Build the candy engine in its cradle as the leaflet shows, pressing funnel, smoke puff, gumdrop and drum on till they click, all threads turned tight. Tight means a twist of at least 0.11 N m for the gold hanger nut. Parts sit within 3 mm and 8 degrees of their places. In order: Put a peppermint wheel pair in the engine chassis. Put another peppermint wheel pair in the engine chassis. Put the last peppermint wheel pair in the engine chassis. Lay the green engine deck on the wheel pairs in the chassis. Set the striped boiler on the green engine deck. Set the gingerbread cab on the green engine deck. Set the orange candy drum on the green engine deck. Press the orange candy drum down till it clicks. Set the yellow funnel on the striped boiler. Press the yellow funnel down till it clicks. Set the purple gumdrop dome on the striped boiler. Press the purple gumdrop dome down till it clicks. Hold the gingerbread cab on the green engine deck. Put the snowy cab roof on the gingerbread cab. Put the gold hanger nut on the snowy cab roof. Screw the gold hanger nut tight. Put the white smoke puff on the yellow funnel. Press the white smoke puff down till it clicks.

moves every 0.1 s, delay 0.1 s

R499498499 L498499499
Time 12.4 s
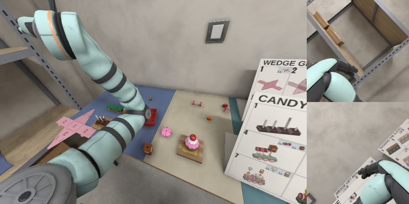C539 R624543234455488589589490544081t513490603i518589604m503590605e583602148 L425490344475484596597500525080t513510603i518411604m503411605e478568322 E530529

R498495499 L498496498e509496495
R498488498e500488496 L497489497e523485486
R498480497501500499500e500478493 L497480496501500499500e528475478
R498474497e502473493 L497474496e527469475
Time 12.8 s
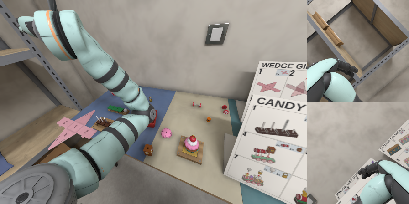C539 R624542235456488589590490543081t513490603i518589604m503590605e584603148 L426490345476484596597499525080t513510603i518411604m503411605e483567320 E530529

R498472498e504471493 L498473498e522468476
R499476500e503473494 L499477500e516473478
R499479501e501475495 L499480501e512476480
R499480501e500476496 L499481502e510477481
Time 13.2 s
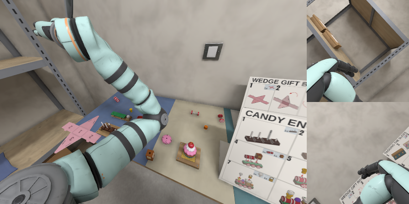C536 R627543240456487589590489543081t513490603i518589604m503590605e588603151 L429490351476483596597499524080t513510603i518411604m503411605e496565317 E530529

R499480501e501475495 L499481502e509476481
R499481500e501475495 L499482501e510477481
R499486500499500500500e498479495 L500487501e509481480
R499494501e498487497 L500494502499500500500e509488484
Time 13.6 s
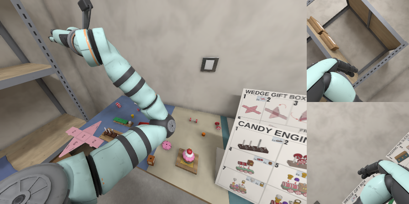C534 R630546245456487589590489543081t513490603i518589604m503590605e590603154 L433493356476484596597499524080t513510603i518411604m503411605e504564313 E530529

Le506495492
hold
L498499500500500500500
hold
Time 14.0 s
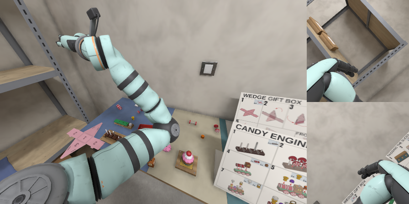C534 R631549246456488589590490543081t513490603i518589604m503590605e590602154 L434496359476484596597499524080t513510603i518411604m503411605e507564310 E530529

E499501
E483507
L498498499 E455517
E423529
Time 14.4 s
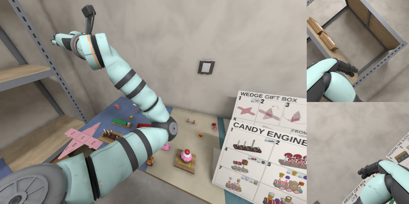C535 R630548251453488587588489546081t513490603i518589604m503590605e593602157 L429495356473484595596499528080t513510603i518411604m503411605e504563310 E527529

R499498500 E404537
E406537
E429528
hold
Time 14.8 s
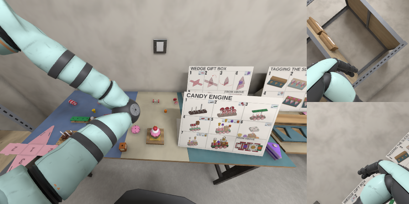C544 R613545300424488563564490576081t513490603i518589604m503590605e613598199 L387492322439484578579500561080t513510603i518411604m503411605e473560307 E505538

hold
hold
hold
hold
hold
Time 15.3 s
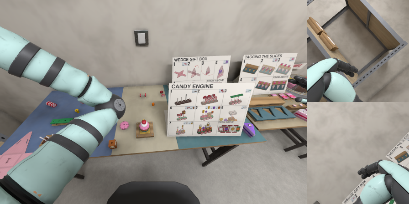C546 R606544311418488556557489581081t513490603i518589604m503590605e615598210 L379491312432484572573499569080t513510603i518411604m503411605e466559305 E500540

hold
R499497498500500501500
R498494498500499504500
R496488496501497510500e501499500
R496481493503495518500e501499499
R497475491504492525500e501500500
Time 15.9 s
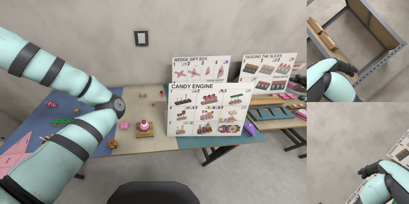C546 R605542310418481554556494583081t513490603i518589604m503590605e615598210 L379491312432484572573499569080t513510603i518411604m503411605e466559305 E500540

R498470489503489532500e501499501
R501465487503485540500e501499501
R505464484503482547500e500500501
R511466484502478552500e500501501
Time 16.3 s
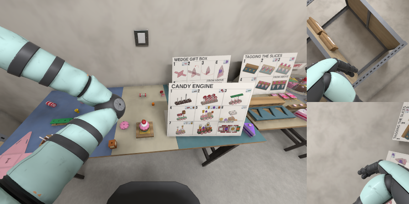C546 R605528305429441539540513591081t513490603i518589604m503590605e616597210 L379491311432484572573499569080t513510603i518411604m503411605e466559305 E500540

R517469485501474557500e500500501
R523476489499470563500e500500501
R526486493498466567500
R526497499498464569500
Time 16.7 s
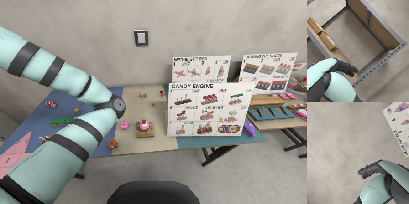C546 R615514299490403523483524595081t513490603i518589604m503590605e616596209 L379491311432484572573499569080t513510603i518411604m503411605e466559305 E500540

R522508506496462571500
R515519512494461573500
R505527515493463572500
R496528517492467568500
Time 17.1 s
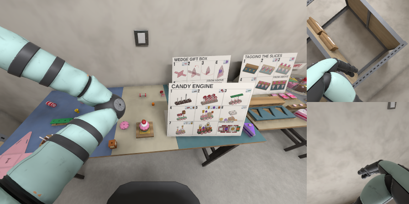C546 R628519302565440546430476567081t513490603i518589604m503590605e617595209 L379491312432484572573499569080t513510603i518411604m503411605e466559305 E500540

R491524518489472560500
R489523518486477553500e512489512
R490532517481482551500e510491513
R491547513476487553500e508491506
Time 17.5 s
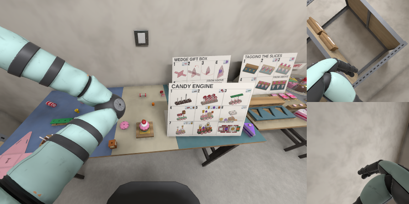C546 R625533312560515579454425549081t513490603i518589604m503590605e620593213 L379491312432484572573499569080t513510603i518411604m503411605e466559305 E500540

R491559506471492555500e506491500
R489562497469497554500e505491496
R488557490470501548500e504492495
R487548486471503541500e504492496
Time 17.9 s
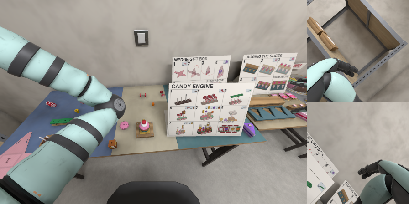C546 R620561315510576564508435575081t513490603i518589604m503590605e622590214 L379491311432484572573500569080t513510603i518411604m503411605e466559305 E500540

R487537484474504534500e503493497
R488528483478505527500e502495498
R490521485482505520500e502496498
R493513489486503514500e503496499
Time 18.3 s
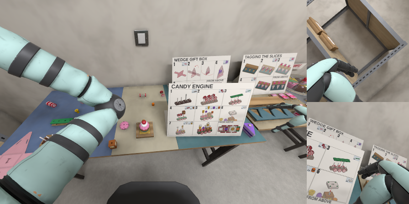C546 R613580307467589533538481591081t513490603i518589604m503590605e623588212 L379491312432484572573499569080t513510603i518411604m503411605e466559305 E500540

R496507492491502509500e502496500
R497502496496501504500e501498500
R498499498
hold
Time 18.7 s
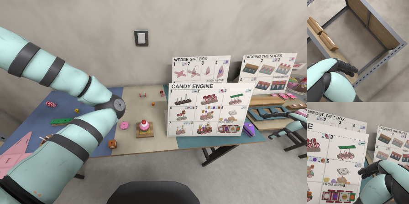C546 R611584304454586521542500591081t513490603i518589604m503590605e623587211 L379491312432484572573499569080t513510603i518411604m503411605e466559305 E500540

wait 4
R498497498
R498496498
hold
hold
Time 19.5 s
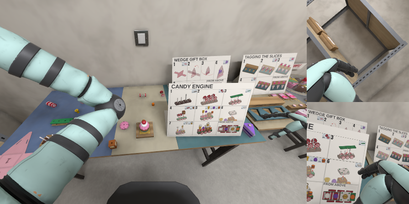C546 R611584303455587521542500591081t513490603i518589604m503590605e623587211 L379491312432484572573499569080t513510603i518411604m503411605e466560305 E500540

hold
L498499499
L496499501500501502500
L494497503501502505500e486511503
L492496505501504507500e475518504
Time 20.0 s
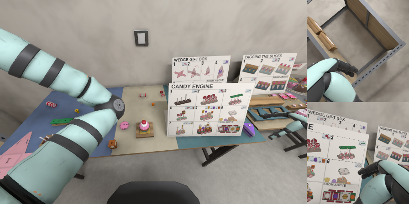C546 R610584303455586521542500591081t513490603i518589604m503590605e623587211 L378491312433483572573501568080t513510603i518411604m503411605e465560305 E500540

L491495509500505510500e468523502
L492493512499507514500e461527499
L495493515497510517500e453532495
L500494519495513520500e446536489
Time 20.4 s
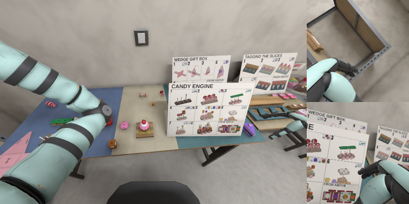C546 R611583303455586521542500591081t513490603i518589604m503590605e623587211 L375488318444473578578515561080t513510603i518411604m503410605e451569306 E500540

L507498524491515523500e440538481
L515505530487518525500e436538472
L522516535482522525500e433534463
L528531536477524523500e432530453
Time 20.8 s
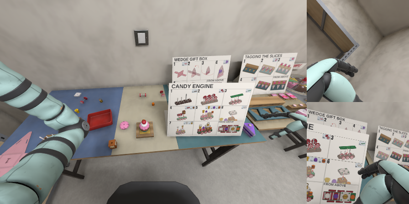C546 R611583303454586521542500591081t513490603i518589604m503590605e623587211 L381489331474472593578550537080t513510603i518411604m503410605e426584299 E500540

L531548534472525521500e433524444
L532565529467527518500e436515438
L531579520463527513500e441506434
L528589508460525509500e447496433
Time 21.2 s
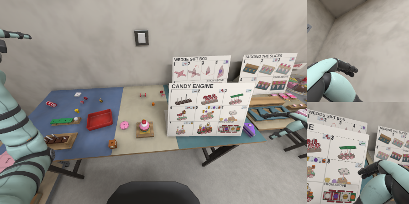C546 R611583303455586521542500591081t513490603i518589604m503590605e624587211 L397515346514514598563575481080t513510603i518411604m503410605e399595276 E500540

L525592495459523506500e454487436
L523590482459521503500e461480442
L520583472460518501500e468474450
L517573466463515500500e475472458
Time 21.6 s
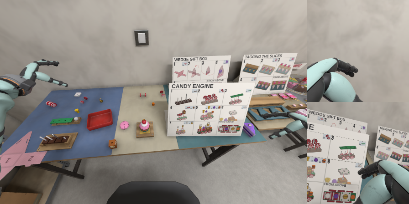C546 R611583303455587521542500591081t513490603i518589604m503590605e624587211 L408556341538566565543550424080t513510603i518411604m503410605e380592249 E500540

L514560464468512499500e480472467
L511546466473510498500
L508533471478508498500
L505520480485505499500
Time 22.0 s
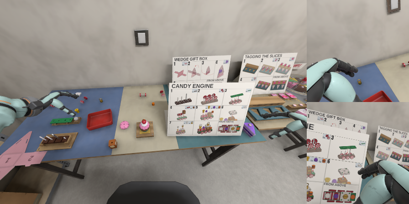C546 R611583304455587521542500591081t513490603i518589604m503590605e624587211 L414582326547585523529510405080t513510603i518411604m503410605e372582234 E500540

L503509489492502499500
L501502495
hold
hold
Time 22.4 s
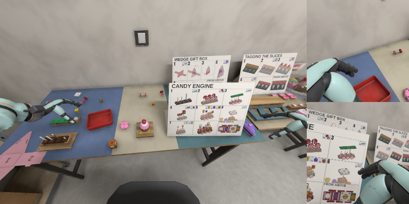C546 R611583303455587521542500591081t513490603i518589604m503590605e624587211 L416586321549586513526500403080t513510603i518411604m503410605e370578231 E500540

hold
hold
L500498499
L500497499
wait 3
B500499492
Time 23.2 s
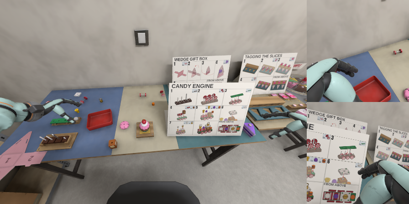C546 R611583303455587521542500591081t513490603i518589604m503590605e624587211 L416586321548586513526500403080t513510603i518411604m503410605e370578231 E500540

B501496476
R501499499 B502493460
B502491447
B502490441
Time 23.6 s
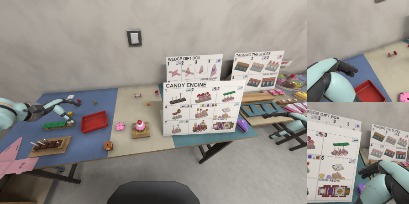C546 R611583304455587521542500591081t513490603i518589604m503590605e625587211 L416586321549586513526500403080t513510603i518411604m503410605e371578232 E500540

B503490443
L500498498 B502491452
B501494466
B501498483
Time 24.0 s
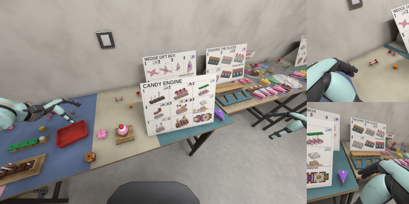C546 R611583303454586521542500591081t513490603i518589604m503590605e623587211 L415586321548587513526500403080t513510603i518411604m503410605e370578231 E500540

hold
hold
hold
hold
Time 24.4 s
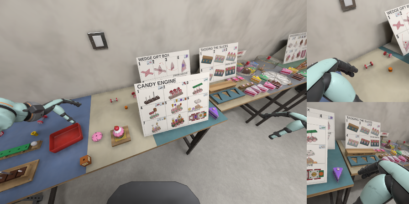C546 R611583304455587521542500591081t513490603i518589604m503590605e624587211 L416586321549586513526500403080t513510603i518411604m503410605e370578231 E500540

hold
hold
hold
hold
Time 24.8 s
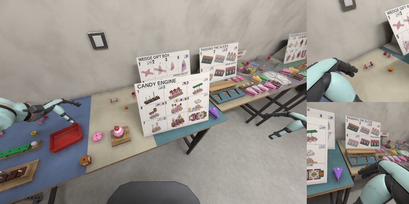C546 R611583304455587521542500591081t513490603i518589604m503590605e624587211 L415586321548586513526500403080t513510603i518411604m503410605e370578231 E500540

L493501501500500502500t500495501i500505501m500505500
L486504503499501504500
L478507505498502507500i500505501m500505500
L472510507498502510500t500496501m500501500
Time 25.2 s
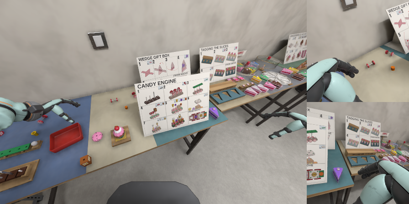C546 R611583304455587521542500591081t513490603i518589604m503590605e624587211 L412587322546588512525500403079t513507604i518415605m503414605e370577231 E500540

L471510507498501510500t500488502i500507502m500503501
L473509506498501509500t500497500i500501500m500501500e500500504
L474509506498502509500t500491501i500505501m500504500
L472510507498502509500t500486501i500509501m500506500
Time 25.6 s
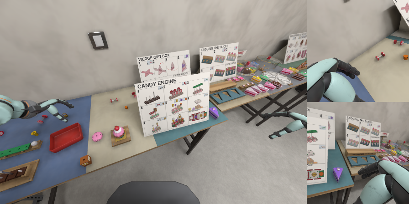C546 R611583303455587521542500591081t513490603i518589604m503590605e624587211 L400592325534594508523500403067t513499606i518420607m503417606e370576232 E500540

L467512508498501511500t500505499i500498499m500501500
L464513509498501513500
L468511508498502511500
L473509506498502509500m500498500e502504507
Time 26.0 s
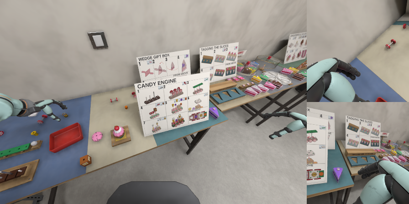C546 R611583303455587521542500591081t513490603i518589604m503590605e624586211 L385598329519598504520500402065t513498605i518421606m504419606e369575234 E500540

L475509506499501510500
L472511507499501511500
L465513509498502512500
L459515510498503514500
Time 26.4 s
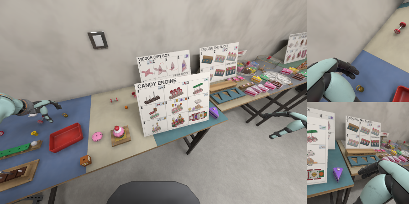C546 R611583303455587521542500591081t513490603i518589604m503590605e624587211 L373603332504600500517500402073t513504604i518418605m503418606e370577238 E500540

L458516511499503515500
L459516510499502514500
L465513508499502512500
L472510507499501511500
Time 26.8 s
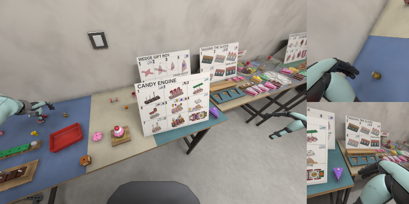C546 R611583303455587521542500591081t513490603i518589604m503590605e624587211 L354611337485599497513499401073t513504604i518418605m503418606e372578243 E500540

L474509506500501510500
L473510506500502510500
L472511507500502511500
L472511508500501511500
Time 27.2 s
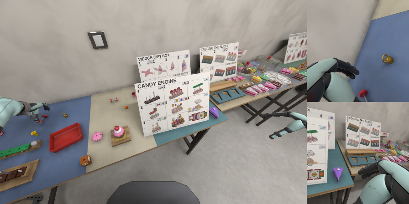C546 R611583303455587521542500591081t513490603i518589604m503590605e624586211 L341616340470595496510499401073t513504604i518418605m503418606e373579248 E500540

L478508506500501508500
L486504503500501505500
L494501501500501503500
hold
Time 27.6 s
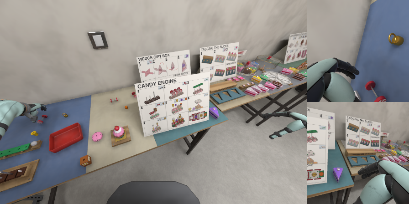C546 R611583303455587521542500591081t513490603i518589604m503590605e624586211 L331620343459591496509500400073t513504604i518418605m503418606e375580253 E500540

L500498499
hold
L500499500t500497500i500503500m500502500
L498504502t500494500i500505500m500504500
L496509504501500501500i500505500m500504500
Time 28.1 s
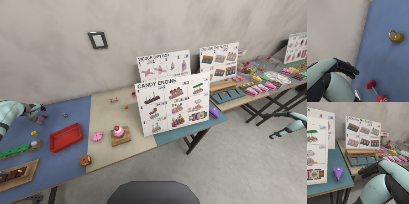C546 R611583303455587521542500591081t513490603i518589604m503590605e624586211 L330621343458591496508500400072t513503604i518419605m503418606e375580254 E500540

L495512503t500499500i500501500m500500499
L494513502t500495500i500504500m500502499
L494512501t500499500i500501500m500502500
L494511499
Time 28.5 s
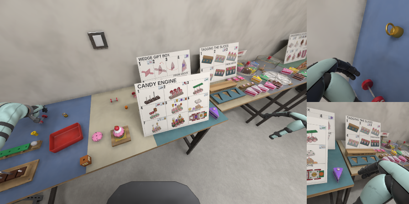C546 R611583303455587521542500591081t513490603i518589604m503590605e624586211 L328626345458590497508500400064t513498604i518423605m504421605e377582257 E500540

L495510498i500499500
L496508498t500501500
L498504499
hold
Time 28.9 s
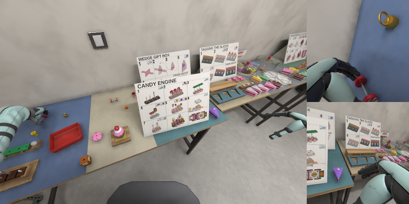C546 R611583303455587521542500591081t513490603i518589604m503590605e624586211 L325631344457590497508500400061t513497604i518424605m504423605e378583259 E500540

L500499499
Lt500497500i500503500m500503500
Lt500495500i500505500m500505500
Li500505500m500505500
Lt500495500i500505500m500505500
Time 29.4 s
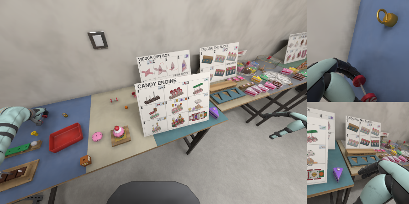C546 R611583303455587521542500591081t513490603i518589604m503590605e624586211 L325632344457590497508500400057t513495605i518426605m504425605e379583259 E500540

Lt500496500i500505500m500505500
Lt500496500i500505500m500505500
Lt500496500i500505500m500505500
Lt499500500i500499500m500505500
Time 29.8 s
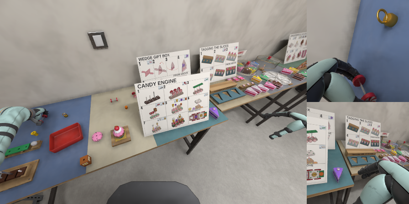C546 R611583303455587521542500591081t513490603i518589604m503590605e624586211 L325632344457590497508500400047t513491605i518432605m504431605e379583259 E500540

Lt500495500i500502500m500501500
Lt500489499i500505499m500502499
L500497499t501484498i500509499m500503499
L500492499m500504499
L501487499t501485498i500510499m500506499
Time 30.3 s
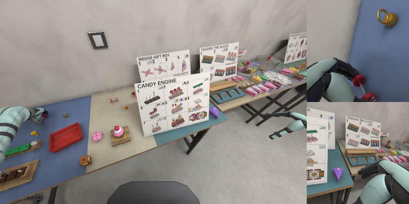C546 R611583303455587521542500591081t513490603i518589604m503590605e624586211 L325632344457590497508500400044t513490604i518433605m504432605e378583259 E500540

L501482499
L500478499
L500479499
L500483499
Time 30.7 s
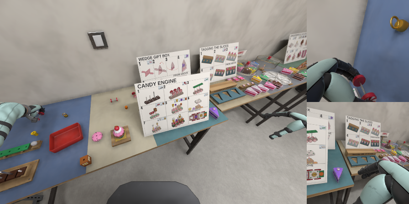C546 R611583303455587521542500591081t513490603i518589604m503590605e624586211 L325624344457590497508500400044t513489604i518433605m504432605e377580258 E500540

L500489499
hold
hold
hold
L502496492500500498500
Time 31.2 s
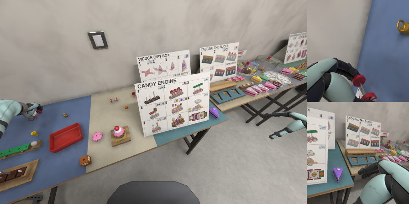C546 R611583303455587521542500591081t513490603i518589604m503590605e624586211 L325621344457590497508500400044t513489604i518433605m504432605e376579257 E500540

L503493484500499496500
L504489474501498494500
L505486467501497493500
L506486467501497493500
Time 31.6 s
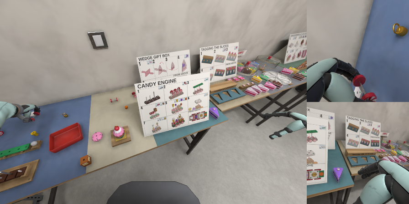C546 R611583303455587521542500591081t513490603i518589604m503590605e624586211 L326618338462593497510500400044t513489604i518433605m504432605e373578250 E500540

L506487470501498493500e494496471
L505486470501498492500
L505485468501498491500
L505481462501497490500
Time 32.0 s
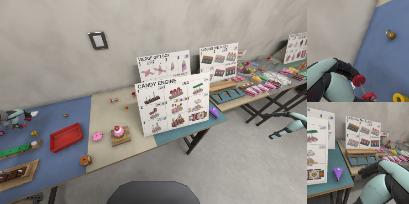C546 R611583304455587521542500591081t513490603i518589604m503590605e624587211 L329613325472596497513501401044t513489604i518433605m504432605e370576236 E500540

L506478456501497488500
L507477454501497486500
L507479455501497486500
L506483462502498488500
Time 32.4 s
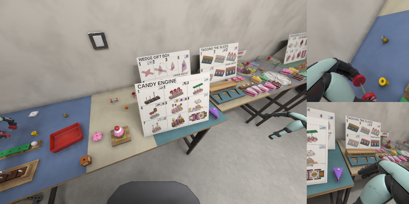C546 R611583304455587521542500591081t513490603i518589604m503590605e624587211 L332605307489599499518501402044t513489604i518433605m504432605e369571219 E500540

L505488469501498490500
L505492471501498490500
L507494470502497489500
L509498467502496487500
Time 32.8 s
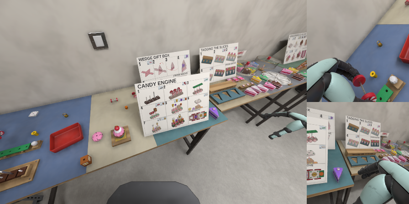C546 R611583304455587521542500591081t513490603i518589604m503590605e624587211 L335600293505600502521500402044t513489604i518433605m504432605e371570207 E500540

L510502465502496486500e513509475
L509507470503496488500e513511479
L508511478502496490500e512510483
L509516481502495491500
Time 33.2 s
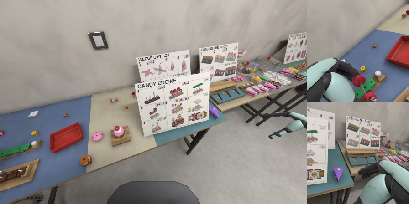C546 R611583304455587521542500591081t513490603i518589604m503590605e624587212 L340601279523597506527500404044t513489604i518433605m504432605e376573196 E500540

L510520482502495491500
L509517485502496493500
L506511490501497495500
L503505495
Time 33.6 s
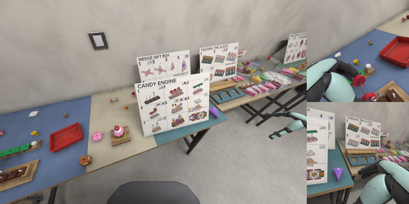C546 R611583304455587521542500591081t513490603i518589604m503590605e624587212 L344609272534593512533500406044t513489604i518433605m504432605e382578190 E500540

hold
hold
hold
hold
hold
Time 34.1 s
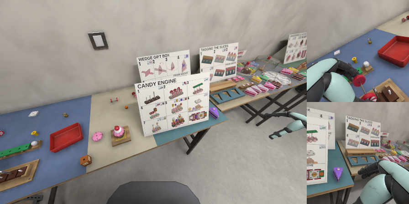C546 R611583304455587521542500591081t513490603i518589604m503590605e624587212 L345610270536593512535499406044t513489604i518433605m504432605e383579189 E500540

L501499501
hold
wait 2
L499506499
L499514498
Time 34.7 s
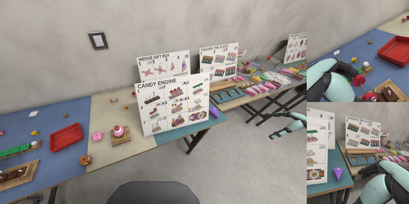C546 R611583304455587521542500591081t513490603i518589604m503590605e624587212 L345611271536593512535499406044t513489604i518433605m504432605e383579189 E500540

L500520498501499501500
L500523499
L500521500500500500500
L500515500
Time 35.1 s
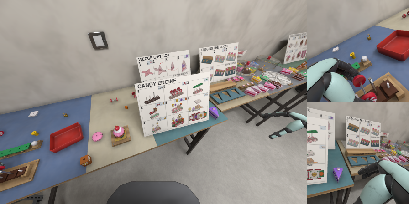C546 R611583304455587521542500591081t513490603i518589604m503590605e624587212 L345619270535593513535500406044t513489604i518433605m504432605e386584190 E500540

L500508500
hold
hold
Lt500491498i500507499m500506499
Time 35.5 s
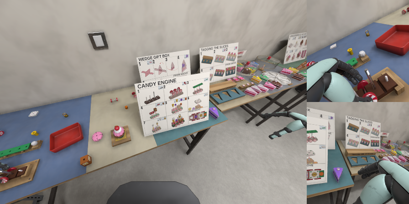C546 R611583304455587521542500591081t513490603i518589604m503590605e624587211 L345624270535593513535500406029t514480604i518440605m504436605e386587191 E500540

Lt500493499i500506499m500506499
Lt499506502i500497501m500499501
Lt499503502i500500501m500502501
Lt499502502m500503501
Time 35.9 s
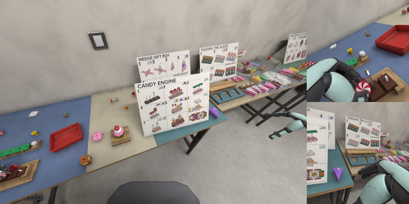C546 R611583304455587521542500591081t513490603i518589604m503590605e624587212 L345624270535593513535500406016t514473603i518446604m504442604e386587191 E500540

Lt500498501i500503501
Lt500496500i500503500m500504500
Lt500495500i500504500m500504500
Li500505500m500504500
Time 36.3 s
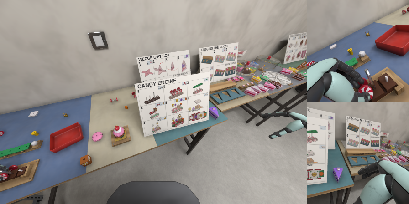C546 R611583304455587521542500591081t513490603i518589604m503590605e624587212 L345624270535593513535500406017t513475605i518446605m504445605e386587191 E500540

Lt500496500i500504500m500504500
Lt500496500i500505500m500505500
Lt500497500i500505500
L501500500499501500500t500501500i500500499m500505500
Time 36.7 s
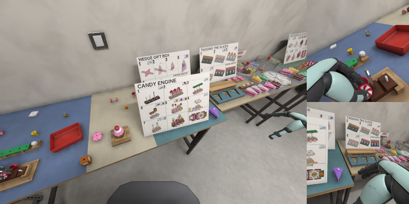C546 R611583304455587521542500591081t513490603i518589604m503590605e624587212 L345624270535593513535500406008t513471605i518450605m504449605e386587191 E500540

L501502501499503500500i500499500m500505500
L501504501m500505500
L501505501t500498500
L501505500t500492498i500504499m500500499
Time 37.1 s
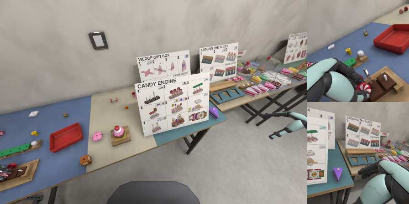C546 R611583304455587521542500591081t513490603i518589604m503590605e624587212 L345625270535593511532499405006t513472605i518451606m504455605e386587192 E500540

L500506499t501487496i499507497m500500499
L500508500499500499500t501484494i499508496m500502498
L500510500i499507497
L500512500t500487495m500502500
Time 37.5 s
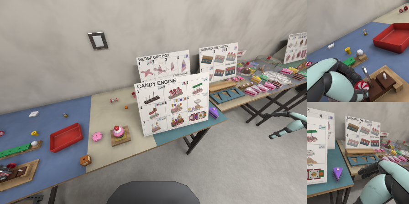C546 R611583304454586521542500591081t513490603i518589604m503590605e623587212 L344626271536593511533499405003t513470604i517453605m504456603e385588193 E500540

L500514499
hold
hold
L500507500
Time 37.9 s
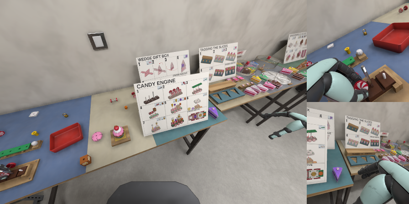C546 R610584304454586521542500591081t513490603i518589604m503590605e623587212 L344627271535593511532499405002t514470604i517453604m504456602e385588193 E500540

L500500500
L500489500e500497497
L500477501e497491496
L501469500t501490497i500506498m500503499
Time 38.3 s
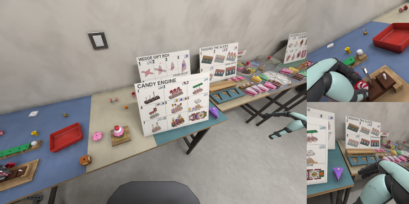C546 R611583303455587521542500591081t513490603i518589604m503590605e624587211 L345625271536593510532498405002t513469604i517453605m504455604e386587192 E500540

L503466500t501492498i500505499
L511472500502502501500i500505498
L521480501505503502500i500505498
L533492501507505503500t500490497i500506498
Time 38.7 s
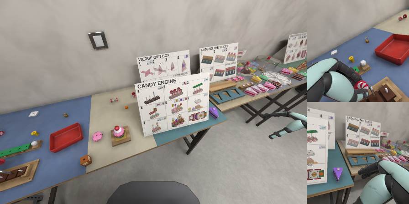C546 R611583304455587521542500591081t513490603i518589604m503590605e624587212 L347612271535593511531499405003t514469604i517452605m503455604e384580189 E500540

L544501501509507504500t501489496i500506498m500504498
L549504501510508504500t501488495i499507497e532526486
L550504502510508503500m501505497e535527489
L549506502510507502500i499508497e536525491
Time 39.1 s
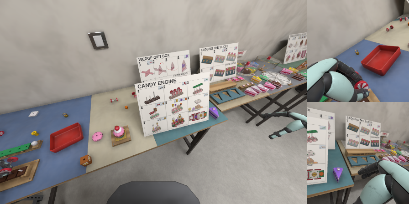C546 R611583304455587521542500591081t513490603i518589604m503590605e624587212 L364611272530593520522513403002t514469604i518453605m503455604e395588182 E500540

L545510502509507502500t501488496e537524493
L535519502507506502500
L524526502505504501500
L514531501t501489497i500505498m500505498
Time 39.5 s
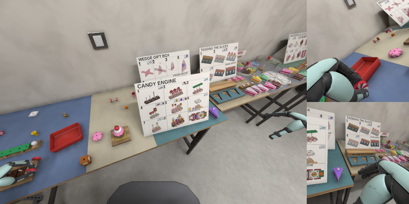C546 R611583304455587521542500591081t513490603i518589604m503590605e624587212 L383616273528591529513526404002t514469604i517453605m504455604e410598179 E500540

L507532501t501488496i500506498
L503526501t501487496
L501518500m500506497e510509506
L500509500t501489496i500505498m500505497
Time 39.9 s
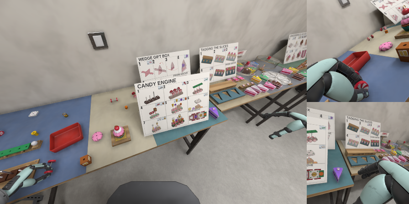C546 R611583304455587521542500591081t513490603i518589604m503590605e624587212 L387630273529591530511528405002t514469604i518453605m504455604e419605181 E500540

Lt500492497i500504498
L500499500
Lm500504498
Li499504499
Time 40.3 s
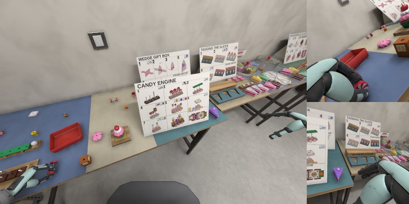C546 R611583303455587521542500591081t513490603i518589604m503590605e624586211 L388632273529591530511528405002t514470604i518453605m504456604e421606182 E500540

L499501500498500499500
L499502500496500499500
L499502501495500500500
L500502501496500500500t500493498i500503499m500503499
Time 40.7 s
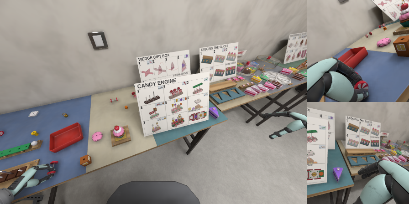C546 R611583303455587521542500591081t513490603i518589604m503590605e624587212 L388633273530591527511525404002t514469604i517453605m503456604e420606182 E500540

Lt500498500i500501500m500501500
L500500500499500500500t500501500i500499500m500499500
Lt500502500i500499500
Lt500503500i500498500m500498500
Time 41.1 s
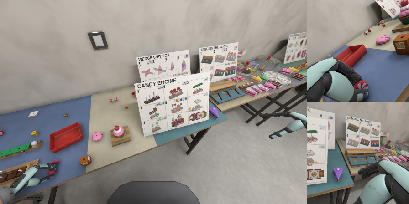C546 R611583303455587521542500591081t513490603i518589604m503590605e624587212 L388633273530592524511521403003t514469604i517451605m503455604e418605182 E500540

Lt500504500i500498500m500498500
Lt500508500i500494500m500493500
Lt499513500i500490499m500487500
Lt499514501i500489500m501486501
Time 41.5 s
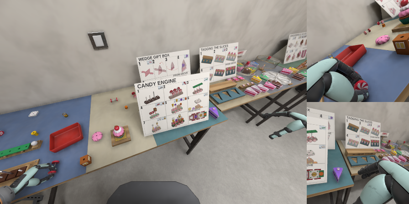C546 R611583303455587521542500591081t513490603i518589604m503590605e624587211 L388633273530593524511521403008t514471604i518449605m503452604e418605182 E500540

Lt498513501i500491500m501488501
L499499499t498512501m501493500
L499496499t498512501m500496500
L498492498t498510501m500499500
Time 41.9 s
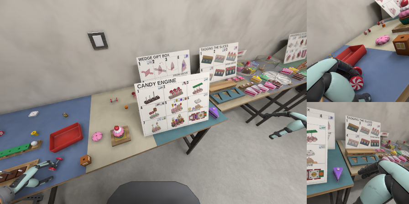C546 R611583303455586521542500591081t513490603i518589604m503590605e624587211 L388633273530593524511521403029t514479603i518437605m504437605e417605182 E500540

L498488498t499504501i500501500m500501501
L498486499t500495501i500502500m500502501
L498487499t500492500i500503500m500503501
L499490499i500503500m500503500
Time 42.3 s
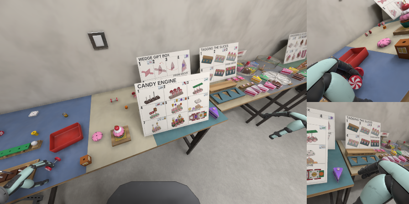C546 R611583303455587521542500591081t513490603i518589604m503590605e624587212 L387629273530593524511521403038t512487605i518437605m504437605e416603181 E500540

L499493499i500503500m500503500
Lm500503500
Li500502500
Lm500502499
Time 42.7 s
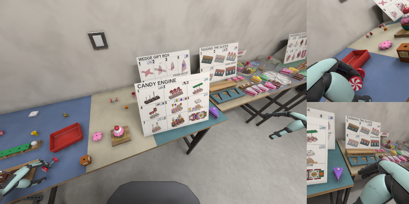C546 R611583303455587521542500591081t513490603i518589604m503590605e624587212 L387626272530593524511521403027t512481605i518441605m504440606e414601180 E500540

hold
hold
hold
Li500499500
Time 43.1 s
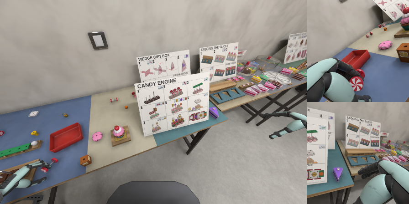C546 R611583303455587521542500591081t513490603i518589604m503590605e624587212 L387626272530592524511521403026t512480605i518442605m504442605e414601180 E500540

Lt500502500i500497500m499498500
L501499498498500500500t500508500i500490500m499491500
L502499495495500501500t500513500i499483500m499484500
L502498494494500502500t501517500i500482500m500482500e497494496
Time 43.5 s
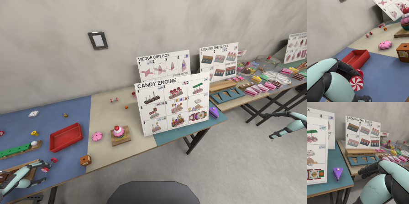C546 R611583303455587521542500591081t513490603i518589604m503590605e624587211 L387626272530593523511520403031t512482605i518439605m503439605e414601179 E500540

L503497494494500502500t500518500i500483500m501482500e497494496
L503498493493500503500t500519499i500485499m501483500e495492495
L502498493493500502500m501488500e494491495
L502498493493501502500i500494499m500492500
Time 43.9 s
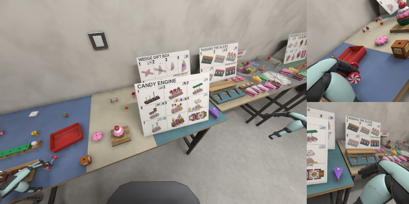C546 R611583304455587521542500591081t513490603i518589604m503590605e624587212 L388626269526596513511511401074t512503605i518416605m503417605e412598177 E500540

L503499494493501502500i500497499m500495500
L503502495495501502500m500497500
L502504496496500501500i500499500m501500500
L500506498m500502500
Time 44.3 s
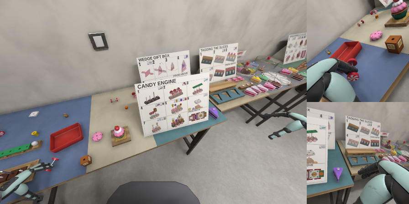C546 R611584304455587521542500591081t513490603i518589604m503590605e624587212 L389627266523597504509502400080t512510603i518410604m503409605e410595176 E500540

L500507500i500501500
L500508501
L500508500
L500508500
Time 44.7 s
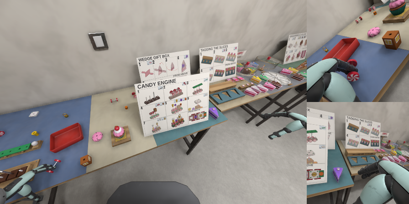C546 R611584304455587521542500591081t513490603i518589604m503590605e624587212 L390630265523597502510500400080t512510603i518411604m503410605e411596176 E500540

L500507500
L499504500
hold
hold
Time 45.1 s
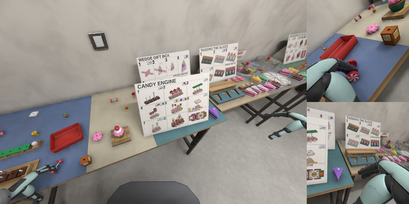C546 R611584304455587521542500591081t513490603i518589604m503590605e624587212 L389633265523597502510500400080t512510603i518411604m503410605e412597177 E500540

hold
L500499500
hold
hold
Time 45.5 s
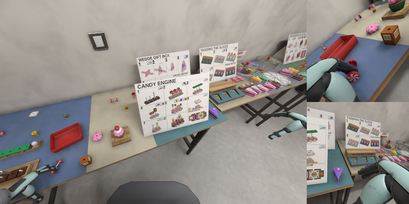C546 R611584304455587521542500591081t513490603i518589604m503590605e624587212 L389633265523597502510500400080t512510603i518411604m503410605e412597177 E500540

hold
hold
hold
hold
Li500502501
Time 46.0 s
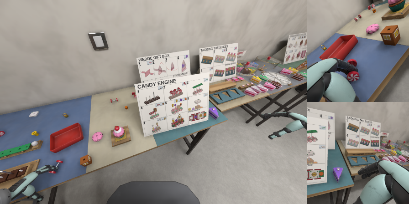C546 R611584304455587521542500591081t513490603i518589604m503590605e624587212 L389633265523597502510500400080t512510603i518411604m503410605e413597177 E500540

Lt506497501i500499500m500499500
Lt530479501i501488495m500492499
Lt548453490i502480489m500481496
Lt544431473i504474482m500470487
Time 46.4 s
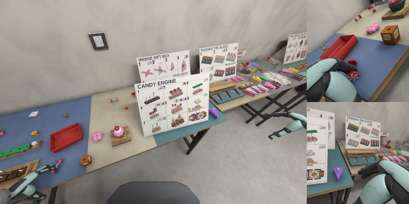C546 R611584304455587521542500591081t513490603i518589604m503590605e624587212 L389633265523597502510500400080t530501605i519405602m503406605e413597177 E500540

Lt513424461i504478482m501474486
Lt490442466i502487488
Li501495494m500491492
Lt488488492m500494494
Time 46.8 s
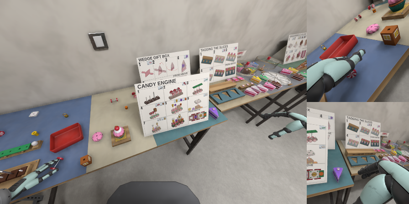C546 R611584304455587521542500591081t513490603i518589604m503590605e624587212 L389633265523597502510500400029t558421566i522381583m504377591e413597177 E500540

Lt492496499m500495495
Li500501500
Li500497496
L499493500t499499500
L498485500500501500500e493495499
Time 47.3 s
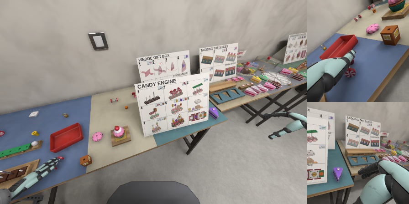C546 R611584304455587521542500591081t513490603i518589604m503590605e624587212 L389633265523597502510500400023t547413563i522383586m504371586e413597177 E500540

L497481504500503500500
L496480510500505500500i500501500
L494484520500509499500i501498497
L491488529500513499500
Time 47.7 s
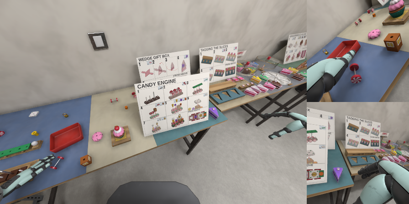C546 R611583304455586521542500591081t513490603i518589604m503590605e624587212 L388626267523597501506500400023t547413563i522382585m504371586e406594178 E500540

L491491533500514499500e462497534
L492491532500513498500i500497496e468497535
L494492525500511499500e476496529
L496494516500508500500
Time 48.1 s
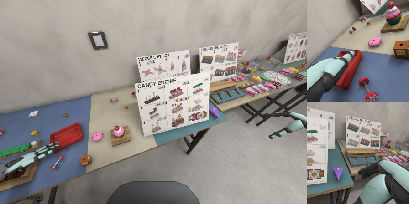C546 R611583304455587521542500591081t513490603i518589604m503590605e624587211 L385622280525597496485499401023t547413563i522382585m504371586e390591191 E500540

L498496508
L499498502500501500500
hold
hold
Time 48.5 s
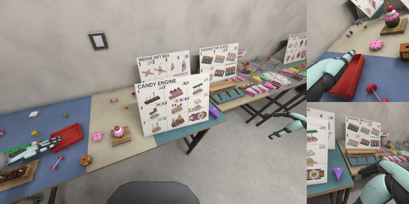C546 R611583304455587521542500591081t513490603i518589604m503590605e624587212 L384621285525597493478499402023t547413563i522382585m504371585e385590197 E500540

hold
Lt506504502i499500500m500501501
Lt518523514i498508508m500509508
Lt515548529i497519515m500519514
Lt491570538i497524516m500531517
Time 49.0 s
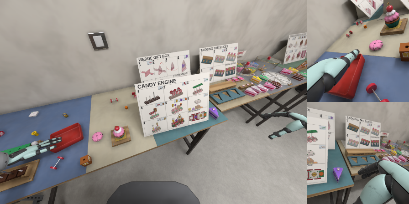C546 R611583304455587521542500591081t513490603i518589604m503590605e624587212 L384621285525597494478499402029t558423570i521386589m504376590e385590197 E500540

Lt453578529i498521512m500530512
Lt455556515
Lt466532502m500510502
Lt486513497
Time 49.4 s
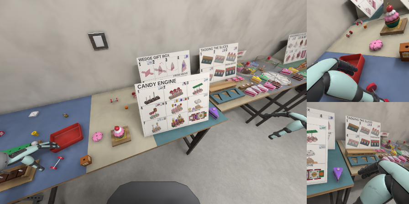C546 R611583304455587521542500591081t513490603i518589604m503590605e624587212 L384621285525597494478499402080t523502606i518410604m504408605e385590197 E500540

Lt493500499i499505501m500503500
L502503499501499500500t496492500i499508501m500508500
L503508499501497500500t498489501i500508501m500512500
L503512498500497500500i500506500m500511500
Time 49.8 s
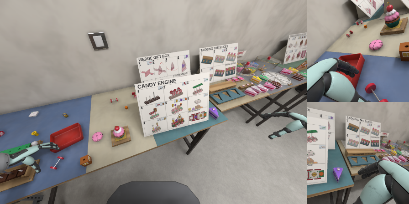C546 R611583304455587521542500591081t513490603i518589604m503590605e624587212 L384622284525597495479500402076t513505604i517417605m504415605e386591196 E500540

L504514498500497500500t500499500i500505500m500505500
L504514498m500502500
L504513498500499500500t500503498i500502500
L503511499t500500499
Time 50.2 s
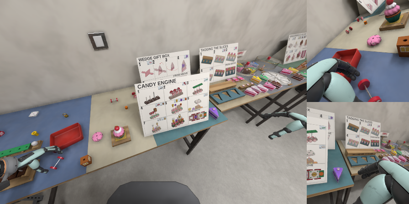C546 R611583304455587521542500591081t513490603i518589604m503590605e624587212 L386629284525597495483500402065t513500605i518423605m504422605e390595195 E500540

L503509500t500496501i500504501m500502500
L502505499t500498500i500501500m500501500
hold
Li500498500
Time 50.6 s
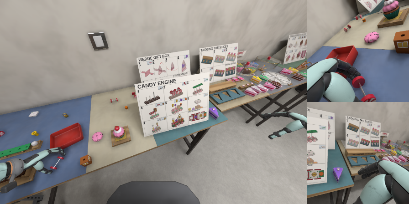C546 R611583304455587521542500591081t513490603i518589604m503590605e624587212 L387632284525597496483500401061t513498605i518425606m504424605e393597195 E500540

Lt500499500i500501500m500502500
Lt500495500i500505500m500505500
Li500504500
Lt500495500i500504500m500505500
Lt500495500i500505500m500505500
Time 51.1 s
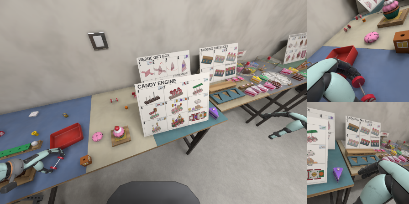C546 R611583304455587521542500591081t513490603i518589604m503590605e624587212 L387632284525597496483500401054t513494604i518428605m504428605e393597195 E500540

Lt500495500m500505500
Lt500495500i500505500m500505500
Lt500501500i500505500m500502500
Lt500497500i500502500
Lt500490499i500504499m500502499
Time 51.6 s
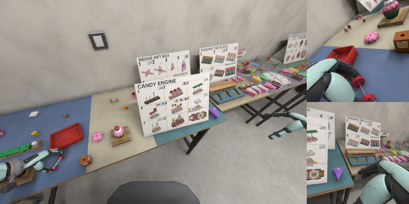C546 R611583304455587521542500591081t513490603i518589604m503590605e624587212 L387632284525597496483500401046t513492605i517433606m504433605e393597195 E500540

Lt501484498i500506499m500503499
L500494500i500507499m500504499e500501501
L500488500t501485498i500510499m500506499
L500483500
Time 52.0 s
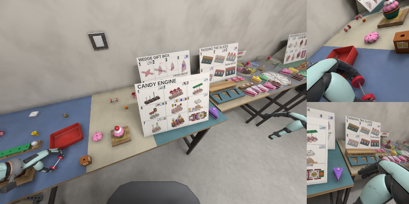C546 R611583304455587521542500591081t513490603i518589604m503590605e624587212 L387631284525597495483500401044t513489604i518433605m504432605e393597195 E500540

L500480500
L499480500
L500482500
L500488500
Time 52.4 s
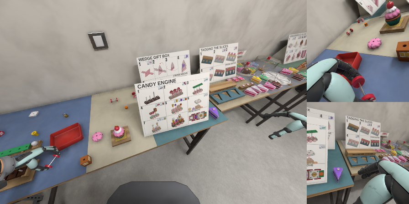C546 R611583304455587521542500591081t513490603i518589604m503590605e624587212 L387624284525597496483500401044t513490604i518433605m504433605e389593194 E500540

hold
hold
L495493497500499499500
L489486494501497499500
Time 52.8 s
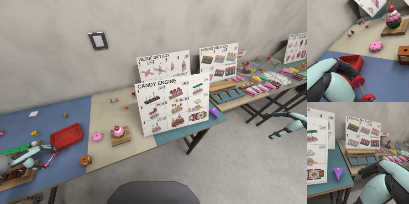C546 R611583304455587521542500591081t513490603i518589604m503590605e624587212 L387621284525597495483500401044t513490604i518433605m504433605e388591194 E500540

L482480492501496498500
L478476490500495498500e494486494
L479475490500495498500e494486495
L480477492500495498500
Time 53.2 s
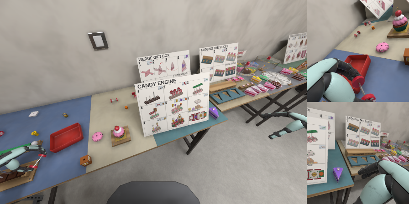C546 R611583304455587521542500591081t513490603i518589604m503590605e624587212 L380613281528596498489501401044t513490604i518433605m504433605e386586191 E500540

L478476492500494498500
L475475492500492498500
L475478493499492498500
L476483493499492498500
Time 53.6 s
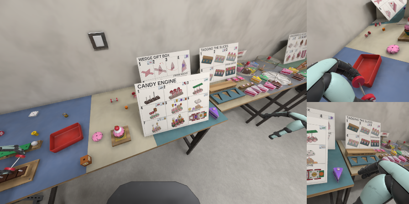C546 R611583304455587521542500591081t513490603i518589604m503590605e624587212 L370603277531595501499501400044t513490604i518433605m504433605e383579189 E500540

L471489492500489498500
L466494491500486498500e500500500
L470503492500487498500e501504501
L476511494500489498500e503508501
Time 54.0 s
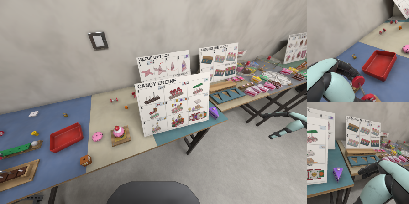C546 R611583304455587521542500591081t513490603i518589604m503590605e624587212 L357598274534594505515500401044t513490604i518433605m504433605e381575189 E500540

L480521495500490499500e505513502
L483528494500491499500
L487530495500493499500
L491529497500495500500
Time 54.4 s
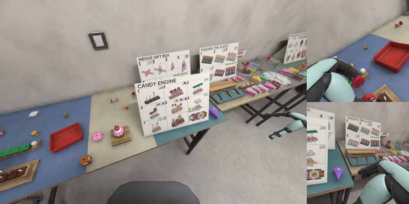C546 R611583304455587521542500591081t513490603i518589604m503590605e624587212 L348606271536593511530500405044t513490604i518433605m504433605e383580189 E500540

L496528499
L499526499
L500522500
L500516500
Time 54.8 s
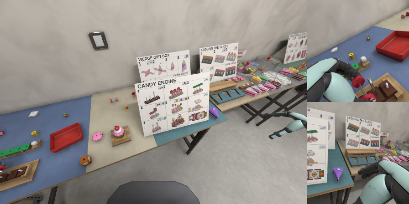C546 R611583304455587521542500591081t513490603i518589604m503590605e624587212 L345619270536592513534500406044t513490604i518433605m504433605e386587191 E500540

L500508500
hold
hold
hold
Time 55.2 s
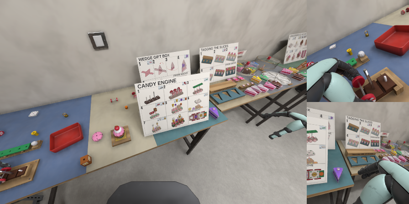C546 R611583304455587521542500591081t513490603i518589604m503590605e624587212 L345624270535593513534500406044t513490604i518433605m504433605e388589192 E500540

L501500500
L501503501499501500500
L500505501
L500505500
L500505500
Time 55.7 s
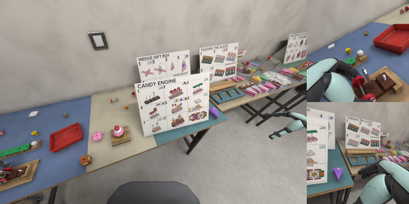C546 R611583304455587521542500591081t513490603i518589604m503590605e624587212 L345626271536593512533499406044t513490604i518433605m504433605e387590193 E500540

L500506500
L500506500
L500504500
L500502500
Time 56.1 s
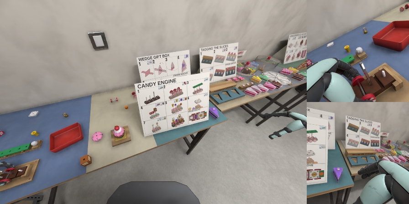C546 R611583304455587521542500591081t513490603i518589604m503590605e624587212 L345629271536593512533499406044t513490604i518433605m504433605e388591194 E500540

hold
hold
L501499499
hold
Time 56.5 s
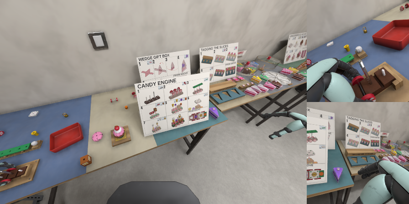C546 R611583304455587521542500591081t513490603i518589604m503590605e624587212 L345630271536593512533499406044t513490604i518433605m504433605e388592194 E500540

L500499499
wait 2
Lt501489499i499507499m500505499
Lt500496500i500502500m500502500
Lt500501500i500499500m500499500
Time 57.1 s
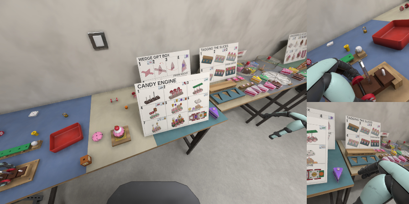C546 R611583304455587521542500591081t513490603i518589604m503590605e624587211 L345630270536593512533499406044t513490604i518433605m504433605e388592194 E500540

Lt500501500i500499500m500498500
Lt500502500i500498500m500498500
Lt500502500i500498500m500498500
Lt500506500i500494500m500495500
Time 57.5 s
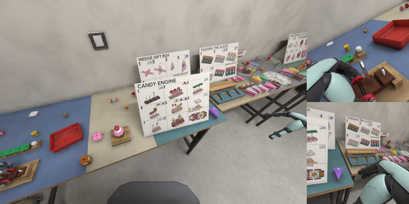C546 R611583304455587521542500591081t513490603i518589604m503590605e624587212 L345630270536593512533499406049t513492604i518431605m504430605e388592194 E500540

Li500494500m500494500
Lt500504500
hold
hold
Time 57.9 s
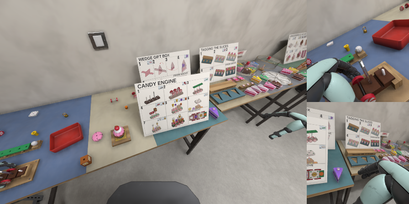C546 R611583304455587521542500591081t513490603i518589604m503590605e624587212 L345630270536593512533499406060t513497604i518425605m504425605e388592194 E500540

hold
L500490500e500499500
L500481500
L501472500
L502465500t500502500i500498500m500498500
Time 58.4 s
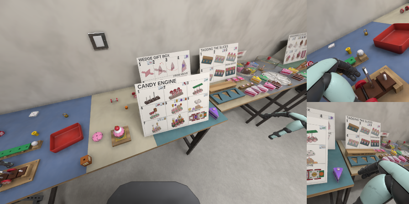C546 R611583304455587521542500591081t513490603i518589604m503590605e624587212 L345625270535593512534499406060t513497604i518425605m504424605e388591193 E500540

L504462505t500506500i500493500m500493500
L509464511
L518469521501499499500
L527474531501499498500
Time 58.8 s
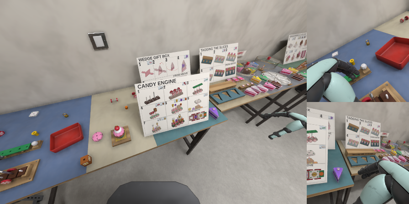C546 R611583304455587521542500591081t513490603i518589604m503590605e624587212 L348609274535593512534499406071t513502604i518418605m504418605e384582191 E500540

L532477537501499498500e489493512
L533478538501499498500e488494516
L533479538501499498500
L534481539501499498500
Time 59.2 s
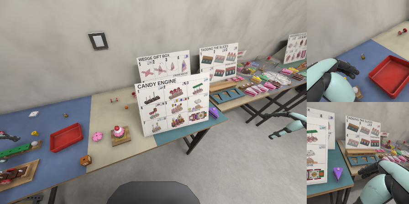C546 R611583304455587521542500591081t513490603i518589604m503590605e624587212 L362600290537592513536499407073t513503604i518418605m504418605e379578195 E500540

L534484539502499498500
L534486539502498498500
L534487540
L535489540501499498500e487490536
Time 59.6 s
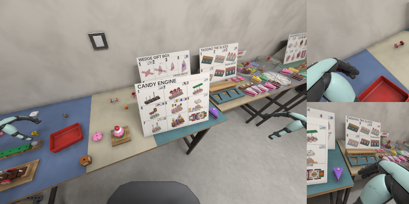C546 R611583304455587521542500591081t513490603i518589604m503590605e624587212 L377593307539591515538499407073t513503604i518418605m504418605e372572206 E500540

L532492537502499498500
L529494533502499498500
L524496528501499499500
L521498525501499499500
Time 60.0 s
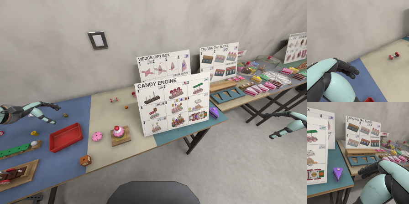C546 R611583303455587521542500591081t513490603i518589604m503590605e624586211 L391590323541590516539499408073t513503604i518418605m504418605e367566221 E500540

L524499528502499499500e499496532
L530501534502499499500e501500539
L533503538502498498500e505506545
L533506540501498498500e511517548
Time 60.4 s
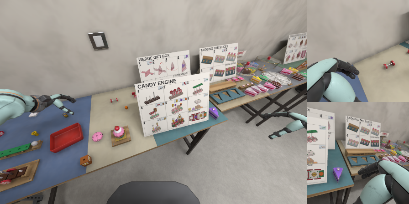C546 R611583304455587521542500591081t513490603i518589604m503590605e624587211 L403592337542589518540499409073t513503604i518418605m504418605e366563237 E500540

L534507540501499498500e517524549
L534508538502499498500
L530508532
L525508527502499499500
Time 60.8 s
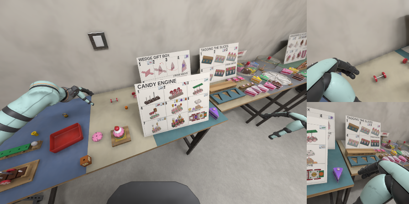C546 R611583303455587521542500591081t513490603i518589604m503590605e624587211 L417596354544587520542499409073t513503604i518418605m504418605e373572257 E500540

L522510525
L523511525501499499500
L527515530501498499500
L530519535501498499500
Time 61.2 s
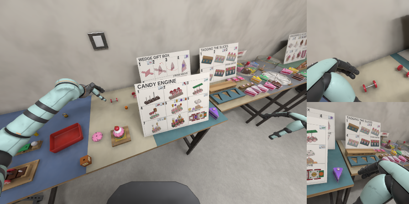C546 R611583303455587521542500591081t513490603i518589604m503590605e624587211 L428600366546586521544499410073t513503604i518418605m504418605e382579270 E500540

L532522537501499499500
L533523536502499499500
L532525535502498499500
L531526534
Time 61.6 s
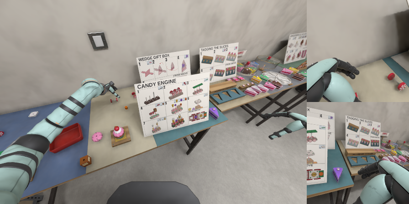C546 R611583303455587521542500591081t513490603i518589604m503590605e624587211 L442610382547585523545499411073t513503604i518418605m504418605e397585283 E500540

L528524530501499499500
L524521526502499499500
L518516519
L511510512
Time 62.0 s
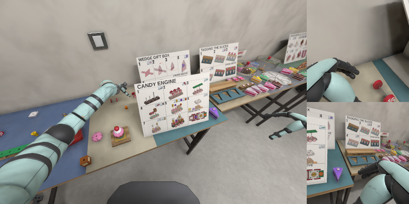C546 R611584303455587521542500591081t513490603i518589604m503590605e623587211 L453620395548584525546499411073t513503604i518418605m504418605e413586293 E500540

L505505505
hold
hold
hold
hold
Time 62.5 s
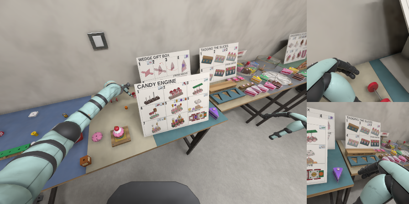C546 R611583303455587521542500591081t513490603i518589604m503590605e623587211 L455623397548584525547500412073t513503604i518418605m504418605e419586295 E500540

hold
hold
L499498498
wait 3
L503503501500499500500t500495500i500505500m500505500
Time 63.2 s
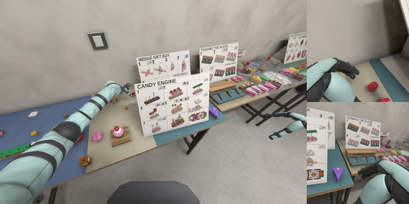C546 R611584303455587521542500591081t513490603i518589604m503590605e623587211 L455623397548584525547500412073t513503604i518418605m504418605e419586295 E500540

L507508503
L508510504i500505500m500505500
L508510504t500495500m500501500
L508510503t499499500i500501500m500501500
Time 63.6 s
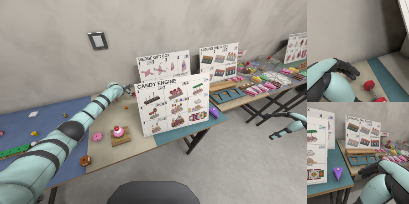C546 R611584303455587521542500591081t513490603i518589604m503590605e623587211 L458626399548584525547500412063t513499604i518423605m504422605e422586297 E500540

L506510502
L505508502
L504507501t500501500
L502504500
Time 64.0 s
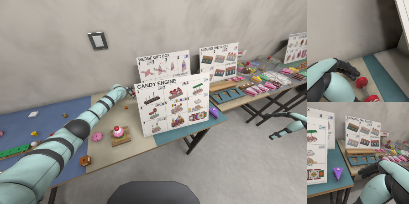C546 R611584303455587521542500591081t513490603i518589604m503590605e623587211 L461631400548584526547500412061t512497604i518423605m504423605e428586298 E500540

hold
hold
Lt500497500i500503500m500503500
Lt500495500i500505500m500505500
Li500505500
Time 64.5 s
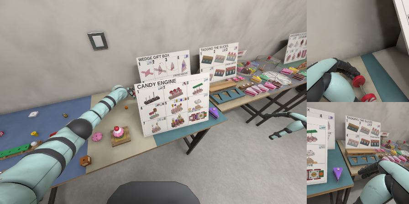C546 R611584303455587521542500591081t513490603i518589604m503590605e623587211 L462633401548584526547500412061t513497604i518424605m504423605e429586298 E500540

Lt500495500i500505500m500505500
Lt500496500i500505500m500505500
Lt500496500i500505500m500505500
Lt500496500i500505500m500505500
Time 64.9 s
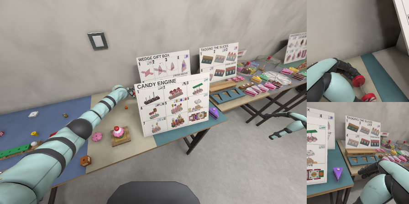C546 R611584303455587521542500591081t513490603i518589604m503590605e623587211 L462633401548584526547500412049t513492604i518430605m504430605e429586298 E500540

Lt500501500i501500500m500505500
Lt500497500i500502500m499500500
Lt500491499i500505499m500501499
Lt501484498i499508499m500502499
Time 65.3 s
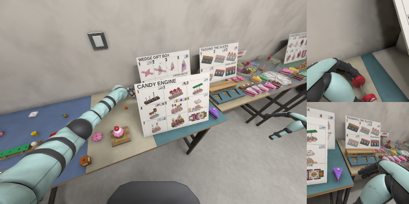C546 R611584303455587521542500591081t513490603i518589604m503590605e623587211 L462633401548584526547500412047t513492605i518432605m504433606e429586298 E500540

Li500508499m500504499
L499497499t501485498i500510499m500506499
L499492499
L499486499
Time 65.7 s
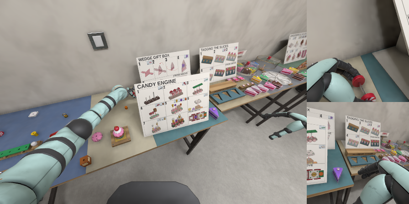C546 R611584303455587521542500591081t513490603i518589604m503590605e623587211 L462632401548584526547500412044t513490604i518433605m504432605e429585298 E500540

L499482498
L499479498
L499480499500500499500
L499483499
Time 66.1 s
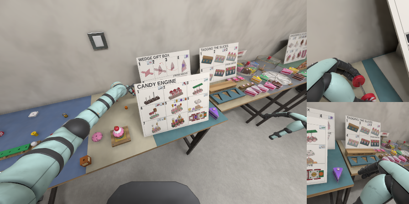C546 R611584303455587521542500591081t513490603i518589604m503590605e623587211 L462626401548584526548500412044t513490604i518433605m504433605e427585298 E500540

L499489499
hold
hold
hold
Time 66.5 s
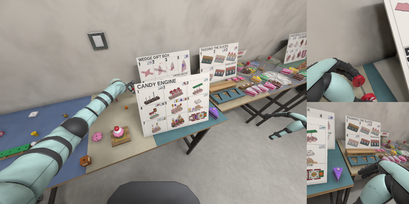C546 R611584303455587521542500591081t513490603i518589604m503590605e623587211 L462621401548584526548500412044t513490604i518433605m504433605e425584299 E500540

R492498500500497500500 L498494493
R484497502500494500500 L496489487500501500500
R474496505500490500500 L495485483500502500500e480504493
R465497507500486500500 L494482480500503500500
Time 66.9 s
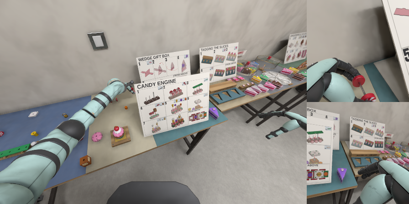C546 R606583304453587518536500593081t513490603i518589604m503590605e624586212 L461618397548584525547500412044t513490604i518433605m504433605e422585297 E500540

R459497508500484500500e506497522 L493481477499503501500
R457496509501483500500e505497526 L493479476499503500500
R461497507501484500500e505496524 L494480477499504500500
R467498505500487500500e504497523 L494482477
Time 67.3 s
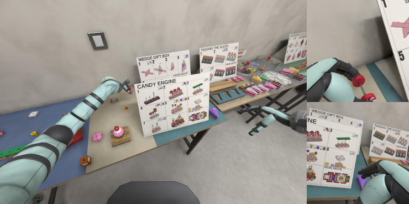C546 R589583308451587506513500599081t513490603i518589604m503590605e627584220 L458610388548584523543500410044t513490604i518433605m504433605e412587292 E500540

R470499504500488501500e502499522 L493479474500503500500
R469499504500487501500e501499523 L493475472500504500500
R465500504500486500500e500499527 L493476472499504500500
R462501505501485500500 L493478474499504500500
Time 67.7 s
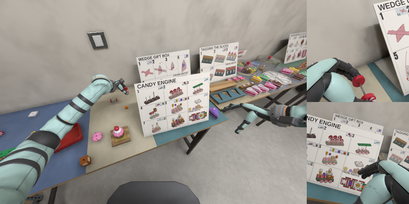C546 R575583310450587496493501600081t513490603i518589604m503590605e628583230 L456601376549585521539501408044t513490604i518433605m504433605e403586287 E500540

R466501504501486500500 L493481476499504500500
R471501502500488501500 L494482479499504501500
R470503501500487501500e493505526 L495485483
R466505501500486501500e489509529 L497488487499502500500
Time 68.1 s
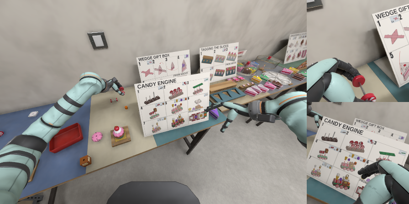C546 R561584311452587486473501596081t513490603i518589604m503590605e628582242 L453593367549585518534500406044t513490604i518433605m504433605e396584283 E500540

R465506500500486500500e488509529 L499493493
R467507499501487500500e486510526
R474506498501490500500
R483503498500493501500
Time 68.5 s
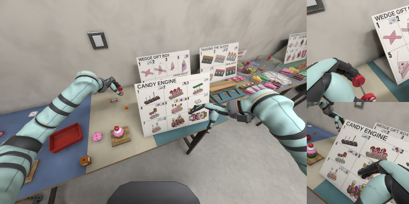C546 R546588311456587477454500589081t513490603i518589604m503590605e623585254 L453592364549586517533500406044t513490604i518433605m504433605e394582282 E500540

R492500498
L500498498
R500499499
hold
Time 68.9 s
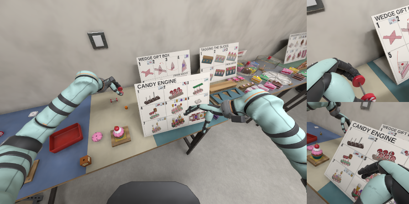C546 R543589311457586475450500587081t513490603i518589604m503590605e621587257 L453592364549586517533500406044t513490604i518433605m504433605e394582282 E500540

R500499499
hold
R501499499
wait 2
R500499499
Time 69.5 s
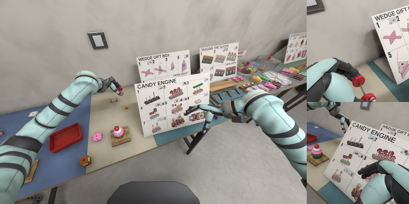C546 R543589311456586475450500587081t513490603i518589604m503590605e621587257 L453592364549585517533500406044t513490604i518433605m504433605e394582282 E500540

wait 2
B500502501
B499509506
B498519513
B497529520
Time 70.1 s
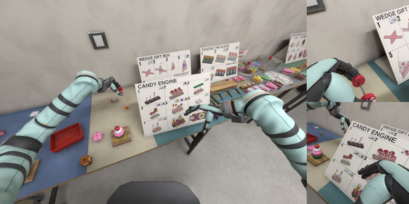C546 R543589311456586475450500587081t513490603i518589604m503590605e619587256 L452591364549586517533500406044t513490604i518433605m504433605e392582281 E500540

B496539526
B495547531
B494553536
B493559540
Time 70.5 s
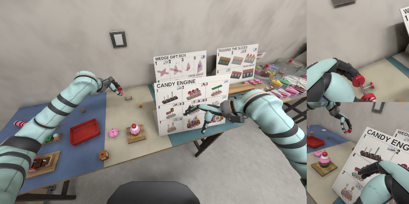C546 R543589311456586475450500587081t513490603i518589604m503590605e620587257 L452592364549586517533499406044t513490604i518433605m504433605e392582281 E500540

B492563543
B492565545
B492567545
B492566544
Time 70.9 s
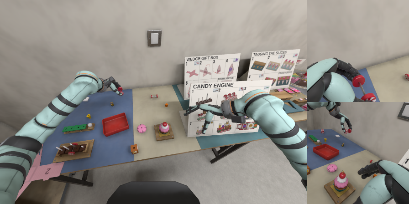C546 R543589311456586475450500587081t513490603i518589604m503590605e620587256 L453592364549586517533500406044t513490604i518433605m504433605e393582281 E500540

B492563543
B493559540
B494554536
B494547532
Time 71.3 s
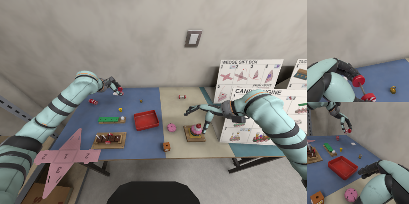C546 R544589311457587475450500587081t513490603i518589604m503590605e622587256 L453592364549585517533499406044t513490604i518433605m504433605e395582281 E500540

B495539527
B497530521
B498521514
B499511507
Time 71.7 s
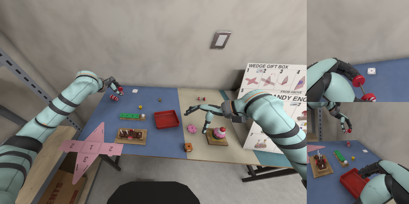C546 R544589311457587475450500587081t513490603i518589604m503590605e623587257 L454592364550585517533499406044t513490604i518433605m504433605e395582282 E500540

hold
hold
hold
hold
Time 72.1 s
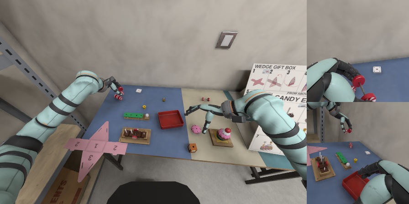C546 R544589311456586475450500587081t513490603i518589604m503590605e621587256 L453592364549586517533500406044t513490604i518433605m504433605e394582282 E500540

hold
L500501492500502500500
L505503485500505501500
L508503477500508501500
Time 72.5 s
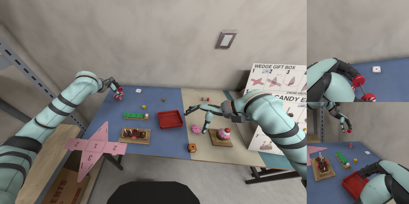C546 R543589311457586475450500587081t513490603i518589604m503590605e621587257 L453592363549586516532499405044t513490604i518433605m504433605e393582281 E500540

L509504472499509501500
L508504472499508501500
L507503473500508501500
L507505469500509501500
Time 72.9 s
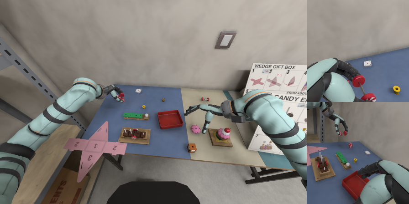C546 R543589311456586475450500587081t513490603i518589604m503590605e621587257 L457594352549587510521500402044t513490604i518433605m504433605e389584276 E500540

L508507464499510501500
L508507466499509501500
L507508470499508501500
L507512472499507501500
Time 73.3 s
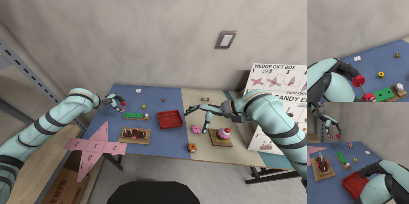C546 R543589311456586475450500587081t513490603i518589604m503590605e621587257 L460598338548587504507500400044t513490604i518433605m504433605e385585269 E500540

L507516472499507501500
L507519471500507501500e500513482
L507520473500507501500e501515481
L505517479500505501500
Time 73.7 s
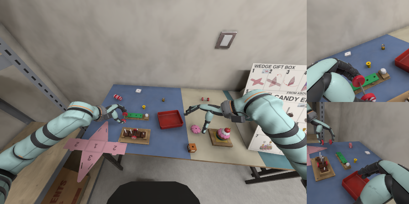C546 R543589311456586475450500587081t513490603i518589604m503590605e621587257 L463605326547588498497500400044t513490604i518433605m504433605e383589262 E500540

L504511486500503501500
L502505493
hold
hold
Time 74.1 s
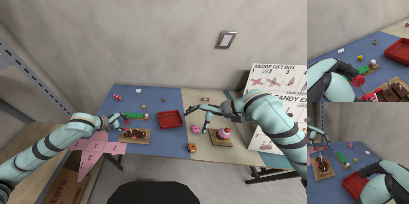C546 R543589311456586475450500587081t513490603i518589604m503590605e621587257 L465611320546589496492500400044t513490604i518433605m504433605e384592257 E500540

hold
L502506498
L503514498499501500500
L502520498
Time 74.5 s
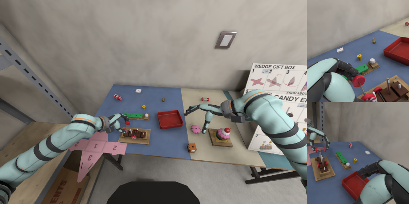C546 R543589311456586475450500587081t513490603i518589604m503590605e621587257 L466613319546589495491499400044t513490604i518433605m504433605e384593257 E500540

L501523498500500500500
L500520499
L499515499
L500508499
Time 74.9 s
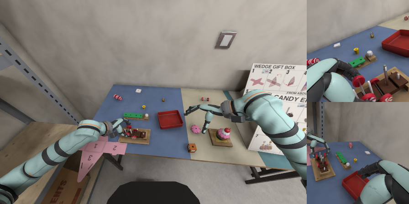C546 R543589311456586475450500587081t513490603i518589604m503590605e621587257 L466622319545589495491499400044t513490604i518433605m504433605e386598253 E500540

L500502499
hold
hold
L499501499
L499504499501499501500
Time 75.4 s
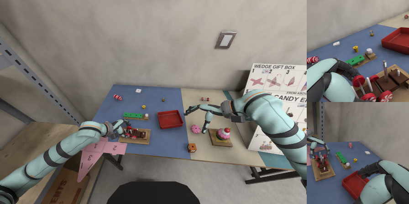C546 R543589311456586475450500587081t513490603i518589604m503590605e621587257 L466624319545589495491499400044t513490604i518433605m504433605e387599252 E500540

L500505499
L500505499
L500506499
L500506499
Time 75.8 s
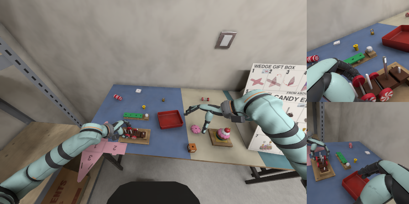C546 R543589311456586475450500587081t513490603i518589604m503590605e621587257 L466627319545589496492499400044t513490604i518433605m504433605e387600250 E500540

L500506499
L500505499
hold
hold
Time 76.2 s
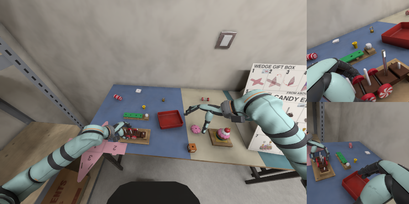C546 R543589311456586475450500587081t513490603i518589604m503590605e621587257 L466630319545589496492499400044t513490604i518433605m504433605e388601249 E500540

hold
Lt500493500i499505500m500503500
Lt499500500i500501500m500501500
Lt500501500i500499500m500499500
Lt500501500i500498500m500498500
Lt500501500i500497500m500497500
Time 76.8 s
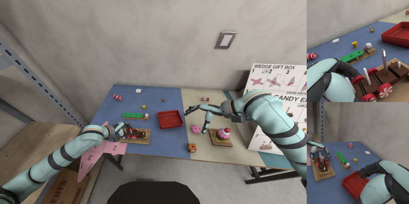C546 R543589311456586475450500587081t513490603i518589604m503590605e621587257 L466630319545589496492499400047t512492604i518432605m504432605e388601249 E500540

Lt500502500i500497500m500497500
Lt500506500i500494500m500494500
Lt500505500
hold
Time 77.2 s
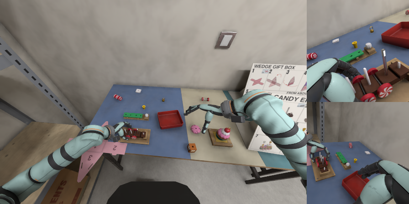C546 R543589311456586475450500587081t513490603i518589604m503590605e621587257 L466630319545589496492499400055t512495604i518427605m504427605e388601249 E500540

hold
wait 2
R502496503500504500500t500505501i500495501m500495500 L500491499
R505493507500510500500 L500482499
R508490511500514500500i500495501m500495500 L500473499
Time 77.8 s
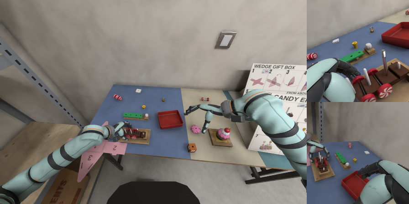C546 R544589312456586476452500588081t513490604i518588605m503589605e621587257 L466629319545589496492499400059t512497604i518425605m504425605e388601250 E500540

R510488513500517500500t500504501m500499500 L500466500
R511488514500519500500t500513502i500492502m500497501e505490502 L500464500
R512488515499519500500t500503500i500499500m500499500e504492503 L500466501500501499500
R512489515500519500500t500509501i500495501m500496500 L500471505500504499500
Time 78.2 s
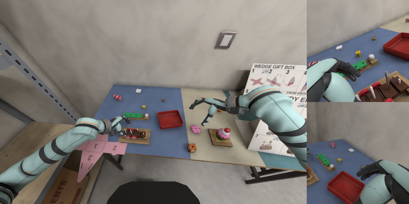C546 R548584318451586487476501597073t513498605i518582606m503584605e623582257 L466615319545589496492500400060t512497604i518425605m504425605e385595256 E500540

R512490515500519500500t500514501i500491501m500494500 L501476508499506499500
R513491515500519500500t500495499i500502499m500499500 L502478510499507498500
R513492515501518500500 L502479510500507498500
R512494513501517500500 L501477511500508498500
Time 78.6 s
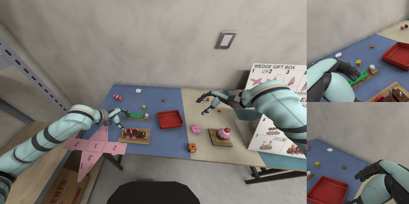C546 R554580326449586501505502600056t513508606i518575607m504579606e625577259 L466605323546588492484499401060t512497604i518425605m504425605e383588263 E500540

R512496513500516500500e499495506 L502475512500508498500
R513497515500517500500m500501500e498497507 L502476512500508498500
R514499516501519500500e498496508 L501478510500507498500
R515500517501519500500e498496509 L501482508500506499500
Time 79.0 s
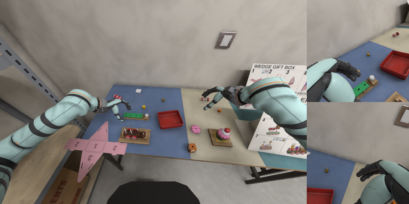C546 R559579333451586514530502595072t513497604i518582605m503582605e625574261 L467595328547587486472499404060t512497604i518425605m504425605e384582270 E500540

R516501517500518500500e496498510 L501487506500504499500
R515503516500517499500 L501492503500502499500
R513505515501517499500 L500496500
R514507515501517500500
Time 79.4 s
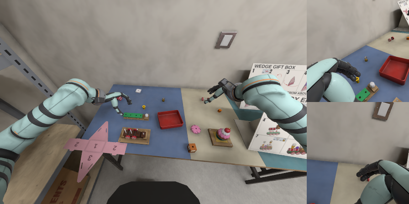C546 R566580341456586527555502583073t513496604i518582605m503582605e624573265 L468589331547587482466499406060t512497604i518425605m504425605e384578273 E500540

R514509516501516500500
R515513518501517500500
R517515520501519500500
R517517521501519500500
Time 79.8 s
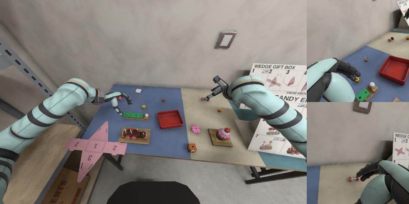C546 R573585350464585538574501567073t513496604i518582605m503582605e621575269 L468589331547587483466499406060t512497604i518425605m504425605e384578274 E500540

R517519522501519499500
R517522523501519499500
R517525523501519500500
R517527523501519500500
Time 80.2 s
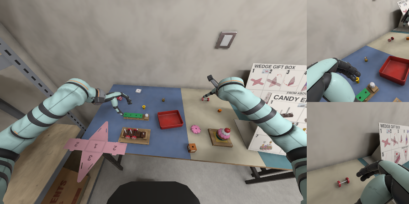C546 R581594360477585547591501542073t513496604i518582605m503582605e615580274 L468589331547587483466499406060t512497604i518425605m504425605e384578273 E500540

R518530524501519499500
R518532525502519499500e472515517
R517533525502519500500e465520516
R515530522501517500500e462519516
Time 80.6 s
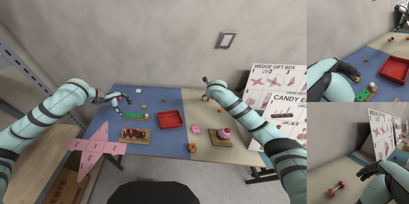C546 R590608372492585553599500515073t513496604i518582605m503582605e605586281 L468589331547587483466499406060t512497604i518425605m504425605e384578273 E500540

R513528518501515499500e466512516
R509521513501511499500e475504513
R506512508501507499500
R503505503501503500500
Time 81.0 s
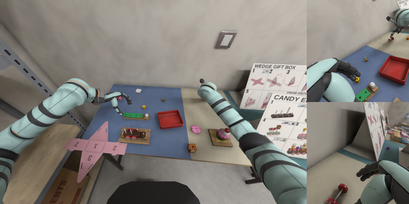C546 R596620380504584554600500493073t513496604i518582605m503582605e592591287 L468589330547586483466499406060t512497604i518425605m504425605e384578273 E500540

R501501500
hold
hold
R501504502t500503500i500497500m500498500
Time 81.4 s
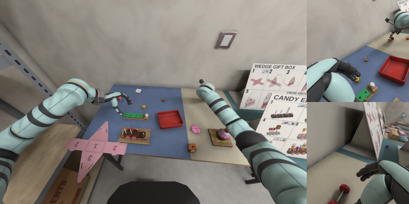C546 R597622382506584554599500490073t513496604i518582605m503582605e590591288 L468589331547586483466499406060t512497604i518425605m504425605e384578273 E500540

R502509506t500505500i500495500m500496500
R502511507t500505500m500496500
R502511507t500502500i500499500m500499500
R502511507t500507501i500496501m500498500
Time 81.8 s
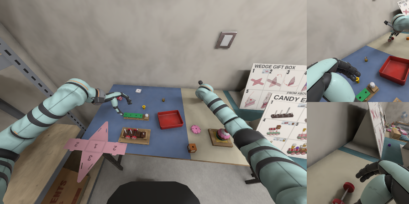C546 R598627384506584554599500490064t513501604i518577605m504579605e589589290 L468589331547586483466499406060t512497604i518425605m504425605e384578273 E500540

R501510506t500501500i500499500
R501509505500501500500
R501506504
R500503502
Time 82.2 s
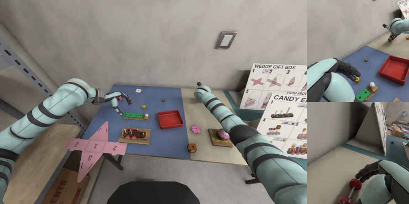C546 R599632388506584554599500489061t513503605i518576605m504577605e585588293 L468589331547586483466499406060t512497604i518425605m504425605e384578273 E500540

hold
hold
Rt500503500i500497500m500497500
Rt500505500i500495500m500495500
Ri500495500
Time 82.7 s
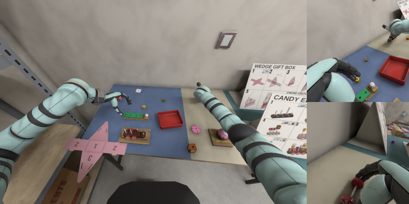C546 R599633388506584554599500489061t513503604i518576605m504577605e584587294 L468589331547586483466499406060t512497604i518425605m504425605e384578273 E500540

Rt500505500i500495500m500495500
Rt500504500i500495500m500495500
Rt500504500i500495500m500495500
Rt500504500i500495500m500495500
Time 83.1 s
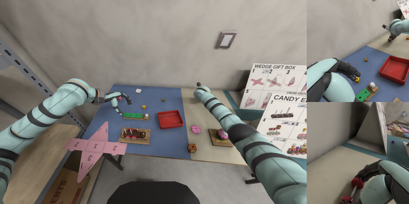C546 R599633388506584554599500489049t513508605i518570605m504571606e584587294 L468589331547586483466499406060t512497604i518425605m504425605e384578273 E500540

Rt500499500i500501500m500495500
Rt500503500i500499500m500499500
Rt500509499i500495499m500499499
Rt500515499i500491499m500497499
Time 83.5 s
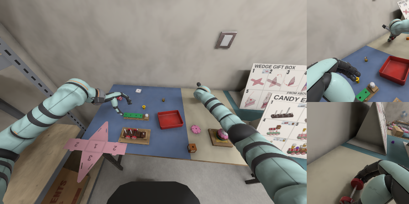C546 R599632388506584554599500489047t513508605i518568605m504567606e584587294 L468589331547586483466499406060t512497604i518425605m504425605e384578273 E500540

Rt500515498m500496499
R500497498t501515498i500491499m500494499
R500492498i500490499
R500486499
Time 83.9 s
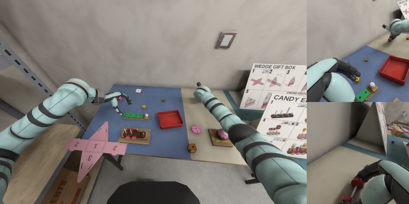C546 R599632388506584554599500489044t513511604i518567605m504568605e584587293 L468589331547586483466499406060t512497604i518425605m504425605e384578273 E500540

R500482499
R500479498
R500480498
R500483499
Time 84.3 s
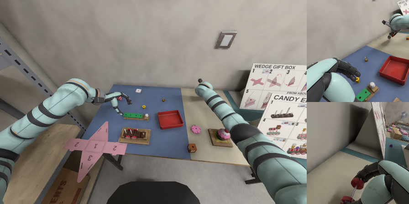C546 R599624388506584554599500489044t513510604i518567605m504567605e585586293 L468589331547586483466499406060t512497604i518425605m504425605e384578273 E500540

R500489499
hold
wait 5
R499498498
hold
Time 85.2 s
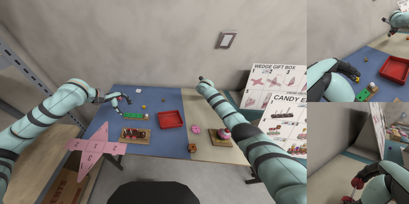C546 R598621388506584554599500489044t513510604i518567605m504567605e586586293 L468589331547586483466499406060t512497604i518425605m504425605e384578273 E500540

hold
hold
R497492502500498499500
R492485505499495498500e499491506
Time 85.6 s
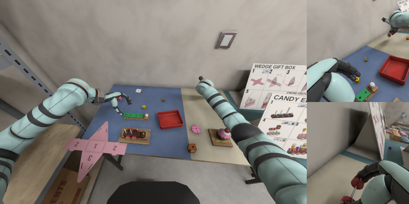C546 R598621388506584554599500489044t513510604i518567605m504567605e586586293 L468589331547586483466499406060t512497604i518425605m504425605e384578273 E500540

R486477508499493497500e497487509
R480471510498491496500e494487510
R470467510498487496500t502515498i499491499e492488510
R463466507498485496500e492491508
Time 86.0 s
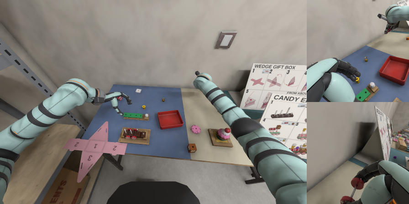C546 R591611392504585552600494502044t513510604i518567605m504567605e585581296 L468589330547586483466499406060t512497604i518425605m504425605e384578273 E500540

R462470501498486497500e493494505
R465477497499487498500
R471483495499490499500
R475488493499492500500
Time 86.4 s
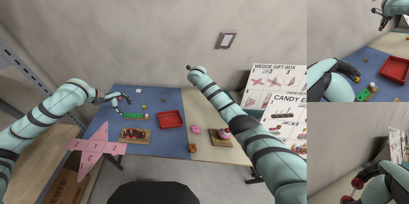C546 R574599393497586550597490522044t514510604i517567605m503567605e583579298 L468589330547586483466499406060t512497604i518425605m504425605e384578273 E500540

R470490490499490500500
R465490486499488500500
R460490481499486501500e497507497
R456492478499485502500e496508497
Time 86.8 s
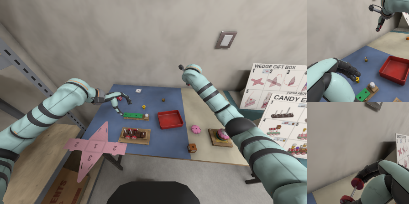C546 R560595388489587548592491538044t514510604i517567605m503567605e580582298 L468589330547586482466499406060t512497604i518425605m504425605e384578273 E500540

R457494476498486501500e493509497
R461496477498487501500e492509497
R469498481499489502500e494508497
R476499483499491501500e495506497
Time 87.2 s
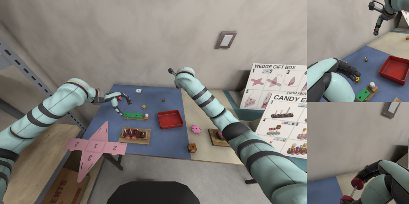C546 R542593379479588543582493556044t514510604i517567605m503567605e578586296 L468589331547586483466499406060t512497604i518425605m504425605e385578273 E500540

R475500481498491501500e494507497
R471501477498490501500e493509496
R467503472498487501500t500514498i500490499e493511495
R463504468498485502500e493512493
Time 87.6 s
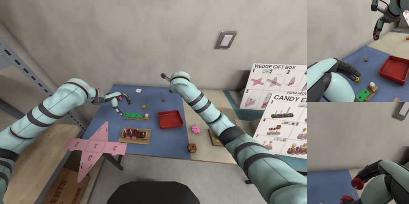C546 R529594370471588537573495568044t514510604i517567605m503567605e576590294 L468589330547586482466499406060t512497604i518425605m504425605e384578273 E500540

R463506465498485502500e493512492
R464507463498485501500e493512492
R465509462498485501500e493512492
R466510462498484501500e494511491
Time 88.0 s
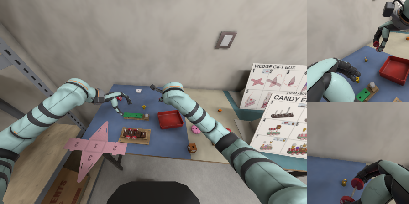C546 R512597354462588528556498583044t513510604i518567605m503567605e573596291 L468589331547586483466499406060t512497604i518425605m504425605e385578273 E500540

R468511461498484501500e495510491
R469512460498484501500e495510492
R470513459498484500500e495509492
R471513459498484500500e496508492
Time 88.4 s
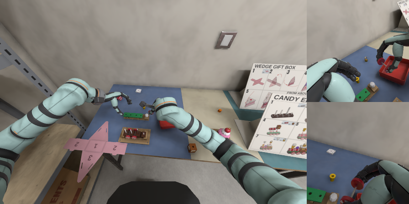C546 R498603337457589516534500594044t513510604i518567605m503567605e570601286 L468589331547586482466499406060t512497604i518425605m504425605e385578273 E500540

R474514460498485500500e498507492
R477514463499486500500
R483516472499489501500
R490519482499492501500
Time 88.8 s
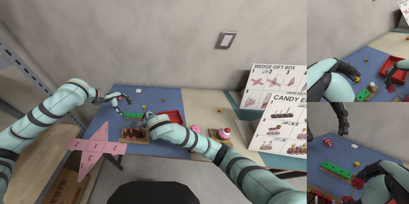C546 R486610320455589505514501599044t513510604i518567605m503567605e568605283 L468589331547586483466500406060t512497604i518425605m504425605e385578274 E500540

R496523491499496500500
R500525496
R501521499
R501515500e506500499
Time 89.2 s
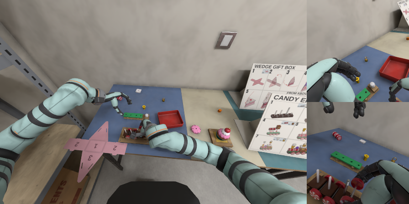C546 R484621317454589502509502600044t513510604i518567605m503567605e571607279 L468589331547586483466499406060t512497604i518425605m504425605e385578274 E500540

R501507499e504498501
hold
R501499499
hold
hold
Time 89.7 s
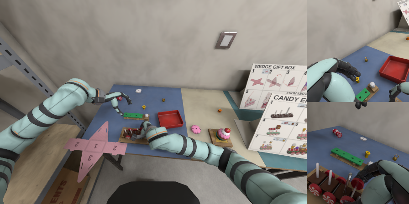C546 R484624317454589502509502600044t513510604i518567605m503567605e572607279 L468589331547586483466499406060t512497604i518425605m504425605e385578273 E500540

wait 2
R502498499
hold
R501499499
hold
Rt499515498
R500499500
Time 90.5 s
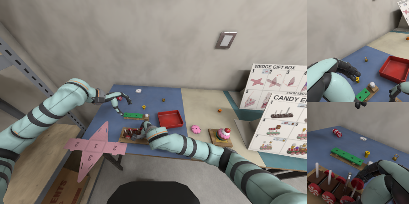C546 R484624317454589502509502600044t513510604i518567605m503567605e573607279 L468589331547586483466499406060t512497604i518425605m504425605e385578274 E500540

R499500500
R498502500501500500500
R499503500
R500504499
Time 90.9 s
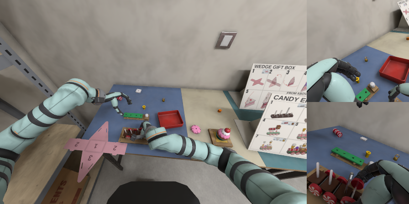C546 R484625318455589503509502600044t512510604i518567605m503567605e572607279 L468589331547586483466499406060t512497604i518425605m504425605e385578274 E500540

R501505499
R501505499t502515498
R501505499
R501505499
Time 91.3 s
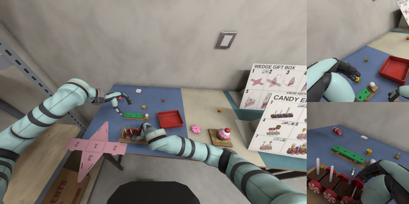C546 R484628318455589503509501600044t512510604i518567605m503567605e572608278 L468589331547586483466499406060t512497604i518425605m504425605e385578274 E500540

R501505499
R501503499
hold
hold
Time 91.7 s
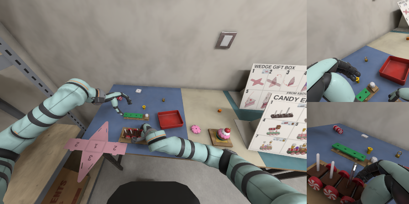C546 R484630317455589503509501600044t513510604i518567605m503567605e573608278 L468589331547586483466499406060t512497604i518425605m504425605e385578274 E500540

Rt501511499i499493499m500496499
Rt500504500i500498500m500499500
Rt500499500i500501500m500501500
Rt500499500i500501500m500501500
Rt500498500i500502500m500502500
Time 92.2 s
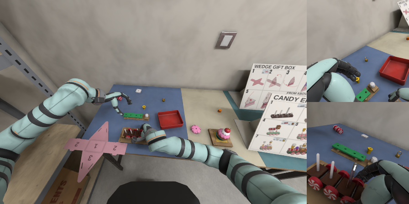C546 R484630317455589503509501600047t513509604i518568605m503568605e573608278 L468589331547586483466499406060t512497604i518425605m504425605e385578274 E500540

Rt500498500i500502500m500503500
Rt500495500i500506500m500506500
Rt500495500i500506500m500506500
Ri500505500
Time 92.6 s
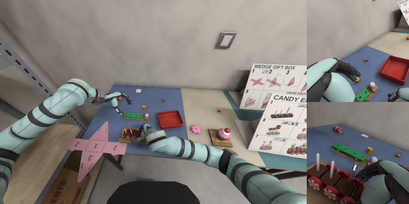C546 R484630317455589503509502600054t513505604i518572605m503573605e573608278 L468589331547586483466499406060t512497604i518425605m504425605e385578274 E500540

hold
hold
hold
R501491499
R501482499e498496506
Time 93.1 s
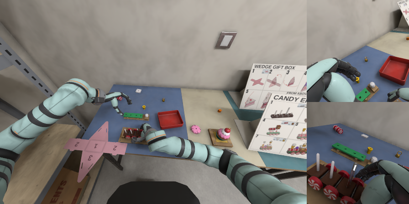C546 R484630317455589503509502600060t513503604i518575605m503576605e573608278 L468589331547586483466499406060t512497604i518425605m504425605e385578274 E500540

R501473499e496495509
R501466500
R501464500
R500465499
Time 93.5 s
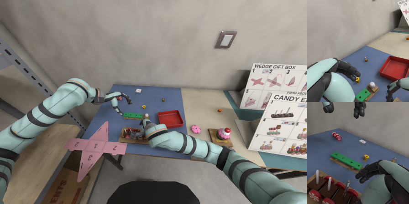C546 R484617318454589503509502600060t513503604i518575605m503576605e571607280 L468589331547586483466499406060t512497604i518425605m504425605e385578273 E500540

R500473499e490494508
R501481499
R501489499
hold
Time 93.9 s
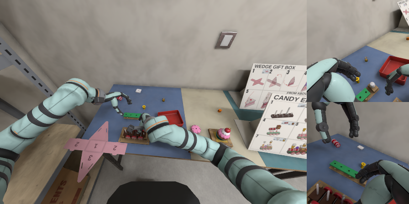C546 R484607318454589503509502600060t513503604i518575605m503576605e567605283 L468589331547586483466500406060t512497604i518425605m504425605e385578274 E500540

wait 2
Ri500501500m500499500
Rt500497500i499504500m500489497
Rt500492500i497509500m500471485
Rt500489499i496511499m501466469
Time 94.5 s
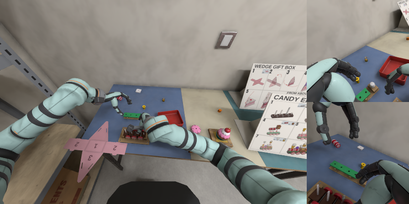C546 R484607318454589503509502600060t513501604i517578606m503569604e566605283 L468589331547586483466499406060t512497604i518425605m504425605e385578273 E500540

Rt500490499i496509498m502473465
Rm502488475
hold
Rm500498494
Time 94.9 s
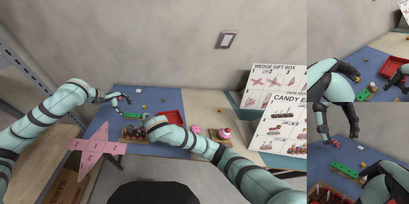C546 R484607318454589503509502600059t513490603i513587605m505537568e566605283 L468589331547586483466499406060t512497604i518425605m504425605e385578273 E500540

Rm500500496
R501497502t500505501i500494501 L499500499500499500500
R500493508t500510501i500489501 L496504499500497500500
R499491516500500501500t500513501i500489500m500500499 L492505499500493500500
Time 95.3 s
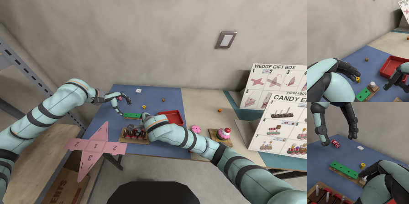C546 R484607319455589503509502600055t513492604i513582606m505537563e566605283 L467590331547586483467499405060t512497604i518425605m504425605e384578273 E500540

R498490523t500504501i500501500 L487503499500489500500
R498493526501500501500t500508501i500497500m500500498 L483498498501487500500e491500486
R497498527t500503500i500499499m499500500 L480494495501488501500e489496485
R498503525501500502500t500501499i500500499m500500501 L482493494500491501500
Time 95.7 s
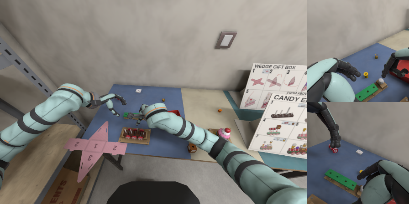C546 R482604329454589503508502600041t513502605i513576607m505537562e565600288 L461591331550586492483500401060t512497604i518425605m504425605e381579268 E500540

R499507523t500500499i500501499m500500501 L487494495500494500500
R499513523i500499500 L494495497500497500500
R498519525501501501500t500506500i500492500m500500498e502495504
R498523525501501502500t500501500i500500499m500500499 L500498499
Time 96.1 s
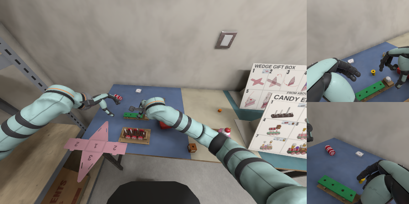C546 R481609340452588503508501600039t513504605i513575606m505537563e565598291 L455589329550586496491500400060t512497604i518425605m504425605e377576263 E500540

R499525522t500506500i500495500
R499521517501500501500t500498500i500503500m500500501
R500515511t500498500
R501509506501500501500
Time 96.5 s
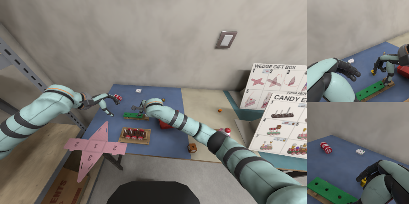C546 R480619349451587503509501600035t513507605i513572606m505537562e565597291 L455589329550587496491500400060t512497604i518425605m504425605e377576263 E500540

hold
hold
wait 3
L502498499
hold
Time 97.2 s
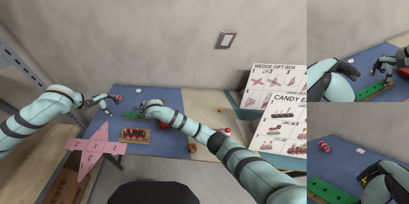C546 R480621351450587504509500600038t513505605i513574605m505537562e565597291 L455589329550587495491500400060t512497604i518425605m504425605e377576263 E500540

hold
hold
R497504499t500504500i500496500
R492509499
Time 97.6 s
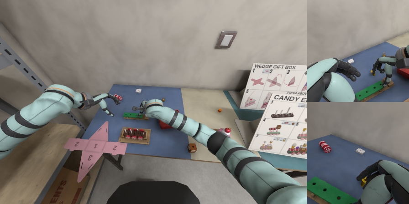C546 R479621351450587504509500600038t513505605i513574605m505537562e565597291 L455589329550587495491500400060t512497604i518425605m504425605e377576263 E500540

R491511499t500504500i500496500
R491512499501501500500t500501500
R492512499t500508500i500492500m500500499
R493511499t500499500i500499500m501500500
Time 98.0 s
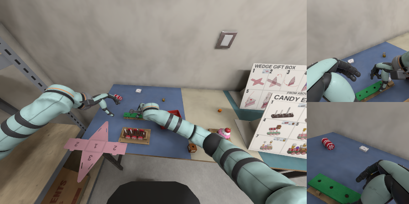C546 R475627351451587505510500600032t513508605i513570606m505537562e561598290 L455589329550587495491500400060t512497604i518425605m504425605e377576263 E500540

R495509499t500508499i500492499m500500499
R496507499t500498500i500503500m500500501
R498504499t500499500
hold
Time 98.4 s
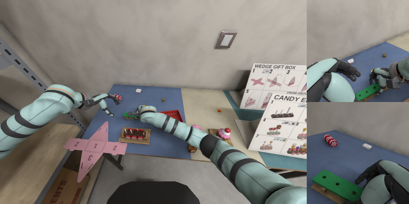C546 R473631351451587505510500600026t513512604i513566605m505537562e558599289 L456589329550587495491500400060t512497604i518425605m504425605e377576263 E500540

hold
Rt500503500i500497500
Rt500505500i500495500
Rt500505500
Rt500505500i500495500
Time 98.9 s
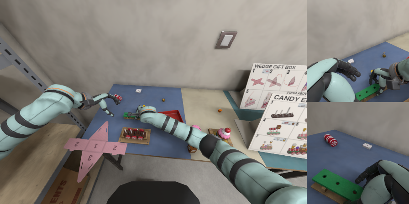C546 R473632351451587505510500600025t513514605i513565606m505537563e558599289 L456589329550587495491500400060t512497604i518425605m504425605e377576263 E500540

Rt500504500i500494500
Rt500504500i500494500
Rt500504500i500494500
Rt500503499i500496499
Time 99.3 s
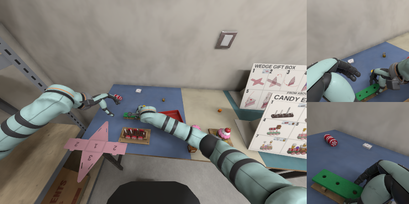C546 R473632351451587505510500600018t513517605i513560606m505537563e558599289 L456589329550587495491500400060t512497604i518425605m504425605e377576263 E500540

Rt501511498i502488497m500500498
Rt501519495i502482494m500500497
R501497499t502521494i503480494
R501492499t502522494m500500497e501495504
R501487499t502521494i503480494m500500497
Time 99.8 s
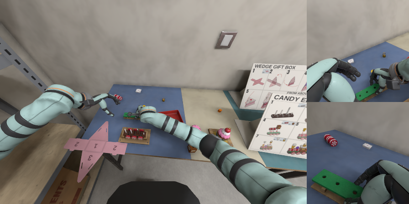C546 R473631351451587505510500600016t513518604i513558605m505537560e558599289 L456589329550587495491500400060t512497604i518425605m504425605e377576263 E500540

R501482499
R500478499m500500497
R501479499
R501483499
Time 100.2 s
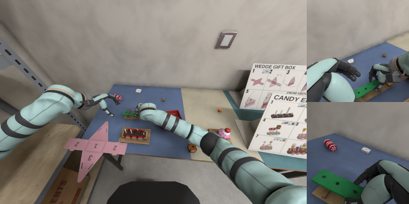C546 R473625351451587505510500600016t513519604i513558605m505537557e558597291 L456589329550587495491500400060t512497604i518425605m504425605e377576263 E500540

R501490499m500500498
hold
hold
Rm500501498
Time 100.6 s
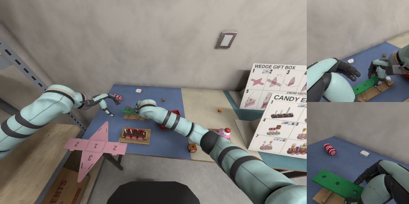C546 R473621351451587505510500600016t513519604i513559605m505537554e558596292 L456589329550587495491500400060t512497604i518425605m504425605e377576263 E500540

L501499500
L500503503500499500500
L498509509
L496515516501498499500
R501497499 L496518522502496499500
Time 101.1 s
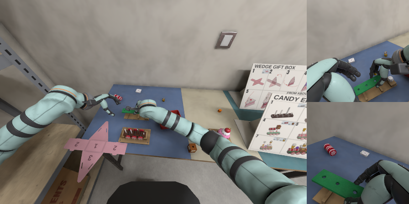C546 R473621351451587505510500600016t513519604i513559605m505538553e558596292 L455592333550586496492500400060t512497604i518425605m504425605e378577263 E500540

R501491496 L498513522502494500500
R502483493e503495504 L500505516502492500500
R504476490e506491507 L499493501501492501500
R504471486e505492506 L497484485500494501500
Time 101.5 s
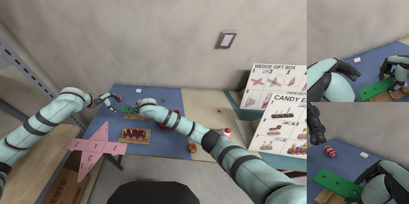C546 R473616349450587505510500600016t513519604i513559605m505538553e559596292 L453597341551586502502502400060t512497604i518425605m504425605e382583265 E500540

R505471484501501500500e503496503 L494481475499497501500
R505474482 L492483472
R505481479 L493488478498501500500
R506488476 L496492486e494493492
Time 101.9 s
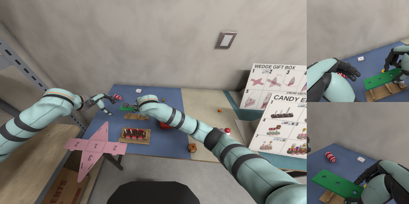C546 R475605342450587507511498599016t513519604i513559605m505538553e561594294 L450590331550587504506501400060t512497604i518425605m504425605e377577261 E500540

R508498468 L498495493e498499496
R509507461500500500500
R509513460
R508515463500500500500e509517482
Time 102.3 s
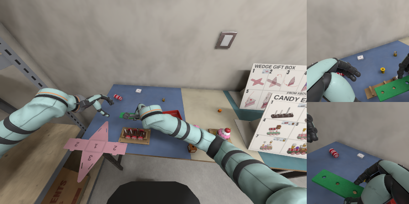C546 R478605328450586507511498599016t513519604i513559605m505538553e563600289 L449589329550586502505500400060t512497604i518425605m504425605e375575258 E500540

R506512473
R504509483500499500500 L501499499
R502504491
hold
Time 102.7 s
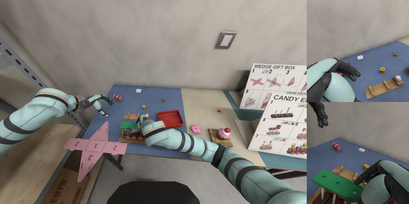C546 R480610318450586507510497599016t513519604i513559605m505538553e566606282 L449589329550586502505500400060t512497604i518425605m504425605e375575258 E500540

R500499499
hold
R501499499
R501502499
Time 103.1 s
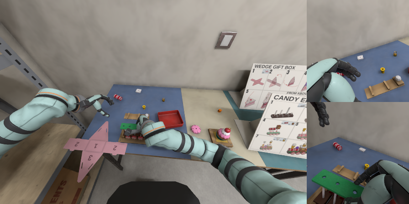C546 R480611318450586507510498599016t513519604i513559605m505538553e566606282 L449589329550586502505500400060t512497604i518425605m504425605e375575258 E500540

R500505499499500501500
R500506499
R501506499
R501508499
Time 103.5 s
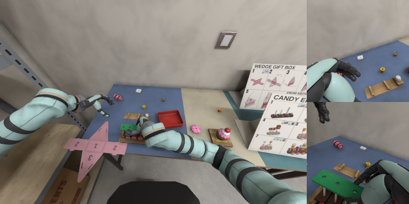C546 R479613318449586506510499599016t513519604i513559605m505538553e567606281 L449589329550586502505500400060t512497604i518425605m504425605e375575258 E500540

R501509499
R501508499
R501508499
R501511499e504500500
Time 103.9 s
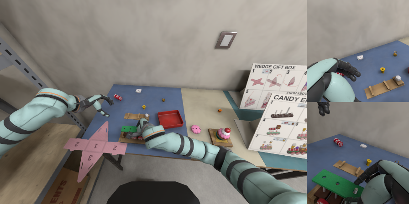C546 R479617318449586506510499599016t513519604i513559605m505538553e568607280 L449589329550586502505500400060t512497604i518425605m504425605e375575258 E500540

R501514499e505500499
R501516499e505501498
R501515499e504501497
R501511499e503501498
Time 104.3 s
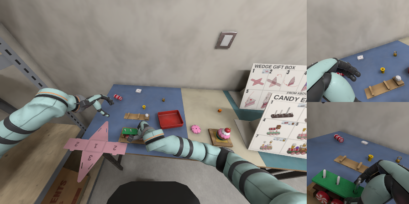C546 R479624318449586506510499599016t513519604i513559605m505538553e570608279 L449589329550586502505500400060t512497604i518425605m504425605e375575258 E500540

R501507499e502500499
hold
Rt503520494
hold
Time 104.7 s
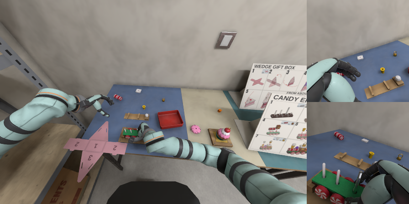C546 R480627318449586506510499599016t513519604i513559605m505538553e571608279 L449589329550586502505500400060t512497604i518425605m504425605e375575258 E500540

hold
Rt502510498i501489498
Rt499500500i500500501
Rt500499500i500501500
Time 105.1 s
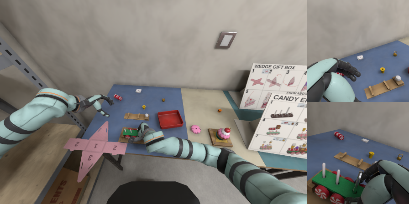C546 R480627318449586506510499599017t513519604i513559606m505538553e571608279 L449589329550586502505500400060t512497604i518425605m504425605e375575258 E500540

Rt500498500i500501500
Rt500498500i500502499
Rt500498500i500503500
Rt500493500i500508500m500499503
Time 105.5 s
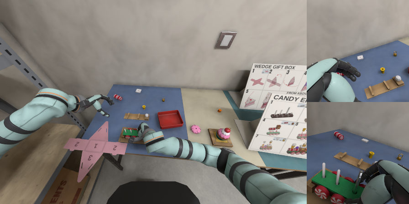C546 R480627318449586506510499599020t513516604i513561606m505538553e571608279 L449589329550586502505500400060t512497604i518425605m504425605e375575258 E500540

Rt500492500i500509500m500500505
Rt500494500i500506499m500500505
Rt500499500i500501500m500500505
Rm500500504
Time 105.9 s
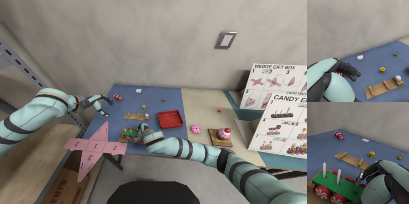C546 R479627318449586506510499599031t513510604i513569605m505537558e571608279 L449589329550586502505500400060t512497604i518425605m504425605e375575258 E500540

Rm500499504
Ri500499500
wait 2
Li500499500
Lt500503500i498495500m500509498
Lt501508500i497491500m500529485
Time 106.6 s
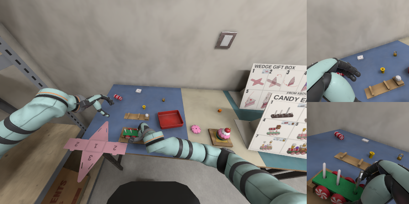C546 R480627318449586506510499599029t513511604i513568606m505536562e571608279 L449589329550586502505500400060t512497604i518424605m504425605e375575258 E500540

Lt501511499i496488499m501535469
Lt500510499i496491498m502528461
hold
hold
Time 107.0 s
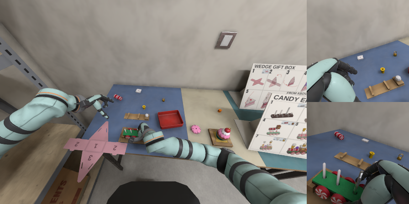C546 R480627318449586506510499599029t513511604i513568606m505536562e571608279 L449589329550586502505500400059t513509604i513412604m505462571e375575258 E500540

hold
hold
hold
R501490499 L501501505500501503500t500495501i500511502
R501480499 L500504513500503505500t500490501i500516502
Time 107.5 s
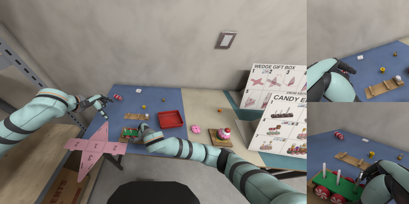C546 R480627318449586506510499599029t513511604i513568606m505536562e571608279 L449589329550586502505500400060t512510603i513411604m505464563e375575258 E500540

R502472500500501500500 L500507523500504508500t500487501
R502466500e491495508 L499511531500506511500t500488500i500505500
R501462499e489493510 L499513537501507513500t500496500i500502500
R501460499e485494509 L498515539502508515500t500499500i500499500
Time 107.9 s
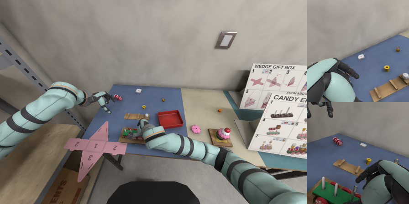C546 R480616318449586506511499599029t513511604i513568606m505536562e568607281 L448593339540592499498499400040t512498605i513426606m505464563e379575267 E500540

R501459499e484491512 L498514536502509515500t500496500i500505500m500499499
R501459499e488483520 L498513532502509514500t500498500i500501500
R501468499e492483518 L498510526503507513500t500497500i500503500
R501479499e497486514 L498508522503506511500t501500500i500499500
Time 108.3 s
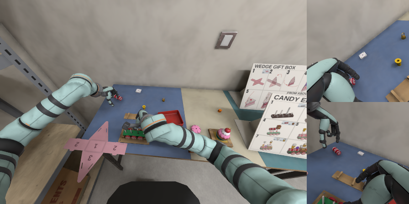C546 R480599318449586506511499599029t513511604i513568606m505536562e562602286 L446600355519598496485499401035t512494605i513429606m505463562e388577279 E500540

R500489498e500490508 L497509522504507511500
Re501496503 L497512525504508513500
L496513526505509514500
L496513526505509514500t499500500
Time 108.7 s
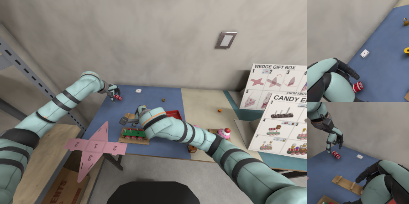C546 R480594318449586507511499599029t513511604i513568606m505536562e561598290 L444606366501600499474499403036t513494605i513428606m505463562e395577285 E500540

L496511522505507512500
L497510518505507511500
L496512520505508511500
L495514523506508512500
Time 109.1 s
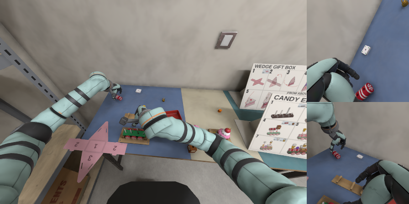C546 R480594318449586507511499599029t513511604i513568606m505536562e561598290 L442612376483598506462499407036t513494605i513428606m505463562e401577290 E500540

L494516523507508512500
L495515522507507512500
L496512516506505509500
L497506510505504506500
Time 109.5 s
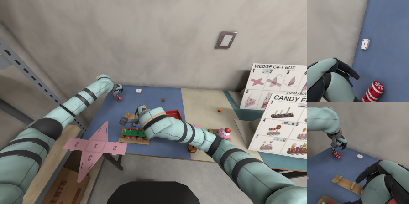C546 R480594318449586507511499599029t513511604i513568606m505536562e561598290 L438619387468593517452499413036t512494605i513428606m505463562e408578294 E500540

L499502504
R501498499
hold
hold
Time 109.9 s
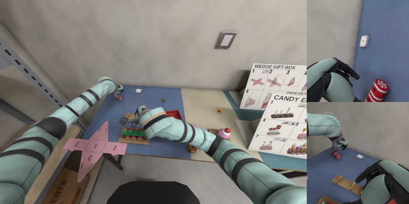C546 R480594318449586507511499599029t513511604i513568606m505536562e561598290 L437621390463590522448500414036t512494605i513428606m505463562e410578295 E500540

L499504501t500498500i500502500
L496510503t500496500i500504500
L495513504t500496500
L496513504t500496500i500504500
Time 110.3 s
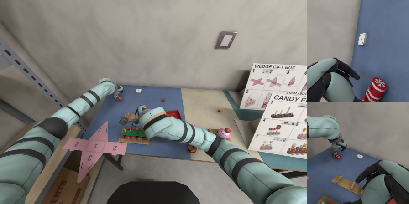C546 R480594318449586507511499599029t513511604i513568606m505536562e561598290 L436625392464591522449500414032t513492605i513430606m505463562e410579295 E500540

L496512503t500496500i500504500
L496511501500499500500t500499500i500501500
L496509501t500496500i500504500
L497507501t500500499i500499500
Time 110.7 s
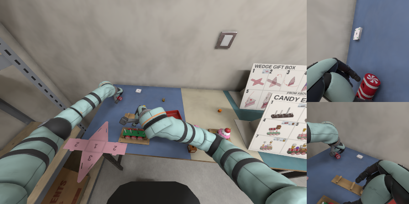C546 R480594318449586507511499599029t513511604i513568606m505536562e561598290 L434631393464591521449500414027t513489605i513434606m505463562e413580296 E500540

L499503500t500501500
Lt500501500
hold
Lt500497500i500503500
Lt500495500i500505500
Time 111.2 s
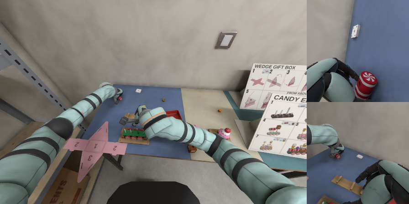C546 R480594318449586507511499599029t513511604i513568606m505536562e561598290 L433633394464591521449500414028t513488604i513433606m505463562e414581296 E500540

Lt500495500i500505500
Lt500495500i500506500
Lt500496500i500506500
Lt500496500i500506500
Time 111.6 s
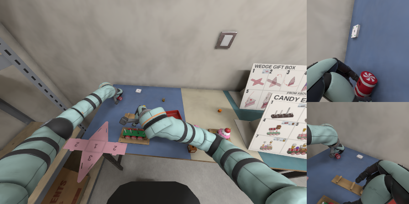C546 R480594318449586507511499599029t513511604i513568606m505536562e561598290 L433633394464591521449500414019t513483604i513439606m505463562e414581296 E500540

Lt500496500i500506500
Lt500498500i500504499
Lt500492498i501510497m500500499
Lt501485496i502515495m500500497
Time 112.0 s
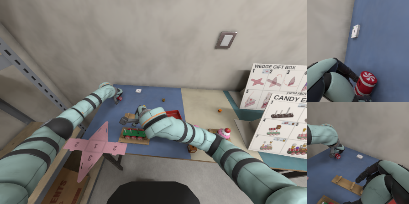C546 R480594318449586507511499599029t513511604i513568606m505536562e561598290 L433633394464591521449500414016t513482605i513443606m505463562e414581296 E500540

Lt501483495i502516495
L501493498t502482495m500500497
L501486498i503516495m500500497
L500481499t501483496
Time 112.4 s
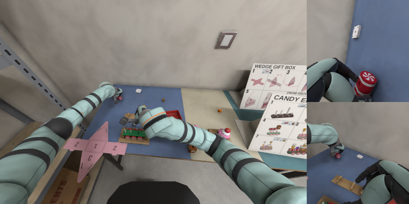C546 R480594318449586506511499599029t513511604i513568606m505536562e561598290 L433631394464591521449500414014t513480604i512444605m505463559e414581296 E500540

L500478499t501484496m500500497
L501479499
L501482499
L501489499t501483496m500500498
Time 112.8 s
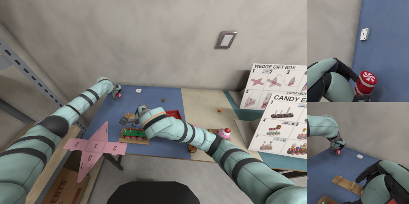C546 R480594318449586507511499599029t513511604i513568606m505536562e561598290 L433623394464591521449500414014t513481604i513444605m505463556e412578296 E500540

hold
hold
R509499500499502500500 L504494493499500498500m500499498
R517500502499503500500 L508491486497499495500
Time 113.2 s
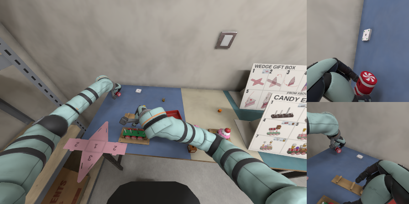C546 R480594318449586507511499599029t513511604i513568606m505536562e561598290 L433621393464591521449500414014t512481604i513444605m506463554e411577296 E500540

R525500504498504501500 L510488479496498493500
R531501506498506501500 L513485475495498491500
R532500507498506500500 L513485476494499491500
R532500507499504500500 L512487477494498491500
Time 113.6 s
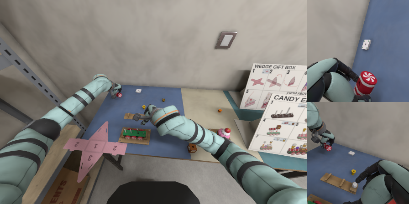C546 R492595320449586508519502598029t513511604i513568606m505536562e568601287 L438617384474595515451500413015t512480604i513444605m506462552e406578293 E500540

R539500510499504500500e535498493 L514485474494497490500
R546500512499504500500 L517482469493498488500
R550500512499503500500 L516482468493498487500
R550498511500502499500 L515484470494497488500
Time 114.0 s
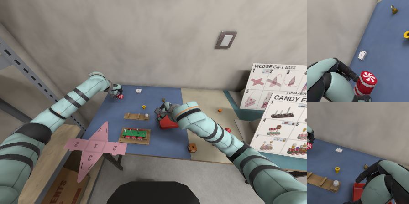C546 R510595325449586509524504597029t513511604i513568606m505536562e583600283 L445610372490599506454500411015t512480604i513444605m506462552e400578289 E500540

R543497509 L514485473494498490500t503483495
R536498508500501499500 L511487477495498491500
R534497506500500499500 L510488479495498491500
R536496505 L510488479495498491500
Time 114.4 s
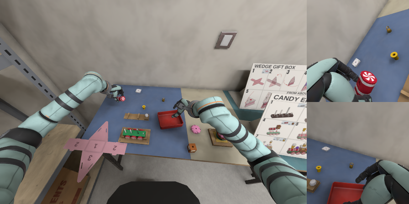C546 R528595330450586510525504597029t513511604i513568606m505536562e598598276 L450605362504600498458500409015t513480604i513444605m506462552e394577285 E500540

R543494504501498499500 L513486475495498490500
R549492502502497499500e529492471 L515484471495498488500
R547489496502497499500e526493470 L516483468494498487500
R540488492502496499500 L516483467494498487500
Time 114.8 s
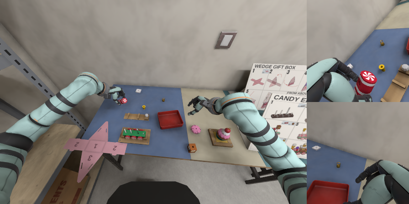C546 R547592331450586509522502598029t513511604i513568606m505536562e611594265 L457599350520598492460500408015t514480604i513444605m506462552e390577281 E500540

R527490492502496499500 L514485472495498488500
R516493493 L511488477495498490500
R507496496500499500500 L511488477495498490500
L512487476496498490500
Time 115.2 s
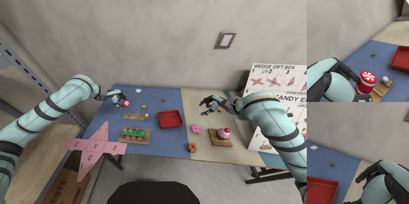C546 R558589329451587509517500598029t513511604i513568606m505536562e619591256 L463593338536592486464500407015t514480604i513444605m506462552e386577277 E500540

L509489480497499492500
L506492485497499494500
L503495492
L501498497
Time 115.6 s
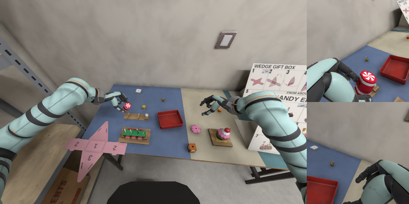C546 R558589329451587509517500599029t513511604i513568606m505536562e619591255 L467589331546587483466500406015t514480604i513444605m506462552e384577274 E500540

L500499499500501499500t501484496
hold
L500498499500500500500
hold
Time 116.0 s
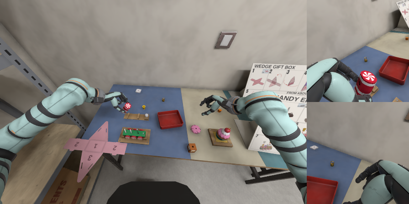C546 R558589329451587509517500599029t513511604i513568606m505536562e619591255 L467589331547587482465500406015t514480604i513444605m506462552e383577273 E500540

L500499499
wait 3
R499499499 L499499499
hold
hold
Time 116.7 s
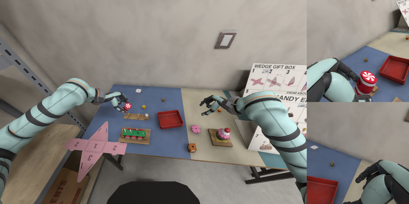C546 R558589329451587509517500599029t513511604i513568606m505536562e619591255 L467589331547587482465500406015t514481604i513444605m506462552e383577273 E500540

hold
B497497504
B487489516
B476479530
B470473538
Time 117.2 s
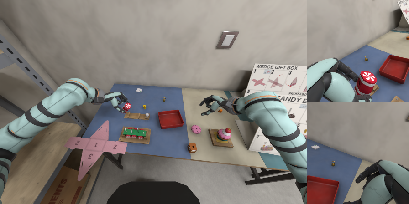C547 R558589328451587508517500599029t513511604i513568606m505536562e620591253 L468590330547586482465499406015t514481604i513444605m506462552e385576271 E500540

B470474538
B477481528
B489491513
hold
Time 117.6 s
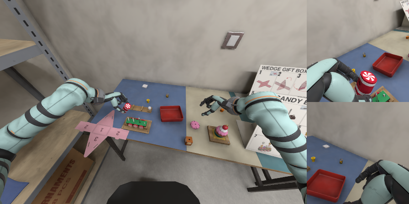C546 R557589329450586509517499599029t513511604i513568606m505536562e617591258 L467588331546587483465500406015t514481604i513444605m506462552e382577276 E500540

hold
hold
hold
hold
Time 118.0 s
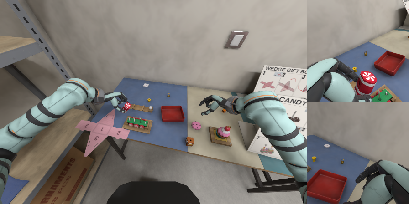C546 R558589328451587508517500599029t513511604i513568606m505536562e620591254 L468590330547586482465499406015t514481604i513444605m506462552e385577272 E500540

hold
hold
hold
hold
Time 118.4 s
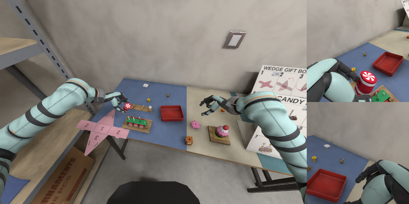C546 R558589329451586509517500599029t513511604i513568606m505536562e619591256 L467589331547587483465500406015t514481604i513444605m506462552e383577274 E500540

L500497499502499504500
L502495499504498509500
L503494500505498513500
L502495501505498516500
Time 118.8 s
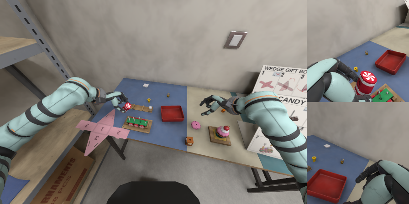C546 R558589329451587509517500599029t513511604i513568606m505536562e619591255 L467589331541590485467500406015t514481604i513444605m506462552e384575275 E500540

L501497501505498516500
L501499501505498516500
L501501500506498516500
L501504500506498516500
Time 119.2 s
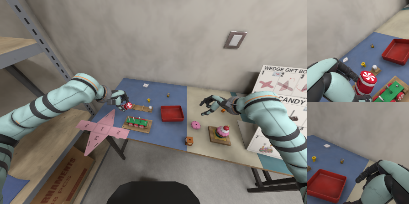C546 R558589329451587509517500599029t513511604i513568606m505536562e619591255 L467588332519598494470500405015t514481604i513444605m506462552e387567283 E500540

L501508501505498516500
L501511502505498517500
L502513503505498515500
L502515503504498514500
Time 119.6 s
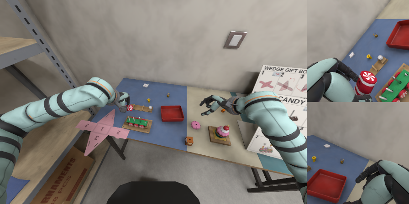C546 R558589329451587509517500599029t513511604i513568606m505536562e619591255 L467593333494600502473500404015t514481604i513444605m506462552e393564290 E500540

L502521504504497514500
L503525505504497515500
L504528506503497514500
L505527506503498512500e522518507
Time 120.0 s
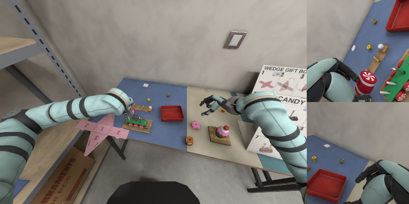C546 R558589329451587509517500599029t513511604i513568606m505536562e619591255 L467602336472596507477501403015t514481604i513444605m506462552e401567295 E500540

L504521504503499509500
L502514502502499506500
L500506500
hold
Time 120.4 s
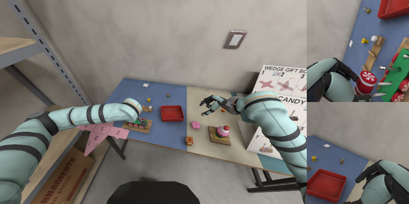C546 R558589328451587509517500599029t513511604i513568606m505536562e619591255 L469612338458590510479501402015t514481604i513444605m506462552e408573297 E500540

Lt500483495
hold
L499499499
L499502499499500500500
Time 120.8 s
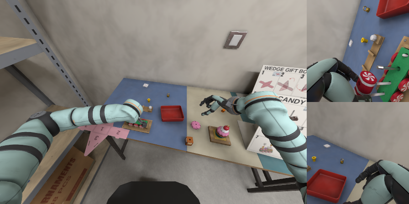C546 R558589328451587509517500599029t513511604i513568606m505536562e619591255 L469612339458590510479501402015t513480604i513444605m506462552e409573297 E500540

L499505499499501501500
L499506499
L499507499500500500500
L499510499
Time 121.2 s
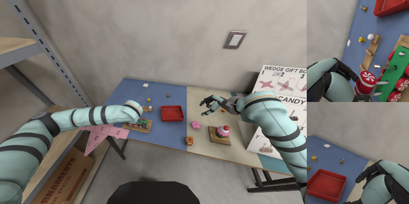C546 R558589328451586509517500599029t513511604i513568606m505536562e619591255 L468614339457590509478500402015t513480604i513444605m506462552e409574297 E500540

L499514499
L499515499
L499513499
L499509499
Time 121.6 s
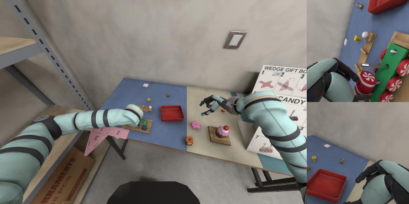C546 R558589329451586509517500599029t513511604i513568606m505536562e619591255 L468621339457590509479499402015t512480604i513444605m506462552e409577296 E500540

L500506499
L500503499
hold
Lt502484496
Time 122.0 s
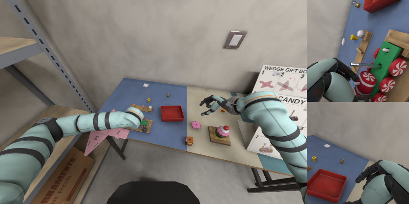C546 R558589329451586509517500599029t513511604i513568606m505536562e619591255 L468624339457590509479500402015t512480604i513444605m506462552e409579295 E500540

hold
Lt502488497i501512497
Lt500496499i500504499
Lt500501500i500499500
Lt500501500
L499498499t500502500i501498500
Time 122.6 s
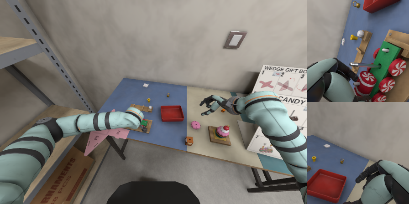C546 R558589329451586509517500599029t513511604i513568606m505536562e619591255 L468624339457590509479500402017t513482604i513442605m506462552e409579295 E500540

Lt500502500i501498500
Lt500505500i500493500m500501502
Lt500505500m500501505
Lt500503500i499495500m500502506
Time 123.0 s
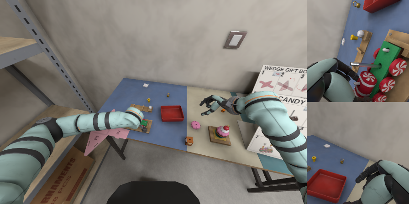C546 R558589329451586509517500599029t513511604i513568606m505536562e619591255 L468624339457590509479500402022t512485604i514438605m506462553e409579295 E500540

Lm500501506
Lm500500505
Li500499500
Lm500500502
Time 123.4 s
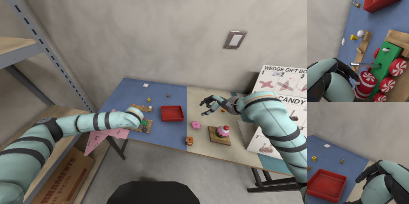C546 R558589329451586509517500599029t513511604i513568606m505536562e619591255 L468624339457590509479500402025t512487604i513435605m506464560e409579295 E500540

hold
Lm500500501
L499497499
L499491499
L500482499t500503501i500497500
L503473498500500499500t500508501i500492500
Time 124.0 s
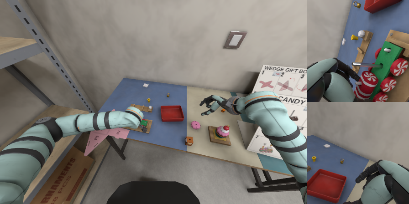C546 R558589328451586509517500599029t513511604i513568606m505536562e619591255 L468623339457590509479500402026t512487604i513434605m505464562e409578295 E500540

L507467496499499497500
L516468493498499493500e507486509
L524472490498499490500
L524479490498499490500
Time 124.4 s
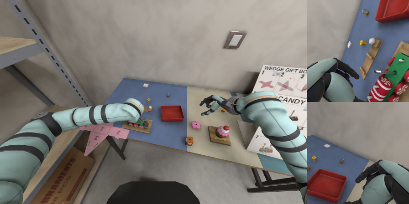C546 R558589329451586509517500599029t513511604i513568606m505536562e619591255 L472610337462592507479499402036t512494605i513427605m505463562e410573298 E500540

L523486490498499490500
L527489488498498489500
L532490485498499488500
L535492484498499487500
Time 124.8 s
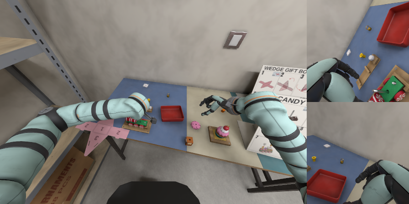C546 R558589329451586509517500599029t513511604i513568606m505536562e619591255 L484604333477597504481500402038t512495605i513426605m505463562e416571301 E500540

L534494484498499487500
L529497487498499489500
L525500488498499490500
L529504486498499489500
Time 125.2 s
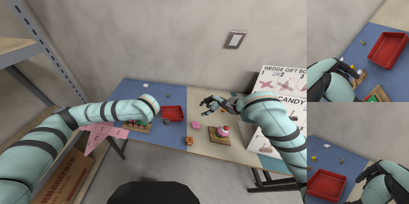C546 R558589329451586509517500599029t513511604i513568606m505536562e619591255 L500602327495600501483500401038t512495605i513426605m505463562e424573303 E500540

L535507484498499487500
L540511482498499485500
L543515481498499484500
L543519481498498483500
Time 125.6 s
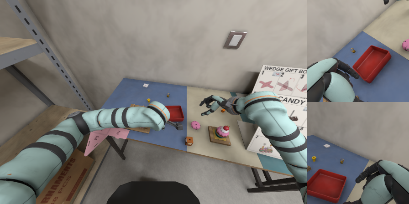C546 R558589329451587509517500599029t513511604i513568606m505536562e619591255 L516606320514599497484500401038t512495605i513426605m505463562e433580302 E500540

L541521482498498484500
L536521484499498485500
L529519488499498487500
L520514491499498491500
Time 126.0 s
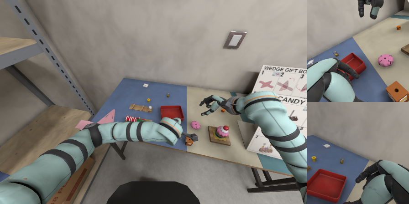C546 R558589329451587509517500599029t513511604i513568606m505536562e618591255 L535615313536593495488499401038t512495605i513426605m505463562e443591295 E500540

L512509494500499494500
L505504497
hold
L499499499
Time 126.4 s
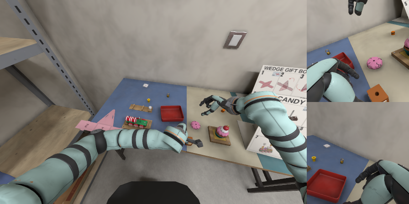C546 R558589329451586509517500599029t513511604i513568606m505536562e618591255 L542619310545589495489500401038t512495605i513426605m505463562e446595292 E500540

hold
L500500499i500502500
L502504497t501498500i500505500
L504508496500499499500
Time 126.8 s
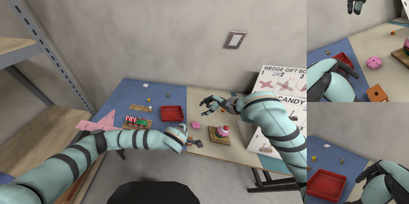C546 R558589329451586509517500599029t513511604i513568606m505536562e618591255 L542620310545589495489500401037t512495605i513427605m505463562e446596292 E500540

L505511496
L505512496t500498500
L505512497e505501499
L505511498t500498500e505500500
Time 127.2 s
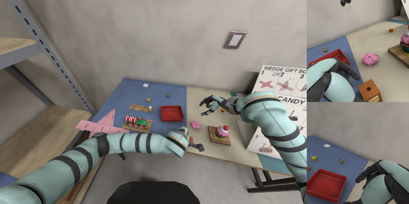C546 R558589329451586509517500599029t513511604i513568606m505536562e618591255 L545626309545589495490500400033t513493605i513431605m505463562e448598290 E500540

L505509498
L504507498t500498500
L502504499t500499500i500503500
Lt500494499i500509499m500500498
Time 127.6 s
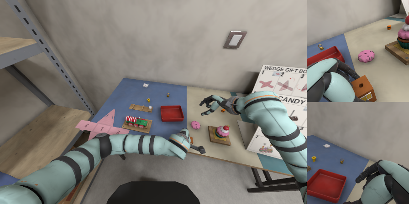C546 R558589329451586509517500599029t513511604i513568606m505536562e618591255 L547630309545589495490500400031t513491605i513431605m505463562e450598289 E500540

Lt500502500i500501500m499500500
Lt500495499i500505499m500500499
Lt500499500i500501500m500500501
Lt500495500i500504500
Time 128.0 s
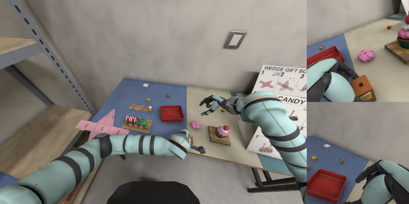C546 R558589329451586509517500599029t513511604i513568606m505536562e618591255 L547630309545589495490500400026t513489605i513436605m505463561e450598289 E500540

Lt500495500i500504501
hold
Lt500495500i500505500
Lt500496500i500506500
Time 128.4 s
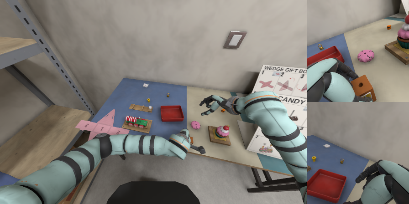C546 R558589329451586509517500599029t513511604i513568606m505536562e618591255 L547630309545589495490500400019t513484605i513441606m505464562e450598289 E500540

Lt500499500i500503499
Lt500493499i501509498m500500499
Lt501486497i502514496m500500497
L499497499t501483496i502516495
L499492499m500500497
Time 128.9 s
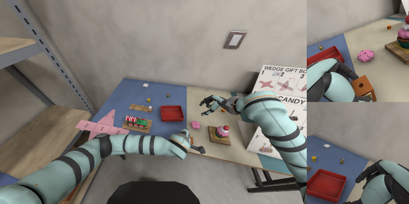C546 R558589329451586509517500599029t513511604i513568606m505536562e618591255 L547630309545589495490500400017t513483605i513443605m505463561e450598289 E500540

L499487499t501482496i502517495m500500497
L499482499
L499479499m500500497e502494505
L499479499e503493505
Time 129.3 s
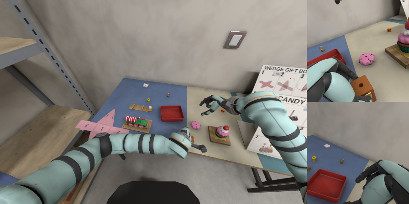C546 R558589329451586509517500599029t513511604i513568606m505536562e618591255 L547625309545589495490500400016t513482605i512443605m505463557e450597290 E500540

L499483499e503495504
L499490499m500500498
hold
L499498499
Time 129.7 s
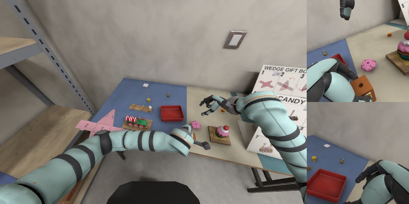C546 R558589329451586509517500599029t513511604i513568606m505536562e618591255 L547619308545589495490500400016t513482605i512443605m505463555e451595292 E500540

Lm500499499
hold
hold
L493495502
L485490506
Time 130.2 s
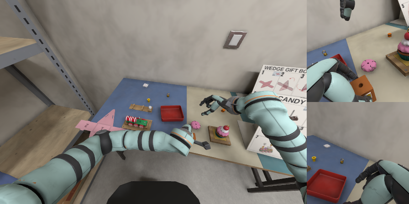C546 R558589329451586509517500599029t513511604i513568606m505536562e618591255 L547618309545589495490500401017t513482605i512443605m505462553e451595292 E500540

L476484509
L467480512500501499500
L462477514500502499500e463488509
L460476514500502500500e462484509
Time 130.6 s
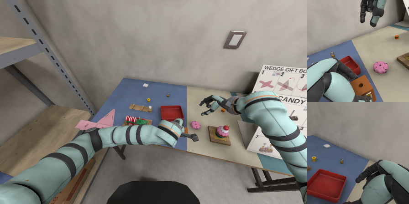C546 R558589329450586509517500599029t513511604i513568606m505536562e618591255 L535612313546589495489500401016t513482605i512443605m505462553e442594293 E500540

L465479511500502500500
L470483509501502500500
L470486510
L467487511500502500500
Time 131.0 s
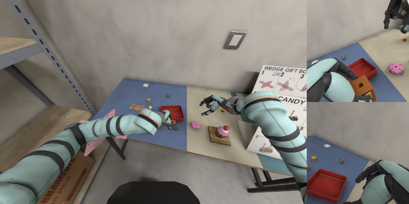C546 R558589329450586509517500599029t513511604i513568606m505536562e619591255 L521604319546588494486501401016t513482605i512443605m505462553e427589296 E500540

L463488513
L461490513500502500500
L465494512500502500500
L470498511500502500500
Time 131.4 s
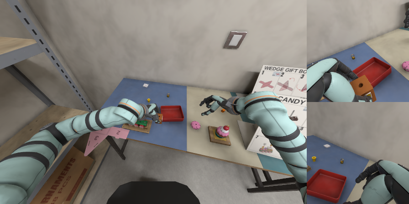C546 R558589329450586509517500599029t513511604i513568606m505536562e619591255 L505599325546588493483501401016t513482605i512443605m505462553e412584293 E500540

L468503514500502500500
L463506517500502500500t500483495m500500499
L463509517
L466512516500501500500
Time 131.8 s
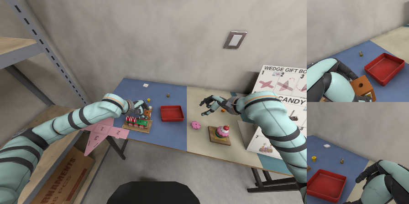C546 R558589329450586509517500599029t513511604i513568606m505536562e619591255 L490602331546588491480501402016t513482604i512443605m506462553e399581287 E500540

L475510512
L485506507
L493502503
L498500500
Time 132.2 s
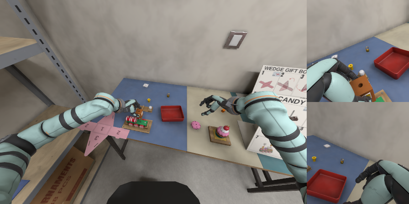C546 R558589329451587509517500599029t513511604i513568606m505536562e619591255 L481606336546588491480501402016t512482604i512443605m506462552e392581281 E500540

hold
hold
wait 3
L501498498
hold
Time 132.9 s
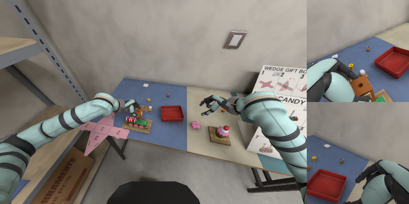C546 R558589329451587509517500599029t513511604i513568606m505536562e619591255 L481606336546588491480501402016t512482604i512443605m506462552e392581281 E500540

hold
hold
L499502500
L499505500500499499500
L499506499
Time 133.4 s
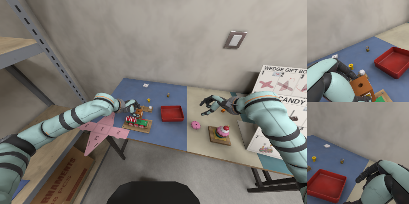C546 R558589329451587509517500599029t513511604i513568606m505536562e619591255 L481606336546588491480501402016t512482604i512443605m506462552e392581281 E500540

L499507499500499500500
L500510499
L500514499
L500516499
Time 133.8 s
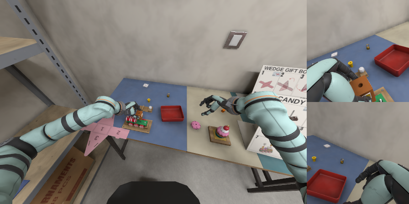C546 R558589329451587509517500599029t513511604i513568606m505536562e619591255 L481611336547588491481501402016t512482604i512443605m506462552e392583279 E500540

L500517499
L499516499
L499513499
L500510499
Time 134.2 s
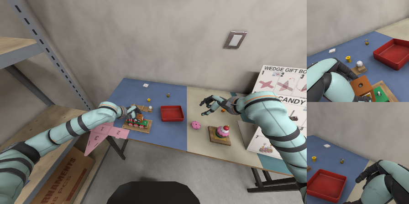C546 R558589329451587509517500599029t513511604i513568606m505536562e619591255 L481618336547588491481501402016t512482604i512443605m506462552e393588277 E500540

L500507499
hold
hold
Lt501487498i502512497
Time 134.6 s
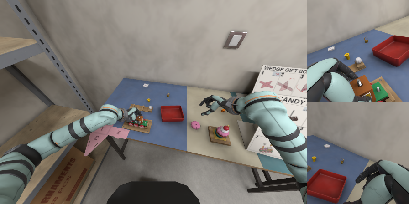C546 R558589329451587509517500599029t513511604i513568606m505536562e619591256 L481622336547588492481501402016t512482604i512443605m506462552e394589276 E500540

Lt501496499i501504499
Lt500501500i500499500
Lt500501500i500499500
Lt500502500i500498500
Lt500502500i500498500
Lt500505500i500493500m500500502
Lt500506500i500492500m500501505
Lt500504500m500501507
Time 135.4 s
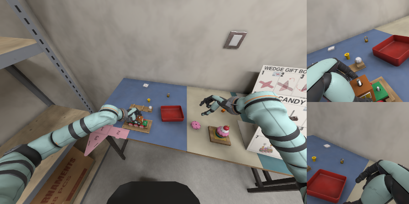C546 R558589329451587509517500599029t513511604i513568606m505536562e619591255 L481622336547588492481501402022t513486604i512439605m506462553e394590276 E500540

Lt500501500m500501506
Lm500500505
hold
Lm500500502
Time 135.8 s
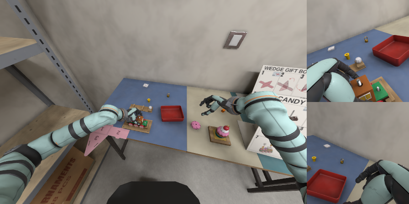C546 R558589329451587509517500599029t513511604i513568606m505536562e619591255 L481622336547588492481501402028t513489604i512433605m506464560e394590276 E500540

hold
Lm500500502
hold
Lm499499502
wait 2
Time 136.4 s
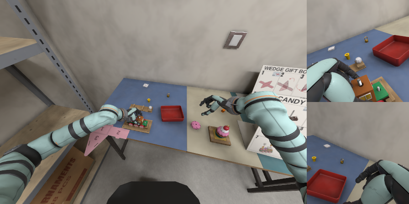C546 R558589329451587509517500599029t513511604i513568606m505536562e619591255 L481622336547588492481501402028t513489604i512433605m505464563e394589276 E500540

hold
R505500503500502497500 L500490499
R511501507499505495500 L500480499
R516502512498508492500 L500471499m500500499
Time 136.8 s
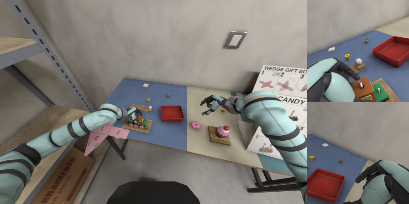C546 R560589330453588509519500598029t513511604i513568606m505536562e619590256 L481619336547588492481501402029t513489604i513432605m505463563e393589276 E500540

R520504515497509489500 L499466499
R520504515497509490500 L495468498500499500500
R518504514498509491500 L490474497500497500500
R520507515497510489500e497494514 L485479495500496500500
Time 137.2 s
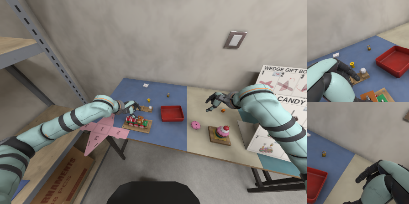C546 R568592337467594511532501595029t513511604i513568606m505536562e621585260 L479606336547588492483501402029t513489604i513432605m505463562e391582279 E500540

R524509518495511487500e495494516 L481482494500495499500
R525510519495511488500 L479483494500494499500
R524511518495511489500 L478482494500494500500
R521511515495510490500 L479483494499495500500
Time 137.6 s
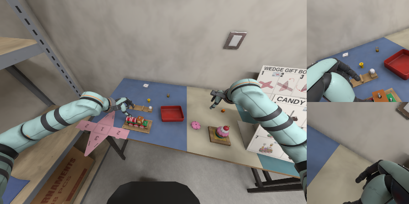C546 R580597345485599507547500588029t513511604i513568606m505536562e619582266 L471599334548588497491501400029t513489604i513432605m505463562e385576276 E500540

R519509513495509491500 L480484495500495500500
R521512515494509491500 L483486495500495499500
R525515518493511489500 L487489495
R528517519492512488500 L493494497500498500500
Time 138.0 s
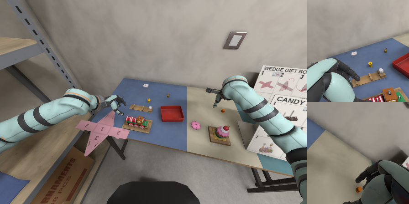C546 R590603352500600499560501580029t513511604i513568606m505536562e616580272 L463593332549587500498501400029t513489604i513432605m505463562e379569271 E500540

R529519520492512489500
R528519518492511490500
R526518516492510491500
R522515514493509492500
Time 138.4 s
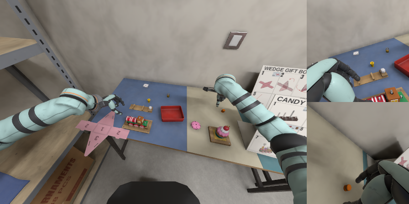C546 R603612360514598484573501568029t513511604i513568606m505536562e609580281 L462592332549587501500501400029t513489604i513432605m505463562e377568270 E500540

R518513512494508494500
R520515511493508494500
R521516512493508493500
R517513510494506495500
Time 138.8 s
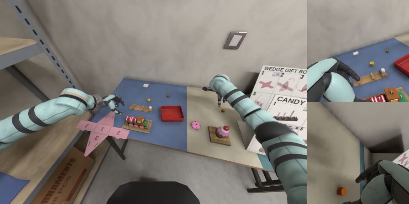C546 R613619365520593470582501558029t513511604i513568606m505536562e601577290 L462592332548587501500501400029t513489604i513432605m505463562e377567270 E500540

R511508506496504497500
R506503502 L500498499
hold
hold
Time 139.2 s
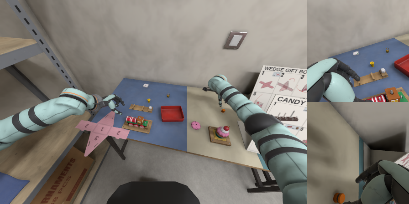C546 R617622368522591464585501553029t513511604i513568606m505536562e593574296 L462592332549587501500501400029t513489604i513432605m505463562e378567269 E500540

hold
hold
hold
R501504496500500499500t500505500i500495500
R502510493
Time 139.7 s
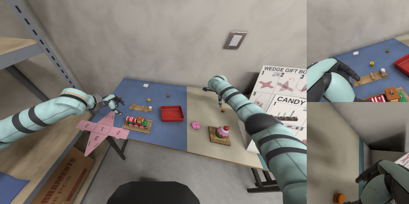C546 R617622368522591464584501553029t513511604i513568606m505536562e593574296 L462592332549587501500501400029t513489604i513432605m505463562e377567270 E500540

R503513492i500495500
R504513492t500503500i500497500
R504512492t501507499i501492499m500500498
R503511493500499500500t500501500i500498500m500500501
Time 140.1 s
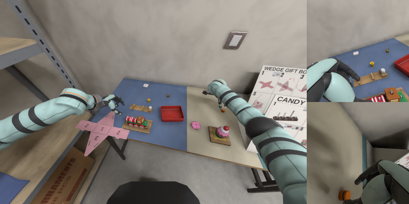C546 R618628365523590464585500553021t513515604i513562606m505536562e595577294 L462592332549587501500501400029t513489604i513432605m505463562e377567270 E500540

R503510494i500501500m500500501
R502507495
R501503496
hold
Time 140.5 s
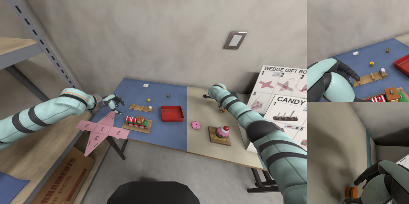C546 R620633363523590464584500554019t513517604i513561605m505536563e596579292 L462592332549587501500501400029t513489604i513432605m505463562e377567270 E500540

hold
Rt500503500i500497500
Rt500505500i500495500
Ri500495500
Rt500504500i500495500
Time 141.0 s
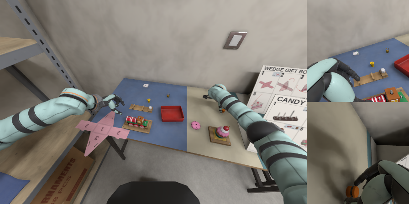C546 R620634363523590464584500554015t513520604i513558606m505536563e596580292 L462592332549587501500501400029t513489604i513432605m505463562e377567270 E500540

Rt500504500i500494500
Rt500504500
Rt500504500i500494500
Rt499500500i500498500
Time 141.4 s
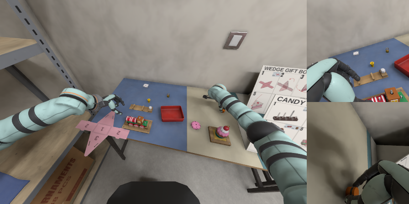C546 R620634363523590464584500554009t513524605i513553606m505536563e596580292 L462592332549587501500501400029t513489604i513432605m505463562e377567270 E500540

Rt500504499i501494498m500500499
Rt500506498i501492497m500500497
R500498499t501507498
R500493499t501509498i501493498m500500497
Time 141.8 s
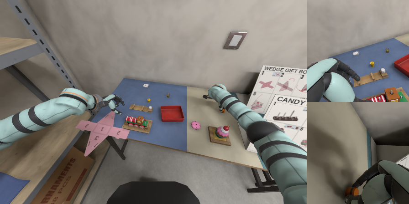C546 R620634363523590464584500554007t513524604i513551605m505537561e596580292 L462592332549587501500501400029t513489604i513432605m505463562e377567270 E500540

R500486498m500500497
R500481498i501493498
R500479498i501492498m500500497
R500480499
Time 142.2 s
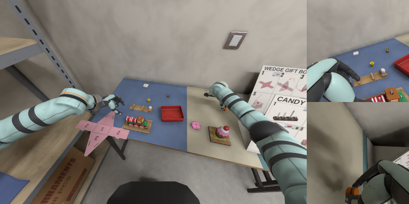C546 R620628363523591464584500554007t513525604i513551605m505537558e598579291 L462592332549587501500501400029t513489604i513432605m505463562e377567270 E500540

R500483499m500500497
R500489499
R500495498
Rm500501498
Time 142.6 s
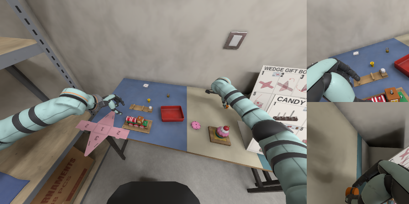C546 R620622363523590464584500554007t513525604i513551606m506537555e599577291 L462592332549587501500501400029t513489604i513432605m505463562e377567270 E500540

hold
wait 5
R494496496500496500500
R488494495500491500500e510502492
R482493494500486500500e513502490
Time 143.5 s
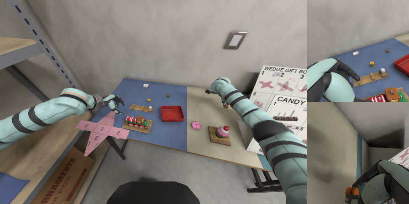C546 R619622363524590465583500556007t513525604i513551606m506538553e600578290 L462592332549587501500501400029t513489604i513432605m505463562e377567270 E500540

R478492493500483500500
R477491493500482500500
R477491493500481501500
R476491493500481501500
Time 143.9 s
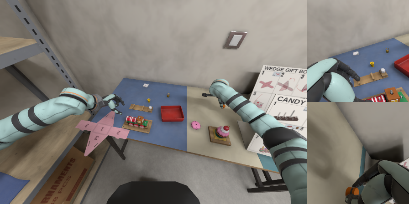C546 R610619361532590472567499575007t513525604i513551606m506538553e606579285 L462592332549587501500501400029t513489604i513432605m505463562e377567270 E500540

R476492493500481500500
R477493493500481500500
R477492493500481501500
R476492492499482501500
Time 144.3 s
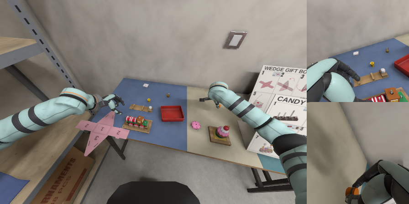C546 R600616358539590483542499591007t513525604i513551606m506538553e611579280 L462592332549587501500501400029t513489604i513432605m505463562e377567270 E500540

R476492493500481500500
R477493493500481500500
R477493493500481501500
R478493493500481501500
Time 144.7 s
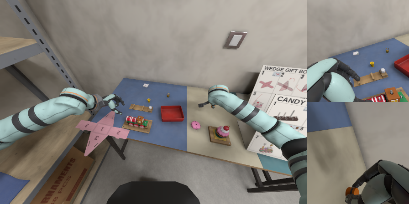C546 R590613356542590495514499599007t513525604i513551606m506538553e614578277 L462592332549587501500501400029t513489604i513432605m505463562e377567270 E500540

R478494493500481500500
R477494493500481500500
R477495493500481501500e505494498
R478495493500482501500
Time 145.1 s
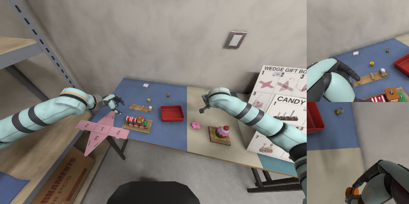C546 R580611354542590507485499599007t513525604i513551606m506538553e617576274 L462592332549587501500501400029t513489604i513432605m505463562e377567270 E500540

R478495493500482500500
R477495493500481500500
R478495493500481501500
R478495493500481501500
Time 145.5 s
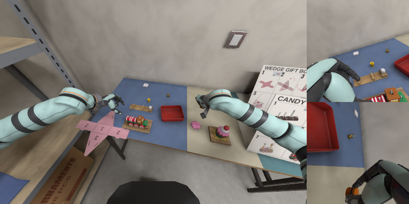C546 R569609351538590519458499591007t513525604i513551606m506538553e618574273 L462591332549587501500501400029t513489604i513432605m505463562e377567270 E500540

R478496493500481500500
R478496493500481500500
R478496493500481501500
R478497493500481501500
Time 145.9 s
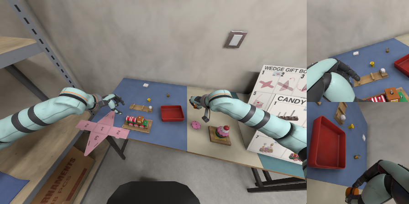C546 R559608349531590529433499575007t513525604i513551606m506538553e619573274 L462591332549587501500501400029t513489604i513432605m505463562e377567270 E500540

R479497493500481500500
R479497494500482501500
R480497494500483501500
R480498494500483500500
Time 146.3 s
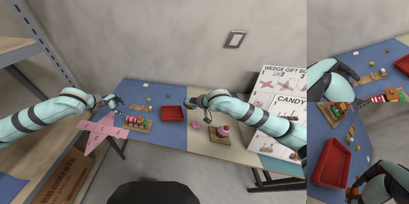C546 R550607347521590537415499553007t513525604i513551606m506538553e618572275 L462591332549587501500501400029t513489604i513432605m505463562e377567270 E500540

R480498494500483500500
R480498494500482501500
R479498493500481501500
R479499493500481500500
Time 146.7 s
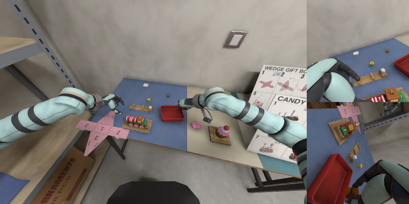C546 R540607345511590542404498528007t513525604i513551606m506538553e616572278 L462591332549587501500501400029t513489604i513432605m505463562e378567270 E500540

R478498494500481500500
R478499494500481500500
R479499494500481500500
R479500494500481501500
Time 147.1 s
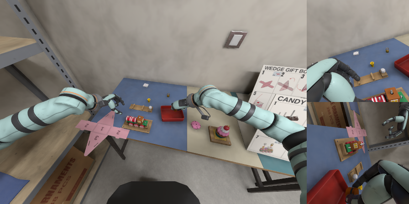C546 R530607342498590543400499500007t513525604i513551606m506538553e612572282 L462591332549587501500501400029t513489604i513432605m505463562e378567270 E500540

R478500494500482501500
R478500494500482500500
R478500494500481500500
R478500494500481500500
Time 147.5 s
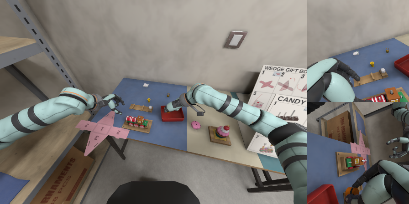C546 R520608340486590541404498471007t513525604i513551606m506538553e606574288 L462591332549587501500501400029t513489604i513432605m505463562e377567270 E500540

R478500494500481500500
R479501494500481501500
R479501495500481501500
R478502495501482500500
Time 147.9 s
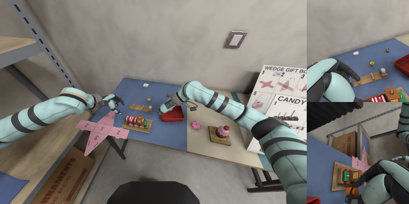C546 R510609337474590535417497445007t513525604i513551606m506538553e597575294 L462591332549587501500501400029t513489604i513432605m505463562e378567270 E500540

R478502495501482500500
R479502494500481500500
R479502494500481500500
R478502495501482500500
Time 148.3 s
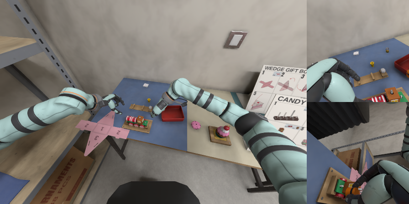C546 R500610335465590526436497423007t513525604i513551606m506538553e585576299 L462591332549587501500501400029t513489604i513432605m505463562e378567270 E500540

R479502495501483500500
R484501496500486500500
R490500496500490500500
R495499497
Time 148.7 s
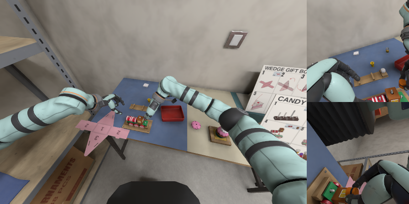C546 R491612333459590516458497409007t513525604i513551606m506538553e572575303 L462591332549587501500501400029t513489604i513432605m505463562e378567270 E500540

hold
R501499499501500500500
hold
R501499499
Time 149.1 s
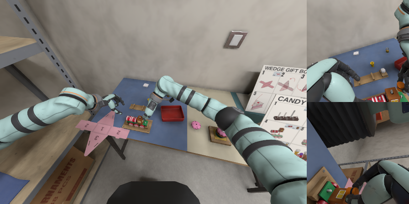C546 R489612333459590515462498408007t513525604i513551606m506538553e570574304 L462591332549587501500501400029t513489604i513432605m505463562e378567270 E500540

R503504499500500499500
R505511499
R504516499500500499500
R502518499
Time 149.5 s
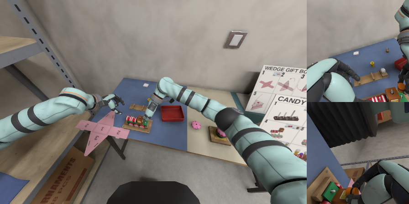C546 R490615333460590515462498407007t513525604i513551606m506538553e570576303 L462591332549587501500501400029t513489604i513432605m505463562e378567270 E500540

R501514498
R501508498
R501505499
R501505499
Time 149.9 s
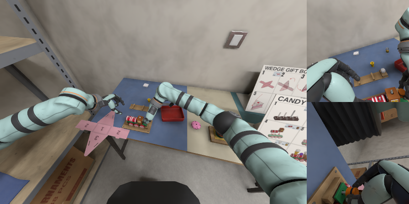C546 R490621333460590515462498407007t513525604i513551606m506538553e569579302 L462591332549587501500501400029t513489604i513432605m505463562e378567270 E500540

R501505499
R501504499
hold
hold
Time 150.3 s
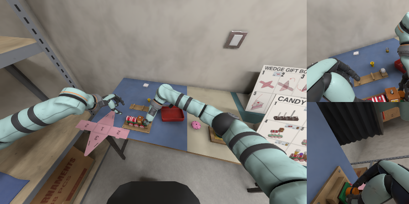C546 R490624333460590515462499407007t513525604i513551606m506538553e568580301 L462591332549587501500501400029t513489604i513432605m505463562e378567270 E500540

R501499499
hold
hold
hold
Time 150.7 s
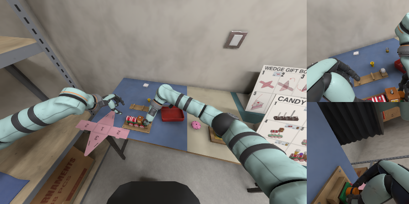C546 R490624333460590515462499407007t513525604i513551606m506538553e568580301 L462591332549587501500501400029t513489604i513432605m505463562e378567270 E500540

Rt500504499i501496499
Rt501500500i500499500
Rt500499500i500501500
Rt500498500i500502500
Rt500498500i500502500
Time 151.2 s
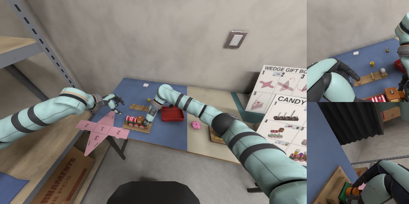C546 R490624333460591515462499407009t513524604i513552606m506538553e568580301 L462591332549587501500501400029t513489604i513432605m505463562e378567270 E500540

Rt500497500i500503500
Rt500493500i499508500m500499503
R501498499t500495500i500507499m500498504
Rt500497500m500499506
Rm500500505
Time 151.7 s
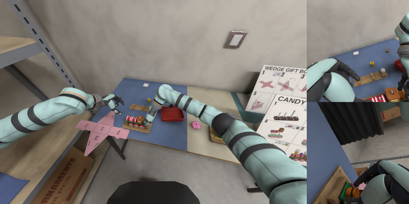C546 R490624333460591515462499407017t513518604i513559606m506537555e568580301 L462591332549587501500501400029t513489604i513432605m505463562e378567270 E500540

Rm500501505
hold
hold
hold
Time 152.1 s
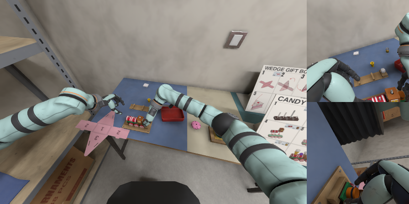C546 R490624333460591515462499407019t512517604i513561605m506537562e568580301 L462591332549587501500501400029t513489604i513432605m505463562e378567270 E500540

hold
hold
R502498499
hold
R502499499
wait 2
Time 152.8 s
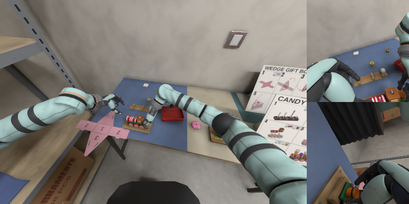C546 R491624333460591515462499407019t512517604i513561605m506537562e568580301 L462591332549587501500501400029t513489604i513432605m505463562e378567270 E500540

R500492500498500496500
R499487501497500492500
R498487502498500491500
R498488501498500492500
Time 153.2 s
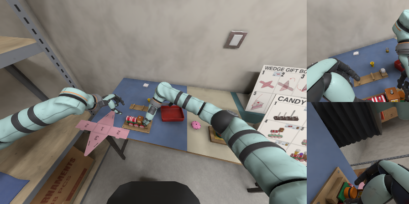C546 R491622333466593513462499407019t512517604i513561605m506537562e566577303 L462591332549587501500501400029t513489604i513432605m505463562e378567270 E500540

R500492500
hold
R501498499500500500500
Rt500503500i500499500
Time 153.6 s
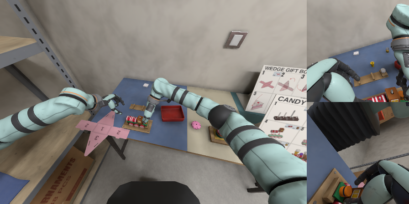C546 R490619334473596511462500408019t512517604i513561605m506537562e563573305 L462591332549587501500501400029t513489604i513432605m505463562e378567270 E500540

Rt500505500i500496500
Rt500505500
Rt500505500i500496500
Rt500504500i500496500
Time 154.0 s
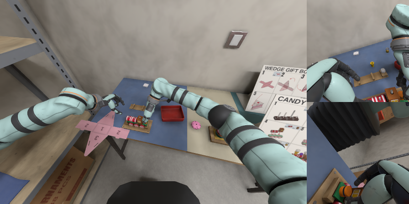C546 R490619334473596511462499408014t513521604i513558605m506537562e563573305 L462591332549587501500501400029t513489604i513432605m505463562e378567270 E500540

Rt500504500
Rt500504500i500496500
Rt500504500i500496500
Rt500504500i500496500
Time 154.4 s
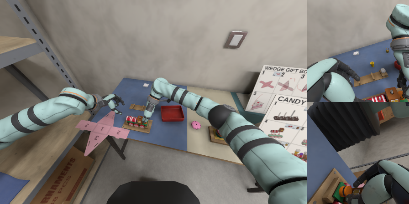C546 R490619334473596511462499408007t513526604i513555605m506537562e563573305 L462591332549587501500501400029t513489604i513432605m505463562e378567270 E500540

Rt500504500i500496500
Rt500504500i500496500
Rt500504500i501496500
Rt500505500i501496500
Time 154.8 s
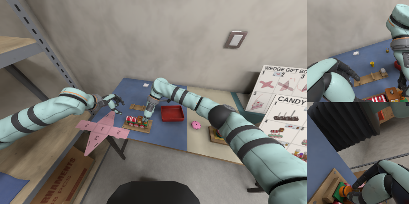C546 R490619334473596511462499408001t513530605i513550605m506537562e563573305 L462591332549587501500501400029t513489604i513432605m505463562e378567270 E500540

Rt500505500i501496500
Rt500504500i500496500
Ri500496500
Rt500504499i500497499
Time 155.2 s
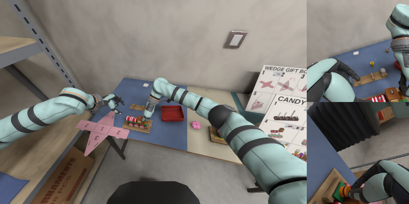C546 R490619334473596511462499408000t513535605i514546606m506537562e563573305 L462591332549587501500501400029t513489604i513432605m505463562e378567270 E500540

R501500499t500509497i501492497m500500499
R501503499m500500497
R501504499t501506498i501495498
R501504499i501495499m500500497
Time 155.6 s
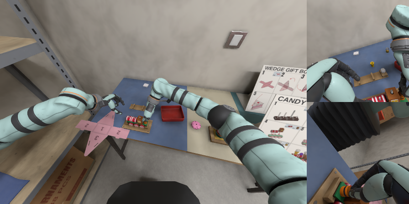C546 R490620334473596511462499408000t512536605i514544605m506537561e563573305 L462591332549587501500501400029t513489604i513432605m505463562e378567270 E500540

R501505499t501505498i501496499m500500497
R501507499m500500498
R501508500t501505498
R501510500i501497499
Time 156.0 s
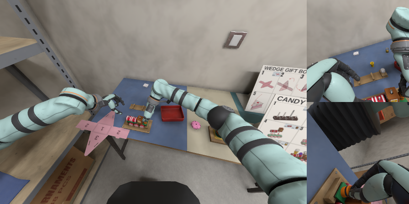C546 R490621334472595511462499407000t513535605i514544605m506537557e562574305 L462591332549587501500501400029t513489604i513432605m505463562e378567270 E500540

Rt501505498i501498499
R502509501t501508497i501496498
R502505501t501509497i501495498
R502501501
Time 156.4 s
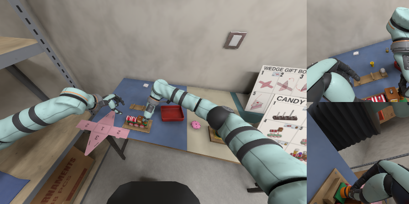C546 R490621335472595511462499408000t513534605i514543605m506537557e562574306 L462592333549587501500501400029t513489604i513432605m505463562e378567271 E500540

R502495501
R501490500t501509497i501492497
R501487498t501510497i501491497
R501488497t501511496i501490496m500500499
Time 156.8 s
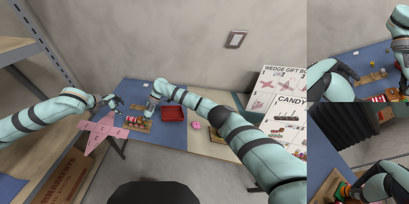C546 R490619334473596510462499408000t513536604i514544605m506537557e563573305 L462592332549587500500501400029t513489604i513432605m505463562e378567269 E500540

R501493498t501512496i502489496m500500498
Rt501513495i502488495m500500498
Rt502514495i502487495m500500498
Rt502510496i502490496m500500498
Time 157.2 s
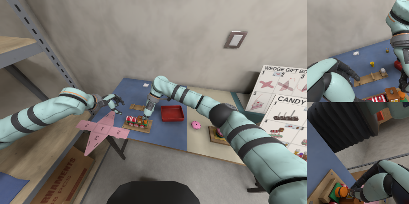C546 R490616334473596511462500408000t512537604i514544605m506537555e563572306 L462591332549587501500501400029t513489604i513432605m505463562e378567270 E500540

Rt501503499i501496499
R501502498i501497499m499500500
R501505497t501503498m500500502
R500506498
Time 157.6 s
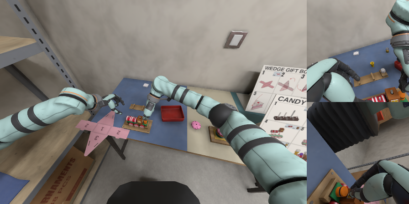C546 R490617334473596511462500408000t512536604i514545606m505537554e563572305 L462591332549587501500501400029t513489604i513432605m505463562e378567270 E500540

R500505498m500500502
hold
Rt501503499m500500501
R501501499
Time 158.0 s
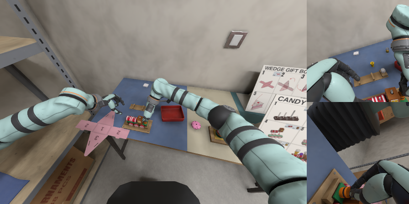C546 R490619333473596511462499408000t512536604i514545606m505537556e563574305 L462591332549587501500501400029t513489604i513432605m505463562e378567270 E500540

R501504499
R501504499
R501505499
R501507499
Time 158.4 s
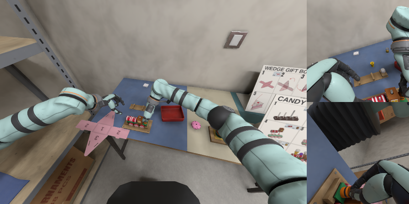C546 R490620334472596511462499408000t512536604i514544606m506537557e563574305 L462591332549587501500501400029t513489604i513432605m505463562e378567270 E500540

R501509500t501506498i501495498m500500501
R501511500t502511496i502490496m499500500
R501513500t502515495i502488495m500500498
Ri502488495
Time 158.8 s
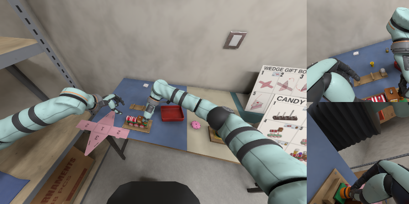C546 R489621334472595511462499408000t512535604i514543605m505537557e562575305 L462591332549587501500501400029t513489604i513432605m505463562e378567271 E500540

Rm500500498
R502508502m500500498
R503503502t503515494i501488495
R503497501501500499500t504514495i501488495m500501498
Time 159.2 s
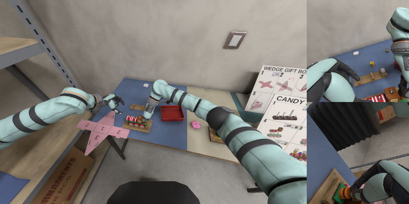C546 R489621334472595511462499407000t510537604i515542605m505537555e562575306 L462592333549587501500501400029t513489604i513432605m505463562e378568271 E500540

R504492500
R502488499
R501488497i498493496
R501492497t504508497
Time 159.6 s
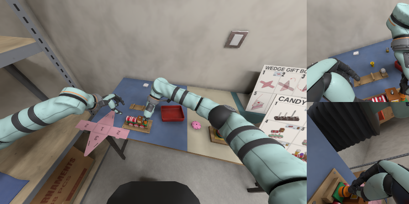C546 R490618333473596511462500408000t510543602i518538604m505538553e563573304 L462591332549587500500501400029t513489604i513432605m505463562e378567269 E500540

hold
R501499500t504500500i498500500m500500498
Rt504498501i499502501m500499501
R501497499i500502501m500500501 L502499500t500501500i500499500
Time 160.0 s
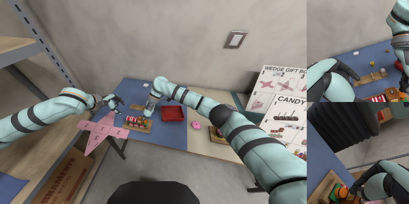C546 R490617334473596511462500408000t508543602i516539603m505538552e564572305 L462591332549587501500501400029t513489604i513432605m505463562e378567270 E500540

R501490498t505493501i500507502 L504502504500499500500
R501482498500501500500t504482502i499516503m500499506 L507507510500498500500
R503475499499503499500t504476501i499522502m500499506 L510511517500496500500m501500500
R506471499499506498500t503478501i499520501m500498507e510481504 L513513522500494499500
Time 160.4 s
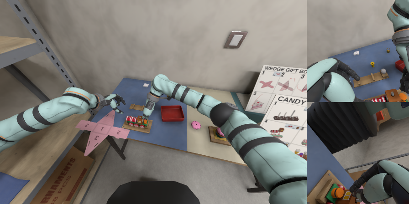C546 R490613333473596512461500408000t508537603i515544605m505538554e565570306 L463593334549587501501501400030t513490604i513432605m505463562e380569272 E500540

R511477498498512497500t501487500i499511499m500500505 L513513523500494499500
R513486497498516496500 L512512521500495500500
R514492497497517496500t501498500 L512512519501495500500
R515493498497518497500i499500500 L511512519501495499500
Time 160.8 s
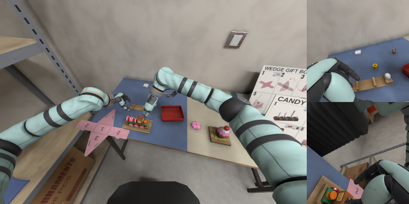C546 R494604333480597514447501415021t511516604i514563606m505537562e572565307 L468600344549587504509500400030t513490604i513432605m506463562e388576278 E500540

R514493498497518497500t501500501 L511512519501495499500
R514493498496517497500 L511512520501495500500
R514494498496516497500 L512512521500494500500
R513494498496516497500 L512513522500494499500
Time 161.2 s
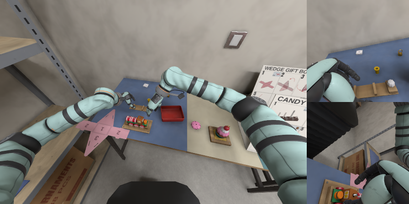C546 R500601333488598513426500433022t512515604i513563606m505537562e581563305 L473606354550586508516500401030t513490604i513432605m506463562e395581283 E500540

R514493498496517497500 L512513522501495499500
R514493498495517498500 L511513521501495500500
R514493498495518498500 L511512519501494500500
R514493498495518498500 L511511519501494499500
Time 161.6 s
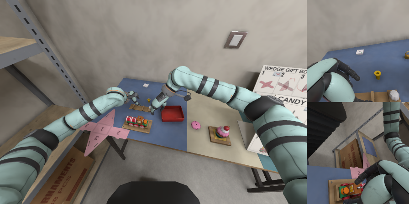C546 R506599332496599509411500454022t512515605i513563606m505537562e589560303 L478612364550586511524499403030t512490604i513432605m506463562e405585288 E500540

R514493499496517499500 L511511519501495499500
R514493499496516499500 L510512520501495500500
R513493498495516499500 L511513522501495500500
R513493498495517499500 L512513522501494499500
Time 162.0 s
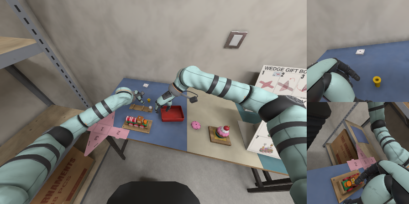C546 R512596332499600503402500479022t512516605i513563606m505537562e596556299 L483618373550585516531499405030t512490604i513432605m506463562e414588292 E500540

R514493498495517500500 L509510518501495499500
R514493498495517500500 L506506512501497500500
R514493498495517500500 L503502505501498500500
R513493498495517501500 L500499501
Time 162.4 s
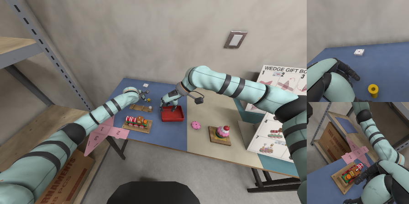C546 R518594331500600495400500506022t512516605i513563606m505537562e603552295 L487623381549585519537499407030t513490604i513432605m506463562e424588295 E500540

R511495498496514501500
R508496499497510500500
R504497499498505500500
hold
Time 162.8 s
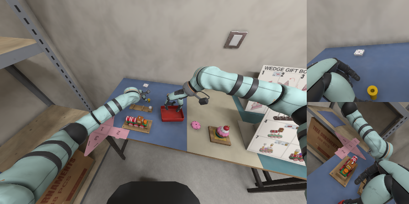C546 R523592331497599489404500527022t512516605i513563606m505537562e608550292 L487624382549585520538500407030t512490604i513432605m506463562e424588295 E500540

hold
hold
hold
R498498499
hold
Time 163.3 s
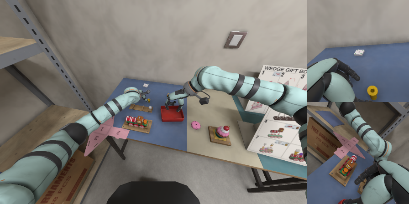C546 R524592331497599489404500528022t512516605i513563606m505537562e609549291 L487624382549585520538500407030t513490604i513432605m506463562e424588295 E500540

hold
hold
L501504501t500495500i500505500
L502510503
L503511503t500499500i500501500
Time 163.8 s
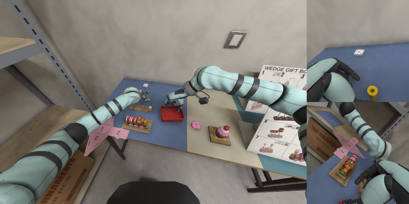C546 R523592331497599489404500528022t512516605i513563606m505537562e609549291 L487625382549585520538500407029t513489604i513432605m506463562e425588295 E500540

L504511503500499500500t500495500i500505500m500500499
L505511502t500499500i500501500m500501500
L506510501t500497500i500504500e510498503
L506508501t500499500i500499500
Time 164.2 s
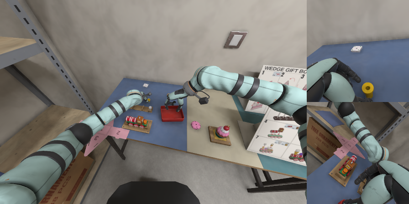C546 R523592331497599489404500528022t512516605i513563606m505537562e608549291 L489630384549585520538500408022t513485604i513437605m506463562e429589295 E500540

L505506501t500500501
L502503500t500501500i500499500
hold
hold
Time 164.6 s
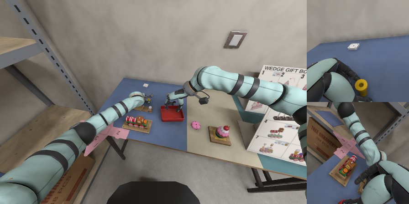C546 R523592331497599489404500528022t512516605i513563606m505537562e608549291 L491634385549585520539500408021t513485605i513437605m506464562e432589296 E500540

Lt500496500i500503500
Lt500495500i500506500
Lt500495500
Lt500495500i500506500
Lt500496500i500506500m500499500
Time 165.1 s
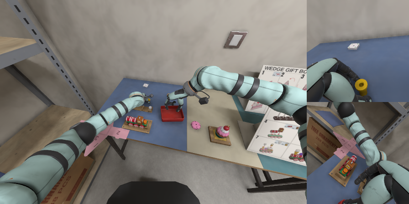C546 R523592331497599489404500528022t512516605i513563606m505537562e608549291 L491634385549585520539500408015t513481604i513441606m506464562e432589296 E500540

Lt500496500i500506500
Lt500496500i501506500
Lt500496500i501506500
Lt500496500i501506500
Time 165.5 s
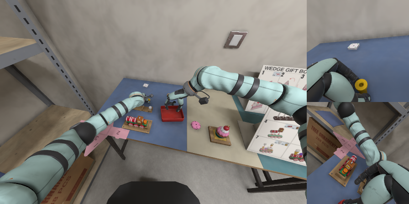C546 R523592331497599489404500528022t512516605i513563606m505537562e608549291 L491634385549585520539500408008t513477605i513448606m506463562e432589296 E500540

hold
Lt500496499i500505498
Lt500492497i501508496m500500497
L500498499t500491497
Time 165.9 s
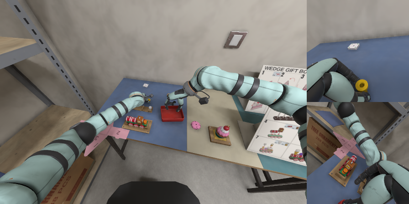C546 R523592331497599489404500528022t512516605i513563606m505537562e608549291 L491634385549585520539500408005t513475605i513451606m506463562e432589296 E500540

L500492499t501490497i502509497
L499486499m500500497
L499482499
L499479499m500500497
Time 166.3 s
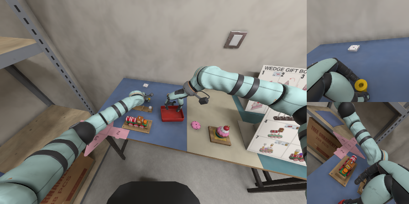C546 R523592331497599489404500528022t512516605i513563606m505537562e608549291 L491631385549585520539500408004t512474604i514452605m506463559e431588296 E500540

L499479498
L500483498m500500497
L500490499
hold
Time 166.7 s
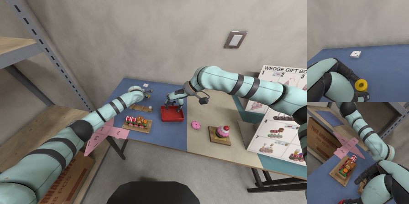C546 R523592331497599489404500528022t512516605i513563606m505537562e609549291 L491623385549585520539500408004t512474604i514452605m506463556e430586297 E500540

L499498499t502491498m500500498
hold
hold
hold
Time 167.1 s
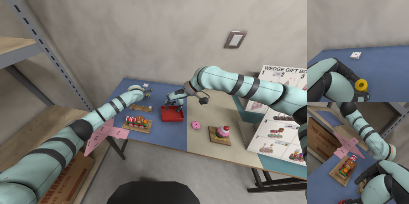C546 R523592331497599489404500528022t512516605i513563606m505537562e608549291 L491623385549585520539500408004t513474604i514452606m506463553e430586298 E500540

L495495493
L490490487
L486485482500501500500
L483480479e474498494
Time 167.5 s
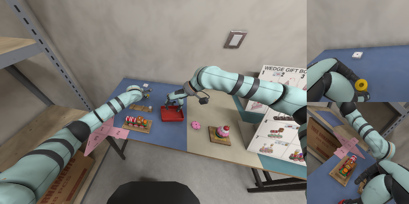C546 R523592331497599489404500528022t512516605i513563606m505537562e608549291 L489621382549585520539500408004t513474604i514452606m506463553e426587296 E500540

L483479479499502500500
L484480479499503500500
L483482475499503500500
L483485471499503500500
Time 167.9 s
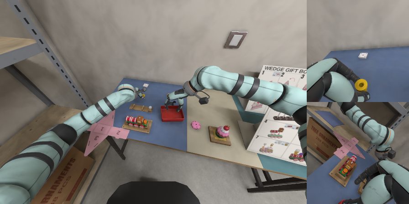C546 R523592331497599489404500528022t512516605i513563606m505537562e609549291 L482613374549585519536500407004t513474604i514452606m506463553e415586293 E500540

L484491470499503500500
L484496470500503500500
L482501465
L480505458500502501500
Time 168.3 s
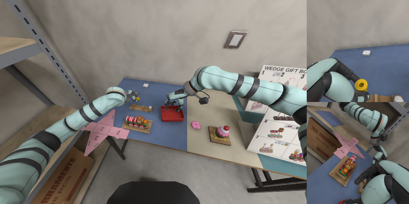C546 R523592331497599489404500528022t512516605i513563606m505537562e609549291 L475609361550585517532500405004t513474604i514452606m506463553e403587286 E500540

L481507458500502501500e471501472
L483508462500502500500
L488506472
L493504482
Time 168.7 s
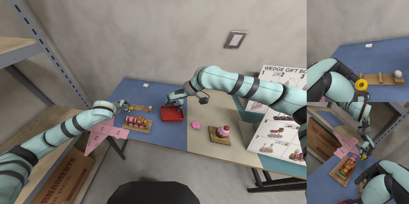C546 R523592331497599489404500528022t512516605i513563606m505537562e609549292 L467612344549585517530501405004t513474604i514452606m506463553e391588273 E500540

L497502491
hold
hold
L500498499t503491498m500499500
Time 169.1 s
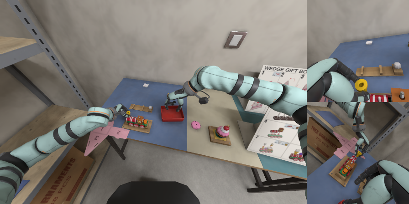C546 R523592331497599489404500528022t512516605i513563606m505537562e609549292 L465614340549585516530501405004t513474604i514452606m506463553e388589270 E500540

hold
L499501498500500501500
L497504498501500501500
L498504498
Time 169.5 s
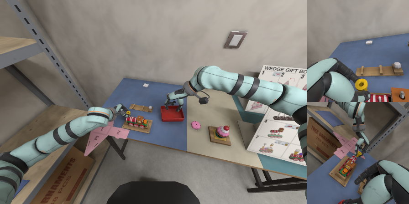C546 R523592331497599489404500528022t512516605i513563606m505537562e609549292 L465614340549586516530501405004t515474605i514452606m506462553e388589269 E500540

L499504498
L500504499
L500504499500499500500t500491497
L500504499
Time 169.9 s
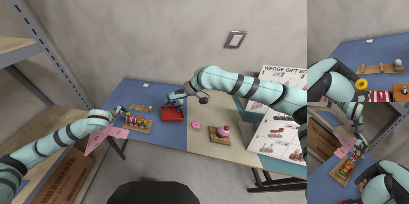C546 R523592331497599489404500528022t512516605i513563606m505537562e609549292 L464616339549586517530502405004t515474605i514452606m506462553e388590268 E500540

L500503499
L500501499
L500500499
hold
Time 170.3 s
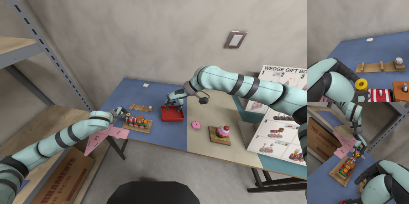C546 R523592331497599489404500528022t512516605i513563606m505537562e609549292 L464618339549586517531501405004t515474604i514451606m506462553e388591267 E500540

hold
Lt500494499i500507498
Lt500498499i500502499
Lt500501500i500499500
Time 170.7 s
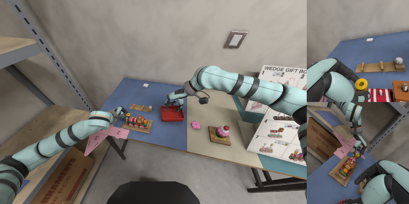C546 R523592331497599489404500528022t512516605i513563606m505537562e609549292 L464618339549586517531502405004t515474604i514451606m506462553e388591267 E500540

Lt500501500
Lt500502500i500498500
Lt500502500i500498500
L500498499t500506500i500493500m500500501
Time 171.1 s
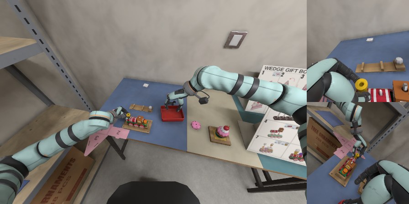C546 R523592331497599489404500528022t512516605i513563606m505537562e609549292 L464618339549586517531501405008t514476604i514449606m506462553e388591267 E500540

Lt499509500i499489500m500499503
Lt499506500m500502506
Lt499503500m500502506
Lm499501506
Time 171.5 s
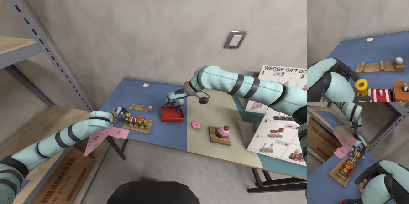C546 R523592331497599489404500528022t512516605i513563606m505537562e609549292 L464618339549586517531501405019t514483604i513439606m506463557e388591267 E500540

hold
hold
Lm500500501
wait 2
L501496499499500503500
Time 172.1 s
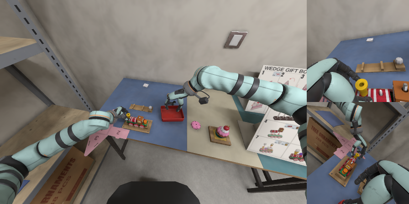C546 R523592331497599489404500528022t512516605i513563606m505537562e609549292 L464618339549586517531501405020t513484605i513438606m505463562e388591267 E500540

L501492499498500507500
L502489500497500511500
L502487500495500513500
L503486500495500513500
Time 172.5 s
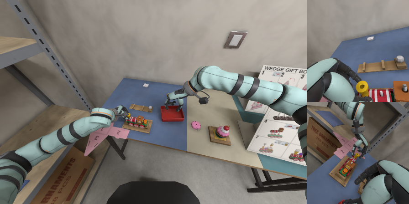C546 R523592331497599489404500528022t512516605i513563606m505537562e609549292 L464616339540590514531502405020t513484605i513438606m505463562e390589272 E500540

L503487500495500513500
L501489499496500511500
L501491499497500508500
hold
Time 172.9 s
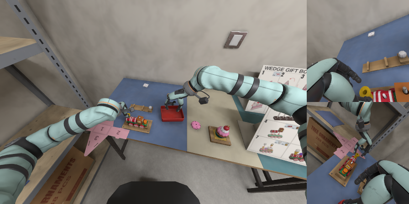C546 R523592331497599489404500528022t512516605i513563606m505537562e608549292 L464612339523597508530501405020t513484605i513438606m505463562e395585281 E500540

hold
hold
Lt500495500i500506500
hold
Lt500495500i500506500
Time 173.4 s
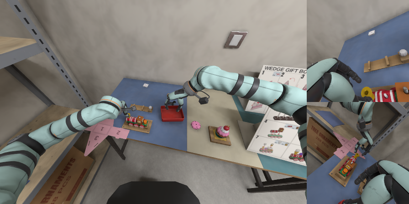C546 R523592331497599489404500528022t512516605i513563606m505537562e609549292 L464611339519598506530500405019t513483605i513439606m505463562e396584283 E500540

Lt500496500i500506500
Lt499496500i500506500
Lt499496500i500506500
Lt499496500i500507500
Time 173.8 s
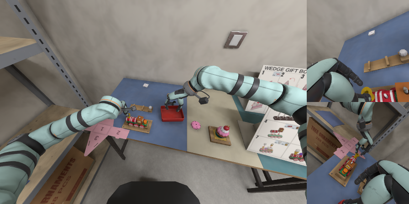C546 R523592331497599489404500528022t512516605i513563606m505537562e609549292 L464611339519598506530500405009t513477605i513447606m505463562e396584283 E500540

Lt500495500i501507500
Lt500495500i501507499
Lt500495500i501506499
Lt500495500
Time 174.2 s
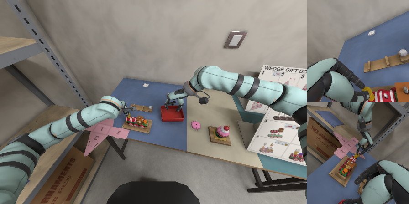C546 R523592331497599489404500528022t512516605i513563606m505537562e609549292 L464611339519598506530500405001t513472605i514454606m505463562e396584283 E500540

Lt500495500
L500500499t500495500
L500502499t500497499i500502499
L500504498t501494498i501507498m500500499
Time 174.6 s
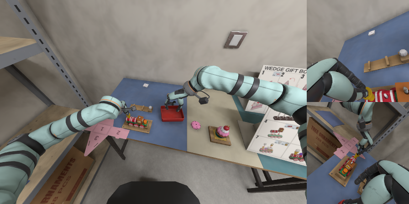C546 R523592331497599489404500528022t512516605i513563606m505537562e609549292 L464611339519598506530500405000t513467605i514457605m505463562e396584283 E500540

L500505498t501495498i501506498m500500498
L500505499m500500497
L500507499t501492497i502509496
L500509500t502487495i503514494m500500497
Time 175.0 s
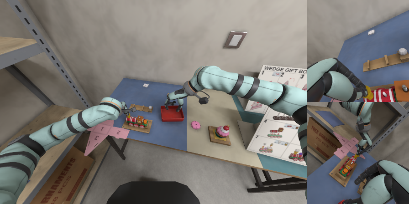C546 R523592331497599489404500528022t512516605i513563606m505537562e608549292 L464612340520598507530500405000t513466604i514458605m505463560e396585283 E500540

L500511501
L500511501m500500497
Lt502487495
L500509501m500500497
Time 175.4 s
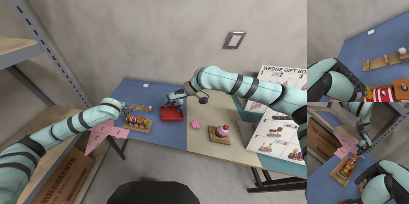C546 R523592332497599489404500528022t512516605i513563606m505537562e608550293 L464613340519598507530501405000t512466604i514459605m505463557e396585284 E500540

L499504501
L500498501m500500498
L500492500m500499498
L500488499
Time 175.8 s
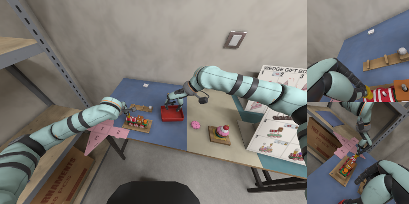C546 R523592331497599489404500528022t512516605i513563606m505537562e608550292 L464612340519598506531500405000t512466604i514459605m505463554e396585283 E500540

L500486497
L500489497
hold
hold
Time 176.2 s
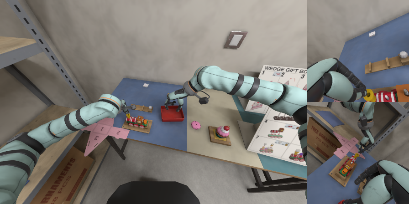C546 R523591331497599489404500528022t512516605i513563606m505537562e609549292 L464608339520598507530500405000t512466604i514459605m505462553e396583284 E500540

Lt502490497i502510496m500500499
Lt501497499i501503499
R500499498500501500500 Lt501498499i501502499m500500501
R500500496499503501500 Lm500501503
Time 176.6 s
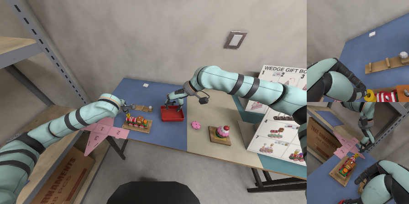C546 R523592331497599489404500528022t512516605i513563606m505537562e609549291 L464608339520598506530500405000t512466604i515458605m505462552e396583284 E500540

R501501492496508501500e503513496 Lm500501504
R503501490494514502500e506526492
R507501489493521504500e509535486 Lm500500502
R513500491492528505500e511541479
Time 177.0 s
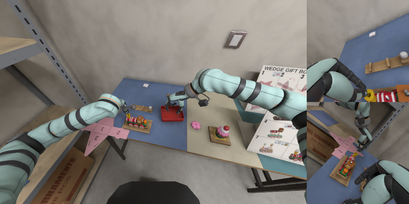C546 R524592328493598484408500539022t512516605i513563606m505537562e611555289 L464608339520598506530500405000t512467604i515458605m505463556e396583284 E500540

R521498494491534506500e512543472
R530497498492540508500e513542466
R538496501494544509500e513539461
R545495503495546509500e511534459
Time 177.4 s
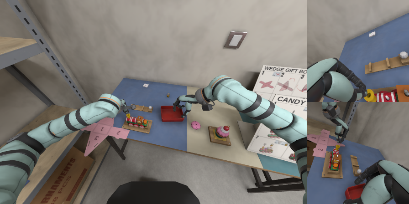C546 R532592326474594480439500579022t512516605i513563606m505537562e617572277 L464608339520598506530500405000t512467604i515458605m505463557e396583284 E500540

R548494503497544509500e509528459
R545495501499539508500e507521464
R536495499500530506500e505513473
R524496499500519504500e503507483
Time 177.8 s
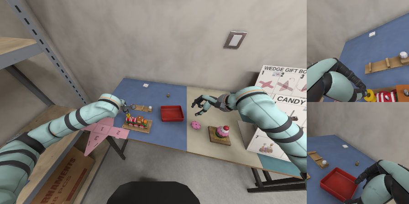C546 R552590328453588500500500600022t512516605i513563606m505537562e621585259 L464608339520598506530500405000t512467604i515458605m505463557e396583284 E500540

R511498500500509501500e500503494
R502499499
hold
hold
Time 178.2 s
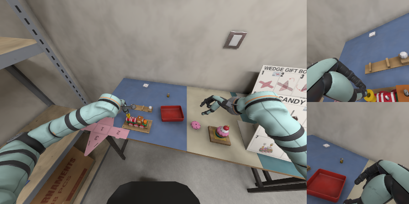C546 R558589328451587509518500598022t512516605i513563606m505537562e622587254 L464608340519598506530500405000t512467604i515458605m505463557e396583284 E500540

R496498496501496500500 L499491499t501498499
R492497492501491500500 L497485498501501499500t500501499i500499500m500500501
R489497488500488500500 L492485495501502497500t500509501i499489502m500500503
R487498486500485500500 L486486492502502495500t500517500i498480501m500500505
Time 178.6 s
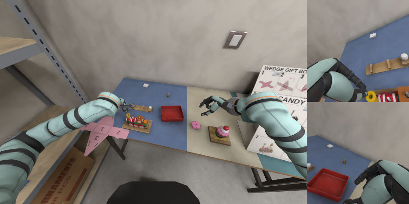C546 R556589327450587506511500599022t512516605i513563606m505537562e622587254 L464605339520598507530501405000t512467604i515458605m505463557e395581284 E500540

R487498486500484500500 L481486490502502493500t500517500i498480500
R487497486500485500500 L479485489502503492500t500511500i499487499m500500502
R486497486500485500500e497502504 L481485489502504492500m500500501
R485497485500483500500e496503506 L482487490501503493500i500499500
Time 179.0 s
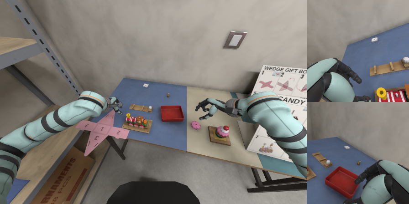C546 R551588321450587495489500599022t512516605i513563606m505537562e622586254 L457599336530595509526501404020t512483604i513438606m505463562e386578276 E500540

R486497485500483500500e497501507 L482487490501503493500
R487498486500484500500e497500507 L481486490502503493500e479487472
R487498486499485500500e497500507 L481486490502503493500
R488498487499486500500 L483487490501503493500t501499500
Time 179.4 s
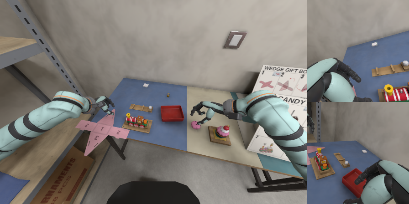C546 R545588314454587483465499594022t512516605i513563606m505537562e621587256 L449593332540591509522500402022t512485604i513437606m505463562e376573264 E500540

R488498487500486500500 L486490492501503494500
R487498487500485500500 L490492494501502496500
R486497486500484500500 L495495497
R486497485500483500500 L498498499500500499500
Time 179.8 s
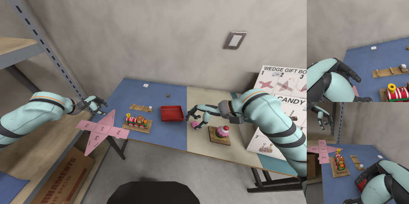C546 R540588309459587473445500583022t512516605i513563606m505537562e620587260 L443589329548587509518501402022t513484604i513437606m505463562e371569254 E500540

R486498484500483500500e492503514 L500499499
R485497484500483501500e490503515
R485497484500483500500e490501515
R486497485500484500500
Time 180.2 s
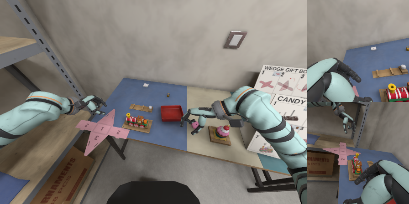C546 R533587301467587463425500566022t512516605i513563606m505537562e617586266 L443589328549587509518500402021t513484604i513437606m505463562e371569253 E500540

R489498488499487500500
R493498491499491500500
R497498495
R499499498500499501500
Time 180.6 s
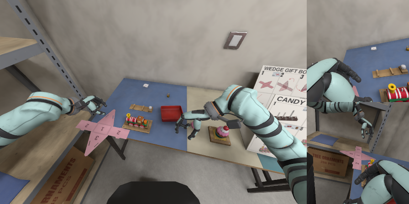C546 R529587296476587457414500550022t512516605i513563606m505537562e614586271 L443589328549587509518500402021t513484604i513437606m505463562e371569253 E500540

hold
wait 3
R501499499
hold
hold
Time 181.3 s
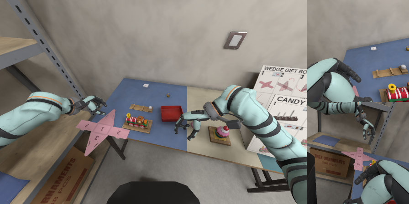C546 R528587296475587457413500549022t512516605i513563606m505537562e613587271 L443589328549587509518500402021t513484604i513437606m505463562e371569253 E500540

hold
B499499500
B499495500
B498489501
B496484502
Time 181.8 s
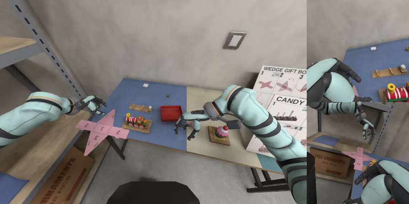C546 R529587296475587457413500549022t512516605i513563606m505537562e614587271 L443589328550586509518500402021t513484604i513437606m505463562e371569253 E500540

B494478502
B493473502
B492468502
B491463502
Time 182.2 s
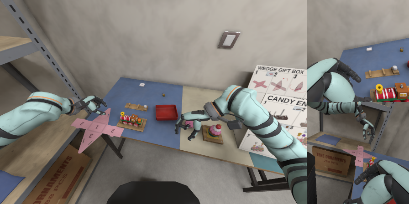C546 R529587296475587457413500549022t512516605i513563606m505537562e612587271 L443589328549587509518500402021t513484604i513437606m505463562e369569254 E500540

B490458503
B489454504
R503499499 B488450504
B487445504
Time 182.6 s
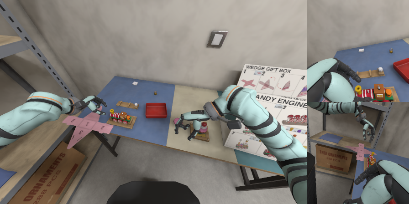C546 R529587296475587457413500549022t512516605i513563606m505537562e611587271 L443589328549586509518500402021t513484604i513437606m505463562e369569254 E500540

B486442504
B485440505
B485437505
B484434505
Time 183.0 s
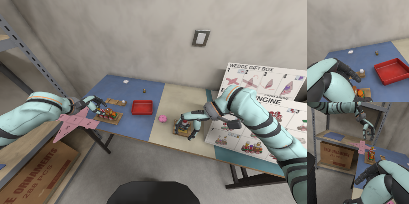C546 R528587296475587457413500549022t512516605i513563606m505537562e610587272 L443589328549587509518500402021t513484604i513437606m505463562e367569254 E500540

B484432505
B483431505
B483430505
B483429506
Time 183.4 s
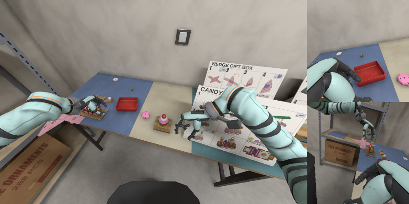C546 R528587296475587457413500549022t512516605i513563606m505537562e610587272 L443589328549587509518500402021t513484604i513437606m505463562e367569254 E500540

B483429506
B483429505
B483430505
B483432505
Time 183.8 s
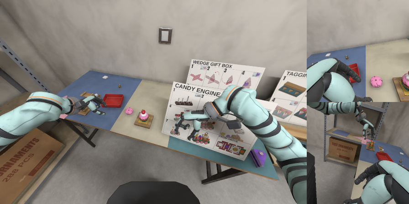C546 R528587296475587457413500549022t512516605i513563606m505537562e610587272 L443589328549587509518500402021t513484604i513437606m505463562e367569254 E500540

B484433505
B485435505
B485438505
B486441505
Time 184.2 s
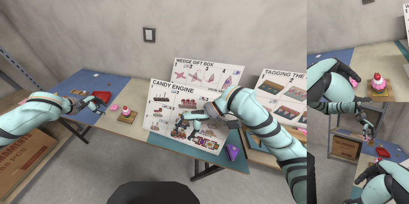C546 R528587296475587457413500549022t512516605i513563606m505537562e610587272 L443589328549587509518500402021t513484604i513437606m505463562e367569254 E500540

B486444504
B487447504
B488451504
B489456504
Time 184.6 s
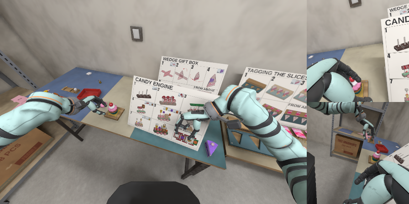C546 R528587296475587457413500549022t512516605i513563606m505537562e610587272 L443589328549587509518500402021t513484604i513437606m505463562e368569254 E500540

B490460503
B492465502
B493470502
B494475502
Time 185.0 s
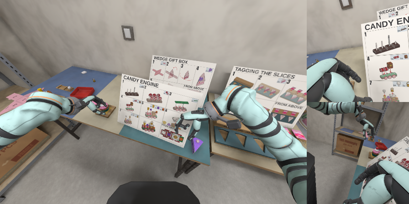C546 R528587296475587457413499549022t512516605i513563606m505537562e611587272 L443589329549587509518500402021t513484604i513437606m505463562e368569254 E500540

B495481502
B497486501
B498492500
hold
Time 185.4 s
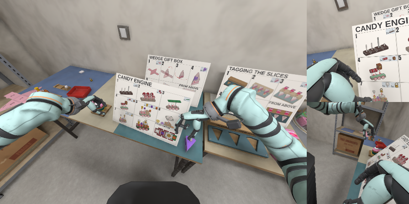C546 R528587296475587457413499549022t512516605i513563606m505537562e612587272 L443589329549587509518500402021t513484604i513437606m505463562e370569253 E500540

hold
hold
hold
hold
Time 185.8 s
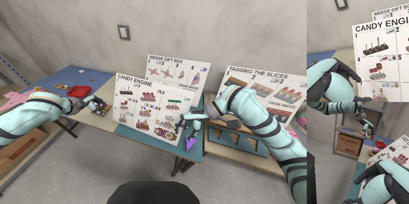C546 R528587296475587457413500549022t512516605i513563606m505537562e614587271 L443589328549587509518500402021t513484604i513437606m505463562e371569253 E500540

R502498499
R501492504502499499500t500496500i499504500
R501485510504498498500
R502476517506498498500i500503500
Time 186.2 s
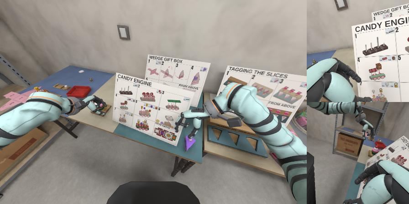C546 R528585298477588458413500549024t512514605i513565606m505537562e613585273 L443589328549587509518500402021t513484604i513437606m505463562e371569253 E500540

R504469524508497497500
R506464530510495496500e492470528
R508462535511493496500e488470528
R508465536512492496500e488472524
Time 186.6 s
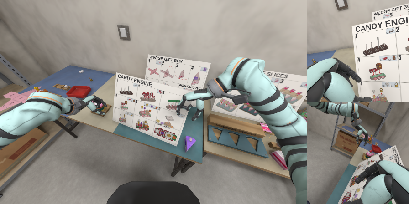C546 R531571310484593468410498543027t512512605i513567606m505537562e612574282 L443589328549587509518500402021t513484604i513437606m505463562e371569253 E500540

R508470534511493496500e488475520
R508478529509494497500e488482516
R508485525508494497500e489488512
R508489527509493497500
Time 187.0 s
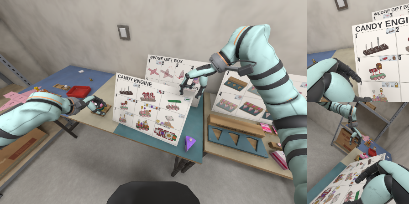C546 R535560325491598481405498532027t512512605i513567606m505537562e607563291 L443589328549587509518500402021t513484604i513437606m505463562e371569253 E500540

R509491532511492497500
R510496538512490497500
R510501541512489497500
R508506535511491498500e479506512
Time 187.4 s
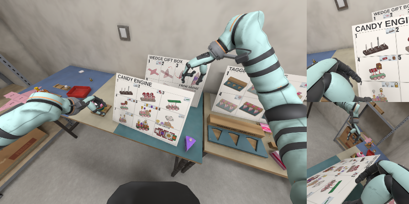C546 R539558341497600495402498518027t512512605i513567606m505537562e600559297 L443589328549587509518500402021t513484604i513437606m505463562e371569253 E500540

R505510527510493498500
R504516524510493498500
R503521524510493499500
R501532525511493499500
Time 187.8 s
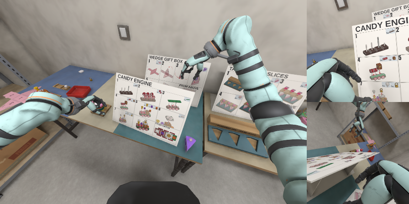C546 R541563355499600509400498505027t512512605i513567606m505537562e593562300 L443589328549587509518500402021t513484604i513437606m505463562e371569253 E500540

R498541526511493499500
R495548522510494499500
R493551518510495499500e477536494
R491551514510496500500e477535491
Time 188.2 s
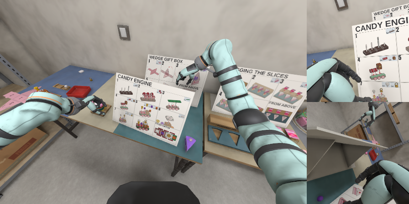C546 R539582366498597523400499495027t512512605i513567606m505537562e584573301 L443589328549587509518500402021t513484604i513437606m505463562e371569253 E500540

R490552512509497500500
R489553509508498500500
R489553507508499500500
R489548505507499500500
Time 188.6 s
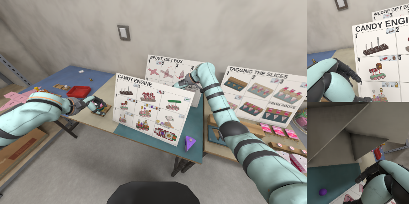C546 R534605372496594535401500490027t512512605i513567606m505537562e576586297 L443589328549587509518500402021t513484604i513437606m505463562e371569253 E500540

R490542503506500500500
R493531501505500500500
R495519500
R498509499
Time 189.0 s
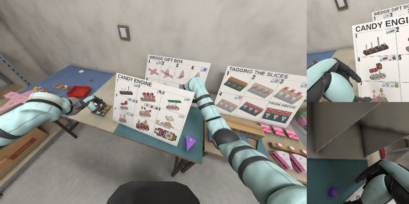C546 R530621374495591541401500489027t512512605i513567606m505537562e571594292 L443589328549587509518500402021t513484604i513437606m505463562e371569253 E500540

hold
hold
hold
R502504497501500501500t501506500i500495500
R502510495t501506499i500495499
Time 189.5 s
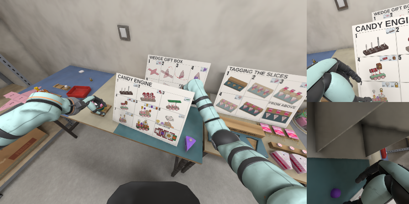C546 R530623374496591542401500489027t512512605i513567606m505537562e570595292 L443589328549587509518500402021t513484604i513437606m505463562e371569253 E500540

R501513497t501503500i500498500
R501513500t500501500i500497500
R501512503t500504499i500494499m500500499
R500511504t500501500i500498500m500499500
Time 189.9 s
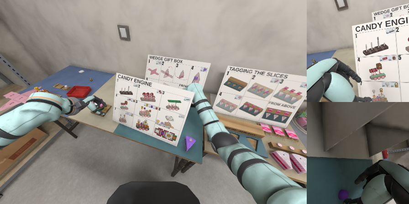C546 R530629374495590542401500489021t513516605i513563606m505537562e570597290 L443589328549587509518500402021t513484604i513437606m505463562e371569253 E500540

R500510504
R500508503m500500501
R500504501
hold
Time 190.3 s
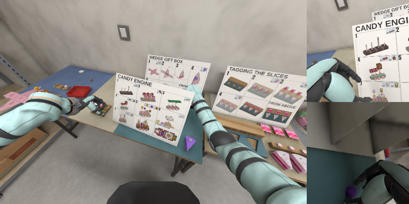C546 R530634376495590542401500489018t513517604i513561606m505536562e568596291 L443589328549587509518500402021t513484604i513437606m505463562e371569253 E500540

R501498499
Rt500503500i500497500
Rt500506500i500494500
hold
Rt500505500i500494500
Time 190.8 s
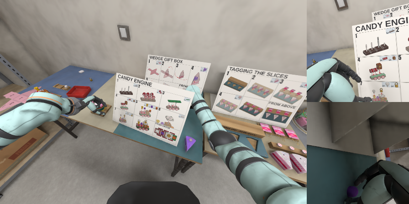C546 R530634376495590542401500489016t513519605i513559606m505537563e568596292 L443589328549587509518500402021t513484604i513437606m505463562e371569253 E500540

Rt500504500i500494500
Rt500504500i500494500
Rt499504500i500494500
Rt500503499i501496499
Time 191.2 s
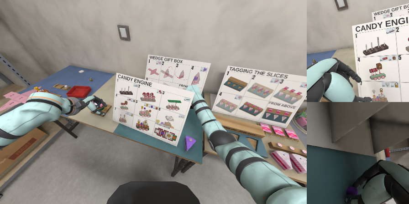C546 R530634376495590542401500489008t513524605i513552606m505537563e568596292 L443589328549587509518500402021t513484604i513437606m505463562e371569253 E500540

Rt500507498i501492497m500500498
Rt501509497i501491496m500500497
Rt501511497i501491497
R501493499m500500497
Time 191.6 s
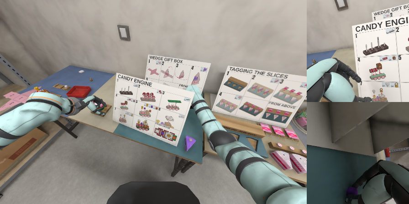C546 R530634376495590542401500489006t513524605i513550605m505537561e568596292 L443589328549587509518500402021t513484604i513437606m505463562e371569253 E500540

R501486499t501509498m500500497
R501481499t501509498
R501479499
R501480499m500500497
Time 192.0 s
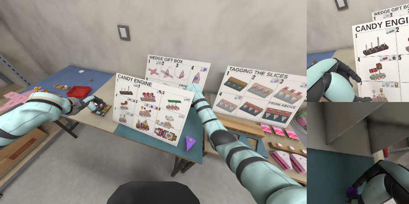C546 R530630376495590542401500489006t513525604i513551605m505537558e569595292 L443589328549587509518500402021t513484604i513437606m505463562e371569253 E500540

R501483499
R501490499
Rm500500498
R500498498
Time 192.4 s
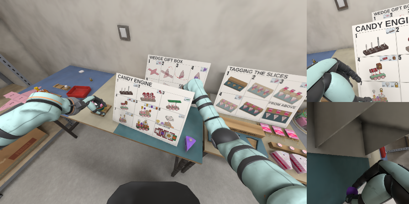C546 R530623376495590542401500489006t513525605i513551605m505537555e570594293 L443589328549587509518500402021t513484604i513437606m505463562e371569253 E500540

hold
Rm500501498
R501497499
R503491499499501500500
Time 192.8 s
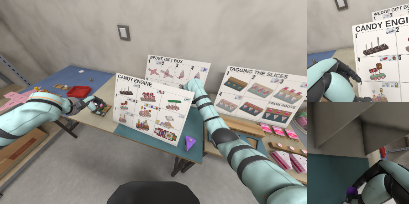C546 R530623376495590542401500489006t513525605i513551605m505537554e570594293 L443589328549587509518500402021t513484604i513437606m505463562e371569253 E500540

R505483500498501499500e499493506
R507471500496501499500
R508461499495501498500
R509454498493502498500
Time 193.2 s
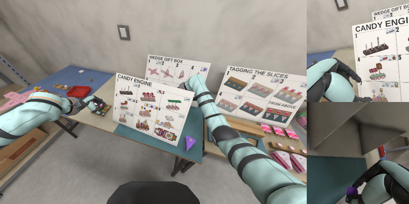C546 R532616376496592539400500490007t513525605i513551606m505538552e570591295 L443589328549587509518500402021t513484604i513437606m505463562e371569253 E500540

R509450496492502498500
R509447493491502498500
R508447490490503499500
R506449485490504499500
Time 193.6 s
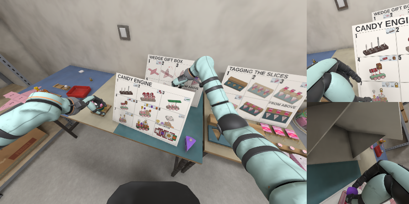C546 R535595374500596529400503493007t513525605i513551606m505538552e574579301 L443589328549587509518500402021t513484604i513437606m505463562e371569253 E500540

R504451481489505499500
R502452476488505499500
R499455472487506500500
R497461467486507501500
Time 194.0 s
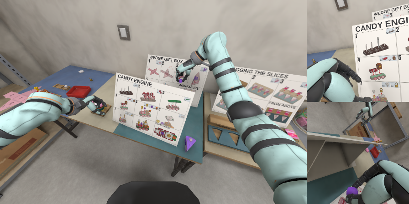C546 R537574366504599513400504499007t513525605i513551606m505538552e579566305 L443589328549587509518500402021t513484604i513437606m505463562e371569252 E500540

R496467463486507502500
R495476464487506503500e516490496
R495485468489506503500e513496496
R496491471490505502500e512499495
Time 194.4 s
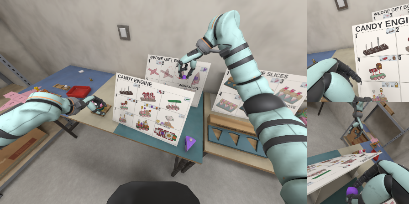C546 R535560351502600494400503509007t513525605i513551606m505538552e587558304 L443589328549587509518500402021t513484604i513437606m505463562e371569253 E500540

R495495471491505502500
R494500465490507503500
R493505458489508504500
R493511453488509504500
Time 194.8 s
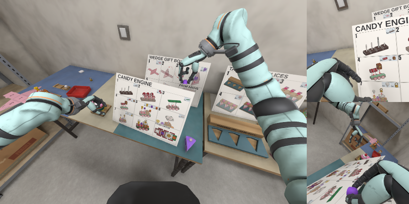C546 R532558337499598481402502518007t513525605i513551606m505538552e594559301 L443589328549587509518500402021t513484604i513437606m505463562e371569253 E500540

R494517452488510505500e519526481
R495523454489510505500e517533478
R496528457490510505500e516534475
R497533460491510504500e515536471
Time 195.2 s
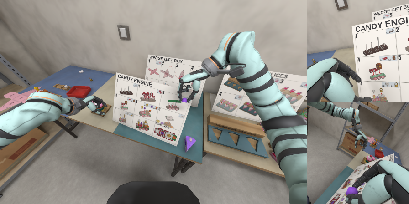C546 R529565317489594467405500533007t513525605i513551606m505538552e603569292 L443589328549587509518500402021t513484604i513437606m505463562e371569253 E500540

R498535463492509504500e512536468
R499533468493508504500e509534468
R500528474495506503500e506529471
R501521482496504502500e503520478
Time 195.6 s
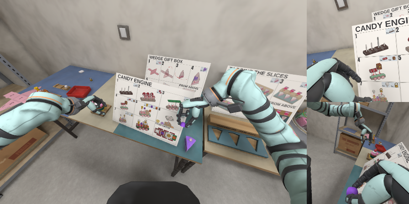C546 R528580301478589459411500546007t513525605i513551606m505538552e609584279 L443589328549587509518500402021t513484604i513437606m505463562e371569253 E500540

R501513489497503501500e502512485
R500506494t502509498e500506493
hold
hold
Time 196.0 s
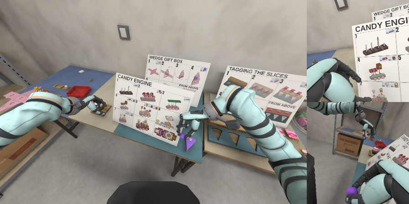C546 R527587296475586456414500550007t513525605i513551606m505538552e610591271 L443589328549587509518500402021t513484604i513437606m505463562e371569253 E500540

hold
B500501500
B501505500
B502510499
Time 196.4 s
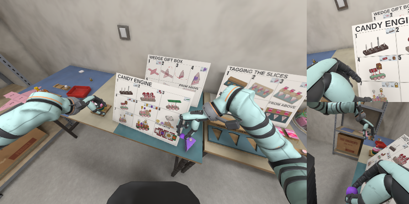C546 R527587296475586456413500550007t514525605i513551606m505538552e610591271 L443589328549587509518500402021t513484604i513437606m505463562e371569253 E500540

B504516499
B505522499
B506527498
B507531497
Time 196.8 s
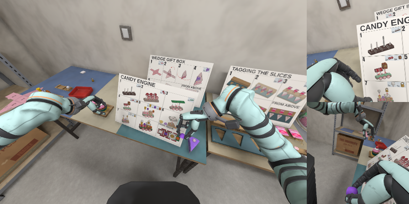C546 R527587296475586456413500550007t514525605i513551606m505538552e609591272 L442589329549587509518500402021t513484604i513437606m505463562e370569253 E500540

B509536497
B510541497
B510546497
B511550497
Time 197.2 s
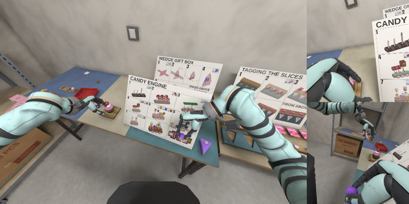C546 R527587296475586456413500550007t514525605i513551606m505538552e609591272 L443589329549587509518500402021t513484604i513437606m505463562e370569253 E500540

B512554496
B513557496
B514560496
B515563495
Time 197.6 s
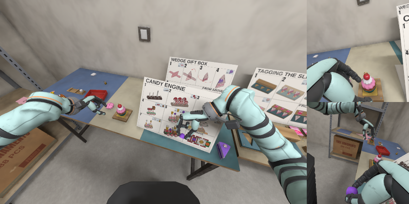C546 R527587296475586456413500550007t514525605i513551606m505538552e610591272 L443589328549587509518500402021t513484604i513437606m505463562e370569253 E500540

B515566495
B515568495
B516569495
B517570495
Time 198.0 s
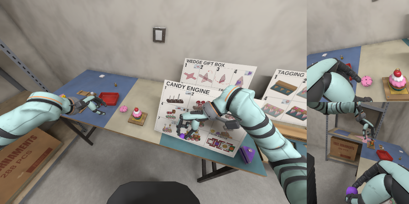C546 R527587296475586456413500550007t514525605i513551606m505538552e610591271 L443589328549587509518500402021t513484604i513437606m505463562e370569253 E500540

B517571495
Rt500510497 B516571495
B516571495
B516571495
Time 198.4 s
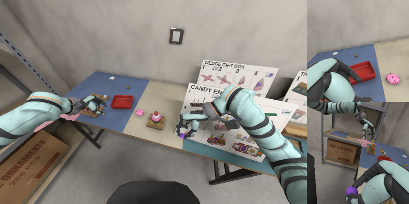C546 R528587296475586456413500550007t514525605i513551606m505538552e610591271 L443589328549587509518500402021t513484604i513437606m505463562e371569253 E500540

B516569495
B516568495
B516567495
B515564495
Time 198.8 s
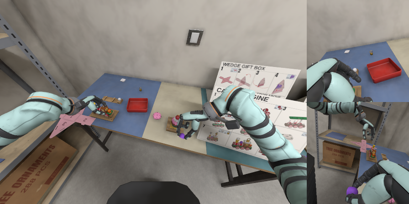C546 R528587296475586456413500550006t513525604i513551606m505538552e610591272 L443589328549587509518500402021t513484604i513437606m505463562e371569253 E500540

B514561495
B513558496
B512555496
B512551496
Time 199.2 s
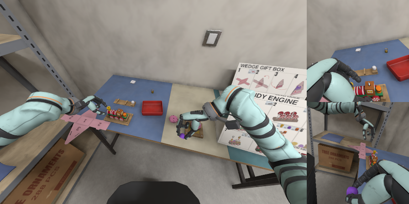C546 R528587296475586456413500550006t513525604i513551606m505538552e611591271 L443589328549586509518500402021t513484604i513437606m505463562e371569253 E500540

B511547497
B510543497
B509539497
B508534498
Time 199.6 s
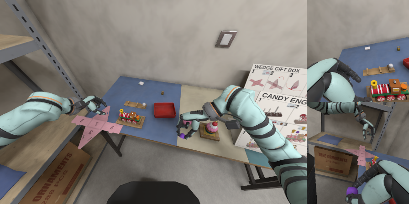C546 R528587296475586456413500550006t513525604i513551606m505538552e611591271 L443589328549586509518500402021t513484604i513437606m505463562e371569253 E500540

B506528498
B505523498
B504518499
B503513499
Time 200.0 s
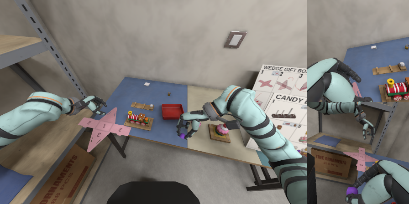C546 R528587296475586456413500550006t513525604i513551606m505538552e611591271 L443589328549586509518500402021t513484604i513437606m505463562e372569253 E500540

B502507499
hold
hold
hold
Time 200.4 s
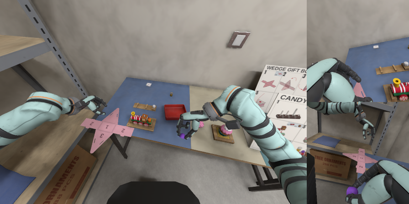C546 R528587296475586456413500550006t513525604i513551606m505538552e611591271 L443589328549586509518500402021t513484604i513437606m505463562e372569253 E500540

hold
hold
R495498503502502499500 L493499498
R491498508505504497500 L488498496500499500500
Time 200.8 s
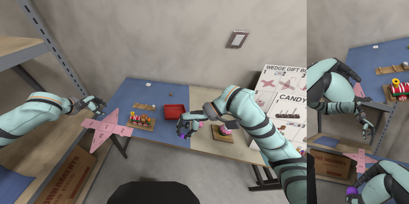C546 R527587296475586456413500550006t513525604i513551606m505538552e610591272 L443589328549587509518500402021t513484604i513437606m505463562e371569253 E500540

R485498513507506495500 L485497494500498500500
R481498516509507495500 L483496493
R482498516509507495500 L481497494500499500500
R483498514508507495500e483496519 L482497494500498500500
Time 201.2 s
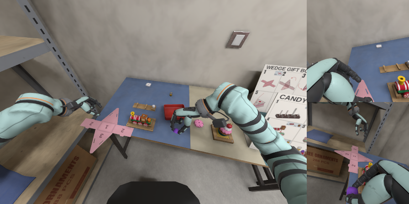C546 R521587302477592467418500557006t513525604i513551606m505538552e605589278 L436588327549586510519500402021t513484604i513437606m505463562e368565246 E500540

R481499516509508494500e479495521 L485497495
R477500518510510492500e476492524 L489498495
R475500519510511491500e472489525 L494498497500499501500
R473501520511511491500
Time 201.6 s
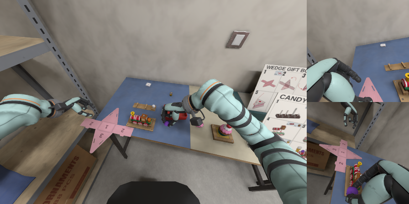C546 R513587310484597481425501567006t513526604i513551606m505538552e597586288 L430588325549586511521500402021t513484604i513437606m505463562e367563239 E500540

R473504521511511491500 L501499499500500500500
R473506521510511490500
R473507520509511489500
R474508520509511490500
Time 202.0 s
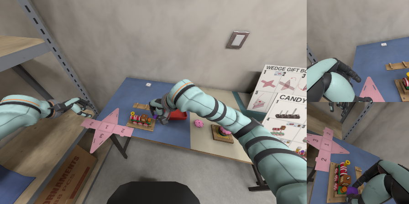C546 R501590320497600497437501578006t513526604i513551606m505538552e583580299 L429588325549587511522500402021t513484604i513437606m505463562e367563239 E500540

R477509518508509491500e465495510
R481509516506508491500e468497507
R483510515506508492500
R483512515506507492500
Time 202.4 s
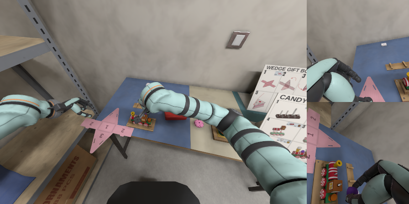C546 R491594329513599507449501586006t513526604i513551606m505538552e568576304 L429588325549587511522500402021t513484604i513437606m505463562e367563239 E500540

R480517518505508490500
R478521521505510489500
R480521521506509490500
R483519518505507491500
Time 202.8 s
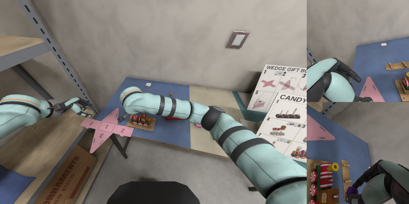C546 R482602338529595511461501592006t513526604i513551606m505538552e552574305 L429588325549587511522500402021t513484604i513437606m505463562e367563239 E500540

R489515513503505493500
R494509507502503496500
R498504503501502499500
hold
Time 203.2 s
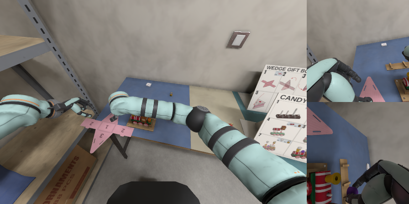C546 R477609345541590513470500595006t513526604i513551606m505538552e541572303 L430588324549587511522500402021t513484604i513437606m505463562e367563239 E500540

L501498499
hold
R501500498
R502503493501499499500
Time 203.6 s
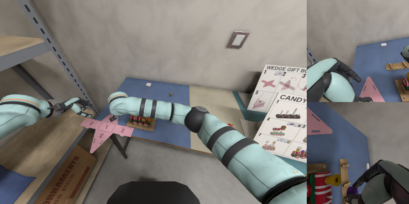C546 R477609345541590513470500595006t513526604i513551606m505538552e540572303 L429588325549587511522500402021t513484604i513437606m505463562e367563239 E500540

R502507489
R502507489
R502506492
R502505496
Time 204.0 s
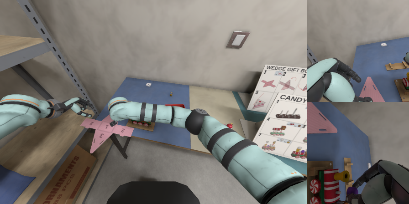C546 R477612341542590514469500595006t513526604i513551606m505538552e540575302 L429588325549587511522500402021t513484604i513437606m505463562e367563239 E500540

R501505498500500499500
R501506499
R501506499
R501505499
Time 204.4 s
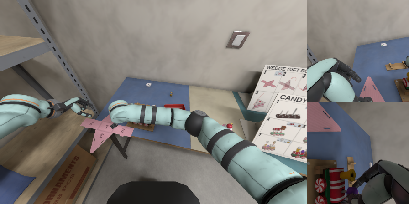C546 R477616341542589514469500595006t513526604i513551606m505538552e540576301 L429588325549587511522500402021t513484604i513437606m505463562e367563239 E500540

R501504499
R501504499
R501505499
hold
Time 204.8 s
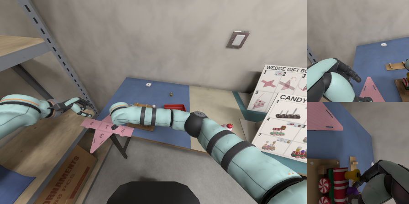C546 R477618341542590514469500595006t513525604i513551606m505538552e540577301 L429588325549587511522500402021t513484604i513437606m505463562e367563239 E500540

hold
Rt501507498i501493498
Rt500502500i500498500
Rt500499500i500501500
Rt500499500i500501500
Rt500498500i500502500
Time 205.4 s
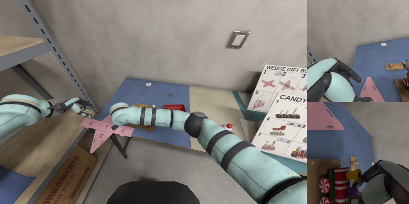C546 R477619341542590514470500595009t513524605i513552606m505538552e540578301 L429588325549587511522500402021t513484604i513437606m505463562e367563239 E500540

Rt500498500i500502500
Rt500495500i500507500m500500501
Rt500494500i500509499m500497503
Rt500497500i500506500m500499505
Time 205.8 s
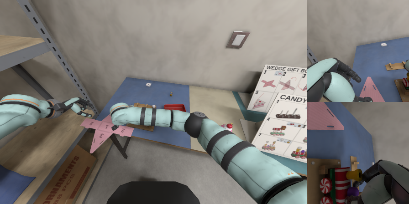C546 R477619341542590514469500595014t512521605i513556606m505538553e540578300 L429588325549587511522500402021t513484604i513437606m505463562e367563239 E500540

Ri500502500m500500505
Rm500500505
Rm500500505
Rm500500504
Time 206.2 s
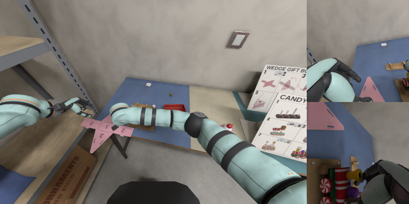C546 R477619341542590514469500595017t512518605i513560606m505536559e540578300 L429588325549587511522500402021t513484604i513437606m505463562e367563239 E500540

Rm500500502
Rm500500501
R501498499500500501500
R502495499499500504500
R503491499498500508500
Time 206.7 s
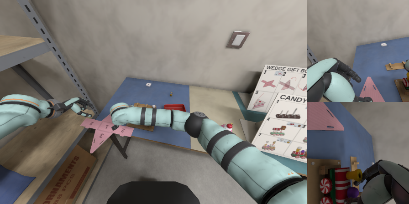C546 R477619341541590514469500595017t512518605i513560606m506536562e540578301 L429588325549587511522500402021t513484604i513437606m505463562e367563239 E500540

R504488499496500512500
R505487499496500514500e519498505
R504488499497500511500
R503491499497500508500
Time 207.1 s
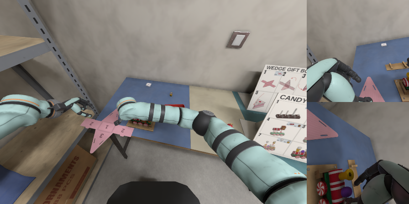C546 R478614341525596509469499595017t512518605i513560606m506536562e548578302 L429588325549587511522500402021t513484604i513437606m505463562e367563239 E500540

hold
R501497499
hold
R501498499500500501500t500506500i500494500
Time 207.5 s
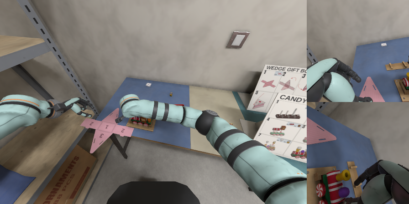C546 R478613341520598507469500595017t512518605i513560606m506536562e550578303 L429588325549586511522500402021t513484604i513437606m505463562e367563239 E500540

hold
Ri500494500
Rt500505500i500493500
Rt500505500i500493500
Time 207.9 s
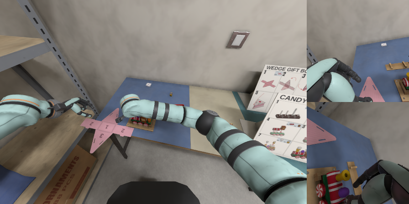C546 R478613341519598507469499595009t513524605i513554606m506536562e551578303 L429588325549587511522500402021t513484604i513437606m505463562e367563239 E500540

Rt500505500i501493500
Rt500505500i501493500
Rt500505500i501493499
Rt500505500
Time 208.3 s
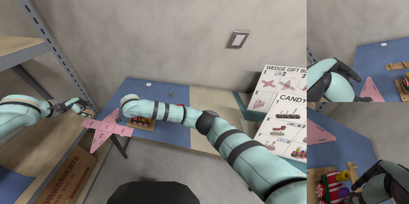C546 R478613341519598507469499595000t513530605i514547606m506536562e551578303 L429588325549587511522500402021t513484604i513437606m505463562e367563239 E500540

Rt500505500
R501500498t500503499
R501503498t500506498i501494498
R501504499m500500497
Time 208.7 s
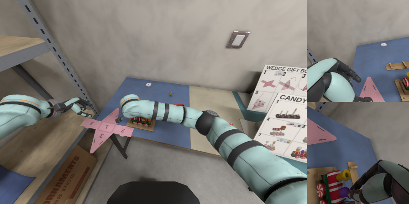C546 R478614341519598507469499595000t513533605i514543605m506536562e551578303 L429588325549587511522500402021t513484604i513437606m505463562e367563239 E500540

R501504499t501504498i501495498
R501503499t501504499
R501505499m500500498
R501507499t500507498i501493498
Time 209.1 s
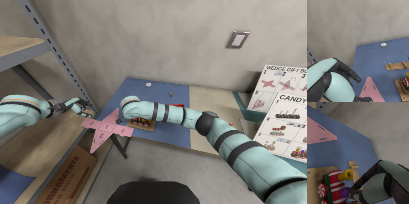C546 R478615341519598507469499595000t513533604i514542605m506536559e551579303 L429588325549587511522500402021t513484604i513437606m505463562e367563239 E500540

R502508499t501507498
R502508499
R502508499
R502505499
R502501499
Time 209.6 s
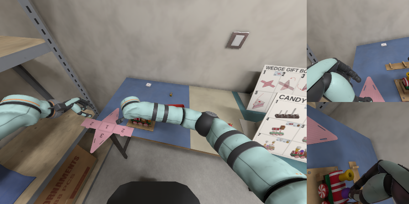C546 R478616342519598508469498595000t512534605i514542605m506536558e550579303 L429588325549587511522500402021t513484604i513437606m505463562e367563240 E500540

R502496499m500500499
R502490498
R502486498t501509497i501493497
R501487498t501510497i501492497
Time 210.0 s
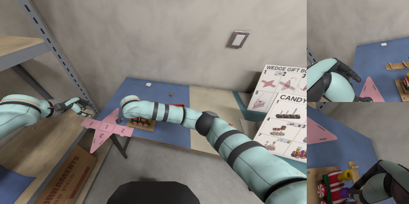C546 R478614341519598507469499595000t512533605i514541605m506536557e551579302 L429588325549587511522500402021t513484604i513437606m505463562e367563239 E500540

R501491498t502511496i502491496m500501499
R501495499t502512496i502489496m500501498
Rt502512495i502488495
Rt502513495i502487494m500500498
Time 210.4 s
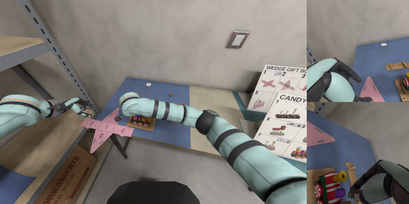C546 R478610341519598507469499595000t512534604i515542605m506537556e551577303 L429588325549587511522500402021t513484604i513437606m505463562e367563239 E500540

Rt501510497i501489496m500500498
R502494498t501507497i501493497m500500499 L504498499500501500500
R503487498t501496499i500505500m500499503 L510499500500504500500
R511481498499502502500t501485500i499520502m500500505 L516499502500507500500
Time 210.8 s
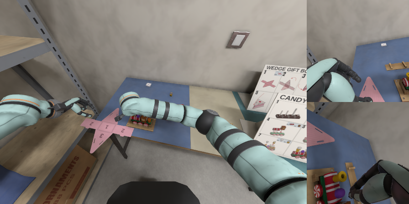C546 R478610341519598507469499595000t511534604i514542605m506537554e551577303 L430588325549586511521500402021t513484604i513437606m505463562e367563240 E500540

R525478496498504506500t501481500i499523501m500500505 L521499503500508500500
R533479495498505508500i499517500e533499503 L523499503500509500500
R535481495498505507500m500500502 L523499503500509500500
R533482495498505507500t500497500m500500503 L524498504500510500500
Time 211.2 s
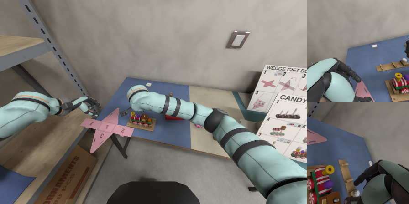C546 R487601339512599504474499597019t512518604i513562606m506537559e560576304 L438588326550587504509500400021t513484604i513437606m505463562e369564247 E500540

R529484495498505506500 L528498504500512500500
R531484495498505506500 L530499504501513500500e514517527
R537480494498506508500t500501500i499499500 L531500505501513500500
R540480493498507509500 L529499504500511500500
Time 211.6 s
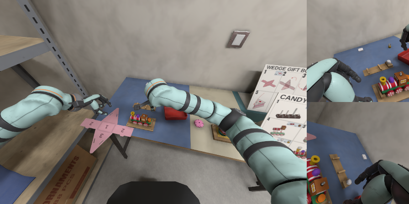C546 R500594338502600501481499598023t512515604i513563605m506537562e574576303 L449588328550587496492500400021t513484604i513437606m505463562e373569257 E500540

R536482494498506508500i500499500 L525499503500509500500
R531484495498505507500 L522499503500509500500
R529485495498504507500e526499488 L522499503500510499500
R533482494499505507500e529499485 L520499503501509499500
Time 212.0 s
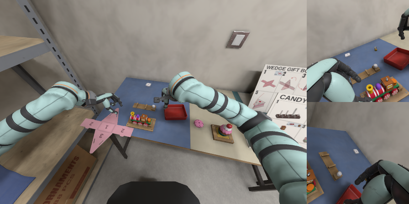C546 R515587335489599500490499600021t513516604i513563605m506537562e589574299 L460589330548587488476499403021t513484604i513437606m505463562e378573267 E500540

R540479493499507509500e536496480 L516499502501506500500
R546477492499507510500e540495474 L511498500500504500500
R548476492500507511500e539496470
R543478492500507510500e534497470
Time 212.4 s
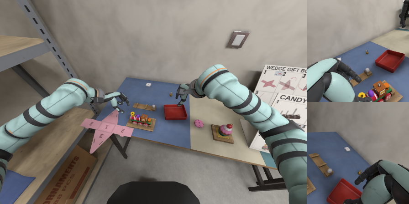C546 R531578333475597500499500600021t513516604i513563605m506537562e605572289 L467589331547587483466500406021t513484604i513437606m505463562e383575273 E500540

R535482493500506508500e526497474
R530484495500505507500e520498477
R528485496500504507500e517499478
R529484495500505507500e516500477
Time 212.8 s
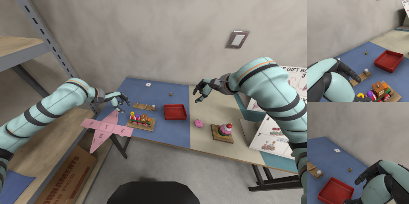C546 R547570331462592503508500600021t513516604i513563605m506537562e617571277 L467589331547586483466500406021t513484604i513437606m505463562e383575274 E500540

R532483494501505507500e515501476
R529485494501505506500e512502479
R520490496500504504500
R511493498500502502500
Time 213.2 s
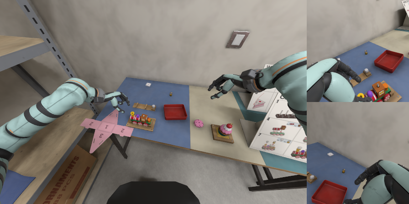C546 R560563329453588507515500599021t513516604i513563605m506537562e624571267 L467589331547586483466500406021t513484604i513437606m505463562e383575273 E500540

R504497499
hold
hold
hold
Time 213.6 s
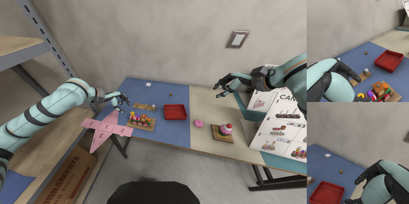C546 R563562328451587508517500599021t513516604i513563605m506537562e625571265 L467589331547587483466500406021t513484604i513437606m505463562e383575273 E500540

R500498498
hold
L499499500
hold
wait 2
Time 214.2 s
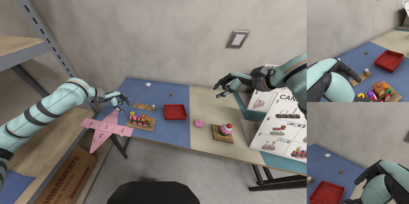C546 R563562328451587508517500599021t513516604i513563605m506537562e625571265 L467589331547587483466500406021t513484604i513437606m505463562e383575273 E500540

B501499497
B502496489
B503491477
B504486464
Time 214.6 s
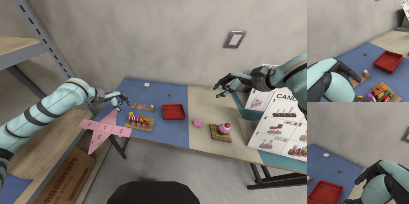C546 R563562328451587508517500599021t513516604i513563605m506537562e625571266 L467589331547586483466500406021t513484604i513437606m505463562e383575272 E500540

B506481453
R504500499500500501500 B508477444
B508474437
B508472430
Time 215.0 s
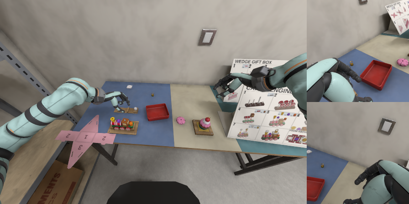C546 R563562328451587508517501599021t513516604i513563605m506537562e623571267 L467589331547586483466500406021t513484604i513437606m505463562e380575270 E500540

B509470426
B509469424
B509470425
B509471428
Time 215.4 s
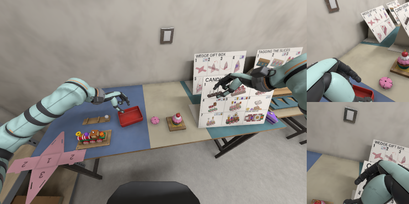C546 R563562328451587508517501599021t513516604i513563605m506537562e622571267 L467589331547587483466500406021t513484604i513437606m505463562e380575269 E500540

B509472432
B508475439
B506479447
B505483457
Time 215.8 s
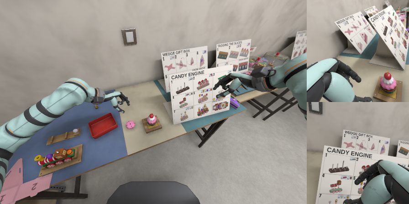C546 R562562328451587508517501599021t513516604i513563605m506537562e622571266 L467589331547587483466500406021t513484604i513437606m505463562e380575270 E500540

B504487469
B503492481
hold
hold
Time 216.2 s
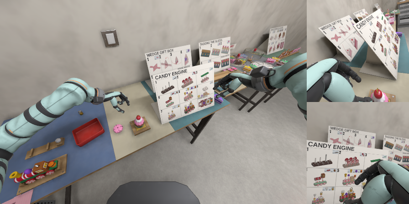C546 R562562328451587508517501599021t513516604i513563605m506537562e623571265 L467589331547587483466500406021t513484604i513437606m505463562e381575273 E500540

hold
hold
hold
hold
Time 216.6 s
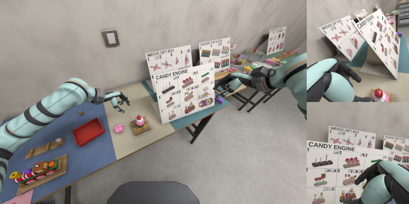C546 R563562328451587508517500599021t513516604i513563605m506537562e625571265 L467589331547586483466500406021t513484604i513437606m505463562e383575274 E500540

hold
hold
L498499498t500501500
L492499495500499500500t500506500i500494499
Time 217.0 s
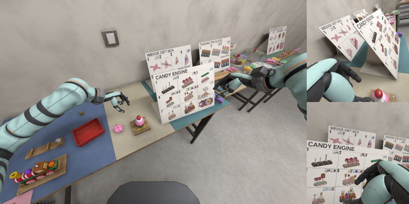C546 R563562328451587508517501599021t513516604i513563605m506537562e625571265 L467589331547587483466500406021t513484604i513437606m505463562e383575273 E500540

L484499492500497500500t500511500i500489499
L474500487500495500500i500490500
L464500483500493500500
L457501478500491500500e475487453
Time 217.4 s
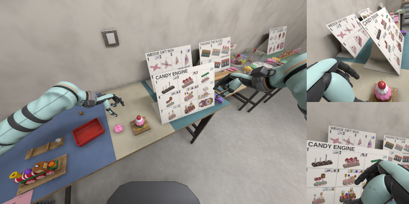C546 R563562328451587508517501599021t513516604i513563605m506537562e625571264 L458589327548587486471500404036t513494604i513427605m505463562e377573266 E500540

L453501475500491500500e477484445
L453502473499491500500e481481442
L454503471499491500500e487485440
L455504470499491500500e495497441
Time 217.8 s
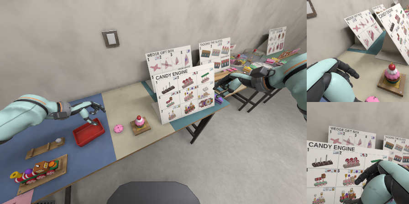C546 R563562329451587508517500599021t513516604i513563605m506537562e625572265 L438591317550586493485500401038t513495604i513426605m505463562e368566243 E500540

L456505471499490500500e502507442
L459505472500491501500e507512446
L462506473500492501500e511512453
L469506477499493501500e511510462
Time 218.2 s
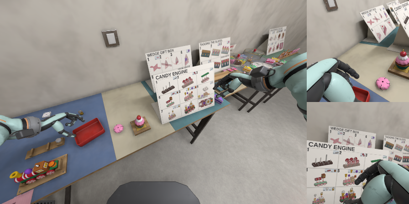C546 R563562329451587508517501599021t513516604i513563605m506537562e625571265 L420593305551586500499501400038t513495604i513426606m505463562e368568217 E500540

L474505480499494501500
L472507479499493500500
L467509475499492500500
L462512471500491501500
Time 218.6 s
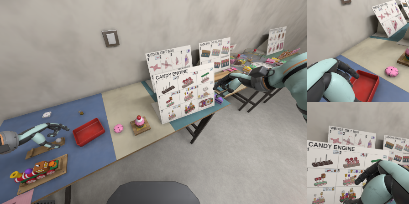C546 R563562329451587508517501599021t513516604i513563605m506537562e625572265 L407596296551586505510500400038t513495604i513426606m505463562e374573201 E500540

L459515469500490501500
L459518469500489500500e526511468
L460519470499489500500e525512474
L464519474499490501500
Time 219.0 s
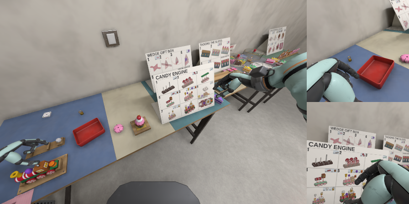C546 R563562329451587508517500599021t513516604i513563605m506537562e625572266 L389603284549586513525500403038t513495604i513426606m505463562e384577186 E500540

L470517478500491501500
L478512484500493500500
L486507489499496500500
L493503494
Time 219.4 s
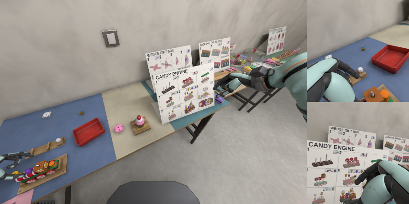C546 R563562329451587508517500599021t513516604i513563605m506537562e625572266 L377610276547586518536500407038t513495604i513426606m505463562e392581179 E500540

hold
hold
L501499500
L501500500t500496500i500502500
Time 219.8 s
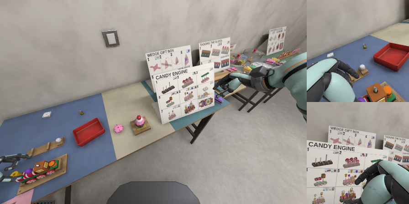C546 R563562329451587508517500599021t513516604i513563605m506537562e625572265 L376611275547586518537499407038t513495604i513426606m505463562e392581178 E500540

L503504501t500494500i500504500
L506508502i500504500
L508511502501499501500i500504500
L508513502t500497500i500503500
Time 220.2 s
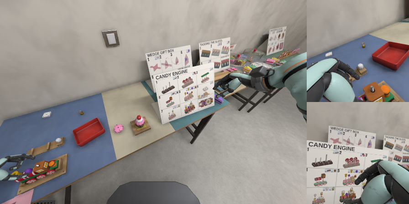C546 R563562329451587508517500599021t513516604i513563605m506537562e625572265 L378614276547587518537500407031t513490604i513429606m505463562e393582179 E500540

L508512502500500500500t500499500
L507511502t500497500i500503500
L506509502t500501500i499501500e506510502
L504507501
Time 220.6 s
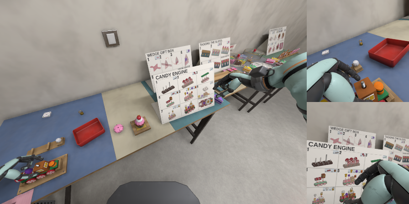C546 R563562329451587508517500599021t513516604i513563605m506537562e625572266 L381620277546587519537500407027t513488604i513432606m505463562e396586179 E500540

L503504500i500499500
hold
hold
Lt500497500i500503500
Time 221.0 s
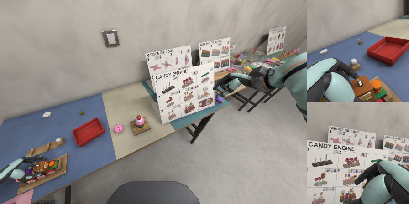C546 R563562329451587508517500599021t513516604i513563605m506537562e625572266 L382622277546587519537500407029t512489604i513432606m505463562e397589180 E500540

Lt500495500i500505500
Lt500495500
Lt500495500i500506500
Lt500496500i500506500
Lt500496500i500506500
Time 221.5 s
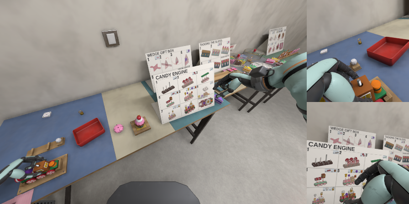C546 R563562329451587508517500599021t513516604i513563605m506537562e625572265 L382622277546587519537500407022t513485604i513437606m505463562e397589180 E500540

Lt500496500i500506500
Lt500499500i500503499
Lt500496499i500506498m500500499
Lt501491498i501510497m500500497
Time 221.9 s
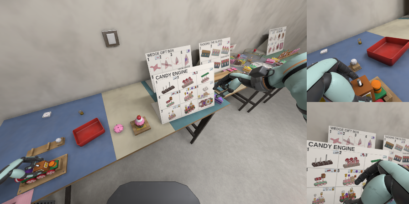C546 R563562329451587508517500599021t513516604i513563605m506537562e625572265 L382622277546587519537500407018t513483605i513441606m505463562e397589180 E500540

Lt501489498i501510498
L500498499500497500500t501489498i502510498m500500497
L500498499500493500500m500500497
L500498499501492500500
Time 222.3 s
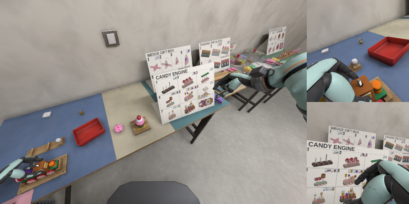C546 R563562329451587508517500599021t513516604i513563605m506537562e625572265 L382621277546587520540500409017t513482604i513442605m505463559e398589180 E500540

L500499499501493500500m500500497
L500499499500496501500
Lt500492498i500508498
Lt500497500i500503500m500500501
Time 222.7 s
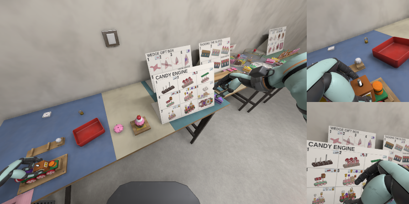C546 R563562329451587508517500599021t513516604i513563605m506537562e625572266 L382621277543587524548501412017t513482604i514442605m505463555e400590178 E500540

Lt500501500i500499500
Lt500501500
Lt500502500i500498500
Lt500502500i500498500
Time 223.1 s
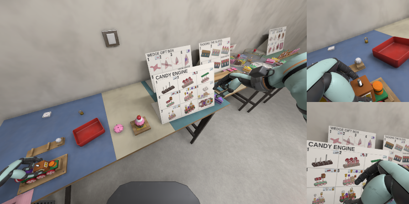C546 R563562329451587508517500599021t513516604i513563605m506537562e625572265 L382622277543587524548501412019t513484604i513441605m505463556e400590178 E500540

Lt500506500i500493500m500500501
Li500492500m500500503
Lt500504500m500500504
Lm500500504
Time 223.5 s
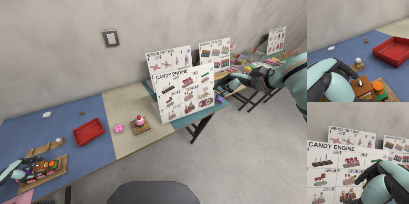C546 R563562329451587508517500599021t513516604i513563605m506537562e625572265 L382622277543587524548501412028t512489604i513434606m505463558e400590178 E500540

Lm500500503
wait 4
L501498499
L501499499
hold
hold
hold
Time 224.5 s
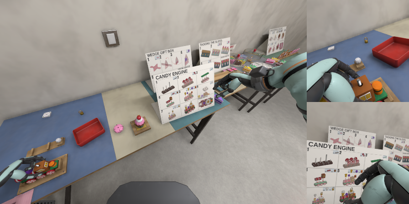C546 R563562329451587508517500599021t513516604i513563605m506537562e625572266 L382622277543587524548501412029t512490604i513432606m505463562e401590178 E500540

L501493500
L501487500
L500480499
L500474499
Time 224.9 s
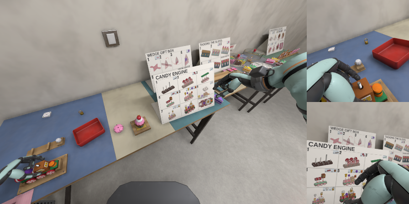C546 R563562329451587508517500599021t513516604i513563605m506537562e625572265 L382619277543587524548501412029t512490604i513432606m505463562e399588178 E500540

L500472499
L500474499e491487499
L500480500
L500487500
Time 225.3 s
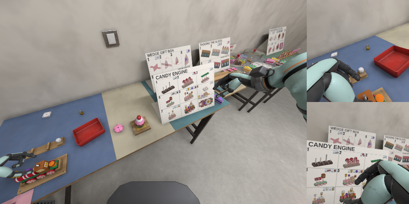C546 R563562329451587508517500599021t513516604i513563605m506537562e625571266 L382608277543587524548500412029t512490604i513432606m505463562e395581177 E500540

L501493499
L500497499
hold
hold
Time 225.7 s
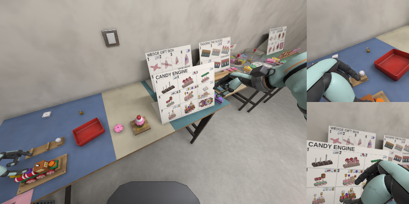C546 R563562329451587508517500599021t513516604i513563605m506537562e625571266 L382605277543587524548500412029t512490604i513432606m505463562e394579176 E500540

hold
Lt500502500i499497500
Lt500508501i499490501
Lt500515500i499483499
Lt500518499i500483498
hold
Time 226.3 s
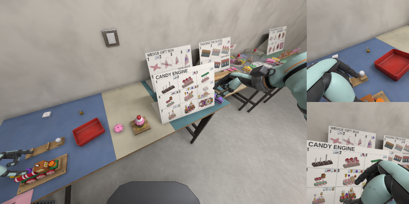C546 R563562329451587508517500599021t513516604i513563605m506537562e625571265 L382605277543587524548501412046t512500605i512419606m505463562e394579176 E500540

hold
hold
hold
L496497504500497499500t500494501i500502501
L491496510500493499500t500491499i500508501
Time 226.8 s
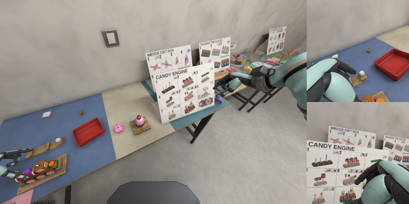C546 R563562329451587508517500599021t513516604i513563605m506537562e625571265 L382605277543587524548501412060t512510603i512411604m505463562e394579176 E500540

L485495518500489500500t500487494i500511496
L480494524500486500500t500490491i500512492
L477494529501483499500t500497494i500505494e482504526
L475495531501482500500t500498495i500503494e483508529
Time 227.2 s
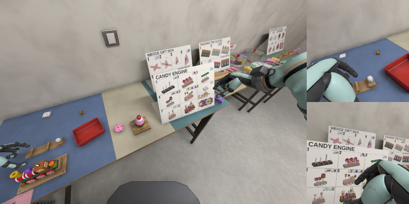C546 R563562329451587508517500599021t513516604i513563605m506537562e625571266 L376603285540586530561500420040t512496600i513424601m505463562e388579182 E500540

L476496529501483500500t500497498i500501500
L479498526501484500500t501493498i501505500m500500498
L483498522501486500500t500499500i500501500m500500501
L485499520500487501500t500498500i500503499m500500499
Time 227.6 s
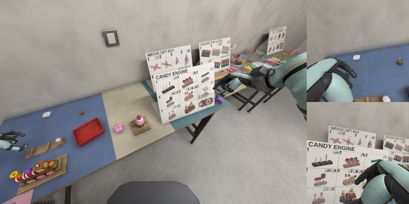C546 R563562329451587508517501599021t513516604i513563605m506537562e625571265 L365602298533586540579499438035t513493595i513427598m505463562e381581194 E500540

L482502524500485501500t500496500i500505499m500500498
L479504529501483500500t501494500i501506499
L477506531501482500500m500500497
L476508531501482500500t500505499i500495498m500500503
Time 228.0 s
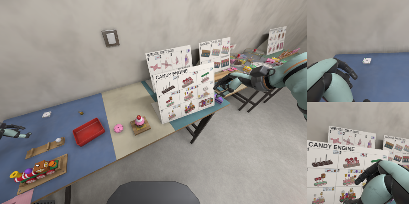C546 R563562329451587508517500599021t513516604i513563605m506537562e625571265 L357604310523585547590499457028t513489595i513433597m505463560e376583207 E500540

L477509530501482501500
L479510528501483501500i499494499
L483509523500486501500m500500501
L487509520500488501500
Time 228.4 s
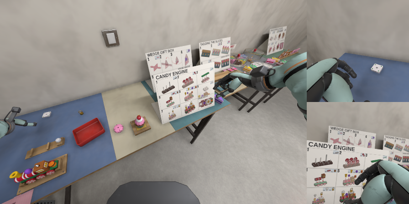C546 R563562329451587508517500599021t513516604i513563605m506537562e625571265 L346608323510585552598499482034t513493594i513428595m505463562e375587224 E500540

L485512521501487500500
L482516525501485500500
L480520528501483501500
L478523530501482501500
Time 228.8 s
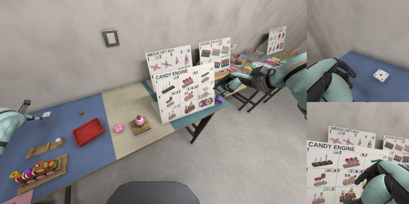C546 R563562329451587508517500599021t513516604i513563605m506537562e625571265 L338614334500585553600499502035t513494594i513428595m505463562e378591239 E500540

L480522528501483501500
L484520523500486501500
L489515515500490501500
L494508509500493501500
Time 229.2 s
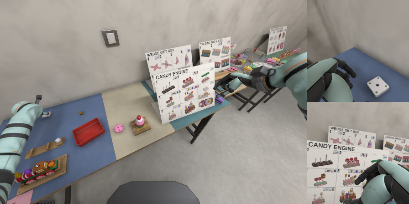C546 R563562328451587508517500599021t513516604i513563605m506537562e625571265 L328624346487584552597499526035t513494594i513428595m505463562e384591259 E500540

L498503504
hold
hold
L496503502t500499498i500502497
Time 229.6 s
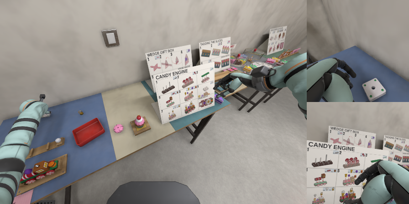C546 R563562328451587508517500599021t513516604i513563605m506537562e625571265 L326627349483584551595500532035t513494594i513428595m505463562e386590265 E500540

L491507506501499500500t500499500i500502500
L491507507t500496500i501505500m500500498
L494507506t500499499i500500499m500501500
L496507505500499501500t500497499i500502499m500500499
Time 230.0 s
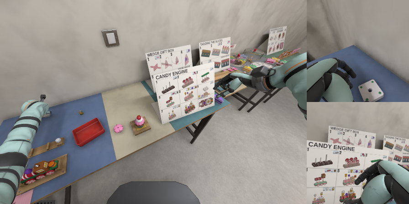C546 R563562328451587508517500599021t513516604i513563605m506537562e625571265 L323630351483584552594499533033t513492594i513430594m505463562e387588269 E500540

L498507504t500495499i500503499m500500498
L499508505500500500500t500501499i500499499m500500501
L499508505t500502499
L499507504m500500502
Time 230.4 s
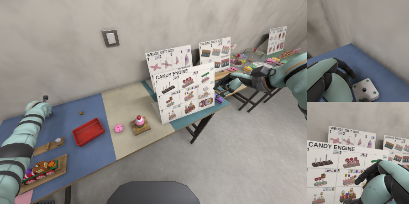C546 R563562328451587508517500599021t513516604i513563605m506537562e625571265 L322634354482584551594500533028t513489592i513433593m505463561e390584276 E500540

L499505503
L500502501
hold
hold
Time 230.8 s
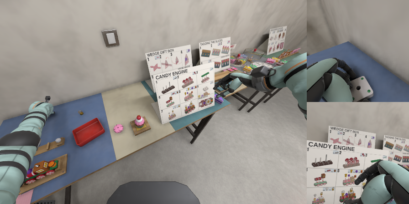C546 R563562328451587508517500599021t513516604i513563605m506537562e625571265 L321637356482584552594500533032t513491591i513430592m505464563e393579283 E500540

Lt499498499i499503499
Lt500496499i500505499
hold
Lt500495500i500505500
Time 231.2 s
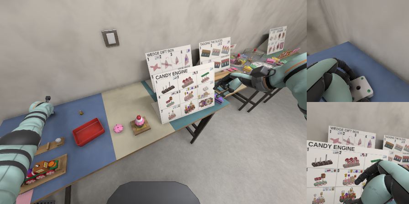C546 R563562328451587508517500599021t513516604i513563605m506537562e625571265 L321637356482584551594500533028t513489591i513433591m505464562e393579284 E500540

Lt500495500i500505500
Lt500499500
Lt500501500i500500501
Lt500499500i500502500m500500499
Lt500495499i501504499m500500497
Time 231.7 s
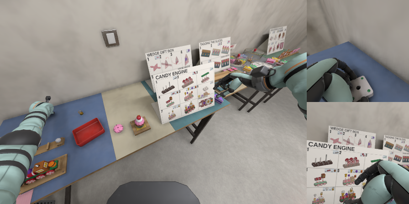C546 R563562328451587508517500599021t513516604i513563605m506537562e625571265 L321637356482584551594500533024t513487591i513437591m505463562e393579284 E500540

Lt500494499i501505498
L501498498t500494499i501506498m500500497
L501494499t500494499m500500497
L500487499
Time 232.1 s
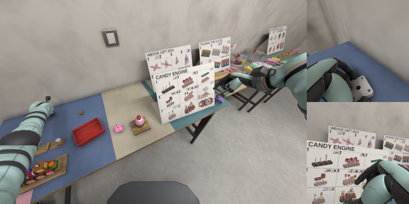C546 R563562328451587508517501599021t513516604i513563605m506537562e625571265 L321637356482584551594500533023t513486591i514438591m505463560e393580283 E500540

L500481498t500496499i500504499m500500497
L501477497t500498500i500502500
L502479498
L501483499t500498499i500503499
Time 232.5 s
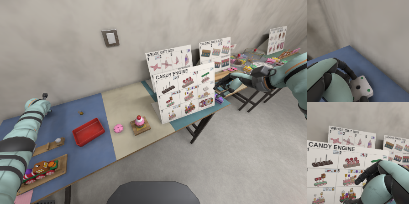C546 R563562328451587508517500599021t513516604i513563605m506537562e625571265 L321630355482584551594500534023t513485591i514437591m505463556e390582278 E500540

L500489499
Lm500500501
hold
hold
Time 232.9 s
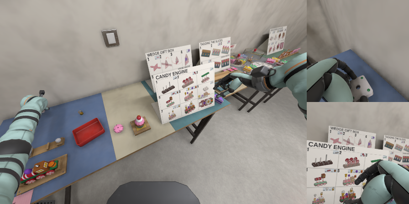C546 R563562328451587508517501599021t513516604i513563605m506537562e625571265 L321626356482584551594500533023t513485591i513437591m505463556e389582276 E500540

hold
hold
L502498498
hold
hold
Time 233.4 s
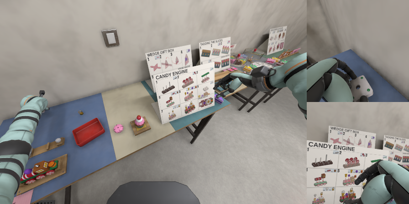C546 R563562328451587508517500599021t513516604i513563605m506537562e625571265 L321626355482584551594500533023t513485590i513437591m505463557e389582276 E500540

hold
L504493494500503500500
L508488489500506500500
L512482481500509500500e484512464
L516476474499512500500t500498500i500505499
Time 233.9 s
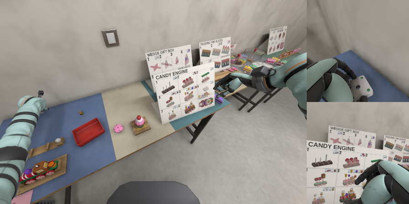C546 R563562328451587508517501599021t513516604i513563605m506537562e625571264 L323624353484584552596500529023t513485590i513437591m505463557e387586270 E500540

L520471469499516500500t500497500i501505499m500500499
L523469466499518500500i501506499m500500498
L524470466499518500500t501495499
L522472468499518500500i501506498m500500498
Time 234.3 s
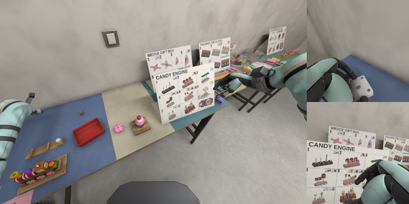C546 R563562328451587508517501599021t513516604i513563605m506537562e625572265 L332613341495584553600501508023t513486591i514437591m505463556e379589249 E500540

L519478473499515499500m500499498
L516483478499512499500
L515484478500512500500t500495499
L517483474500513500500
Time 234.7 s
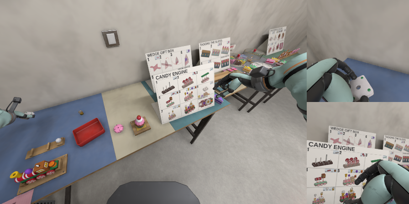C546 R563562329451587508517501599021t513516604i513563605m506537562e625572265 L340604330506585552599501486023t514486591i514438591m505462554e375587232 E500540

L521481469500516500500
L525481465500518500500
L527484463500519499500
L527487463500519499500
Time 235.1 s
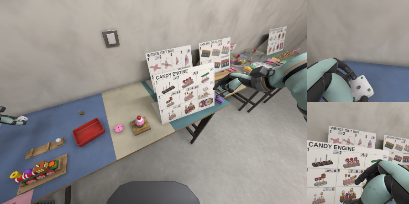C546 R563562329451587508517501599021t513516604i513563605m506537562e625572265 L350597317517585550593502464023t514486591i514438591m505462553e374584216 E500540

L525490466500518500500
L523494469500517500500
L520498474500514500500
L518501478500512499500
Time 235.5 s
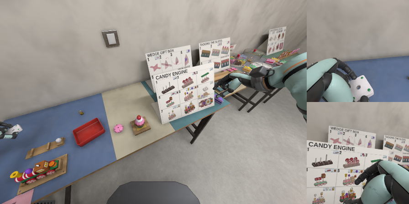C546 R563562329451587508517501599021t513516604i513563605m506537562e625572265 L361593302529585544581503441023t514486591i514438591m505462553e379582200 E500540

L520507476500513499500
L524513472500515500500
L527521469500517500500e527514475
L528526470500517499500e531518477
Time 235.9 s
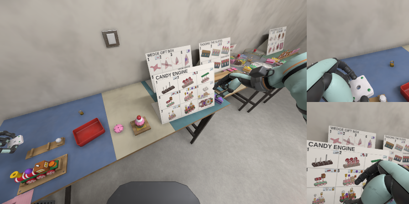C546 R563562329451587508517501599021t513516604i513563605m506537562e625572265 L370597291537585537567503426023t514486591i514438591m505462553e386584189 E500540

L524529475500515499500
L520527480500512500500
L514521486500508500500
L509513491500505499500
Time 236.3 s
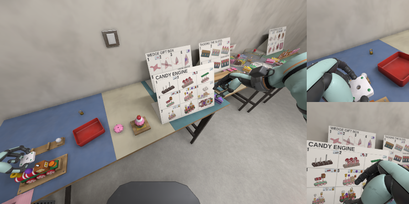C546 R563562329451587508517500599021t513516604i513563605m506537562e625572266 L381609280544585529550503413023t514486591i514438591m505462553e399591181 E500540

L504506495t499495499i500505499m500500499
Lt499497499i500503500m500501500
Lt499498499i500502500m500501502
hold
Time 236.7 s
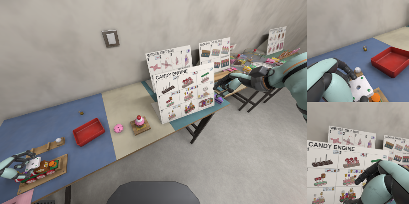C546 R563562329451587508517500599021t513516604i513563605m506537562e625572266 L383613278546585527546503411023t513486591i514438591m505462553e402593180 E500540

Li501503499m500500503
hold
L500499500
L499499500
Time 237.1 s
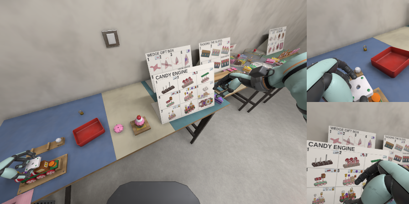C546 R563562329451587508517500599021t513516604i513563605m506537562e625572265 L383613278546585527546503411023t513485591i514437592m505463556e402593180 E500540

hold
hold
hold
L501502499500500501500
L502505498499499502500
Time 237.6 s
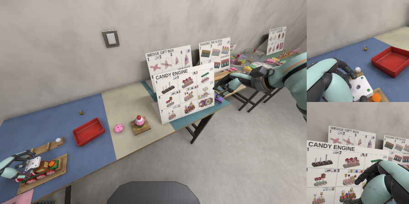C546 R563562329451587508517500599021t513516604i513563605m506537562e625572265 L383613278546585527546503411023t513485591i514437592m505463556e401593180 E500540

L501505499
L500505499
L500505499
L500506499
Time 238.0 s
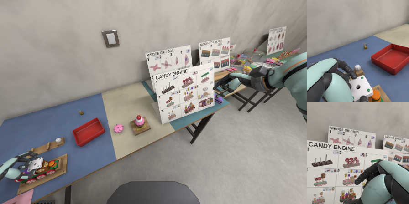C546 R563562329451587508517500599021t513516604i513563605m506537562e625572265 L383616278545586526547503412023t513485591i514437592m505463556e403594180 E500540

L500506500t501499500i500504499
L500505500
L500502499
hold
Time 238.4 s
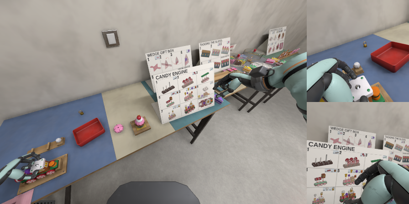C546 R563562329451587508517500599021t513516604i513563605m506537562e625572266 L383619278545586526547503412023t514485591i514437592m505463556e404595180 E500540

Lt499498500
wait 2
Lt500499500i500503500
Li500501500
Lt500501500i500499500
Lt500502500i500499500
Lt499502500i500498500
Lt500503500i500497500
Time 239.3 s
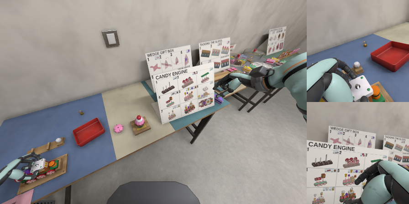C546 R563562329451587508517500599021t513516604i513563605m506537562e625572266 L383619278545586526547503412025t514486591i513436592m505463556e404595180 E500540

Lt499505502i499493502m500500501
Lt499506503i499493503m500501503
Lm500501504
Lm500500504
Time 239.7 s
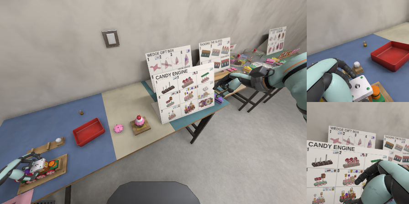C546 R563562329451587508517500599021t513516604i513563605m506537562e625572265 L383619278545586526547503412032t513491592i513429594m505463557e404595180 E500540

Lm500500503
hold
hold
Lm500500501
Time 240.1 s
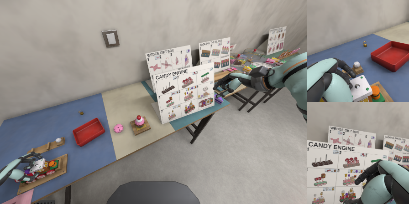C546 R563562329451587508517500599021t513516604i513563605m506537562e625572265 L383619278545586526547503412035t512494594i512428595m505464562e404595180 E500540

L500497499
L500491499
L500484500e495496499
L501478500
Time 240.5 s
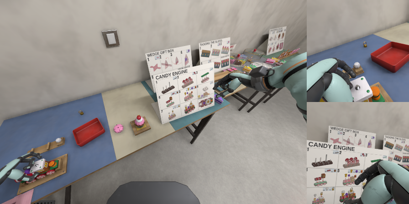C546 R563562329451587508517500599021t513516604i513563605m506537562e625572265 L383617278545586526547503412035t512494594i512428595m505464562e404595180 E500540

L501476499
L500480499
L500486499
L500493499
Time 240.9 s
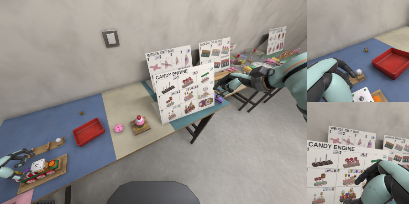C546 R563562329451587508517500599021t513516604i513563605m506537562e625572265 L383608278544586526547503412035t512494594i512428595m505464562e399590179 E500540

hold
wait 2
Lt501501501i501499502m500500501
Lt501504506i502494507m499498513
Lt501510509i503488509m499487530
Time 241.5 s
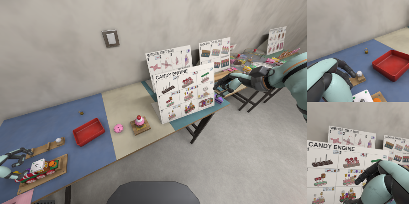C546 R563562329451587508517500599021t513516604i513563605m506537562e625572265 L384607278545586526547503412036t513494594i513427596m505464563e399589179 E500540

Lt501514508i504488507m500460539
Li505493503m501450529
Lt500506501i505498501m501463513
Lt499503499i503498500m501480501
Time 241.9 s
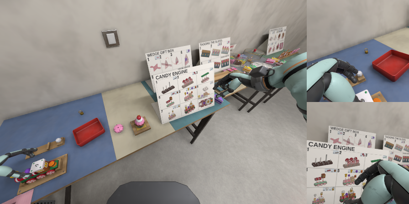C546 R563562329451587508517500599021t513516604i513563605m506537562e625572265 L384607278545586526547503412077t514508604i518413604m505424605e399589179 E500540

Lt499502500m500492500
Lm500495500
Lt500499500i500501500m500501500
L500497503500500502500t500488501i500510501m500508500
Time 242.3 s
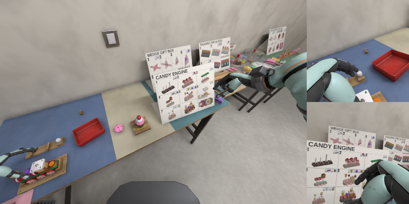C546 R563562329451587508517500599021t513516604i513563605m506537562e625572265 L384607278545586526547503412080t513511603i520411604m505411605e399589179 E500540

L499494510498499504500t500483501i500515501m500512500
L499492517497499505500t500485501i500514501m500512500
L499492522496499506500t500488500i500512500m500512500
L499494528496499507500t500494500i500505500m500510500e474496528
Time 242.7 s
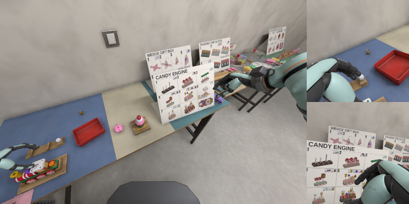C546 R563562329451587508517500599021t513516604i513563605m506537562e625572266 L383605283539589524547503412057t513495604i520426605m505424605e394587182 E500540

L499496534496499508500t500496500i500504500m500505500e472496536
L498498536495498509500i500501500m500501500e473496539
L499500533496498508500t500494500i500504500m500501500e478495538
L499501532497499506500t500499500i500501500m500502500e481494536
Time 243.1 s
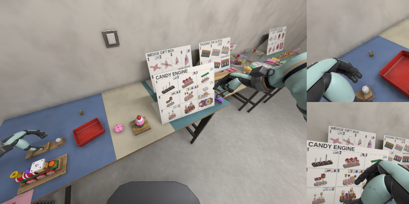C546 R563562329451587508517500599021t513516604i513563605m506537562e625572265 L382605298528595517549502413046t513490604i520431605m505430605e382585197 E500540

L499502531497499506500t500497500i500502500m500503500e484495536
L499505536497499506500t500502500i500499500m500501500e486496542
L499509545496499507500e488497552
L499511549496499507500e492498556
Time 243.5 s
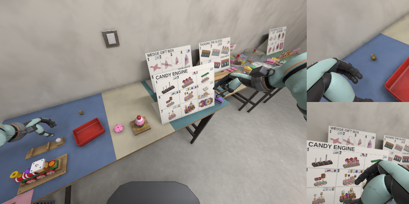C546 R563562329451587508517500599021t513516604i513563605m506537562e625571265 L381607314519597512550501413042t513488604i520433605m505433605e374583214 E500540

L500512549496499507500e498501555
L500511544497499506500e504505549
L500509536498499505500
L500509531498500504500
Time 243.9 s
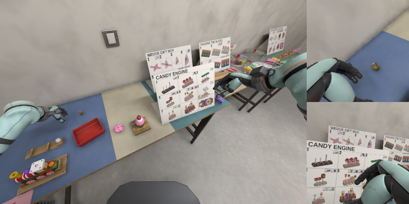C546 R563562329451587508517501599021t513516604i513563605m506537562e625571265 L380613334509599506551500414044t513489604i520432605m505432605e373582237 E500540

L501511531498500504500
L501512533498500504500
L501513535498500504500
L501511531499500504500
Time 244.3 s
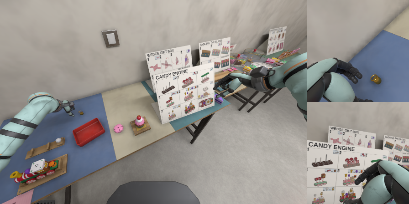C546 R563562329451587508517500599021t513516604i513563605m506537562e625571265 L379618349503600501552500415044t513489604i520432605m505432605e377585253 E500540

L501507521499500503500
L501503511
L502501503
L501500499501500500500
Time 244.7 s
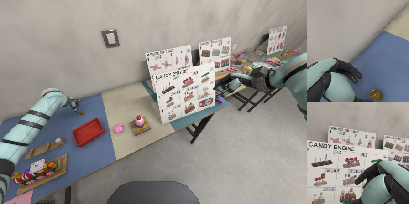C546 R563562328451587508517500599021t513516604i513563605m506537562e625571264 L379621357500600500552500415044t513489604i520432605m505432605e382586263 E500540

hold
Lt500499500m500501500
L501502500500499500500t500495500i500505500m500505500
L500508500500498500500
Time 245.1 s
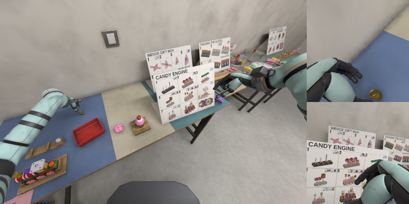C546 R563562328451587508517500599021t513516604i513563605m506537562e625571265 L379622357500600500552500415043t513489604i520432605m505433605e383587263 E500540

L500512500500498500500i500505500m500504500
L500515499500498500500t500497500i500501500
L500515499500498500500t500492499i500503499m500504499
L500514499t500499500i500501500m500501500
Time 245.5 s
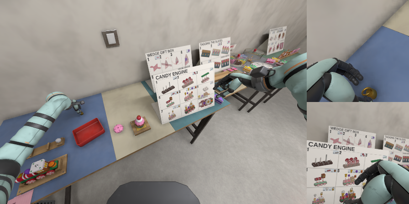C546 R563562328451587508517500599021t513516604i513563605m506537562e625571265 L379628357500600500555500417034t513484604i520437605m505437605e384589263 E500540

L500512499
L501510499
L500506499
hold
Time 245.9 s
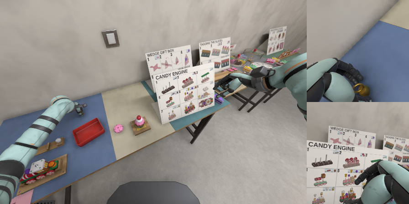C546 R563562328451587508517500599021t513516604i513563605m506537562e625571265 L379634357500600500556500417031t513483604i520438605m505439605e386591263 E500540

Lt500501500
Lt500497500i500503500m500503500
Lt500496500i500505500m500505500
Lt500495500i500505500
Lt500496500i500505500m500505500
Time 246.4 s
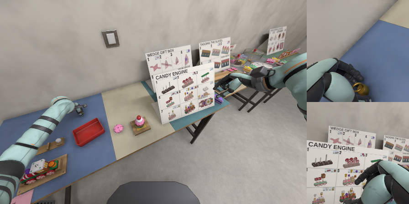C546 R563562328451587508517500599021t513516604i513563605m506537562e625571265 L379634357500600500556500417026t513480604i520441605m505442605e386591263 E500540

Lt500496500i500505500m500505500
Lt500496500i500505500m500505500
Lt500496500i500505500m500505500
Lt500496500i500505500m500505500
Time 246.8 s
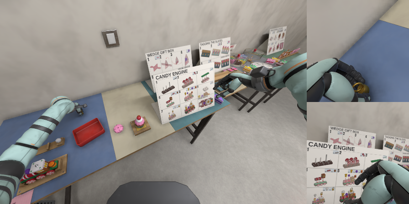C546 R563562328451587508517500599021t513516604i513563605m506537562e625571265 L379634357500600500556500417017t513476605i520447606m505447605e386591263 E500540

Lt500501500m501500500
Lt500495499i500502499m500502499
Lt500491497i499503498m500503498
Lt501487496i499504498m500505497
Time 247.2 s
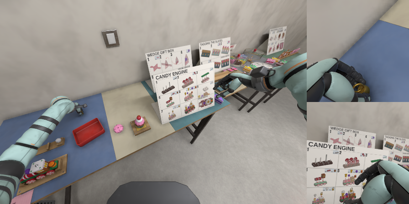C546 R563562328451587508517500599021t513516604i513563605m506537562e625571265 L379634357500600500556500417015t513477605i520449606m505448606e386591263 E500540

L500497499t501490497i499503499m500504498
L500492499i499504499
L501486499
L501481499m500505498
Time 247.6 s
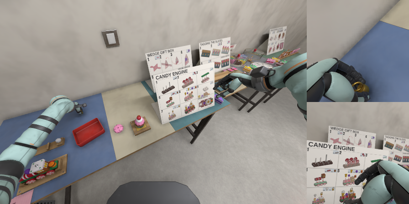C546 R563562328451587508517500599021t513516604i513563605m506537562e625571265 L379632357500600500556500417013t513474604i520448605m505448605e386591263 E500540

L500478500
L500480499i500505498
L500484499
L500490499t501491497
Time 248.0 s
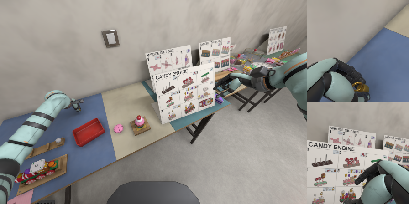C546 R563562328451587508517500599021t513516604i513563605m506537562e625571265 L379624357500600500556500417013t513474604i520449605m506448605e384588264 E500540

hold
hold
L501498498
L507495496501501498500
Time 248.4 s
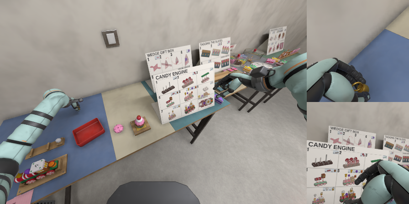C546 R563562328451587508517501599021t513516604i513563605m506537562e625571265 L379623357500600500556500417013t513474604i521449605m506448605e384587264 E500540

L514491493502502497500
L521487489503504496500
L525485487503505495500
L526485487503505494500
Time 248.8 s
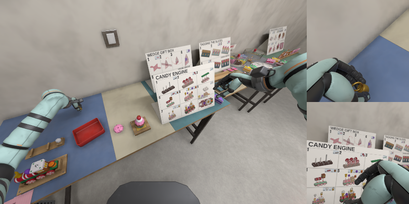C546 R563562328451587508517501599021t513516604i513563605m506537562e625571265 L386619354505600503552500415013t513474604i521449605m506448605e382588261 E500540

L526485487503505494500
L530482485503506493500
L534480483503507492500
L532481484503506492500
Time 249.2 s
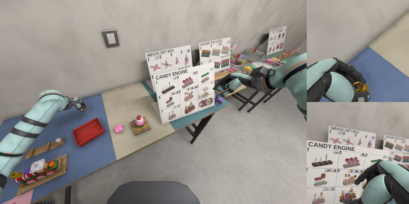C546 R563562328451587508517501599021t513516604i513563605m506537562e625571265 L399612348514599508545500410013t513474604i521449605m506448605e381589256 E500540

L527484486502505493500
L525486487502505494500
L525485488502505494500
L525485488502505494500
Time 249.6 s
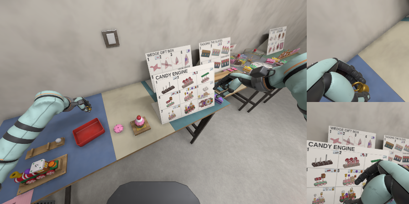C546 R563562328451587508517501599021t513516604i513563605m506537562e625571265 L412606343524597510537500407013t513474604i521449605m506448605e379589253 E500540

L526485487502505494500
L531482485502506492500
L534480483502507491500e502502501
L531482484502506492500e503503502
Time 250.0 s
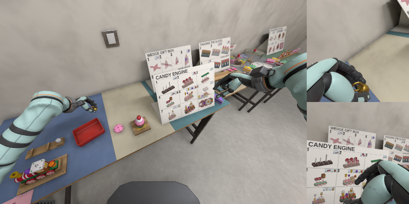C546 R563562328451587508517501599021t513516604i513563605m506537562e625571265 L425599337535593511530500404013t513474604i521449605m506448605e379588252 E500540

L526485487502505493500
L525486488501505494500
L526485488501506493500
L522487490501505494500
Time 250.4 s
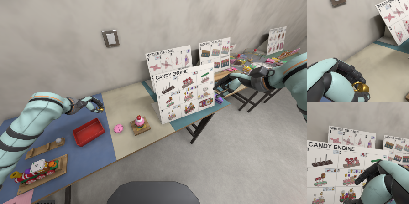C546 R563562329451587508517501599021t513516604i513563605m506537562e625572265 L437592331544589510522500402013t513474604i521449605m506448605e380589253 E500540

L515491492501503496500
L507494495
L502497498t502491498m499506498
hold
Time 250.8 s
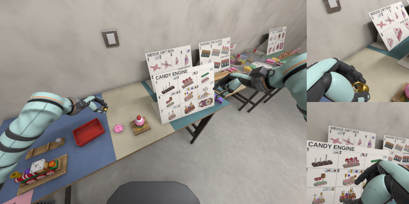C546 R563562329451587508517500599021t513516604i513563605m506537562e625572265 L443589329549587509518500402013t513474604i521449605m506448605e380588255 E500540

hold
B500500501
B496500508
B488499522
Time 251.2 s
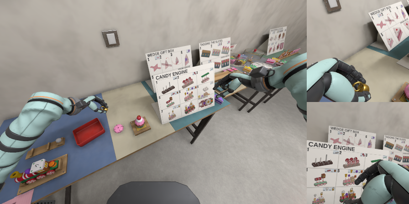C546 R563562329451587508517501599021t513516604i513563605m506537562e625572264 L443589329549587509518500402012t515475604i521449605m505449605e380588255 E500540

B480498538
B474497551
B469496560
Lt499490497m500504498 B466495566
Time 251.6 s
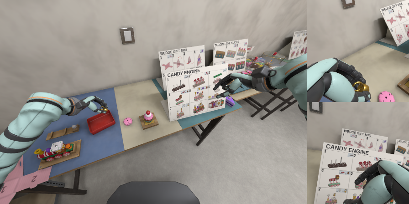C546 R563562328451587508517500599021t513516604i513563605m506537562e626571263 L443589328549587509518500402012t515475604i521449605m505449605e381588258 E500540

B465495569
B466495567
B469496561
B474497551
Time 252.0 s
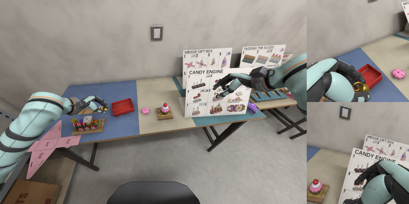C546 R563562329451587508517500599021t513516604i513563605m506537562e626572264 L443589329549587509518500402012t514474604i521449605m505449605e381588260 E500540

B480498538
B488499524
hold
hold
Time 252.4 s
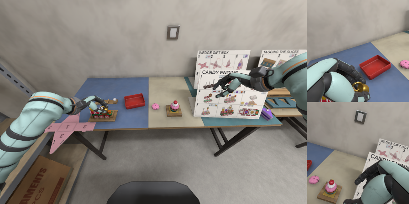C546 R563562329451587508517500599021t513516604i513563605m506537562e625572266 L443589329549587509518500402012t514474604i521449605m505449605e380589257 E500540

hold
hold
hold
hold
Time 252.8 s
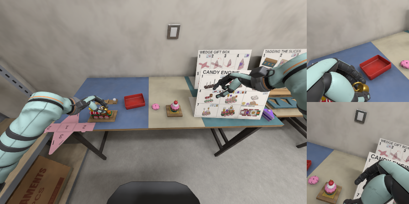C546 R563562328451587508517501599021t513516604i513563605m506537562e625572264 L443590329549587509518500402012t514474604i521449605m505449605e380588254 E500540

hold
hold
L496500506499499503500
L492500511499498506500
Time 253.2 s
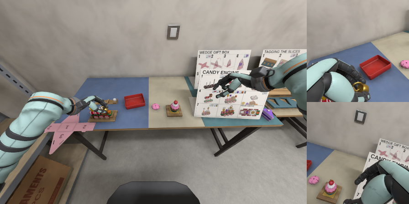C546 R563562329451587508517501599021t513516604i513563605m506537562e625572265 L443590329549587509518500402012t514474604i521449605m505449605e380588255 E500540

L488501516499498508500
L485501520498497510500
L484502520497496511500
L485503518497496512500
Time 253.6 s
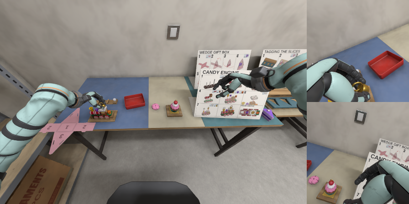C546 R563562329451587508517500599021t513516604i513563605m506537562e625572265 L437591337536593508522499402012t514474604i521449605m505449605e380584261 E500540

L484507519497495513500
L483511520497495514500e509498517
L485514517497496513500
L489516513498496510500
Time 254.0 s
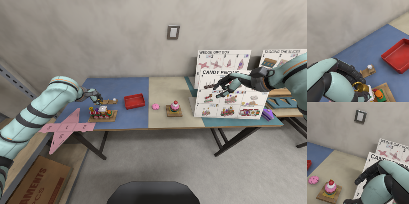C546 R563562329451587508517500599021t513516604i513563605m506537562e625572265 L429596346517598504529499404012t513474604i521449605m505449605e382580268 E500540

L490521513498496509500
L490524513497496509500
L492520510498497508500
L495513506499498505500
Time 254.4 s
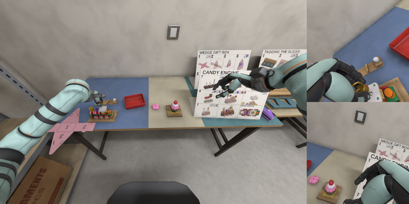C546 R563562329451587508517500599021t513516604i513563605m506537562e625572265 L424606352503600500534499406012t513474604i521449605m505449605e386582273 E500540

L498506503
hold
hold
hold
L499502497501499501500
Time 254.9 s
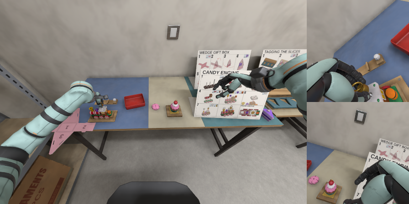C546 R563562328451587508517500599021t513516604i513563605m506537562e625572265 L423609353500600500536499407012t513474604i521449605m505449605e387583274 E500540

L498505496
L499506497
L500506498
L500505499
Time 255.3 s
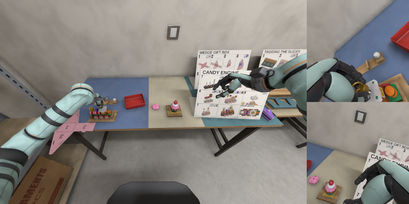C546 R563562329451587508517501599021t513516604i513563605m506537562e625572265 L423611353500600500536501407012t513474604i521449605m505449605e387585272 E500540

L500504499i498505499
L500502499
hold
hold
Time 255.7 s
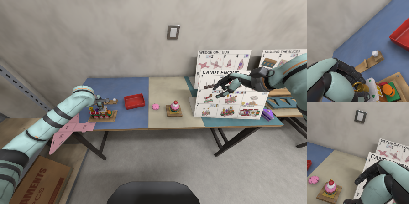C546 R563562329451587508517501599021t513516604i513563605m506537562e625572265 L423613353499600500536501407013t513474604i520449605m505449605e387586272 E500540

L500499499499512500500
L501499500499526500500
L500499499499537499500
L500499499499544499500
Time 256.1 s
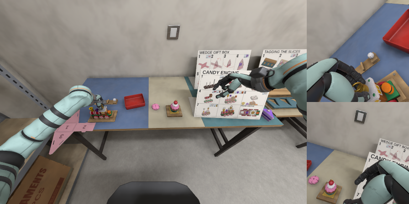C546 R563562329451587508517500599021t513516604i513563605m506537562e625572265 L423613353499600499518500402013t513474604i519449605m505449605e385584270 E500540

L500499499500547499500e494495495
L500499499500547499500
L500499499500548499500
L500499500500548500500e511500518
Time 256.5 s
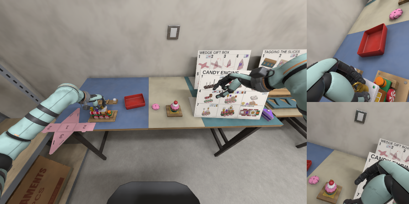C546 R563562329451587508517500599021t513516604i513563605m506537562e625572265 L423613353500600499451499413013t513474604i519449605m505449605e382581268 E500540

L500499500501548500500
L501499499500548500500
L501499499500548500500
L500499499500548500500
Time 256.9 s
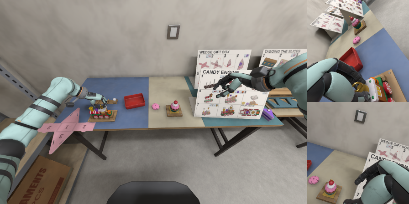C546 R563562328451587508517500599021t513516604i513563605m506537562e625571265 L423613353500600500406500467013t514475604i519449605m505449604e387579277 E500540

L500499499499548501500
L501499499499547501500
L501499499500540501500t498490497
L500499499500531502500t498493498i500504499m500503499
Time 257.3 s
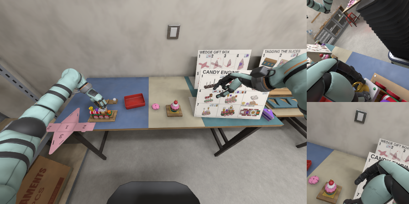C546 R563562328451587508517500599021t513516604i513563605m506537562e625571265 L423613353501600499407501538012t514475604i519449605m505450604e400572292 E500540

L500498499500518502500t499497500i500501500m500501500
Lt500501500i500499500m500499500
Lt500501500i499498500m500498500
Lt500501500i499498500m500497500
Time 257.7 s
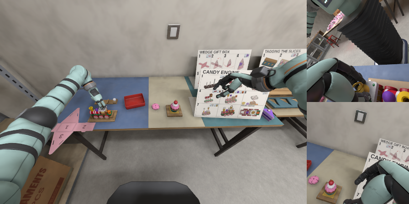C546 R563562328451587508517500599021t513516604i513563605m506537562e625571264 L423613353501600499422501563014t514476605i520449605m505449605e406568298 E500540

Lt500502500i500497500m500497500
Lt500504500i500494500m500495500
Lt499504500m500495501
Lt499502500i500496500
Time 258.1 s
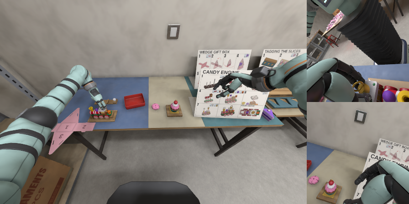C546 R563562328451587508517500599021t513516604i513563605m506537562e625571264 L423613353500600499422500563020t514478605i519445605m505446605e406568298 E500540

Lm501497500
Lt499500500i501499500
L500496498
L500494498
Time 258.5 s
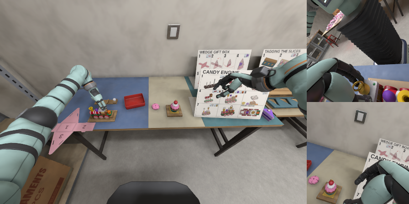C546 R563562328451587508517500599021t513516604i513563605m506537562e625571264 L423613353500600499422500563027t513481605i520441605m506441605e406568298 E500540

hold
L500497499500498500500
L500497499500487500500
L499498498500473500500
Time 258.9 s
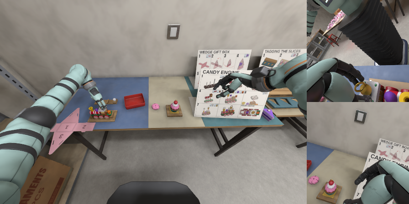C546 R563562328451587508517501599021t513516604i513563605m506537562e625571264 L423611353500600499420500560027t513481605i520441605m506441605e406567298 E500540

L499499498500460500500
L499499498501452500500
L499499498501448500500e470521462
L499498499501447500500
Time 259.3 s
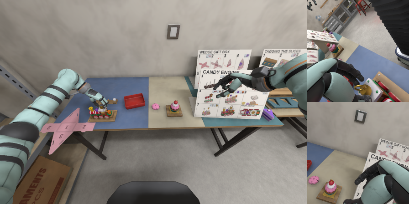C546 R563562328451587508517500599021t513516604i513563605m506537562e625571264 L423612353498600499400498501027t513481605i520441605m506441605e394574287 E500540

L499498499501447499500
L500499499501447499500
L501499499501447500500e485504476
L501499499501448500500
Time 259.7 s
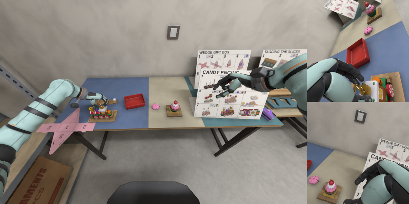C546 R563562328451587508517501599021t513516604i513563605m506537562e625572265 L423612353499600498430498429027t513481605i520441605m506441605e383578272 E500540

L501498499501448499500
L500498499501447500500e505505503
L500499499501447501500
L501499499501447501500
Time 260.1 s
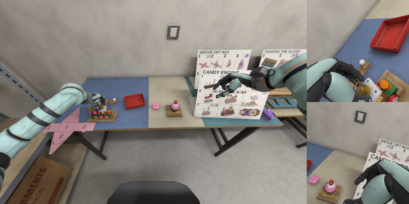C546 R563562329451587508517500599021t513516604i513563605m506537562e625572265 L423612353500600498502498400027t513481605i520441605m506441605e381579268 E500540

L501498499501447501500
L500498499501449501500t500497500i500504500m500502500
L500498500500457502500t500495500i500506500m500504500
L501498500499467502500t500495500
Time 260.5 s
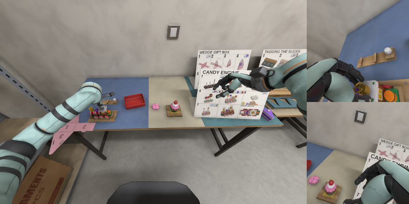C546 R563562328451587508517501599021t513516604i513563605m506537562e625572265 L423612353501600500572499430025t513479605i520442606m506442605e391583278 E500540

L501499499500481501500t500495500i500506500m500504500
L500500498500494501500t500496500i500506500m500504500
L499500498t500496500i500506500m500504501
L500500498499502500500t500501500i500506500m500499500
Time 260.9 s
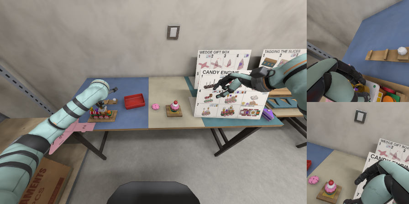C546 R563562328451587508517500599021t513516604i513563605m506537562e625572265 L423612353500600500586500449015t513475605i521449606m506446605e397585283 E500540

L500500499500513500500t500496499i499502499m499501499
L500500499500527500500t501491497i499503498m499503498
L499499499500540500500t501487496i498503498m499505498
L499499498500549499500
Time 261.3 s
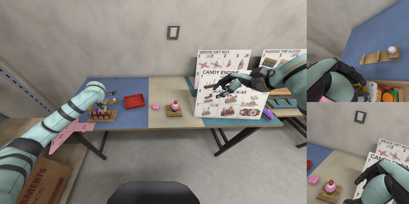C546 R563562328451587508517501599021t513516604i513563605m506537562e624572264 L423612353500600499568499427012t514473604i520451605m505446605e394584280 E500540

L499498498500552499500t500490497i499505498
L498498499500553499500t499491497
L498499499500553499500
L499498500501553499500
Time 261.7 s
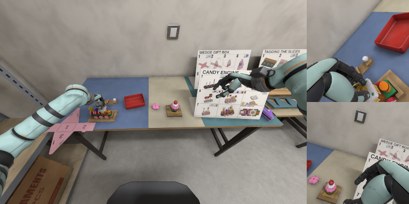C546 R563562329451587508517500599021t513516604i513563605m506537562e625572265 L423613353499600498497498400011t514472604i520451605m505446605e382579270 E500540

L498498500501553499500
L498498500500553499500e507501511
L499498500500553499500t498492498i499503499m501506498
L500499500500553498500
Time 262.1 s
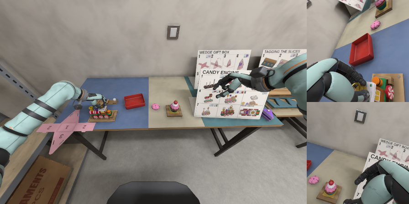C546 R563562329451587508517500599021t513516604i513563605m506537562e625572265 L423612353499600499426498433009t514471603i520452604m505446605e381577270 E500540

L500498500500553499500
L501498499500553499500
L502498499499553499500
L502498499500552500500
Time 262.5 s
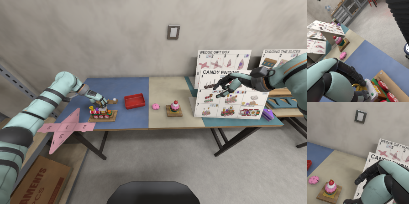C546 R563562328451587508517500599021t513516604i513563605m506537562e625571265 L423612353500600500400500506010t514472604i519453604m506446605e391575283 E500540

L502498499500545501500t498491497i500501500
L502498499500534501500t498493498m500504499
L501498499500519500500t499498500i500501500m500501500
L501498499500507500500t500501500i500499500m500499500
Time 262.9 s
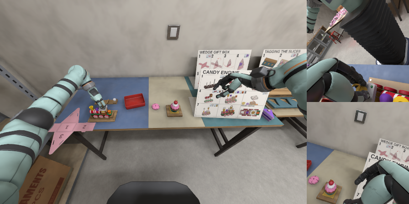C546 R563562328451587508517500599021t513516604i513563605m506537562e625571264 L422612353500600500420500560010t514473604i520453605m506446605e404568297 E500540

Lt500501500m500499500
Lt500501500i500497500m500498500
Lt500502500i500497500m500497500
Lt499505500i500491500m500494500
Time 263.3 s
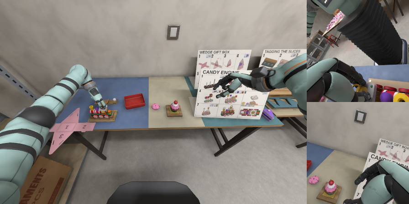C546 R563562328451587508517500599021t513516604i513563605m506537562e625571264 L423612353500600500422500563014t514475605i520452604m506445605e406567298 E500540

Lt499506500i500490501m500496500
Lt498506500i500492501m500498500
Lt499503500
Lt499500500
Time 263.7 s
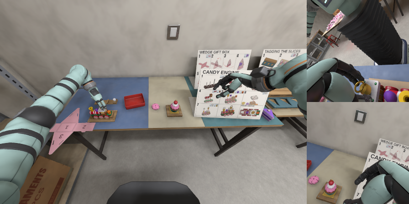C546 R563562328451587508517500599021t513516604i513563605m506537562e625571264 L423612353500600500422500563027t513481605i520442605m506440605e406567298 E500540

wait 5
L499498497
hold
L500499498
hold
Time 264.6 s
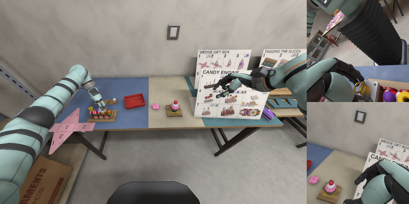C546 R563562328451587508517500599021t513516604i513563605m506537562e625571264 L422612352500600500422500563027t513481605i520441605m506440605e405567297 E500540

L500498499500498500500
L500497498500488500500
L500497497500476500500
L499498497500465500500
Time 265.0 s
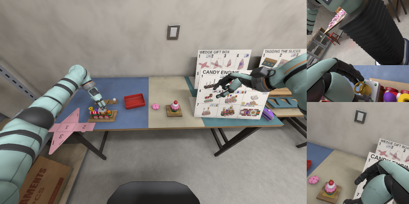C546 R563562328451587508517501599021t513516604i513563605m506537562e625571264 L423612352500600500417500556027t513481605i520441605m506440605e403568296 E500540

L499498498500456500500
L499498498500453500500
L499498499501452500500e474516465
L500499499501452499500
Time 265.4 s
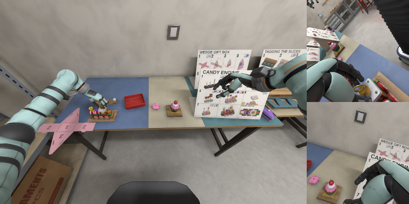C546 R563562328451587508517500599021t513516604i513563605m506537562e625571264 L423611352499600499400499499027t513481605i520441605m506440605e390573284 E500540

L500499499501452499500
L500498499501453500500
L500498499501453500500
L501499498501453500500e492499487
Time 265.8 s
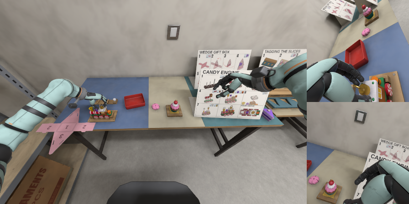C546 R563562328451587508517501599021t513516604i513563605m506537562e625571265 L422611352499600499426498433027t513481605i520441605m506440605e381576270 E500540

L501499499501453500500
L501498499501453500500
L500498499501452500500e510507511
L500498499501452500500
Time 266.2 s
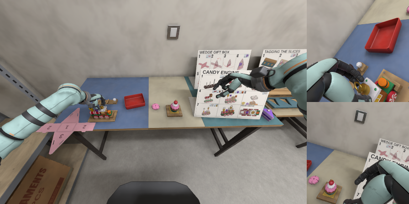C546 R563562328451587508517501599021t513516604i513563605m506537562e625572265 L423612352500600498489498401027t513481605i520441605m506440605e379575268 E500540

L501499499501454501500t500496500i500503500m500503500
L501498500500461501500t500494500i500505500m500505500
L500498500500470501500i500505500
L500500499500483501500t500495500i500505500m500505500
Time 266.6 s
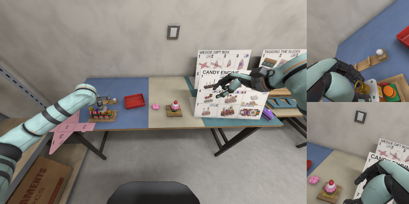C546 R563562328451587508517501599021t513516604i513563605m506537562e625572265 L423612352501600500553499415022t513478605i520444605m506443605e386579276 E500540

Lt500495500i500505500m500505500
L500500498499499501500t500495500i500501500m500505500
L499501498499502501500t500497499i500502499m500501499
L500501499500512500500t501492497i499504498m499502498
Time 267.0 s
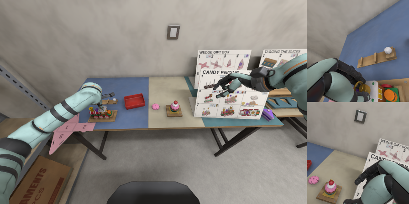C546 R563562328451587508517500599021t513516604i513563605m506537562e625572265 L423612352500600500566500424015t512474605i520447606m506447606e389580278 E500540

L500500499500524500500t501488496i499506498m499504498
L500500499499536500500t501489496
L499500498499544499500i499507498
L499500498500548499500t500491497m500505498
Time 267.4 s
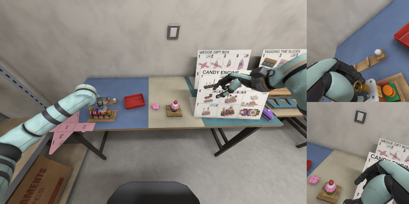C546 R563562328451587508517501599021t513516604i513563605m506537562e625572265 L423612352499600499537499407012t513472604i520447605m505447605e384578273 E500540

L499500499501548499500
L499499500500548499500
L500499500500548499500e501500501
L500499500500548499500
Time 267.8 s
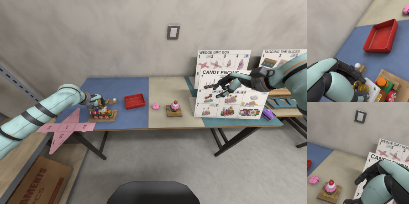C546 R563562329451587508517500599021t513516604i513563605m506537562e625572265 L423612352499600499467498406012t513472604i520448605m505447605e378574267 E500540

L500499499500548499500
L500499499500547499500
L500499499500547499500
L501499499500548499500
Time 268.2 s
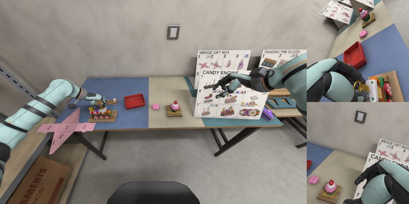C546 R563562329451587508517500599021t513516604i513563605m506537562e625572265 L422612352499600499413499451012t513473604i520448605m505447605e383575274 E500540

L501499499500548500500
L501499499500548500500
L501499499500546500500
L501499499500539501500
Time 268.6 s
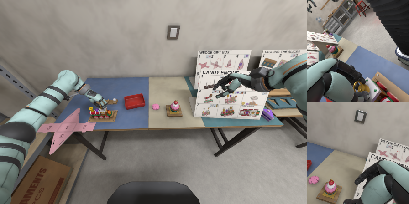C546 R563562329451587508517500599021t513516604i513563605m506537562e625572265 L422613352500600500402500522012t513473604i520448605m505448604e394571288 E500540

L501498499500531501500t500492498i499504499m501502499
L501498499499518501500t500497500i500501500m500501500
Lt500501500i500499500m500499500
Li500499500m499498500
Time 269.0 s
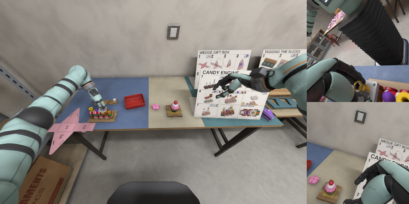C546 R563562328451587508517500599021t513516604i513563605m506537562e625572264 L422612352500600499422501562013t513474604i520448605m505448604e405566297 E500540

Lt499501500i500498500m500497500
Lt499502500i500497500m500497500
Lt500504500i500496500m500496500
Lt500504499
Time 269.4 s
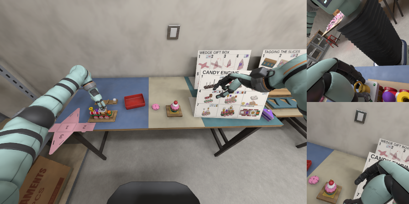C546 R563562328451587508517500599021t513516604i513563605m506537562e625572264 L423612352500600499422500563018t513476605i520446605m505445604e405566298 E500540

L500498498i500497500
Lt500501500i500498500m500499501
Lt500501500i500498500m501499500
Lm501499500
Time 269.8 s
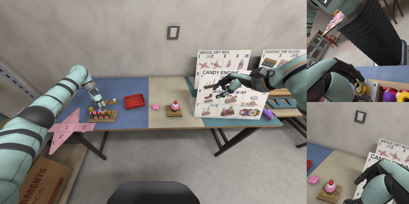C546 R563562328451587508517500599021t513516604i513563605m506537562e625572264 L423612352500600499422500563025t513480604i520442605m505442605e405566298 E500540

Lm501499500
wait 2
L500498498501488500500
L500497498501474500500
L499497497500464500500
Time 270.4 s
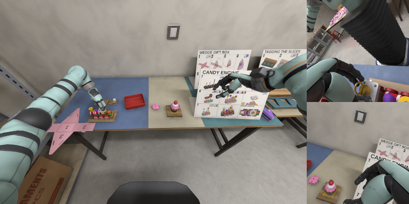C546 R563562328451587508517501599021t513516604i513563605m506537562e624572264 L423612352499600500415500552026t513480604i520441605m506441605e403567296 E500540

L498498498500456500500
L499498499501452500500
L499498499501452499500e472514465
L499498499501452499500
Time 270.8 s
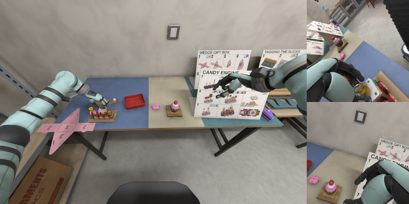C546 R563562328451587508517500599021t513516604i513563605m506537562e625572264 L423612352498600499401498489026t513480604i520441605m506441605e390572283 E500540

L500498499501452500500
L500498499501452500500
L500498499501452499500e487497480
L501498498501452499500
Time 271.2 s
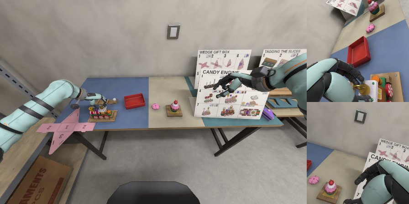C546 R563562328451587508517501599021t513516604i513563605m506537562e625571265 L422612352499600498433498426026t513480604i520441605m506441605e380573270 E500540

L501498499501452500500
L500499499501452501500e504505504
L501499499501452501500
L501498500501452501500
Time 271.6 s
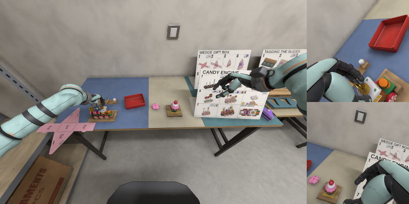C546 R563562329451587508517501599021t513516604i513563605m506537562e625572265 L422612352500600498500498400026t513480604i520441605m506441605e378573268 E500540

L500497500501454501500t500498500i500502500m500502500
L500498499501460501500t500496500i500505500m500504500
L500498499500469501500m500504500
L500499499500483501500t500497500i500505500m500505500
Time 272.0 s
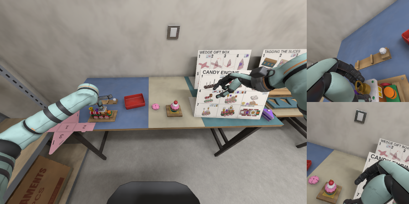C546 R563562328451587508517501599021t513516604i513563605m506537562e625572265 L422612352501600500560499420021t513478604i520444605m506444605e385576276 E500540

L500500499t500497500i500505500m500505500
Li500505500m500505500
L500500498499502500500t500497500i500499500m500499500
L500500499499512500500t499500500i499501500m500501500
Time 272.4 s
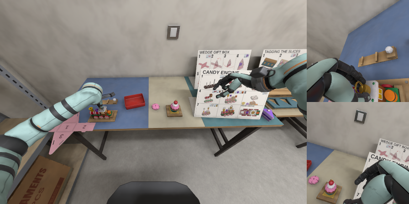C546 R563562328451587508517500599021t513516604i513563605m506537562e625572265 L422612352500600500567500426015t513476604i521448606m506448605e388577279 E500540

L500500499500524500500t500496499i499503499m500502499
L500499499500536500500t500493498i499507498m499506498
L500499498500544500500t501491498
L499499498500548499500t500490498m500506498
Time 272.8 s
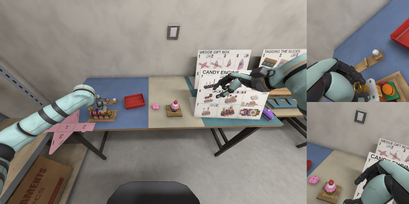C546 R563562328451587508517501599021t513516604i513563605m506537562e625572265 L423612352499600498531499405014t513475604i520449605m505448605e383576274 E500540

L499499499500549499500
L499499500500548499500m500505498
L499498500500547499500
L499499500500548498500e506505507
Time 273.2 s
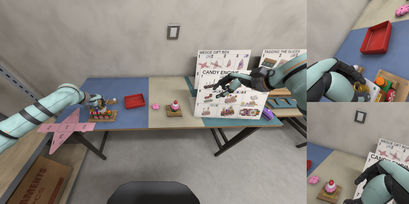C546 R563562329451587508517500599021t513516604i513563605m506537562e625572265 L423613352498600498459498409013t513475604i520449605m506448605e377572268 E500540

L500499499500548498500
L500498499500548499500
L500498499500548499500
L501498499500548499500
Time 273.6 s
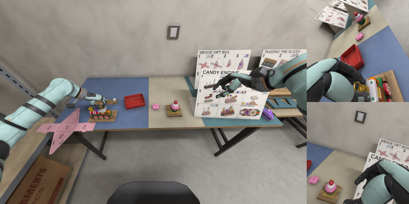C546 R563562328451587508517500599021t513516604i513563605m506537562e625572265 L422613352499600499409499459013t513474604i520449605m505448605e382573273 E500540

L501498499500548500500
L501498499500548500500
L501498499499546500500
L500498499499540501500
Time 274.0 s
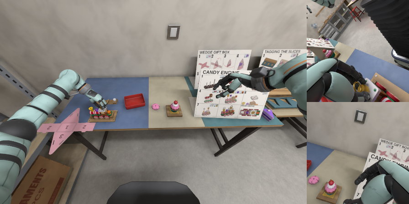C546 R563562328451587508517500599021t513516604i513563605m506537562e625571265 L423613352501600500404501530013t513475604i520449605m505448605e393571288 E500540

L500498499500531501500t499493498i499503499m500504499
L501497498500517501500t500498500i500501500m500501500
L501497498500506501500t500501500i500499500m500499500
Lt500501500
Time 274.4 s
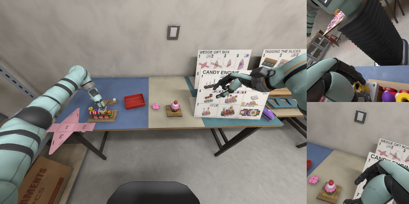C546 R563562328451587508517501599021t513516604i513563605m506537562e625571264 L422612352500600500422501563014t514476605i520449605m505448605e403566297 E500540

Lt500501500i500498500m500498500
Lt500502500i500497500m500497500
Lt500505500i500493500m500494500
Lt499505499
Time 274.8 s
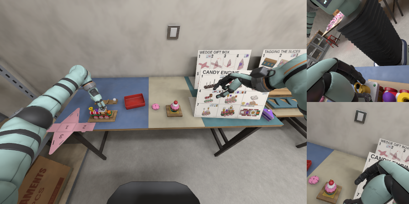C546 R563562328451587508517500599021t513516604i513563605m506537562e625572264 L423612352500600500422500563019t514478605i520447605m505446605e404566297 E500540

Lt499502499
Lt499500500
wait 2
L500498498500488500500
L500497498500474500500
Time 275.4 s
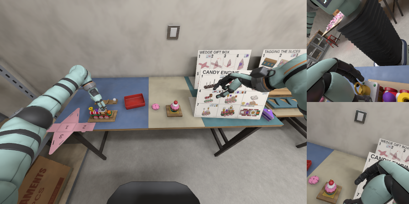C546 R563562328451587508517500599021t513516604i513563605m506537562e625572264 L423612352500600500422500563027t513481605i520441605m505441605e404566297 E500540

L499497498500463500500
L499498498500455500500
L499498498501452500500
L499498499501452500500
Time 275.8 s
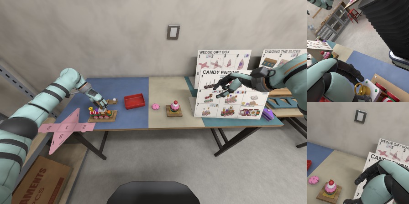C546 R563562328451587508517501599021t513516604i513563605m506537562e625572264 L423612352499600499401499516027t513481605i520441605m505441605e392570287 E500540

L500498499501451499500
L500499499501451499500
L500499499501452499500e483498475
L501498499501452499500
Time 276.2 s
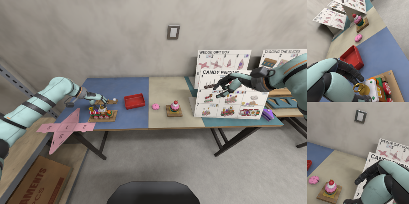C546 R563562328451587508517501599021t513516604i513563605m506537562e625572265 L422612352499600499416498445027t513481605i520441605m505441605e381572272 E500540

L501498499501452500500
L501499499501452500500e499500498
L501498499501452500500
L501498499501452500500
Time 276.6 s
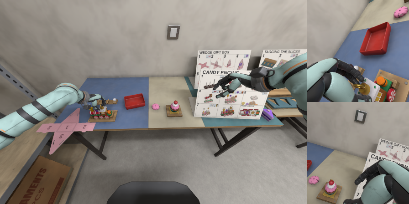C546 R563562329451587508517500599021t513516604i513563605m506537562e625572265 L422612352500600498474498403027t513481605i520441605m505441605e377570268 E500540

L500498499501451501500
L500498500501453501500t500496500i500502500m500503500
L501498500500460501500t500494500i500505500m500505500
L501498499500469501500t500494500m500505500
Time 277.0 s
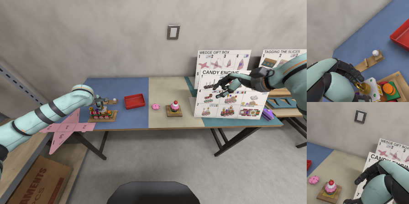C546 R563562329451587508517501599021t513516604i513563605m506537562e625572265 L422612352501600500545499411026t513480605i520442605m505442605e383573275 E500540

L500499499500483502500t500495500i500505500m500505500
L500500499t500495500i500505500m500505500
L500501498t500495500i500505500m500505500
L500501498500502500500t500497499i499501500m500501499
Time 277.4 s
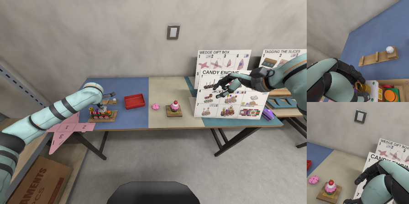C546 R563562328451587508517501599021t513516604i513563605m506537562e625572265 L422612352500600500569500427014t513474605i520447605m505447606e387574280 E500540

L500501498499512500500t501493498i499502499m500502498
L500501498499524500500t501489496i499504498m500504497
L500500499499536499500i499506498m500505498
L500501499499545499500
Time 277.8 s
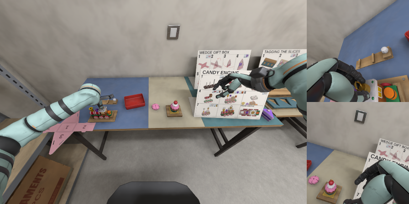C546 R563562329451587508517501599021t513516604i513563605m506537562e624572265 L422612352499600500555500416012t513472605i520446606m505448605e384574277 E500540

L500501498500549499500t501492497
L500501498500549499500t501494498i499505499
L500501499500549499500
L500500499500549499500
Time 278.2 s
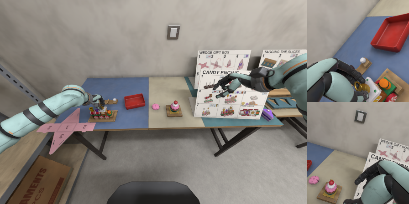C546 R563562329451587508517500599021t513516604i513563605m506537562e625572265 L423612352499600499488498401012t512472604i520447605m505447605e378570269 E500540

L500500499501549499500t501490497e505506506
L500500500501549499500
L500500500500549499500
L500500499499549499500
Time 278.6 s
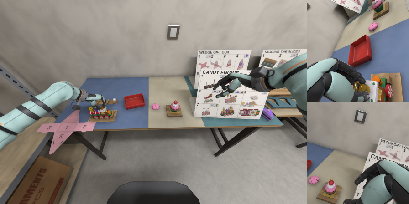C546 R563562329451587508517500599021t513516604i513563605m506537562e625572265 L422612352499600499424499435012t513473604i520448605m505448605e379570271 E500540

L501500499500549499500
L501500499500549500500
L501501499500549500500
L501500499500547500500
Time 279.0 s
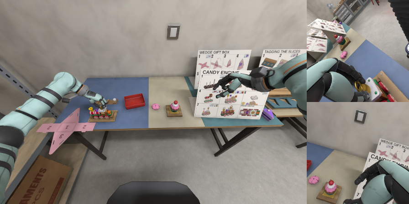C546 R563562328451587508517500599021t513516604i513563605m506537562e625572265 L422612352500600500400500502012t513473604i520448605m505448605e389570284 E500540

L501500499500541500500
L501500499500532500500t501492498m500503499
L500500498500518500500t500497500i500501500m500501500
L500499498t500501500i500499500m500499500
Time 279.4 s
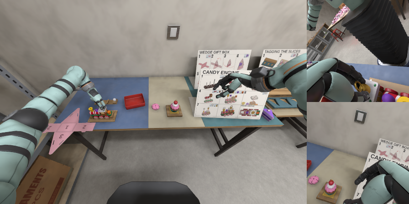C546 R563562328451587508517500599021t513516604i513563605m506537562e625572264 L422612352500600500419500558012t513473604i520448605m505449605e402566296 E500540

Lt500501500i500498500m500498500
Lt500502500i500498500m500497500
Lt500502500i500497500m500497500
Lt500505500i500495500m500495500
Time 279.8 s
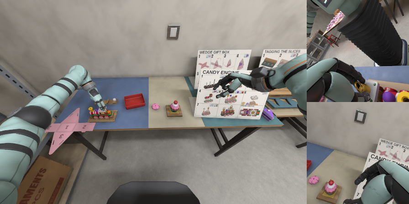C546 R563562328451587508517500599021t513516604i513563605m506537562e625572264 L422612352500600500422500562016t513475605i520446606m505447605e403565297 E500540

Lt500505500
Lm500497500
hold
hold
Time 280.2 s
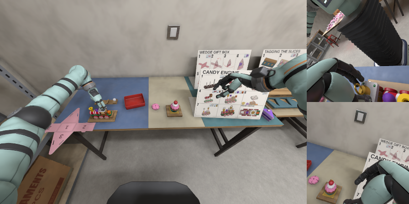C546 R563562328451587508517500599021t513516604i513563605m506537562e625572264 L422612352500600500422500562027t513481605i520441606m505442605e403566297 E500540

Lm500499500
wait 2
L500498499500488500500
L500497499500475501500
L500497498500464500500
L499498498500456500500
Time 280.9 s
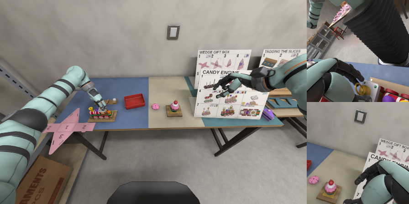C546 R563562328451587508517501599021t513516604i513563605m506537562e625572264 L422612352499600499412499547027t513481605i520441606m505441605e399567294 E500540

L499498498501452500500
L499498499501452499500
L500498499501452499500
L500499499501452500500
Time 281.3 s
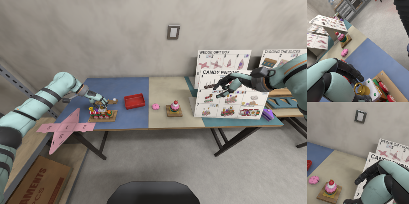C546 R563562328451587508517500599021t513516604i513563605m506537562e625572265 L423612352499600499402499480027t513481605i520441606m505441605e385571279 E500540

L500499499501452500500
L500498499501452499500e487493482
L501498498501452499500
L501499498501452500500
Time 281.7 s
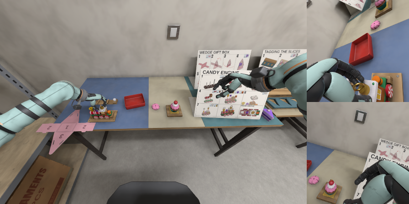C546 R563562328451587508517501599021t513516604i513563605m506537562e625572265 L422612352499600498441498420027t513481605i520441606m505441605e377568269 E500540

L501499499501452500500
L501498500501452501500
L500498500501452501500
L500498499501453501500t500497500i500504500m500502500
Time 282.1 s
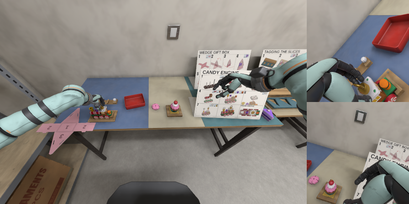C546 R563562329451587508517501599021t513516604i513563605m506537562e625572265 L423612352500600499510499400027t513481605i520441606m505441605e378568271 E500540

L500498499500460501500t500494500i500506500m500504500
L500498499500469501500i500506500m500504500
L500499499500483502500t500495500i500506500m500504500
L501500499t500496500i500506500m500504501
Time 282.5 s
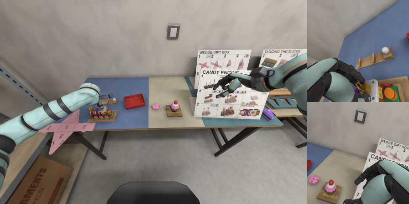C546 R563562328451587508517501599021t513516604i513563605m506537562e625572265 L422612352501600500564499424019t513477605i520446606m505444605e385571279 E500540

L500501498t500496500i500501500m500504501
L499501498500502500500t500501500m500505500
L499500499500512500500t500496499i499504499m500501499
L500500499499524500500t500492498i499507498m500502498
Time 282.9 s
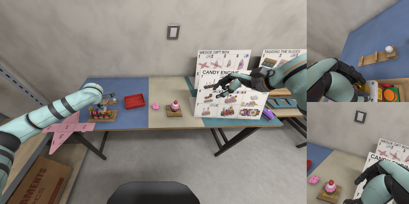C546 R563562328451587508517500599021t513516604i513563605m506537562e625572265 L422612352500600500567500426015t513475605i520447606m505447606e386571280 E500540

L500500499499536499500t501487496i499509497m500503497
L500500499500544499500m500505498
L500499498500548499500i499507498
L499499498500548499500
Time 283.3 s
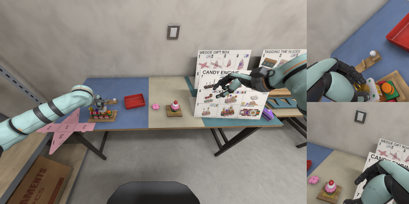C546 R563562328451587508517500599021t513516604i513563605m506537562e625572265 L423613352500600499523499403012t513474604i521450605m505447605e379569272 E500540

L499499499500548499500
L499499500500548499500i498507498e500502499
L499499500500548499500
L500499499500548499500
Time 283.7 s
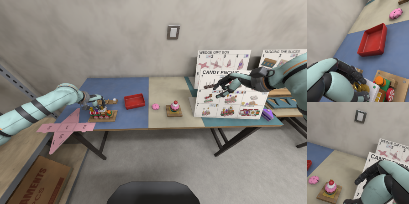C546 R563562329451587508517500599021t513516604i513563605m506537562e625572265 L422613352499600499452498412012t513473604i521449606m506447605e376567268 E500540

L500498499500548499500
L500498499500548499500
L501499499500548499500
L501499499499548500500
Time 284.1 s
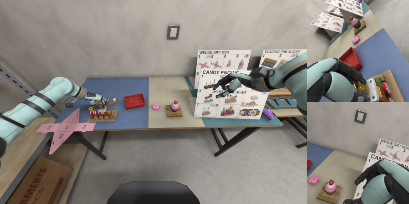C546 R563562328451587508517500599021t513516604i513563605m506537562e625572265 L422613352499600500406499467012t513473604i521449606m506447605e383570276 E500540

L501498499499549500500
L501498499500547500500
L501498499500540501500
L501498499500531502500t501492498i499505499m500504499
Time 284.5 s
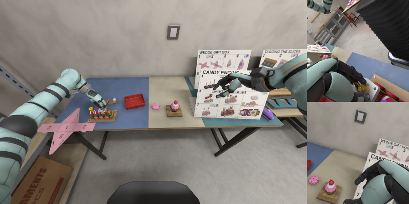C546 R563562328451587508517500599021t513516604i513563605m506537562e625572264 L422613352501600500407501538012t513474604i521450606m505447605e396568291 E500540

L501498498500517501500t500497500i500502500m500501500
L500498498499506501500t500501500i500499500m500499500
L500498498m500498500
L500498498500500501500t500501500i500498500m500497500
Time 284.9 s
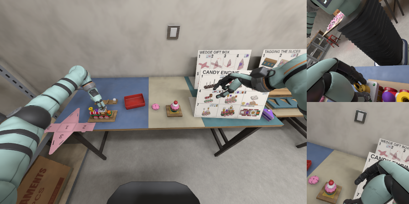C546 R563562328451587508517500599021t513516604i513563605m506537562e625572264 L422613352500600499422501563014t513476605i521449606m505447605e403565297 E500540

Lt500501500i500497500m500497500
Lt500505500i500493500m500494500
Li499493499m500496500
hold
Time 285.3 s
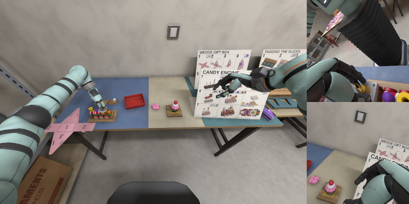C546 R563562328451587508517500599021t513516604i513563605m506537562e625572264 L422612352500600499422500563020t513478605i521446606m506443605e403565297 E500540

Lt500501500
hold
hold
hold
L500498499500488500500
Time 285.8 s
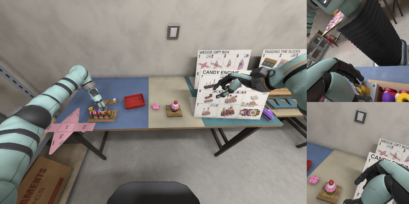C546 R563562328451587508517500599021t513516604i513563605m506537562e625572264 L422612352500600499422500563027t513481605i520441605m506441605e403565297 E500540

L500497499500474500500
L499497498500464500500
L499498498501456500500
L499498498501452500500
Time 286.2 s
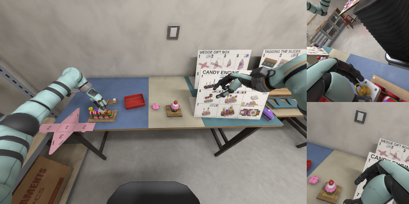C546 R563562328451587508517501599021t513516604i513563605m506537562e625572264 L423612352499600499403499525027t513481605i520441605m506441605e396567291 E500540

L499498498501452499500
L499498499501452499500
L500498499501452500500
L500498499501452500500
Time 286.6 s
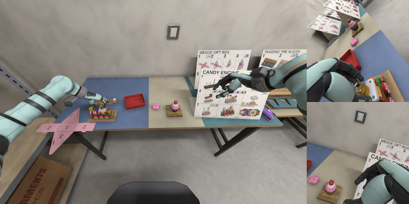C546 R563562328451587508517500599021t513516604i513563605m506537562e625572265 L422612352499600499411498454027t513481605i520441605m506441605e382570276 E500540

L500498499501453499500
L501498499501453499500
L501499499501452500500e498498498
L500498499501452500500
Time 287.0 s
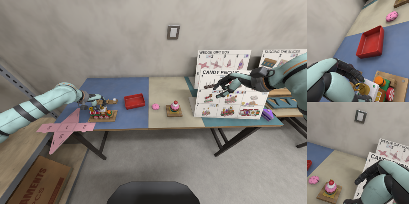C546 R563562329451587508517500599021t513516604i513563605m506537562e625572265 L423612352499600498463498407027t513481605i520441605m506441605e376565268 E500540

L500498499501452500500
L500498500501452501500
L501498500501454502500t500496500i500502500m500503500
L501498499501461502500t500493500i500504500m500505500
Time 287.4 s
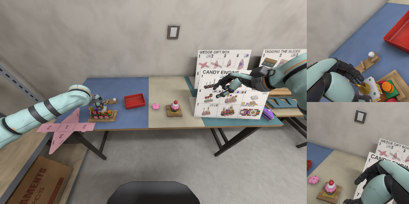C546 R563562328451587508517500599021t513516604i513563605m506537562e625571265 L423612352501600499534499406027t513481605i520441605m506441605e379567273 E500540

L500498499500470501500i500504500m500505500
L500499499500483501500t500494500i500505500m500505500
L500500499500494501500t500495500i500505500m500505500
Lt500495500i500505500m500503500
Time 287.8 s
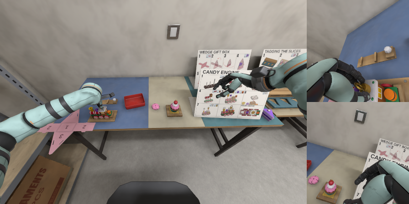C546 R563562328451587508517501599021t513516604i513563605m506537562e625571264 L423612352500600500566500425015t513474605i520445605m506446606e385569280 E500540

L499500498499502500500t500497499i500501500m500502499
L500501499499512500500t500493497i499502499m500503498
L500501499500524500500t501489496i499504499m500505498
L500500498500536500500t501489496i499505498
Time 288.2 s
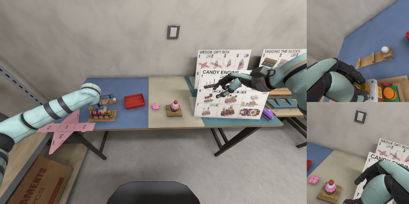C546 R563562328451587508517500599021t513516604i513563605m506537562e625571265 L423612352500600499556499417013t513472604i520446605m506447605e384569279 E500540

L499500498500544500500t500490497
L500500499500548499500m499506498
L500500499500549499500
L500500499500549499500
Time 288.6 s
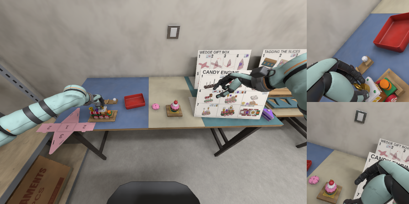C546 R563562328451587508517500599021t513516604i513563605m506537562e625572265 L423612352499600499494499400012t513471604i520447605m505447605e377566270 E500540

L500500499500548499500
L500500500500548499500
L500500500500548499500
L500500499500548499500
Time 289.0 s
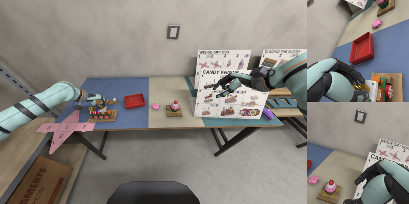C546 R563562329451587508517500599021t513516604i513563605m506537562e625572265 L422612352499600499430498429012t513472604i520447605m505447605e376565270 E500540

L501500499500548499500
L501500499500548499500
L501500499500549499500
L501500499500549499500t499494498i500502500m501503499
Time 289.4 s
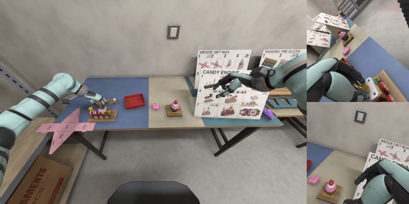C546 R563562328451587508517500599021t513516604i513563605m506537562e625571265 L422612352500600499400500493011t513472604i520447605m505448605e385568280 E500540

L502500499500547500500
L502500499500540501500
L501500499500531500500t499495499i499501500m500502500
L501500499500518500500t500498500i499500500m500501500
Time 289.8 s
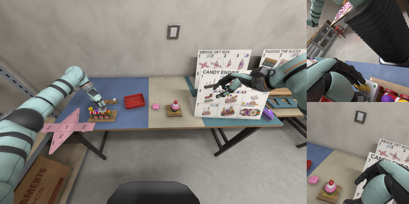C546 R563562328451587508517500599021t513516604i513563605m506537562e625571264 L422612352500600500416500554012t513473604i520448605m506448605e399565294 E500540

L501499498t501500500i500499500m500499500
L500499498t500501500i500498500m500498500
Li501497500m500497500
Lt499502500i500497500m500497500
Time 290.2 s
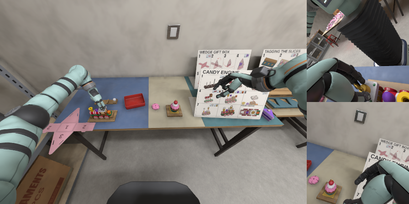C546 R563562328451587508517500599021t513516604i513563605m506537562e625571264 L422612352500600500422500563016t514475605i520446605m505447605e403564297 E500540

Lt499505500i500495500m500495500
Lt499506499i500497500
Li500498500
Lt500502500i500499500
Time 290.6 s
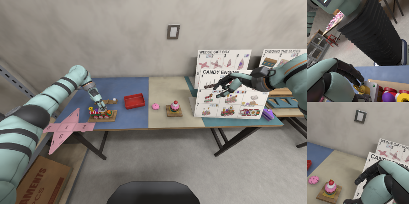C546 R563562328451587508517500599021t513516604i513563605m506537562e625571264 L422612352500600500422500563025t513480604i520442605m505442605e403564297 E500540

hold
Lt500499500
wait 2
L500498499500488500500
L500497499500475500500
L500497498500464500500
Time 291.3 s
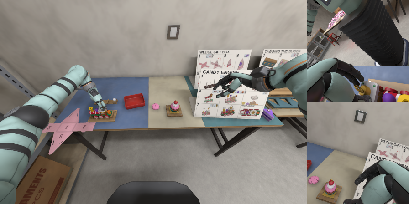C546 R563562328451587508517501599021t513516604i513563605m506537562e625571264 L422612352500600500418500557026t513480604i520441605m505441605e401565296 E500540

L499498498500456500500
L499498498501453500500
L499498498501452500500
L500499499501452499500
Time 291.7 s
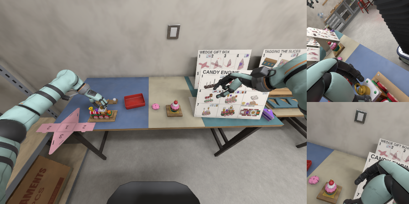C546 R563562328451587508517500599021t513516604i513563605m506537562e625571264 L423612352498600499400498498026t513480604i520441605m505441605e388568283 E500540

L500499499501452499500
L500498499501452499500
L501498499501452500500
L501499498501452500500
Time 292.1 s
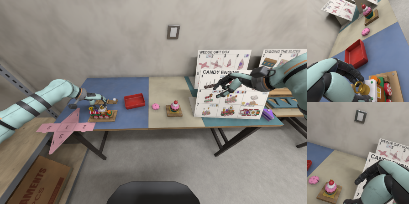C546 R563562328451587508517501599021t513516604i513563605m506537562e625571265 L422612352499600499427498432026t513480604i520441605m505441605e377565271 E500540

L501499498501453499500
L501498499501453500500
L501498499501452501500
L500498500501452501500
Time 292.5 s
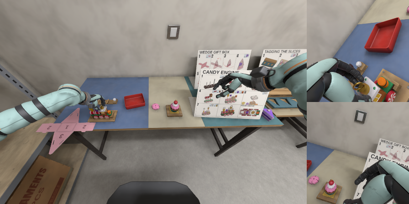C546 R563562328451587508517500599021t513516604i513563605m506537562e625571265 L423612352500600498489498401026t513480604i520441605m505441605e376562269 E500540

L500499500501453501500t500498500i500502500m500503500
L501498499501460501500t500496500i500504500m500505500
L501498499500470501500i500504500m500505500
L500499499500483501500t500496500i500505500m500505500
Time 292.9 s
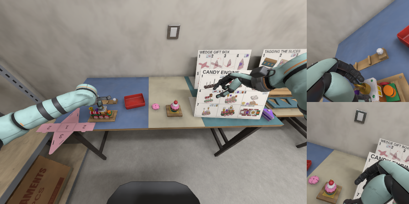C546 R563562328451587508517501599021t513516604i513563605m506537562e625571265 L423612352501600500554499416023t513479604i520443605m505444605e382566278 E500540

L499500499500494501500t500497500i500505500m500505500
L500501498t500497500i500505500m500499500
L500500498500502501500t500497500i500499500m500498500
L500500499500512500500t500498499i500501499m500502499
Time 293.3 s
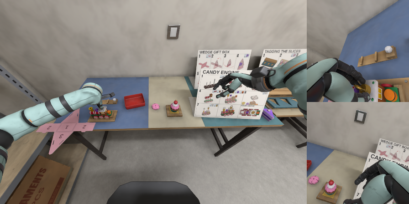C546 R563562328451587508517500599021t513516604i513563605m506537562e625571265 L422612352500600500567500425015t513475604i520447606m505448606e385566281 E500540

L500500499500524500500t501495498i499504498m500506498
L500499499500536500500t501492498i499507498m500507498
L500499499499544499500
L500499498500547499500t500491498
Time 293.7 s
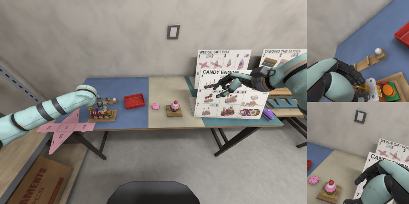C546 R563562328451587508517501599021t513516604i513563605m506537562e625571265 L422613352499600499538500407013t513474604i520447605m505448605e380565275 E500540

L500499498500548499500
L500499499500548499500
L500499500500547499500
L500499500500547499500
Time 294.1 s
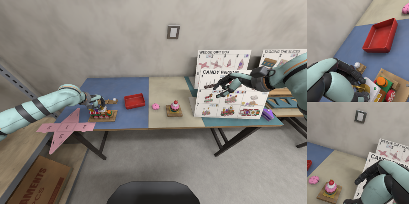C546 R563562328451587508517500599021t513516604i513563605m506537562e625572265 L423613352499600499467498406013t513474604i520448605m506449605e375562269 E500540

L500499500500548499500
L500499499500548499500
L500499499500548499500
L501499499499548499500
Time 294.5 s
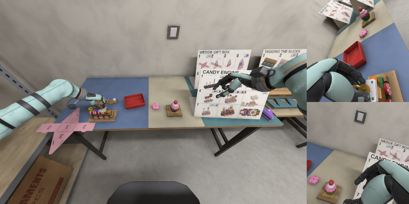C546 R563562328451587508517500599021t513516604i513563605m506537562e625571265 L422613352499600500413499451013t513474604i520448605m506449605e379565274 E500540

L501499499499548500500
L501499499500548500500
L501499499500546500500
L501498499499540501500
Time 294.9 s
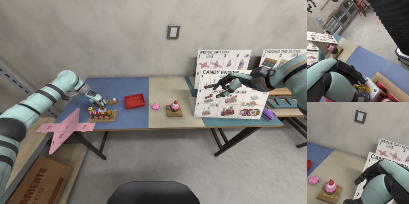C546 R563562328451587508517500599021t513516604i513563605m506537562e625571265 L423613352501600500402500521013t513474604i520448605m506449605e392566288 E500540

L500498498499531502500t500493498i499503499m500503499
L500498498500517501500t500498500i500501500m500501500
L500498498500506501500t500501500i500499500m500499500
Lt500501500i500499500
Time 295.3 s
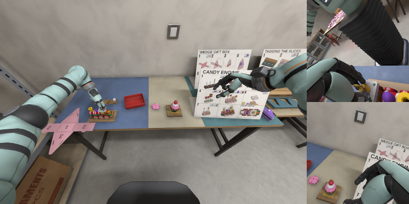C546 R563562328451587508517501599021t513516604i513563605m506537562e625571264 L422612352501600500422501562013t514474604i520448605m506449605e402564297 E500540

Lt499502500i500498500m500498500
Lt500502500i500497500m500497500
Lt499505500i500495500m500493500
hold
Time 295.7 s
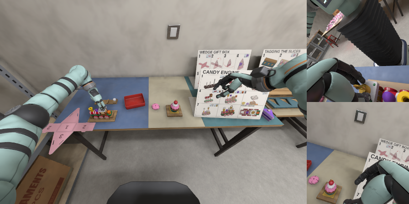C546 R563562328451587508517500599021t513516604i513563605m506537562e625571264 L423612352500600500422500563018t514477605i520446605m506447605e403564297 E500540

Li500497500
Lt500501500
hold
hold
L500498499500487500500
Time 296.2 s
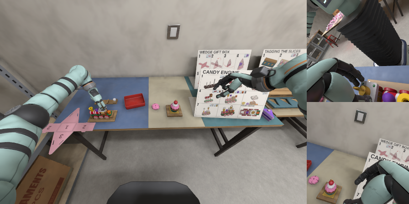C546 R563562328451587508517500599021t513516604i513563605m506537562e625571264 L423612352500600499422500563027t513481604i520442605m506441605e403564297 E500540

L500497499500473500500
L499497498500461500500
L499498498501453500500
L499498498501449500500
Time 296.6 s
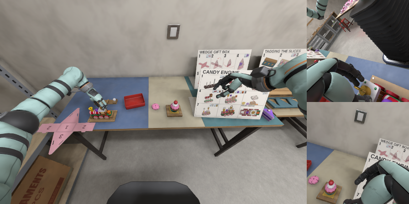C546 R563562328451587508517501599021t513516604i513563605m506537562e625571264 L422612351499600499405499531027t513481605i520442605m506441605e394566290 E500540

L500498499501448499500
L500498499501448499500
L500498499501449499500
L501498499502449500500
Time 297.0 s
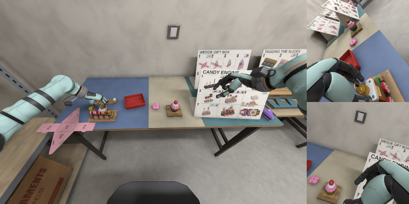C546 R563562328451587508517500599021t513516604i513563605m506537562e625571265 L422612352498600498411498455027t513481605i520441605m506441605e380566275 E500540

L501498499501449500500
L501498498501449499500
L501498499502449500500
L501498500502449500500
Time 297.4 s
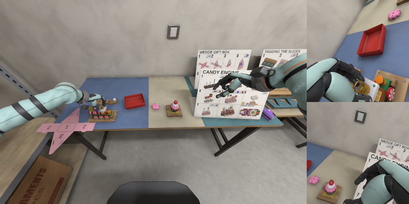C546 R563562328451587508517501599021t513516604i513563605m506537562e625571265 L422612352499600498467498406027t513481605i520441605m506441605e375560269 E500540

L501498500501448500500
L500498499501448501500
L501498499501450502500t500497500i500502500m500503500
L501498500500457501500t500494500i500504500m500505500
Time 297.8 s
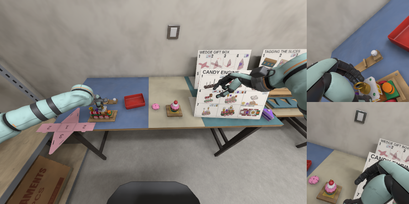C546 R563562328451587508517501599021t513516604i513563605m506537562e625571265 L422612352501600499543499410027t513481605i520441605m506441605e380563276 E500540

L501498500500467501500m500505500
L500499499500482502500t500495500i500504500m500505500
L500500498500494501500t499496500i500505500m500505500
Lt499496500m500505500
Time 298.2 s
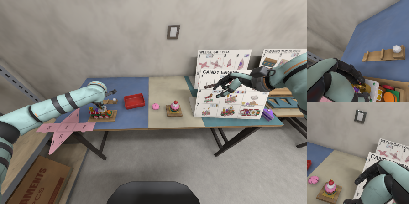C546 R563562328451587508517501599021t513516604i513563605m506537562e625571264 L422612352500600500581500441017t513475605i520445605m506446605e388565285 E500540

L500500498499502500500t500499500i499500500m500501500
L500500499499513500500t501496498i499501499m500502498
L500500499500526500500t501491497i499503499m500504498
L500500499500539500500t501489496i499506498m500505497
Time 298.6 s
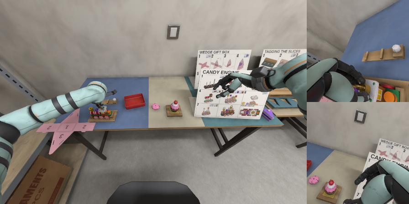C546 R563562328451587508517500599021t513516604i513563605m506537562e625571265 L422612352500600499576499435014t513474605i520446605m506448606e387565284 E500540

L500499498500547499500t500491497
L500500498500551499500m499506498
L500500499500552499500t500492498
L501499499500552499500
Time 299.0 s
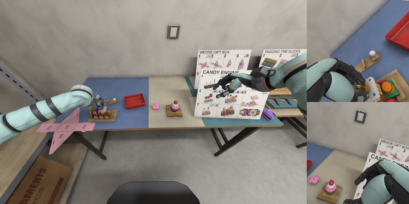C546 R563562328451587508517500599021t513516604i513563605m506537562e625572265 L423613352499600498520499402012t513472604i520447605m505447605e378563273 E500540

L501500499501552499500t501492498
L500500500501551499500
L500500500500551499500
L500500499500551499500
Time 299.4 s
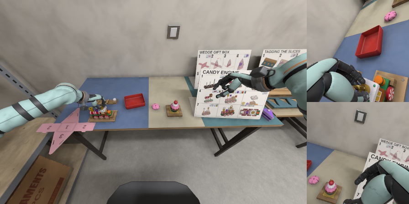C546 R563562329451587508517500599021t513516604i513563605m506537562e625572265 L422612352499600499445499416012t513473604i520448605m504449605e375561269 E500540

L500499499500551499500
L501499499499552499500
L501500499499552499500
L501500499499552499500
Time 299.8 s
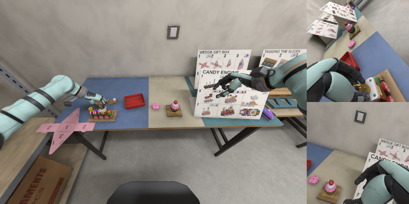C546 R563562328451587508517500599021t513516604i513563605m506537562e625571265 L422612352499600500402499479012t513473604i520448605m504449605e383566279 E500540

L501500499500550500500
L501500499500543501500
L501499498499534501500t499493498i499503499m501503499
L500499498499519500500t499498500i500501500m500501500
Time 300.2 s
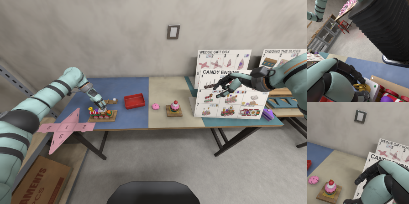C546 R563562328451587508517500599021t513516604i513563605m506537562e625571264 L422612352500600500413500549012t514473604i520447605m504449605e398565294 E500540

L500499498500507500500t499500500i500499500m500499500
Lt500501500i500499500m500499500
Lt500501500i500498500m500497500
Lt500502500i500497500m500497500
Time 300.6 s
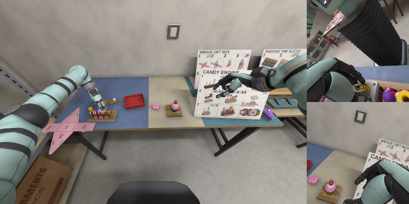C546 R563562328451587508517500599021t513516604i513563605m506537562e625571264 L423612352500600500422500563015t514475605i520446605m505449605e403563297 E500540

Lt499505500i500495500m500493500
Lt499506500i500496500m500494500
Lt499504500
hold
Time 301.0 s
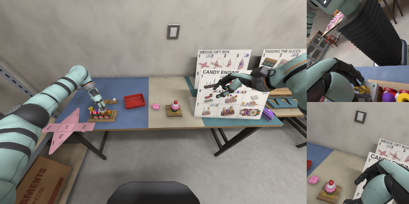C546 R563562328451587508517501599021t513516604i513563605m506537562e625571264 L423612352500600499422500563024t514479605i520442605m505443605e403563297 E500540

Lm501500500
Lm501500500
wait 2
L500497499500486500500
L500497499500472501500
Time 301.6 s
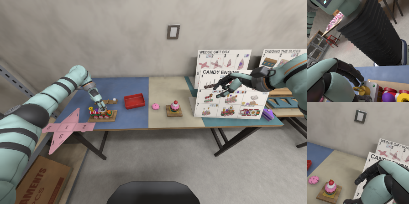C546 R563562328451587508517501599021t513516604i513563605m506537562e625571264 L423612352500600499421500561027t513481605i520441605m506441605e403563297 E500540

L499497498500460500500
L499498498501452500500
L499498499501448500500e464502463
L499498499501447499500
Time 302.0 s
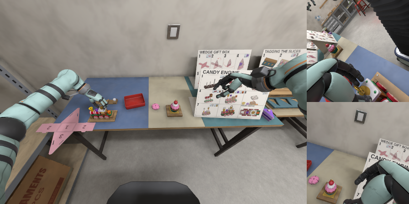C546 R563562328451587508517500599021t513516604i513563605m506537562e625571264 L423612352498600499400498502027t513481605i520441605m506441605e390566286 E500540

L500498499501447499500
L501498499501447499500
L501499499501448500500
L501499498501448500500
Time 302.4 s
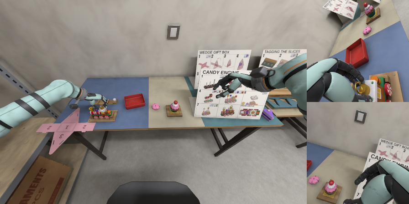C546 R563562328451587508517501599021t513516604i513563605m506537562e625572265 L422612352498600498429498429027t513481605i520441605m506441605e377563272 E500540

L501498498501448499500
L501498499502449500500
L501497500502456500500
L500496500502466500500
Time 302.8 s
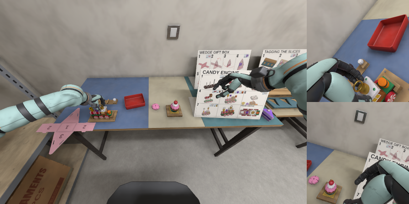C546 R563562329451587508517501599021t513516604i513563605m506537562e625572265 L423612352500600499498499400027t513481605i520441605m506441605e376559270 E500540

L498495499501481501500
L497492498
L497494498
L499497499500500500500
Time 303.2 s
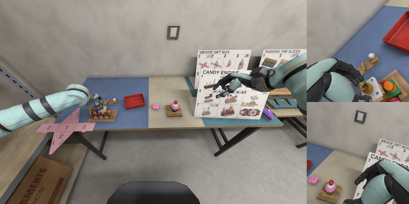C546 R563562328451587508517501599021t513516604i513563605m506537562e625572265 L422610351500600500521500402027t513481605i520441605m506441605e377559273 E500540

L500498499
Lt500497500i500502500m500502500
Lt500494500i500504500m500505500
hold
Lt500495500i500504500m500505500
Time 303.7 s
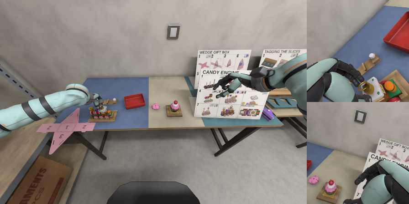C546 R563562328451587508517501599021t513516604i513563605m506537562e625572265 L422610352500600499521500402023t513479605i520443605m506443605e377559273 E500540

Lt500495500i500504500m500505500
Lt500495500i500504500m500505500
Lt499495500i500504500m500505500
Lt499495500i500504500m500505500
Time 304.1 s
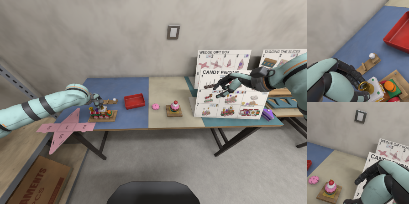C546 R563562328451587508517500599021t513516604i513563605m506537562e625572265 L422610352500600500521500402012t513473605i520447605m506449605e377559273 E500540

Lt500495500i500504500m500505500
Lt500495500i500504500m500505500
Lt500495500i500505500m500505500
Li500505500m500501500
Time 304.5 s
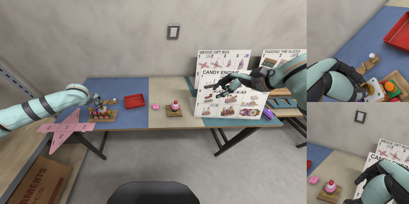C546 R563562328451587508517500599021t513516604i513563605m506537562e625572265 L422610352500600499521500402001t513467605i520452605m506454605e377559273 E500540

Lt500499499i500505500
Lt501485494i498505498m499508496
Lt503473486i497510494m498515492
Lt503471485i497511494m498515491
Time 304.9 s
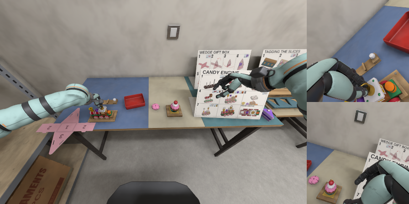C546 R563562328451587508517500599021t513516604i513563605m506537562e625572265 L422610352500600500521500402000t513465605i520456606m506455606e377559273 E500540

Lt502476488i498509495m498514492
hold
hold
hold
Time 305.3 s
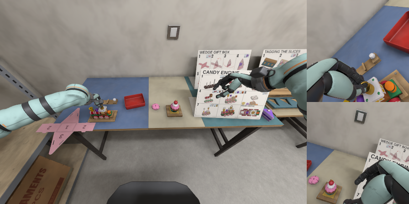C546 R563562328451587508517501599021t513516604i513563605m506537562e625572264 L422610351500600500521500402000t515461603i520456605m505456605e377559272 E500540

Lm499509495
L500498499500504500500t502478487i496514494m500502499
L500498499500510500500t503476484i496516493m500502499
L499499499500514500500t502477485i496515493
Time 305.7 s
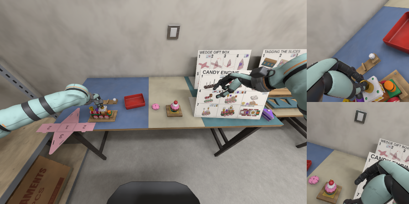C546 R563562328451587508517500599021t513516604i513563605m506537562e625572265 L422610352500600500519500402000t515457602i521454605m504468599e377559272 E500540

L499499499500517500500t502480488m500501500
L499499499500518500500t503482489m500498502
L499499500500518500500t504480488i499518492
L499499500500518500500
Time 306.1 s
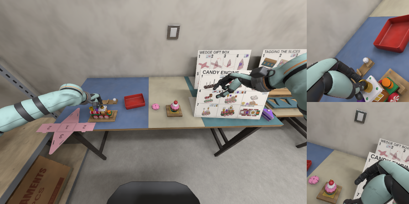C546 R563562328451587508517500599021t513516604i513563605m506537562e625572265 L421610352500600500495500400000t513456601i518452606m504470598e375558270 E500540

L500498499500519500500t503479486m500499500
L501499499499519500500t502475483i494517492m499504497
L501499500499518499500t501473481m499505496
L501499500500518499500i493518491
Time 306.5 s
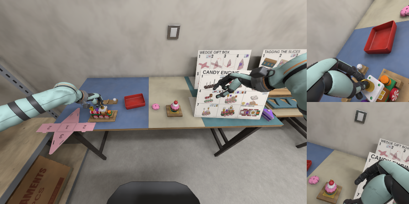C546 R563562328451587508517500599021t513516604i513563605m506537562e625572265 L421610352499600500467499405000t516456602i523454605m504469599e374557268 E500540

L500499500500519500500t503474482i494519491m500502499
L499500500500519501500
L500500500500518501500i495520490
L500500499499518500500
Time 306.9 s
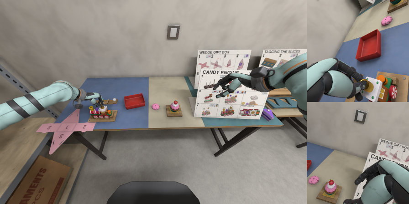C546 R563562329451587508517500599021t513516604i513563605m506537562e625572265 L421610353500600500443500418000t515456602i521452606m504471597e375558269 E500540

L501500499499519500500
L501499500500516501500
L501499499500512501500
L501500499499507501500
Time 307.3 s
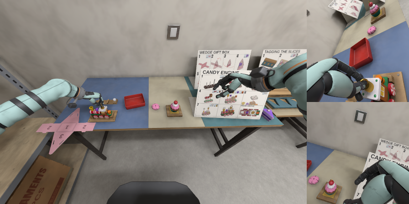C546 R563562328451587508517500599021t513516604i513563605m506537562e625572265 L421610353500600500424500435000t516456602i521452606m504472597e377560271 E500540

hold
hold
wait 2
Lt502479487i496516493
Lt500493496i498506498
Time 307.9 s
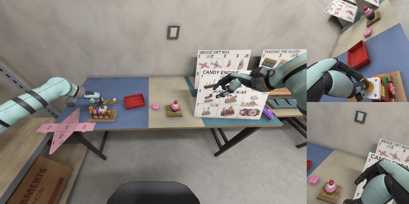C546 R563562328451587508517500599021t513516604i513563605m506537562e625572265 L421610353500600500420500439000t516456602i521452606m504472597e377561272 E500540

Lt500501500i500499500m500499500
L500500498500501500500t499501500i499498500m500498500
Lt500501500i500497500m500497501
Lt500501500i500496500m500496501
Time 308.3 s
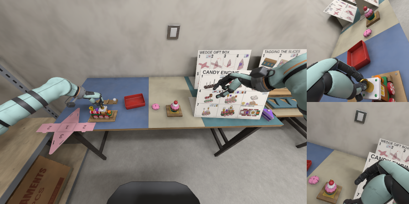C546 R563562328451587508517500599021t513516604i513563605m506537562e625572265 L421610353500600500420500440000t516459603i521452606m504471597e377561272 E500540

Lt499506500i500495500m501490503
Lt497516501i500490499m501477506
Lt496526501i500484499m501465508
Li499485499m499467505
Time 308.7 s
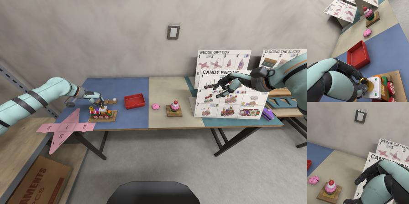C546 R563562328451587508517500599021t513516604i513563605m506537562e625572265 L421610353500600500420500440000t516464603i521446605m505463598e377561272 E500540

Lt498513501i499493500m500481503
Li499501500m501496501
Lm501503501
hold
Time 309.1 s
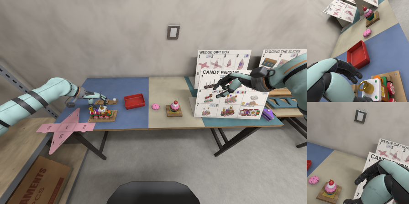C546 R563562328451587508517500599021t513516604i513563605m506537562e625572265 L421610353500600500420500440039t513485604i520434605m505433605e377561272 E500540

hold
hold
L500492499
L500485499
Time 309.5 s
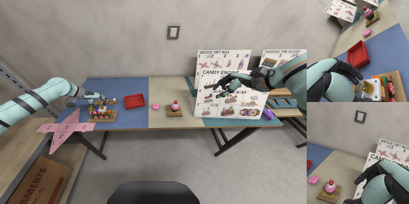C546 R563562328451587508517500599021t513516604i513563605m506537562e625572265 L421610353500600500420500440036t513485605i520436605m505436605e377561272 E500540

L500479499
L501475499
L501478499
L500485499
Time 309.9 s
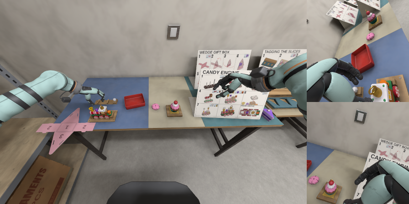C546 R563562328451587508517500599021t513516604i513563605m506537562e625572265 L421601353500600500420500440036t513485605i520436605m505437605e377557272 E500540

L500492499
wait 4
Li500499501
Lt500506501i499493502m500508497
Lt500515501i496484501m499521483
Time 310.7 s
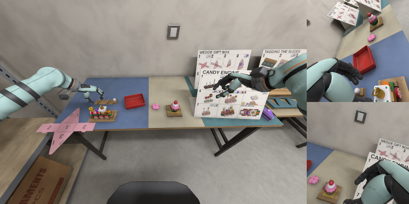C546 R563562328451587508517500599021t513516604i513563605m506537562e625572265 L421598353500600500420500440036t513485605i520436605m505437605e377556272 E500540

Lt500522499i496479499m500526466
Lt500520498i495482497m500518466
Li496490497m501506478
Lm501502491
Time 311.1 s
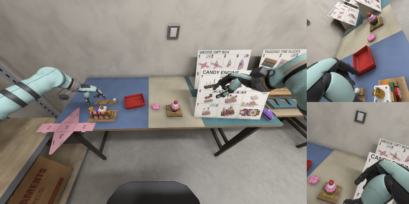C546 R563562328451587508517500599021t513516604i513563605m506537562e625572265 L421599353500600500420500440054t513505605i516414605m505463575e377556272 E500540

Lm500501495
Lm500500496
Lt500495501i499502500
L502498500499496500500t500488501i499507500
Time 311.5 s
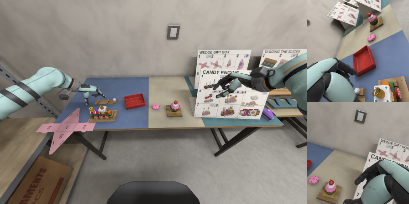C546 R563562328451587508517500599021t513516604i513563605m506537562e625572265 L421599353500600500420500440058t513510603i513414605m505464564e377556272 E500540

L503497501499490499500t500484501i500511500
L505497502499485498500t500487500
L506497503499483498500t500490500i500509499
L506497504499482498500i500504500
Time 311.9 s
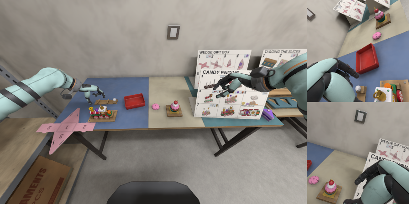C546 R563562328451587508517501599021t513516604i513563605m506537562e625572265 L423598354502600498429500430039t513496605i513425605m505463563e376555272 E500540

L506497504498482497500
L506498505498482496500t501489499i501510500m500500498
L506499507499482496500t500499500i500502500m500500499
L506499508499482495500t500501500
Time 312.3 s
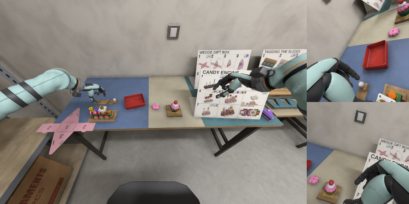C546 R563562328451587508517500599021t513516604i513563605m506537562e625572265 L425598356507600496451500413029t513489604i513431605m505463562e376553273 E500540

L505500508499482495500m500500501
L505501509500482495500
L505501510500482495500
L504502511500482494500
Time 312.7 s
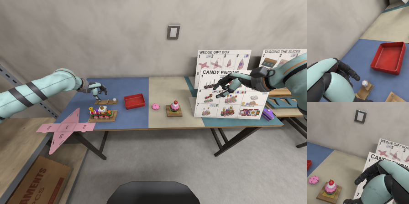C546 R563562328451587508517500599021t513516604i513563605m506537562e625572265 L428599360515599498477501403029t513489604i513432605m505463562e378553275 E500540

L503503512500482494500
L503504511501483494500
L503505511501483494500
L502506510501483494500
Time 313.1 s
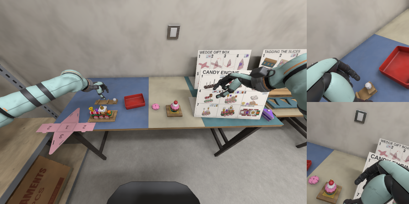C546 R563562328451587508517500599021t513516604i513563605m506537562e625572265 L430600366524597503503502400029t513490604i513432605m505463563e380556278 E500540

L501506509502484494500
L501506508502483494500
L500507508502482495500
L500507508503482495500
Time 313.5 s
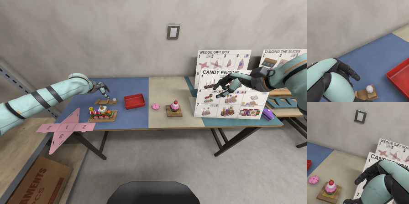C546 R563562328451587508517500599021t513516604i513563605m506537562e625572265 L431604371532594512529502404029t513490604i513432605m505463563e383559280 E500540

L500508507503482495500
L499509506503482496500
L498509505503482496500
L498508503503482496500e509510506
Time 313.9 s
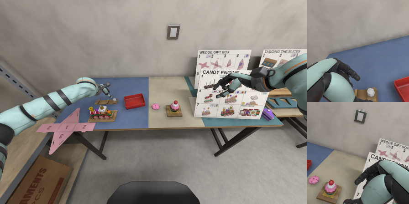C546 R563562328451587508517500599021t513516604i513563605m506537562e625572265 L430608375533591524554502416029t513490604i513432605m505463563e386565283 E500540

L499508502503482497500e510510507
L498509502503482497500e512512507
L498509502503482497500
L498508501503481498500
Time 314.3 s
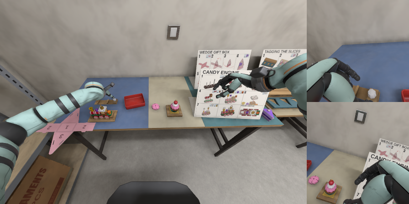C546 R563562328451587508517500599021t513516604i513563605m506537562e625572265 L429612377530588537575502434029t513490604i513432605m505463563e390569285 E500540

L498509499502481498500
L498509499502482498500
L497509499503482499500
L498507499502484499500
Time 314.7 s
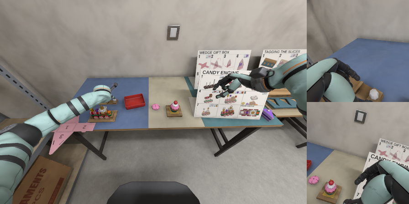C546 R563562328451587508517500599021t513516604i513563605m506537562e625572265 L428617378522586547591500458029t513490604i513432605m505463563e395576287 E500540

L498505499502488499500e515516504
L499502499501493500500e511513501
L499500499
hold
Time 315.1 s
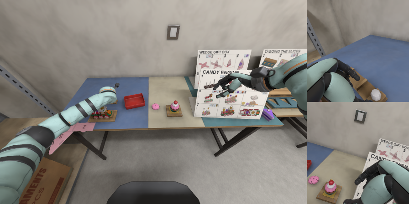C546 R563562328451587508517501599021t513516604i513563605m506537562e625571264 L427619378513584552597500475029t513490604i513432605m505463563e401581288 E500540

hold
L500504502t500497500i500502500e506507501
L501509505t500495500i500505500e511512501
L501512506
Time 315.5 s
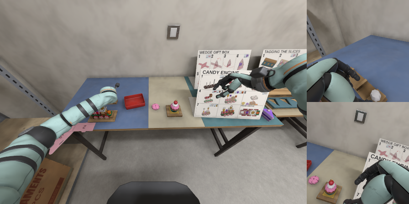C546 R563562328451587508517500599021t513516604i513563605m506537562e625572265 L427620379513584552597500475029t513489604i513432605m505463563e402583289 E500540

L501512507t500496500m500500499
L502512507t500499500m500501500
L501510506t500498500i500503500m500500499
L501508504t499500500i500501500m500500501
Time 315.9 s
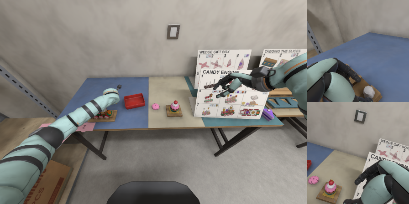C546 R563562328451587508517500599021t513516604i513563605m506537562e625571264 L428626382513584552597500475022t513485605i513436605m505463562e406585290 E500540

L501506504
L500503502
L500500500
Lt501500500
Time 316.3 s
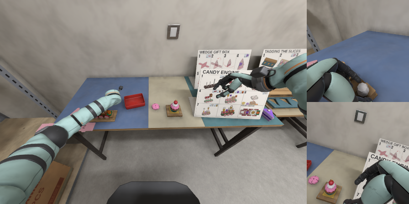C546 R563562328451587508517500599021t513516604i513563605m506537562e625571264 L428630384513584552597500475021t512484605i513437605m505464563e409586291 E500540

Lt501497500i500503500
Lt501495500i500505500
Lt500495500i500505500
Lt500495500i500505500
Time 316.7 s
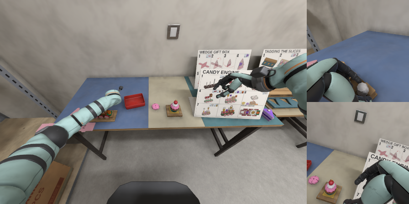C546 R563562328451587508517500599021t513516604i513563605m506537562e625571264 L428630384513584552597500475017t513482605i513440605m505463563e409586291 E500540

Lt500496500i500505500
Lt500496500i500505500
Lt500496500i500505500
Lt499500500i500501500
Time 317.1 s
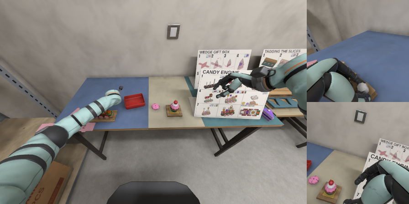C546 R563562328451587508517501599021t513516604i513563605m506537562e625571264 L428630384513584552597500475010t513477605i513445606m505463563e409586291 E500540

Lt500496499i500505499m500500499
Lt500492497i501509497m500500497
L499497499
L500493499t501491498i502509498m500500497
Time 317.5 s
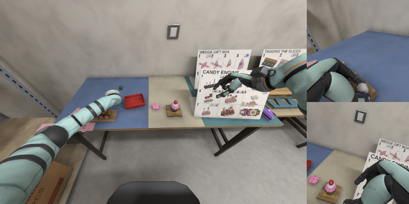C546 R563562328451587508517501599021t513516604i513563605m506537562e625571264 L428630384513584552597500475009t513477604i513447605m505463561e409586291 E500540

L500487498i501508498m500500497
L500481498
L500479499m500500497
L499480499
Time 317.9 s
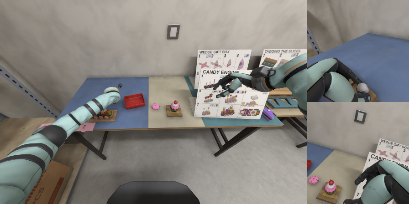C546 R563562328451587508517500599021t513516604i513563605m506537562e625571264 L428624384513584553597500475009t513476604i513447606m505463558e408585291 E500540

L499483499
L500489499m500500498e499494503
L500496499
hold
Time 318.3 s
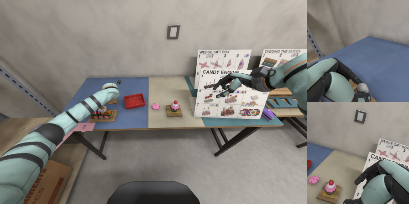C546 R563562328451587508517500599021t513516604i513563605m506537562e625571264 L428618384513584552597500475009t513476604i513447605m505463556e407582291 E500540

Lm500500498
L498498498
L494494495500502500500
L489490492500505500500
L485486488500506500500
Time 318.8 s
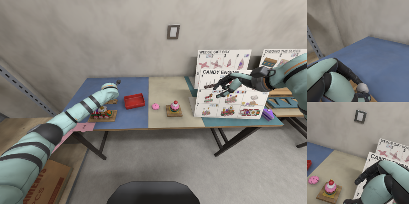C546 R563562328451587508517501599021t513516604i513563605m506537562e625571264 L427618384514584552597500474009t513476604i513447605m505463553e405582291 E500540

L483482485500507500500
L481477480500509500500
L479474474499511500500
L478474470499512500500e463478471
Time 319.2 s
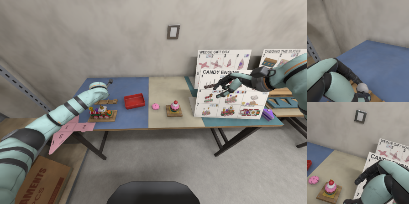C546 R563562328451587508517501599021t513516604i513563605m506537562e625571264 L420610377519584551593501464009t513476604i513447605m505463553e393579284 E500540

L478477468499511500500e465476469
L481485471499509500500e472480470
L485494474499508500500e478484472
L486503473500508500500
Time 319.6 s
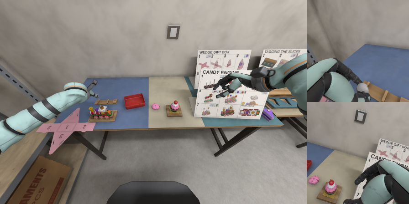C546 R563562328451587508517500599021t513516604i513563605m506537562e625572265 L412602365526585546586501449009t513476604i513447605m505463553e378570270 E500540

L486510472500508500500
L488511477499506500500
L492508484499503500500
L497504492
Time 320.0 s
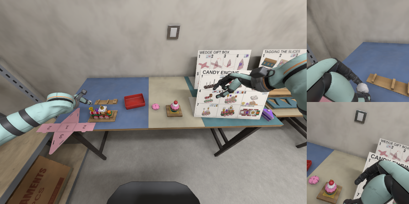C546 R563562329451587508517500599021t513516604i513563605m506537562e625572265 L406605354531585543580501440009t513476604i513447605m505463553e371564258 E500540

L500501498500501500500
hold
L500498499
hold
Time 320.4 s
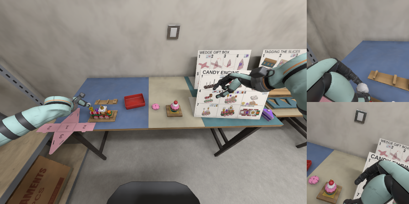C546 R563562329451587508517501599021t513516604i513563605m506537562e625572265 L405607352532585542579501439009t513476604i513447605m505463553e370564256 E500540

L499502499
L499505500500501500500
L499506500
L500506499
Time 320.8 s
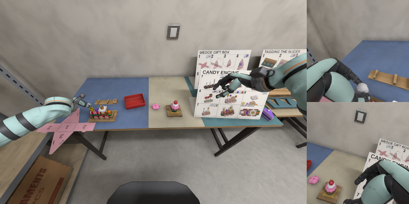C546 R563562329451587508517500599021t513516604i513563605m506537562e625572265 L405608352532585542579501438009t513476604i513447605m505463553e370564256 E500540

L500506499
L500505499
hold
hold
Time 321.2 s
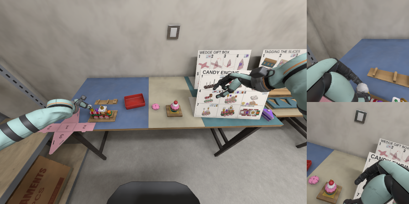C546 R563562329451587508517500599021t513516604i513563605m506537562e625572265 L405611352532585542578501438009t513476604i513447605m505463553e371566255 E500540

hold
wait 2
L500499500
hold
Lt499491498i501509497m500499499
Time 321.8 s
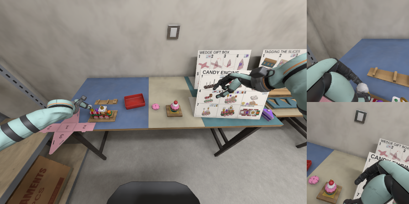C546 R563562329451587508517500599021t513516604i513563605m506537562e625572265 L405611352532585542578501438009t513476604i513447605m505463553e371566256 E500540

hold
hold
Lt500495499i501504499
Lt501500500i500499500m500501501
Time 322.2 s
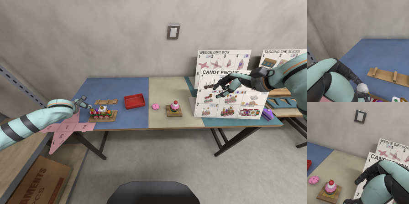C546 R563562329451587508517500599021t513516604i513563605m506537562e625572265 L405611352532585542578501438009t513477605i513447605m505462552e371566256 E500540

Lt501501500i500499500
Lt501502500i500498500
Lt500502500i500498500
L501498499t500503500i500497500
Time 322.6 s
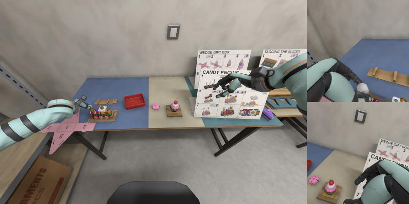C546 R563562329451587508517500599021t513516604i513563605m506537562e625572265 L405612352532585542578501438012t514479605i513445605m505463553e371566256 E500540

Lt500506500i500493500m500500503
Lt500504500m500500505
L500498499t499503500m500501506
Lm500500505
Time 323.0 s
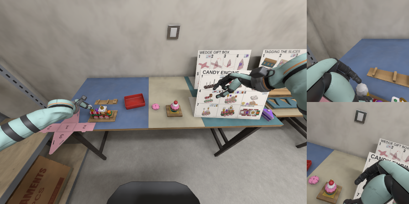C546 R563562329451587508517500599021t513516604i513563605m506537562e625572265 L405611352532585542578501438019t513483605i513439605m505463557e371566256 E500540

Lm500500504
hold
Lm500500502
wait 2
L500496500498500502500
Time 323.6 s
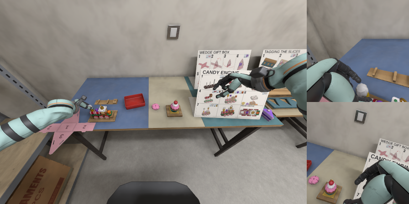C546 R563562329451587508517500599021t513516604i513563605m506537562e625572265 L405611352532585542578501438020t513484605i513438605m505464562e371566256 E500540

L500494500494500504500
L501492500491500507500
L502490500489500508500
L501489500488500509500
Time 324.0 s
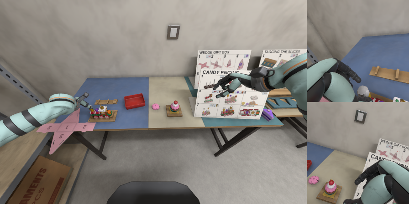C546 R563562329451587508517500599021t513516604i513563605m506537562e625572265 L405609352525591533578501438020t513484605i513438605m505464562e372565259 E500540

L501489501489500509500
L501491500491500507500
L501493500494500505500
L501495499497500503500
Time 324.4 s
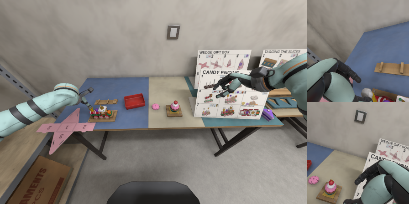C546 R563562328451587508517500599021t513516604i513563605m506537562e625572265 L405606352515597519578500438020t513484605i513438605m505464562e374563266 E500540

hold
hold
Lt500496500i500503500
Lt500494500i500505500
Li500505500
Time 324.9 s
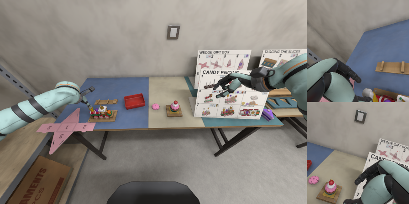C546 R563562328451587508517500599021t513516604i513563605m506537562e625572265 L405605352513598517578500438018t513482605i513439605m505464562e375562268 E500540

Lt500495500i500505500
Lt500495500i500505500
Lt500495500i500505500
Lt500496500i500505500
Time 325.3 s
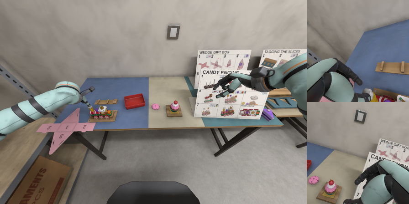C546 R563562328451587508517500599021t513516604i513563605m506537562e625572265 L405605352513598517578500438009t513476605i513445605m505464562e375562268 E500540

Lt500495500i500505500
Lt500495500i501506500
Lt500495500i501506500
Lt500495500i501506500
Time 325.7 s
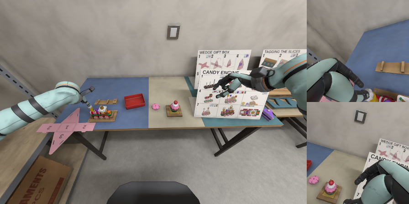C546 R563562328451587508517500599021t513516604i513563605m506537562e625572265 L405605352513598517578500438001t513471605i513451606m505464562e375562268 E500540

Lt500495500i501506500
L500499499t500495499i500505499
L500501499t500495498i500505498
L500503499t501490497i502510497m500500498
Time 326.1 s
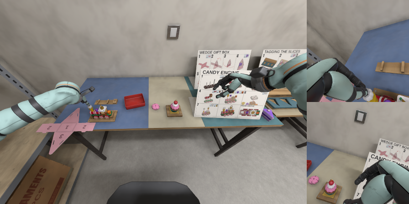C546 R563562328451587508517500599021t513516604i513563605m506537562e625572265 L405606352513598517578501438000t513466605i514457605m505464562e375562268 E500540

L500504499t500494498i501505498m500500497
L500504499t500494499i500503499
L500504499t500494498m500500498
L499506499t500495498m500500498
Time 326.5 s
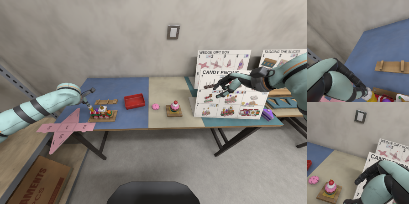C546 R563562329451587508517500599021t513516604i513563605m506537562e625572265 L405607353513598517578501438000t513466605i514457606m505464560e375563268 E500540

L499508500t501491496i502510496
L499510500t501486495i503515494m500500498
Lm500500497
L499508500t502485495i503515494
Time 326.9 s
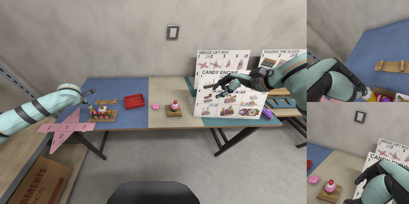C546 R563562329451587508517500599021t513516604i513563605m506537562e624572266 L405608353513598518578501438000t513465604i514457605m505464557e375564269 E500540

L498504500m500500497
L498500500
L498494500t501489496i502511496m500499498
L499489499t501491497i501507497m500499500
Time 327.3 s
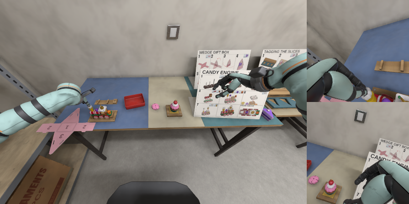C546 R563562329451587508517501599021t513516604i513563605m506537562e624572265 L405607353513598517578500438000t512465605i514458605m505464554e375564268 E500540

L500486498t501492498i501506498m500500502
L501487498t501494499i500503499m500500503
Lt501497499i500500501m500500505
L500497499t502493498i501504499m500500504
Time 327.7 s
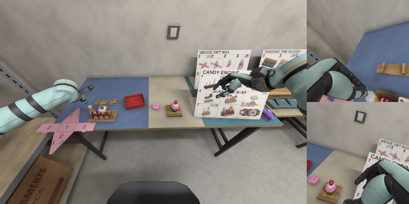C546 R563562328451587508517500599021t513516604i513563605m506537562e625572265 L405603352513598517578501438000t512466605i514458605m505463556e375561268 E500540

Lt502490497i502508497
Lt501492497i501508497m500500497
Lt501495498i500505498m500500497
Lm500500499
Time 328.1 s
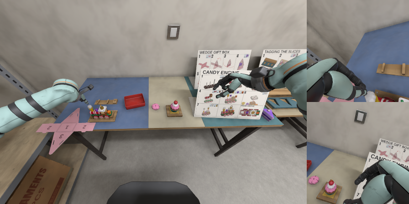C546 R563562328451587508517501599021t513516604i513563605m506537562e625572265 L405603352513598517578500438000t512464605i514457606m505463558e375561268 E500540

L500498499
L500494499t501501499i500499500m500500502
L500489499m500500504
L500485499t501509500i500492500m500500505
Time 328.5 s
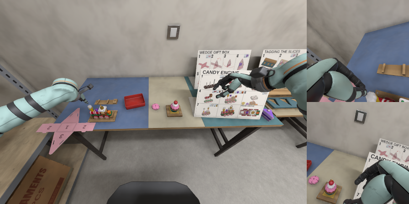C546 R563562328451587508517500599021t513516604i513563605m506537562e625572265 L405601352513598517578501438000t512465604i514455606m505463558e375561268 E500540

L500482499t500514500i499486500
L500484499t500518500i499482500
L500489499t500519500i499481500
Lt500519500i499482500
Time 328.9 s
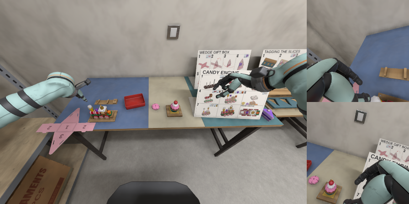C546 R563562328451587508517500599021t513516604i513563605m506537562e625572265 L405595352513598517578501438015t512480604i513441606m505463563e375558269 E500540

L500497499t500519500i500482500
Lt501516500i500483499
Lt501517499i501484498
hold
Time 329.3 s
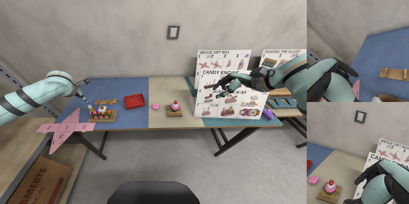C546 R563562328451587508517501599021t513516604i513563605m506537562e625572265 L405594352513598517578501438048t513501604i513418605m505463563e375557269 E500540

Li500495499
hold
hold
hold
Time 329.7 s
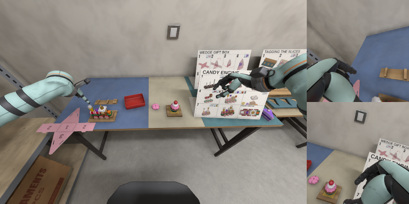C546 R563562328451587508517500599021t513516604i513563605m506537562e625572265 L405594352513598517578501438061t513510603i513411604m505463563e375557269 E500540

hold
hold
hold
hold
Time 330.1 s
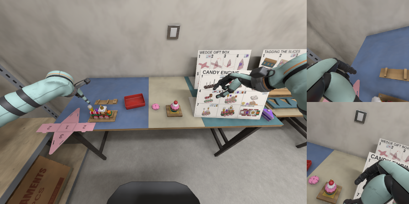C546 R563562328451587508517500599021t513516604i513563605m506537562e625572265 L405594352513598517578500438061t513511603i513411604m505463563e375557269 E500540

hold
hold
hold
hold
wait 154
done
